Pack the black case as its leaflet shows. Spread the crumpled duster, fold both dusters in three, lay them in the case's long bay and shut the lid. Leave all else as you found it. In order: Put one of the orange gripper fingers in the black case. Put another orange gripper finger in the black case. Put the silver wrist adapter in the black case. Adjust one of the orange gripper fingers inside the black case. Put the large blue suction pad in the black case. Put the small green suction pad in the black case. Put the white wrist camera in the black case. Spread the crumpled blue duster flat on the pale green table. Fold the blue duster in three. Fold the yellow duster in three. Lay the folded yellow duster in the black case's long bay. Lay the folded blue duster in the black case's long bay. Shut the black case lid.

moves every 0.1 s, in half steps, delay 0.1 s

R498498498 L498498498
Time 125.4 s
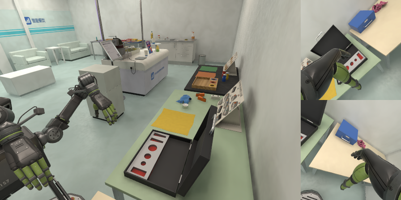C528 R402613337500600500580500441096t515488623i521606624m504606625r487607622l472604602e326587302 L434616417500600501419499559096t515512623i521394624m504394625r487393622l472396602e379606486

R498496498 L498494498
R498488498e502488502 L498486498e500490500
R498476500e502476502 L498476498e502478502
R498464498e502464500 L498464498e502468502
R498456498e502458502 L500456498e500460500
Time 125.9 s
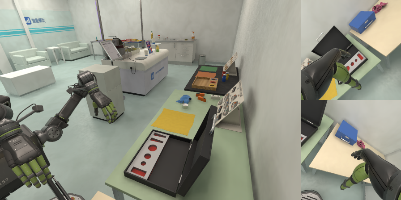C528 R402609337500600500580500441096t515488623i521606624m504606625r487607622l472604602e326583302 L433611417500600501419499559096t515512623i521394624m504394625r487393622l472396602e379601486

R498448498e501456506 L500448498e498454498
R498450500e501458506 L498448498e498456498
R498456500e502460504 L498454500e500460500
R498458498e502460502 L498458500e500462502
R500458498e502458502 L498458498e502462500
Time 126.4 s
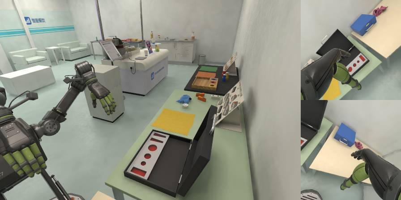C528 R402596337500600500580500441096t515488623i521606624m504606625r487607622l472604602e326571303 L434598417500600501419499559096t515512623i521394624m504394625r487393622l472396602e378588485

R498458498e502458502 L498456498e502460500
R498460498e502460500 L498458498e502462502
R498458498e502460500 L498458498e500462502
R498458498e502458502 L498458498e500462502
R498458498e500458502 L496456500e500460502
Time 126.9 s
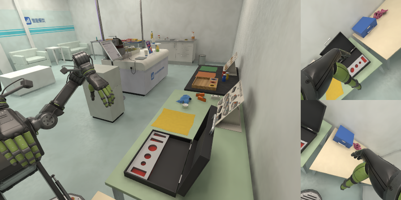C528 R402585337500600500580500441096t515488623i521606624m504606625r487607622l472604602e326560303 L434587417500600501419499559096t515512623i521394624m504394625r487393622l472396602e378577485

R498458500e500458502 L496458500e502462502
R496456500e502458502 L498456498e502460500
R496456500e502458502 L498456498e502460500
R498458498e502458502 L498456498e500460502
R498458498e502458502 L496456500e500460502
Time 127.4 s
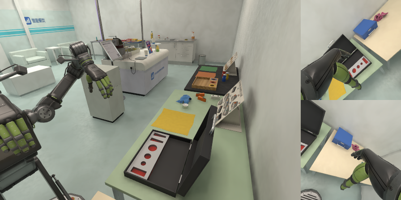C528 R402573337500600500580500441096t515488623i521606624m504606625r487607622l472604602e326548303 L434576417500600501419499559096t515512623i521394624m504394625r487393622l472396602e379566485

R496460500e502460500 L496460500e502462502
R496468500e502462496 L496468500e503468504
R496480498e502472498 L498480498e503480504
L498490498
hold
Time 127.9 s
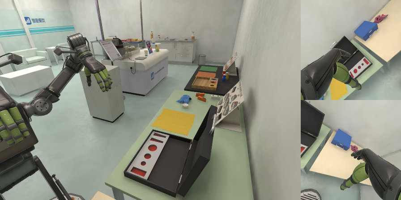C528 R402567336500600500580500441096t515488623i521606624m504606625r487607622l472604602e326540302 L434569417500600501419499559096t515512623i521394624m504394625r487393622l472396602e379559486

R496496502
hold
hold
hold
R498498500502500498500
R501502506508500499500
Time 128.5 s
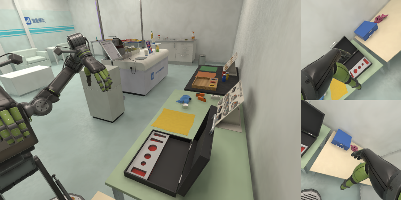C528 R402566337500600500580500441096t515488623i521606624m504606625r487607622l472604602e326540302 L434569417500600501419499559096t515512623i521394624m504394625r487393622l472396602e379558486

R503508512514502498500
R504512519523502495500e499504492
R505514527531502494500e495504487
R506516533539504495500e500508484
R507516541547508496500e500514480
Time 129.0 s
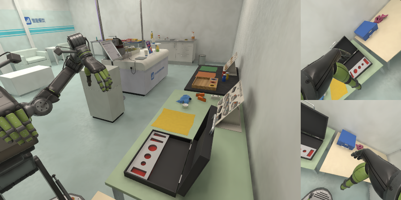C528 R404570343503598520580510440096t515488623i521606624m504606625r487607622l472604602e325542298 L434569417500600501419499559096t515512623i521394624m504394625r487393622l472396602e379558486

R506514547555510497500e501516478
R504508551563514500500e499518474
R501500555570518502500e498520469
R499492554580522508500e496524467
R500484550587526515500e494528467
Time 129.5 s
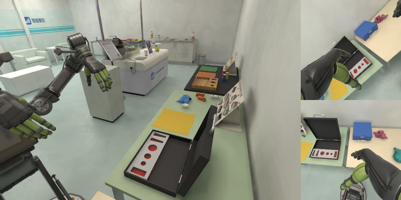C528 R406572359510571570571544445096t515488623i521606624m504606625r487607622l472604602e325547291 L434569417500600501419499559096t515512623i521394624m504394625r487393622l472396602e379558486

R501472542592530519500e494530465
R502460532598534526500e492532463
R506452517603536535500e490534463
R512450497608540543500e488536462
R517450476611542550500e487538460
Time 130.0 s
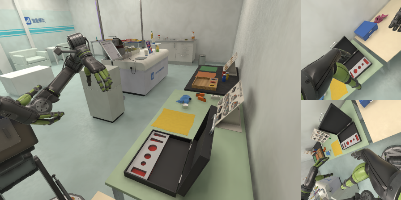C528 R409560369531495595541591491096t515488623i521606624m504606625r487607622l472604602e322556281 L434569417500600501419499559096t515512623i521394624m504394625r487393622l472396602e379558486

R524458453614540554500e484540462
R531470431618540561500e482542464
R533488411619542565500e482546464
R533506397619542567500
R530530387619540567500
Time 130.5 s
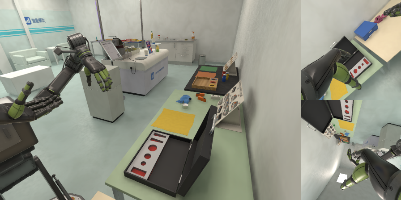C528 R419551350580451534506563577096t515488623i521606624m504606625r487607622l472604602e316567271 L434569417500600501419499559096t515512623i521394624m504394625r487393622l472396602e379558486

R525558380619542565500
R517582379617544563500
R504600384614546560500e475538477
R489614392608548557500e470534478
R474624402602550553500e472536481
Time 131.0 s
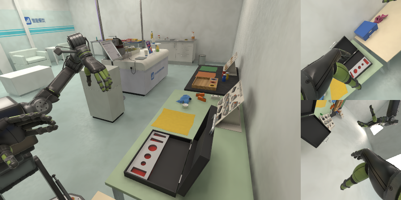C528 R425574316594512467535470589096t515488623i521606624m504606625r487607622l472604602e309579264 L434569417500600501419499559096t515512623i521394624m504394625r487393622l472396602e379559486

R458630414595554550500e472532482
R444632427587556547500e473528487
R435628440579556544500e475526489
R427620451569556543500e475524489
R422608462560556539500e475522489
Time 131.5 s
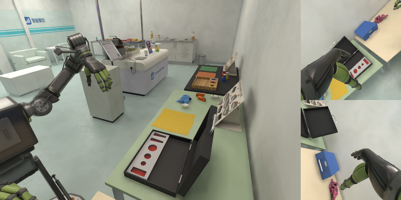C528 R410612295553578468585450517096t515488623i521606624m504606625r487607622l472604602e301587259 L434569417500600501419499559096t515512623i521394624m504394625r487393622l472396602e379559486

R419598472550552536500e481522494
R420584480543548531500e480514496
R423570487533544528500e484514496
R429556489525540525500e486514496
R438544493519534523500e488510497
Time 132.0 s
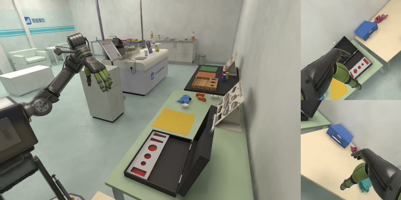C528 R388638290515598490590482459096t515488623i521606624m504606625r487607622l472604602e296593258 L434569417500600501419499559096t515512623i521394624m504394625r487393622l472396602e379558486

R450534496516526518500e492506499
R462524497510518513500
R474516499507512509500
R486508500503506506500
hold
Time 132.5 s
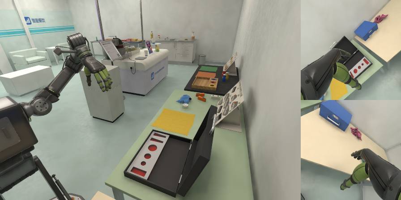C528 R377645289501600500581499442096t515488623i521606624m504606625r487607622l472604602e294594257 L434569417500600501419499559096t515512623i521394624m504394625r487393622l472396602e379559486

R498496500
hold
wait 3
R496496500
hold
hold
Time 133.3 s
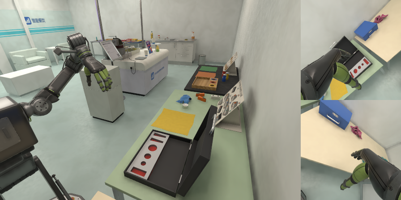C528 R376645289499600500581500441096t515488623i521606624m504606625r487607622l472604602e294594257 L434569417500600501419499559096t515512623i521394624m504394625r487393622l472396602e379559486

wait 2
L498500504
L501502510500502500500
L506506517500504502500e499510506
L511510524500504504500e499510506
L514516530502506504500e501516508
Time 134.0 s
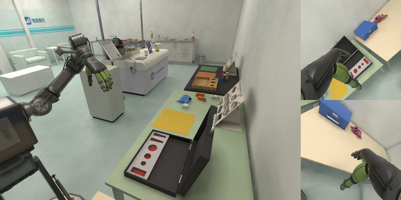C528 R376645289499600500581500441096t515488623i521606624m504606625r487607622l472604602e294594257 L435570420499600501420498560096t515512623i521394624m504394625r487393622l472396602e379561487

L516522536501508506500e503522510
L517528540499508506500e503526512
L521534543499512508500e504530515
L522540547499514508500e506532513
L522548547499518508500e506536513
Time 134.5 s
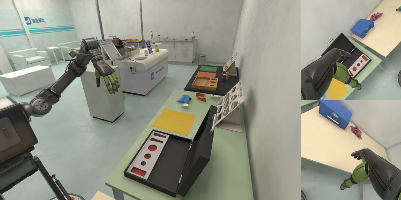C528 R376645289500600500581500441096t515488623i521606624m504606625r487607622l472604602e294594257 L441579430492600501426494567096t515512623i521394624m504394625r487393622l472396602e380569491

L522556547499520508500e509540511
L523562545499522508500e513540508
L523568541497526508500e520542504
L522574535497530508500
L519582528495532507500
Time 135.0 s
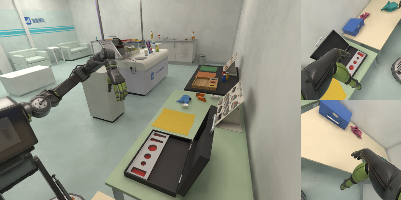C528 R376645289500600500581500441096t515488623i521606624m504606625r487607622l472604602e294594257 L447596443484599500443490582096t515512623i521394624m504394625r487393622l472396602e384580493

L518586520495534505500e525548497
L516586514494536503500e527544493
L513586508494540503500e532540488
L512586501494542501500e532542486
L511582495492542499500e534536482
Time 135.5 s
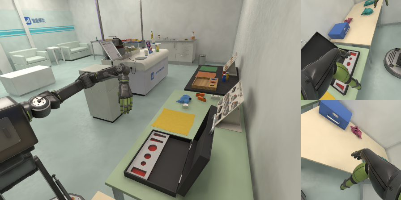C528 R376645289499600500581500441096t515488623i521606624m504606625r487607622l472604602e294594257 L452620447479598501475494597096t515512623i521394624m504394625r487393622l472396602e392592491

L509578491492542499500e535530480
L508574487492542497500
L508568485493542495500
L506560485493542493500e536522472
L506552485493542493500
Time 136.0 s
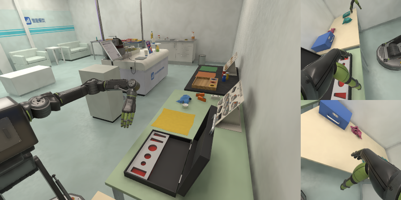C528 R376645289500600500581500441096t515488623i521606624m504606625r487607622l472604602e293594257 L455642444481598501515502599096t515512623i521394624m504394625r487393622l472396602e401599484

L508546485495540491500e534516470
R496500500 L508540487495538491500
L509528491495536491500e528504471
L509524495497534492500e525488473
L511514495497530490500
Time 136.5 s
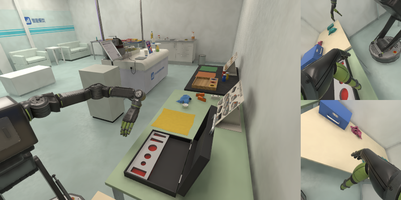C528 R376645289499600500581500441096t515488623i521606624m504606625r487607622l472604602e293594257 L459653441488599501550505587096t515512623i521394624m504394625r487393622l472396602e409601475

L508510497497528490500
L508508501497526492500
L508504503499522494500
L508500503501518494500
L508496501499516494500
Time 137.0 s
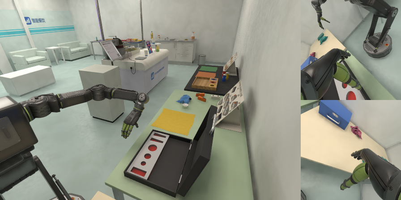C528 R376645289499600500581500441096t515488623i521606624m504606625r487607622l472604602e293593257 L462656441495600500568503573096t515512623i521394624m504394625r487393622l472396602e412602471

L506496503499514494500
L504496502500510496500e509480491
L502496502500506496500
L500494502500504498500
hold
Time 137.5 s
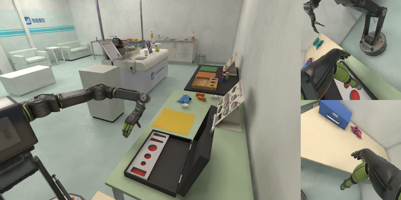C528 R376645289499600500581500441096t515488623i521606624m504606625r487607622l472604602e293593257 L464656442500600500576500565096t515512623i521394624m504394625r487393622l472396602e414599468

Le502478496
Le502478498
Le502478498
Le502478498
Le502478498
L494496499
L494494499
Le502478500
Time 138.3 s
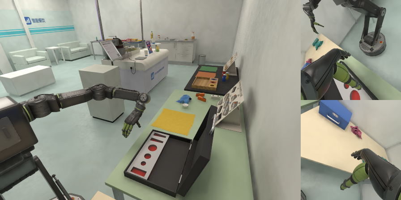C528 R376645289499600500581500441096t515488623i521606624m504606625r487607622l472604602e293593257 L464655442500600500577500564096t515512623i521394624m504394625r487393622l472396602e414599468

Le502478498
Le502478498
Le502478498
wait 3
Li501500500r500508501l500501501
Li502500500m501500500r500538496l502520507
Lm502500500r502563471l505552499
Li502500500r502555450l507563472
Lr502529451l505543452
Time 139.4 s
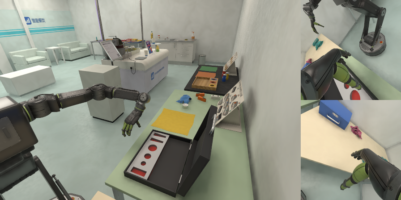C528 R376645289499600500581500441096t515488623i521606624m504606625r487607622l472604602e293593257 L464655442500600500577500564096t515512623i523395624m505394625r488445607l475432608e414599468

Lr501506472
Ll500500481
Lr501499497
R486500496 L496504500t500489501i500515501m500512500r500499498l501500498
R469502490502498500500 L496516500t500488501
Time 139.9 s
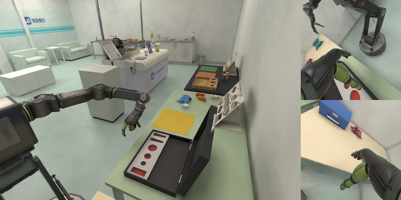C528 R376645289500600500581500441096t515488623i521606624m504606625r487607622l472604602e292594257 L464655442500600500577500564096t515512623i524395624m506394625r490460567l478461561e414599468

R446506479503494504500 L496522500t500487501i500513500m500512500r500500499
R425510471505492507500 L496522498t500488500i500510500m500512500
R410514465505492507500 L496514500t500487500i500512500m500512500
R396516461505490509500 L496504500t500488500i500511500m500512500
R388518460505490509500 Lt500496500i500504500m500505500
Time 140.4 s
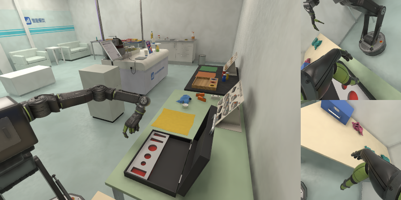C528 R358648282495600503584506446096t515488623i521606624m504606625r487607622l472604602e267596258 L464661442499600500577500564059t515491624i524418626m506415625r490460566l479461560e414601468

R388518460505490509500 Lt500496500i500502500m500505500
R398516463505490509500 Lt500497500
R411512467505490509500
R431510473505492507500 L500498500t500493499i500505499m500504499r500500499l500500499
R452506482503496504500 Lt500499500i500501500m500501500r499500500
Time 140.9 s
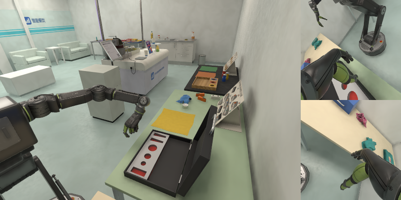C528 R330653272486599507588515455096t515488623i521606624m504606625r487607622l472604602e238598271 L463661442500600500577500564048t515485624i524422625m506421625r490460566l479461560e415601468

R471504488502498502500 Lr499500500
Lr500500501
R496500498 Li500499500
R498498500
hold
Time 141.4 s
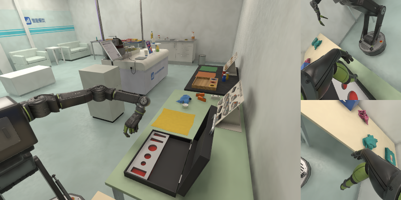C528 R325653270485599508588517456096t515488623i521606624m504606625r487607622l472604602e234598273 L464661442500600500577500564046t515484624i524423625m506422625r490460566l479461559e415601468

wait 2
B500502500
B500506500
B501510500
B502514499
B502518499
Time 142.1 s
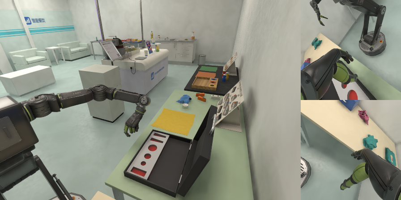C528 R327654272485599508588517456096t515488623i521606624m504606625r487607622l472604602e237598276 L465660444500600500577500564046t515484624i524423625m506422625r490460566l479461559e417601470

B502523499
B502527499
B502530499
B503533499
B503537499
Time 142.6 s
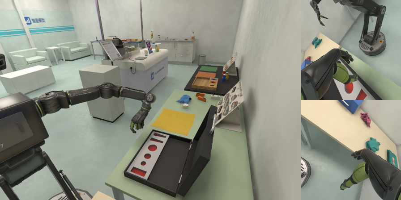C528 R336653283485599508588517456096t515488623i521606624m504606625r487607622l472604602e246598288 L475661454500600500577500564046t515484624i524423625m506422625r490460566l479461559e427601481

B503541499
B504544499
B504547498
B504550498
B505553498
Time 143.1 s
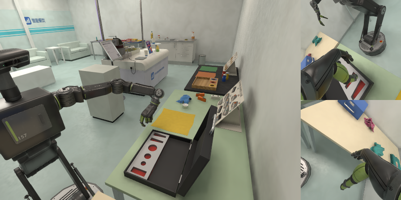C528 R351654301485599508588517456096t515488623i521606624m504606625r487607622l472604602e262598307 L491661471500600500577500563046t515484624i524423625m506422625r490460566l479461559e444601499

B505555498
B505557498
B505559498
B505561498
B505563498
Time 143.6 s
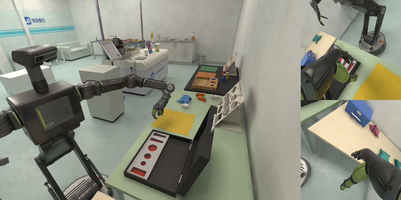C528 R371653324485599508588517455096t515488623i521606624m504606625r487607622l472604602e282598331 L512661493500600500578500563046t515484624i524423625m506422625r490460566l479461559e466601522

B505564498
B506565498
B506566498
B506567498
B506567498
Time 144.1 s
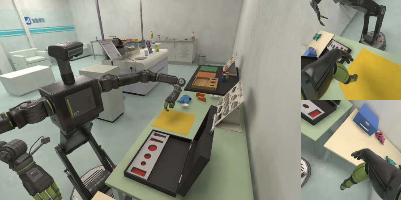C528 R394653350485599508587517454096t515488623i521606624m504606625r487607622l472604602e306598359 L537661518500600500578500562046t515484624i524423625m506422625r490460566l479461559e491601548

B506567498
B506567498
B505567497
B505566497
B506565498
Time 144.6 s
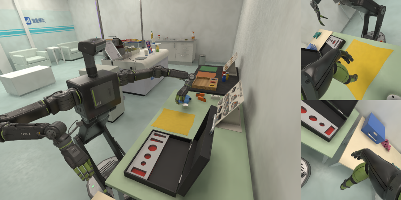C528 R418653378485599508587517453096t515488623i521606624m504606625r487607622l472604602e329598387 L562661544500600500579500561046t515484624i524423625m506422625r490460566l479461559e517601574

B506563498
B505562498
B505560498
B505558498
B505556498
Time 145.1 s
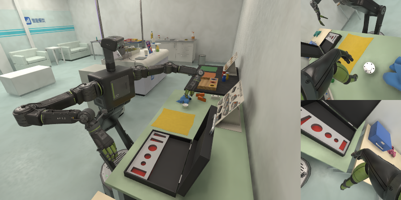C528 R441653402485599508586517453096t515488623i521606624m504606625r487607622l472604602e352598412 L586661568500600500579500561046t515484624i524423625m506422625r490460566l479461559e540601598

B504554498
B504551498
B504549499
B504546499
B504542499
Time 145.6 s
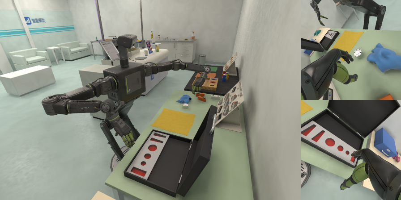C528 R460653423485599508586517452096t515488623i521606624m504606625r487607622l472604602e370598432 L606661588500600500580500560046t515484624i524423625m506422625r490460566l479461559e560601618

B504538498
B503535499
B503532499
B502528499
B502524499
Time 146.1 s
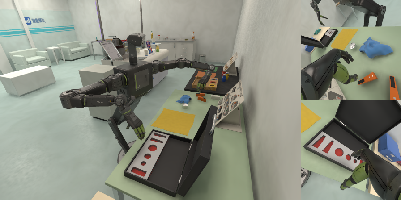C528 R473653437485599509586517452096t515488623i521606624m504606625r487607622l472604602e383598446 L620661601500600500580500560046t515484624i524423625m506422625r490460566l479461559e573601630

B502520499
B501516499
B501512500
R496500500500500500500 B501508500
B500504500
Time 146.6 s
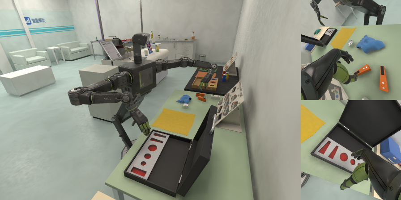C528 R479653444485599509586517452096t515488623i521606624m504606625r487607622l472604602e388598452 L627661607500600500580500560046t515484624i524423625m506422625r490460566l479461559e579601636

hold
hold
hold
hold
hold
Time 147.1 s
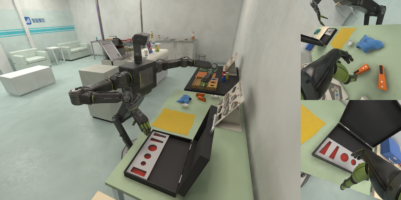C528 R479654444485598509586517452096t515488623i521606624m504606625r487607622l472604602e388598452 L627661608500600500580500560046t515484624i524423625m506422625r490460566l479461559e579601636

L497514494
L496532485
L494546483
L496552485
L497546492
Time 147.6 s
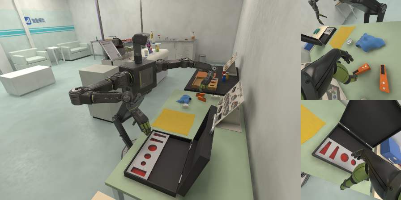C528 R479654444485599509586517452096t515488623i521606624m504606625r487607622l472604602e388598452 L626669605499600500580500560047t515484624i524423625m506422625r490460566l479461559e580604634

L498532498
L498516500
hold
hold
hold
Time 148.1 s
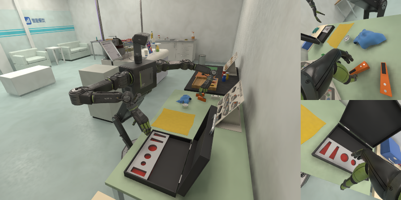C528 R479654444485598509586517452096t515488623i521606624m504606625r487607622l472604602e388598452 L626675604500600500580500560047t515484624i524423625m506422625r490460566l479461559e581606633

hold
hold
L500498502
hold
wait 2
L496512498t500497500i500502500m500502500r500500499
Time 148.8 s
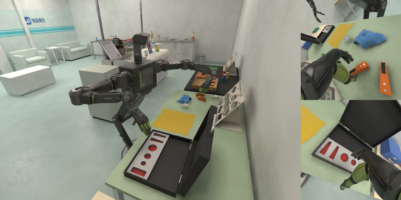C528 R479654444485598509586517452096t515488623i521606624m504606625r487607622l472604602e388598452 L626675604500600500580500560047t515484624i524423625m506422625r490460566l479461559e581606633

L495526495500498500500t501491499i499504500m500504499r500500498l500500499
L493532495t500496500i500502500m500502500r500500499l501500500
L495532495500498498500t500501500l500500501
L496530498r500500501
L496526500i500499500
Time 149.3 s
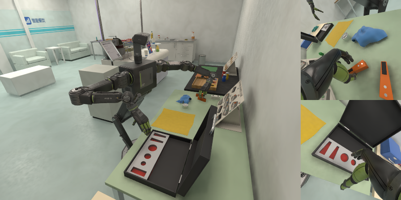C528 R479654444485598509586517452096t515488623i521606624m504606625r487607622l472604602e388598452 L625684603500600500579500561041t515481624i524425625m506425625r490460566l479461560e581609631

L498522500
L498520500
L498510500
hold
hold
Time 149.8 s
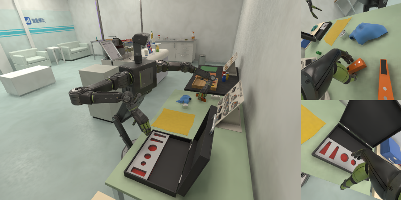C528 R479654444485598509586517452096t515488623i521606624m504606625r487607622l472604602e388598452 L625688603500600500579500561043t515482624i524424625m506425625r490460566l478461560e581612630

Lt500495500i500505500m501505500
hold
Lt500495500i500505500m500505500
Lt500496500i500505500m500505500
Lt500496500i500505500m500505500
Lt500496500i500505500m500505500
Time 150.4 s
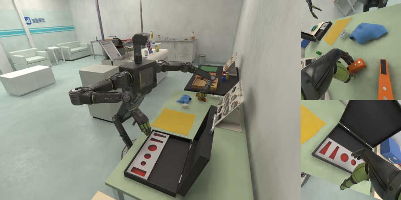C528 R479654444485598509586517452096t515488623i521606624m504606625r487607622l472604602e388598452 L625688603500600500579500561028t515476624i524432625m506432625r490460566l478461560e581612630

Lt500496500i500505500m500505500
Lt500496500i500505500m500505500
Lt500496500i500505500m500505500
Lt500495500i500505500m500505500
Lt500499500i500501500m500501500
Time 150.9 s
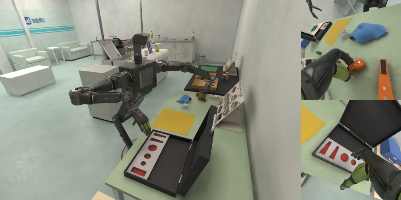C528 R479654444485598509586517452096t515488623i521606624m504606625r487607622l472604602e388598452 L625688603500600500579500561018t515472625i524438626m507439626r490460566l478461560e581612630

Lt500492498i499503499m500503498r500500499l501500499
Lt501486496i499506498m499506497r500500497l501500497
Lt501482494i499509497m499508496
Lr500500497
Lt502483495i498510497m500509497r500500497l501500497
hold
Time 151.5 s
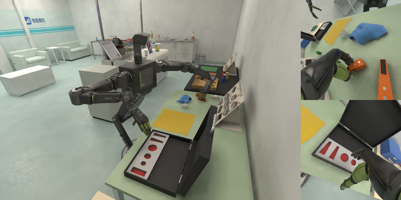C528 R479654444485598509586517452096t515488623i521606624m504606625r487607622l472604602e388598452 L625688603500600500579500561016t515470624i524439626m506439625r490460562l479461557e581612630

Lr500500497
Lm499509496r500500497l500500498
L500496500
L500480500
L498460500t502482495r500499498l500499498e498476514
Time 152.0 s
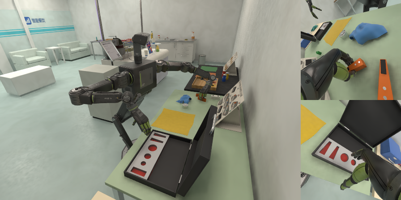C528 R479654444485598509586517452096t515488623i521606624m504606625r487607622l472604602e388598452 L625687603500600500579500561016t515470624i523439626m506440625r490460559l479461553e581611630

L491442495
L482436482
L459450455500494502500r499499499l500499499
L436468426500490502500
L421480408500490502500
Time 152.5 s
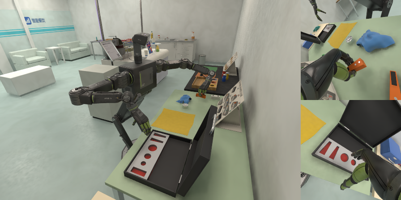C528 R479653444485598509586517452096t515488623i521606624m504606625r487607622l472604602e388598452 L617675594500600501577500564016t515470625i523439626m506440625r490459557l478459551e577604639

L415486401500490502500r500498499l500499499
L414488399500488504500e497492506
L414488399500488504500e505492495
L414490397500490502500
L414492399500490502500
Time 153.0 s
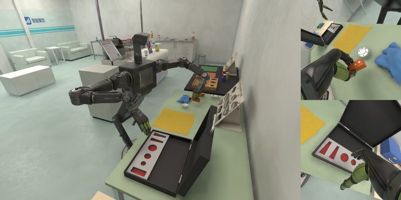C528 R479654444485598509586517452096t515488623i521606624m504606625r487607622l472604602e388598452 L595672566498600502570500571016t515470625i523439626m506440625r490457556l478458550e577603640

L414492399500492502500
L416492397498494504500
L416494397498494504500e529504443
L416496399498494502500e531502431
L416496399498494502500t501482495m500508497e530504419
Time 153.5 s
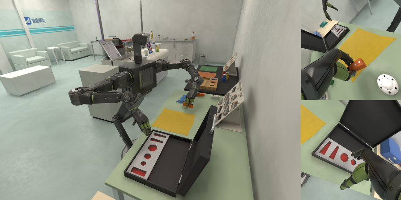C528 R479654444485599509586517452096t515488623i521606624m504606625r487607622l472604602e388598452 L572670539497600501566501575016t515470625i523439626m506440625r490457556l478458550e584604626

L416498399498496504500e527506407
L416496399498496502500e524502402
L418496399498494502500e517502393
L416498399498494502500e510502388
L418496399498496502500e500496381
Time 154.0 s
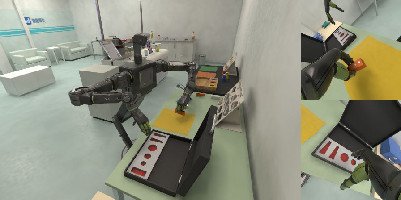C528 R479654444485598509586517452096t515488623i521606624m504606625r487607622l472604602e388598452 L549670511494600500562503578016t515470625i523439626m506440626r490457556l478458550e589605598

L418496399498496502500
L418494399498494502500
L415492401496492502500
L417488401496492502500e460492384
L419484406500486498500
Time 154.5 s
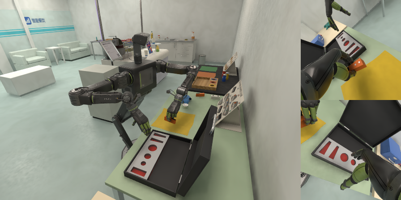C528 R479654444485598509586517452096t515488623i521606624m504606625r487607622l472604602e388598452 L526669483492600499558505581016t515470625i523439626m506440626r490457556l478458550e583604565

L422480412501480492500
L430484427501476490500
L446492443501474490500
L466514466501482494500
L482532482
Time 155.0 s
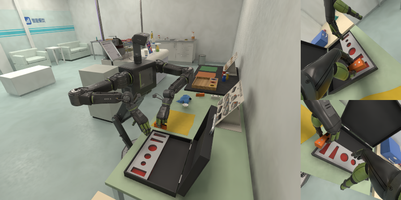C528 R479654444485599509586517452096t515488623i521606624m504606625r487607622l472604602e389598452 L510668465500600500541500591016t515470625i523439626m506440626r490457556l478458550e569601543

L495538493
L500534500
L500520502
hold
hold
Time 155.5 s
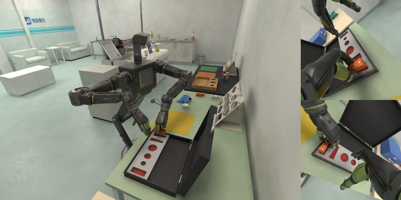C528 R479654444485598509586517452096t515488623i521606624m504606625r487607622l472604602e389598452 L509675464500600500541500591016t515470625i523439626m506440626r490457556l478458550e567606542

hold
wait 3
L502498504
hold
L502498504
hold
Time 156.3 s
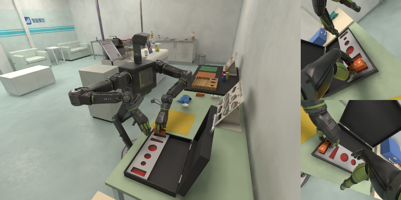C528 R479654444485598509586517452096t515488623i521606624m504606625r487607622l472604602e389598452 L509675464500600500541500591016t515470625i523439626m506440626r490457556l478458550e567606542

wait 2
L500500502
L500504502
L500506502
L502508502500502498500
L502508502
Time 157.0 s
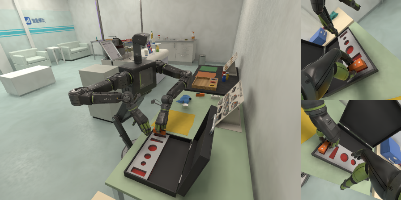C528 R479654444485598509586517452096t515488623i521606624m504606625r487607622l472604602e389598452 L510677464500600500542500591016t515470625i523439626m506440626r490457556l478458550e567607542

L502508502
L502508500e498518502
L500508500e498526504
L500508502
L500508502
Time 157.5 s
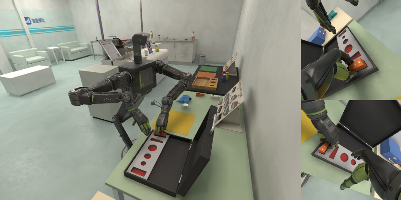C528 R479654444485598509586517452096t515488623i521606624m504606625r487607622l472604602e389598452 L510680463500600500542500591016t515470625i523439626m506440626r490457556l478458550e567611542

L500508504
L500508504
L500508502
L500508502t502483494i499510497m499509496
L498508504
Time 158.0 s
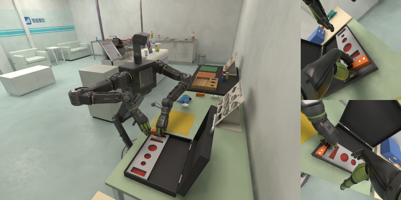C528 R479654444485598509586517452096t515488623i521606624m504606625r487607622l472604602e389598452 L510683463500600500542500591013t514468624i523440625m506441625r490457556l478458550e566613543

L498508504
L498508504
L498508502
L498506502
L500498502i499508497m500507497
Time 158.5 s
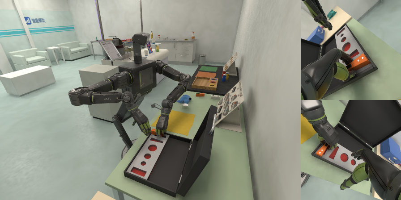C528 R479654444485599509586517452096t515488623i521606624m504606625r487607622l472604602e389598452 L510684463500600500542500591013t514469624i523441625m506442625r490457556l478458550e566614542

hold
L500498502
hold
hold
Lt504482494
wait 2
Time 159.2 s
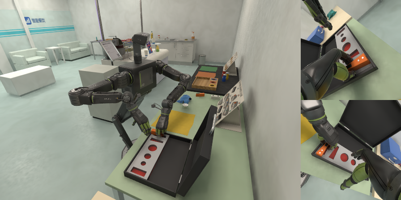C528 R479654444485598509586517452096t515488623i521606624m504606625r487607622l472604602e389598452 L510684463500600500542500591013t514469624i524441625m506442625r490457556l478458550e566614542

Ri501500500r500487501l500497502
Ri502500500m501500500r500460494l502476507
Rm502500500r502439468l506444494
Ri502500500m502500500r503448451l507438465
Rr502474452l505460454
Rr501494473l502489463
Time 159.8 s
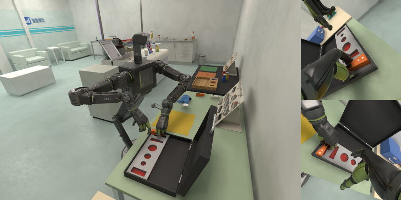C528 R479654444485598509586517452096t515488623i523605624m506606625r490542584l478541586e389598452 L510684463500600500542500591013t514469624i524441625m506442625r490457556l478458550e566614543

Rr500500490l500500487
Rt500502501i500497501m500498500r500500497l500501494 L498498504t504484495m500507497
R511498507500492498500t500512501i500485501m500488500 Lt502493498i499504499m500503499
R525500511500480498500 Lt500501500i500499500m500499500
R535504514500472496500t500514501i500489500m500488500 Lt500502500i500497500m500497500
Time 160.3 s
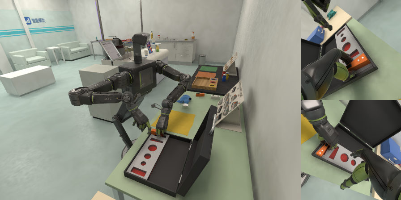C528 R481654445486599508588517456089t515495624i524596626m506600625r490540566l478539560e390598451 L510684463501600500542500591014t514470624i524441625m506442625r490457556l478458550e566614543

R537504515500470496500t500512500i500490500m500488500 Lt500504500i500495500m500495500
R537502515498470496500t500513500i500489500m500488500 L500488504t501508500i500489500m500488500r500501502l500500502
R537500515501470494500t500512500i500489500m500488500 L500470504t501509500i500491500m500490500r500502506l500501503
R535502514501470494500t500505500i500499500m500498500 L502450504t502510500i500494500m500494500r500501505l501502506
R533502514500470496500t500499500i500499500m500499500 L503440506t501502500i500499500r500501503l500501503
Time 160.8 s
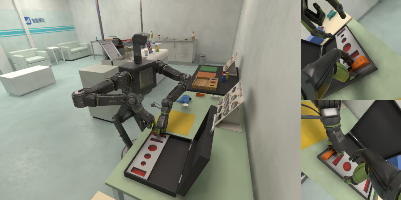C528 R491655447487599505598513482053t515513625i524579626m506582625r490540566l478539559e398598445 L510680463500600500542500591033t514478624i524430625m506430625r490459559l478459553e567611543

R536502516500470496500t500501500i500497500m500498500 L519446526500494500500t500498500r500500502l501502503
R542504517500470496500t501516497i499489498m500490498r500501498l501501498 L538456555502484500500r500500502l501501503e543470545
R546504518498470496500t500501500i500499500m500499500r501500500l501500500 L557468581504476502500r500500502e554474567
R544504517498470496500t499500500i500502500m500499500r500500501 L567476597506472503500t500499500r500500502e558478584
R540504517501470494500t499494501r500500501 L570484605506470501500r500500502l500500502e553488593
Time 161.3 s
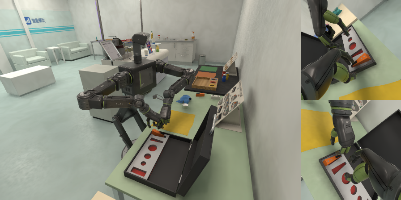C528 R502657451490599502599510511042t516520624i523575625m506578625r490540565l479539559e409599439 L519669476499600502529499596033t515478624i524430625m506430625r490459563l479461558e579604558

R540502517501470494500i500501500 L570484605506470501500r500500502e545490598
R540502515500470496500 L570484603506470501500e538484603
R542504515500470496500 L570486603508470501500r500501501
R540502515501470494500 L570484605508468501500r500501501
R537502515501470494500 L572484605506468501500
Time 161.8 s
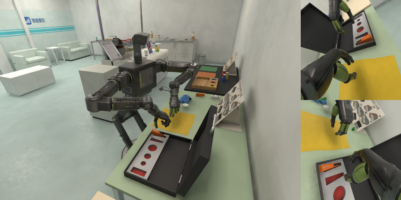C528 R514658455494600500592505539047t515516624i524578625m506578625r490540566l479539559e422601435 L538664504497600506501494600032t515477624i524430625m506430625r490459566l479461560e589600588

R533504514500470496500 L572484605506470501500e502482629
R535504514500470496500 L572484605506472501500e490480630
R535502514500468496500 L572484603506472501500e478486632
R535502514500468496500 L572484603506474501500
R535502512500472496500 L572484603506472501500
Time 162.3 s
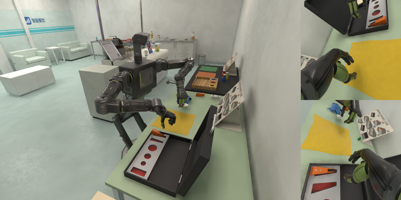C528 R523660458498600500577501564047t515516624i524578625m506578625r490540566l479539559e435603433 L558660533494599509473490596032t515477624i524430625m506430625r490460566l479461560e584597625

R531502510498476496500 L570484603508468501500
R519500506498484496500 L568484603508466501500
R506500503500494498500 L568484601506466501500
R498500502 L563484592506470499500
L553486577506476499500
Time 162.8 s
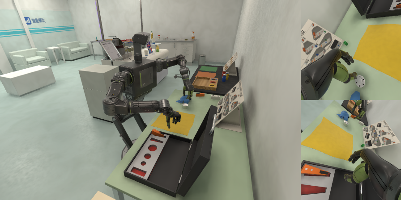C528 R529661460500600500566500575047t515516624i524578625m506578625r490540566l479539559e441605433 L577656561490599511446485583032t515477624i524430625m506430625r490460566l479461560e566597654

L539490557504482500500
L527492540502488500500e469508522
Re502492498 L515494524502494500500e482508512
Le494504503
hold
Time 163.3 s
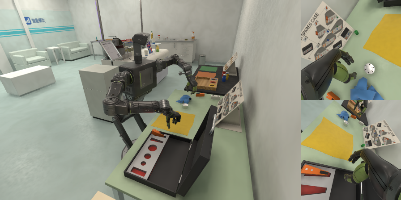C528 R529661460500600500566500575047t515516624i524578625m506578625r490540566l479539559e441604433 L585654573488598512436483575032t515477624i524430625m506430625r490460566l479461560e558599660

hold
hold
hold
hold
L496498498
hold
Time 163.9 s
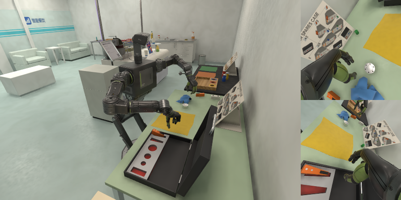C528 R529661460500600500566500575047t515516624i524578625m506578625r490540566l479539559e441604433 L585654573488598513436483575032t515477624i524430625m506430625r490460566l479461560e559599660

hold
hold
B500501501
B500504508
B501510519
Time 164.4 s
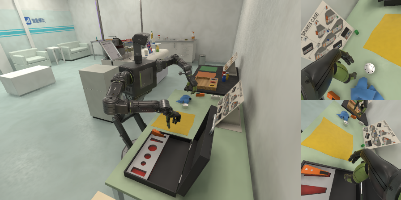C528 R530661461500600500565500576047t515516624i524578625m506578625r490540566l479539559e443604433 L585654574488598513436483575032t515477624i524430625m506430625r490460566l479461560e559599661

L500500504 B502517531
B502523541
L503502506 B502528551
B502532560
B502536567
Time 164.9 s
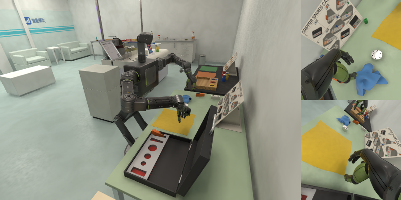C528 R555661483500600500552500586047t515516624i524578625m506578625r490540566l479539559e473604441 L590654603486598510424482563032t515477624i524430625m506430625r490460566l479461560e549599684

B502539572
B502541576
B502542577
B502542577
B502541575
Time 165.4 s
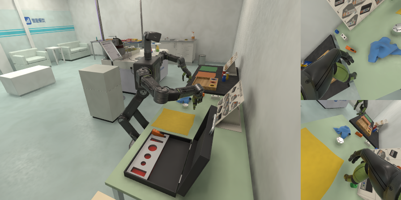C528 R587661528500600500526500597047t515516624i524578625m506578625r490540566l479539559e520604464 L587654654484598506409483539032t515477624i524430625m506430625r490460566l479461560e524599720

B502538571
B502535565
B502531558
B501527549
B501522540
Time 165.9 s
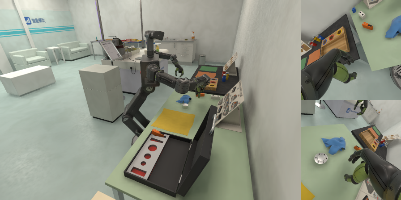C528 R603661572500600500502500600047t515516624i524578625m506578625r490540566l479539559e553604494 L573654694483598502403483516032t515477624i524430625m506430625r490460566l479461560e497599743

B501515529
B501509517
hold
hold
hold
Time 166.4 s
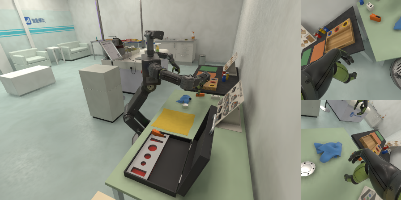C528 R605661583500600500496500600047t515516624i524578625m506578625r490540566l479539559e560604502 L568654702483598501402483511032t515477624i524430625m506430625r490460566l479461560e490599748

hold
hold
hold
hold
hold
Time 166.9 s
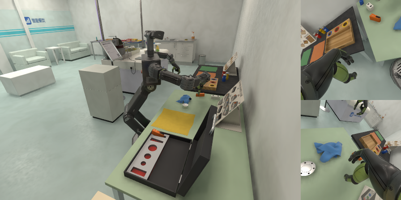C528 R605661583500600500496500600047t515516624i524578625m506578625r490540566l479539559e560604502 L568654703483598501402483511032t515477624i524430625m506430625r490460566l479461560e490599748

R508502517
R519506539
R533510562
R542512582500498500500
R549514597e562508590
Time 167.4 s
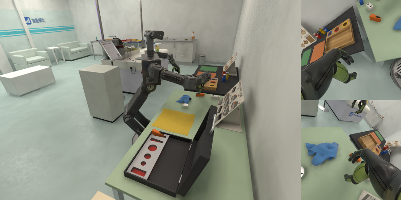C528 R612663596500600500496500600047t515516624i524578625m506578625r490540566l479539559e570606514 L569654702483598501402483511032t515477624i524430625m506430625r490460566l479461560e490599748

R552516605e558506602
R554516605500498498500
R552516601
R544520584
R533528562
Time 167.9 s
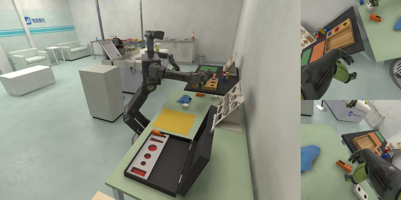C528 R626669623499600500494500600047t515516624i524578625m506578625r490540566l479539559e582610543 L569654703483598501402483511032t515477624i524430625m506430625r490460566l479461560e490599748

R518534534
R508530513
R502518500
hold
hold
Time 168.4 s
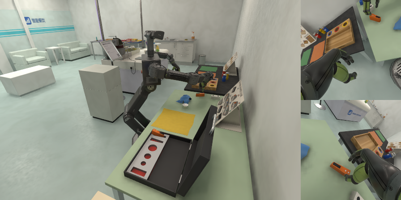C528 R629675628500600500494500600047t515516624i524578625m506578625r490540566l479539559e582614550 L568654702483598501402483511032t515477624i524430625m506430625r490460566l479461560e490599748

hold
R496512500t500503500i500499500m500499500
R492528499500502500500t501510499i500495500m500496500r500500498l500501499
R490534499t500504500i500498500m500498500r500499500l500501500e498512504
R494532497t501511498i500494499m500494499r500500498l500501498
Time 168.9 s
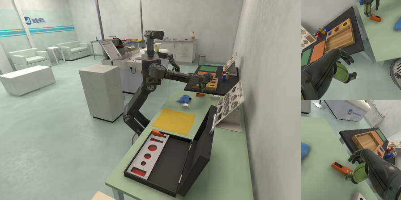C528 R628680628500600500495500600038t515522624i524575625m506575625r490540565l479539559e582616551 L568654703483598501402483511032t515477624i524430625m506430625r490460566l479461560e490599748

R496530498t500496500i500501500m500501500r500500501l500500501
R496528500500502500500m500501500
R496524500
R498520498
R498512498
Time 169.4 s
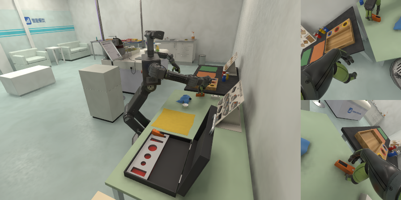C528 R628688628500600500496500600042t515519624i524575625m506576625r490540566l479539560e581621552 L568654702483598501402483511032t515477624i524430625m506430625r490460566l479461560e490599748

hold
hold
R498496498
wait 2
Rt500504500i500495500m500496500
hold
Rt500504500i500495500m500496500
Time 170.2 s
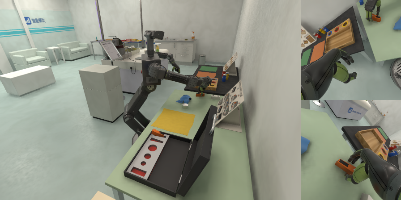C528 R628688629500600500496500600039t515520624i524573625m506574625r490540566l479539560e581621552 L568654702483598501402483511032t515477624i524430625m506430625r490460566l479461560e490599748

Rt500503500i500495500m500496500
Rt499503500i500495500m500496500
Ri500495500m500496500
Rt500503500i500495500m500496500
Rt500503500i500495500m500496500
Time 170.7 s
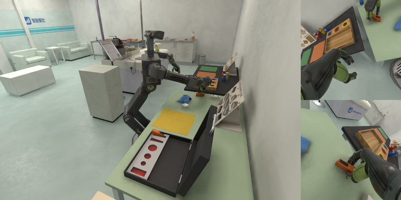C528 R628688629500600500496500600027t515525624i524566625m506568625r490540566l479539560e581621552 L568654702483598501402483511032t515477624i524430625m506430625r490460566l479461560e490599748

Rt500503500i500495500m500496500
Rt500503500i500495500m500496500
Rt500504501i500494500m500496501
Rt500499500i500500499m500496500
Rt500501500i500498499m501500500
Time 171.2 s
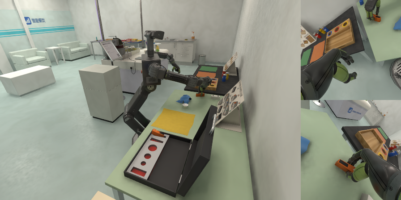C528 R628688629500600500496500600020t515527625i524560626m506562626r490540566l479539560e581621552 L568654702483598501402483511032t515477624i524430625m506430625r490460566l479461560e490599748

Rt501508497i499495498m500498498r500500499l500500499
Rt501516496i499492498m500496497r500500497l500500497
Rt502519495i498490498m499493497l501500497
Ri498490497r500500497
Rm500493497r500500497l501501498
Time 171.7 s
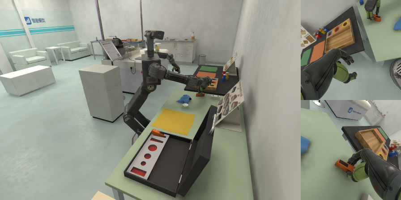C528 R628688629500600500496500600017t515529624i524559626m506562625r490540563l479539557e581621552 L568654702483598501402483511032t515477624i524430625m506430625r490460566l479461560e490599748

Rl501501498
Rr500500497l500500498
Rr500500497l500500498
R498488498
R498472498r500501497l500501498
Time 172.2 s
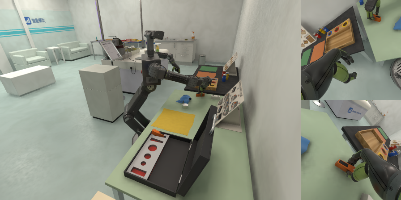C528 R627688628500600500496500600017t515528624i524559626m507562625r490540559l479540554e581621552 L569654702483598501402483511032t515477624i524430625m506430625r490460566l479461560e490599748

R499450494
R499436488
R501440474500512500500r499501499l500501498e504462464
R501458460500534500500e497458439
R503472446500550500500
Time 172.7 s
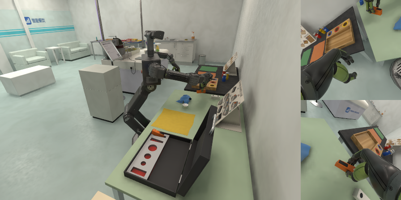C528 R628675624500600500508500600017t515528624i524559626m507562625r490541557l478542551e582611542 L568654703483598501402483511032t515477624i524430625m506430625r490460566l479461560e490599748

R504480438500554500500r500502499
R504482436502554500500
R502482434502554500500
R502480434502556500500
R502482434500556500500e481458455
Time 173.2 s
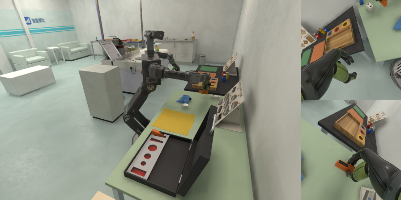C528 R630670606501600500556500583017t515529624i524559626m507562625r490543556l478542551e576601524 L569654702483598501402483511032t515477624i524430625m506430625r490460566l479461560e490599748

R504482434500554502500
R504482434500554502500
R504482434500556500500
R502484432500556500500
R504482432500556500500
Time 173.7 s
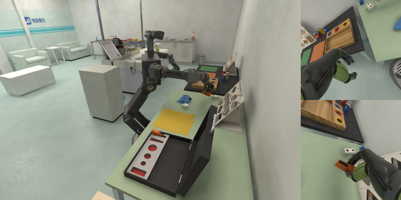C528 R631666588500600500590500544017t515529624i524559626m507562625r490543556l478542551e570597514 L568654702483598501402483511032t515477624i524430625m506430625r490460566l479461560e490599748

R504482432500554500500
R502482430500554500500
R503480426500554500500e483490478
R505480426500554500500e488486486
R504482432500554500500
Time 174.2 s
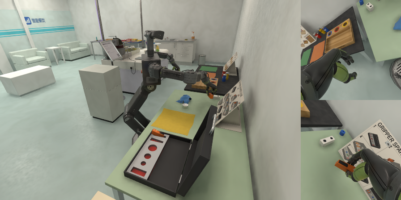C528 R633661569501600500600499494017t515529624i524559626m507562625r490543556l478542551e565595508 L569654702483598501402483511032t515477624i524430625m506430625r490460566l479461560e490599748

R500486437500554502500
R503480442500554500500
R503484440500556502500
R503484440500554502500t503517495m499494498
R503484440500554500500e503490504
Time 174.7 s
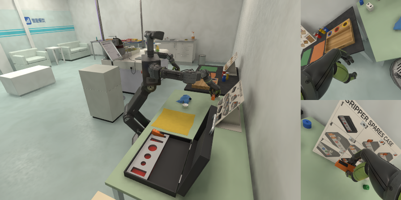C528 R634657552500600500584500445017t515529624i524559626m507562625r490543556l478542551e565594507 L569654702483598501402483511032t515477624i524430625m506430625r490460566l479461560e490599748

R502484438500554500500
R503484444498546500500
R501488458500536502500
R499492474500522500500
R499496488500510500500
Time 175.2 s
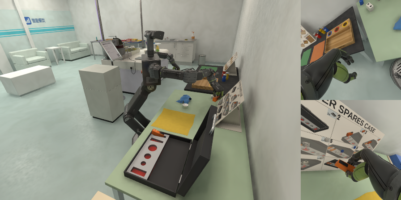C528 R635654540500600501557500418017t515529624i524559626m506562625r490543556l478542551e565593507 L569654702483598501402483511032t515477624i524430625m506430625r490460566l479461560e490599748

hold
hold
hold
B500500498
B500500492
B500500482
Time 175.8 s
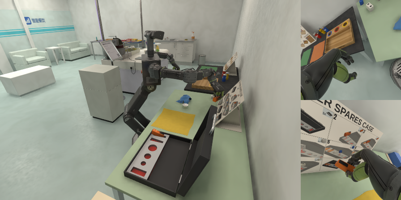C528 R635654539500600500556500417017t515528624i524559626m506562625r490543556l478542551e564593507 L569654702483598501402483511032t515477624i524430625m506430625r490460566l479461560e491599748

B500500472
B500500464
B500499456
B500499448
B500500440
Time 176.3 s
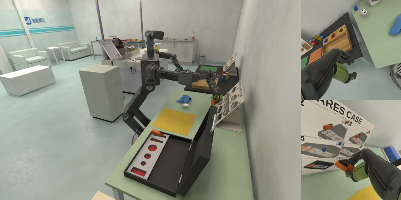C528 R624654521500600500545500411017t515528624i524559626m506562625r490543556l478542551e548593497 L580654691483598503404483524032t515477624i524430625m506430625r490460566l479461560e511599746

B500500434
B500499429
B500499426
B500499422
B500499420
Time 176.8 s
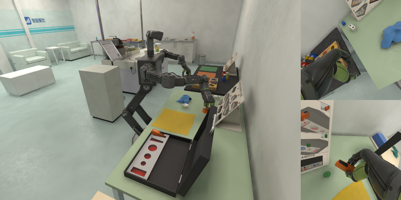C528 R595654489500600500520500402017t515528624i524559626m506562625r490543556l478542551e514593486 L597654665484598508414483548032t515477624i524430625m506430625r490460566l479461560e546599736

B500500419
B500500420
B500499421
B500499423
B500500427
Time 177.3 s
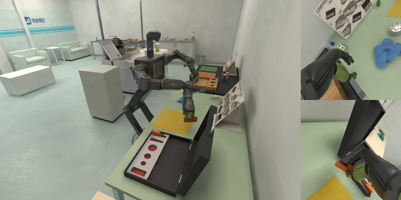C528 R557654465500600500492500400017t515528624i524559626m506562625r490543556l478542551e482593484 L607654634487598512430483570032t515477624i524430625m506430625r490460566l479461560e574599718

B500500431
B500499437
B500499444
B500500451
B500500458
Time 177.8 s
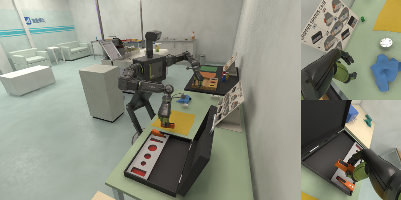C528 R515655452500600500466501406017t515528624i524559626m506562625r490543556l478542551e446593491 L608654601491598515452482586032t515477624i524430625m506430625r490460566l479461560e601599690

B500500467
B500500477
B500500486
hold
hold
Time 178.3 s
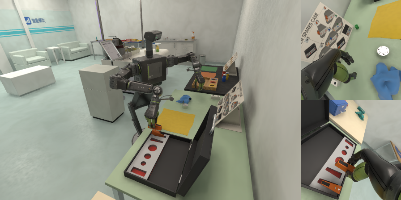C528 R500654451500600500457501410017t515529624i524559626m506562625r490543556l478542551e437593495 L607654590492598516460483590032t515477624i524430625m506430625r490460566l479461560e606599681

R500500502 B500500500
R508516503500498500500
R516536502
R516548502500498500500
R512552501498498500500
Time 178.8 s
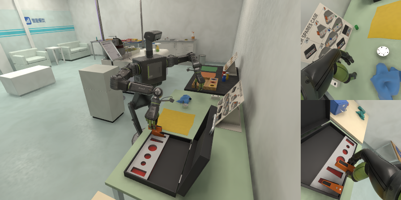C528 R502660451500600501458501409017t515529624i524559626m506562625r490543556l478542551e440596495 L607654590492598515460483590032t515477624i524430625m506430625r490460566l479461560e606599681

R506550503498498500500
R500546502
R498540502
R496532502e508508499
R498518502e508504499
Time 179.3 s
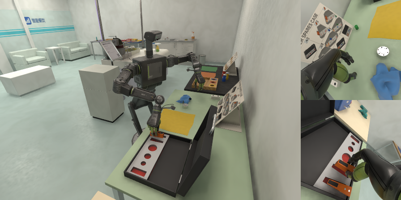C528 R503673451500600500459500409017t515528624i524559626m506562625r490543556l478542551e442602494 L607654590492598515460483590032t515477624i524430625m506430625r490460566l479461560e606599681

hold
R498498500
hold
hold
hold
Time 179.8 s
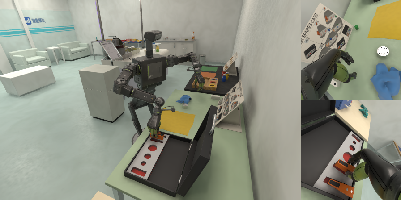C528 R503675451500600500459500409017t515528624i524559626m506562625r490543556l478542551e442602494 L607654590492598515460483590032t515477624i524430625m506430625r490460566l479461560e606599681

R498500502
R498504502
R498506500500502500500
R498508500
R496508502500502498500
R496508502
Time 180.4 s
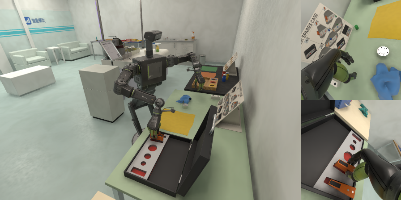C528 R503677451501600500458500409017t515528624i524559626m506562625r490543556l478542551e443603494 L607654590492598515460483590032t515477624i524430625m506430625r490460566l479461560e606599681

R496508500498502498500
R498508500
R498508500
R498508502
R498508502
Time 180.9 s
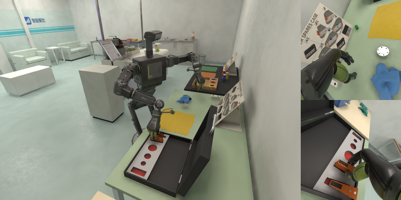C528 R503680451501600499457500410017t515528624i524559626m506562625r490543556l478542551e443605495 L607654590492598515460483590032t515477624i524430625m506430625r490460566l479461560e606599681

R498508502
R498508500
R498508500
R498508502
R498508502
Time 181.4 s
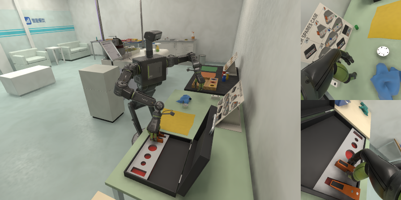C528 R502683451502600500457500410017t515528624i524559626m506562625r490543556l478542551e443606495 L607654590492598515460483590032t515477624i524430625m506430625r490460566l479461560e606599681

R498508500
R498508500
R500508502
R498508502
R498498500500500500500
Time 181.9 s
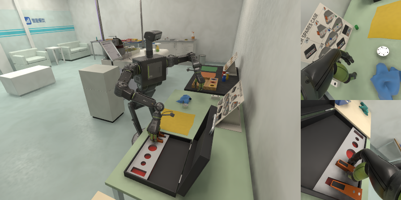C528 R502684451502600499457500410017t515528624i524559626m506561625r490543556l478542551e444607495 L607654590492598515460483590032t515477624i524430625m506430625r490460566l479461560e606599681

hold
hold
R498498502
hold
hold
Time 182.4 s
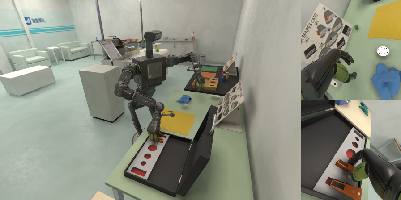C528 R503684451501600499457500410017t515528624i524559626m506561625r490543556l478542551e444607495 L607654590492598516460483590032t515477624i524430625m506430625r490460566l479461560e606599681

Rt502517495i499491497m500495498
R498500502t501508498i499496499m500497499
Rt500499500i500501500m500501500
Rt500498500i500503500m500502500
Rt500496500i500505500m500504500
Rt500493500i500512500m500508500r500498502l500499502
Rt500493500i500512499r500499504l500499503
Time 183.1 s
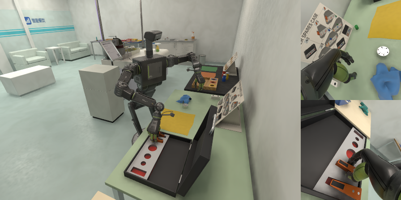C528 R503684451501600499457500410023t515526624i524562626m506564625r490543556l478542551e444607495 L607654590492598515460483590032t515477624i524430625m506430625r490460566l479461560e606599681

Rt500494500i500511499r500498507l501498506
Rt500496500i500505499m500501500r500499506l501499504
Ri500499500r500500504
Rt500504500i500500501m500499500r500499504l500499504
R498490502t501512499i499497500m500496499r500500501l500500502
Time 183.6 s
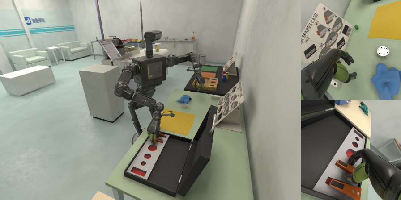C528 R502685451501600499457500410037t515520624i524573625m506570625r490541563l479540556e444607495 L607654590492598515460483590032t515477624i524430625m506430625r490460566l479461560e606599681

R498472502t501518497i499494499m500493498r500500498l500500499
R500452500t501517496i499492499m500493498r500500497l501501497
R500442502t499494501i501499501m500504501r500500502l500500501
R511448522500492500500r500499503l501499503
R528462550500478500500t499487503r500500502
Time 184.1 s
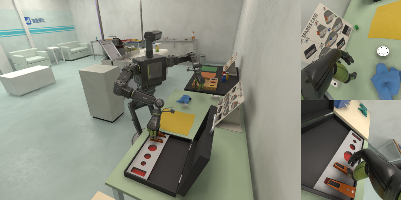C528 R503675451501600499457500410020t515532623i523568625m506566624r490540564l479540557e441603495 L607654590492598516460483590032t515477624i524430625m506430625r490460566l479461560e606599681

R545476576500464500500r500500501e504482498
R557488594500456500500
R564494602500452500500
R566498607502452500500
R564498604502452500500e537496496
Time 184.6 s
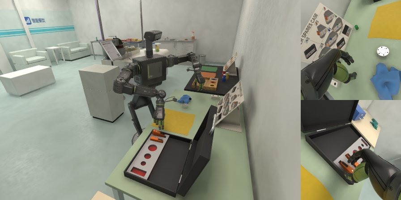C528 R517670475502600499493499400032t515523625i524570626m506570625r490540566l479539559e445601494 L607654590492598515460483590032t515477624i524430625m506430625r490460566l479461560e606599681

R564498604500452500500 Le500500500
R545498578500464500500
R520496535500484500500
hold
hold
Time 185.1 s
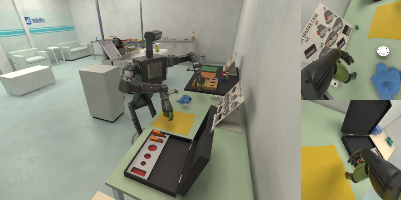C528 R529670494501600500523499403032t515523625i524570626m506570625r490540566l479539559e452600494 L607654590492598515460483590032t515477624i524430625m506430625r490460566l479461560e607599681

hold
hold
R527498546500480500500t500494500i500507500m500506500
R554496589500458500500t500482500i500519500m500518500
R565496609500450500500t500476500i500524500m500524500
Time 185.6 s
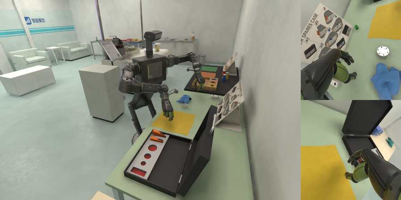C528 R533670500501600500533500406038t515521625i524573626m506574625r490540566l479539559e457601494 L607654590492598515460483590032t515477624i524430625m506430625r490460566l479461560e606599681

R565498609500450500500e568502508
R564498606500452500500e573502513
R564496604500452500500e574500517
R564496604500452500500e578502524
R564496606500450500500e577498528
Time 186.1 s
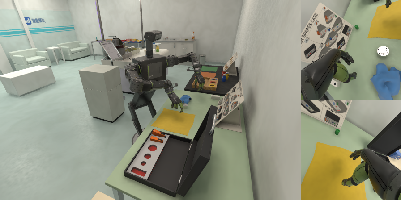C528 R551669529500600500572500431082t515498625i524595626m506595625r490540566l479539559e478601498 L607654590492598516460483590032t515477624i524430625m506430625r490460566l479461560e607599681

R562498606500450500500e575498531
R562496604500452498500e574498537
R562496602502454498500
R559496598502454500500
R548506582500460500500
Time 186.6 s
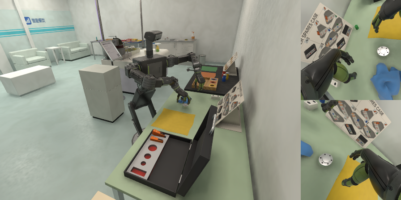C528 R569669558500600500595500470082t515498624i524595626m506595625r490540566l479539559e498601509 L607654590492598515460483590032t515477624i524430625m506430625r490460566l479461560e607599681

R538514565500468498500e536540533
R521524539500482498500e514564520
R506530515e503558512
R500520502e497536506
hold
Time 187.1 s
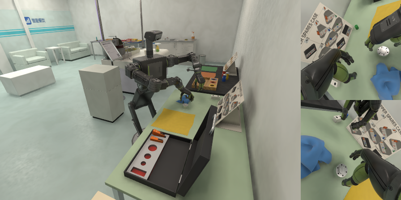C528 R576675570500600500599500489082t515498625i524595626m506595625r490540566l479539559e502613514 L607654590492598516460483590032t515477624i524430625m506430625r490460566l479461560e607599681

R498498500500500500500
hold
hold
hold
R496516502i500501500e496528503
R498536504t500505501i499499500m500497500e491556509
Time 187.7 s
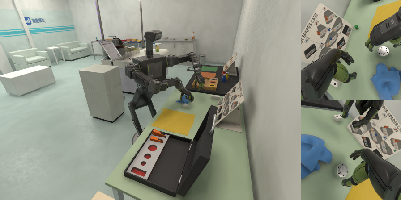C528 R577675570500600500599500489082t515498625i524595626m506595625r490540566l479539559e501615514 L607654590492598515460483590032t515477624i524430625m506430625r490460566l479461560e607599681

R498542504t500502500m500498500e488562513
R498536504t500506500m500497500e488558515
R498534502t501511500i500495500m500494500r500500497l500500498e486554514
R498528502t500501500i500499500m500498500r499500500l500501500e486548514
R498514500t500495499m500502500r500500501l500500501e491528509
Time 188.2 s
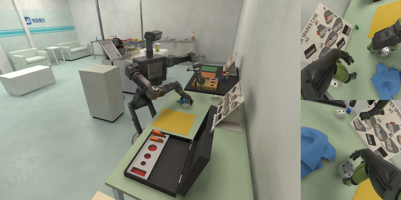C528 R577686571500600500599500489069t515507625i523592626m506590625r490540565l479539558e498630518 L607654590492598515460483590032t515477624i524430625m506430625r490460566l479461560e607599681

R496504502
hold
Rt500499500
Rt500507500i500497499m500495500
R498498500
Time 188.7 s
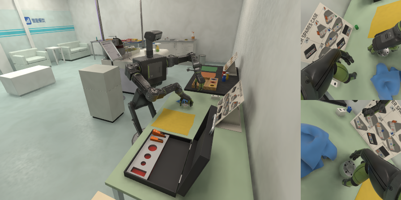C528 R576687571500600500599500489076t515501624i523592626m506593625r490540566l479539560e497632518 L607654590492598515460483590032t515477624i524430625m506430625r490460566l479461560e607599681

Ri500496500m500495500
Rt500506500i500494500m500495500
Rt500506500i500494500m500495500
Rm500495500
Rt500500501i500495500m500495500
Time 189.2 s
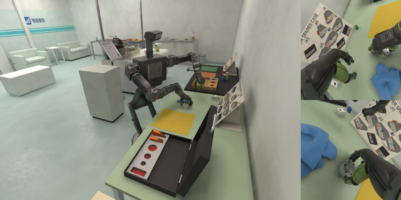C528 R576687571500600500599500489059t515511624i523584625m506584625r490540566l479539560e497632518 L607654590492598515460483590032t515477624i524430625m506430625r490460566l479461560e607599681

Rt500499500i500495500m500495500
Ri500495500m500495500
Ri500495500m500495500
Ri500495500m500495500
Ri501500500m500495500
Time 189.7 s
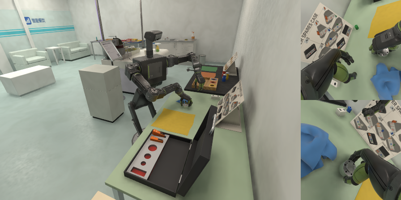C528 R577687571500600500599500489053t515509624i523577625m506577625r490540566l479539560e497632518 L607654590492598515460483590032t515477624i524430625m506430625r490460566l479461560e607599681

Rt500504500i500499500m500499500
Rt501512500i500497500m500498499r500500498l500501498
Rt501518499i499493499m500494498r500500497l501500497
Rt501519498i499492499m500492498
Rt501519498i499490499m500490498r500500497l501500497
Rr500500497
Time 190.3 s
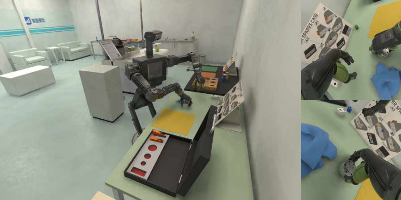C528 R576687571500600500599500489050t515512624i524577625m506577625r490540564l479539557e497632518 L607654590492598515460483590032t515477624i524430625m506430625r490460566l479461560e607599681

Rl500500497
Rr500500497l500500498
hold
R498496502r500501497l500501498
R498480502
R498462500
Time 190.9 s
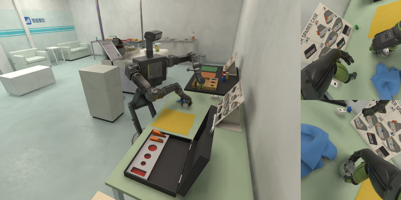C528 R576687571500600500599500489050t515512625i524576626m506576625r490540559l479540553e497631518 L607654590492598515460483590032t515477624i524430625m506430625r490460566l479461560e607599681

R495444495r499501498l500501499
R488436484
R469448454500502500500
R451466422500506500500r500501499l500501499e440472446
R438480400500508500500e417474440
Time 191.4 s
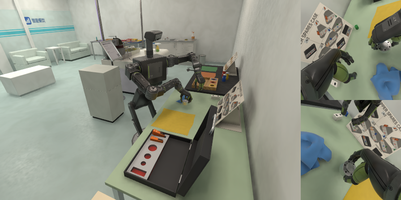C528 R572674564500600500599500488050t515512625i524576626m506576625r490542557l478541552e490624509 L607654590492598515460483590032t515477624i524430625m506430625r490460566l479461560e607599681

R434486393502508500500e404478444
R435488391502508500500e395478451
R434486393500506500500e396474461
R432486393500506500500e397472471
R432486393500508500500e398472480
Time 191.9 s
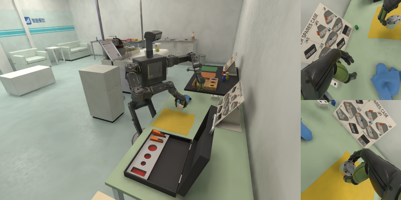C528 R555671534501600500598499481050t515512625i524576626m506576625r490542556l478542551e462618497 L607654590492598515460483590032t515477624i524430625m506430625r490460566l479461560e607599681

R435488391500508500500e403472488
R435488391500506502500e408472495
R433486391500508500500e413470502
R432486393500508500500
R432488393500508500500
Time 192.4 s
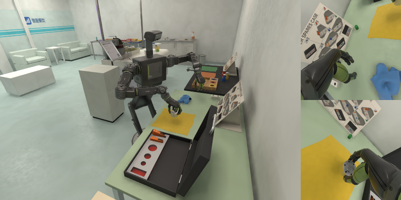C528 R537669504500600500596500474050t515512625i524576626m506576625r490542556l478542551e436610496 L607654590492598515460483590032t515477624i524430625m506430625r490460566l479461560e606599681

R435486391500508500500
R433488391500508500500
R432486393500506500500
R434486393498506500500e467484510
R434486393498508500500e477486507
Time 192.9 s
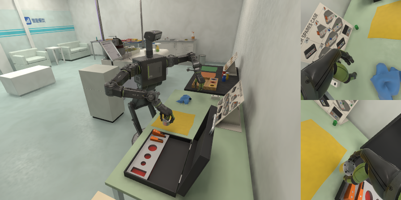C528 R520666474500600501595500467050t515512625i524576626m506576625r490542556l478542551e423606500 L607654590492598515460483590032t515477624i524430625m506430625r490460566l479461560e606599681

R434488393500508500500
R434488393500508500500
R436488400498506500500
R443490408498506500500
R454502428498506500500
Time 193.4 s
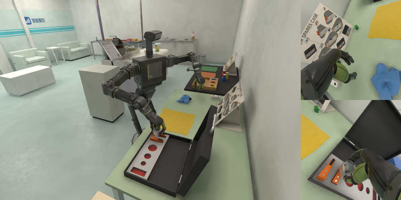C528 R503664445501600500592499461050t515512625i524576626m506576625r490542556l478542551e422606500 L607654590492598516460483590032t515477624i524430625m506430625r490460566l479461560e606599681

R468518450
R480532469500502502500
R490536483
R495538493e512512497
R498532500e506508501
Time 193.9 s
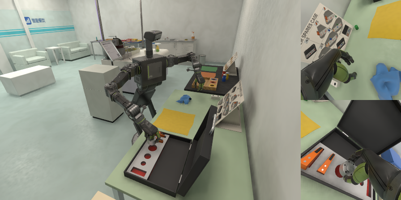C528 R496671434500600501591500458050t515512625i524576626m506576625r490542556l478542551e426611499 L607654590492598516460483590032t515477624i524430625m506430625r490460566l479461560e606599681

R500516502t500519497r500501500
hold
hold
hold
R498496502
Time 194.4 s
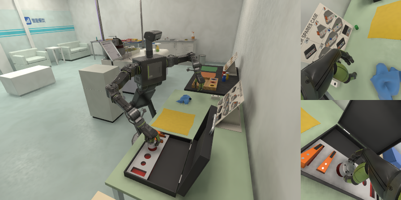C528 R496675434500600500591500458049t514512624i524576626m506576626r490543556l478542551e427611499 L607654590492598516460483590032t515477624i524430625m506430625r490460566l479461560e606599681

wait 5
R500496504
hold
hold
R500496502
hold
hold
R502500502
R502504502
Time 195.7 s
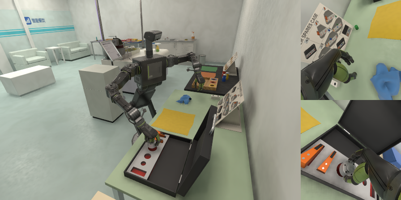C528 R496675434500600500591500458049t514512624i524576626m506576626r490543556l478542551e427611499 L607654590492598516460483590032t515477624i524430625m506430625r490460566l479461560e606599681

R502508502
R502508502
R502508504
R502506504t502519498
R502506502502500500500
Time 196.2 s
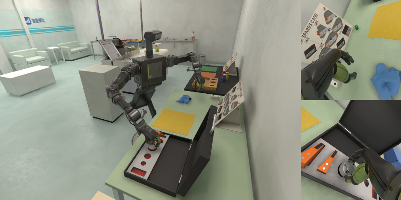C528 R497679435500600501591500458049t514512624i524576626m506576626r490543556l478542551e427613499 L607654590492598516460483590032t515477624i524430625m506430625r490460566l479461560e606599681

R500508502
R500508502
R498508502
R498506502
R500508502
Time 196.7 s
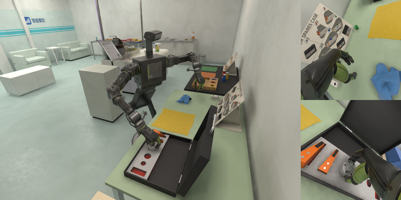C528 R497681435500600501591500458049t515512625i524576626m506576626r490543556l478542551e429614499 L607654590492598516460483590032t515477624i524430625m506430625r490460566l479461560e606599681

R500510502
R500512504
R499512506
R500506502
R500502502
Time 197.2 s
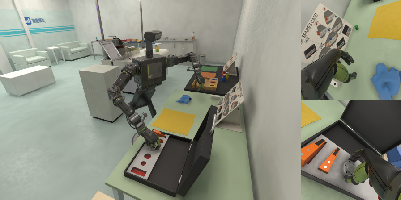C528 R497685435500600502591501458049t515512625i524576626m506576625r490543556l478542551e429616499 L607654590492598516460483590032t515477624i524430625m506430625r490460566l479461560e606599681

hold
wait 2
R500500502t502514499i499493499m500493499
Rt500505500i500498500m500498500
Rt500499500i500501500m500501500
R500502502t500497500i500504500m500504500
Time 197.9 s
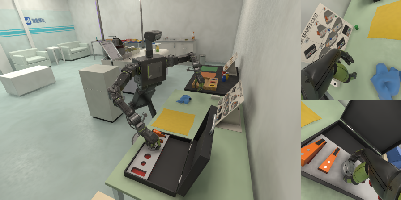C528 R497685435500600501591500458051t515511625i524576626m506576625r490543556l478542551e430616499 L607654590492598515460483590032t515477624i524430625m506430625r490460566l479461560e606599681

Rt500496500i500506500m500506500
Rt500493500i500514500m500513500r500499502l500498504
Ri500514500m500513500r500498506l500499503
Rt500498500i500512499m500512500r500499504l501498506
Rt500502500i500506499l501500503
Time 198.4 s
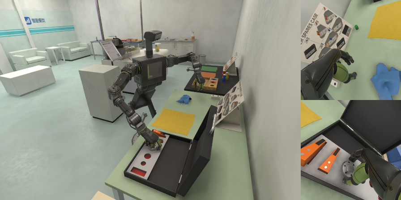C528 R497685435500600501591500458071t515503625i524590626m506588625r490541560l478540554e430616499 L607654590492598515460483590032t515477624i524430625m506430625r490460566l479461560e607599681

Ri500498500r500498504l500500503
R498498502t500504500m500498500r500499505l500499503
R498484502t501510500i500493501m500492500r500500502l500500501
R498464502t501517499i499491500m500488499r500500497l501501498
R501446506t501516499i499491500m500490499r500500497l501501497
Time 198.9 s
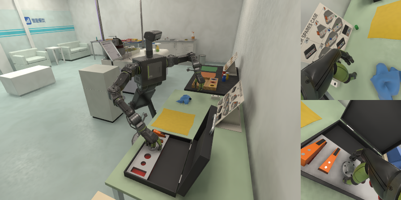C528 R497683435500600502591501458063t515509625i524588626m506586625r490541564l478539558e429615499 L607654590492598516460483590032t515477624i524430625m506430625r490460566l479461560e607599681

R503442512498504502500t499494500i500501500m500503501r500500502l500500501
R506460519500524504500t499487500i501505500l500498503e478464501
R508480521500540504500
R506490515498528502500r500500502l500500501
R501496506500510500500l500500501
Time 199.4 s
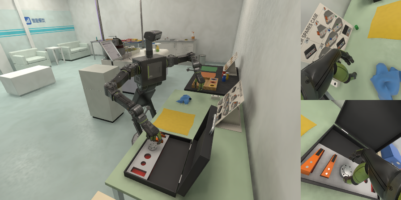C528 R499673438498600501583502445064t515508624i524587626m506586626r490540565l479539559e424608499 L607654590492598515460483590032t515477624i524430625m506430625r490460566l479461560e606599681

hold
hold
R506496517500522504500t500507500i500494500m500494500
R512492532499544506500t500513500i500488500m500488500
R518488536497554506500m500488500
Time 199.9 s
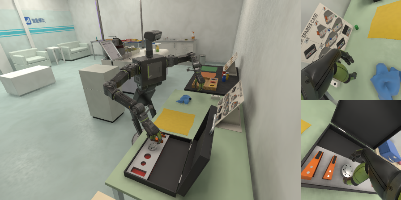C528 R500673441496600501574504432060t515509624i524584626m506584626r490540566l478539560e423606499 L606654590492598516460483590032t515477624i524430625m506430625r490460566l479461560e606599681

R516490534497554506500t500502500i500499500m500499500
R518492534497554506500t501507499i500497499m500497499r500500498l501501499
R516492534497554506500t500502500i500497500m500498500r500500499l501500500
R516490534497554506500t500503500i500495500e542498487
R516492534499552506500t500503500m500497500e550498486
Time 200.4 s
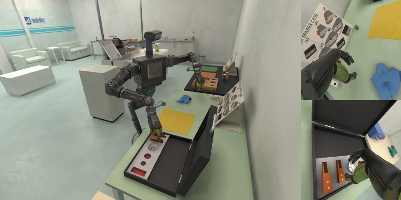C528 R504671450491600501531504405040t515520624i524575625m506575625r490540565l479539559e430605497 L607654590492598516460483590032t515477624i524430625m506430625r490460566l479461560e607599681

R516492536499552508500t500499500i500499500m500499500r500500501e556498487
R516492536499554508500t500506499i500497499m500496499r500500499l500500499
R516492536499554506500t500499500i499500500m501500500r500500501l500501500
R514496534499552506500i500501500m500501500
R513498530499550508500r500500501
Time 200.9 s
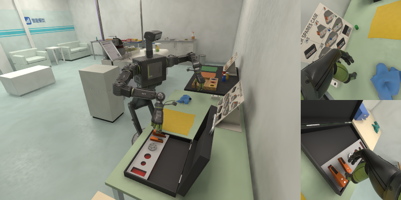C528 R508669459487599505482503402035t515522624i523572625m506572625r490540566l479539559e445606495 L607654590492598515460483590032t515477624i524430625m506430625r490460566l479461560e606599681

R509502525499544506500m500501500
R504516519500526504500l500499500
R498524514
R495518507
hold
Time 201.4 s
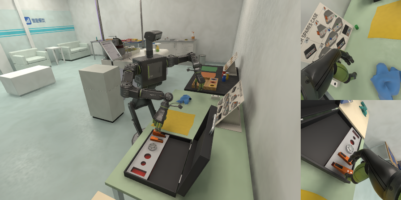C528 R510672465485599508457500410038t515520624i524574625m506573625r490540566l479539560e453610495 L607654590492598515460483590032t515477624i524430625m506430625r490460566l479461560e606599681

hold
hold
hold
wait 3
R494514499e500500500
R490528501
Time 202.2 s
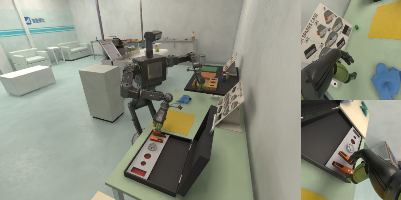C528 R510673465485599508457501410038t515520624i524574625m506573625r490540566l479539560e453610495 L607654590492598515460483590032t515477624i524430625m506430625r490460566l479461560e606599681

R490530501
R492526501
R492522501
R494520503
R496512503
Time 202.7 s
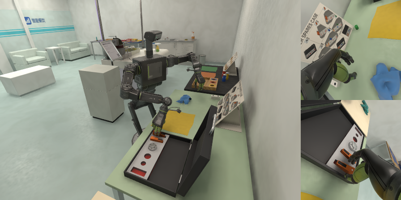C528 R508681465485599508457501410038t515520624i524574625m506573625r490540566l479539560e452613495 L607654590492598515460483590032t515477624i524430625m506430625r490460566l479461560e606599681

R498502502500498500500
hold
hold
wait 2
Rt500504500i500495500m500495500
hold
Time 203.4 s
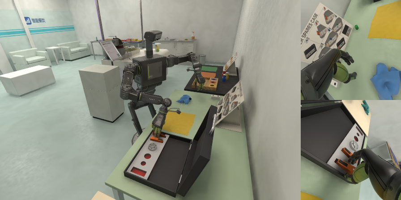C528 R508682465485599508458501409037t515521624i524573625m506573625r490540566l479539560e452614495 L607654590492598515460483590032t515477624i524430625m506430625r490460566l479461560e606599681

Rm500495500
Rt500503500i500495500m500495500
Rt500503500m500495500
Rt500503500i500495500m500495500
Rt500503500i500495500m500495500
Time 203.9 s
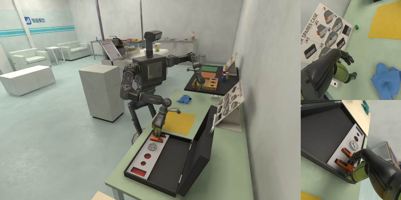C528 R508682465485599508458501409024t515526624i524565625m506565625r490540566l479539560e452613495 L607654590492598515460483590032t515477624i524430625m506430625r490460566l479461560e606599681

Rt500503500i500495500m500499500
Rt500503500i500495500m500501500
Rt500499500i500497500
Rt500506499i499497499m500494498r500500499l500500499
Rt501514496i498493497m499491497r500500497l501500497
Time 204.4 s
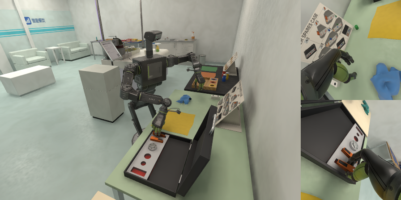C528 R508682465485599508458501409020t515528624i524561626m506564625r490540566l479539560e452613495 L607654590492598515460483590032t515477624i524430625m506430625r490460566l479461560e606599681

Rt502520494i498491496m499489496
Rr500500497
Ri499490497m500490496r500500497l501500497
hold
Rt501518494r500500497
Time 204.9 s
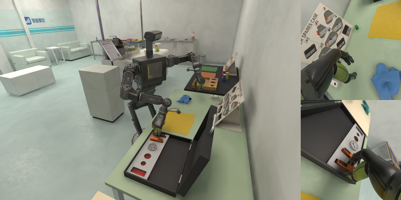C528 R508682465485599508458501409017t515529624i524561625m506562625r491540562l480539555e452614495 L607654590492598515460483590032t515477624i524430625m506430625r490460566l479461560e606599681

R498498502500500498500r500500497l500500498
R498492502497500492500
R496486502492500485500r499501497l500501498
R496482502490500481500
R496482500490500481500
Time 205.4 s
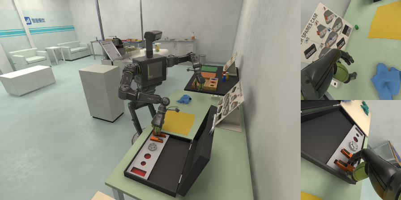C528 R508680465494600503458500409017t515530624i524560625m507562625r490540558l479540552e447613495 L607654590492598515460483590032t515477624i524430625m506430625r490460566l479461560e606599681

R498484498492500483500i498491497r500501499l500501499
R500490496494500487500
R500494498
R500496500498500498500r500501499l500501499
R498496500
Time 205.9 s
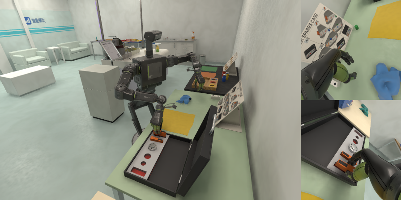C528 R509678464504600498458500409017t515530624i523560625m507562625r490541557l479541551e442613496 L607654590492598515460483590032t515477624i524430625m506430625r490460566l479461560e606599681

hold
Rr499501499
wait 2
R498500500502500498500
R496506500502498496500
R496508500502496496500
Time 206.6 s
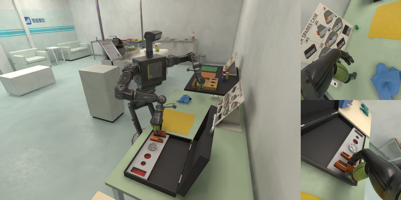C528 R509678464504600499458501409017t515530624i523560625m507562625r489543556l478542551e442613496 L607654590492598515460483590032t515477624i524430625m506430625r490460566l479461560e606599681

R496510500
R498508500
R498508502
R500508502e506498499
R498510502
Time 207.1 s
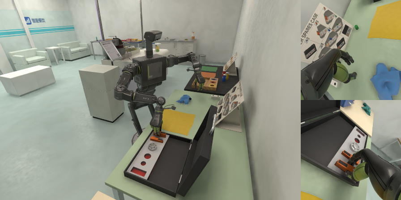C528 R508681464506600500460502408017t515530624i523560625m507562625r489543556l478542551e441614496 L607654590492598515460483590032t515477624i524430625m506430625r490460566l479461560e606599681

R498508500
R498510500
R498508502
R498508502
R498506502
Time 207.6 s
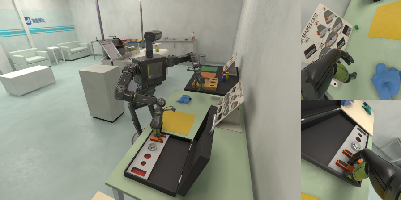C528 R508684464506600500460502408017t515529624i523560625m507562625r489543556l478542551e442615496 L607654590492598515460483590032t515477624i524430625m506430625r490460566l479461560e606599681

hold
hold
R498504502t500510498i500496499m499495499 L522502505498496500500t500512500i500487500m500487500
Rt500499500i500499500m500499500 L547506510496490500500t500516500i500483500m500483500
R498504502t500498500i500502500m500502500 L575510515494484499500t500515500
R498502502t500496500i500504500m500505500 L597512518492480499500
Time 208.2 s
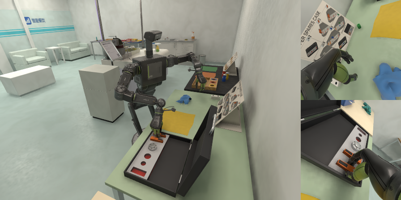C528 R508684464506600500460502408019t515527624i524561625m506561625r489543556l478542551e442615496 L614656591491599513456484588057t515489624i524417626m506417625r490460566l479461560e605599683

R498488502t500495500i500510500m500509500r500499502l500499501 L612514522488476499500
R498468502t500495500i500511500m500510501r500498506l501498505 L622516525488470497500m500499500
R498448502i500507500m500506500r500499505l500499504 L626516525491468493500
R493440505500498500500t500499500i500502500m500501500r500499503l501498504 L626514523495468489500
R480444516502486500500t500501500i500499500m500499500r500500502l500499504 L626510521497466488500
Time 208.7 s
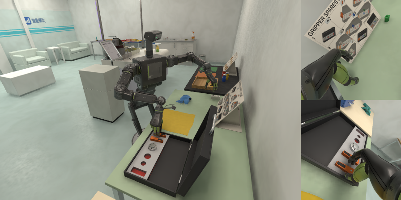C528 R508677464506600500460502408035t515522624i523571625m506572625r490541561l478540555e440611496 L646661597492600503434493575066t515494624i524413625m506413625r490460566l479461560e605599683

R464454530506470501500l501499504e441466507 L625510519500464486500
R449464540506458503500r500500502l500501503 L625512519499464488500
R442470547506450503500r500500502l501500502 L625514517499468492500
R441472551508448503500r500500502 L625516515498470496500
R441472551508448503500r500500502 L621518513498472498500e540502418
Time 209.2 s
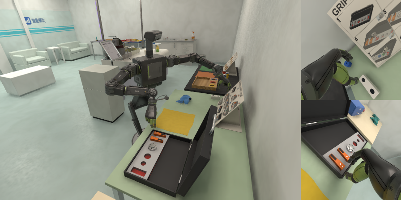C528 R497666474503600506494506400033t515523624i523570625m506571625r490541564l479539559e418604501 L682665603499600501414499551066t515494624i524413625m506413625r490460566l479461560e613599669

R441472551508448503500r500500502 L604524509498476498500e534504416
R439472551508450503500 L580526506498482498500
R439474551508450503500 L546532504500490498500
R442474549506450503500 L518530500
R446474548506452503500 L504518498
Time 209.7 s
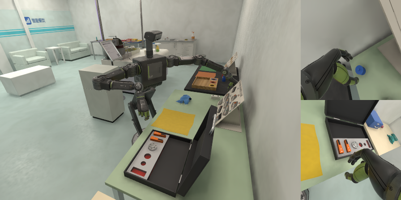C528 R481659488495599511540512409033t515523624i523570625m506571625r490540566l479539560e395599517 L703673605499600500407499536066t515494624i524413625m506413625r490460566l479461560e619603652

R448476544508454503500
R457480535506460503500 L498500500
R471486527504472502500
R484492514502486502500
R494498503502496500500
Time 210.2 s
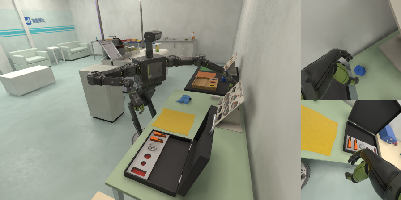C528 R470654498488599512568517429033t515523624i523570625m506570625r490540566l479539560e385598530 L704675605500600500407500536066t515494624i524413625m506413625r490460566l479461560e619603651

L498496500
hold
R498498500500500500500
hold
L498500502t500498500
L498518502t500493500i500503500m500503500r500500499l500500499
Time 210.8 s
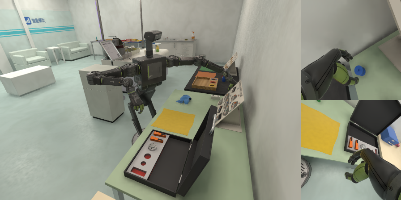C528 R470654498488598513569517430033t515523624i523570625m506570625r490540566l479539560e385598530 L704675605500600500407500536066t515494624i524413625m506413625r490460566l479461560e619603651

L498536502t500498500i499500500m500501500r499500500l500499500
L498540502t500493500i500504500m500504500r500500499l500500499
L498536502t500502500i500501500m500501500r500500501l500500501
L498532502
L498528500i500499500m500499500
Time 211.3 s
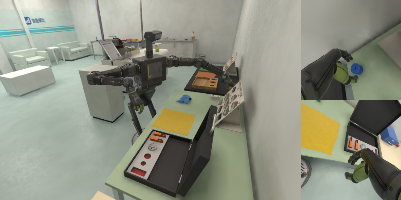C528 R470654498488598513569517430033t515523624i523570625m506570625r490540566l479539560e385598530 L704685605500600500407500536058t515489624i524416625m506416625r490460566l478461559e620608648

L498516500
hold
hold
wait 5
Lt500494500i500505500m500505500
hold
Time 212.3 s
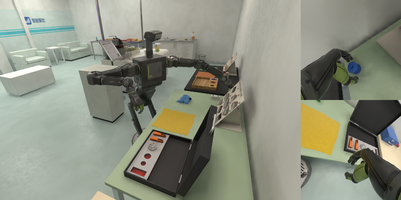C528 R470654498488598513569517430033t515523624i523570625m506570625r490540566l479539560e385598530 L704688605500600500407500537060t515491624i524416625m506416625r490460567l478461560e620609647

Lm500505500
Lt500496500i500505500m500505500
Lt500496500i500505500m500505500
Lt500496500i500505500m500505500
Lt500496500i500505500m500505500
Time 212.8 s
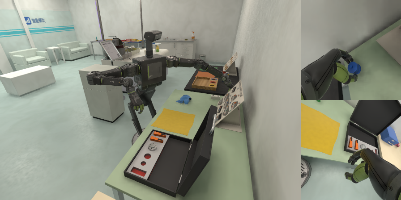C528 R470654498488598513569517430033t515523624i523570625m506570625r490540566l479539560e385598530 L704688605500600500407500537044t515483624i524424626m506424625r490460567l478461560e620609647

Lt500496500i500505500m500505500
Lt500496500i500505500m500505500
Lt500496500i500505500m500505500
Lt500501500i500501500m500505500
Lm500505500
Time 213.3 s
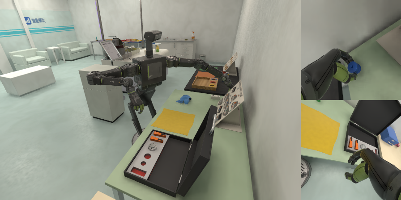C528 R470654498488598513569517430033t515523624i523570625m506570625r490540566l479539560e385598530 L704688605500600500407500537035t515480624i524429626m506431625r490460567l478461560e620609647

Lm500502500
Lt501491499i500505499m500501499r500500499l501500499
Lt501485498i499507499m500503499r500500497l501500497
Lt501490499i500505499m500502499
Lt501490499i499506499m500503499r500500497l501500497
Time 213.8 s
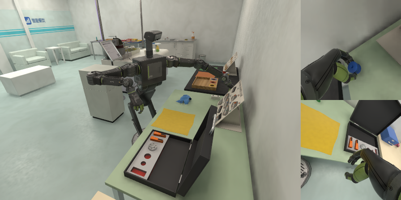C528 R470654498488598513569517430033t515523624i523570625m506570625r490540566l479539560e385598530 L704688605500600500407500537033t515479624i524430626m506433625r490460564l479461558e620609647

Lt501489498i499507498m500504498r500500497l501500497
Lt501488497i499508498m500505498r500500497
Lt501486497i499509498m500506498r500500497l500500498
Lr500500497l500500498
L498486502t501485497i499510498l500500498
L498470502m500506498r500499497l500499498
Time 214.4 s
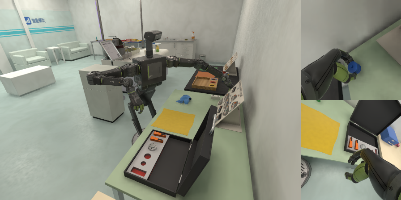C528 R470654498488598513569517430033t515523624i523570625m506570625r490540566l479539560e385598530 L704688605500600500407500537032t515479624i524430625m506433625r490460560l479461554e620609647

L494450499
R496500502 L488436501t502484497l500499499
L464438496500498502500r499499499l500499499
L427452489502498504500t502483496i498510498m500507498
L395464483501500506500t503482496i498511498r500499499l500499499
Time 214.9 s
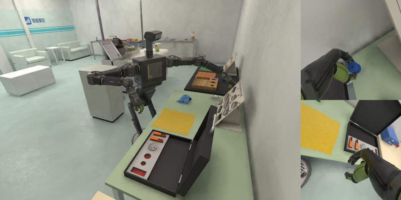C528 R470654498488598513569517430033t515523624i523570625m506570625r490540566l479539560e385598530 L698675604499600500407499536032t514478624i524430626m506433625r490459557l478459552e618601659

L381470482501500506500r500499499l500499499
L376474477501500508500
L377474469501500508500r500498499
L380472457503500508500
L385472448503502508500
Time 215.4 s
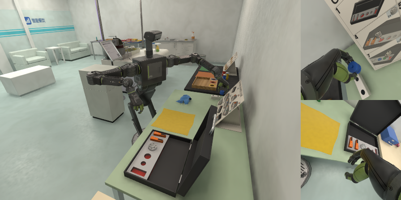C528 R470654498488598513569517430033t515523624i523570625m506570625r490540566l479539560e385598530 L667667598495600501406494535032t515478624i524430626m507434625r490457556l478458551e612599672

L391472438501506506500
L394472429499514506500e515492474
Re500496500 L399470421499518506500e519488458
Re500502500 L405468418500520504500e523486446
L410470414498518502500e524490434
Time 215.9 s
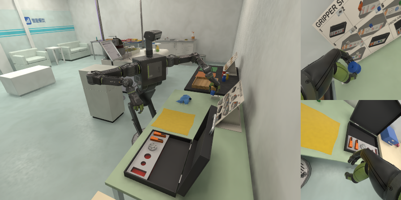C528 R470654498488598513569517430033t515523624i523570625m506570625r490540566l479539560e385597530 L638660579491600502411491544031t515478624i524430626m507434625r490457556l478458551e616597664

L412470413498518502500e524486422
L412472411498518504500e521484410
L414474409498518504500e516482401
L415480407498518502500
L414484409498516502500
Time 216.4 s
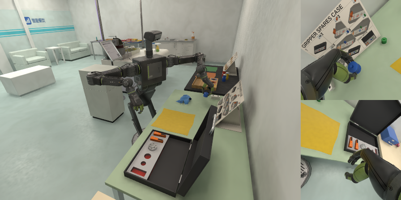C528 R470654498488598513569517430033t515523624i523570625m506570625r490540566l479539560e385598530 L615653554489599502420490559031t515478624i524430626m507434625r490457556l478458551e621593639

L412492409498512500500
R500498502 L412498409498506496500e483490373
L412504411497502492500e472494370
L412508411497500490500e459500370
L417514417497500492500e452508381
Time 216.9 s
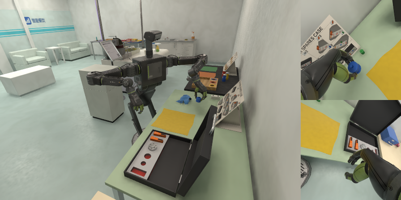C528 R470654498488598513569517430033t515523624i523570625m506570625r490540566l479539560e385598530 L591652529494600501424494565031t515478624i524430626m507434625r490457556l478458551e615591605

L430518431499500492500e450506401
L446514447497500494500
L462510465
L478502479498500498500
hold
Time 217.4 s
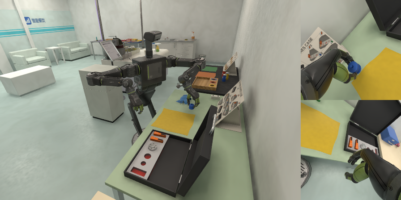C528 R470654498488598513569517429033t515523624i523570625m506570625r490540566l479539560e385598530 L576656512499600500424500565031t515478624i524430626m507434625r490457556l478458551e605593587

hold
hold
hold
L500498502
hold
B502495498
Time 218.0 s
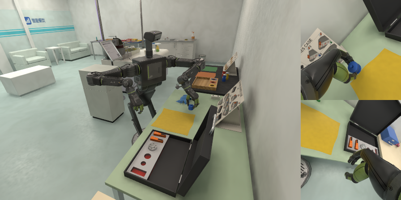C528 R470654498488598513569517430033t515523624i523570625m506570625r490540566l479539560e385598530 L575656512500600500424500565031t515478624i524430626m507434625r490457556l478458551e605594587

B506487494
B511478489
B514469485
B518460481
B521454478
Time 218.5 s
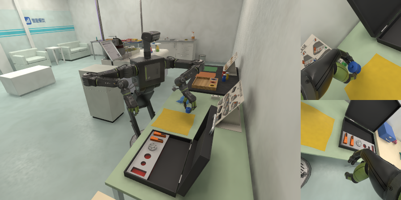C528 R457654486489598513565517426033t515523624i523570625m506570625r490540566l479539560e373598522 L563657496500600500427500568031t515478624i524430626m507434625r490457556l478458551e596594569

B523449476
B524445474
B525443473
B525442472
B525443473
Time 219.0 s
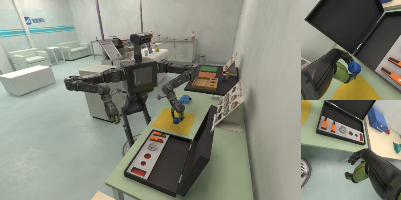C528 R426654463490598514558517420033t515523624i523570625m506570625r490540566l479539560e347598507 L533657461500600500434500575031t515478624i524430626m507434625r490457556l478458551e573594531

Li498512497 B524446474
B522450476
B520455478
B517462482
B513470486
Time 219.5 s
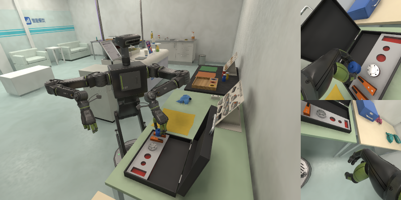C528 R398654445492598515551517416033t515523624i523570625m506570625r490540566l479539560e323598496 L504657434500600500441500580031t515479624i524430626m507434625r490457556l478458551e550593501

B509478490
B506488494
hold
hold
hold
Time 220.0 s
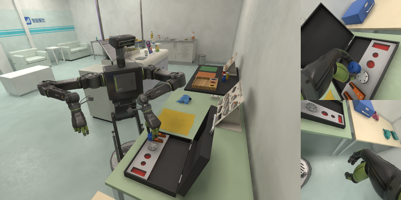C528 R391654441492598515549517415033t515523624i523570625m506570625r490540566l479539560e317598493 L497656429500600500442500582031t515479624i524430626m507434625r490457556l478458551e545593494

L498498502
hold
hold
hold
hold
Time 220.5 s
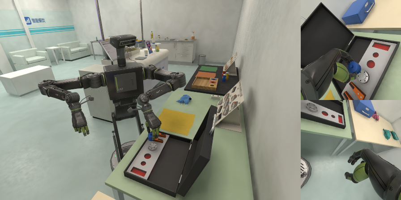C528 R391654441492598515549517415033t515523624i523570625m506570625r490540566l479539560e317598494 L497656428500600500442500582031t515479624i524430626m507434625r490457556l478458551e544594494

L493508491
L481518474
L469528460
L465534453500498500500
R500498502 L474540467
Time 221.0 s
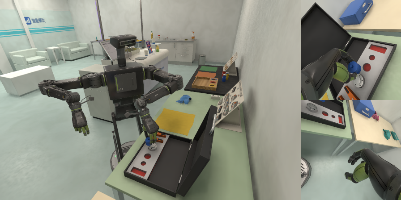C528 R391654441492598515549517415033t515523624i523570625m506570625r490540566l479539560e317598494 L491663420500600500442500581031t515479624i524430626m507434625r490457556l478458551e536598488

L488542482
L497544496e487522494
L500542500e490520497
L500536500e494520499
L500530502e492518497
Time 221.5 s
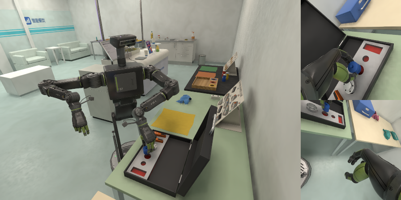C528 R391654441492598515549517415033t515523624i523570625m506570625r490540566l479539560e317598494 L489675417500600500442500581031t515479624i524430626m507434625r490457556l478458551e531605486

L500514502
hold
hold
hold
L502498502t501482496m499506499
hold
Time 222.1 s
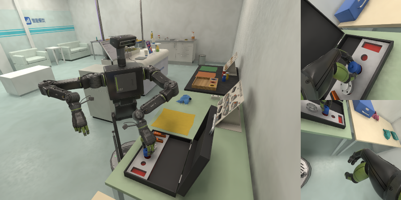C528 R391654441492598515549517415033t515523624i523570625m506570625r490540566l479539560e317599494 L489677417500600500442500581031t515479624i524430626m506434625r490457556l478458551e531606486

L503500504
hold
hold
hold
L502500502
L504504502
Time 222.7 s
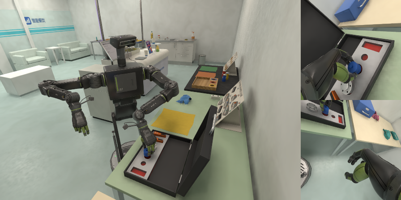C528 R391654441492598515549517415033t515523624i523570625m506570625r490540566l479539560e317599494 L489677418500600500442500581031t514478624i523430626m506434626r490457556l478458551e531606486

L506508503
L508508503498500502500
L506508503
L502508502
L502508502
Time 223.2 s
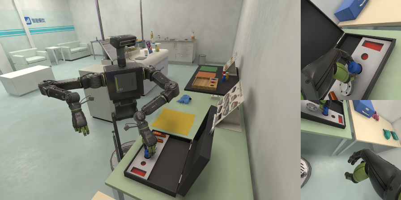C528 R391654441492598515549517415033t515523624i523570625m506570625r490540566l479539560e317599494 L490680418499600499442500581031t514478624i523430626m506434626r490457556l478458551e532608486

L502508502
L502510502
L500510502
L500508504
L502508504
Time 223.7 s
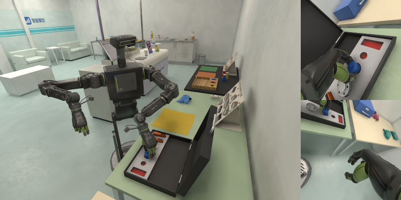C528 R391654441492598515549517415033t515523624i523570625m506570625r490540566l479539560e317599494 L490683418500600499442500581031t514478624i523430626m506434626r490457556l478458551e532610486

L502510502
L502510502
L500508504
L502498502
hold
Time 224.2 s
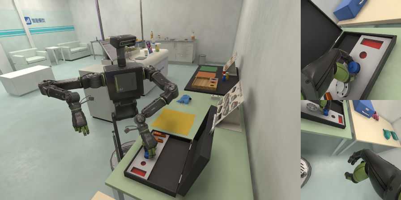C528 R391654441492598515549517415033t515523624i523570625m506570625r490540566l479539560e317599494 L490684418500600499442501581031t515479624i523430626m505434626r490457556l478458551e531611486

L502498502
hold
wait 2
Lt501489498i499507498m500503499
L500500504t500498500i500501500m500501500
Lt500502500i500498500m500498500
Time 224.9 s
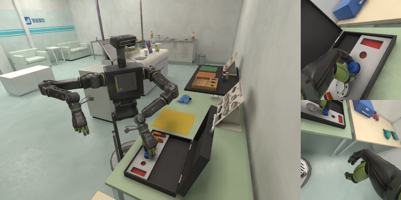C528 R391654441492598515549517415033t515523624i523570625m506570625r490540566l479539560e317599494 L490684418500600499442500581032t515479624i523430626m505434626r490457556l478458551e531611486

Lt500504500i500496500m500496500
Lt500507500i500492500m500488500r500501501l500501501
Lt500509500i500489500m500484500r500501502
Lt500504499i500489499m501484499r500502506l500501504
Lt500501500i500492499m501488499r500501504l501501504
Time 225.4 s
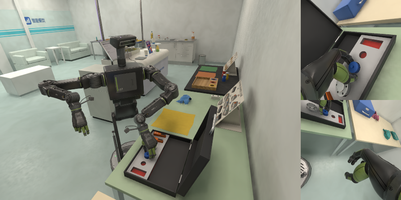C528 R391654441492598515549517415033t515523624i523570625m506570625r490540566l479539560e317599494 L490684418500600499442501581051t514487625i524421626m505422625r490458557l478459551e531611486

Li500499500r500502507l501501506
Lt500498500i500500501m501494500r500501506l501501506
Lt501492499i500504500m500503500r500501504l500501503
Lt501486498i500507499m500509500r500499499l500500499
Lt501482497i499509499m499512499r500500497l501500497
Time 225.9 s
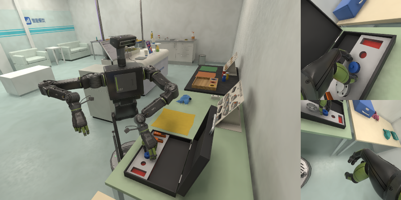C528 R391654441492598515549517415033t515523624i523570625m506570625r490540566l479539560e317599494 L490684418499600499442500581052t515483624i524418625m507414624r490460565l479461559e531611486

Lt500505501i500501500m500504501r500500501l500500501
Lt500511501l500500502
Lt500513501i501496500l500500502
L502492500i500498500l500500501
L502476502t500501500
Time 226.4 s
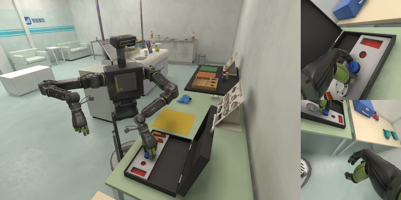C528 R391654441492598515549517415033t515523624i523570625m506570625r490540566l479539560e317599494 L490684418500600499442500581051t515487624i524421625m506421625r490460566l479461559e531610486

L502456502
L503442504t500498500
L518444516500504500500
L550462540496512500500e562468536
L579480560494520499500e589474561
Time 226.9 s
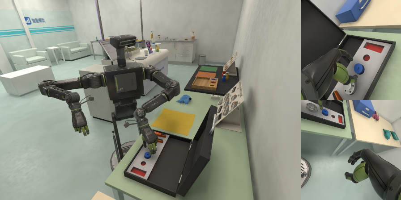C528 R391654441492598515549517415033t515523624i523570625m506570625r490540566l479539560e317599494 L493672420500600499444501583052t515487624i523420625m507420625r490460566l478461559e540603490

L598496574494524499500e604486587
L603504581492526499500e602492605
L603504583492526499500e592494618
L601502581494526497500e581494629
L603500579496526498500e566492635
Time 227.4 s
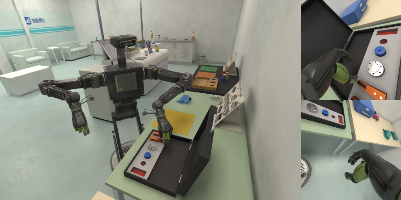C528 R391654441492598515549517415033t515523624i523570625m506570625r490540566l479539560e317599494 L519672440500600492464508593052t515487624i523420625m507420625r490460566l478461559e566600520

L605494577498524498500e554486639
Re500500498 L606492575501524494500e534484633
L606490573505524493500e519484625
Re500498498 L606488573507524493500e508488618
L604486571507524493500
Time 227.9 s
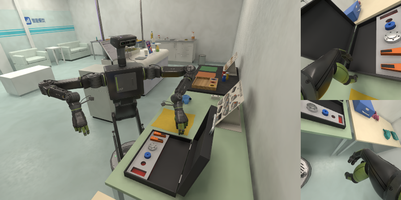C528 R391654441492598515549517415033t515523624i523570625m506570625r490540566l479539560e317598494 L548671461503600493487507599052t515487624i523420625m507420625r490460566l478461559e575596556

L602488571507526493500
L600488569505524493500
L598492568504524497500
L598494568504524500500
L600496569504524502500
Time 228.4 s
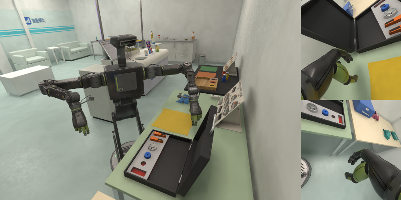C528 R391654441492598515549517415033t515523624i523570625m506570625r490540566l479539560e317598494 L576668480506600497509503600052t515487624i523420625m507420625r490460566l478461559e572600578

L604500571503524504500
L604502573503524504500
L598502568504524502500
L582510558504522502500
L565518546504518502500
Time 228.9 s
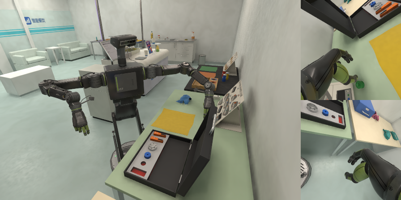C528 R391654442492599515549517415033t515523624i523570625m506570625r490540566l479539560e317598494 L603669499501600499530501595052t515487624i523420625m507420625r490460566l478461559e572600578

L539526527
L517530510
L503520504
hold
hold
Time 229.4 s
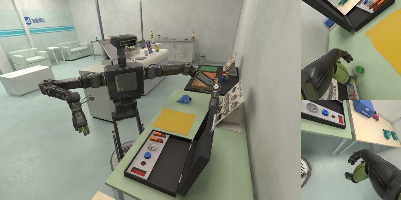C528 R391654441492598515549517415033t515523624i523570625m506570625r490540566l479539560e317598494 L611675505500600500536500593052t515487624i523420625m507420625r490460566l478461559e573600573

hold
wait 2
L498498498
L496496498
hold
hold
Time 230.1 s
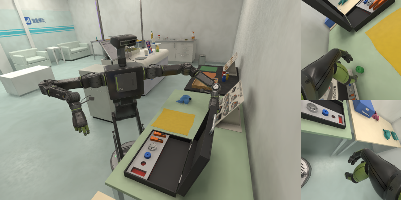C528 R391654441492598515549517415033t515523624i523570625m506570625r490540566l479539560e317598494 L610675504500600500536500593052t515487624i523420625m507420625r490460566l478461559e573600573

hold
L496518498t500499500i500501500
L496538498
L496544498
L498538498e500512484
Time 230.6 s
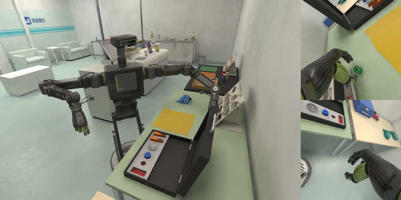C528 R391654441492598515549517415033t515523624i523570625m506570625r490540566l479539560e317598494 L610682504500600500536500593051t515486624i523421625m507420625r490460566l478461559e573600570

L498534500e502520484
L498528500
L498516500
hold
hold
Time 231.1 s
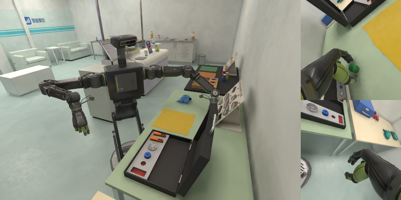C528 R391654441492598515549517415033t515523624i523570625m506570625r490540566l479539560e317599494 L610688504500600500536500593050t515486624i523421625m507420625r490460566l478461559e574603568

hold
Lt500495500i500505500m500505500
hold
Lm500505500
Lt500496500i500504500m500505500
Li500504500m500505500
Lt500497500i500504500m500505500
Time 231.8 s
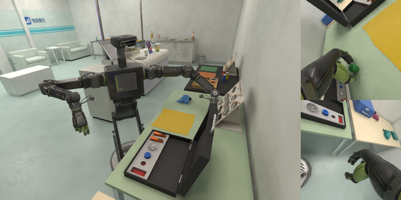C528 R391654441492598515549517415033t515523624i523570625m506570625r490540566l479539560e317599494 L610688504500600500536500593038t515480624i523427625m506427625r490460566l478461559e574603568

Lt500496500i500504500m500505500
Li500504500m500505500
Lt500496500i500504500m500505500
Lt500496500i500504500m500505500
Lt500496500i500504500m500505500
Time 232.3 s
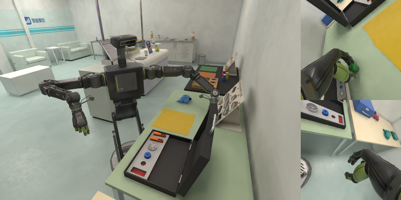C528 R391654441492598515549517415033t515523624i523570625m506570625r490540566l479539560e317599494 L610688504500600500536500593027t515476624i523433625m506435625r490460566l478461559e574603568

Lt500496500i500504500m500505500
Lt500501500i500499500m500503500
Lt500494498i500502499m500503498r500500499
Lt501487496i499505498m499505497r500500497l501500498
Lt501486497
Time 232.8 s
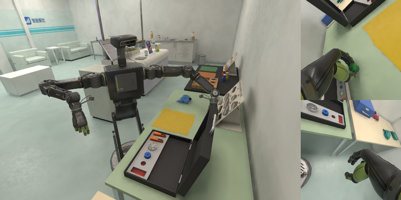C528 R391654441492598515549517415033t515523624i523570625m506570625r490540566l479539560e317599494 L610688504500600500536500593022t515474624i523435625m507438625r490460566l478461559e574603568

Lt500488498r500500497l501499497
Lt500490498r500500497l501500497
Li500506499
Lr500500497l500500498
hold
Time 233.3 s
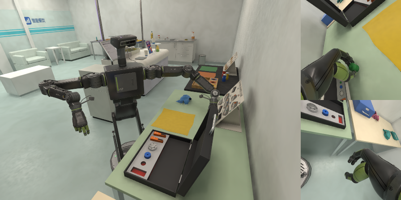C528 R391654441492598515549517415033t515523624i523570625m506570625r490540566l479539560e317599494 L610688504500600500536500593020t515472624i524435625m506439625r491460561l480461555e574603568

L498488502i499506498r499500497l500500498
L498472502
L496452498r500499498l500499498
L489438495
L468442480
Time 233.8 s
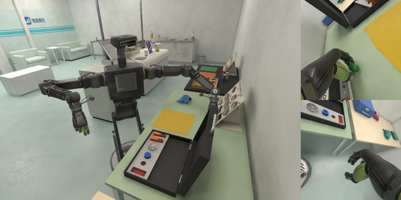C528 R391654441492598515549517415033t515523624i523570625m506570625r490540566l479539560e317599494 L609681503500600500536500593020t515472624i524435625m506439625r490459558l479460553e573601572

L437458458r499499499l500499499
L411474439500500502500
L398482431
L394486429498500502500m501503499r500499499l500499499
L392486426
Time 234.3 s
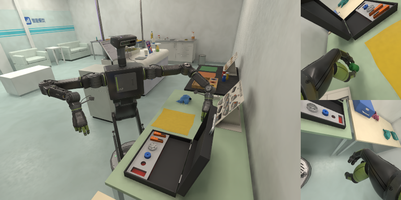C528 R391654441492598515549517415033t515523624i523570625m506571625r490540566l479539560e317599494 L589673489500600500536500593020t515472624i524435625m506439625r490458557l478459552e573600574

L392488426498498502500
Re500502500 L394488427e508492451
L396490427e510490437
L397490423500500502500e507490426
L397494423500502504500e500488413
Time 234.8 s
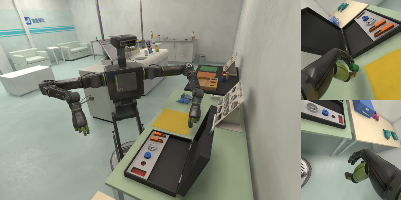C528 R391654441492598515549517415033t515523624i523570625m506570625r490540566l479539560e317599494 L561670468499600499535501594020t515472624i524435625m507439625r490458556l478458551e575599559

L399492421
L399492423500502502500t501489497i498507498r500499500
L399494423500502502500
L401496419498502502500t501490498e473488394
Re500496500 L401496419498504502500t501488497m500504498
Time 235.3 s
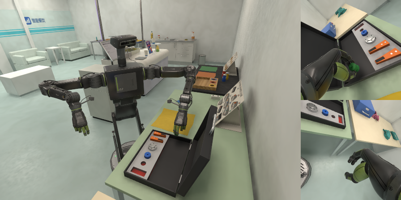C528 R391654441492598515549517415033t515523624i523570625m506570625r490540566l479539560e317599494 L536669449497600499537502593020t515472624i524435625m507439625r490457556l478458551e572596537

L401494421500504502500t501487496i499508498m500505498
L403494422500502504500t501485496i499509498m500506498
L403496422500502502500
L403490420498502500500
L405488422498502500500e422506412
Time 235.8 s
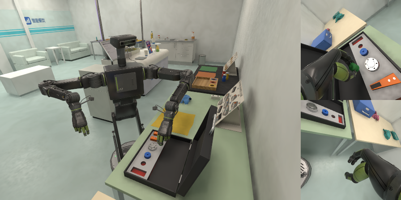C528 R391654441492598515549517415033t515523624i523570625m506570625r490540566l479539560e317599494 L506668424496600500540502592020t515472624i524435625m507439625r490457556l478458551e555596504

L410486427500502498500e415498419
L423490436501502494500
L440500450499500494500
L460518467498500496500
L478532481
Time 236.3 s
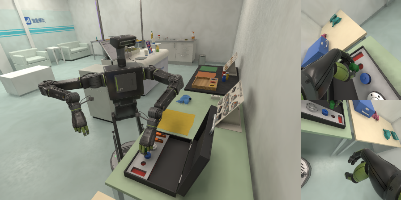C528 R391654441492598515549517415033t515523624i523570625m506570625r490540566l479539560e317599494 L484668406499600501541500591020t515472624i524435625m507439625r490457556l478458551e535598488

L491540493
L498538500t501490498i499507498m499503499
L502526502
L502510502
Lt501490497m500503499
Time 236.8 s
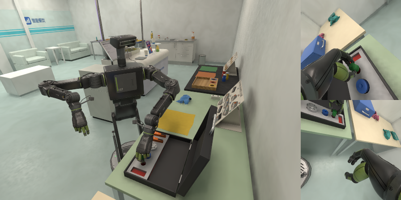C528 R391654441492598515549517415033t515523624i523570625m506570625r490540566l479539560e317599494 L482677404500600500541500591020t515472624i524435625m506439625r490457556l478458551e532604486

hold
hold
L502498502
hold
hold
hold
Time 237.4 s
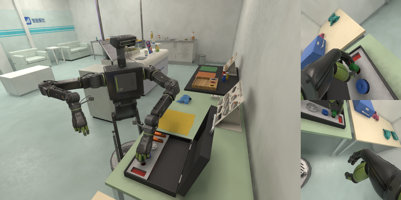C528 R391654441492598515549517415033t515523624i523570625m506570625r490540566l479539560e317599494 L482677404500600500541500591020t515472624i524435625m506439625r490457556l478458551e532604486

hold
hold
L503498506
hold
hold
L502496502
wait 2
L504500502
L506504501
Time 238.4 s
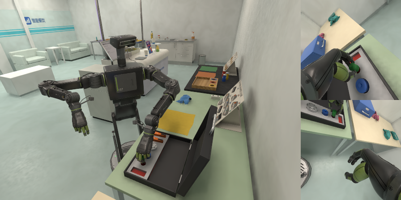C528 R391654441492598515549517415033t515523624i523570625m506570625r490540566l479539560e317599494 L483677404500600500542500591020t515472624i524435625m506439625r490457556l478458551e533604486

L506508501
L504508500
L504506500
L504506500
L502508502
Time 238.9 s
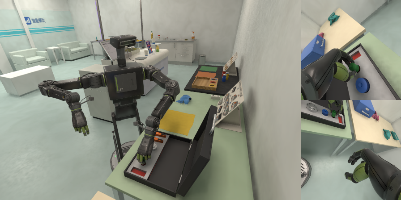C528 R391654441492598515549517415033t515523624i523570625m506570625r490540566l479539560e317599494 L484679404499600500542500591020t515472624i524435625m506439625r490457556l478458551e533605486

L502508502
L502508502
L500508502
L500508502
L502508502e493502495
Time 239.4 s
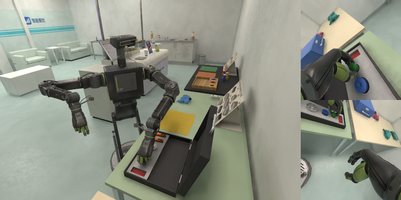C528 R391654441492598515549517415033t515523624i523570625m506570625r490540566l479539560e317599494 L484682403500600500542500591020t515472624i524435625m506439625r490457556l478458551e532608486

L502506504
L502506504
L500508502
L500508502
Lt501489497i498508497
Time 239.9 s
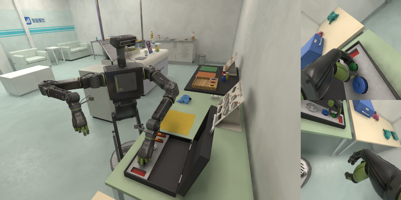C528 R391654441492598515549517415033t515523624i523570625m506570625r490540566l479539560e317599494 L484685403499600500541500591020t515472624i524435625m506439625r490457556l478458551e531608486

L502506504t502487497i498509497m501504499
Lt502486496i498510497m500505498
L502498502t502485496
hold
hold
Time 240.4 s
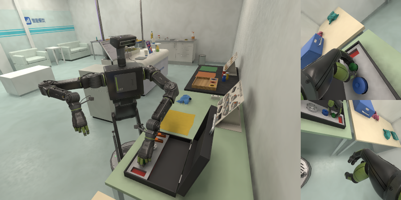C528 R391654441492598515549517415033t515523624i523570625m506570625r490540566l479539560e317599494 L484685403500600500542500591020t515472624i523435625m506439625r490457556l478458551e531608486

hold
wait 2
Lt501488497i499508498m500504499
Lt500495499i499503499m500501499
Lt500501500i500499500m500499500
Lt500503500i500497500m500497500
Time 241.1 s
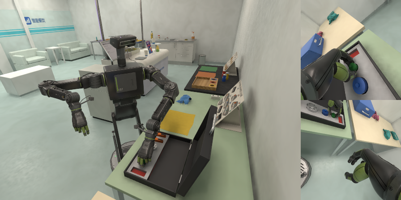C528 R391654441492598515549517415033t515523624i523570625m506570625r490540566l479539560e317599494 L484684403500600500542500591021t515472624i523434625m506439625r490457556l478458551e531608486

Lt500505500i500496500m500495500
Lt500509500i500492500m500487500r500500503l500501501
Lt500510500i500494500m500489500r500500504l501502505
Lt500509500m500493500r500504505l500502504
Lt500506500r500502506l501502506
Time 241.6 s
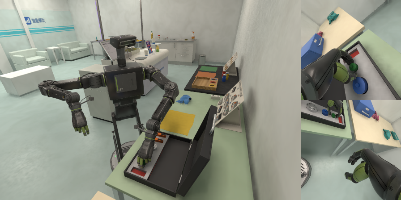C528 R391654441492598515549517415033t515523624i523570625m506570625r490540566l479539560e317599494 L484685403500600500542500591040t515481624i524426625m506427625r490457559l478460553e531608486

L500500504t500505501r500500504
L502498504r500499503l501501504
L502484504t499504501r500500502
L502464504t500498500i500501500m500501500r500501502
L503446506t500490498i500504499m500504499r500501500l500499499
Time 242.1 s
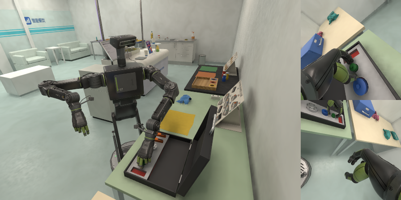C528 R391654441492598515549517415033t515523624i523570625m506570625r490540566l479539560e317599494 L484683403500600500542500591044t515485625i524426625m506426625r490459565l479461559e532606486

L509438511t501482497i499507499m500507498r500500497l501500497
L532446534t501483497i499507499m500507498l501500497
Re500500500 L559462562500502500500t500505501i500497501m500497501r500500502l500500502e569460545
L581480582r500500502l500500502e585466565
L589488593502504500500i501494501l500500503e589476581
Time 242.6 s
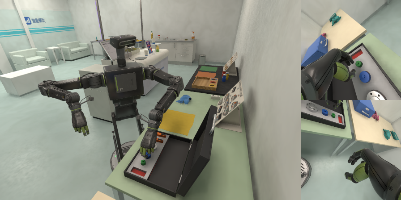C528 R391654441492598515549517415033t515523624i523570625m506570625r490540566l479539560e317599494 L493670413500600500542500591027t516472623i523430625m506430624r490460564l479461558e547596496

L593490598502504500500r500500501l500500501
L593492598
L591490598500504500500
L591492598e559494610
L593492598e549492615
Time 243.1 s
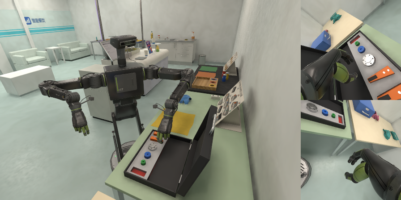C528 R391654441492598515549517415033t515523624i523570625m506570625r490540566l479539560e317599494 L517668438500600499545501589039t515480624i524426625m506427625r490460566l479461560e568594524

L593492596502504500500
L593494598
L593490596
L593490596500504498500
L593492596
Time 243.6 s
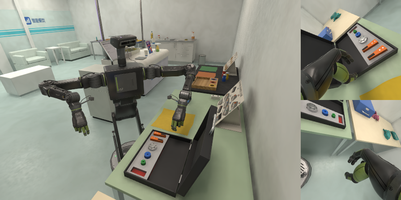C528 R391654441492598515549517415033t515523624i523570625m506570625r490540566l479539560e317599494 L542665464500600500546501589039t515480624i524426625m506427625r490460566l479461560e575597558

L593492598
L591492596502504500500
L591492596
L591492594502504500500
L582492585
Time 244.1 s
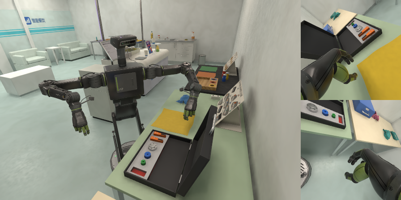C528 R391654441492598515549517415033t515523624i523570625m506570625r490540566l479539560e317599494 L567663490500600500549500587039t515480624i524426625m506427625r490460566l479461560e570600584

L570494571500502498500e480514546
L552494553e484514528
L536494537e492508515
L518496516e497500506
L505502507502500500500
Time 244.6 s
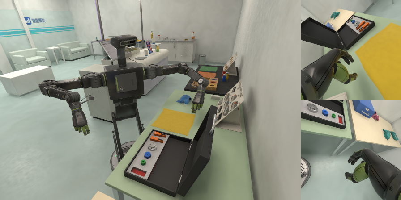C528 R391653442492599515549517415033t515523624i523570625m506570625r490540566l479539560e317599494 L582662506500600499551500586039t515480624i524426625m506427625r490460566l479461560e566602592

hold
hold
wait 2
L498498498
L497498496
hold
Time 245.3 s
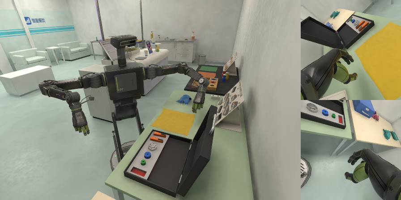C528 R391654442492598515549517415033t515523624i523570625m506570625r490540566l479539560e317599494 L582662506500600500551500586039t515480624i524426625m506427625r490460566l479461560e566602591

hold
L500500500
hold
B499502501
B496509506
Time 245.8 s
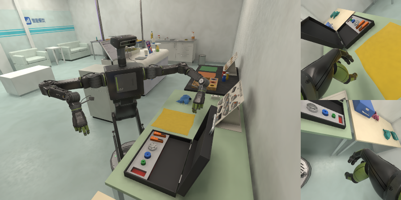C528 R391654442492598515549517415033t515523624i523570625m506570625r490540566l479539560e317599494 L582662506500600500551500586039t515480624i524426625m506427625r490460566l479461560e567602592

B492520514
B488532521
B484542527
B481549532
B479554536
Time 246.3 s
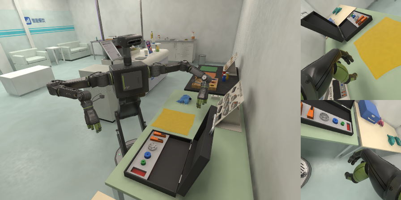C528 R415654451490598515556517419033t515523624i523570625m506570625r490540566l479539560e337599496 L600662531500600500543500590039t515480624i524426625m506427625r490460566l479461560e577602615

B477556537
B477556537
B478554536
B480550534
B483544530
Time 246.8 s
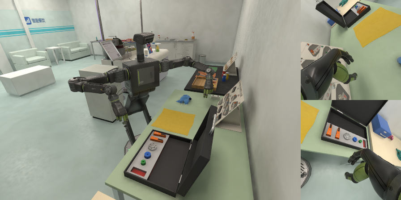C528 R452653471488598513567517427033t515523624i523570625m506570625r490540566l479539560e368599505 L624662575500600500530500595039t515480624i524426625m506427625r490460566l479461560e589602655

B486535524
B490525516
B495514509
hold
hold
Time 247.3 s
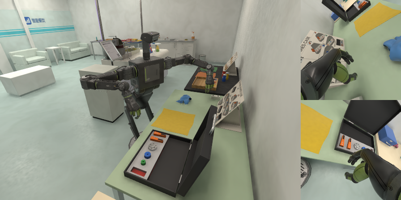C528 R466653480488599512571517431033t515523624i523570625m506570625r490540566l479539560e379599510 L631662594500600500525500597039t515480624i524426625m506427625r490460566l479461560e593602672

hold
hold
hold
hold
hold
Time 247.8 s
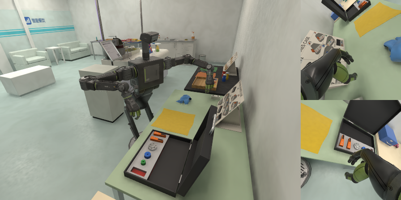C528 R466654480488598512571517431033t515523624i523570625m506570625r490540566l479539560e380599509 L631662593500600500525500597039t515480624i524426625m506427625r490460566l479461560e593602672

hold
hold
L517502508t500510500i500491500m500490500
L540506521
L562512534i500492500
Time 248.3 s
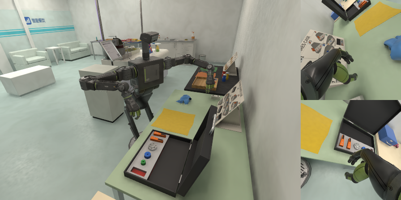C528 R465654480488599512571517431033t515523624i523570625m506570625r490540566l479539560e380599509 L635663595500600500525500597052t515487624i524420626m506420625r490460566l479461560e594602671

L578516542
L591518547
L597520550
L583524544
L562530534
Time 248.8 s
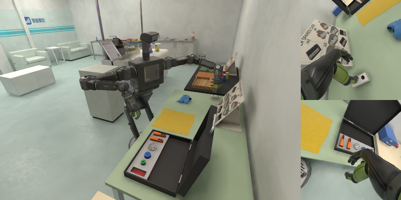C528 R466654480488598512571517431033t515523624i523570625m506570625r490540566l479539560e379599509 L658669608500600500525501597058t515490624i524417625m506417625r490460566l479461560e603600658

L536532518
L513530508
L502518502
hold
L498498502
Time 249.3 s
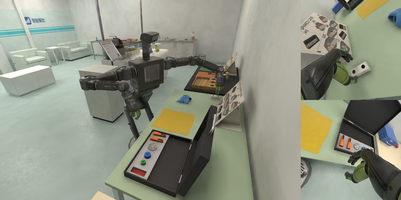C528 R466654480488598512571517431033t515523624i523570625m506570625r490540566l479539560e379599509 L663675610500600500525500597058t515490624i524417625m506417625r490460566l479461560e606601651

hold
hold
L498498500500502500500
hold
hold
L498512498t500498500
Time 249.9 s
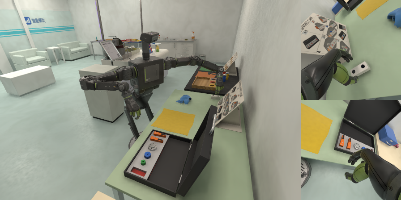C528 R466654480488598512571517431033t515523624i523570625m506570625r490540566l479539560e379599509 L663675611500600500526500597058t515490624i524417625m506417625r490460566l479461560e606601651

L498528496t500493500i500503500m500503500r500500499l500500499
L498534496t500498500i500501500m501500500r499500500l501500500
L498534498t500493500i500503500m500503500r500500499l500500499
L500530498t500502500i500501500m500501500r500500501l500500501e501522488
L498528498i500501500m500501500
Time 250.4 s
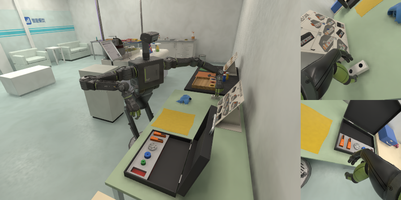C528 R466654480488598512571517431033t515523624i523570625m506570625r490540566l479539560e380599509 L663683610500600500526500597051t515485624i524419626m506419625r490460565l479461559e608605647

L498524502i500499500
L498520500
L498512500l500500499
hold
hold
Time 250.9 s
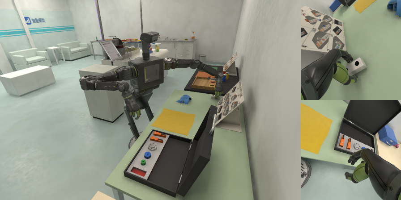C528 R466654480488598512571517431033t515523624i523570625m506570625r490540566l479539560e379599509 L663689610500600500526500597054t515488624i524419626m506419625r490460566l478461559e608608645

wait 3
L498496502
hold
L498496500
hold
hold
Lt500495500i500505500m500505500
hold
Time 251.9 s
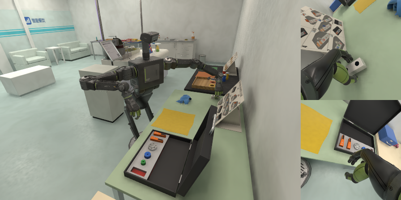C528 R466654480488598512571517431033t515523624i523570625m506570625r490540566l479539560e379599509 L663689610500600500526500597054t515488624i524419626m506419625r490460566l478461559e608608645

Lt500495500i500505500m500505500
Lt500496500i500505500m500505500
Lt500496500i500505500m500505500
Li500505500m500505500
Lt500497500i500506500m500505500
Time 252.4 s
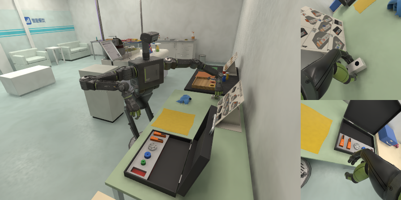C528 R466654480488598512571517431033t515523624i523570625m506570625r490540566l479539560e380599509 L663689610500600500526500597038t515481624i524427626m506428625r490460566l478461559e608608645

Lt500496500i500506500m500505500
Li500506500m500505500
Lt500496500i500506500m500505500
Lt500499500i500501500m500501500
Lt500492499i499503499m500502499r500500499
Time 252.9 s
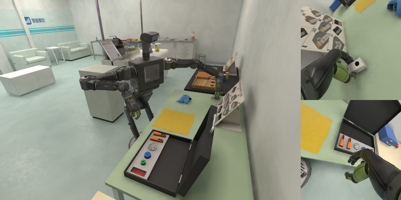C528 R466654480488598512571517431033t515523624i523570625m506570625r490540566l479539560e380599509 L663689610500600500526500597029t515478624i524434626m506434626r490460566l478461559e608608645

Lt501485497i499506498m500505498r500500497l501500497
Lt501482496i499508498m499507497
Lr500500497l501499497
Lt502482496i499510498m499509497r500500497l501499497
Li499510497r500500497
Lm500509497r500500497l500500498
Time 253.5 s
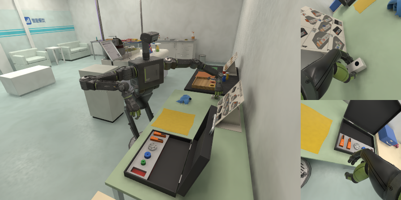C528 R466654480488598512571517431033t515523624i523570625m506570625r490540566l479539560e380599509 L663689610500600500526500597027t515476624i524434626m506434625r490460562l479460555e608608645

Lr500500497l500500498
L498494500
L498480500r500499497l500499498
L498464500
L496446498
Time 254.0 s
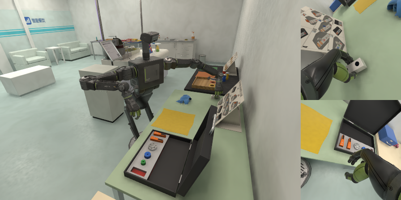C528 R466654480488598512571517431033t515523624i523570625m506570625r490540566l479539560e380599509 L663686610500600500526500597027t515476625i524435625m506434625r490459558l479460552e608606647

L487436488r499499499l500499499
L464446465
L439462440500498500500
L421472422r500499499
L414478415500498500500
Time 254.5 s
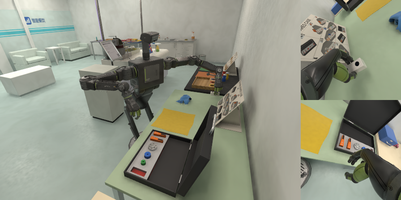C528 R466654480488598512571517431033t515523624i523570625m506570625r490540566l479539560e380599509 L654674601500600500525500597027t515476625i524435625m506434625r490458557l478458551e602601659

L412482411500498502500
L412482411
L410484413498498502500
L410482413498496500500
L412482413
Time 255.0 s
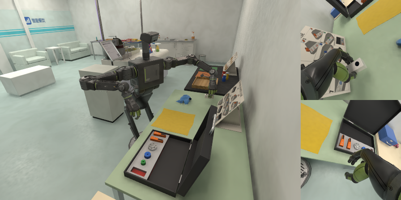C528 R466654480488598512571517431033t515523624i523570625m506570625r490540566l479539560e380599509 L630670577500600500523500597027t515476625i524435625m506434625r490458556l478458551e602600659

L412482413500498502500
L412484413500498502500
L414482413500496502500
L414482413
L412482413e528502423
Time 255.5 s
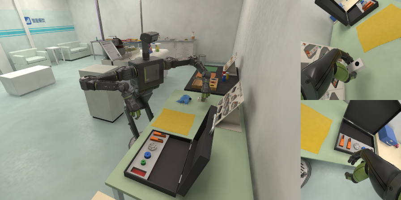C528 R465654479488598512571517431033t515523624i523570625m506570625r490540566l479539560e380599509 L607666552500600501521499598027t515476625i524435625m506434625r490458556l478458551e608602646

L412482413498498500500e526494417
L412484415498496500500
L412484415
L414482415500496502500
L413484417
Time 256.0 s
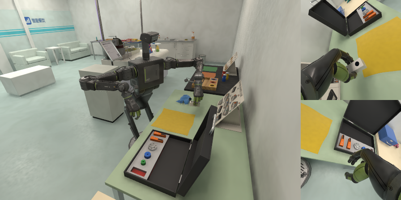C528 R465654479488598512571517431033t515523624i523570625m506570625r490540566l479539560e380599509 L583662528500600500519500598027t515476625i524435625m506434625r490458556l478458551e613602619

L417484419500496500500
L426484429e484498397
L439486440e480494413
L455488458e482496435
L471492474e488498462
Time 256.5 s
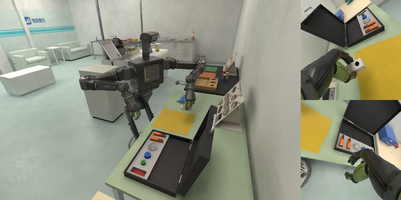C528 R465654479488598512571517431033t515523624i523570625m506570625r490540566l479539560e379600509 L564658508500600501517499599027t515476625i524435625m506434625r490458556l478458551e609601594

L485494488
hold
hold
hold
hold
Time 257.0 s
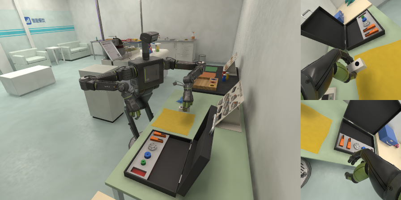C528 R465654479488598512571517431033t515523624i523570625m506570625r490540566l479539560e379599509 L561658505500600500517500599027t515476625i524435625m506434625r490458556l478458551e609601591

hold
L502498504
L503498504
hold
L502498504500498500500
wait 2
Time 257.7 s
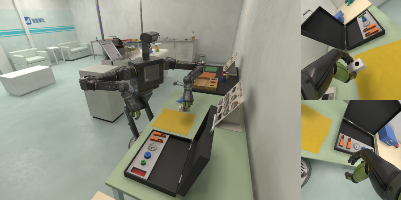C528 R465654479488598512571517431033t515523624i523570625m506570625r490540566l479539560e379599509 L561658505500600500516500599027t515476625i524435625m506434625r490458556l478458551e609601592

B501498499
B506492495
B512482490
B518473485
B523464481
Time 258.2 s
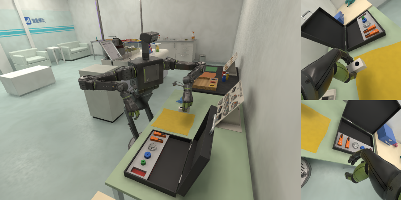C528 R461653475488599512569517430033t515523624i523570625m506571625r490540566l479539560e374599505 L558658499500600500518500598027t515477625i524435625m506434625r490458556l478458551e606602581

B528457476
B532452473
B534448471
B535446470
B535445469
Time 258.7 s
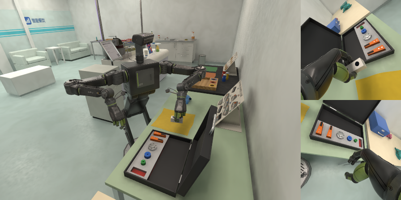C528 R438654449489598514562517423033t515523624i523570625m506570625r490540566l479539560e353599487 L536658463500600500527500596027t515477625i524435625m506434625r490458556l478458551e591601539

L498496504 B535446470
B533449472
B530453474
B527459477
B522466481
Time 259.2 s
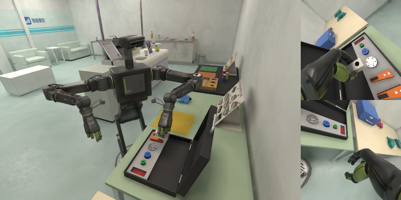C528 R409654424491598515553517417033t515523624i523570625m506570625r490540566l479539560e330599472 L508658428501600500538499593027t515476625i524435625m506434625r490458556l478458551e573601499

B517475486
B511484491
hold
hold
hold
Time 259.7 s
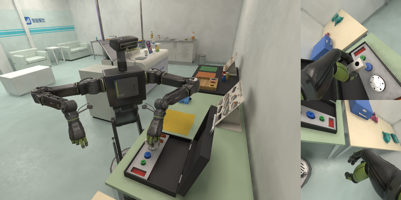C528 R398654416492598515550517415033t515523624i523570625m506570625r490540566l479539560e324599468 L498658416501600500541499591027t515476625i524435625m506434625r490458556l478458551e567601488

Lt502481495m500508498
hold
hold
hold
hold
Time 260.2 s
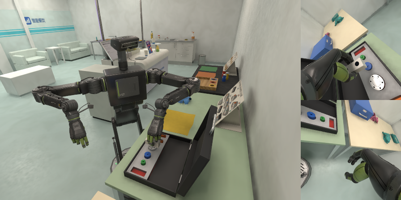C528 R399654416492598515550517415033t515523624i523570625m506570625r490540566l479539560e324599468 L498658416500600500541500591027t515476624i524435625m507434626r490458556l478458551e567601488

hold
hold
L488502486
L470506466
L454512446
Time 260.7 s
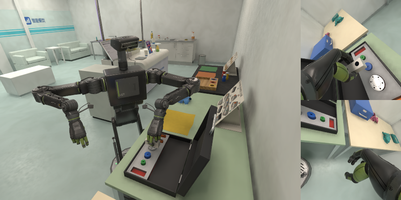C528 R399654416492598515550517415033t515523624i523570625m506570625r490540566l479539560e324599468 L496659414500600500541500591027t515476624i524435625m507434626r490458556l478458551e564602484

L444514433
L434516426
L434518426e423512436
L451526442498500502500e435512452
L468534462e453520470
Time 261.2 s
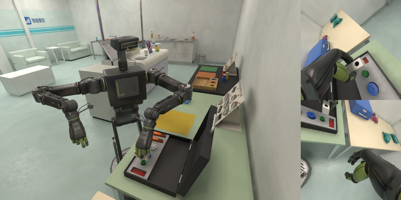C528 R399654416492598515550517415033t515523624i523570625m506570625r490540566l479539560e324599468 L480664395500600501541499591027t515476624i524435625m507434626r490458556l478458551e545606467

L484540480
L495542491
L500540500
L500532502
L500518502
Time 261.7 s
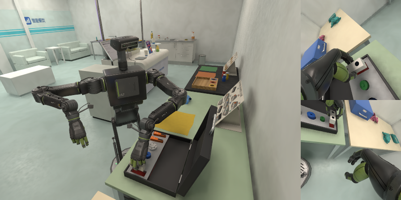C528 R399654416492598515550517415033t515523624i523570625m506570625r490540566l479539560e324599468 L477675391500600500541500591027t515476624i524435625m507434626r490458556l478458551e541613465

hold
hold
hold
L502500502
L502504500
L502508500
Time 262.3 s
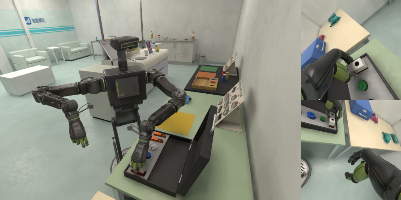C528 R399654416492598515550517415033t515523624i523570625m506570625r490540566l479539560e324599468 L477677390500600500541500591027t515476624i524435625m507434626r490458556l478458551e541614465

L502508500
L502508500
L502506500498500498500
L502508500
L502508502
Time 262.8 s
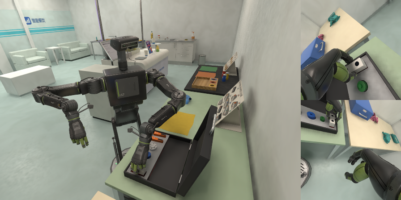C528 R399654416492598515550517415033t515523624i523570625m506570625r490540566l479539560e324599468 L477680390501600499541500591027t515476624i524435625m507434626r490458556l478458551e540615465

L502508502
L502508502
L502508502
L502508502
L500510504
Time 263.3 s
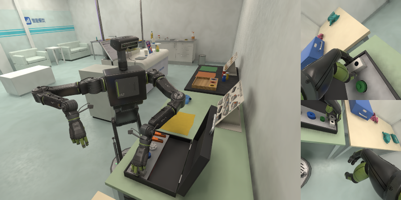C528 R399654416492598515550517415033t515523624i523570625m506570625r490540566l479539560e324599468 L477683390501600499541500591027t515476624i524435625m507434626r490458556l478458551e539617465

L500510504
L500510504t503481495i498509498m499509496
L502512502
L502496502
L502496502
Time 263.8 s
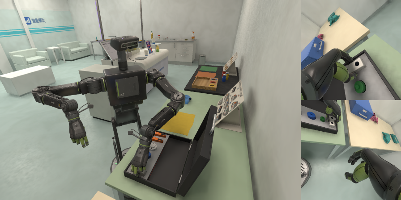C528 R399654417492599515550517415033t515523624i523570625m506570625r490540566l479539560e324599468 L477684390501600499541501591027t516476624i523435626m506435625r490458556l478458551e539618466

hold
hold
hold
hold
Lt501486497i499506498m500505498
L502500502t500496499i500502499m500502499
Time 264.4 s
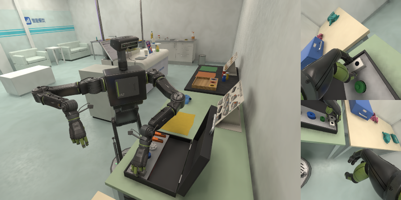C528 R399654416492598515550517415033t515523624i523570625m506570625r490540566l479539560e324599468 L477684390501600499541500591027t516477625i523435626m506435625r490458556l478458551e539618466

Lt500501500i500499500m500499500
Lt500503500i500497500m500496500
Lt500505500i500493500m500493500r500500501
Lt500507500i500489500m500488501r500502503l500501501
Li500492500m500486501r500502506l500502505
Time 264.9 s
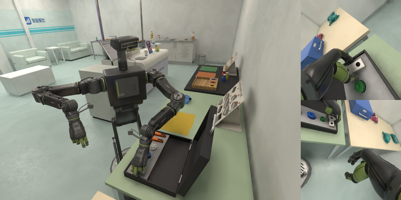C528 R399654416492598515550517415033t515523624i523570625m506570625r490540566l479539560e324599468 L477684390501600499541500591036t516482625i523430625m506433624r490458557l478459551e539618466

Lt499501500m500486502r500501504l500501504
Lt499498500i501494500m500486502r500500503l500501503
Li501494500m500487502r500500502l501502503
Li501494500m500486502l501502503
Li501493501r500500502
L498498498m500485503r500500502
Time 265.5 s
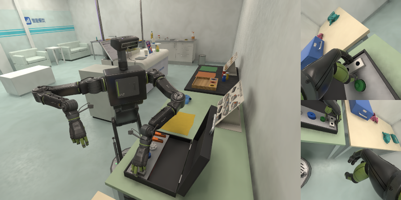C528 R399654417492598515550517415033t515523624i523570625m506570625r490540566l479539560e324599468 L478684390501600499541500591042t515483625i524426625m506426624r490460563l479462558e539618466

L498484498r500500502l500499501
L498466498i501495500r500500502
L498452498l500499501
L500446502i500502500m500504500
L501450506i499504500m500509499
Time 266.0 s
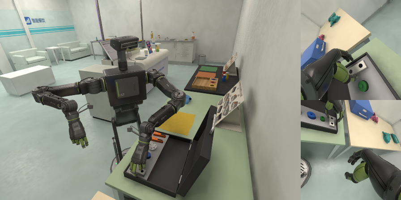C528 R399654416492598515550517415033t515523624i523570625m506570625r490540566l479539560e324599468 L477675389501600499541500591051t515483625i525420625m506414626r490459566l478461559e540613465

L501462506m500510499
L502478502
hold
hold
hold
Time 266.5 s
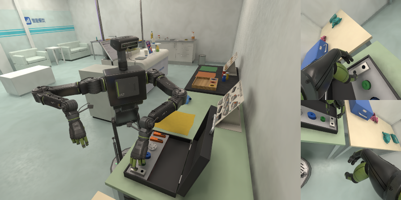C528 R399654416492598515550517415033t515523624i523570625m506570625r490540566l479539560e324599468 L477670390501600499541500591044t515483625i524424626m506424625r490459566l478461559e541611465

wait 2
Lt500503500i500495501m500498500r500501502
Lt500513501i499487501m500490501r500502515l501503506
Lt500523500i498477500m499479501r498490540l501498529
Lt501525499i498479499m498476501r495455553l497473547
Lt501518497i498486498m498480498r496440541l492443540
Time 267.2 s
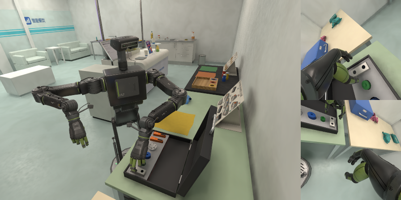C528 R399654416492598515550517415033t515523624i523570625m506570625r490540566l479539560e324599468 L477671390501600499541500591085t515503625i522402626m505405627r488451606l479460588e541611465

Li499492498m499489498r499446517l492442518
Lt500503499r502471501l497462497
Lm500498500r501487498l500483493
Ll500490495
Rt500496501i500506502m500503501r500499502 Lr500497499l500493497
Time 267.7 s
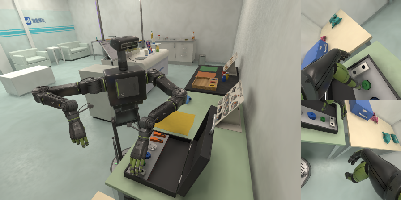C528 R399654416492598515550517415033t515523624i523570625m506570625r490540566l479539560e324599468 L477671390501600499541500591096t515512623i521394624m504394625r487394622l472399604e541611465

Rt500485502i500517502m500512502r500498515l501498506 Ll499497498
Rt500474501i498529501m499525502r499511540l500502528
Rt500472499i498528498m498530500r497548553l496527547
Rt500478497i498518497m498524498r498563540l492562537 Ll500499500
Ri499508498l491561516
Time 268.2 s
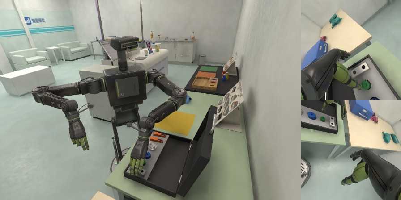C528 R399654416492598515550517415095t515493624i522603625m505601627r488578622l476562607e324599468 L477670390501600499541500591096t515512623i521394624m504393625r487393622l471396602e541611465

Rr500527500l497536498
Rr500511498l500512495
Rr500506499l501506497
hold
hold
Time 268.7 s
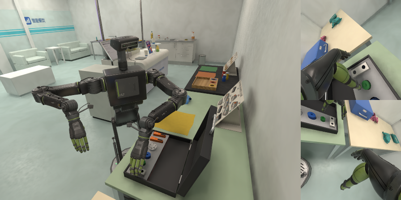C528 R399654416492598515550517415096t515488623i521606624m504606625r487607622l472604602e324599468 L477670390501600499541500591096t515512623i521394624m504393625r487393622l472395602e541611465

hold
R521500496500494500500t500515501i500485501m500489500r500489500l500493504 L514480504503498508500t500484501i500510501m500511500r500511500l501508504
R542502489498486498500t500516501i500484501m500488500r500488500l500491504 L530458504504496519500t500483501i500512501m500512500r500512500l501509505e530484516
R565506482496478498500t500515501i500486501m500488500r500489500l500491504 L546438504507494527500t500485501i500514501m500512500r500511500
R584508476497470496500t500512500i500488500m500488500r500489500l501492503 L558422507510494535500t500488500i500511500m500512500r500511500l500506503
R598512470497464494500t500514500i500488500m500488500r500489500l501487503 L568408506511492544500t500486500i500512500m500512500r500512500l500508503
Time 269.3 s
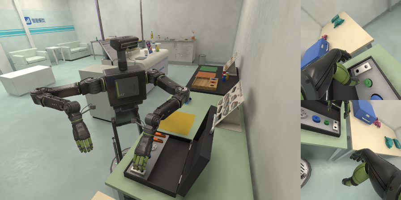C528 R409655413491599513561516422073t515504624i521589626m504593625r488594622l472595607e330599455 L483661390486599503538502593074t515496624i521408626m504406625r488406622l472404607e550608471

R607512467497460494500t500513500i500489500m500488500r500489500l500482502 L574402507512490550500t500487500i500511500m500512500r500511500l500510502
R611512467495460493500t500511500i500489500m500488500r500488500 L573398509512492550500t500489500i500511500m500512500r500512500l500510501
R613512467495464493500t500507500i500495500m500488500r500488500l500496500e581500415 L573398509513492546500t500498500i500511500m500512500r500512500l500512500
R611514465495466495500t500502500i500495500m500495500r500495500l500497500 L571398509511492544500t500499500i500505500m500505500r500505500l500511500
R611512463495464493500t500502500m500496500r500495500 L571398509511492544500t500498500i500504500m500505500r500505500l500505500
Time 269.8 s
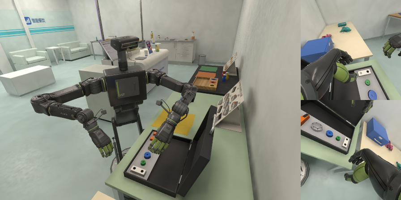C528 R439660403493599507585510448039t515520624i521574626m504574625r488576622l472578609e351599431 L501634392444582510527506596041t515481624i521426626m504425625r488424622l472420609e561608481

R611514465497464494500i500496500m500499500 L571400509511492544500l500503500e514486516
R611512465495464493500t501509498i500494499m500497499 L571400511511492544500t500501500m500501500
R611512465495462493500t500503500i500498500m500499500 L571400511511492544500t500495499i500504499m500502499
R605512466495460493500t500499500i500502500 L567404510513494546500t500499500i500501500m499500500l500501500
R592510471495464493500 L567404510512492548500
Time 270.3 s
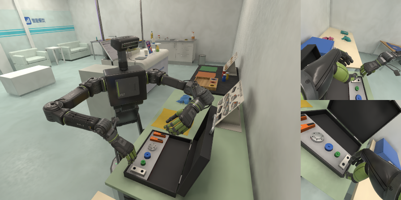C528 R469664393496600503598504481030t515525624i521569625m504572625r488573622l472575609e379605418 L520605394415552511517506598035t515479624i521429625m504428625r488427622l472425609e564605484

R575508477497472494500 L563406510512492548500
R555504482497480496500t500499500 L555414511511492544500i500499500
R533502490498486496500 L545428510510494535500m501500500
R515500496 L532448506507496525500
L518464504504498517500
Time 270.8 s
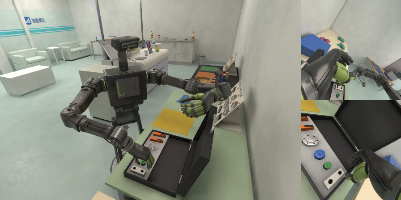C528 R486666388500600500600500502035t515522624i521572625m504572625r488573622l472575609e394610416 L536582396401514508508501600036t515479624i521428625m504428625r488428622l472425609e564602484

R498498500498500500500 L506480503503498508500
hold
R498498502
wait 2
L498498504
B499501501
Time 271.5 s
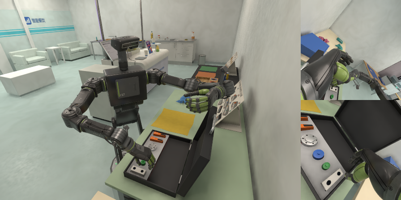C528 R486667387500600500600500503035t515522624i521572625m504572625r488573622l472575609e394610416 L537579396401508507507499600036t515479624i521428625m504428625r488428622l472425609e564602484

B496505505
B490511512
B485517518
B480522523
B475527529
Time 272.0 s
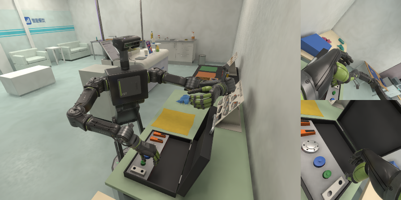C528 R497667397500600500600500508035t515522624i521572625m504572625r488573622l472575609e403609421 L547579408400509502502499600036t515479624i521428625m504428625r488428622l472425609e570602499

B470532534
B466536539
B463539543
B460542547
B457545550
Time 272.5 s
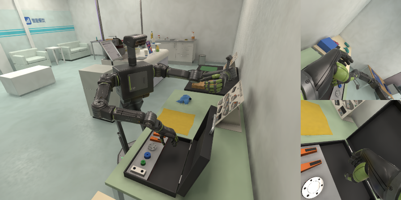C528 R527667432500600500597500523035t515522624i521572625m504572625r488573622l472575609e430609441 L575579450401508487487499599036t515479624i521428625m504428625r488428622l472425609e584602543

B454548553
R498496504 B452550554
B451551556
B450551557
B450551557
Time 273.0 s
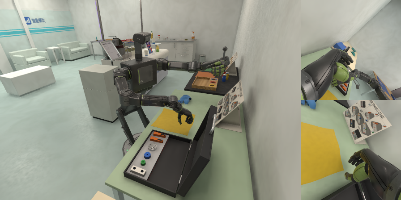C528 R558666486500600500591500543035t515522624i521572625m504572625r488573622l472575609e462609474 L602579514406508467467499594036t515479624i521428625m504428625r488428622l472425609e591602606

B451550555
B452549554
B454548553
B456546550
B459543546
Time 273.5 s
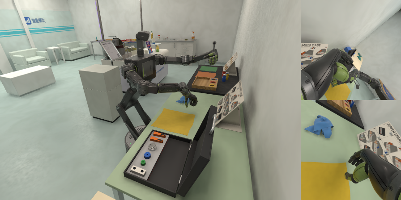C528 R577666544500600500580500560035t515522624i521572625m504572625r488573622l472575609e485610513 L614579580415508448448499586036t515479624i521428625m504428625r488428622l472425609e585602667

B463539543
B467535539
B471531534
B475527529
B480522523
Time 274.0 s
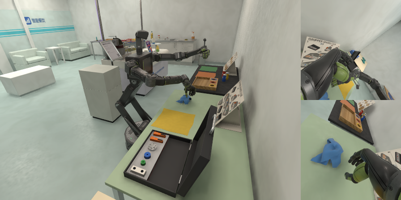C528 R584666585500600500571500571035t515522624i521572625m504572625r488573622l472575609e497610542 L615579626423508437437499577036t515479624i521428625m504428625r488428622l472425609e574602708

B485516517
B490511512
hold
hold
hold
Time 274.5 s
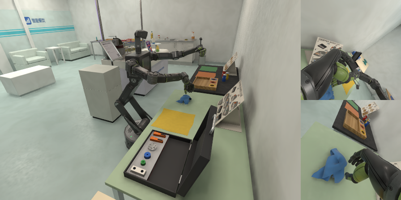C528 R584666597500600499568500573035t515522624i521572625m504572625r488573622l472575609e499610550 L614578639425508434434499575036t515479624i521428625m504428625r488428622l472425609e569602719

hold
hold
hold
hold
hold
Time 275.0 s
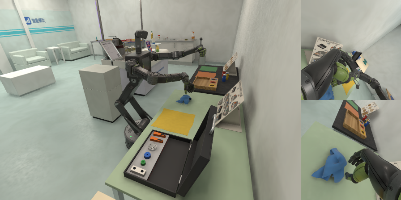C528 R584666596500600500568500573035t515522624i521572625m504572625r488573622l472575609e499609550 L614578639425508434434499575036t515479624i521428625m504428625r488428622l472425609e570602719

hold
hold
R499514494 L496518498
R499530490500502500500 L497542496
R499534488 L499570492
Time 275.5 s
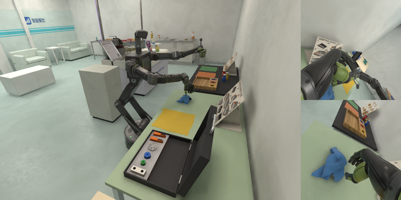C528 R584670595500600500569500573035t515522624i521572625m504572625r488573622l472575609e499612550 L614583638425509434434499575036t515479624i521428625m504428625r488428622l472425609e569605719

R501528490 L499586490500502500500
R499516494 L499590490
L499584490500502498500
L497564494
L497540496
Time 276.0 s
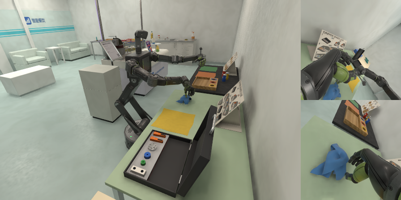C528 R585674593500600500569500573035t515522624i521572625m504572625r488573622l472575609e499614550 L615606636424509435435500576036t515479624i521428625m504428625r488428622l472425609e568616717

L496518498e501502492
Le503496494
hold
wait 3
L494498499
L494498497
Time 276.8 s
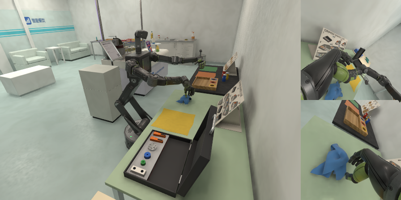C528 R585674593500600500569500573035t515522624i521572625m504572625r488573622l472575609e499614550 L615608635424509435435500576036t515479624i521428625m504428625r488428622l472425609e568616717

hold
L494496499
hold
hold
R496514500
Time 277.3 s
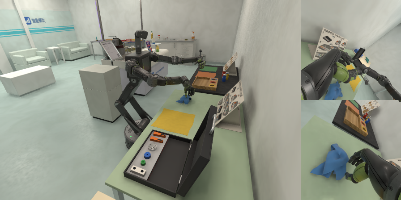C528 R585674593500600500569500573035t515522624i521572625m504572625r488573622l472575609e499614550 L614608635424509435435500576036t515479624i521428625m504428625r488428622l472425609e568617718

R496532500
R496544500
R496544500
R494542499
R496536500e503516510
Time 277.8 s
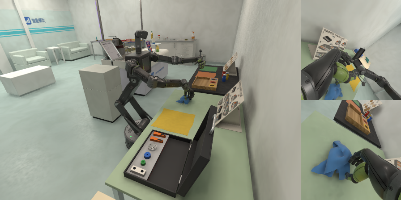C528 R584684593500600500569500573035t515522624i521572625m504572625r488573622l472575609e499620552 L614608635424509435435500576036t515479624i521428625m504428625r488428622l472425609e568617718

R498530500
R496524500
R496514500
hold
hold
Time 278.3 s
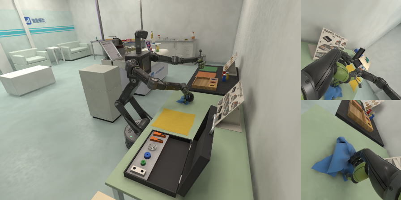C528 R584691593500600500569500573035t515522624i521571625m504572625r488573622l472575609e499622554 L614608635424509435435500576036t515479624i521428625m504428625r488428622l472425609e568617718

hold
hold
Ri500501500
R498500500
R498502500
R498504502
hold
R496504500i500502501
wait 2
Rt500504500i500496500m500495500r500494500l500495500
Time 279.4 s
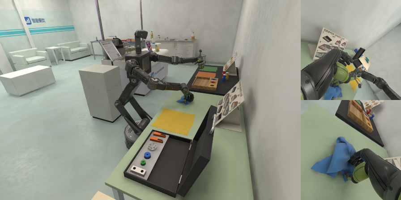C528 R584691593501600500569499573035t515522624i521571625m504572625r488573622l472575609e499623554 L614608635424509435435500576036t515479624i521428625m504428625r488428622l472425609e568617717

hold
Rt500504500i500495500m500495500r500494500l500495500
R496506498t500504500i500495500m500495500r500494500l500495500
Rt500504500m500495500r500494500l500495500
R494506497t500504500i500495500m500495500r500494500l501494500
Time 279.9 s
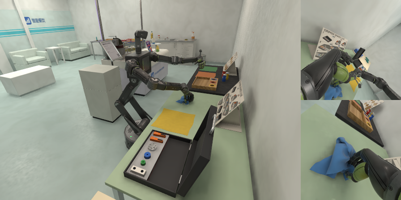C528 R585691594501600500569499573023t515527624i521565625m504564625r488563622l472567609e499623554 L614608635424509435435500576036t515479624i521428625m504428625r488428622l472425609e568617717

Rt500504500i500495500m500495500r500494500l501494500
Rt500504500i500495500m500495500r500494500l500494500
Rt500504500i500495500m500495500r500494500l500494500
Rt500505500i500494500m500495500r500494499l500494500
Rt500505500i500494500m500495500r500494499l500494500
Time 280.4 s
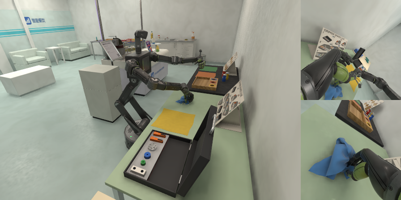C528 R585691594501600500569499573013t515532625i521560626m504557626r488554622l472558609e499623554 L614608635424509435435500576036t515479624i521428625m504428625r488428622l472425609e568617717

Rt500506500i500493500m500494500r500494500l500494500
Rt500506499i500499499m500494499r500495500l500494500
Rt500507499m500494499r500496500l500495500
Rt500508499m500493499
R494506497t500505499i500496499m500498499r500501500l501500500
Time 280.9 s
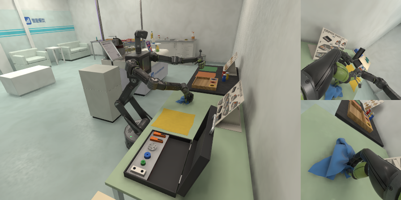C528 R585691594501600500569499573006t515535625i521559626m504552627r487547622l472549610e499623554 L614608635424509435435500576036t515479624i521428625m504428625r488428622l472425609e568617717

Rt501510497i500492499m500497498r500501500l501500500
Rt501516494i499489497m500495496r500499500
Rt501518494i499489497m500493497r500499500
hold
hold
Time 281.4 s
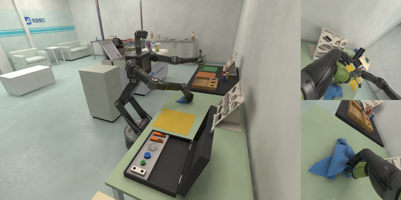C528 R584691593501600500569499573002t515536625i521555626m503551626r487547622l473549610e499623554 L614608635424509435435500576036t515479624i521428625m504428625r488428622l472425609e568617717

hold
Rt502518494
R494496499 L495498495
R494474499 L487498488
R496452500 L482498486
R498434500i499492497 L482496486
R494422501 L482496486
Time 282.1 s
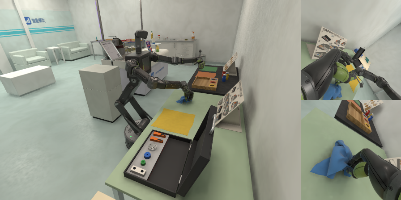C528 R584682593500600500569500573000t515538625i521554625m503551626r487547622l473549610e499618551 L612608632424509435435500576036t515479624i521428625m504428625r488428622l472425609e567618718

R492410501e498452484 L482498486500498500500
R492404503i500492497 L482498486
R492402501 L482498486
R492402503 L485498488
R490402501 L493498495
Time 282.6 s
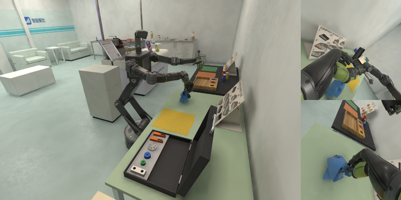C528 R582657594500600500569500573000t515538625i521554625m503551626r487547622l473549610e497606547 L608608628425509435434500576036t515479624i521428625m504428625r488428622l472425609e566620720

R488402503504504502500e497450494
R488398503507510505500 Le500496498
R486396500509514505500
R486394500511518507500
R484398500513522510500
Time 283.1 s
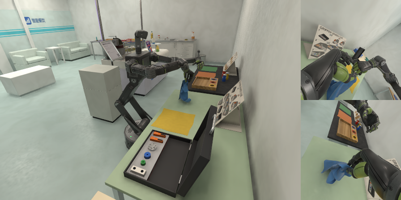C528 R579630594496600506576499565000t515538625i521554625m503551626r487547622l473549610e495592545 L608608628425509435434500576036t515479624i521428625m504428625r488428622l472425609e567620720

R484394502515522508500
R482396502513522508500
R482396502513520510500e495450507
R482396500513520510500e495448509
R482394500513522508500e495450511
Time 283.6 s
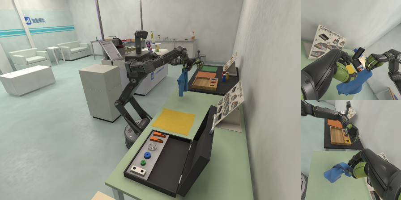C528 R575602594491598520588498548000t515538625i521554625m503551626r487547622l473549610e492580546 L608608628425509435434500576036t515479624i521428625m504428625r488428622l472425609e567620720

R482398502513522508500e496454514
R482406502513520508500e500456516
R486422500511516507500
R490446501507512505500
R492468501504506502500
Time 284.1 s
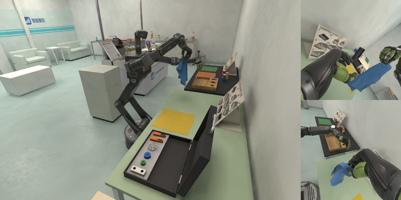C528 R572579595489594532595500532000t515538625i521554625m503551626r487547622l473549610e491569549 L608608628425509435434500576036t515479624i521428625m504428625r488428622l472425609e567620720

R494484499
hold
hold
R498500502
hold
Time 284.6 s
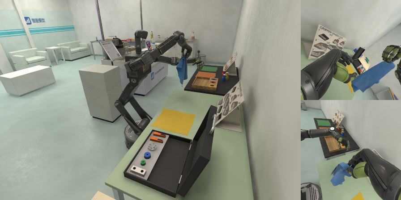C528 R572578595489594532595500531000t515538625i521554625m503551626r487547622l473549610e491568549 L608608628425509435434500576036t515479624i521428625m504428625r488428622l472425609e567620720

hold
hold
hold
hold
hold
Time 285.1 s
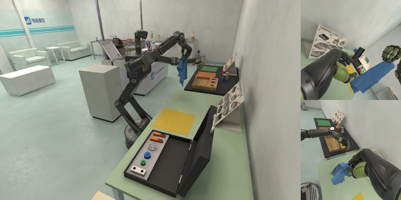C528 R572578595489594532595501531000t515538625i521554625m503551626r487547622l473549610e491569550 L608608628425509435434500576036t515479624i521428625m504428625r488428622l472425609e567620720

hold
hold
hold
hold
hold
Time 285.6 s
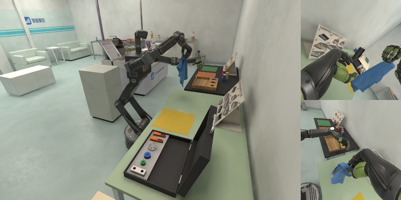C528 R572578595489594532595501531000t515538625i521554625m503551626r487547622l473549610e491569550 L608608628425509435434500576036t515479624i521428625m504428625r488428622l472425609e567620720

hold
hold
hold
hold
hold
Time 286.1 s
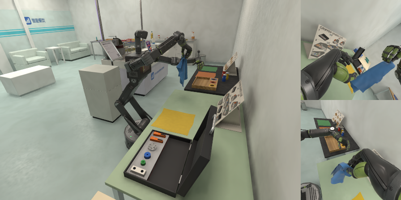C528 R572578595489594532595501531000t515538625i521554625m503551626r487547622l473549610e491569549 L608608628425509435434500576036t515479624i521428625m504428625r488428622l472425609e567620720

hold
hold
hold
hold
hold
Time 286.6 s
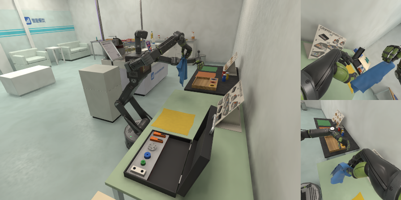C528 R572578595489594532595501531000t515538625i521554625m503551626r487547622l473549610e491569549 L608608628425509435434500576036t515479624i521428625m504428625r488428622l472425609e567620720

hold
hold
hold
hold
hold
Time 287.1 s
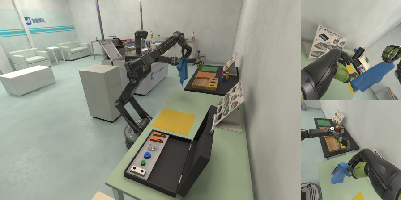C528 R572578595489594532595501531000t515538625i521554625m503551626r487547622l473549610e491569549 L608608628425509435434500576036t515479624i521428625m504428625r488428622l472425609e567620720

hold
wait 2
Le497510490
Le494524479
Le493530473
Le494528469
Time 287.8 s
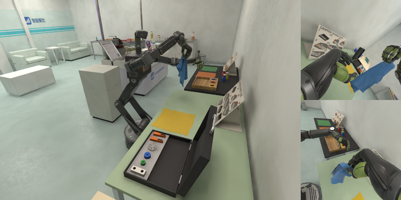C528 R572578595489594532595501531000t515538625i521554625m503551626r487547622l473549610e491569550 L608608628425509435434500575036t515479624i521428625m504428625r488428622l472425609e566624717

Le492526467
Le492522467
R496498500 Le490522465
Le493520461
Le493516459
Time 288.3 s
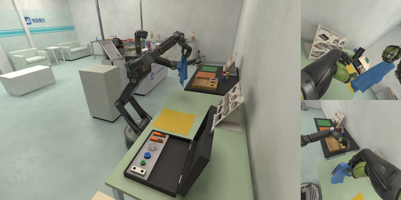C528 R572578595489594532595501531000t515538625i521554625m503551626r487547622l473549610e491569549 L608608628425509435434499575036t515479624i521428625m504428625r488428622l472425609e563631709

L498496502e489514458
Le491510457
R498498500500506500500 L491502505504496497500e489518474
R498498500500518500500 L484510512513486494500e485532510
R498496500500526500500 L475516523521478490500e479542542
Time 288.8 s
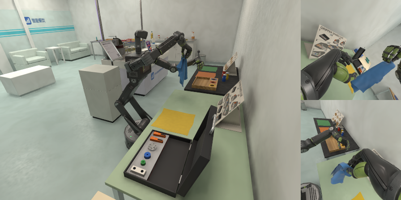C528 R572578595490594533596501528000t515538625i521554625m503551626r487547622l473549610e490568549 L608609629427512433432498573036t515479624i521428625m504428625r488428622l472425609e560637703

R498496502500530500500 L466522532530470487500e477542560
R498498502500532498500 L462524534534466484500
R498498500500532498500 L462526532534466484500
R498498498500530500500 L462526528534468484500
R500498498500530500500 L465524526534466484500
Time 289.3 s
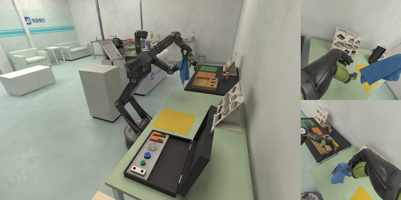C528 R572578595500594534600500500000t515538625i521554625m503551626r487547622l473549610e485565547 L600617637453541422413491548036t515479624i521428625m504428625r488428622l472425609e553646720

R500498498500532500500 L465522522536466484500
R498498500500532500500e489478507 L464520518536468486500
R498498500500530500500 L466520516536468486500
R498498500500530500500 L468518512536466484500
R500498500498530500500 L469516510530464486500
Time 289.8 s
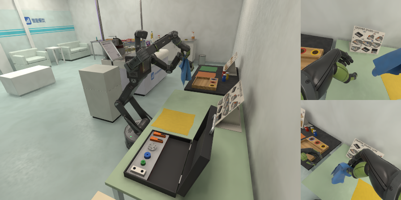C528 R573578594510594533596500471000t514538625i521554625m503551626r487547622l473549610e482560549 L592625643485571431401494515036t515479624i521428625m504428625r488428622l472425609e553644728

R500498498498526500500 L466516512516464488500
R498498500500520500500 L463520510499462490500
L459518505485460490500
L460512499475458489500
L463506489473458489500
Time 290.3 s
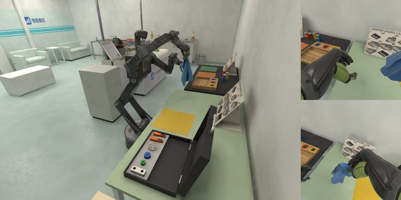C528 R574577594516594530589500454000t514538625i521554625m503551626r487547622l473549610e482557550 L584630645518573434403504477036t515479624i521428625m504428625r488428622l472425609e548651725

L466502482473458491500
L469498476471458490500
L469498476469460488500
L465498476470464484500
R498498502 L463496473468472478500
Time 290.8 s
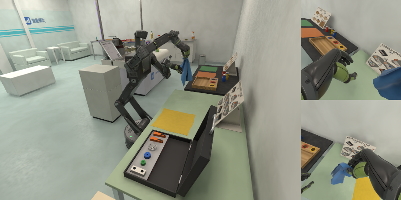C528 R574578594515594530589500455000t514538625i521554625m503551626r487547622l473549610e482557550 L577630640552549430419502441036t515479624i521428625m504428625r488428622l472425609e540661709

L459496469463480471500e437542472
L462498467462486467500e426546483
L468498466464488465500e443532489
L482498464469490470500e471514486
L499498462480494481500e493500477
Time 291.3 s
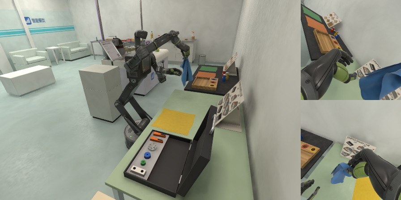C528 R574578594515594530589500455000t514538625i521554625m503551626r487547622l473549610e482557550 L568627630571509430430501428036t515479624i521428625m504428625r488428622l472425609e526670704

L513498463491498491500
L520496470
L518496482500500500500
L509498493
hold
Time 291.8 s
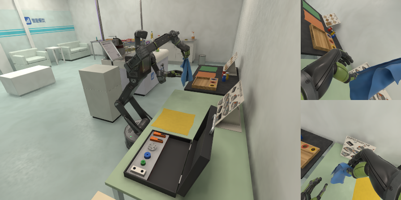C528 R574578594515594530589500455000t514538625i521554625m503551626r487547622l473549610e483557550 L571627622573500432432500427036t515479624i521428625m504428625r488428622l472425609e527669699

hold
hold
hold
hold
hold
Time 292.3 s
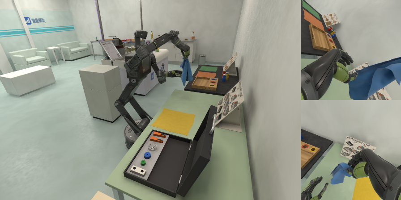C528 R574578594515594530589500455000t514538625i521554625m503551626r487547622l473549610e482557550 L572627622573500432432500427036t515479624i521428625m504428625r488428622l472425609e527668699

R497498506 L502498504
hold
hold
hold
hold
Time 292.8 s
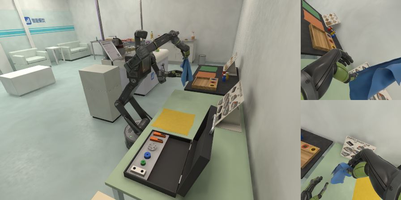C528 R574578594515594530589500455000t514538625i521554625m503551626r487547622l473549610e482557550 L572627622573500432432500427036t515479624i521428625m504428625r488428622l472425609e527668699

hold
hold
hold
hold
hold
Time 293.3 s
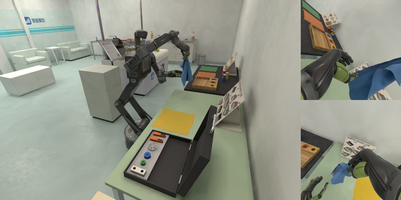C528 R574578594515594530589500455000t514538625i521554625m503551626r487547622l473549610e482557550 L572627622573500432432500427036t515479624i521428625m504428625r488428622l472425609e527668699

hold
hold
hold
hold
hold
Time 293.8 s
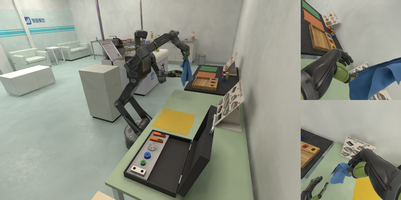C528 R574578594515594530589500455000t514538625i521554625m503551626r487547622l473549610e482557551 L572627622573500432432500427036t515479624i521428625m504428625r488428622l472425609e527668699

hold
hold
hold
hold
hold
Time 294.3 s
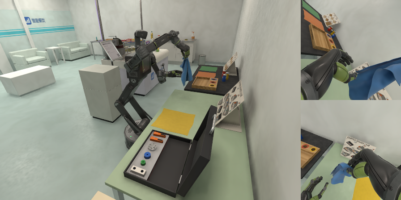C528 R574578594515594530589500455000t514538625i521554625m503551626r487547622l473549610e482557550 L572627622573500432432500427036t515479624i521428625m504428625r488428622l472425609e527668699

hold
hold
hold
hold
hold
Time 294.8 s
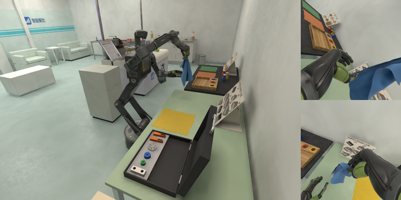C528 R574578594515594530589500455000t514538625i521554625m503551626r487547622l473549610e482557550 L572627622573500432432500427036t515479624i521428625m504428625r488428622l472425609e527668699

hold
hold
hold
hold
L513498494
L528498483
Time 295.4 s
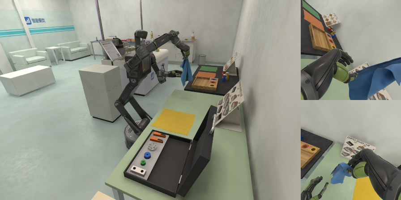C528 R574578594515594530589500455000t514538625i521554625m503551626r487547622l473549610e482557550 L573627621573500432432500427036t515479624i521428625m504428625r488428622l472425609e528668698

L533498476
R500498502 L533498476e518486482
L531498478e520486482
L529498477e514488482
L525498479e510490481
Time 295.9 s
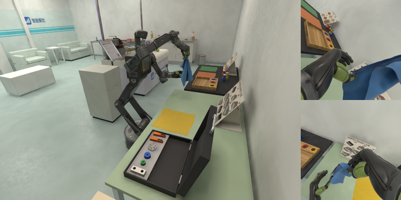C528 R574578594515594530589500455000t514538625i521554625m503551626r487547622l473549610e483557551 L582627614573500432432500427036t515479624i521428625m504428625r488428622l472425609e532665693

L520496482e508490483
L511498491e505494491
L502498498
hold
hold
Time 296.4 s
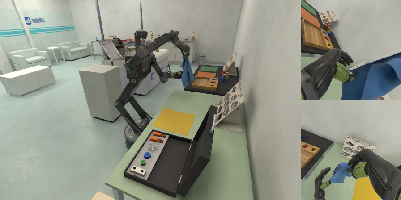C528 R574578594515594530589500455000t514538625i521554625m503551626r487547622l473549610e483557551 L586627611573500432432500427036t515479624i521428625m504428625r488428622l472425609e533664691

hold
hold
hold
hold
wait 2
L507498495t500495500i500505500m500505500r500506500l500505500
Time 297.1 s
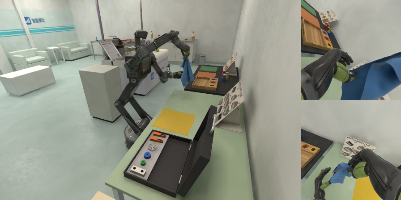C528 R574578594515594530589500455000t514538625i521554625m503551626r487547622l473549610e483557551 L585627611573500432432500427036t515479624i521428625m504428625r488428622l472425609e533664691

L514500488
L511500491t500495500i500505500m500505500r500506500l500505500
Lt500495500i500506500m500505500r500506500l500505500
Lt500496500i500505500m500505500r500506500l500505500
Lt500496500i500506500m500505500r500506500l500505500
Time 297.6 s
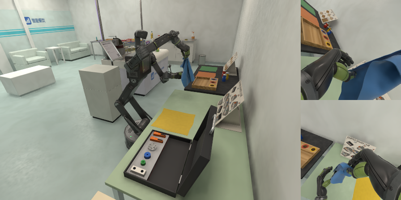C528 R574578594515594530589500455000t514538625i521554625m503551626r487547622l473549610e483557551 L588627609573500432432500427022t515472624i521435626m504435625r488436622l472432609e533663690

Lt500496500i500506500m500505500r500506500l500505500
Lt499496500i500506500m500505500r500506500l500505500
Lt499495500i500506500m500505500r500506500l500505500
Lt500495500i500506500m500505500r500506500l501505500
Lt500495500i500506500m500505500r500506500l501505500
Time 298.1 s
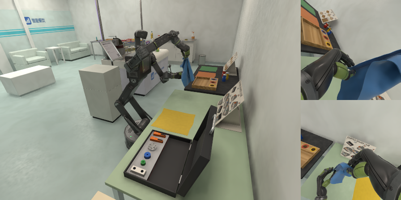C528 R574578594515594530589500455000t514538625i521554625m503551626r487547622l473549610e483557551 L588627609573500432432500427008t515466625i521444626m504442626r488445622l472440609e533663690

Lt500495500i500506499m500505500r500506499l500505500
Lt500495500i500507499m500506500r500505499l500505500
Lt500495500m500506500l500505500
Lt500493500m500506500r500502500l500505500
Lt500492499l500504500
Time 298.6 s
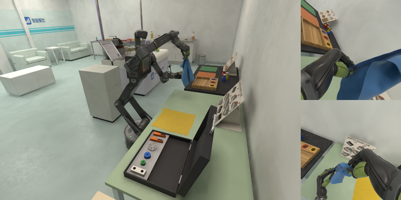C528 R574578594515594530589500455000t514538625i521554625m503551626r487547622l473549610e483557551 L588627609573500432432500427000t515462625i521449626m504450626r487452621l472448609e533663690

Lt501492497m500502498
Lt502486495i499508497m500505497
Lt502481492i499511496m500506496
Lt502481493
Li498510496
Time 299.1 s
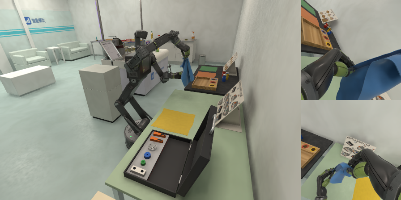C528 R574578594515594530589500455000t514538625i521554625m503551626r487547622l473549610e483557551 L588627609573500432432500427000t515460625i522449626m504451626r487453621l472451609e533663690

hold
hold
hold
hold
hold
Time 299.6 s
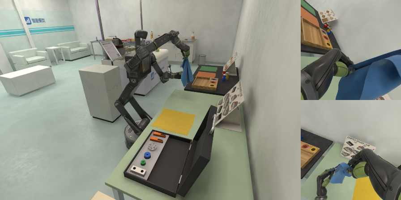C528 R574578594515594530589500455000t514538625i521554625m503551626r487547622l473549610e483557551 L588627609573500432432500427000t514459625i521449626m503451626r487453621l472451609e533663690

hold
hold
hold
hold
hold
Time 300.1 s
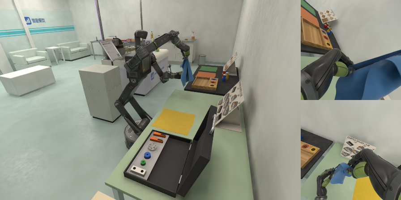C528 R574578594515594530589500455000t514538625i521554625m503551626r487547622l473549610e483557551 L588627609573500432432500427000t514459625i521449626m503451626r487453621l472451609e533663690

hold
hold
hold
hold
hold
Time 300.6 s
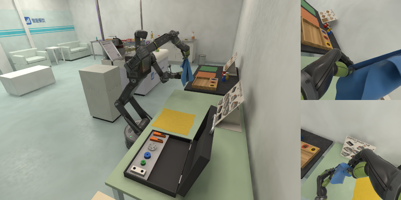C528 R574578594515594530589500455000t514538625i521554625m503551626r487547622l473549610e483557551 L588627609573500432432500427000t514459625i521449626m503451626r487453621l472451609e533663690

hold
hold
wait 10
Rt502513495i500494497m501496497r500502500l499502500
Rt501502498i500504500m500506499r499511501l498510501
Rt501489500i500514501m500518501r499521501l497519501
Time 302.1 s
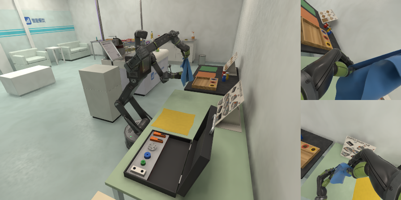C528 R574578594515594530589500455001t515538624i521555625m504553626r487550622l472552610e483557551 L588627609573500432432500427000t514459625i521449626m503451626r487453621l472451609e533663690

Rt500484500i500516500m500514499r499522500l500520500
Rt500483501i500514500m501513499r501516500
Rt500491500m500507499r501507499l501508499
Ri500503500m500505500l501504499
hold
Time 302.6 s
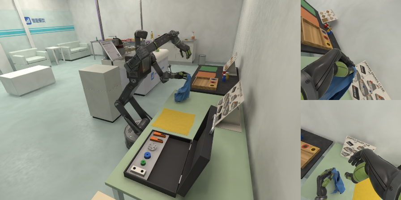C528 R574578594515594530589500455035t515522624i521572625m504571625r487572622l472573610e483557551 L588627609573500432432500427000t514459625i521449626m503451626r487453621l472451609e533663690

hold
hold
hold
R498500504
R493496493 L498500502
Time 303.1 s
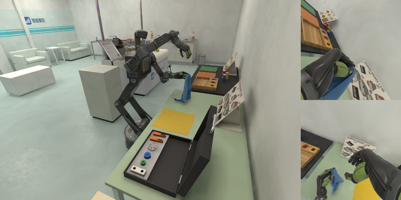C528 R574578594515594530589500455036t515522624i521572625m504572625r487572621l472574609e482557551 L588627609573500432432500427000t514459625i521449626m503451626r487453621l472451609e533663690

R485486474
R479478459 L498490504504506498500
R474476450e470502482 L497474506514516498500
R470482446e466504480 L499458510523526495500
R469494444502500500500e465516474 L498448514529534491500
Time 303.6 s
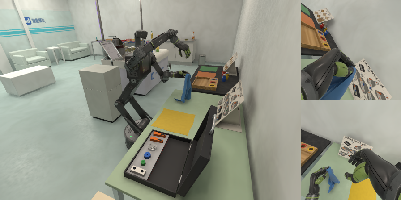C528 R568574582516594530589500455036t515522624i521572625m504572625r487572621l472574609e475558546 L587623610565506424424509435000t514458625i521449626m503451626r487453621l472451609e537661695

R470520448508498497500e456538460 L496446514535536490500
R470554452519496492500e444562449 L497444512535538490500
R467580454527494489500e434580446 L497442510535538490500
R467594458529494489500e429588451 L495444509535538490500e564426556
R468600462530494487500e426584463 L495442509535540492500
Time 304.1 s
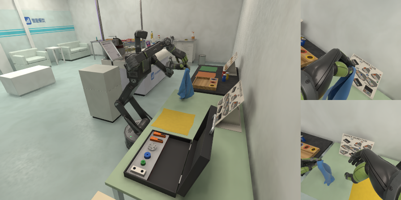C528 R560589569520585548591502458036t515522624i521572625m504572625r487572621l472574609e459576533 L586610612537529412409532472000t514458624i521449626m503451626r487453621l472451609e554647710

R470606468530494487500 L495444511535540492500
R471606472530494487500 L495444511535538492500
R474600479530494487500 L497444510535538492500
R476598483530494487500 L499444508535540492500
R479594487529494489500 L497448506535540492500
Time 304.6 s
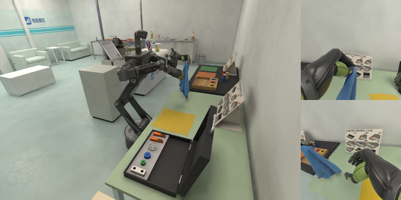C528 R553617563526565571593502465036t515522624i521572625m504572625r487572621l472574609e442595529 L584596614509557418410541518000t514458624i521449626m503450626r487453621l472451609e566623721

R483590494529494489500 L497450506535538492500
R486590498530496487500 L498456502535538492500
R488590503528496487500 L496460502530530487500
R489590507528494487500 L492466499523514479500
R492578513527494489500 L490474499516496472500
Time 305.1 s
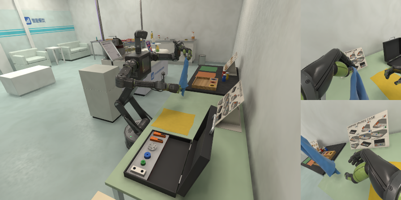C528 R549641563527540588595501470036t515522624i521572625m504572625r487572621l472574609e439608530 L583586614497578438425539553000t513458624i521449626m503450626r487453621l472451609e569604719

R496560518523494491500 L488480499506482466500
R498540518517496492500 L490484501500478468500
R499520512510498497500 L494492501498486482500e500486496
Le500492500
R500496504500500500500 L500498504
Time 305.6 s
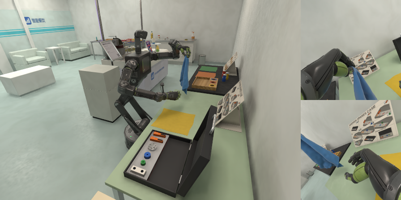C528 R549650566526526593596501473036t515522624i521572625m504572625r487572621l472574609e440619532 L582583613521578441429553545000t513458624i521449626m503450626r487453621l472451609e570599717

hold
hold
R498498502
hold
L498498504500500498500
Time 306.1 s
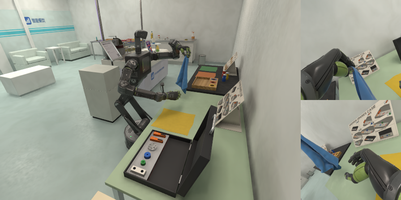C528 R549651566526526593596501472036t515522624i521572625m504572625r487572621l472574609e440619532 L582583614521578441428553545000t513458624i521449626m503450626r487453621l472451609e570599717

R501504510e502514504 L496496500500488484500
R504510521 L493494495498476468500
R507510525 L489494491497470457500
R509504525 L489496491497470455500
R509502527e507516505 L489496491497470457500
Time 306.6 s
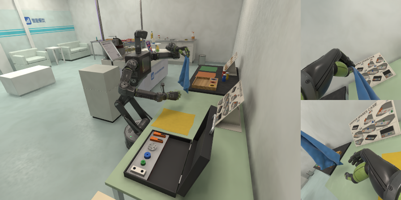C528 R550653570526526593596501473036t515522624i521572625m504572625r487572621l472574609e441623533 L582582612553566447439573531000t513458624i521449626m503450626r487453621l472451609e570598710

R509498525e507516505 L491498491497470457500
R506498517 L491498491499472462500
L493498493498476468500
L496502498499484478500
R498498504 L498506502499492488500
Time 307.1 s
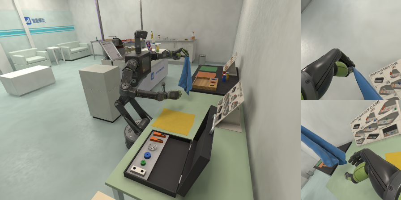C528 R552653573526526593596501472036t515522624i521572625m504572625r487572621l472574609e442625533 L581581609581544462460590518000t514458624i521449626m503451626r487453621l472451609e570598698

L498506504500496496500
L498508504
L498510504
L496512503e500502500
L495524505e500510502
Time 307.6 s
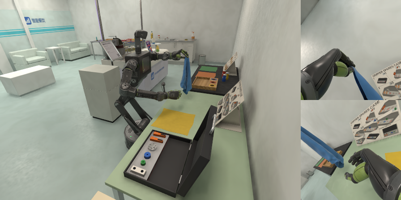C528 R552653573526526593596501472036t515522624i521572625m504572625r487572621l472574609e442625533 L581584610583542463461591517000t514458624i521449626m503451626r487453621l472451609e570599697

L493538505e500520502
L491548507e498528500
R500496502 L491552507e500530504
L491554507e498532502
L491554507e496532500
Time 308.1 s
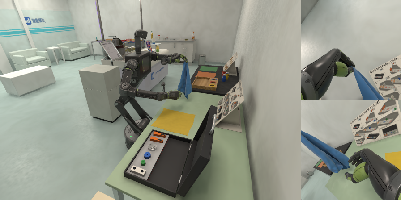C528 R552653573526526593596501472036t515522624i521572625m504572625r487572621l472574609e442625533 L579597611583542463461591517000t514458624i521449626m503451626r487453621l472451609e569606698

L491554507e498530504
L491552507e496530502
L493546505e496528502
L493538505e496520500
L496522503
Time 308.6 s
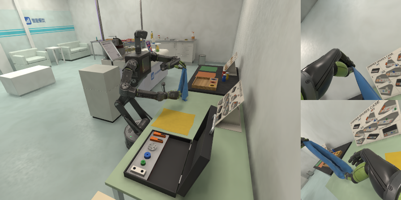C528 R552653573527526593596501472036t515522624i521572625m504572625r487572621l472574609e442624533 L577611612583542463461591517000t513458624i521449626m503451626r487453621l472451609e568613699

hold
hold
hold
hold
hold
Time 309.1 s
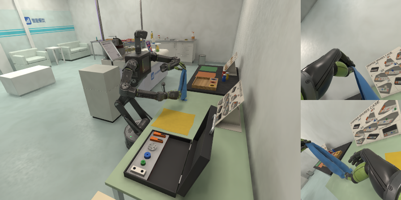C528 R552653573526526593596501472036t515522624i521572625m504572625r487572621l472574609e442625533 L577612611583542463461591517000t514458624i521448626m503451626r487453621l472451609e568614699

hold
hold
hold
hold
hold
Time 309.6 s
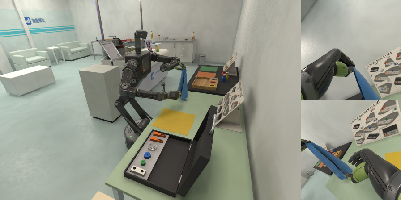C528 R552653573526526593596501472036t515522624i521572625m504572625r487572621l472574609e442625533 L577612611583542463461591518000t514458624i521448626m503451626r487453621l472451609e568614699

hold
hold
hold
hold
hold
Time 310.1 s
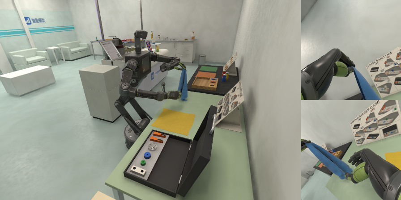C528 R552653573526526593596501472036t515522624i521572625m504572625r487572621l472574609e442625533 L577612611583542463461591518000t514458624i521448626m503451626r487453621l472451609e568614699

hold
hold
hold
hold
hold
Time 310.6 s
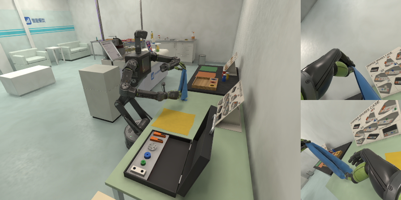C528 R552653573526526593596501472036t515522624i521572625m504572625r487572621l472574609e442625533 L577612611583542463461591518000t514458624i521448626m503451626r487453621l472451609e568614699

hold
hold
hold
hold
hold
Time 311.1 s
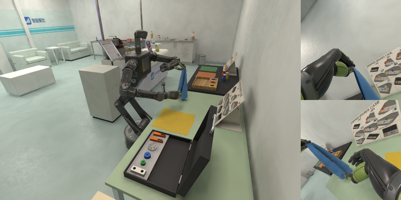C528 R552653573526526593596501472036t515522624i521572625m504572625r487572621l472574609e442625533 L577612611583542463461591518000t514458624i521448626m503451626r487453621l472451609e568614699

hold
hold
hold
hold
R509502507500496500500 L495476505500510500500
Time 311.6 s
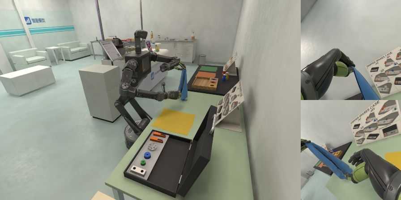C528 R552653573526526593596501472036t515522624i521572625m504572625r487572621l472574609e442625533 L577612611583542463461591518000t514458624i521448626m503451626r487453621l472451609e568614699

R519504512500492500500 L493454509500522500500
R524504515502490498500e535526510 L492438513498528500500
R525504513502490498500e535530512 L490436513498534500500
R523506513502492500500e535526512 L486446512500542500500
R523506513502492500500e535522512 L484462512500550500500
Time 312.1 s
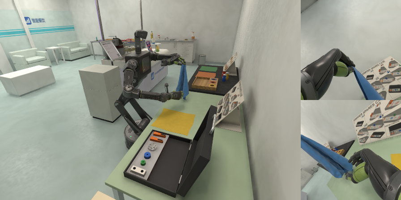C528 R558655576519524595598501481036t515522624i521572625m504572625r487572621l472574609e451631536 L574598612569543442468590528000t514458624i521448626m503451626r487453621l472451609e570605715

R523506513500490500500e537520513 L484476514498554500500
R523504513500490500500e537520513 L486486514498554500500
R523504513502492500500e537520515 L486488514500556500500
R523506513502492500500e538518517 L486488512500556500500
R523506513502490500500e540518519 L486488512498556500500
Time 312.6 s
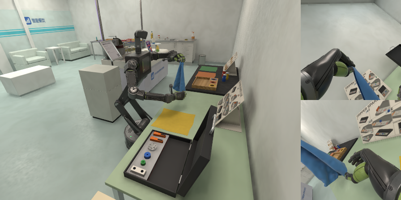C528 R564657579510523597599501489036t515522624i521572625m504572625r487572621l472574609e460636539 L569594614532542415485591540000t513458624i521449626m503450626r487453621l472451609e564602739

R521506513502490500500e540518519 L489490511498556500500
R520508515502490498500e540516521 L491492509500556500500
R518508516502490498500e540516523 L489494509502556500500
R516508516502490500500e538514523 L487500508500556500500
R512510516502490500500e534512520 L487502506500556500500
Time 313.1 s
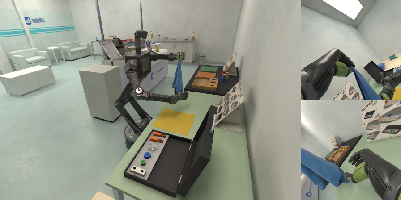C528 R569660583501520598600501499036t515522624i521572625m504572625r487572621l472574609e471640545 L564592616486543411507590542000t513458624i521449626m503450626r487453621l472451609e562615739

R508508513500492500500e528508518 L487502505500556500500
R507504511500494500500e521504513 L485502504500556500500
R505504511e519502510 L483504504498556500500
R503506510502496500500e517502510 L483504504500556500500
R501506510502494500500 L484502502500556500500
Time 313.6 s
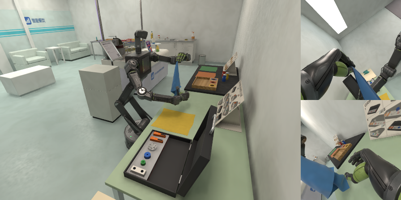C528 R571662586495519598600501505036t515522624i521572625m504572625r487572621l472574609e476642548 L560593618443542429527591533000t513458624i521450626m503450626r487453621l472451609e567618722

R501506512 L484506502500554500500
R501504512500496498500 L486510502500542498500
R499504512500494498500 L488518501500530498500
R499504512500494500500 L492528501500516500500
R499506512500496500500 L496536503
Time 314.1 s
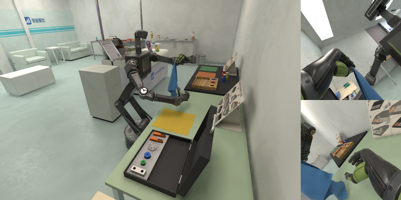C528 R572664588490518598600501510036t515522624i521572625m504572625r487572621l472574609e479642551 L556598618423542453536591522000t512458624i521450625m503450627r487453621l472451609e568618706

R498506514500496500500 L498540504
R498506514502496500500 L500540504
R499506512502496500500 L500536502
R499504512500496500500 L498530502
R499502508 L498518502
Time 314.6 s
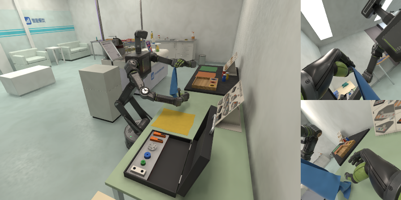C528 R572666591487517598599501514036t515522624i521572625m504572625r487572621l472574609e482643553 L556609619423542453536591522000t512458624i521450625m503450627r487453621l472451609e567622706

hold
hold
hold
hold
hold
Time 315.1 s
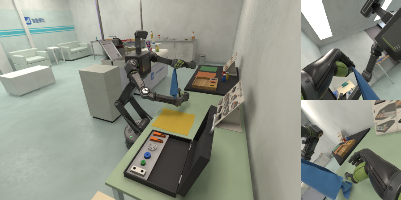C528 R572667591486518597599501514036t515522624i521572625m504572625r487572621l472574609e482643553 L556610619423542453536591522000t512458624i521450625m503450627r487453621l472451609e566623706

R498496500
hold
hold
hold
hold
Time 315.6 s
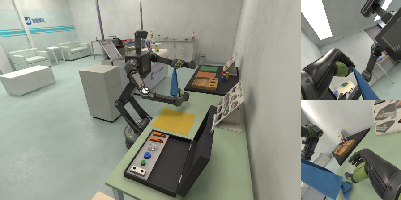C528 R572666591486518597599501514036t515522624i521572625m504572625r487572621l472574609e482643553 L556610619423542453536591522000t512458624i521450625m503450627r487453621l472451609e567623706

hold
hold
R497494508494490497500
R496490514487478492500
R496484520481468490500 L498498502
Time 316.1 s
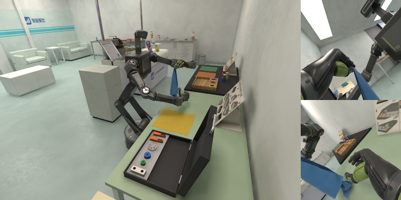C528 R571666592479522595598499522036t515522624i521572625m504572625r487572621l472574609e485641554 L556610619423542453536591522000t512458624i521450625m503450627r487453621l472451609e567623706

R495482522477462489500
R495482524475460489500
R495482526475460489500
R493482523477460489500
R493484523477462489500
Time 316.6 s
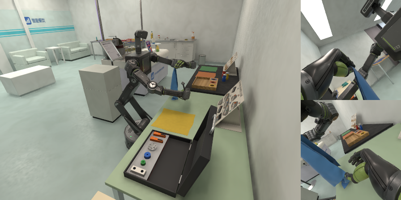C528 R569663597451545575583498556036t515522624i521572625m504572625r487572621l472574609e501631560 L556610619423542453536591522000t512458624i521450625m503450627r487453621l472451609e566623706

R494486519481470492500
R494490513487480494500
R495494507494490497500
R496496503498496498500
hold
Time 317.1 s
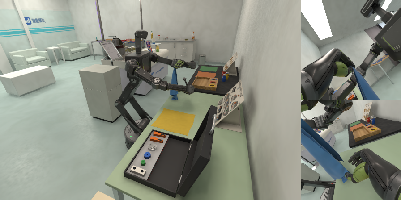C528 R568662600442554561572500569036t515522624i521572625m504572625r487572621l472574609e507626565 L556610619423542453536591522000t512458624i521450625m503450627r487453621l472451609e566623706

hold
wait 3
R494498503
hold
R496496502
hold
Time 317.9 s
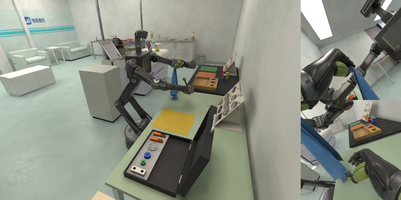C528 R568662600442555561572500569036t515522624i521572625m504572625r487572621l472574609e507626564 L556610619423542453536591522000t512458624i521450625m503450627r487453621l472451609e567623706

hold
R489506511
R480514518
R476518519e478516483
R475518521
R477518521
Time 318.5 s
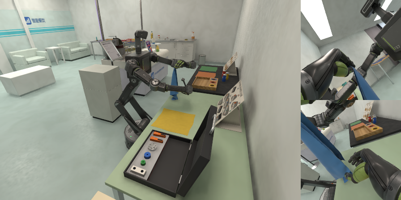C528 R565665603442555560572500569036t515522624i521572625m504572625r487572621l472574609e501630560 L556609619423542453536591522000t512458624i521450625m503450627r487453621l472451609e567623706

R479516520
R482512518
R484510514
R489506509
hold
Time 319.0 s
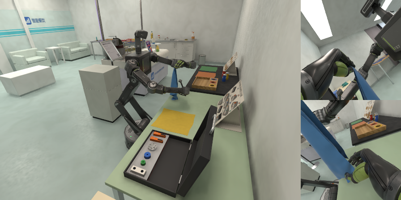C528 R560669608442555561572500569036t515522624i521572625m504572625r487572621l472574609e497634558 L556610619423542453536591522000t512458624i521450625m503450627r487453621l472451609e566623706

hold
hold
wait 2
R500498500
hold
hold
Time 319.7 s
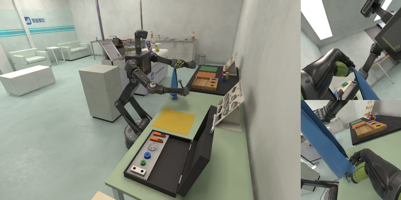C528 R560669608442554561572500569036t515522624i521572625m504572625r487572621l472574609e498634558 L556610619423542453536591522000t512458624i521450625m503450627r487453621l472451609e566623706

hold
Rt500506500i500495500m500495500r500495500l500495500
hold
Ri500495500m500495500l500495500
Rt500504500i500495500m500495500r500495500l500495500
Rt500504500i500495500m500495500l500495500
Ri500495500m500495500r500495500l500495500
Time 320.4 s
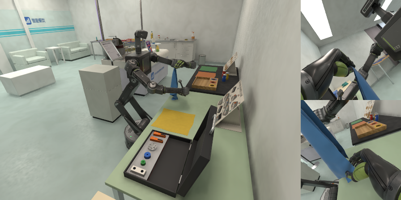C528 R560669608442555561572500569022t515528624i521565626m504565625r487565621l472567609e498634558 L556610619423542453536591522000t512458624i521450625m503450627r487453621l472451609e566623706

Rt500504500i500495500m500495500r500495500l501495500
Rt500504500i500495500m500495500r500495500l501495500
Rt500504500i500494500m500495500r500495500l500495500
Rt500504500i500494500m500495500r500495500l500495500
Rt500504500i500494500m500495500r500495500l500495500
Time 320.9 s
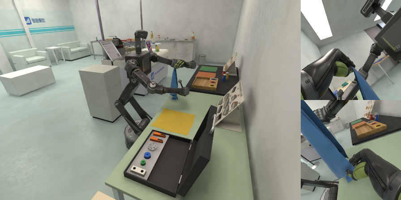C528 R560669608442555561572500569009t516534624i521557626m504558625r487558621l472560609e498634558 L556610619423542453536591522000t512458624i521450625m503450627r487453621l472451609e566623706

Rt499504500i500494500m500495500r500495500l500495500
Rt499504500i500494499m500495500r500495500l500495500
Rt500505500i500493498m500495500r500495500l500495500
Rt500505500m500494500r500495500l500495500
Rt500506500r500496500
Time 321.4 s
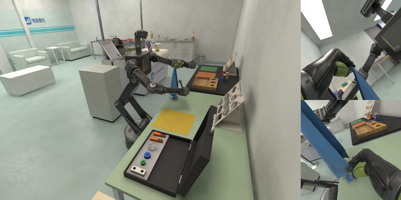C528 R560669608442554561572500569000t515538625i522551626m504550626r487550622l472552609e498634558 L556610619423542453536591522000t512458624i521450625m503450627r487453621l472451609e566623706

Ri499498499m500498499
Rt501510497i499495499m501497498
Rt502516494i498492497m501495497
Rt502519493i498489496m501493497
Rt502518493
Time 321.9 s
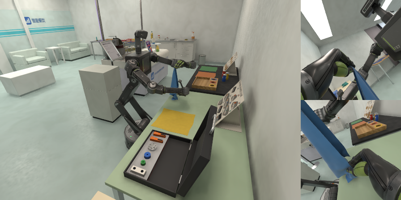C528 R560669608442555561572500569000t514539625i521551626m504549626r487547622l472549609e498634558 L556610619423542453536591522000t512458624i521450625m503450627r487453621l472451609e566623706

hold
hold
hold
hold
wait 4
R491478493490506499500 L501496512504496497500
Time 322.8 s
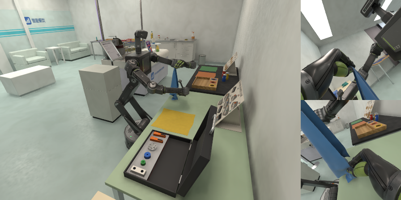C528 R560669608442554561572500569000t514539625i521550626m504549626r487547622l472549609e498634558 L556610619423542453536591522000t512458624i521450625m503450627r487453621l472451609e566623706

R482456482480514500500 L505496525509490493500
R471434472470520496500 L508494535511484491500
R465424470464522496500 L507492541511480489500
R465418470462526495500e447428437 L509492543514478488500
R469416472462526495500 L511494544514476488500
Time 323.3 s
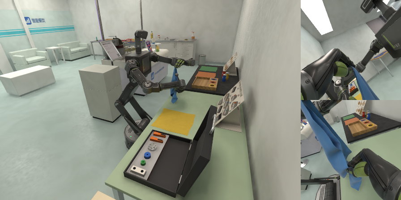C528 R555655601453570553582514555000t514539625i521550626m504548626r487547622l472549609e483621541 L559609626433552447539585535000t512457624i521450626m503450627r487453621l472451609e566619722

R471414474462526495500 L511496542514476488500
R470414478462526495500 L511494540516478488500
R472414482460526497500 L511494540516478488500
R473414487458528497500 L509494539516476486500
R475414491456530495500 L507494539516476486500
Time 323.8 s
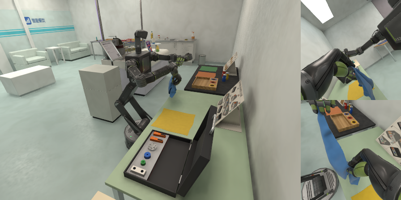C528 R548633594468589533594525525000t514539625i521551626m504548626r487547622l472549609e476602534 L563609637452567443539574555000t512457624i521449626m503450627r487453621l472451609e563611740

R476414495456528495500 L508492537516476486500
R478414497456528497500e524416517 L508494535516474486500
R480418500458528497500 L506494531516476488500
R484434502468522498500 L505496525511482489500
R490454501478514499500 L502496516509488493500
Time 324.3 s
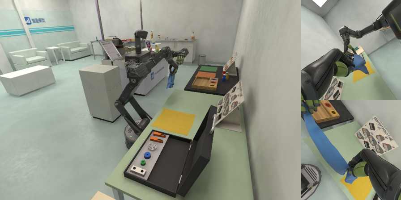C528 R543611591478598503597522489000t514539625i521551626m504548626r487547622l472549609e481582538 L567608646474580446532560573000t513457624i521449626m503450626r487453621l472451609e556604753

R494476499488506501500 L501498506504492497500
hold
R496500498500500500500 L498498500
hold
hold
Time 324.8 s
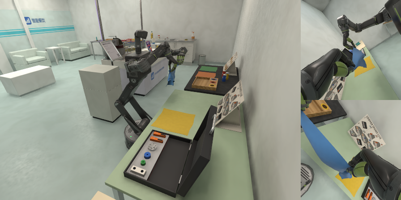C528 R542607591478597497596521483000t515540625i521551626m504548626r487547622l472549609e482579540 L567608648479582446530558576000t513457624i521448626m503450626r487453621l472451609e555603755

hold
R498498500
hold
hold
hold
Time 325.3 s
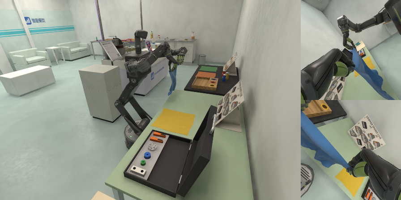C528 R542607591478597497596521483000t515540625i521551626m504548626r487547622l472549609e482579540 L567608648479582446530558576000t513457624i521448626m503450626r487453621l472451609e555603755

hold
hold
hold
hold
hold
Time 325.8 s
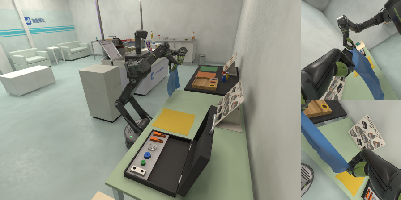C528 R542607591478597497596521483000t515540625i521551626m504548626r487547622l472549609e482579540 L567608648479582446530558576000t513457624i521448626m503450626r487453621l472451609e555603755

hold
hold
hold
hold
hold
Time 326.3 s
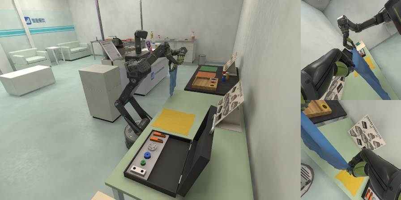C528 R542607591478597497596521483000t515540625i521551626m504548626r487547622l472549609e482579540 L567608648479582446530558576000t513457624i521448626m503450626r487453621l472451609e555603755

hold
hold
hold
hold
hold
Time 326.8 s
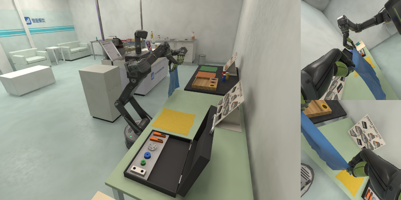C528 R542607591478597497596521483000t515540625i521551626m504548626r487547622l472549609e482579540 L567608648479582446530558576000t513457624i521448626m503450626r487453621l472451609e555603755

hold
hold
hold
hold
hold
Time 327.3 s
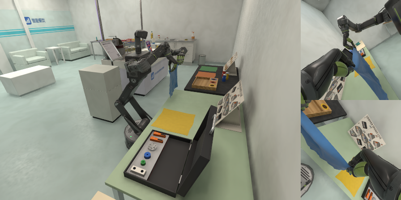C528 R542607591478597497596521483000t515540625i521551626m504548626r487547622l472549609e482579540 L567608648479582446530558576000t513457624i521448626m503450626r487453621l472451609e555603755

hold
hold
hold
hold
hold
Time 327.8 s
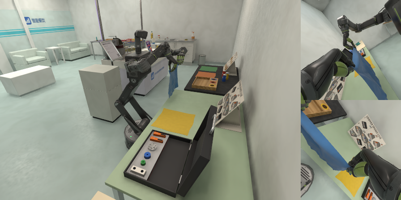C528 R542607591478597497596521483000t515540625i521551626m504548626r487547622l472549609e482579540 L567608648479582446530558576000t513457624i521448626m503450626r487453621l472451609e555603755

hold
hold
hold
hold
hold
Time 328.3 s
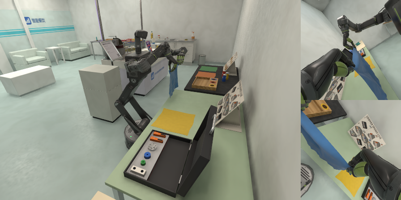C528 R542607591478597497596521483000t515540625i521551626m504548626r487547622l472549609e482579540 L567608648479582446530558576000t513457624i521448626m503450626r487453621l472451609e555603755

hold
hold
hold
hold
hold
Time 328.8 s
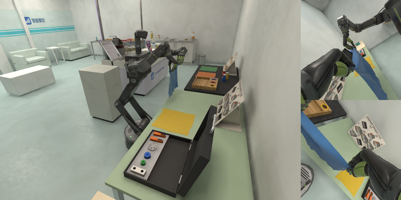C528 R542607591478597497596521483000t515540625i521551626m504548626r487547622l472549609e482579540 L567608648479582446530558576000t513457624i521448626m503450626r487453621l472451609e555603755

hold
hold
hold
hold
hold
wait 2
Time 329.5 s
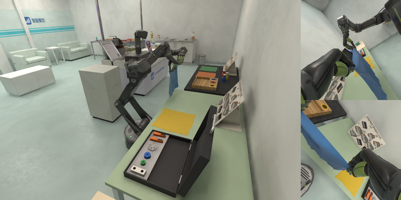C528 R542607591478597497596521483000t515540625i521551626m504548626r487547622l472549609e482579540 L567608648479582446530558576000t513457624i521448626m503450626r487453621l472451609e555603755

hold
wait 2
R494500499 L494500501
R483514504506506503500 L483512506502500498500
R469530510513510508500 L468528512504498498500
R454546517519516510500 L451546518506496497500
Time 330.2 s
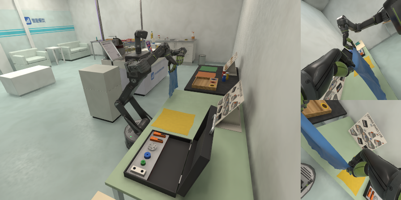C528 R539611592475597502595525480000t515540625i521551626m504548626r487547622l472549609e481581539 L564611649480583448530556577000t513457624i521448626m503450626r487453621l472451609e553603757

R447556520525520513500 L443556521508496497500
R449564518526520515500 L445562522508496497500
R458570513524520515500 L456568517506496497500
R473578507517516512500 L471576511506496499500
R488584503507510511500 L487582505506498499500
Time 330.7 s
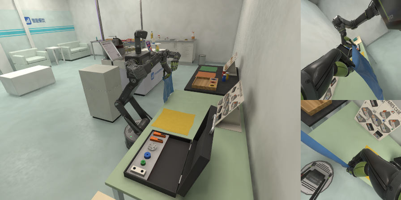C528 R527629597466590527586541471000t515540625i521551626m504548626r487547622l472549609e474592534 L552630654484586452528550582000t513457624i521448626m503450626r487453621l472451609e545605766

R504588497501504510500e502534498 L504586498
R517590492497500508500 L517588492502500498500
R528588487495500505500 L530588487504500498500
R536584482493500505500 L536584482504498498500
R545576477494500503500 L543572479504496497500
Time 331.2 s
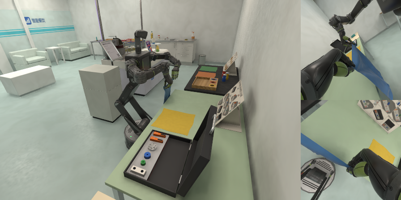C528 R533654595459588526582547469000t515540625i521551626m504548626r487547622l472549609e477603535 L558654652484588455528547583000t513457624i521448626m503450627r487453621l472451609e548614761

R551566476494500499500 L549564476505494495500
R558556473492500497500 L555554474505492493500
R562550469492500497500 L562548473505492493500
R564546470494502497500e534514520 L564546471505492493500
R566544468494502497500e536512522 L564546470505492493500
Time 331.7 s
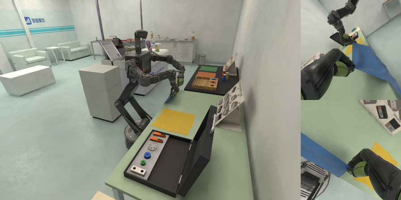C528 R549670588459589521582546466000t515540625i521551626m504548626r487547622l472549609e486609540 L574670645492591459526542587000t513457624i521448626m503449627r487453621l472451609e555621750

R568542468493500495500e539516527 L564544470505492493500
R568540468493500495500e539516529 L564540470505492491500
R564532470 L562532471503490490500
R562522469495500495500 L560522473503490492500
R560514471495500493500 L558516473503490492500
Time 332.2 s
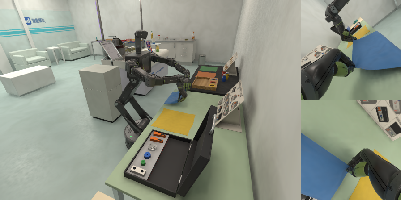C528 R565680581460590518582544464000t515540625i521551626m504548626r487547622l472549609e494613546 L590681637500592461522538590000t513456624i521448626m503449627r487453621l472451609e559626739

R558510471497500492500 L558510473503492490500
R558506471497500492500 L557506475503492490500
R558502471497500494500 L555504474503490490500
R560500473497500494500 L555504474503490490500
R558502473497502492500 L555506474503492490500
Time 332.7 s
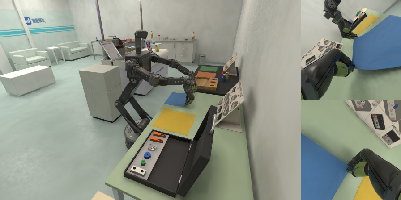C528 R583684573465593515585538463000t515540625i521551626m504548626r487547622l472549609e505615557 L609684629511593465517533593000t513456624i521448626m503449627r487453621l472451609e563628723

R550508474497500492500 L549512478503492492500
R541514477497500494500 L538518482503494494500
R526520483495500493500 L527522491
R516522488495500493500 L519522496
R505512491 L508514499
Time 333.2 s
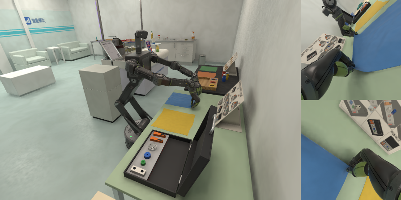C528 R594690568470595512586532462000t515540625i521551626m504548626r487547622l472549609e511619567 L619690625515593467515531594000t513456624i521448626m503449627r487453621l472451609e564630710

hold
R497494496500500498500
R496494498
R498494498m500496497 L498498504
R501494494498500496500t501509497i500497499m500502499r499506501l499506501 L501498506500498498500t503494498i499504498m501500498r499494501l499494501
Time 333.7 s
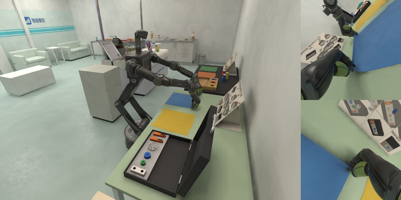C528 R594690567471595512587532462000t515540625i521551626m504548626r487547622l472549609e511619567 L620690625515593467515531594000t513456624i521448626m503449627r487453621l472451609e564631709

R503492490497500494500t500494499i501511501m500510499r500513501l498515501 L503496510502496498500t503510500i500491500m501490499r500487501l498485501
R504492486497502494500t500483499i500519499m500521500r499522501l500522500 L505494511t502521500i500483500m501485499r499477501l499478500
R505490489497500492500t499480500i500519499r500516500l501516500 L507494511502496500500t502523501i500482499m501483499r500482500l501484500
R507492493497500492500t499485500m500514500r501508499l501509499 L503494508502496500500t500516500r501491499l501491499
R505492493497500494500t500494500i500505500m500507500r501506499l501506499 L503494508504496498500t500506500i500494499r501494499l502494499
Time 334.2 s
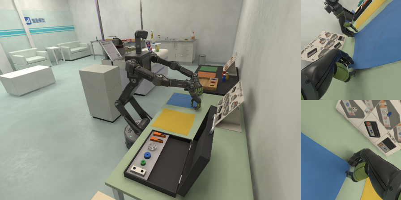C528 R596690565477597510588525461033t515523624i521571626m504569625r487568622l472570610e510619565 L622690627517594469512529595032t515477624i521429626m504430626r487431622l472430610e564630710

R503490492497500494500m500503500l501504499e500492498 L505492509502496500500i500499500l501496499
R503486492497500492500 L503486506500496500500
R501470492495500489500 L503470508498494502500r500499500
R497456494495500487500 L501456508494492503500
R491450495494500485500 L499448512489486505500
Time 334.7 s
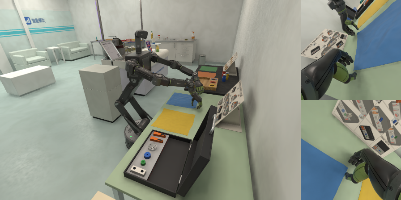C528 R598684562485599506590516460036t515521624i521572626m504572625r488572622l473574609e507616560 L624685629518593469506530595036t515478624i521428626m504428626r488428622l473426609e565627715

R486456500494500485500 L490452513487478505500
R483470504495498489500 L486464512487466505500
R485484506497498494500 L483478508488458503500
R489492507 L483486504490464503500
R491496505500498498500 L482492498490472503500
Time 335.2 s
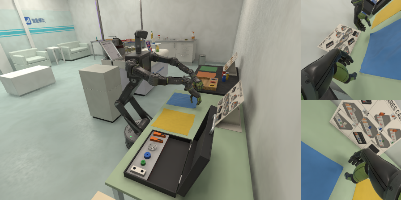C528 R595677563494600502592506460036t515521624i521572626m504572625r488572622l473574609e501613552 L621676632525590465478541589035t515478624i521428626m504428626r488428622l473426609e565619729

R492496503 L482494496492476501500
R490496503500498498500 L482494500494478501500e521406472
R487496505e493494493 L483490504492472503500e517410462
R483496508498498496500 L483494510490462503500
R480496512498498496500e495498491 L481492510488454501500e506464470
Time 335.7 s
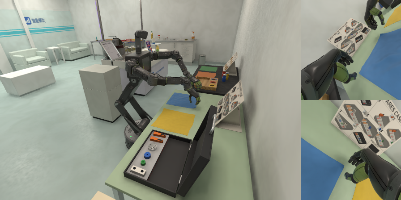C528 R593677564497600501592504462036t515521624i521572626m504572625r488572622l473574609e499612550 L617674632533587464455548575035t515478624i521428626m504428626r488428622l473426609e569596723

R478498513498498496500 L477498507490450503500e502500486
R478496513498498496500 L475502503493454507500e503520490
R476498513498498498500 L476500501499460512500e503518488
R476496515498496498500e497498496 L480498498508470521500e502502482
R472502517500496500500e485506488 L479506493520482535500e505484476
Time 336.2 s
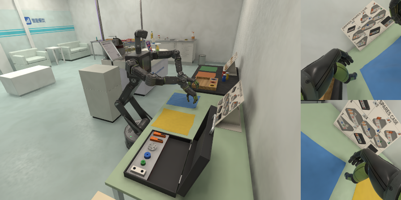C528 R587677568499600500593500464036t515521624i521572626m504572625r488572622l473574609e494612546 L612675634537590476425544550035t515478624i521428626m504428626r488428622l473426609e569598720

R472494515500496500500 L481500490525490539500e502468466
R470496516500496500500 L479502489525492541500e503470462
R474494515500496500500 L483500490521494539500e503480462
R480496512 L487502492518496532500e500484464
R485502508 L488506497513498522500e499492472
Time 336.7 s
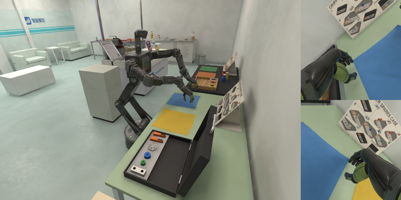C528 R580676572500600500594500467036t515521624i521572626m504572625r488572622l473574609e490612543 L607676632504600498413505549035t515478624i521428626m504428626r488428622l473426609e570591711

L494498499505498509500
R498494504
R498498504500498500500
L498500502
hold
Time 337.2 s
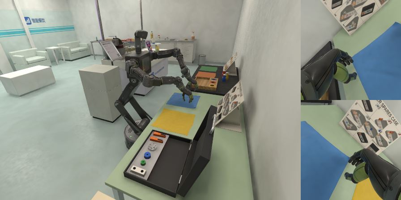C528 R580676572500600500595500468036t515521624i521572626m504572625r488572622l473574609e490612543 L606677632500600500412500548035t515478624i521428626m504428626r488428622l473426609e570591710

hold
hold
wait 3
R499518508t500495500i500505500m500505500r500506500l500505500 L494516501t500505500i500495500m500495500r500495500l500494500
R500538514 L490536501
R500548518i500505500m500505500 L488548503
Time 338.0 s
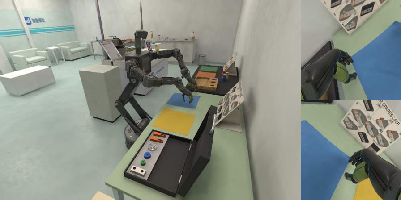C528 R580680574500600500595500468042t515518624i521575626m504575625r487576622l473578609e491614544 L605681632500600500412500548042t515482624i521425626m504424626r488424622l473421609e570594709

R500548516500502500500l500502500 L490548503r500498500l500499500
R499542510 L492544501
R498532504 L496534502e500520486
R498518502 L498516502e499506490
L498502502e500506496
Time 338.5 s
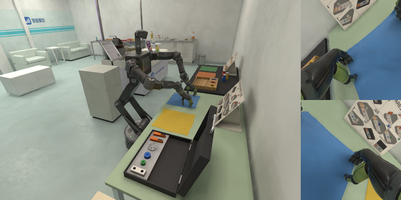C528 R580691576499600500594501467046t515517624i521577626m504578625r487578622l473580609e492619547 L604691632500600500412500548045t515483624i521423626m504423626r488422622l473420609e570600707

Le500506498
hold
hold
hold
hold
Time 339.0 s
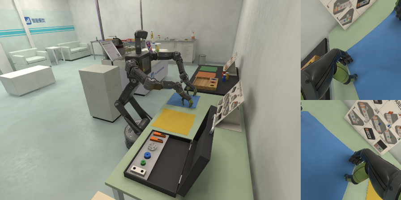C528 R580691576500600500594500467046t515517624i521577626m504578625r487578622l473580609e492620547 L604691632500600500412500548045t515483624i521423626m504423626r488422622l473420609e570600707

R498500502 L498500500
R498502502 L498502500
R498504502 L498504502
R498504500 L498504502
R498504500 L498506502
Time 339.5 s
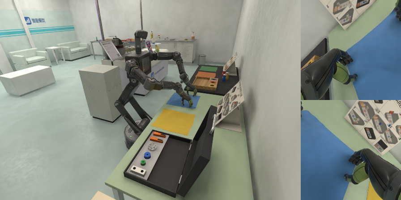C528 R580692576500600500594500467046t515517624i521577626m504577625r487578622l473580609e492621547 L604692632501600500412501548045t515483624i521423626m504423625r488422622l473420609e570601707

R498506500
Lm500499500
L498506502
hold
Li499499500m500498501
Lt500501501
Rt500506500i500495500m500495500r500495500l500494500 Lt500495501i500505500m500504501r500505500l500505500
Lt500495500
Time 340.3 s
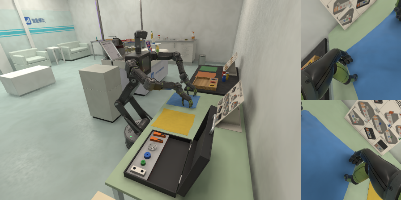C528 R580692576500600500594500467046t515516624i521577625m504577625r487578622l473580609e492621547 L604692632501600500412501548045t515484624i520423625m504423625r488422622l473420609e570601707

R496506502i500495500m500495500r500495500 Lt500495500i500505500m500505500r500505500l500505500
Rt500504500i500495500m500495500r500495500l500495500 Lt500494500i500506500m500505500r500505500l500505500
Rt500504500i500495500m500495500r500495500l500495500 Li500505500m500505500r500505500l500505500
Rt500504500i500495500m500495500r500495500l500495500 Lt501495500i500506500m500505500r500505500l500505500
Rt500504500i500495500m500495500r500495500l500495500 Lt501494500i500506500m500505500r500505500l500505500
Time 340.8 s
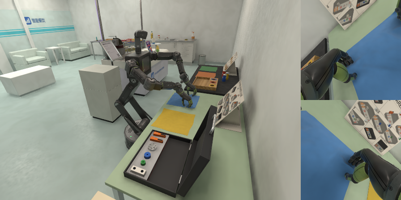C528 R580692576500600500594500467033t515522624i521570625m504569625r488570622l472570609e492621547 L604692632500600500412500548032t514478625i521432626m504431625r488431622l472429609e570601707

Rt500505500i500495500m500495500r500495500l500495500 Lt501493499i500506500m500505500r500505500l500505500
Ri500495500m500495500r500495500l500495500 Li500506499m500505500r500505500l500505500
Rt501505500i500495500m500495500r500495500l500495500 L498506502t500494500i500506500m500505500r500505500l500505500
Rt501505500i500495500m500495500r500495500l500495500 Li500505500m500504500r500505500l500505500
R496506500t501506500i500495500m500495500r500494500l500495500 Lt500496500i500504500m500504500r500505500l500505500
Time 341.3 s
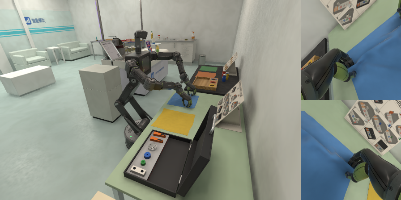C528 R580692576500600500594500467021t514526625i521562625m504561625r488562622l472563609e492621547 L604692632500600500412500548017t515472624i521440625m504439625r488438622l472437609e570601707

Rt500506500i500495500m500495500r500494500l500495500 Lt500494500i500506500m500504500r500505500l500505500
Rt500506500i500495500m500495500r500494500l500495500 Lt500493500i500505500m500504501r500505500l500505500
Rt500506500i500495500m500495500r500494500l500495500 Li500506500m500504501r500505500l500505500
Rt500506500i500494500m500495500r500494500l500495500 Lt501493499i500506499m500505500r500505500l500505500
Rt500506500i500494500m500495500r500494500l501495500 Lt501493500i500506499m500505500r500505500l500505500
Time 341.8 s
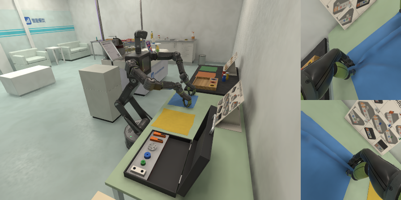C528 R580692576500600500594500467006t515533625i521555626m504554625r487553622l472555609e492621547 L604692632500600500412500548004t514465625i521448626m504445625r488446622l472444609e570601707

Rt500507500i500494499m500495500r500495500l501495500 Lt501493500i500505499m500505500r500505500l500505500
R496506500t500508499i500494498m500494499 Lt500498500m500505500r500505500l501505500
Rt501509497m500497498l500497500 Lt500496498i500503499
Rt502515495i499493497m501496498 Lt501488496i499506498m500502498
R496504500t502520493i498491496m501495497 Lt502482495i499508497m500503498
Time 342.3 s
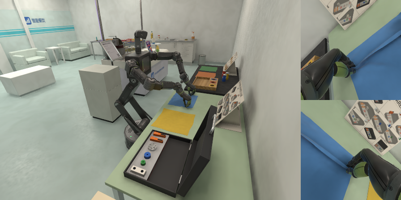C528 R580692576500600500594500467000t515536625i522550625m503549625r487547622l472549609e492621547 L604691631501600500412501548000t514465626i521450625m504450626r487453622l473451609e570601707

R496504500t502519494m501495498 Lt502478493i499509496
Lm500504498
hold
hold
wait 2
R488492503498500498500 L489492507500500498500
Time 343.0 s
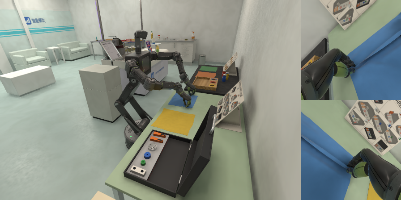C528 R580692576500600500594500467000t514538625i520550625m504549625r487547622l472549609e492621547 L604691631500600500412500548000t514462625i522449626m504449626r488453622l473451609e570601707

R479478508497500494500 L478478511498500496500
R478470511497500492500 L476468511497500494500
R480472512499500494500 L479470510497500494500
R487482506 L487482505
hold
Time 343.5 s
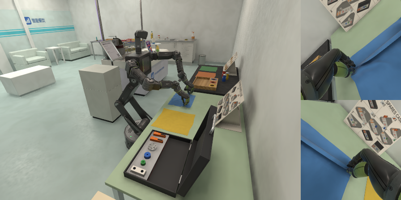C528 R576686578505600498594495467000t514538625i520550625m504549625r487547622l472549609e488620544 L599686633505600498413505548000t514461625i522449626m504448626r488453622l473451609e570599712

R500498500
hold
L498498502
hold
hold
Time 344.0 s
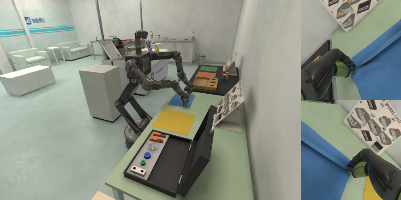C528 R576686578504600499594495467000t514538625i520550625m504549625r487547622l472549609e488620544 L600686633504600498413505548000t514461625i523449626m504448626r488453622l473451609e570599712

R487488505498500496500 L487488505498500498500
R474476513497500494500 L474476511497500494500
R457464521495500489500 L457464521495500489500e498486532
R442456527494500485500 L442456527494500487500e495484538
R434462532492500481500 L432460530490500483500e495496540
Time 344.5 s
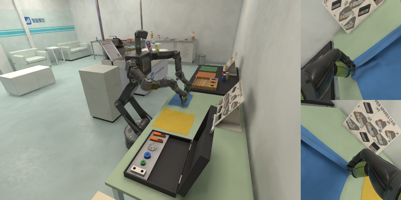C528 R570680581511599496594488467000t514538625i520550625m504549625r487547622l472549609e483618540 L593680636510599495413511548000t514461625i523449626m504448626r488453622l473451609e570596719

R427478533491500477500 L425476535489500476500e496520536
R428490532491498475500 L427490533487500474500
R430508530491498477500 L430508532489500478500
R438522529492500481500e474534501 L436520529490500483500
R447530526494500485500e481534506 L445530526492500485500e488570513
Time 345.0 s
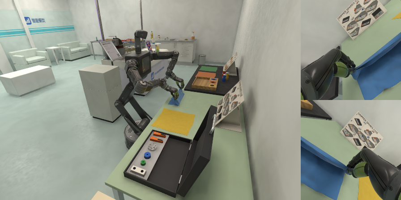C528 R551677589532594488589466470000t514538625i520550625m504549625r487547622l472549609e472626538 L575676644530594484418534546000t514461625i523449626m504448626r488453622l473451609e568606726

R453536522495500487500e481538510 L451538522494500487500e487574510
R455540521495500487500e480540512 L455542523493500489500e480574512
R460538517497500490500e483534510 L460536517495500491500e480564512
R468528514497500492500 L468528514497500494500e480552512
R481516508 L481516508498500496500e487532508
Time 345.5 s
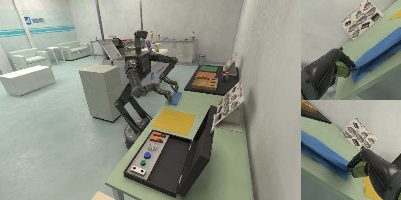C528 R540686594543589485584455471000t514538625i520550625m504549625r487547622l472549609e468635541 L563686649539589478422545543000t514461625i523449626m504448626r488453622l473451609e563624729

R492506503 L493506505498500498500e494514503
L498500502
hold
hold
hold
R494496503t502517494i500491497m500496498r500501500l500501500 L494496503t503483494i498510496m501504498r500499500l499499500
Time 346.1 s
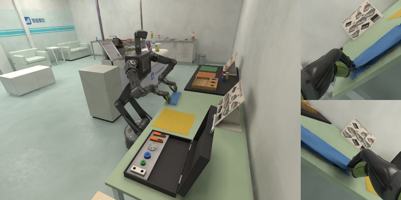C528 R539688595544588485584453471000t514538625i520550625m504549625r487547622l472549609e467636541 L561687650541588477423547543000t514461625i523449626m504448626r488453622l473451609e563626729

R489494505t502507497i501500500m500504500r499508501l498508501 L489494505502500502500t502493497i498501499m500497499r499492501l497492501
R487494506t501493499i501515502m500514500r499516501l498519501 L487494506t501508499i499489500m500486500r499483501l498481501
R487494506t501485499i500520500m500520501r500525501l499521501 L489492507502500502500t501517499i499482500m500480500r499475502l500477500
R487492506500500502500t500481500i500519500m500515500r500518500l501515500 L489492505503500504500t501519500i499482500m500484500r500483499
R489486505503500506500t500488500i500511498m500511499r501510498l501507499 L490486503505500509500t500513501i500487500r501490498
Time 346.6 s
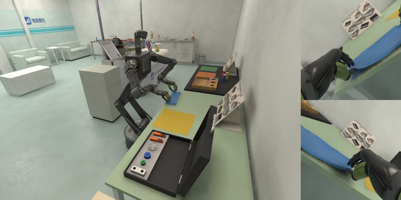C528 R536686596543589485584454471026t515526624i521567626m504567626r487570623l471569610e466636541 L559686651538590479421544544027t515474624i521434626m504431625r486430623l471429610e563625730

R494468503508500519500i500505499m500505499l502505499 L492470503510500519500t500504500r501497498l501496499
R498452500510500531500i500501500l501504499 L498454502515500528500e515440508
R513450490512500538500r500501500 L513450490518502530500
R535456474512500536500 L534456472517502528500
R562472451511502526500e516440484 L564472451512500520500
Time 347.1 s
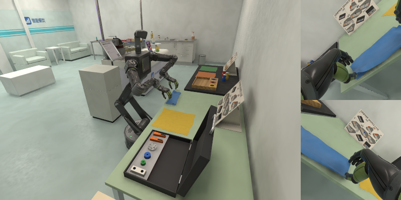C528 R538677594518598493593480468036t515521624i521572626m504572625r487572621l472574609e470625537 L561676649517598491414519548035t515478624i521428626m504428625r487428621l472425609e566611731

R585488434506502513500e513454490 L588490436506500513500
R596496425505500509500e517466496 L601498430503500508500
R598498423503500508500e526476503 L603500428503500506500
R600496423503500506500e533480508 L605498428503500506500
R600500423503500504500e542486515 L605500428503500506500
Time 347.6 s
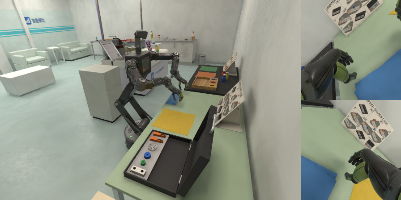C528 R564676574507600497594492467036t515521624i521572626m504572625r487572621l472575609e476616537 L588676631507600497413507549035t515478624i521428626m504428625r487428621l472425609e570604717

R598500423502502504500 L603500428503502504500
R596500425501502506500 L601502430503502504500
R587498434501500506500 L592502439502500504500
R573500446502500504500 L577502449502500504500
R551500462500500502500 L555500464e490510430
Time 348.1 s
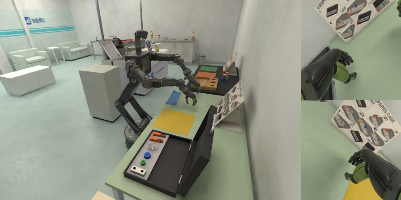C528 R588676555501600500594499466036t515521624i521572626m504572625r487572621l472575609e491614544 L614676612500600500413500550035t515478624i521428626m504428625r487428621l472425609e569606696

R533500474500500502500e533494524 L535502478500500500500
R514500488e524498517 L517500492
Re511502509
hold
hold
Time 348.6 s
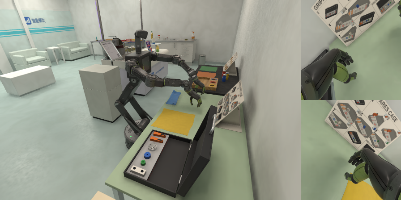C528 R593676552500600500594500466036t515521624i521572626m504572625r487572621l472575609e495613547 L619676609500600500413500550035t515478624i521428626m504428625r487428621l472425609e568606690

L498500502
R498498502
B499498500
B498491500
B495481499
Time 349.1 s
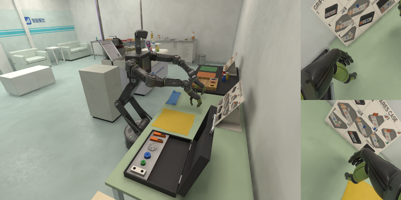C528 R593677551500600500594500466036t515521624i521572626m504572625r487572621l472575609e494613546 L618677608500600500413500550035t515478624i521428626m504428625r487428621l472425609e567606688

B492471499
B490462499
B489455498
B487449498
B485444498
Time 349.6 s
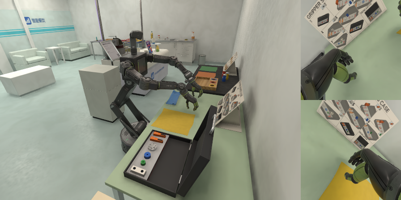C528 R578677532500600500594500466036t515521624i521572626m504572625r487572621l472575609e479613528 L604677589500600500414500551035t515478624i521428626m504428625r487428621l472425609e553606670

B484441498
B484440498
B485441498
B486443498
B486447498
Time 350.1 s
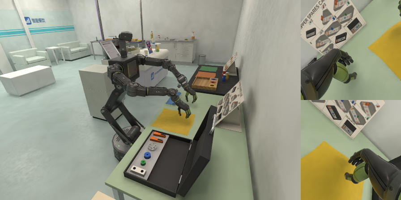C528 R556677505500600500594500465036t515521624i521572626m504572625r487572621l472575609e458613502 L582676562500600500414500551035t515478624i521428626m504428625r487428621l472425609e532606644

B487453498
L499498506500500500500 B489460498
B492468499
L501498506 B494477500
B497487500
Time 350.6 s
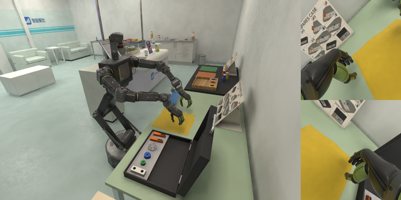C528 R542677488500600500594500465036t515521624i521572626m504572625r487572621l472575609e444613486 L569677545500600501414500552035t515478624i521428626m504428625r487428621l472425609e519606627

hold
hold
hold
hold
hold
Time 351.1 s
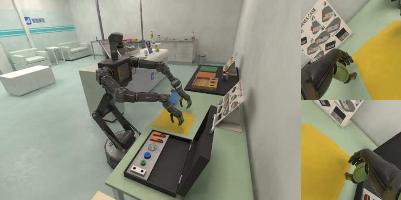C528 R542677488500600500594500465036t515521624i521572626m504572625r487572621l472575609e444613485 L569677545500600500414500551035t515478624i521428626m504428625r487428621l472425609e519606626

hold
hold
hold
hold
hold
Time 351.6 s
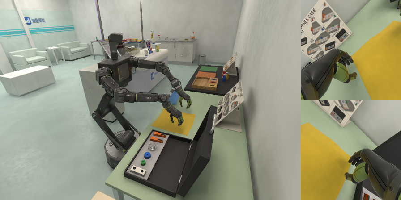C528 R542677488500600500594500465036t515521624i521572626m504572625r487572621l472575609e443613485 L568677545500600500414500552035t515478624i521428626m504428625r487428621l472425609e519606626

R495516495t500495500i500506499m500506500r500505500l500505500 L498516498t500506500i500495500m500494500r500495500l500495500
R491536491 L497536494
R489548489500502500500i500505500 L497548492
R491546491r500502500 L499548492r500498500
R495540495 L498542496
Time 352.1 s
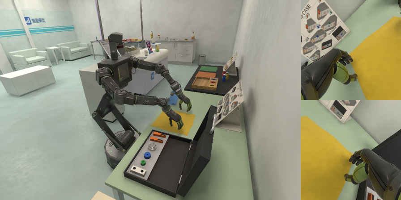C528 R540686485500600500593500464046t515517624i521578625m504577625r487577621l472579609e443618486 L568686543500600500414499552046t515483624i521423626m504423625r487423621l472421609e516613621

R496532500 L498530500
R498516502 L498516502
hold
hold
hold
hold
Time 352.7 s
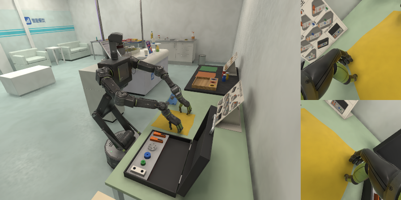C528 R540691485500600500593500464047t515516624i521578626m504578625r487578621l472579609e443621487 L568691542500600500414500552046t515484624i521423626m504422625r487422621l472421609e515616620

L498498504
R498500502 L498500504
R498502502 L498502504
R498504504 L498504502
R500504504 L498504502
R498504502 L496506503
R498506502
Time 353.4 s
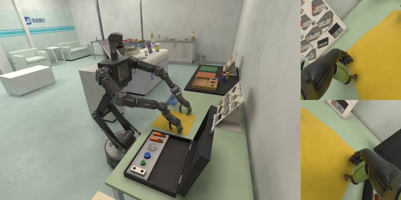C528 R540692485500600500593500464046t515516624i521577626m504577625r487578621l472579609e443621487 L568692542500600500414500552046t515484624i521423626m504423625r487422621l472421609e515616620

Rm500500501
L498506502
Rt500500501 Lm501500501
Li499499500
Rt500505501i500495500m500495501r500495500l500495500 Lt500495501i500505500m500504501r500505500l500506500
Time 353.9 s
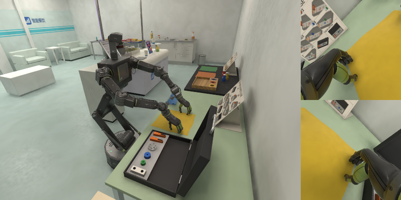C528 R540692485500600500593500464047t515516625i521577626m504577625r487578621l472579609e443621487 L569692542500600500414500552046t515484624i521423626m504423625r487422621l472421609e515617619

Rt500505500m500495500 Lt500495500m500505500
Rt500506500i500494500m500494500r500495500l500495500 Li500505500l500506500
Rt500506500i500495500m500494500r500495500l500495500 Lt500494500i500506500m500505500r500505500l500506500
Ri500495500m500495500r500495500l500495500 Li500506500m500505500r500505500l500506500
Rt501506500i500494500m500495500r500495500l500495500 Li500506500l500505500
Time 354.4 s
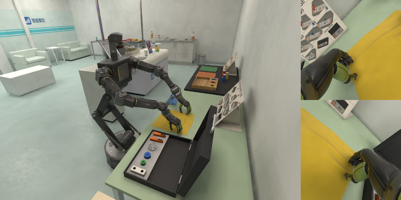C528 R540692485500600500593500464034t514520625i521569626m504569626r487570621l472571609e444621488 L568692542500600500414500552034t515479625i521431626m504430625r487430621l472430609e514617619

Rt501507499i500494500m500494500r500495500l500495500 Lt500495500i500506500m500505500r500505500l500505500
Rt501508499i500494500r500495500l500495500 Lt501494500i500506500m500505500r500504500l500505500
Ri500494500m500495500r500495500l500495500 Lt501493500i500506500r500504500l500505500
Rt500505500i500494500m500495500r500495500l500495500 L498506504t501493499i500506499m500505500r500505500l500505500
Rt500504500i500494500m500495500r500495500l501495500 Lt500493499i500506499m500505500l500505500
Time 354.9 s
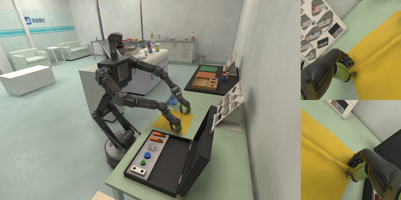C528 R540692485500600500593500464018t515528624i521560626m504561625r487563621l472564609e444621488 L568692542500600500414500552021t515474625i521440626m504437625r487436621l472438609e514617619

Rt500504500i500494500m500495500r500495500l501495500 L498504504t500493500i500506500r500505500l500505500
Rt500505500i500494500m500495500r500495500l500495500 L498504502m500504500r500505500l501505500
Rt500505500i500494500m500495500r500495500l500495500 Lt500496500i500504500m500504500r500505500l501505500
Rt500505500i500494499m500495500r500495500l500495500 L498506502t500494500i500506500m500504501r500505500l500505500
Rt500505500i500493499m500495500r500495500l500495500 Lt500494499i500506499m500504500r500505500l500505500
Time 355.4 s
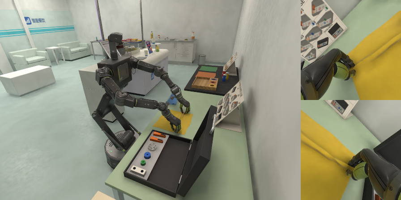C528 R540692485500600500593500464004t515534625i521552626m504553625r487555622l472556609e443621488 L568692542500600500414500552007t515467625i521446626m504444625r487444621l473445609e514617619

Rt500506500m500495500r500495500l500495500 L498506504t500494500i500506499m500505500r500505500l500505500
Rt500506500m500495500r500495500l500495500 Lt500494500i500506498m500505500r500505500l500504500
Rt500506498m500498499r500495500l500496500 L498506504500500500500t500498499i500502499m500505500r500505500
Rt501513496i499494498m500496498 Lt500499499m500505500r500505500
Rt502518494i499490496m501494497 Lt501493498i499505498m500501499
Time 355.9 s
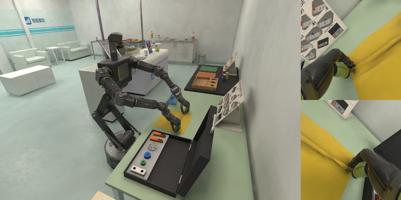C528 R540692485500600500593500464000t515534625i521549625m504550626r487548622l472550609e444621488 L568692542500600500414500551000t515465625i522449626m504450626r487451622l472451609e515617619

Rt502519494 Lt501487497i499507498m500501499
Rt502519494 Lt502482495i498510497m500502498
Lt502482494i498511496
hold
R496506502
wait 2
R487492506498500498500 L487492508498500498500
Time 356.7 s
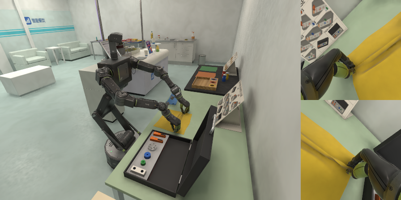C528 R540692485500600500593500464000t515535625i522549625m504550626r487547622l472549609e443621487 L568692542500600500414500552000t515463625i521450626m504449625r487453622l472451609e515617619

R478478511497500496500 L478478511497500496500
R478470513497500494500 L476468511497500494500
R480470512497500494500 L478468511499500494500
R487480508 L487482508
L496494503
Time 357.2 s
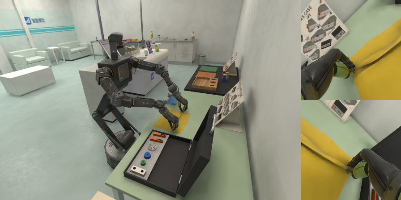C528 R536687487505600498593495464000t515535625i522549625m505550626r487547622l472549609e437619482 L564686544504600498414505551000t515463625i521450626m504449625r487453622l472451609e518612627

hold
hold
hold
hold
hold
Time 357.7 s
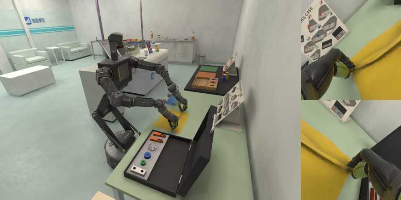C528 R536686487505600498593495464000t515535625i522549625m505550626r487547622l472549609e437619482 L564686544504600498414505551000t515463625i521450626m504449625r487453622l472451609e518612627

R485484508498500496500 L485482510497500496500
R470470516497500492500 L468468516495500493500
R452460526495500489500 L451460524493500489500
R440458533494500485500 L438458531492500487500e510482550
R431466536492500479500 L431464536490500481500e508488553
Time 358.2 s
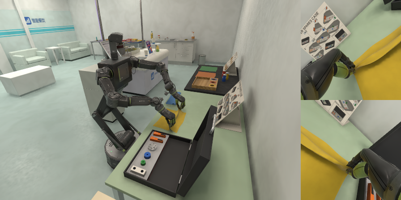C528 R529680491511599495593488464000t515535625i522549625m505550626r487547622l472549609e426618476 L557680547511599494415513551000t515463625i521450626m504449625r487453622l472451609e520608637

R427478537491500477500 L427478539487500476500e504504553
R427498537489500476500 L427498539487500478500
R433510534491500477500 L433510534488500480500
R442524531494498481500 L442526529490500485500
R448532526494498485500e464522502 L448534526492500487500
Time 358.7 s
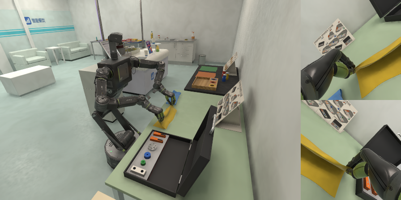C528 R510677500533594487587465466000t515535625i522549625m505550626r487547622l472549609e408624473 L539677556530594482420535548000t515463625i521450626m504449625r487453622l472451609e520615648

R453540524493500489500 L453538524493500489500
R455540523495500489500 L455540525495500489500e490538503
R463534520497500492500 L461534521495500491500
R472524515497500494500 L472524515497500494500
R485512508 L485514508498500496500
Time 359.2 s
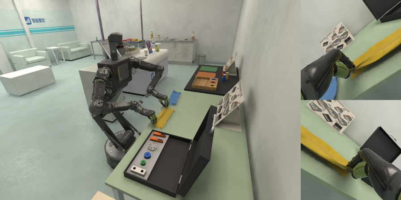C528 R499687505542589483583454468000t515535625i522549625m505550626r487547622l472549609e402631475 L527686562539589476424546546000t515463625i521450626m504449625r487453622l472451609e517625650

R494504503
R498500500500500500500
hold
R500498502
hold
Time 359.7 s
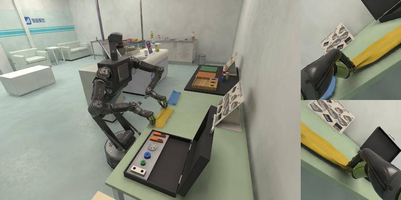C528 R498688506543588483583453468000t515535625i522549625m505550626r487547622l472549609e401631475 L526688562540588476424547546000t515463625i521450626m504449625r487453622l472451609e517626650

hold
hold
L500498502
hold
L502498502
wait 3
R494494503t501516495i498493497m500497498r500502500l500502500 L493496505t502486495i500507497m500501498r500498500l500498501
R489492507t501504497i499507501m499507499r499511501l499509501 L489494507t501497498i500496500m500492500r499489501l498490501
R487494506t500491499i499516501m499514500r499523502l499520501 L487492508t501511500i500483501m500482501r500479501l499480501
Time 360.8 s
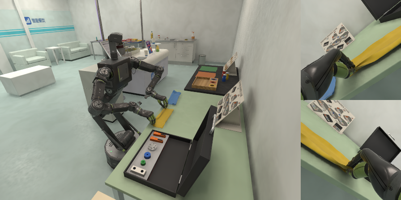C528 R498687506543588483583453468000t515536625i521550626m504550626r487548622l472550609e400631475 L526687563540588476424547546000t515463625i521450625m504449625r487452622l472450610e517626650

R487494506t500486500i500519501m500517500r500522500l500522500 L487494506t500515500i500479501m500485501r500475502l500478500
R489492507500500502500t500484501i500516500m500513500l501515499 L489492507502500502500t500516500i500481499m500487500r501484500l502485499
R491488507501500506500i500510499m500510500r501506498 L489488505503500506500t500509500m500493500r501493499l501493499
R493472505506500517500t500497500i500504499l501503499 L493474505508500515500t500503500m500495500l501497499e510468501
R496456503511500527500m500503500 L496458503515502526500i500499500r500500499
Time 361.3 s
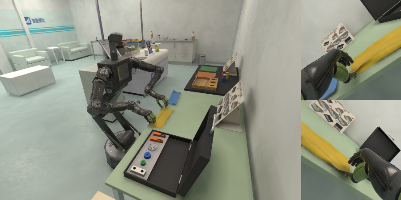C528 R495686507540590484584457468034t515522624i521571626m504570626r487572621l472573609e400628473 L523685564537590478423543547035t515479624i521428626m504429625r488428622l472427609e518623651

R500450504514494536500 L498450502520506533500
R503454504514486538500 L498454500522514531500
R508466503507468527500 L502468496518532520500
R512482499500452516500 L507482493511548509500e505450529
R514494498499446510500 L511492493508554503500e503454527
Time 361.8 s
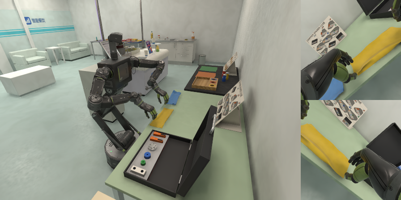C528 R495676508516599495596484477035t515522624i521572625m504572625r487572621l473574609e403618470 L522676564514599491423516561036t515479625i521428626m504428625r488428622l472425609e520610654

R516496498499444508500e507464493 L513496492508554503500e500458514
R517498496499444506500e517464496 L513500492506554503500e503456504
R519496496497446506500e525464497 L513498490506554503500
R516498498497450506500 L511500491506548503500
R516496498499456506500 L511496493504542502500e500450470
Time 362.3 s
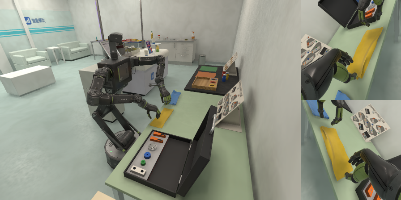C528 R500676507509600499594492532035t515522624i521572625m504572625r487572621l473574609e407607469 L526675561505600494467508594036t515479625i521428626m504428625r488428622l472425609e521593654

R514496498500462504500 L509496495504538502500e498456466
R510496501498466504500 L507496493502532500500
R506498501498470504500 L509496495502526498500
R508498503500472504500 L506498497502526500500
R508498501500470504500 L502500496504530502500
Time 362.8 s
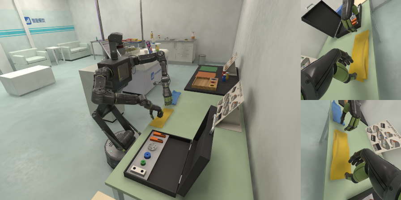C528 R503676506505600500579496561035t515522624i521572625m504572625r487572621l473574609e414607470 L529675559503600496497504600036t515479625i521428626m504428625r488428622l472425609e521589649

R512498501497460506500 L506500497506538501500
R514498500497454506500 L509498495506544501500
R512496499500460504500 L505498493504540502500
R508496501500472502500 L503498494502528502500
L500496498500514500500
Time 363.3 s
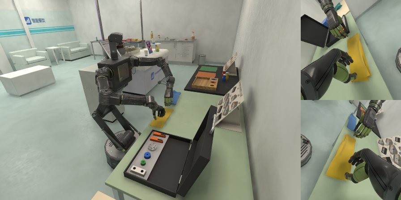C528 R506675505500600500553500585035t515522624i521572625m504572625r487572621l473574609e424611474 L531675557500600500531500595036t515479625i521428626m504428625r488428622l472425609e522603647

L498496502
hold
hold
R500498500
hold
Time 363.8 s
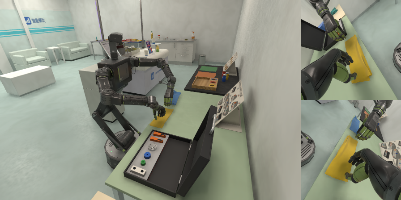C528 R507675505500600500550500586035t515522624i521572625m504572625r487572621l473574609e424611474 L531675557500600500534500594036t515479625i521428626m504428625r488428622l472425609e521603647

R500502502 L500504502
R495522505500502500500 L504522502500502500500
R491542507498506500500e502512502 L506540503500506500500
R489552509498508500500 L508552503500506500500
R491550507500506500500 L506552503500504500500
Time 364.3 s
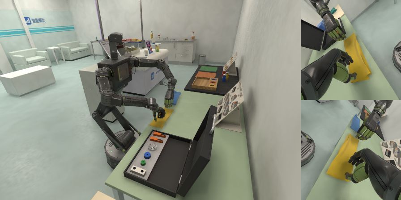C528 R506682506500600499553501585035t515522624i521572625m504572625r487572621l473574609e424613474 L532682557500600500537500593036t515479625i521428626m504428625r488428622l472425609e521609645

R493546505 L502546502
R496534503 L502534502
R498516502 L500516502
hold
hold
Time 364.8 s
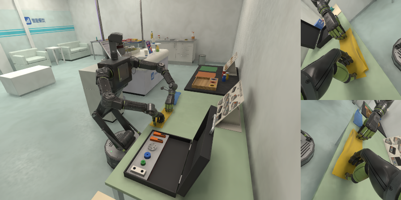C528 R505691507500600500554500584035t515522624i521572625m504572625r487572621l473574609e424617475 L533691557499600500538500593036t515479625i521428626m504428625r488428622l472425609e520615643

hold
hold
R500500502 L500502502
R498502502 L498504502
R498504502 L498504502
L498506502t500499500
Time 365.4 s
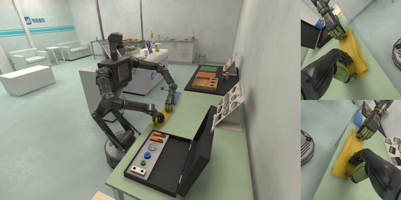C528 R505691507500600500554500584035t515522624i521572625m504572625r487572621l473574609e424617475 L533691557500600500538500593036t515479625i521428626m504428625r488428622l472425609e520615643

hold
hold
L500506502500502500500
hold
Ri500501500
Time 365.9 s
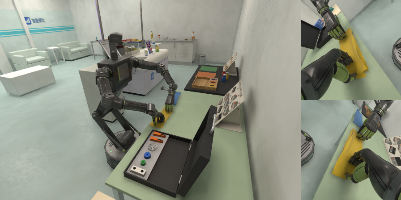C528 R505691507500600500554500584035t515522624i521572625m504572625r487572621l473574609e424617475 L533691557500600501539500592036t515479625i521428626m504428625r488428622l472425609e520615642

L498506504i500500499
R498504502m500501500 Lt500498499
Rt500505500i500495500m500495500r500496500l500495500 Lt500494500i500506500m500505500r500505500l500505500
R500504504 L498504500i500504500
R501506506i500495500m500495500r500496500l500495500 L496504498t500496500m500505500r500505500l500505500
R501506506t500505500i500494500m500495500r500496500l500495500 L496506498t500495500i500505500m500505500r500505500l500505500
R499504506t500505500i500495500m500495500r500496500l500495500 L496506498t500495500m500505500r500505500l500505500
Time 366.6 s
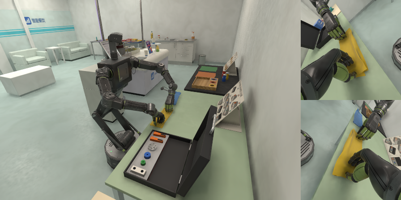C528 R505691507500600500555500584027t515525625i521567626m504566625r487567621l472568609e425618476 L533691556500600501539500592027t515475624i521433625m504434625r488434622l472431609e520615642

R501504506t500505500i500494500m500495500r500496500l500495500 L494506497m500505500r500505500l500505500
R501506506t500506500i500494500m500494500r500496500l500495500 L494506497t500494500i500505500m500506500r500505500l500505500
R501506508t500506500i500494500m500495500r500496500l500495500 L494506497t500494500i500505500m500506500r500505500l500505500
R501504508t500506500i500493500m500495500r500496500l500496500 L496506498t501494500i500505500m500506500r500505500l500505500
R501506506t501507499i500493499m500494499r500496500l500495500 L496506498t501494500i500506500m500506500r500505500l500505500
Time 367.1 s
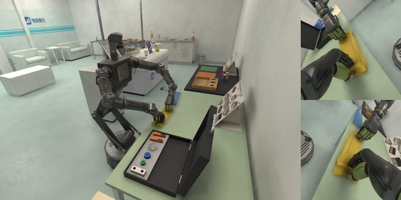C528 R506691509500600499554501584014t514530625i521559626m504558626r487561621l472561609e426618476 L532691555500600500539500592013t514469625i521440626m504441626r488442622l472439609e520615641

R501506506t501507499i500492499r500496500l500495500 L494506497t501493500i500506500m500506500r500505500l500505500
R499504508t501507499i500492499m500495500r500496500l500495500 L494506497t501497499i500506499m500507499r500505500l500505500
R499504508m500495500r500496500l500495500 L494506497i500508499m500507499r500505500l500505500
R501504508t500506500i500494499m500495500r500496500l500495500 L496506498i500508499m501508499r500505500l500505500
R501506506t501502500i500495499m500494500r500496500l501495500 L496506500m501507499r500505500l501505500
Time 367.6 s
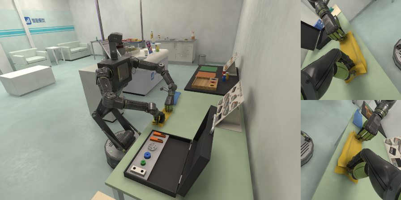C528 R507691510500600500554500584003t514534625i521551626m504552626r487555621l472553609e427618476 L531691553500600500539500592009t515471625i521446626m503448627r488449622l472447609e519616639

Rt501506498m500498499r500492500l501496500 Li500506498m501504499r500504500l501504500
R498506504t501514496i499493498m501496498 Lt501487498i499506498m500504498
Rt502519494i499491497m501495497 L498506504t501481495i499508497m500505497
Rt502520494i498490496 Lt502477494i498510497m500506497
Li499511496
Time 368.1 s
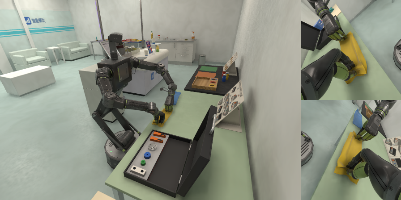C528 R507691510500600499554500584001t515534625i522549625m504551626r487548622l473549609e427618476 L531691553500600500539500592008t515471625i521447626m503449627r487452622l473451609e519616639

hold
Lt500483495m501507497
R498500502 L498500504i499509497
R500482504500502500500 L496482502t500482495
R503460506 L496460500500502500500t500482494
R507442509502504500500 L498442498498504500500
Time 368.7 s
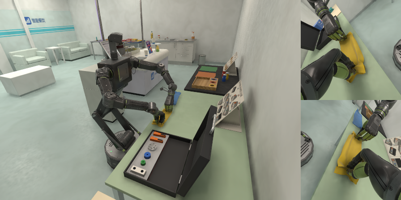C528 R507689510500600499555501583000t514535625i520549625m504551626r487548622l473549609e426616476 L531689553500600501539500592001t517465625i522449626m504450627r487453622l473451609e520613640

R511434511 L504434498
R521432511500500500500 L512432499500500500500t500483494e507464495
R533432510500496500500e533470510 L522432501500498500500e504462497
R547432508500494500500e546470518 L534434502500496500500e500468496
R558432507500494500500e557476527 L542434503500492500500
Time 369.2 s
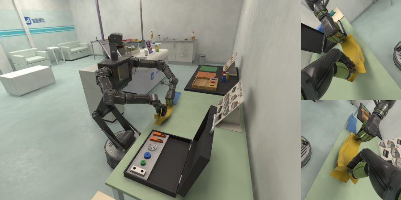C528 R514672512500600500555500584000t514535625i520549625m504551626r487547621l473549609e432608477 L535671552500600500539500592000t517465625i522449626m504450627r487453622l473451609e521604641

R557438509500492500500e557478531 L544440505500492500500
R551442508500492500500 L542442505500494500500
R540454505 L532454506500496500500
R526466503500498498500 L520468504500496500500
R512482503 L508484501
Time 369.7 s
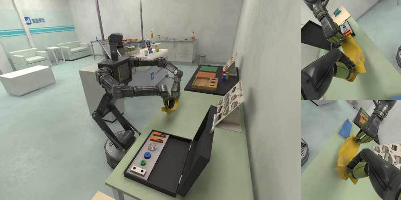C528 R528657514499600500550500587000t514535625i520549625m504551626r487547621l473549609e444604484 L546658553500600500534500594000t517465625i522449626m504450627r487453622l473451609e521599640

hold
hold
L498498502
hold
hold
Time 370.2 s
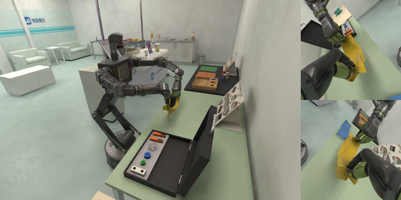C528 R529656514500600501550499587000t514535625i520549625m504551626r487547621l473549609e445603484 L546656553500600500533500594000t517465625i522449626m504450627r487453622l473451609e521599639

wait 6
B501497500
B503492500
B505484500
B508476500
B511468500
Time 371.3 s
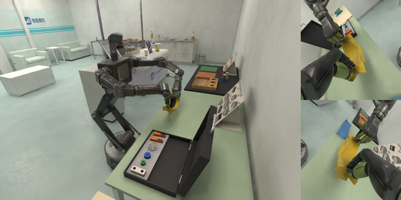C528 R528656510500600500550500587000t514535625i520549625m504551626r487547621l473549609e444603478 L546656549499600499533501594000t517465625i522449626m504450627r487453622l473451609e521599633

R497500494500500500500 B513461501
B515456501
B517451501
B519446500
B520442501
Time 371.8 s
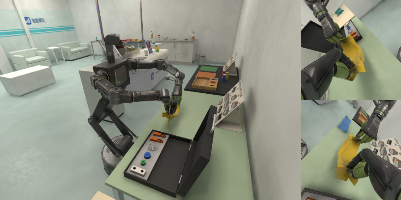C528 R526656485500600500550500587000t514535625i520549625m504551626r487547621l473549609e442603452 L544656524500600500533500594000t517465625i522449626m504450627r487453622l473451609e518599607

B520439501
B521437501
B522436500
B522436500
B521437501
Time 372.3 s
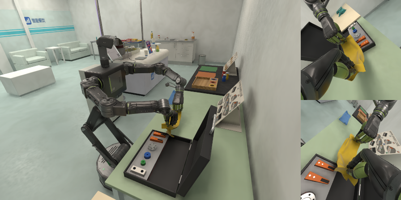C528 R522656449500600500549500587000t514535625i520549625m504551626r487547621l473549609e438603416 L540656488500600500533500594000t517465625i522449626m504450627r487453622l473451609e514599571

B521439501
B520442501
B519446500
B517450500
B515456501
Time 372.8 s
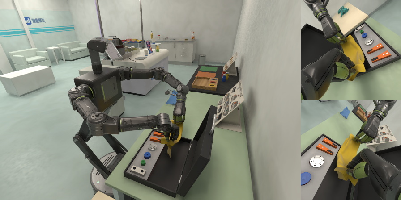C528 R519656415500600500549500587000t514535625i520549625m504551626r487547621l473549609e435603383 L537656454500600500533500595000t517465625i522449626m504450627r487453622l473451609e511599539

B513462501
B511468500
B508475500
B506483501
B503491500
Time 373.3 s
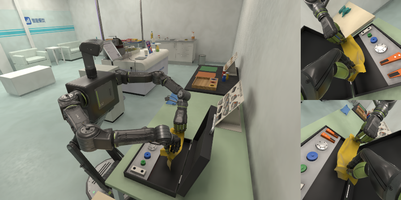C528 R518656397500600500549500587000t514535625i520549625m504551626r487547621l473549609e434603366 L535656436500600500532500595000t517465625i522449626m504450627r487453622l473451609e509599522

hold
hold
hold
hold
hold
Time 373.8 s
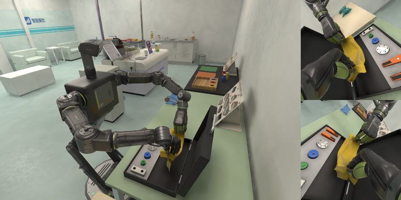C528 R517656396500600500549500587000t514535625i520549625m504551626r487547621l473549609e434603366 L535656435500600500532500595000t517465625i522449626m504450627r487453622l473451609e509599521

hold
hold
hold
hold
hold
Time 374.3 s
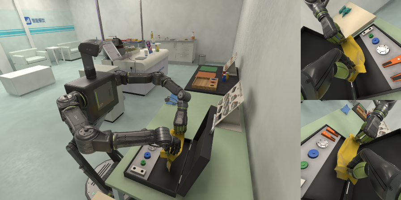C528 R517656396500600500549500587000t514535625i520549625m504551626r487547621l473549609e434603366 L535656435500600500532500595000t517465625i522449626m504450627r487453622l473451609e509599521

hold
hold
R496514498489500507500 L495514493511500495500
R495530493478500511500 L492532485523502491500
R495540491474500513500 L492542483527502489500
R493548489474500513500 L494546487527500489500
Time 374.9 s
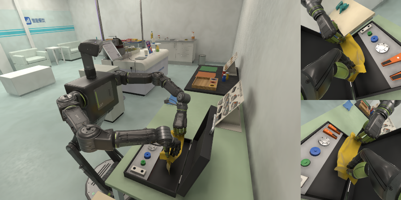C528 R517661394494599490549512587000t514535625i520549625m504551626r487547621l473549609e437603368 L534661433504599511533488594000t517465625i522449626m504450627r487453622l473451609e508598513

R493550493478500513500 L497550496523500491500
R495550495480500512500 L498550502519500492500
R497550496483500508500 L499552506519500494500
R496550498485500508500e521512525 L501550506517500494500e483522458
R496546498487500506500 L499548506511500495500m501507496e488520468
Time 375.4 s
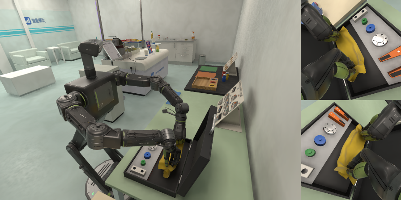C528 R516675391484595472546532583000t514535625i520549625m504551626r487547621l473549609e443606374 L534675433510594531531467589000t517465625i522449626m504450627r487453622l473451609e504603501

R496542498492500503500 L500542504506500497500
R496540500 L500540504
R496538500500500498500 L497538506
R496528498509500493500 L499528506490500503500i498511496
R497518496518500488500 L501518508479500506500
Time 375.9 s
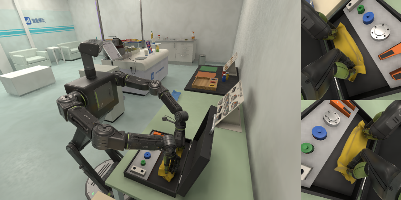C528 R515687391482593469546536581000t514535625i520549625m504552627r487547621l473549609e443612376 L534687433512593534531464588000t517465625i522449626m504450627r487453622l473451609e503610499

R495510495522500489500 L501508510475500507500
R495504495520500488500 L501504510477500507500
R496502498513500494500
L500502504496500502500
R498500500500500500500
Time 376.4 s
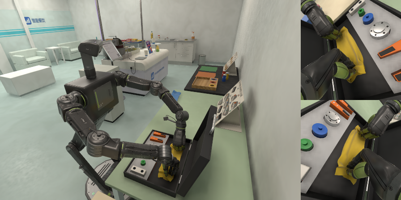C528 R515689390491598483548519586000t514535625i520549625m504551626r487547621l473549609e439616372 L535689434507598518533480592000t517465625i522449626m504451626r487453622l473451609e505613507

hold
hold
R496500500502500498500i500491497 L500502504498500502500i499510496
R496500498511500493500t502509497i501500500m500502499r499507502l498507502 L501502508487500505500t499491497i499501499m500498499r499492501l498493501
R495500495522500489500t501493499i501516502m500511499r499517502l497516502 L501502510477498507500t498507499i500485501m500486500r499481501l497481502
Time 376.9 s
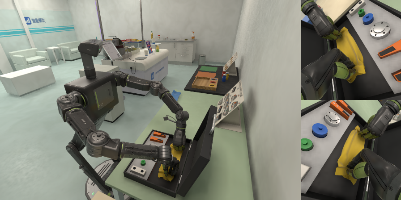C528 R515689390492599485548517586000t514535625i520549625m504551626r487547621l473549609e437617371 L535689434506599516533483593000t517466625i522450625m504451626r487453622l473451609e505614509

R493500493526500487500t501482500i500527501m500522500r499527502l499528500 L503500512473500511500t498518500i499473501m500476500r499472500l499474501
R493500493526500485500t501478500i500526500m500521500r500526500l501521499 L503500512471500511500t499521500i499474500m500478500r500480500l501477499
R495502495528500485500i500521498r501515498 L501502510471500511500t500516500i499479497m500487499r501490499
R495500495526500485500t500493499i500517496m500509499r501507498l502507499 L501500510473500511500i499484496m500491499r501493499l502493499
R494500497515500490500i500509498l501505499 L501502510481500506500t500506500i500495499
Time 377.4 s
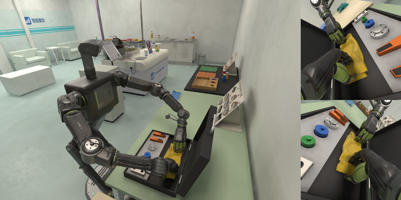C528 R514689389505599509549490587045t516516625i521577625m504574626r487577622l472576610e431624369 L535689435497600491533510594042t515481624i520422625m504426625r487426622l472422610e505622519

R494502497i500501501m500503500 L501504510t500507500i501501501
R496502498502500500500i500495502 L501506508
R496502498 L501506506t500508501
R496502498 L499506506t500508501
R496502498t499496501 L499504508t500509501
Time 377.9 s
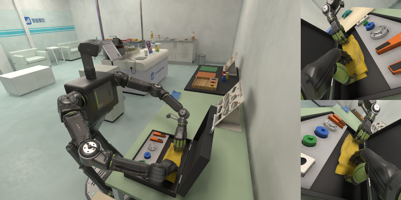C528 R514689388508599514548484586046t515518623i521579625m504578625r487579622l472581609e430625368 L536689436495599485533515593046t515482623i521421625m504421625r487421621l473419610e505623521

R496502498t499495501 L501504510
R496502498t499494501 Lt501509501
R497502496t499493501 L499506508
R495502495t499493501 L499506508
Rt499492501 L499506508
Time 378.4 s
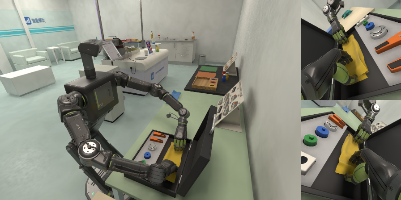C528 R514689387508599514548484586046t515518624i521578625m504578625r487579622l472581609e430625368 L536688437495599485533515593049t515486624i521421625m504421625r487421621l473419610e505623521

R496504498 L501504508t501506501
R496504498
hold
Rt500493500 L498506504
Rt500493500 Lt500504500
Rt500492500
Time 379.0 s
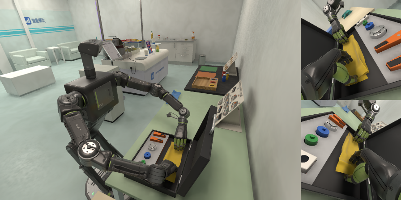C528 R513689386508599514548484586049t515515624i521578625m504578625r487579622l472581609e430625368 L537688438495599485533515593050t515486625i521421625m504421625r487421621l473419610e505623522

hold
R496502500 L498504504t500503500
R496488500 L498488504
R498470502 L498470504
R500450504t500501500 L498454502t500501500
R496442503t500505500 L496444502t500497500
R495434505t500506500 L498434504t500496500
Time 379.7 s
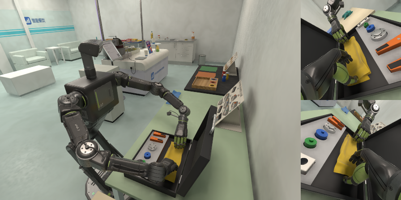C528 R513682386508599514548484586054t515510625i521578625m504578625r487579622l472581609e428621365 L537682438495599485533515593052t515489625i521421625m504421625r487421621l473419610e506619525

R494428513500502500500 L499428508500502500500e509460511
R485442539496512503500 L500442530506516499500
R474464567491522507500e471464472 L503462555513530494500
R465482592491528509500e475460477 L504480567513536492500
R461490602491530509500 L504492569513536494500
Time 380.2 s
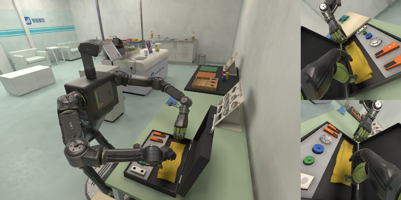C528 R509668396506600508558490581049t515515625i521578625m504578625r487579622l473581609e421612358 L538668446497600492547509588049t515485625i521421625m504421625r487421621l473419610e508610529

R464494594491528509500 L503498555513530495500
R471496577493526507500 L502498536509522495500
R479498556495520505500 L500500518
R485498539498512504500 L499500506502502500500
R492496519500506502500 L498498502
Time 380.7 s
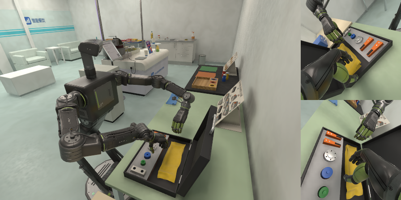C528 R502668416500600500575500566049t515515625i521578625m504578625r487579622l473581609e422604358 L539668457500600499563501577049t515485625i521421625m504421625r487421621l473419610e508609529

R495498505
hold
hold
hold
hold
B500504502
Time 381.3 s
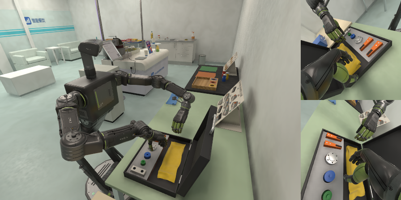C528 R501668418500600500576500565049t515515625i521578625m504578625r487579622l473581609e422604358 L539668457499600500563501577049t515485625i521421625m504421625r487421621l473419610e508609529

B500510504
B500517508
B500524511
B500531514
B499537517
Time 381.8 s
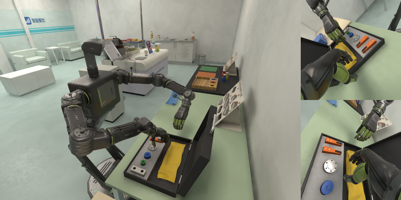C528 R507668430500600500574500567049t515515625i521578625m504578625r487579622l473581609e431604369 L544668471499600500561501579049t515485625i521421625m504421625r487421621l473419610e511609542

B499542520
B499547522
B499552524
L498498502 B499556526
B499560527
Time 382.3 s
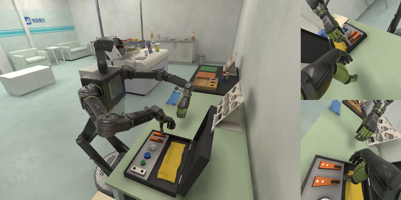C528 R521668464500600500568500573049t515515625i521578625m504578625r487579622l473581609e450604396 L554668508499600500554501584049t515485625i521421625m504421625r487421621l473419610e515609576

R498498504 B499563529
B498564530
B498565531
B498566530
B498566530
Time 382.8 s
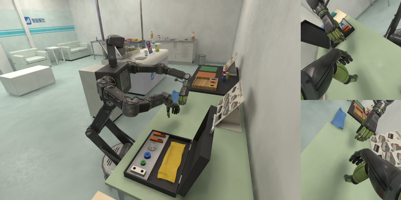C528 R535668512500600500559500581049t515515625i521578625m504578625r487579622l473581609e472604436 L563668559499600499544501590049t515485625i521421625m504421625r487421621l473419610e517609622

B498565530
B499563529
B499560528
B499557526
B499553525
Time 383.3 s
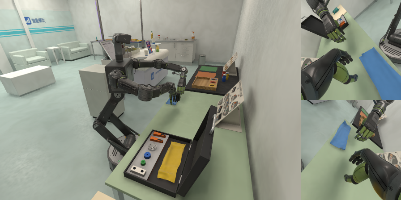C528 R543668558499600500550500587049t515515625i521578625m504578625r487579622l473581609e489604476 L566668609499600499534501594049t515485625i521421625m504421625r487421621l473419610e513609665

B499548522
B499543520
B499538517
B499532515
B500525512
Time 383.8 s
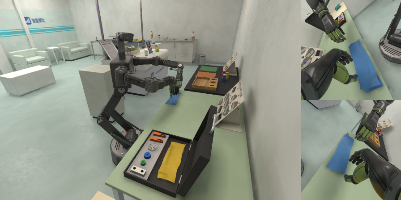C528 R546668590499600500543500590049t515515625i521578625m504578625r487579622l473581609e498604503 L564668641499600499527501596049t515485625i521421625m504421625r487421621l473419610e508609694

B500518508
B500511505
hold
hold
hold
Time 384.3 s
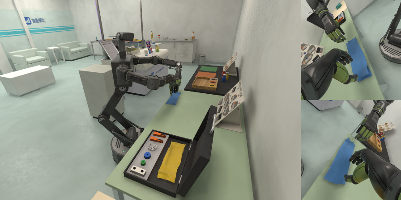C528 R546668597499600500542500591049t515515625i521578625m504578625r487579622l473581609e500604510 L564668649499600499525501597049t515485625i521421625m504421625r487421621l473419610e506609701

hold
hold
R496520500t500505500i500495500m500495500r500495500l500494500 L500520500500502500500t500495499i500505500m500505500r500505500l500503500
R495542495 L503542494
R493558489500502500500t500505500m500495500r500495500 L505558489500504498500t500495500r500505500
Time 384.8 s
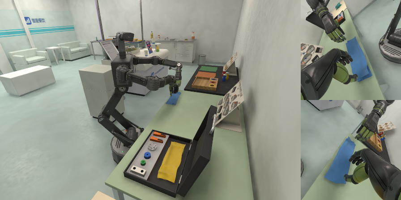C528 R545672596499600500542500591042t515518625i521575625m504575625r487575622l472576609e499607510 L564672648499600499526501597042t515482624i521425625m504425625r487425622l473422610e507611699

R495562489t500501500i500499500m500499500r500497500l500498500 L507560489500504498500t500500501i500500501m500501500r500503500l500504500
R495562489500502498500t500505499i500497500m500498500 L505560491500504498500t500497500i500501500
R495556493t500502500i500498500 L505556495500504498500t500498500i500502500m500502500l500502500
R496546498500502500500t500505499i500498500e503520510 L500548498t500494499i500503499l500501500
R496536500t500499500 L498536498t500499500i500502500
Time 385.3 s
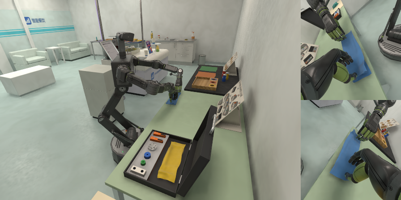C528 R545688594500600500543500590035t515522624i521572625m504572625r487573622l472575609e498615511 L566688646500600499529501596036t515478624i521427625m504427625r487427622l473425610e508620689

R496518500t500499500 L498518500t500495499i500502500r500504500l500505500
Lt500502500i500500501r500501500l500500499
Lr500499500
Lr500498500
Lt500502501l500499500
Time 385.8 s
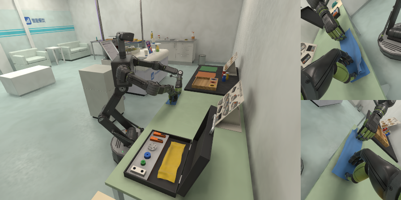C528 R545691594500600500544500590035t515522624i521571625m504572625r487573622l472575609e498616511 L566691646500600499529500596035t515478625i521428626m504428625r487428622l473425609e509621687

Lt500502501
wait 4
R498500500
R498504500 L496502500
R498504502
R498506502 L496504500
hold
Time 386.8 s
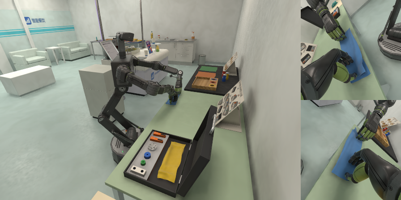C528 R545691594500600500544500590035t515522624i521571625m504571625r487573622l472575609e498616511 L566691646500600500529500596036t515479625i521428626m504428625r487428622l473426609e509621687

Lt500500499
Rm500501500 L498506502
Ri500501500
Lt500499500
Li500500499
Lt500498500i500504499r500506500l500506500
R498506500t500505500i500496500m500496500r500495500l500495500 L496504500t500493499i500506499m500502500
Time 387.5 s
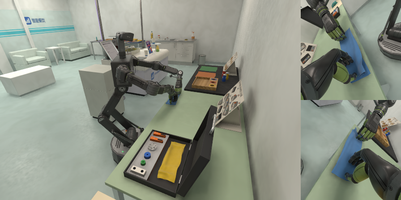C528 R545691594500600500544500590036t515521624i521572625m504572625r487573622l472575609e499616511 L566691646501600500529500596036t515479624i521428625m504428625r487428622l473426609e509622686

R500506502 L494504497t501488498i500508499m500503499
R500506504i500496500m500495500r500495500l500495500 L495504495t501487498i500507499m500503499r500502500l500503500
R500506504t500504500i500496500m500495500r500495500l500495500 L495502495t501490498i499506499m500503499r500502500l500503500
R500504504t500504500i500496500m500495500r500495500l500495500 L495502495t501493499i499505499m500503500r500503500l500503500
R500504504t500504500i500496500m500495500r500495500l500495500 L497504496t501495499i500505499m500504500r500504500l500503500
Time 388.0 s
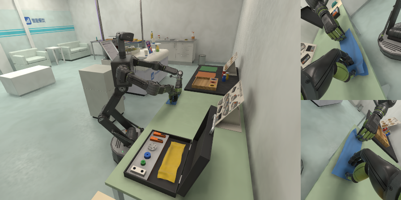C528 R545691595500600500544500590027t515524624i521567625m504566625r487566622l472568609e499616512 L566692645500600500529500596017t516466622i521437624m504432624r487435622l473433609e509622687

R500506504t501505500i500495500m500495500r500494500l500495500 L497504496l500503500
R500506504t501505500i500495500m500495500r500495500l500495500 L497504496t500497499i500504499m500503500r500503500l500503500
R499506506t501505500i500495500m500495500r500494500l500495500 L495504495t500496500i500504500l500503500
R499506506t500506500i500495500m500495500r500494500l500495500 L495504495r500502500
R499506506t500506500i500495500m500495500r500494500l500495500 L495504495t500495499m500502500r500502500l500502500
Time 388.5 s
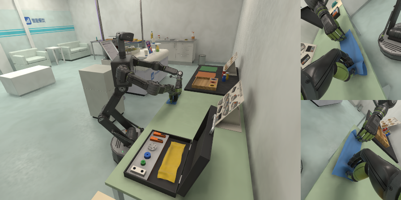C528 R546691596500600500544500590016t515528625i521560625m504559625r487557622l472560609e500616513 L566692643500600499529500596010t516464622i521441624m504437624r487439622l473438609e508622687

R500506504t500506500i500495500m500495500r500494500l500495500 Lt500494498i500504499m500503500r500503500l500502500
R502506504t501507500i500494500m500494500r500494500l501495500 L495506495t501493498i500505499l500502500
R502506504t501507500i500494500m500494500r500494500l501495500 L495504493m500502500r500502500l500502500
Rt501503499i500493499m500494499l500495500
Rt501502499i500493498m500494499l500496500 Lt501492498i499505499m500501500r500501500l500501500
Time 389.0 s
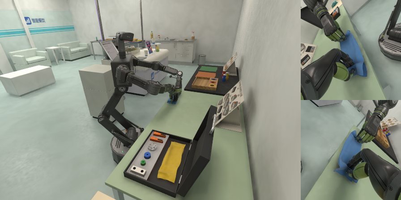C528 R547691598500600500544500590006t514533626i521553626m504552627r487549622l473552609e501616515 L565692642500600500529500596009t515464622i521442624m504439624r487442622l472440609e508622687

R498506500t501511497i500495498m500497498 Lm500501500r500501500l500501500
Rt502517496i499494498m500496498 Lr500502500
Rt503521494i499492497m501496497 Lt501491498i500506498m500502500l500501500
Ll500501500
Rm501494497
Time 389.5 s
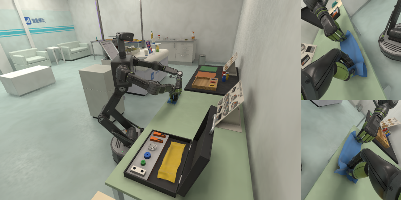C528 R547691598500600500544500590001t514535625i521551626m504551626r487547622l472549609e501617515 L565692642500600500529500596007t515464623i521442624m504441624r487444622l472442609e508622687

Lt501490497r500502500l500502500
L496506500i499507498m500501500
R496500500 L496500500
R498484502498502500500 L494482497
R500466504t502518494 L495462493502502500500m500502500
R503448504500504498500 L497444492t501493498i500505499r500501500l500501500
R506442501 L495438489500500502500
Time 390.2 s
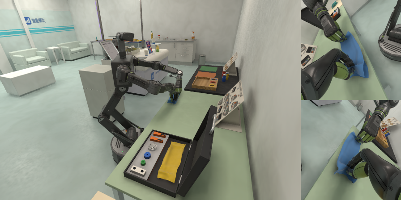C528 R547686599500600499545501590001t514536625i521551626m504551626r487547622l472549609e501614514 L565687641500600501530499595001t515460622i520445624m504442624r487446622l472444609e509619690

R515440494500496500500 L498436484500494502500m500502499r500501500
R524442487500488502500 L501440478500488500500t502493498i500506498m500503499r500502500l500501500
R537444476500480502500 L505444472500480500500l500501500e503472508
R546444469500474500500 L508444469500474500500e503468508
R548446466500472500500 L508446465498472500500t501492498i499507498l500501500e503472504
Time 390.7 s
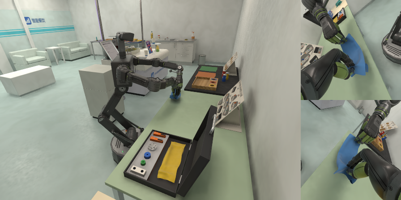C528 R555671595500600499536501593001t514536625i521551626m504551626r487547622l472549609e502608514 L566671635500600501519499598000t515459622i521445625m504444624r487448622l472446609e509611693

R549448464500472500500 L508448465498472500500r500501500e504474500
R549448464500472500500 L510450467500474500500l500501500
R542454469500476500500 L508456471500476500500t502491497i500508497m500503499r500501500l500502500
R533464476500482498500 L505466476500482500500r500501500
R520478484500488498500 L502476486498488500500
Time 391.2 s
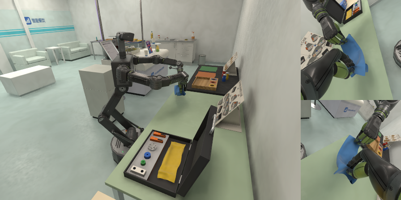C528 R568658585500600500512500599000t514536625i521551626m504551626r487547622l472549609e506606520 L569658626500600500495500600000t515459623i521445625m504444624r487449622l472447609e510604693

R507488495500494500500 L499488494
R500494500498498500500 Lm501503499
hold
R498498500
Lm500503499
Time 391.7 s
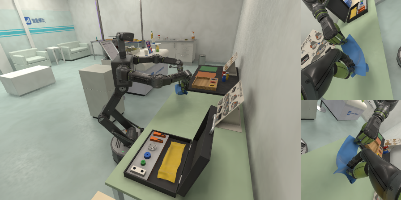C528 R570656584500600500508500600000t514536625i521551626m504551626r487547622l472549609e507605521 L570656625500600500491500600000t515459623i521445625m504445625r487450622l472448609e510604693

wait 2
Li499508497r500501500
hold
L498498500502498500500 B500496498
B500489495
B500482492
L497496492 B500475489
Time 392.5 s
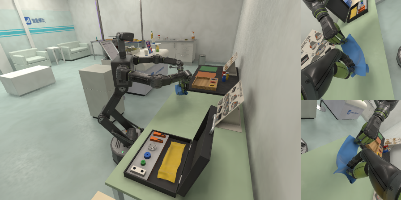C528 R570656581500600499509501600000t514536625i521551626m504551626r487547622l472549609e506605519 L570657621499600500491500600000t515459623i521445625m504445625r487451622l472448609e511603690

L497496494 B500469486
B499463484
B499458481
B499453479
B499448477
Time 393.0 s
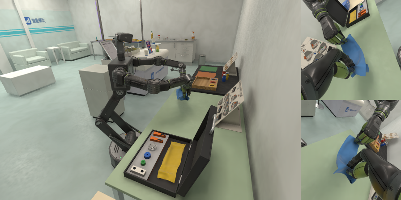C528 R567656548500600499516501599000t514536625i521551626m504551626r487547622l472549609e499605490 L569656589499600500498500600000t515459623i521445625m504445625r487451622l472448609e516603661

B499444475
B499441473
R496498498 B498438472
B498437472
B498436471
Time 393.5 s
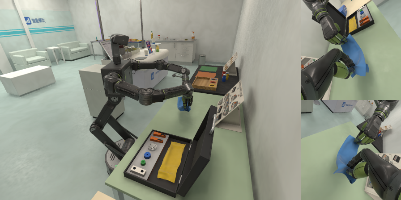C528 R559656506500600499525501597000t514536625i521551626m504551626r487547622l472549609e488605459 L566657546499600501507500600000t515459623i521445625m504445625r487451622l472448609e518603628

B498435471
B498435471
B499436471
B499437472
B499440473
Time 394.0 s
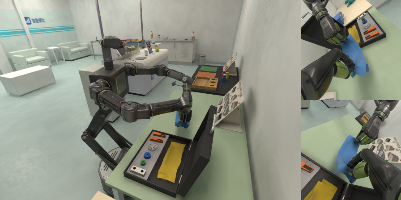C528 R543656452500600500536500593000t514536625i521551626m504551626r487547622l472549609e465605410 L555656491500600501519499598000t515459623i521445625m504445625r487451622l472448609e517603574

B498443474
B498447476
B499451479
B500456481
B499461482
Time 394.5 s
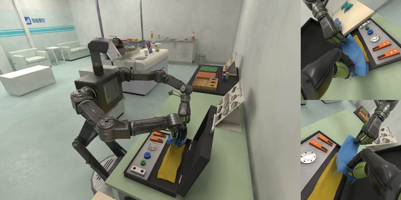C528 R527656414500600500544500590000t514536625i521551626m504551626r487547622l472549609e446605379 L542656452500600501528499596000t515459623i521445625m504445625r487451622l472448609e512603538

B499467485
B500473488
B500480491
L500498504498500500500 B500487494
B500493497
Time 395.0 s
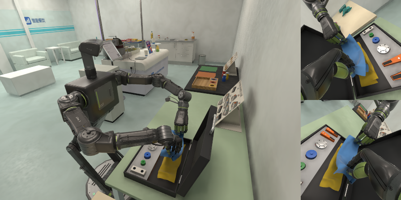C528 R519656396500600500548500588000t514536625i521551626m504551626r487547622l472549609e436605365 L535656433500600501532499595000t515459623i521445625m504445625r487451622l472448609e509604521

L499498506
hold
hold
hold
hold
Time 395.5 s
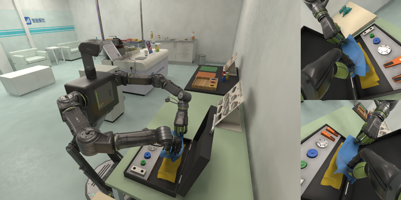C528 R519656396500600499548501588000t514536625i521551626m504551626r487547622l472549609e435605364 L535656433500600500532500595000t515459623i521445625m504445625r487451622l472448609e509604520

R496500500498500500500 L496500500502500500500
R494512499489500505500 L493514495511500495500
R493528495480502512500 L491528491521502492500
R491540493476502513500 L489540489525502491500
R491546493476502513500 L491546491527502489500
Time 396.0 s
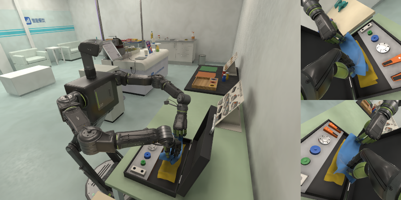C528 R517662394493599487548514586000t514536625i521551626m504551626r487547622l472549609e437605366 L534662432504599513532486594000t515459623i521445625m504445625r487451622l472448609e508603513

R491548495478500511500 L494548497523502491500
R493548495483500510500 L498548502519500492500
R495550495483500510500 L499550508517500494500
R496548498485500508500 L499550506515500494500
R496546500487500506500e519512523 L499548506513500494500e488516468
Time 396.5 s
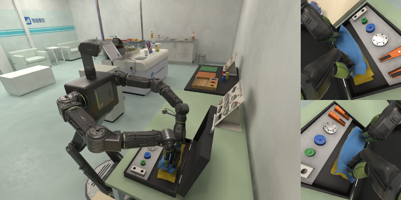C528 R515676391483594471546533582000t514536625i521551626m504551626r487547622l472549609e442608371 L534676432511594532531467589000t515459623i521445625m504445625r487451622l472448609e505607503

R496542498492500503500e518512520 L499542506509500495500e491516475
R498538500496500502500 L500538504e490522481
R496536500500500500500 L500538504500500500500
R496528498509500493500 L499528506489500505500
R497516496520500488500 L501516508479500508500
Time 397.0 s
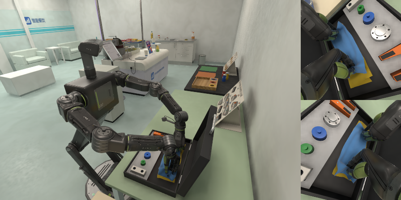C528 R515687391483594470546534582000t514536625i521551626m504551626r487547622l472549609e443613373 L534687433511594532532466588000t515459623i521445625m504445625r487451622l472448609e503612500

R495508495522500487500 L501508510475500507500
R495502495520500488500 L501504510477500505500
R497500496511500493500 L501502508487498505500
hold
R498500500
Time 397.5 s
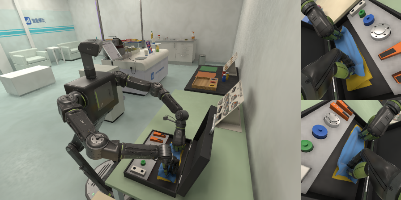C528 R515688390491598483548519586000t514536625i521551626m504551626r487547622l472549609e439617370 L534688433506598518532481593000t515459623i521445625m504444625r487450622l472448609e505616508

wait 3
R498500500
R498502500
L500502504
R498502500
hold
L500502504500500500500
hold
hold
R496502498506500497500t502515495i499494497m500497498r500502500l499502501 L501502508494500503500t501493497i500506498m500501499r500497500l500498501
R495502495517500490500t501501499i500509501m500509500r500511501l497511502 L503502510481500506500t501506500i500494500m500491500r500492500l498489502
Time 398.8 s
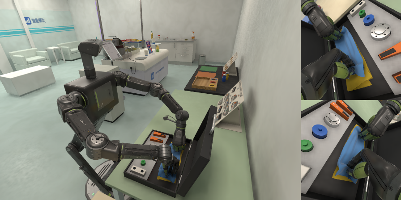C528 R515688390491598484548519586000t514536625i521551626m504551626r487547622l472549609e438617370 L534688433506598518533481593000t515459623i521445625m504444625r487450622l472448609e505617508

R493502491526502487500t501485500i500521501m500520500r499524501l498524501 L505502513473500509500t500520502i500483501m500487500r499476500l499477501
R493502491528502485500t501478500i500523500m500525500r500524500l500525500 L502500514471500511500t500525502i500479500m500483500r500473500l500476500
R495502493526500483500t501476500i500520499m500521499r501517499 L502498514471500511500t500523502i500478500m500485501l501486499
R495502493526500483500t500482498i500519497m500517498r501510499l501509499 L503498512471500511500t500511500i500482499m500489501l502491499
R495500495522500489500t500488498i500514497m500511498r501507499l502506499 L503498510477500507500i500492500
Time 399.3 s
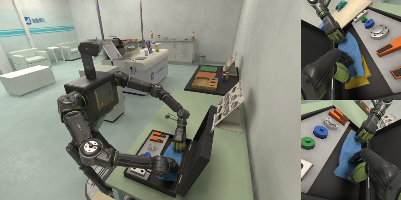C528 R514689389504600507549492587044t515517624i521574625m504577625r487573622l471576610e430625366 L535689435497600493533507594043t515482625i521423625m504425625r487422622l471423610e504625519

R495500495511500493500i500505500m500502500 L503500510488500503500t500503500i500501500m500498500
R494502497t500497500m500501501r500501500l501501499 L501502508
R497502496t501508501i500493501m500498501 L501502506t500505500
R497504496t501514500i500492500m500497500 L501502508
R496504498t501515500i500492500 L501504508i500501500
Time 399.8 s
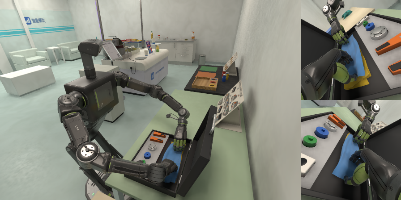C528 R514689387508599514549484586052t515514623i521580625m504583625r488577622l472579609e429626366 L536688436495599485533516593046t515483624i521421625m504422626r487421622l473419610e504626521

R496504500t500513499i500493500m500496500r500498500l500498500 L501504508t499505501
R496502500i500495500m500495500r500496500l500496500 L501504508t499506501
R496502500t500502500r500494500l500495500 L501504510
R498502498t500498501m500496500r500494500l500495500 L501504510
R498502498t500497501l500496500 L501504510t499507501
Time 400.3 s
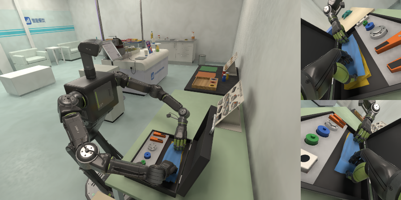C528 R513689386508599514549484586031t516529622i521573625m504576625r488573622l472575609e429627366 L536688437495599485533516593046t515483624i521422625m504422625r487421622l473419610e504626522

R496502498t499495501r500497500l500497500 L503506510
R496504498l500498500 L501506510t499508500
hold
R498504502t500494502i500500501 L499504506t500509500
Lt500509500
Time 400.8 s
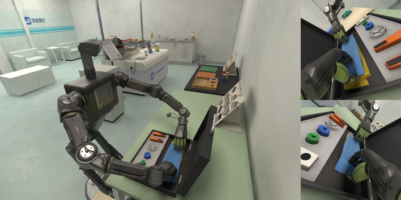C528 R513689385508599514549484586030t516529622i521573625m504574625r488569622l472571609e429627366 L537688438495599485533516593047t514483624i521422625m504422625r487421622l473419610e504626523

Rr500499500
Ri500498500r500498500l500498500 Lt500509501
Rm500499500
R498494502 L500494504
R498476502 L499478506
R498454500t500497501 L500456504t501506500
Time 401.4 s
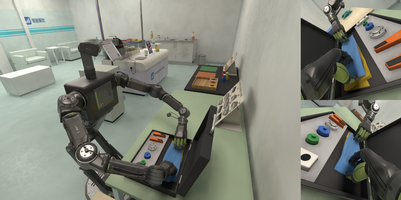C528 R513688385508599514549484586034t515524624i521572626m504573625r488567622l472569609e428626365 L537687439495599486533515593054t514491625i521422625m504422625r487421622l473419610e504626524

R498436502 L498440502t501495499i500502500m500501499r500506500l500506499
R496424500t500492500i500507499m500505500r500509500l501510500 L495432507t501486499i500505500m500503500
R497416494i500507500 L492424515t500496500i500499500m500499500r500499500l500498500
R499410474500512496500i500506500r500509500l501509500e483458476 L487430537504488502500t500497500i499500500m500499500l500495500e507458555
R496408449501530488500r500505500l500504500e454458462 L478450566509468505500t500502500i500497500m500498500
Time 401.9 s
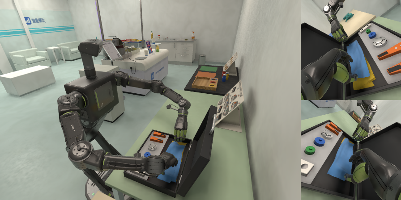C528 R513668382510599513552484584047t515516624i521578626m504578625r488576622l473579609e424617359 L536669442496599486530515594047t515485625i521423625m504422625r487422622l472420609e507617533

R492406431500542482500 L467466591511456505500
R494402421499548478500 L459474606511452505500
R494402417501548478500 L456478612513450506500
R498402415502548480500 L458480612513450506500
R500402415504548482500 L460482612513450508500
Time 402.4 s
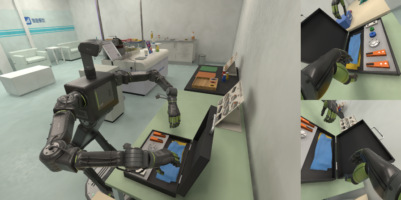C528 R513642360532595505578471555048t515516624i521578626m504578625r488578622l473580609e406608350 L526662471496600496484504599048t515485624i521422625m504422625r487421622l473419609e498605566

R502402418506548483500e467460488 L460482612513450508500
R504400418508546483500 L460480610513452506500
R504400418506546485500 L461482608513456506500
R506402418508546487500 L463482604513456506500
R510402419507544489500 L465482603513454506500
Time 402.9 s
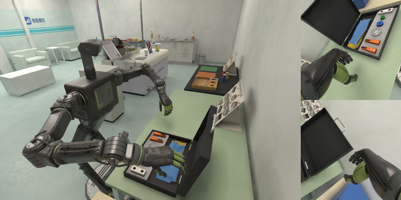C528 R515615337545589494589456515048t515516624i521578626m504578625r488578622l473580609e400598348 L516657501492600504443492582048t515485624i521422625m504422625r487421622l473419609e478600589

R512404417509546493500 L468484597513454506500
R514404417511548495500 L471486587511458505500
R513410423510544497500e548448518 L477488572509468505500
R512420431508538499500e549446524 L484490552507478505500
R509436445506530499500 L490494533506486503500
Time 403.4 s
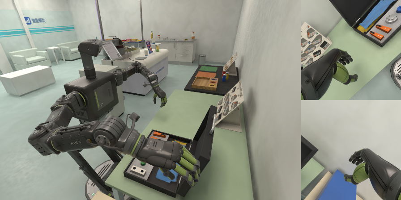C528 R519590314544588484585453475048t515516624i521578626m504578625r488578622l473580609e411585352 L509654522486599509419483557048t515485624i521422625m504422625r487421622l473419609e461598600

R507456463504520498500 L494496513
R505474478502512500500
R501488490
hold
hold
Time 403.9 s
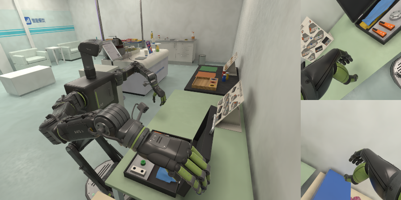C528 R520584308542589482581454465048t515516624i521578626m504578625r488578622l473580609e417581355 L508654524485598510418482555048t515485624i521422625m504422625r487421622l473419609e459598600

hold
B500502500
B500508500
B501516499
B501524499
B501532499
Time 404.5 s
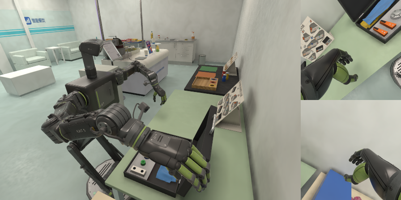C528 R522584312543589482581454465048t515516624i521578626m504578625r488578622l473580609e419581361 L511653528485598510418482555048t515485624i521422625m504422625r487421622l473419609e462598606

B501539499
B502546499
B502551499
B502556498
B502559498
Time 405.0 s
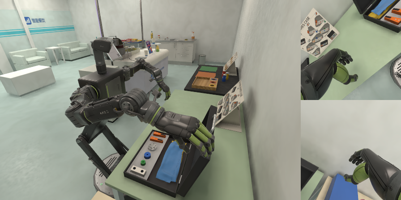C528 R533584336542589481581454465048t515516624i521578626m504578625r488578622l473580609e430581384 L522654551485598510418482555048t515485624i521422625m504422625r487421622l473419609e474598628

B503562498
B503563498
B502563498
B502562498
B502559498
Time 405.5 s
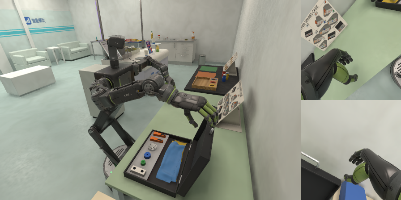C528 R547584366542589481581454464048t515516624i521578626m504578625r488578622l473580609e444581414 L538654582485598510419482556048t515485624i521422625m504422625r487421622l473419609e490598659

B502556498
B502552499
B502547499
B502540499
B501533499
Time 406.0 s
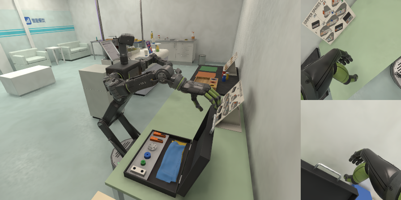C528 R558584388542589480581454464048t515516624i521578626m504578625r488578622l473580609e454581435 L550654604485598510419482556048t515485624i521422625m504422625r487421622l473419609e501598679

B501526499
R493500495 B500518499
B500509500
hold
hold
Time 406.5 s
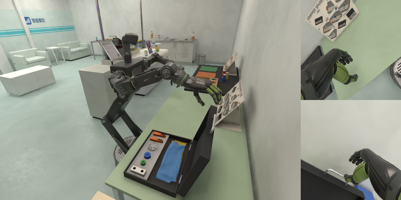C528 R562584397542589480581454464048t515516624i521578626m504578625r488578622l473580609e459581446 L554654613485598510419482556048t515485624i521422625m504422625r487421622l473419609e507598690

hold
hold
hold
hold
hold
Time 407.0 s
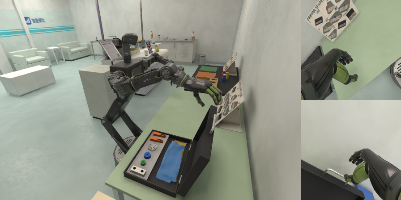C528 R562584397542589481581454464048t515516624i521578626m504578625r488578622l473580609e459581446 L554654613485598510419482556048t515485624i521422625m504422625r487421622l473419609e507598690

hold
hold
R498518504t500506500i500495500m500496500r500495500l500495500
R501538508500500498500
R506552503i500495500m500496501r500495500l500495500
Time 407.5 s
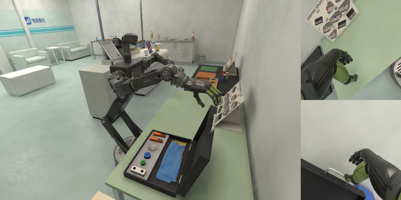C528 R562588398542588481581453464041t515520624i521575626m504576625r488575622l473577609e457583444 L554654612485598510419482556048t515485624i521422625m504422625r487421622l473419609e507598690

R512556497t500501500i500499500m500500501
R515548494t500505499i500496499m500499500
R513532495t500502500i500498500
R506514499t500507499i500495499m500497499
Rt499498500i500501500m500498500
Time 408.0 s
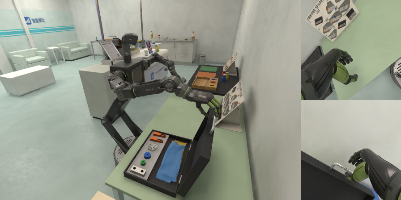C528 R566599397543588481580453463033t516524624i521570625m504574625r488573622l473575609e459588444 L554654612485598510419482556048t515485624i521422625m504422625r487421622l473419609e507598690

Ri500502500
hold
hold
hold
R506510499t500501500i500499500r500497500l500497500
R511522495t501506500i500497500m500498500
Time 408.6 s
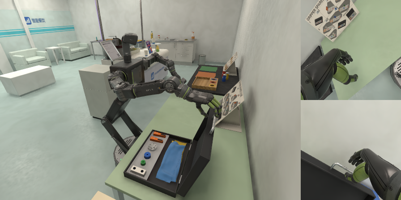C528 R566599397543588481580453463036t515522624i521572625m504572625r488573622l473575609e460589444 L554654612485598510419482556048t515485624i521422625m504422625r487421622l473419609e507598690

R513528492t500501500i500499500m500499500
R515530492t500505500i500497500m500498500
R513528494t500500501i500499500
R509520495t500506499i500497499m500498499
R502508498t500498500i500500501m500499500
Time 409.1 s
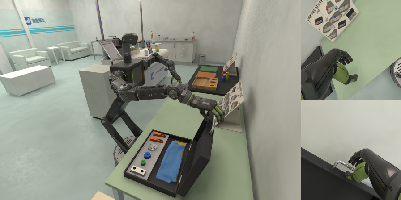C528 R570608394543588481580453463029t515526624i521569625m504570625r488570622l472572609e465592446 L554654612485598510419482556048t515485624i521422625m504422625r487421622l473419609e507598690

Ri500501500
R496498500
hold
R498498502
hold
Re508512501
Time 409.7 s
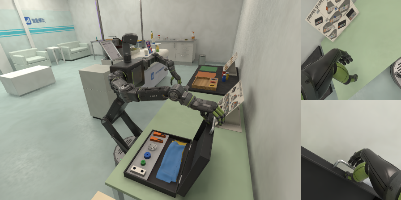C528 R571608394543588481580453464030t515525624i521570625m504569625r488570622l472572609e465592446 L554654612485598510419482556048t515485624i521422625m504422625r487421622l473419609e507598690

Rt500499501e512526503
R498500502e511528505
Re515520508
R500500502e513518506
Rt500499500e517522510 Le502502500
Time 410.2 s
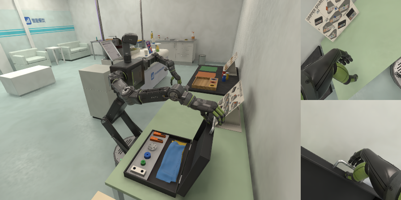C528 R571608394543588481580453463030t515525625i521570625m504569625r488570622l472572609e467597447 L554654612485598510419482556048t515485624i521422625m504422625r487421622l473419609e507598690

Re517522510
Re519520510
Rt500498500e515520512
R498500502e521520513
Re521516513
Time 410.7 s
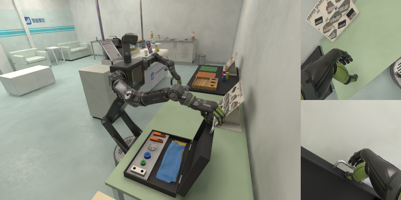C528 R571608394543588481580453463029t515526624i521570625m504569625r488570622l472572609e472604450 L554654612485598510419482556048t515485624i521422625m504422625r487421622l473419609e507598690

Rt500504500i500495500m500495500r500494500l500495500e519510510
R498500502i500491500
Rt500504500i500496500m500495500r500494500l500495500
Rt500504500i500496500m500495500r500496500l500495500
Rt500504500i500498500
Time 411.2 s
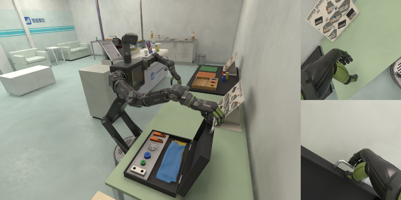C528 R571609394543588481580453463020t515529624i521563625m504564625r488564622l472567609e473606451 L554654612485598510419482556048t515485624i521422625m504422625r487421622l473419609e507598690

Rt500502500i500498500m500500499
Rt500507498i500496499m500499499
Rt500502499i500499500m500499500
Rt500507498i500497499m500497500
Rt501509498i500496499m500496500
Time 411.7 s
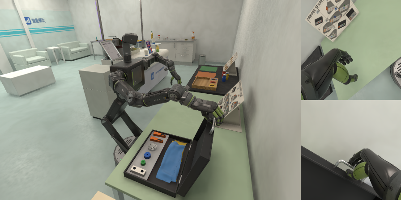C528 R571608394543588481580453463011t515535623i521560625m504561625r488562622l472563609e473606451 L554654612485598510419482556048t515485624i521422625m504422625r487421622l473419609e507598690

R494498501t501510497i500495498m500497499
R477492509t500496501i500502500m500501500
R455484519498500498500t499490503i500504502m500503501
R430478530498500496500t499488503i500504502
R411478540498498496500t499495502e421556474
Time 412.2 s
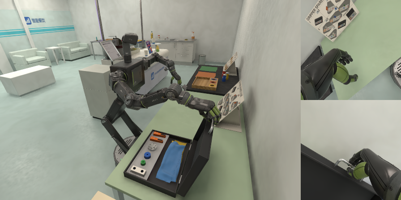C528 R565607397544588480580452464011t515535624i521561625m504561625r488563622l472563609e464613447 L555654612485598510419482556048t515485624i521422625m504422625r487421622l473419609e507598690

R398484546498498496500r500498499
R393492548499500494500t500501500
R393502548499500494500
R396510546r500498499
R402518545500500496500r500498499
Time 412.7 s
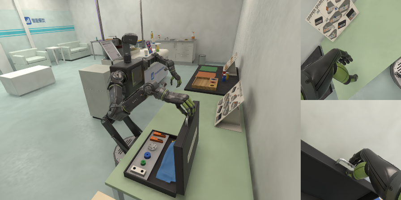C528 R537605409549584477577446465014t515533624i521561626m504561625r487562622l472563609e435625443 L554654612485598510419482556048t515485624i521422625m504422625r487421622l473419609e507598690

R408524545498498496500r500498499e388524513
R410532545498498496500e418554530
R410540543500498496500r500500501e436576547
R410550541500498496500e438584561
R411556540498500496500e438584575
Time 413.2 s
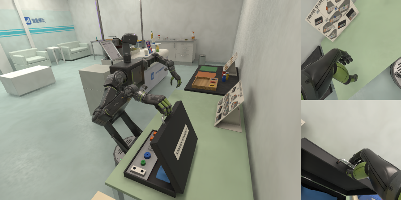C528 R513613421553581476574442467014t515533624i521561626m504561625r487561621l472564609e412640452 L554654612485598510419482556048t515485624i521422625m504422625r487421622l473419609e507598690

R413566536498500496500e441586590
R415572534498500496500
R422578531498500496500
R428584530498500496500
R434592526498500496500
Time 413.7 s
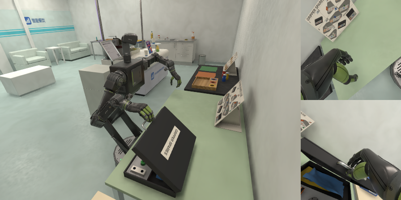C528 R490632431557578474571437468015t515532625i521561626m504561625r487561622l472563609e396661482 L554654612485598510419482556048t515485624i521422625m504422625r487421622l473419609e507598690

R439596525498500496500
R447598522498500496500t500502500
R456598517498502496500
R466592514498502496500e486502585
R475580509498500496500t500503499e487496561
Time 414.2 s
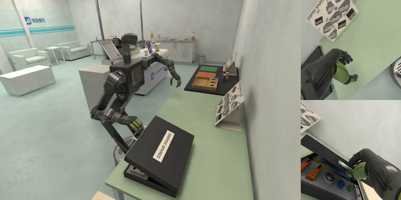C528 R476657438560575472568433469015t515532625i521561626m504561625r487561622l472563609e386665512 L554653613486598510419482556048t515485624i521422625m504422625r487421622l473419609e507598690

R483566506e480486534
R487556505500500498500e476484517
R492546503e479484508
R494538501e482488502
R496528502498500500500e488490501
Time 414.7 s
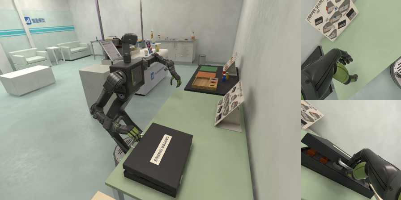C528 R472673439563573472566431469014t515532625i521561626m504561625r487561622l472563609e381661517 L554653613486598510419482556048t515485624i521422625m504422625r487421622l473419609e507598690

R496522502e492494501
R498518500e500500502
R500514500e505504505
R500512500500500498500e504502502
R500510498e496498498
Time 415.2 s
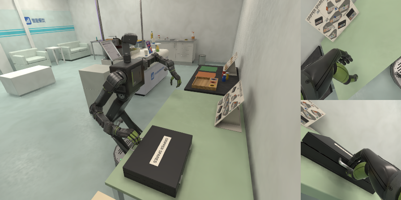C528 R471679440563572471566431470014t515532625i521561626m504561625r487561622l472563609e381661518 L554653613486598510419482556048t515485624i521422625m504422625r487421622l473419609e507598690

R500510498t501503499e495494495
R500510500t500499500e495494495
R500510500e498498500
R500510498e502504502
R500506498e504504502
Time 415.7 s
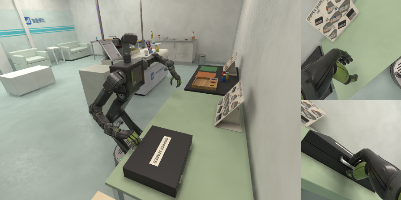C528 R471682440563572471565430470013t515534624i521561626m504561625r487561622l472563609e380661518 L554654613485598510419482556048t515485624i521422625m504422625r487421622l473419609e507598690

Re502502502
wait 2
R500500498
Rt500497500i500502500m500502500r500503500l500503500
Rt500488500i500511500m500511500r500509499l500510500
R500502500
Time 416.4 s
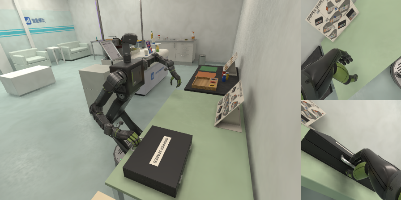C528 R471682440563572471565431470019t515530624i521564626m504563625r487564622l472567609e381661518 L554654613486598510419482556048t515485624i521422625m504422625r487421622l473419609e507598690

Rm500511500r500509500l500508500
Rm500510501
R504498497m500509501
Rm500510502
R498488500m499510502
R487476506m499511502
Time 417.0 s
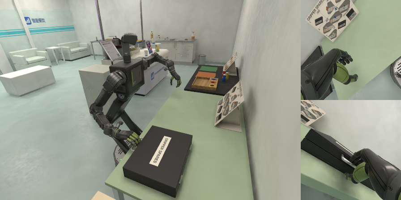C528 R470683440563572471565430470035t515521624i521572626m504569624r487573622l472575609e380661519 L554653613486598510419483556048t515485624i521422625m504422625r487421622l473419609e507598690

R476466511
R466462514m500497500
R464450514m500495500
R466438514m500494500e461458509
R474432511e460456501
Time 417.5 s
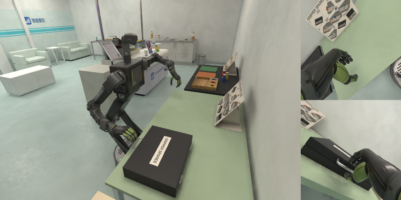C528 R462671444563572471565431470038t515521624i521572626m504574626r487573622l472575609e372652523 L554654613486598510419482556048t515485624i521422625m504422625r487421622l473419609e507598690

R483430506e464458496
R490440503e480474498
R494458501e498496504
R498476500e505508505
Re504506502
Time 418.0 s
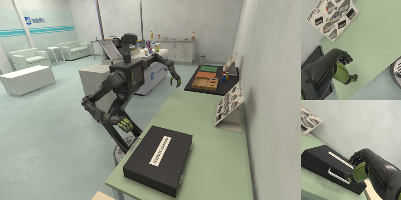C528 R458656446563572471566431470036t515521624i521572626m504572626r487573622l472575609e367647523 L554654613485598510419482556048t515485624i521422625m504422625r487421622l473419609e507598690

hold
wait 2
R500500498
R502502496
R503502494
hold
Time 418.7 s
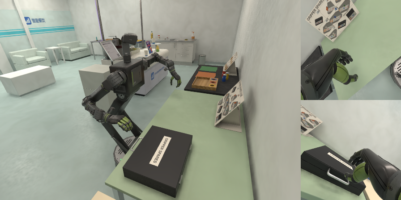C528 R458656446563572471565431470036t515521624i521572626m504572626r487573622l472575609e368647523 L554653613486598510419482556048t515485624i521422625m504422625r487421622l473419609e507598690

hold
hold
hold
hold
hold
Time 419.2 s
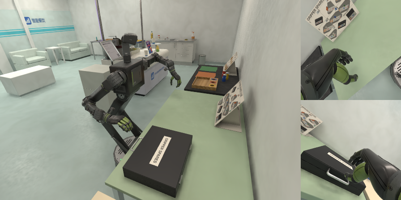C528 R458656445563572471565431470036t515521624i521572626m504572626r487573622l472575609e368647523 L554653613486598510419482556048t515485624i521422625m504422625r487421622l473419609e507598690

hold
hold
hold
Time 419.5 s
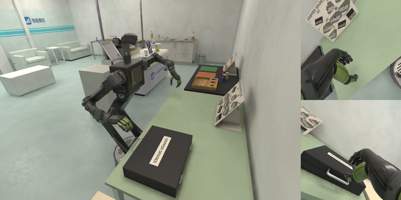C528 R458656445563572471565431470036t515521624i521572626m504572626r487573622l472575609e368647523 L554653613486598510419482556048t515485624i521422625m504422625r487421622l473419609e507598690

hold
hold
hold
hold
hold
hold
hold
R502500498
done
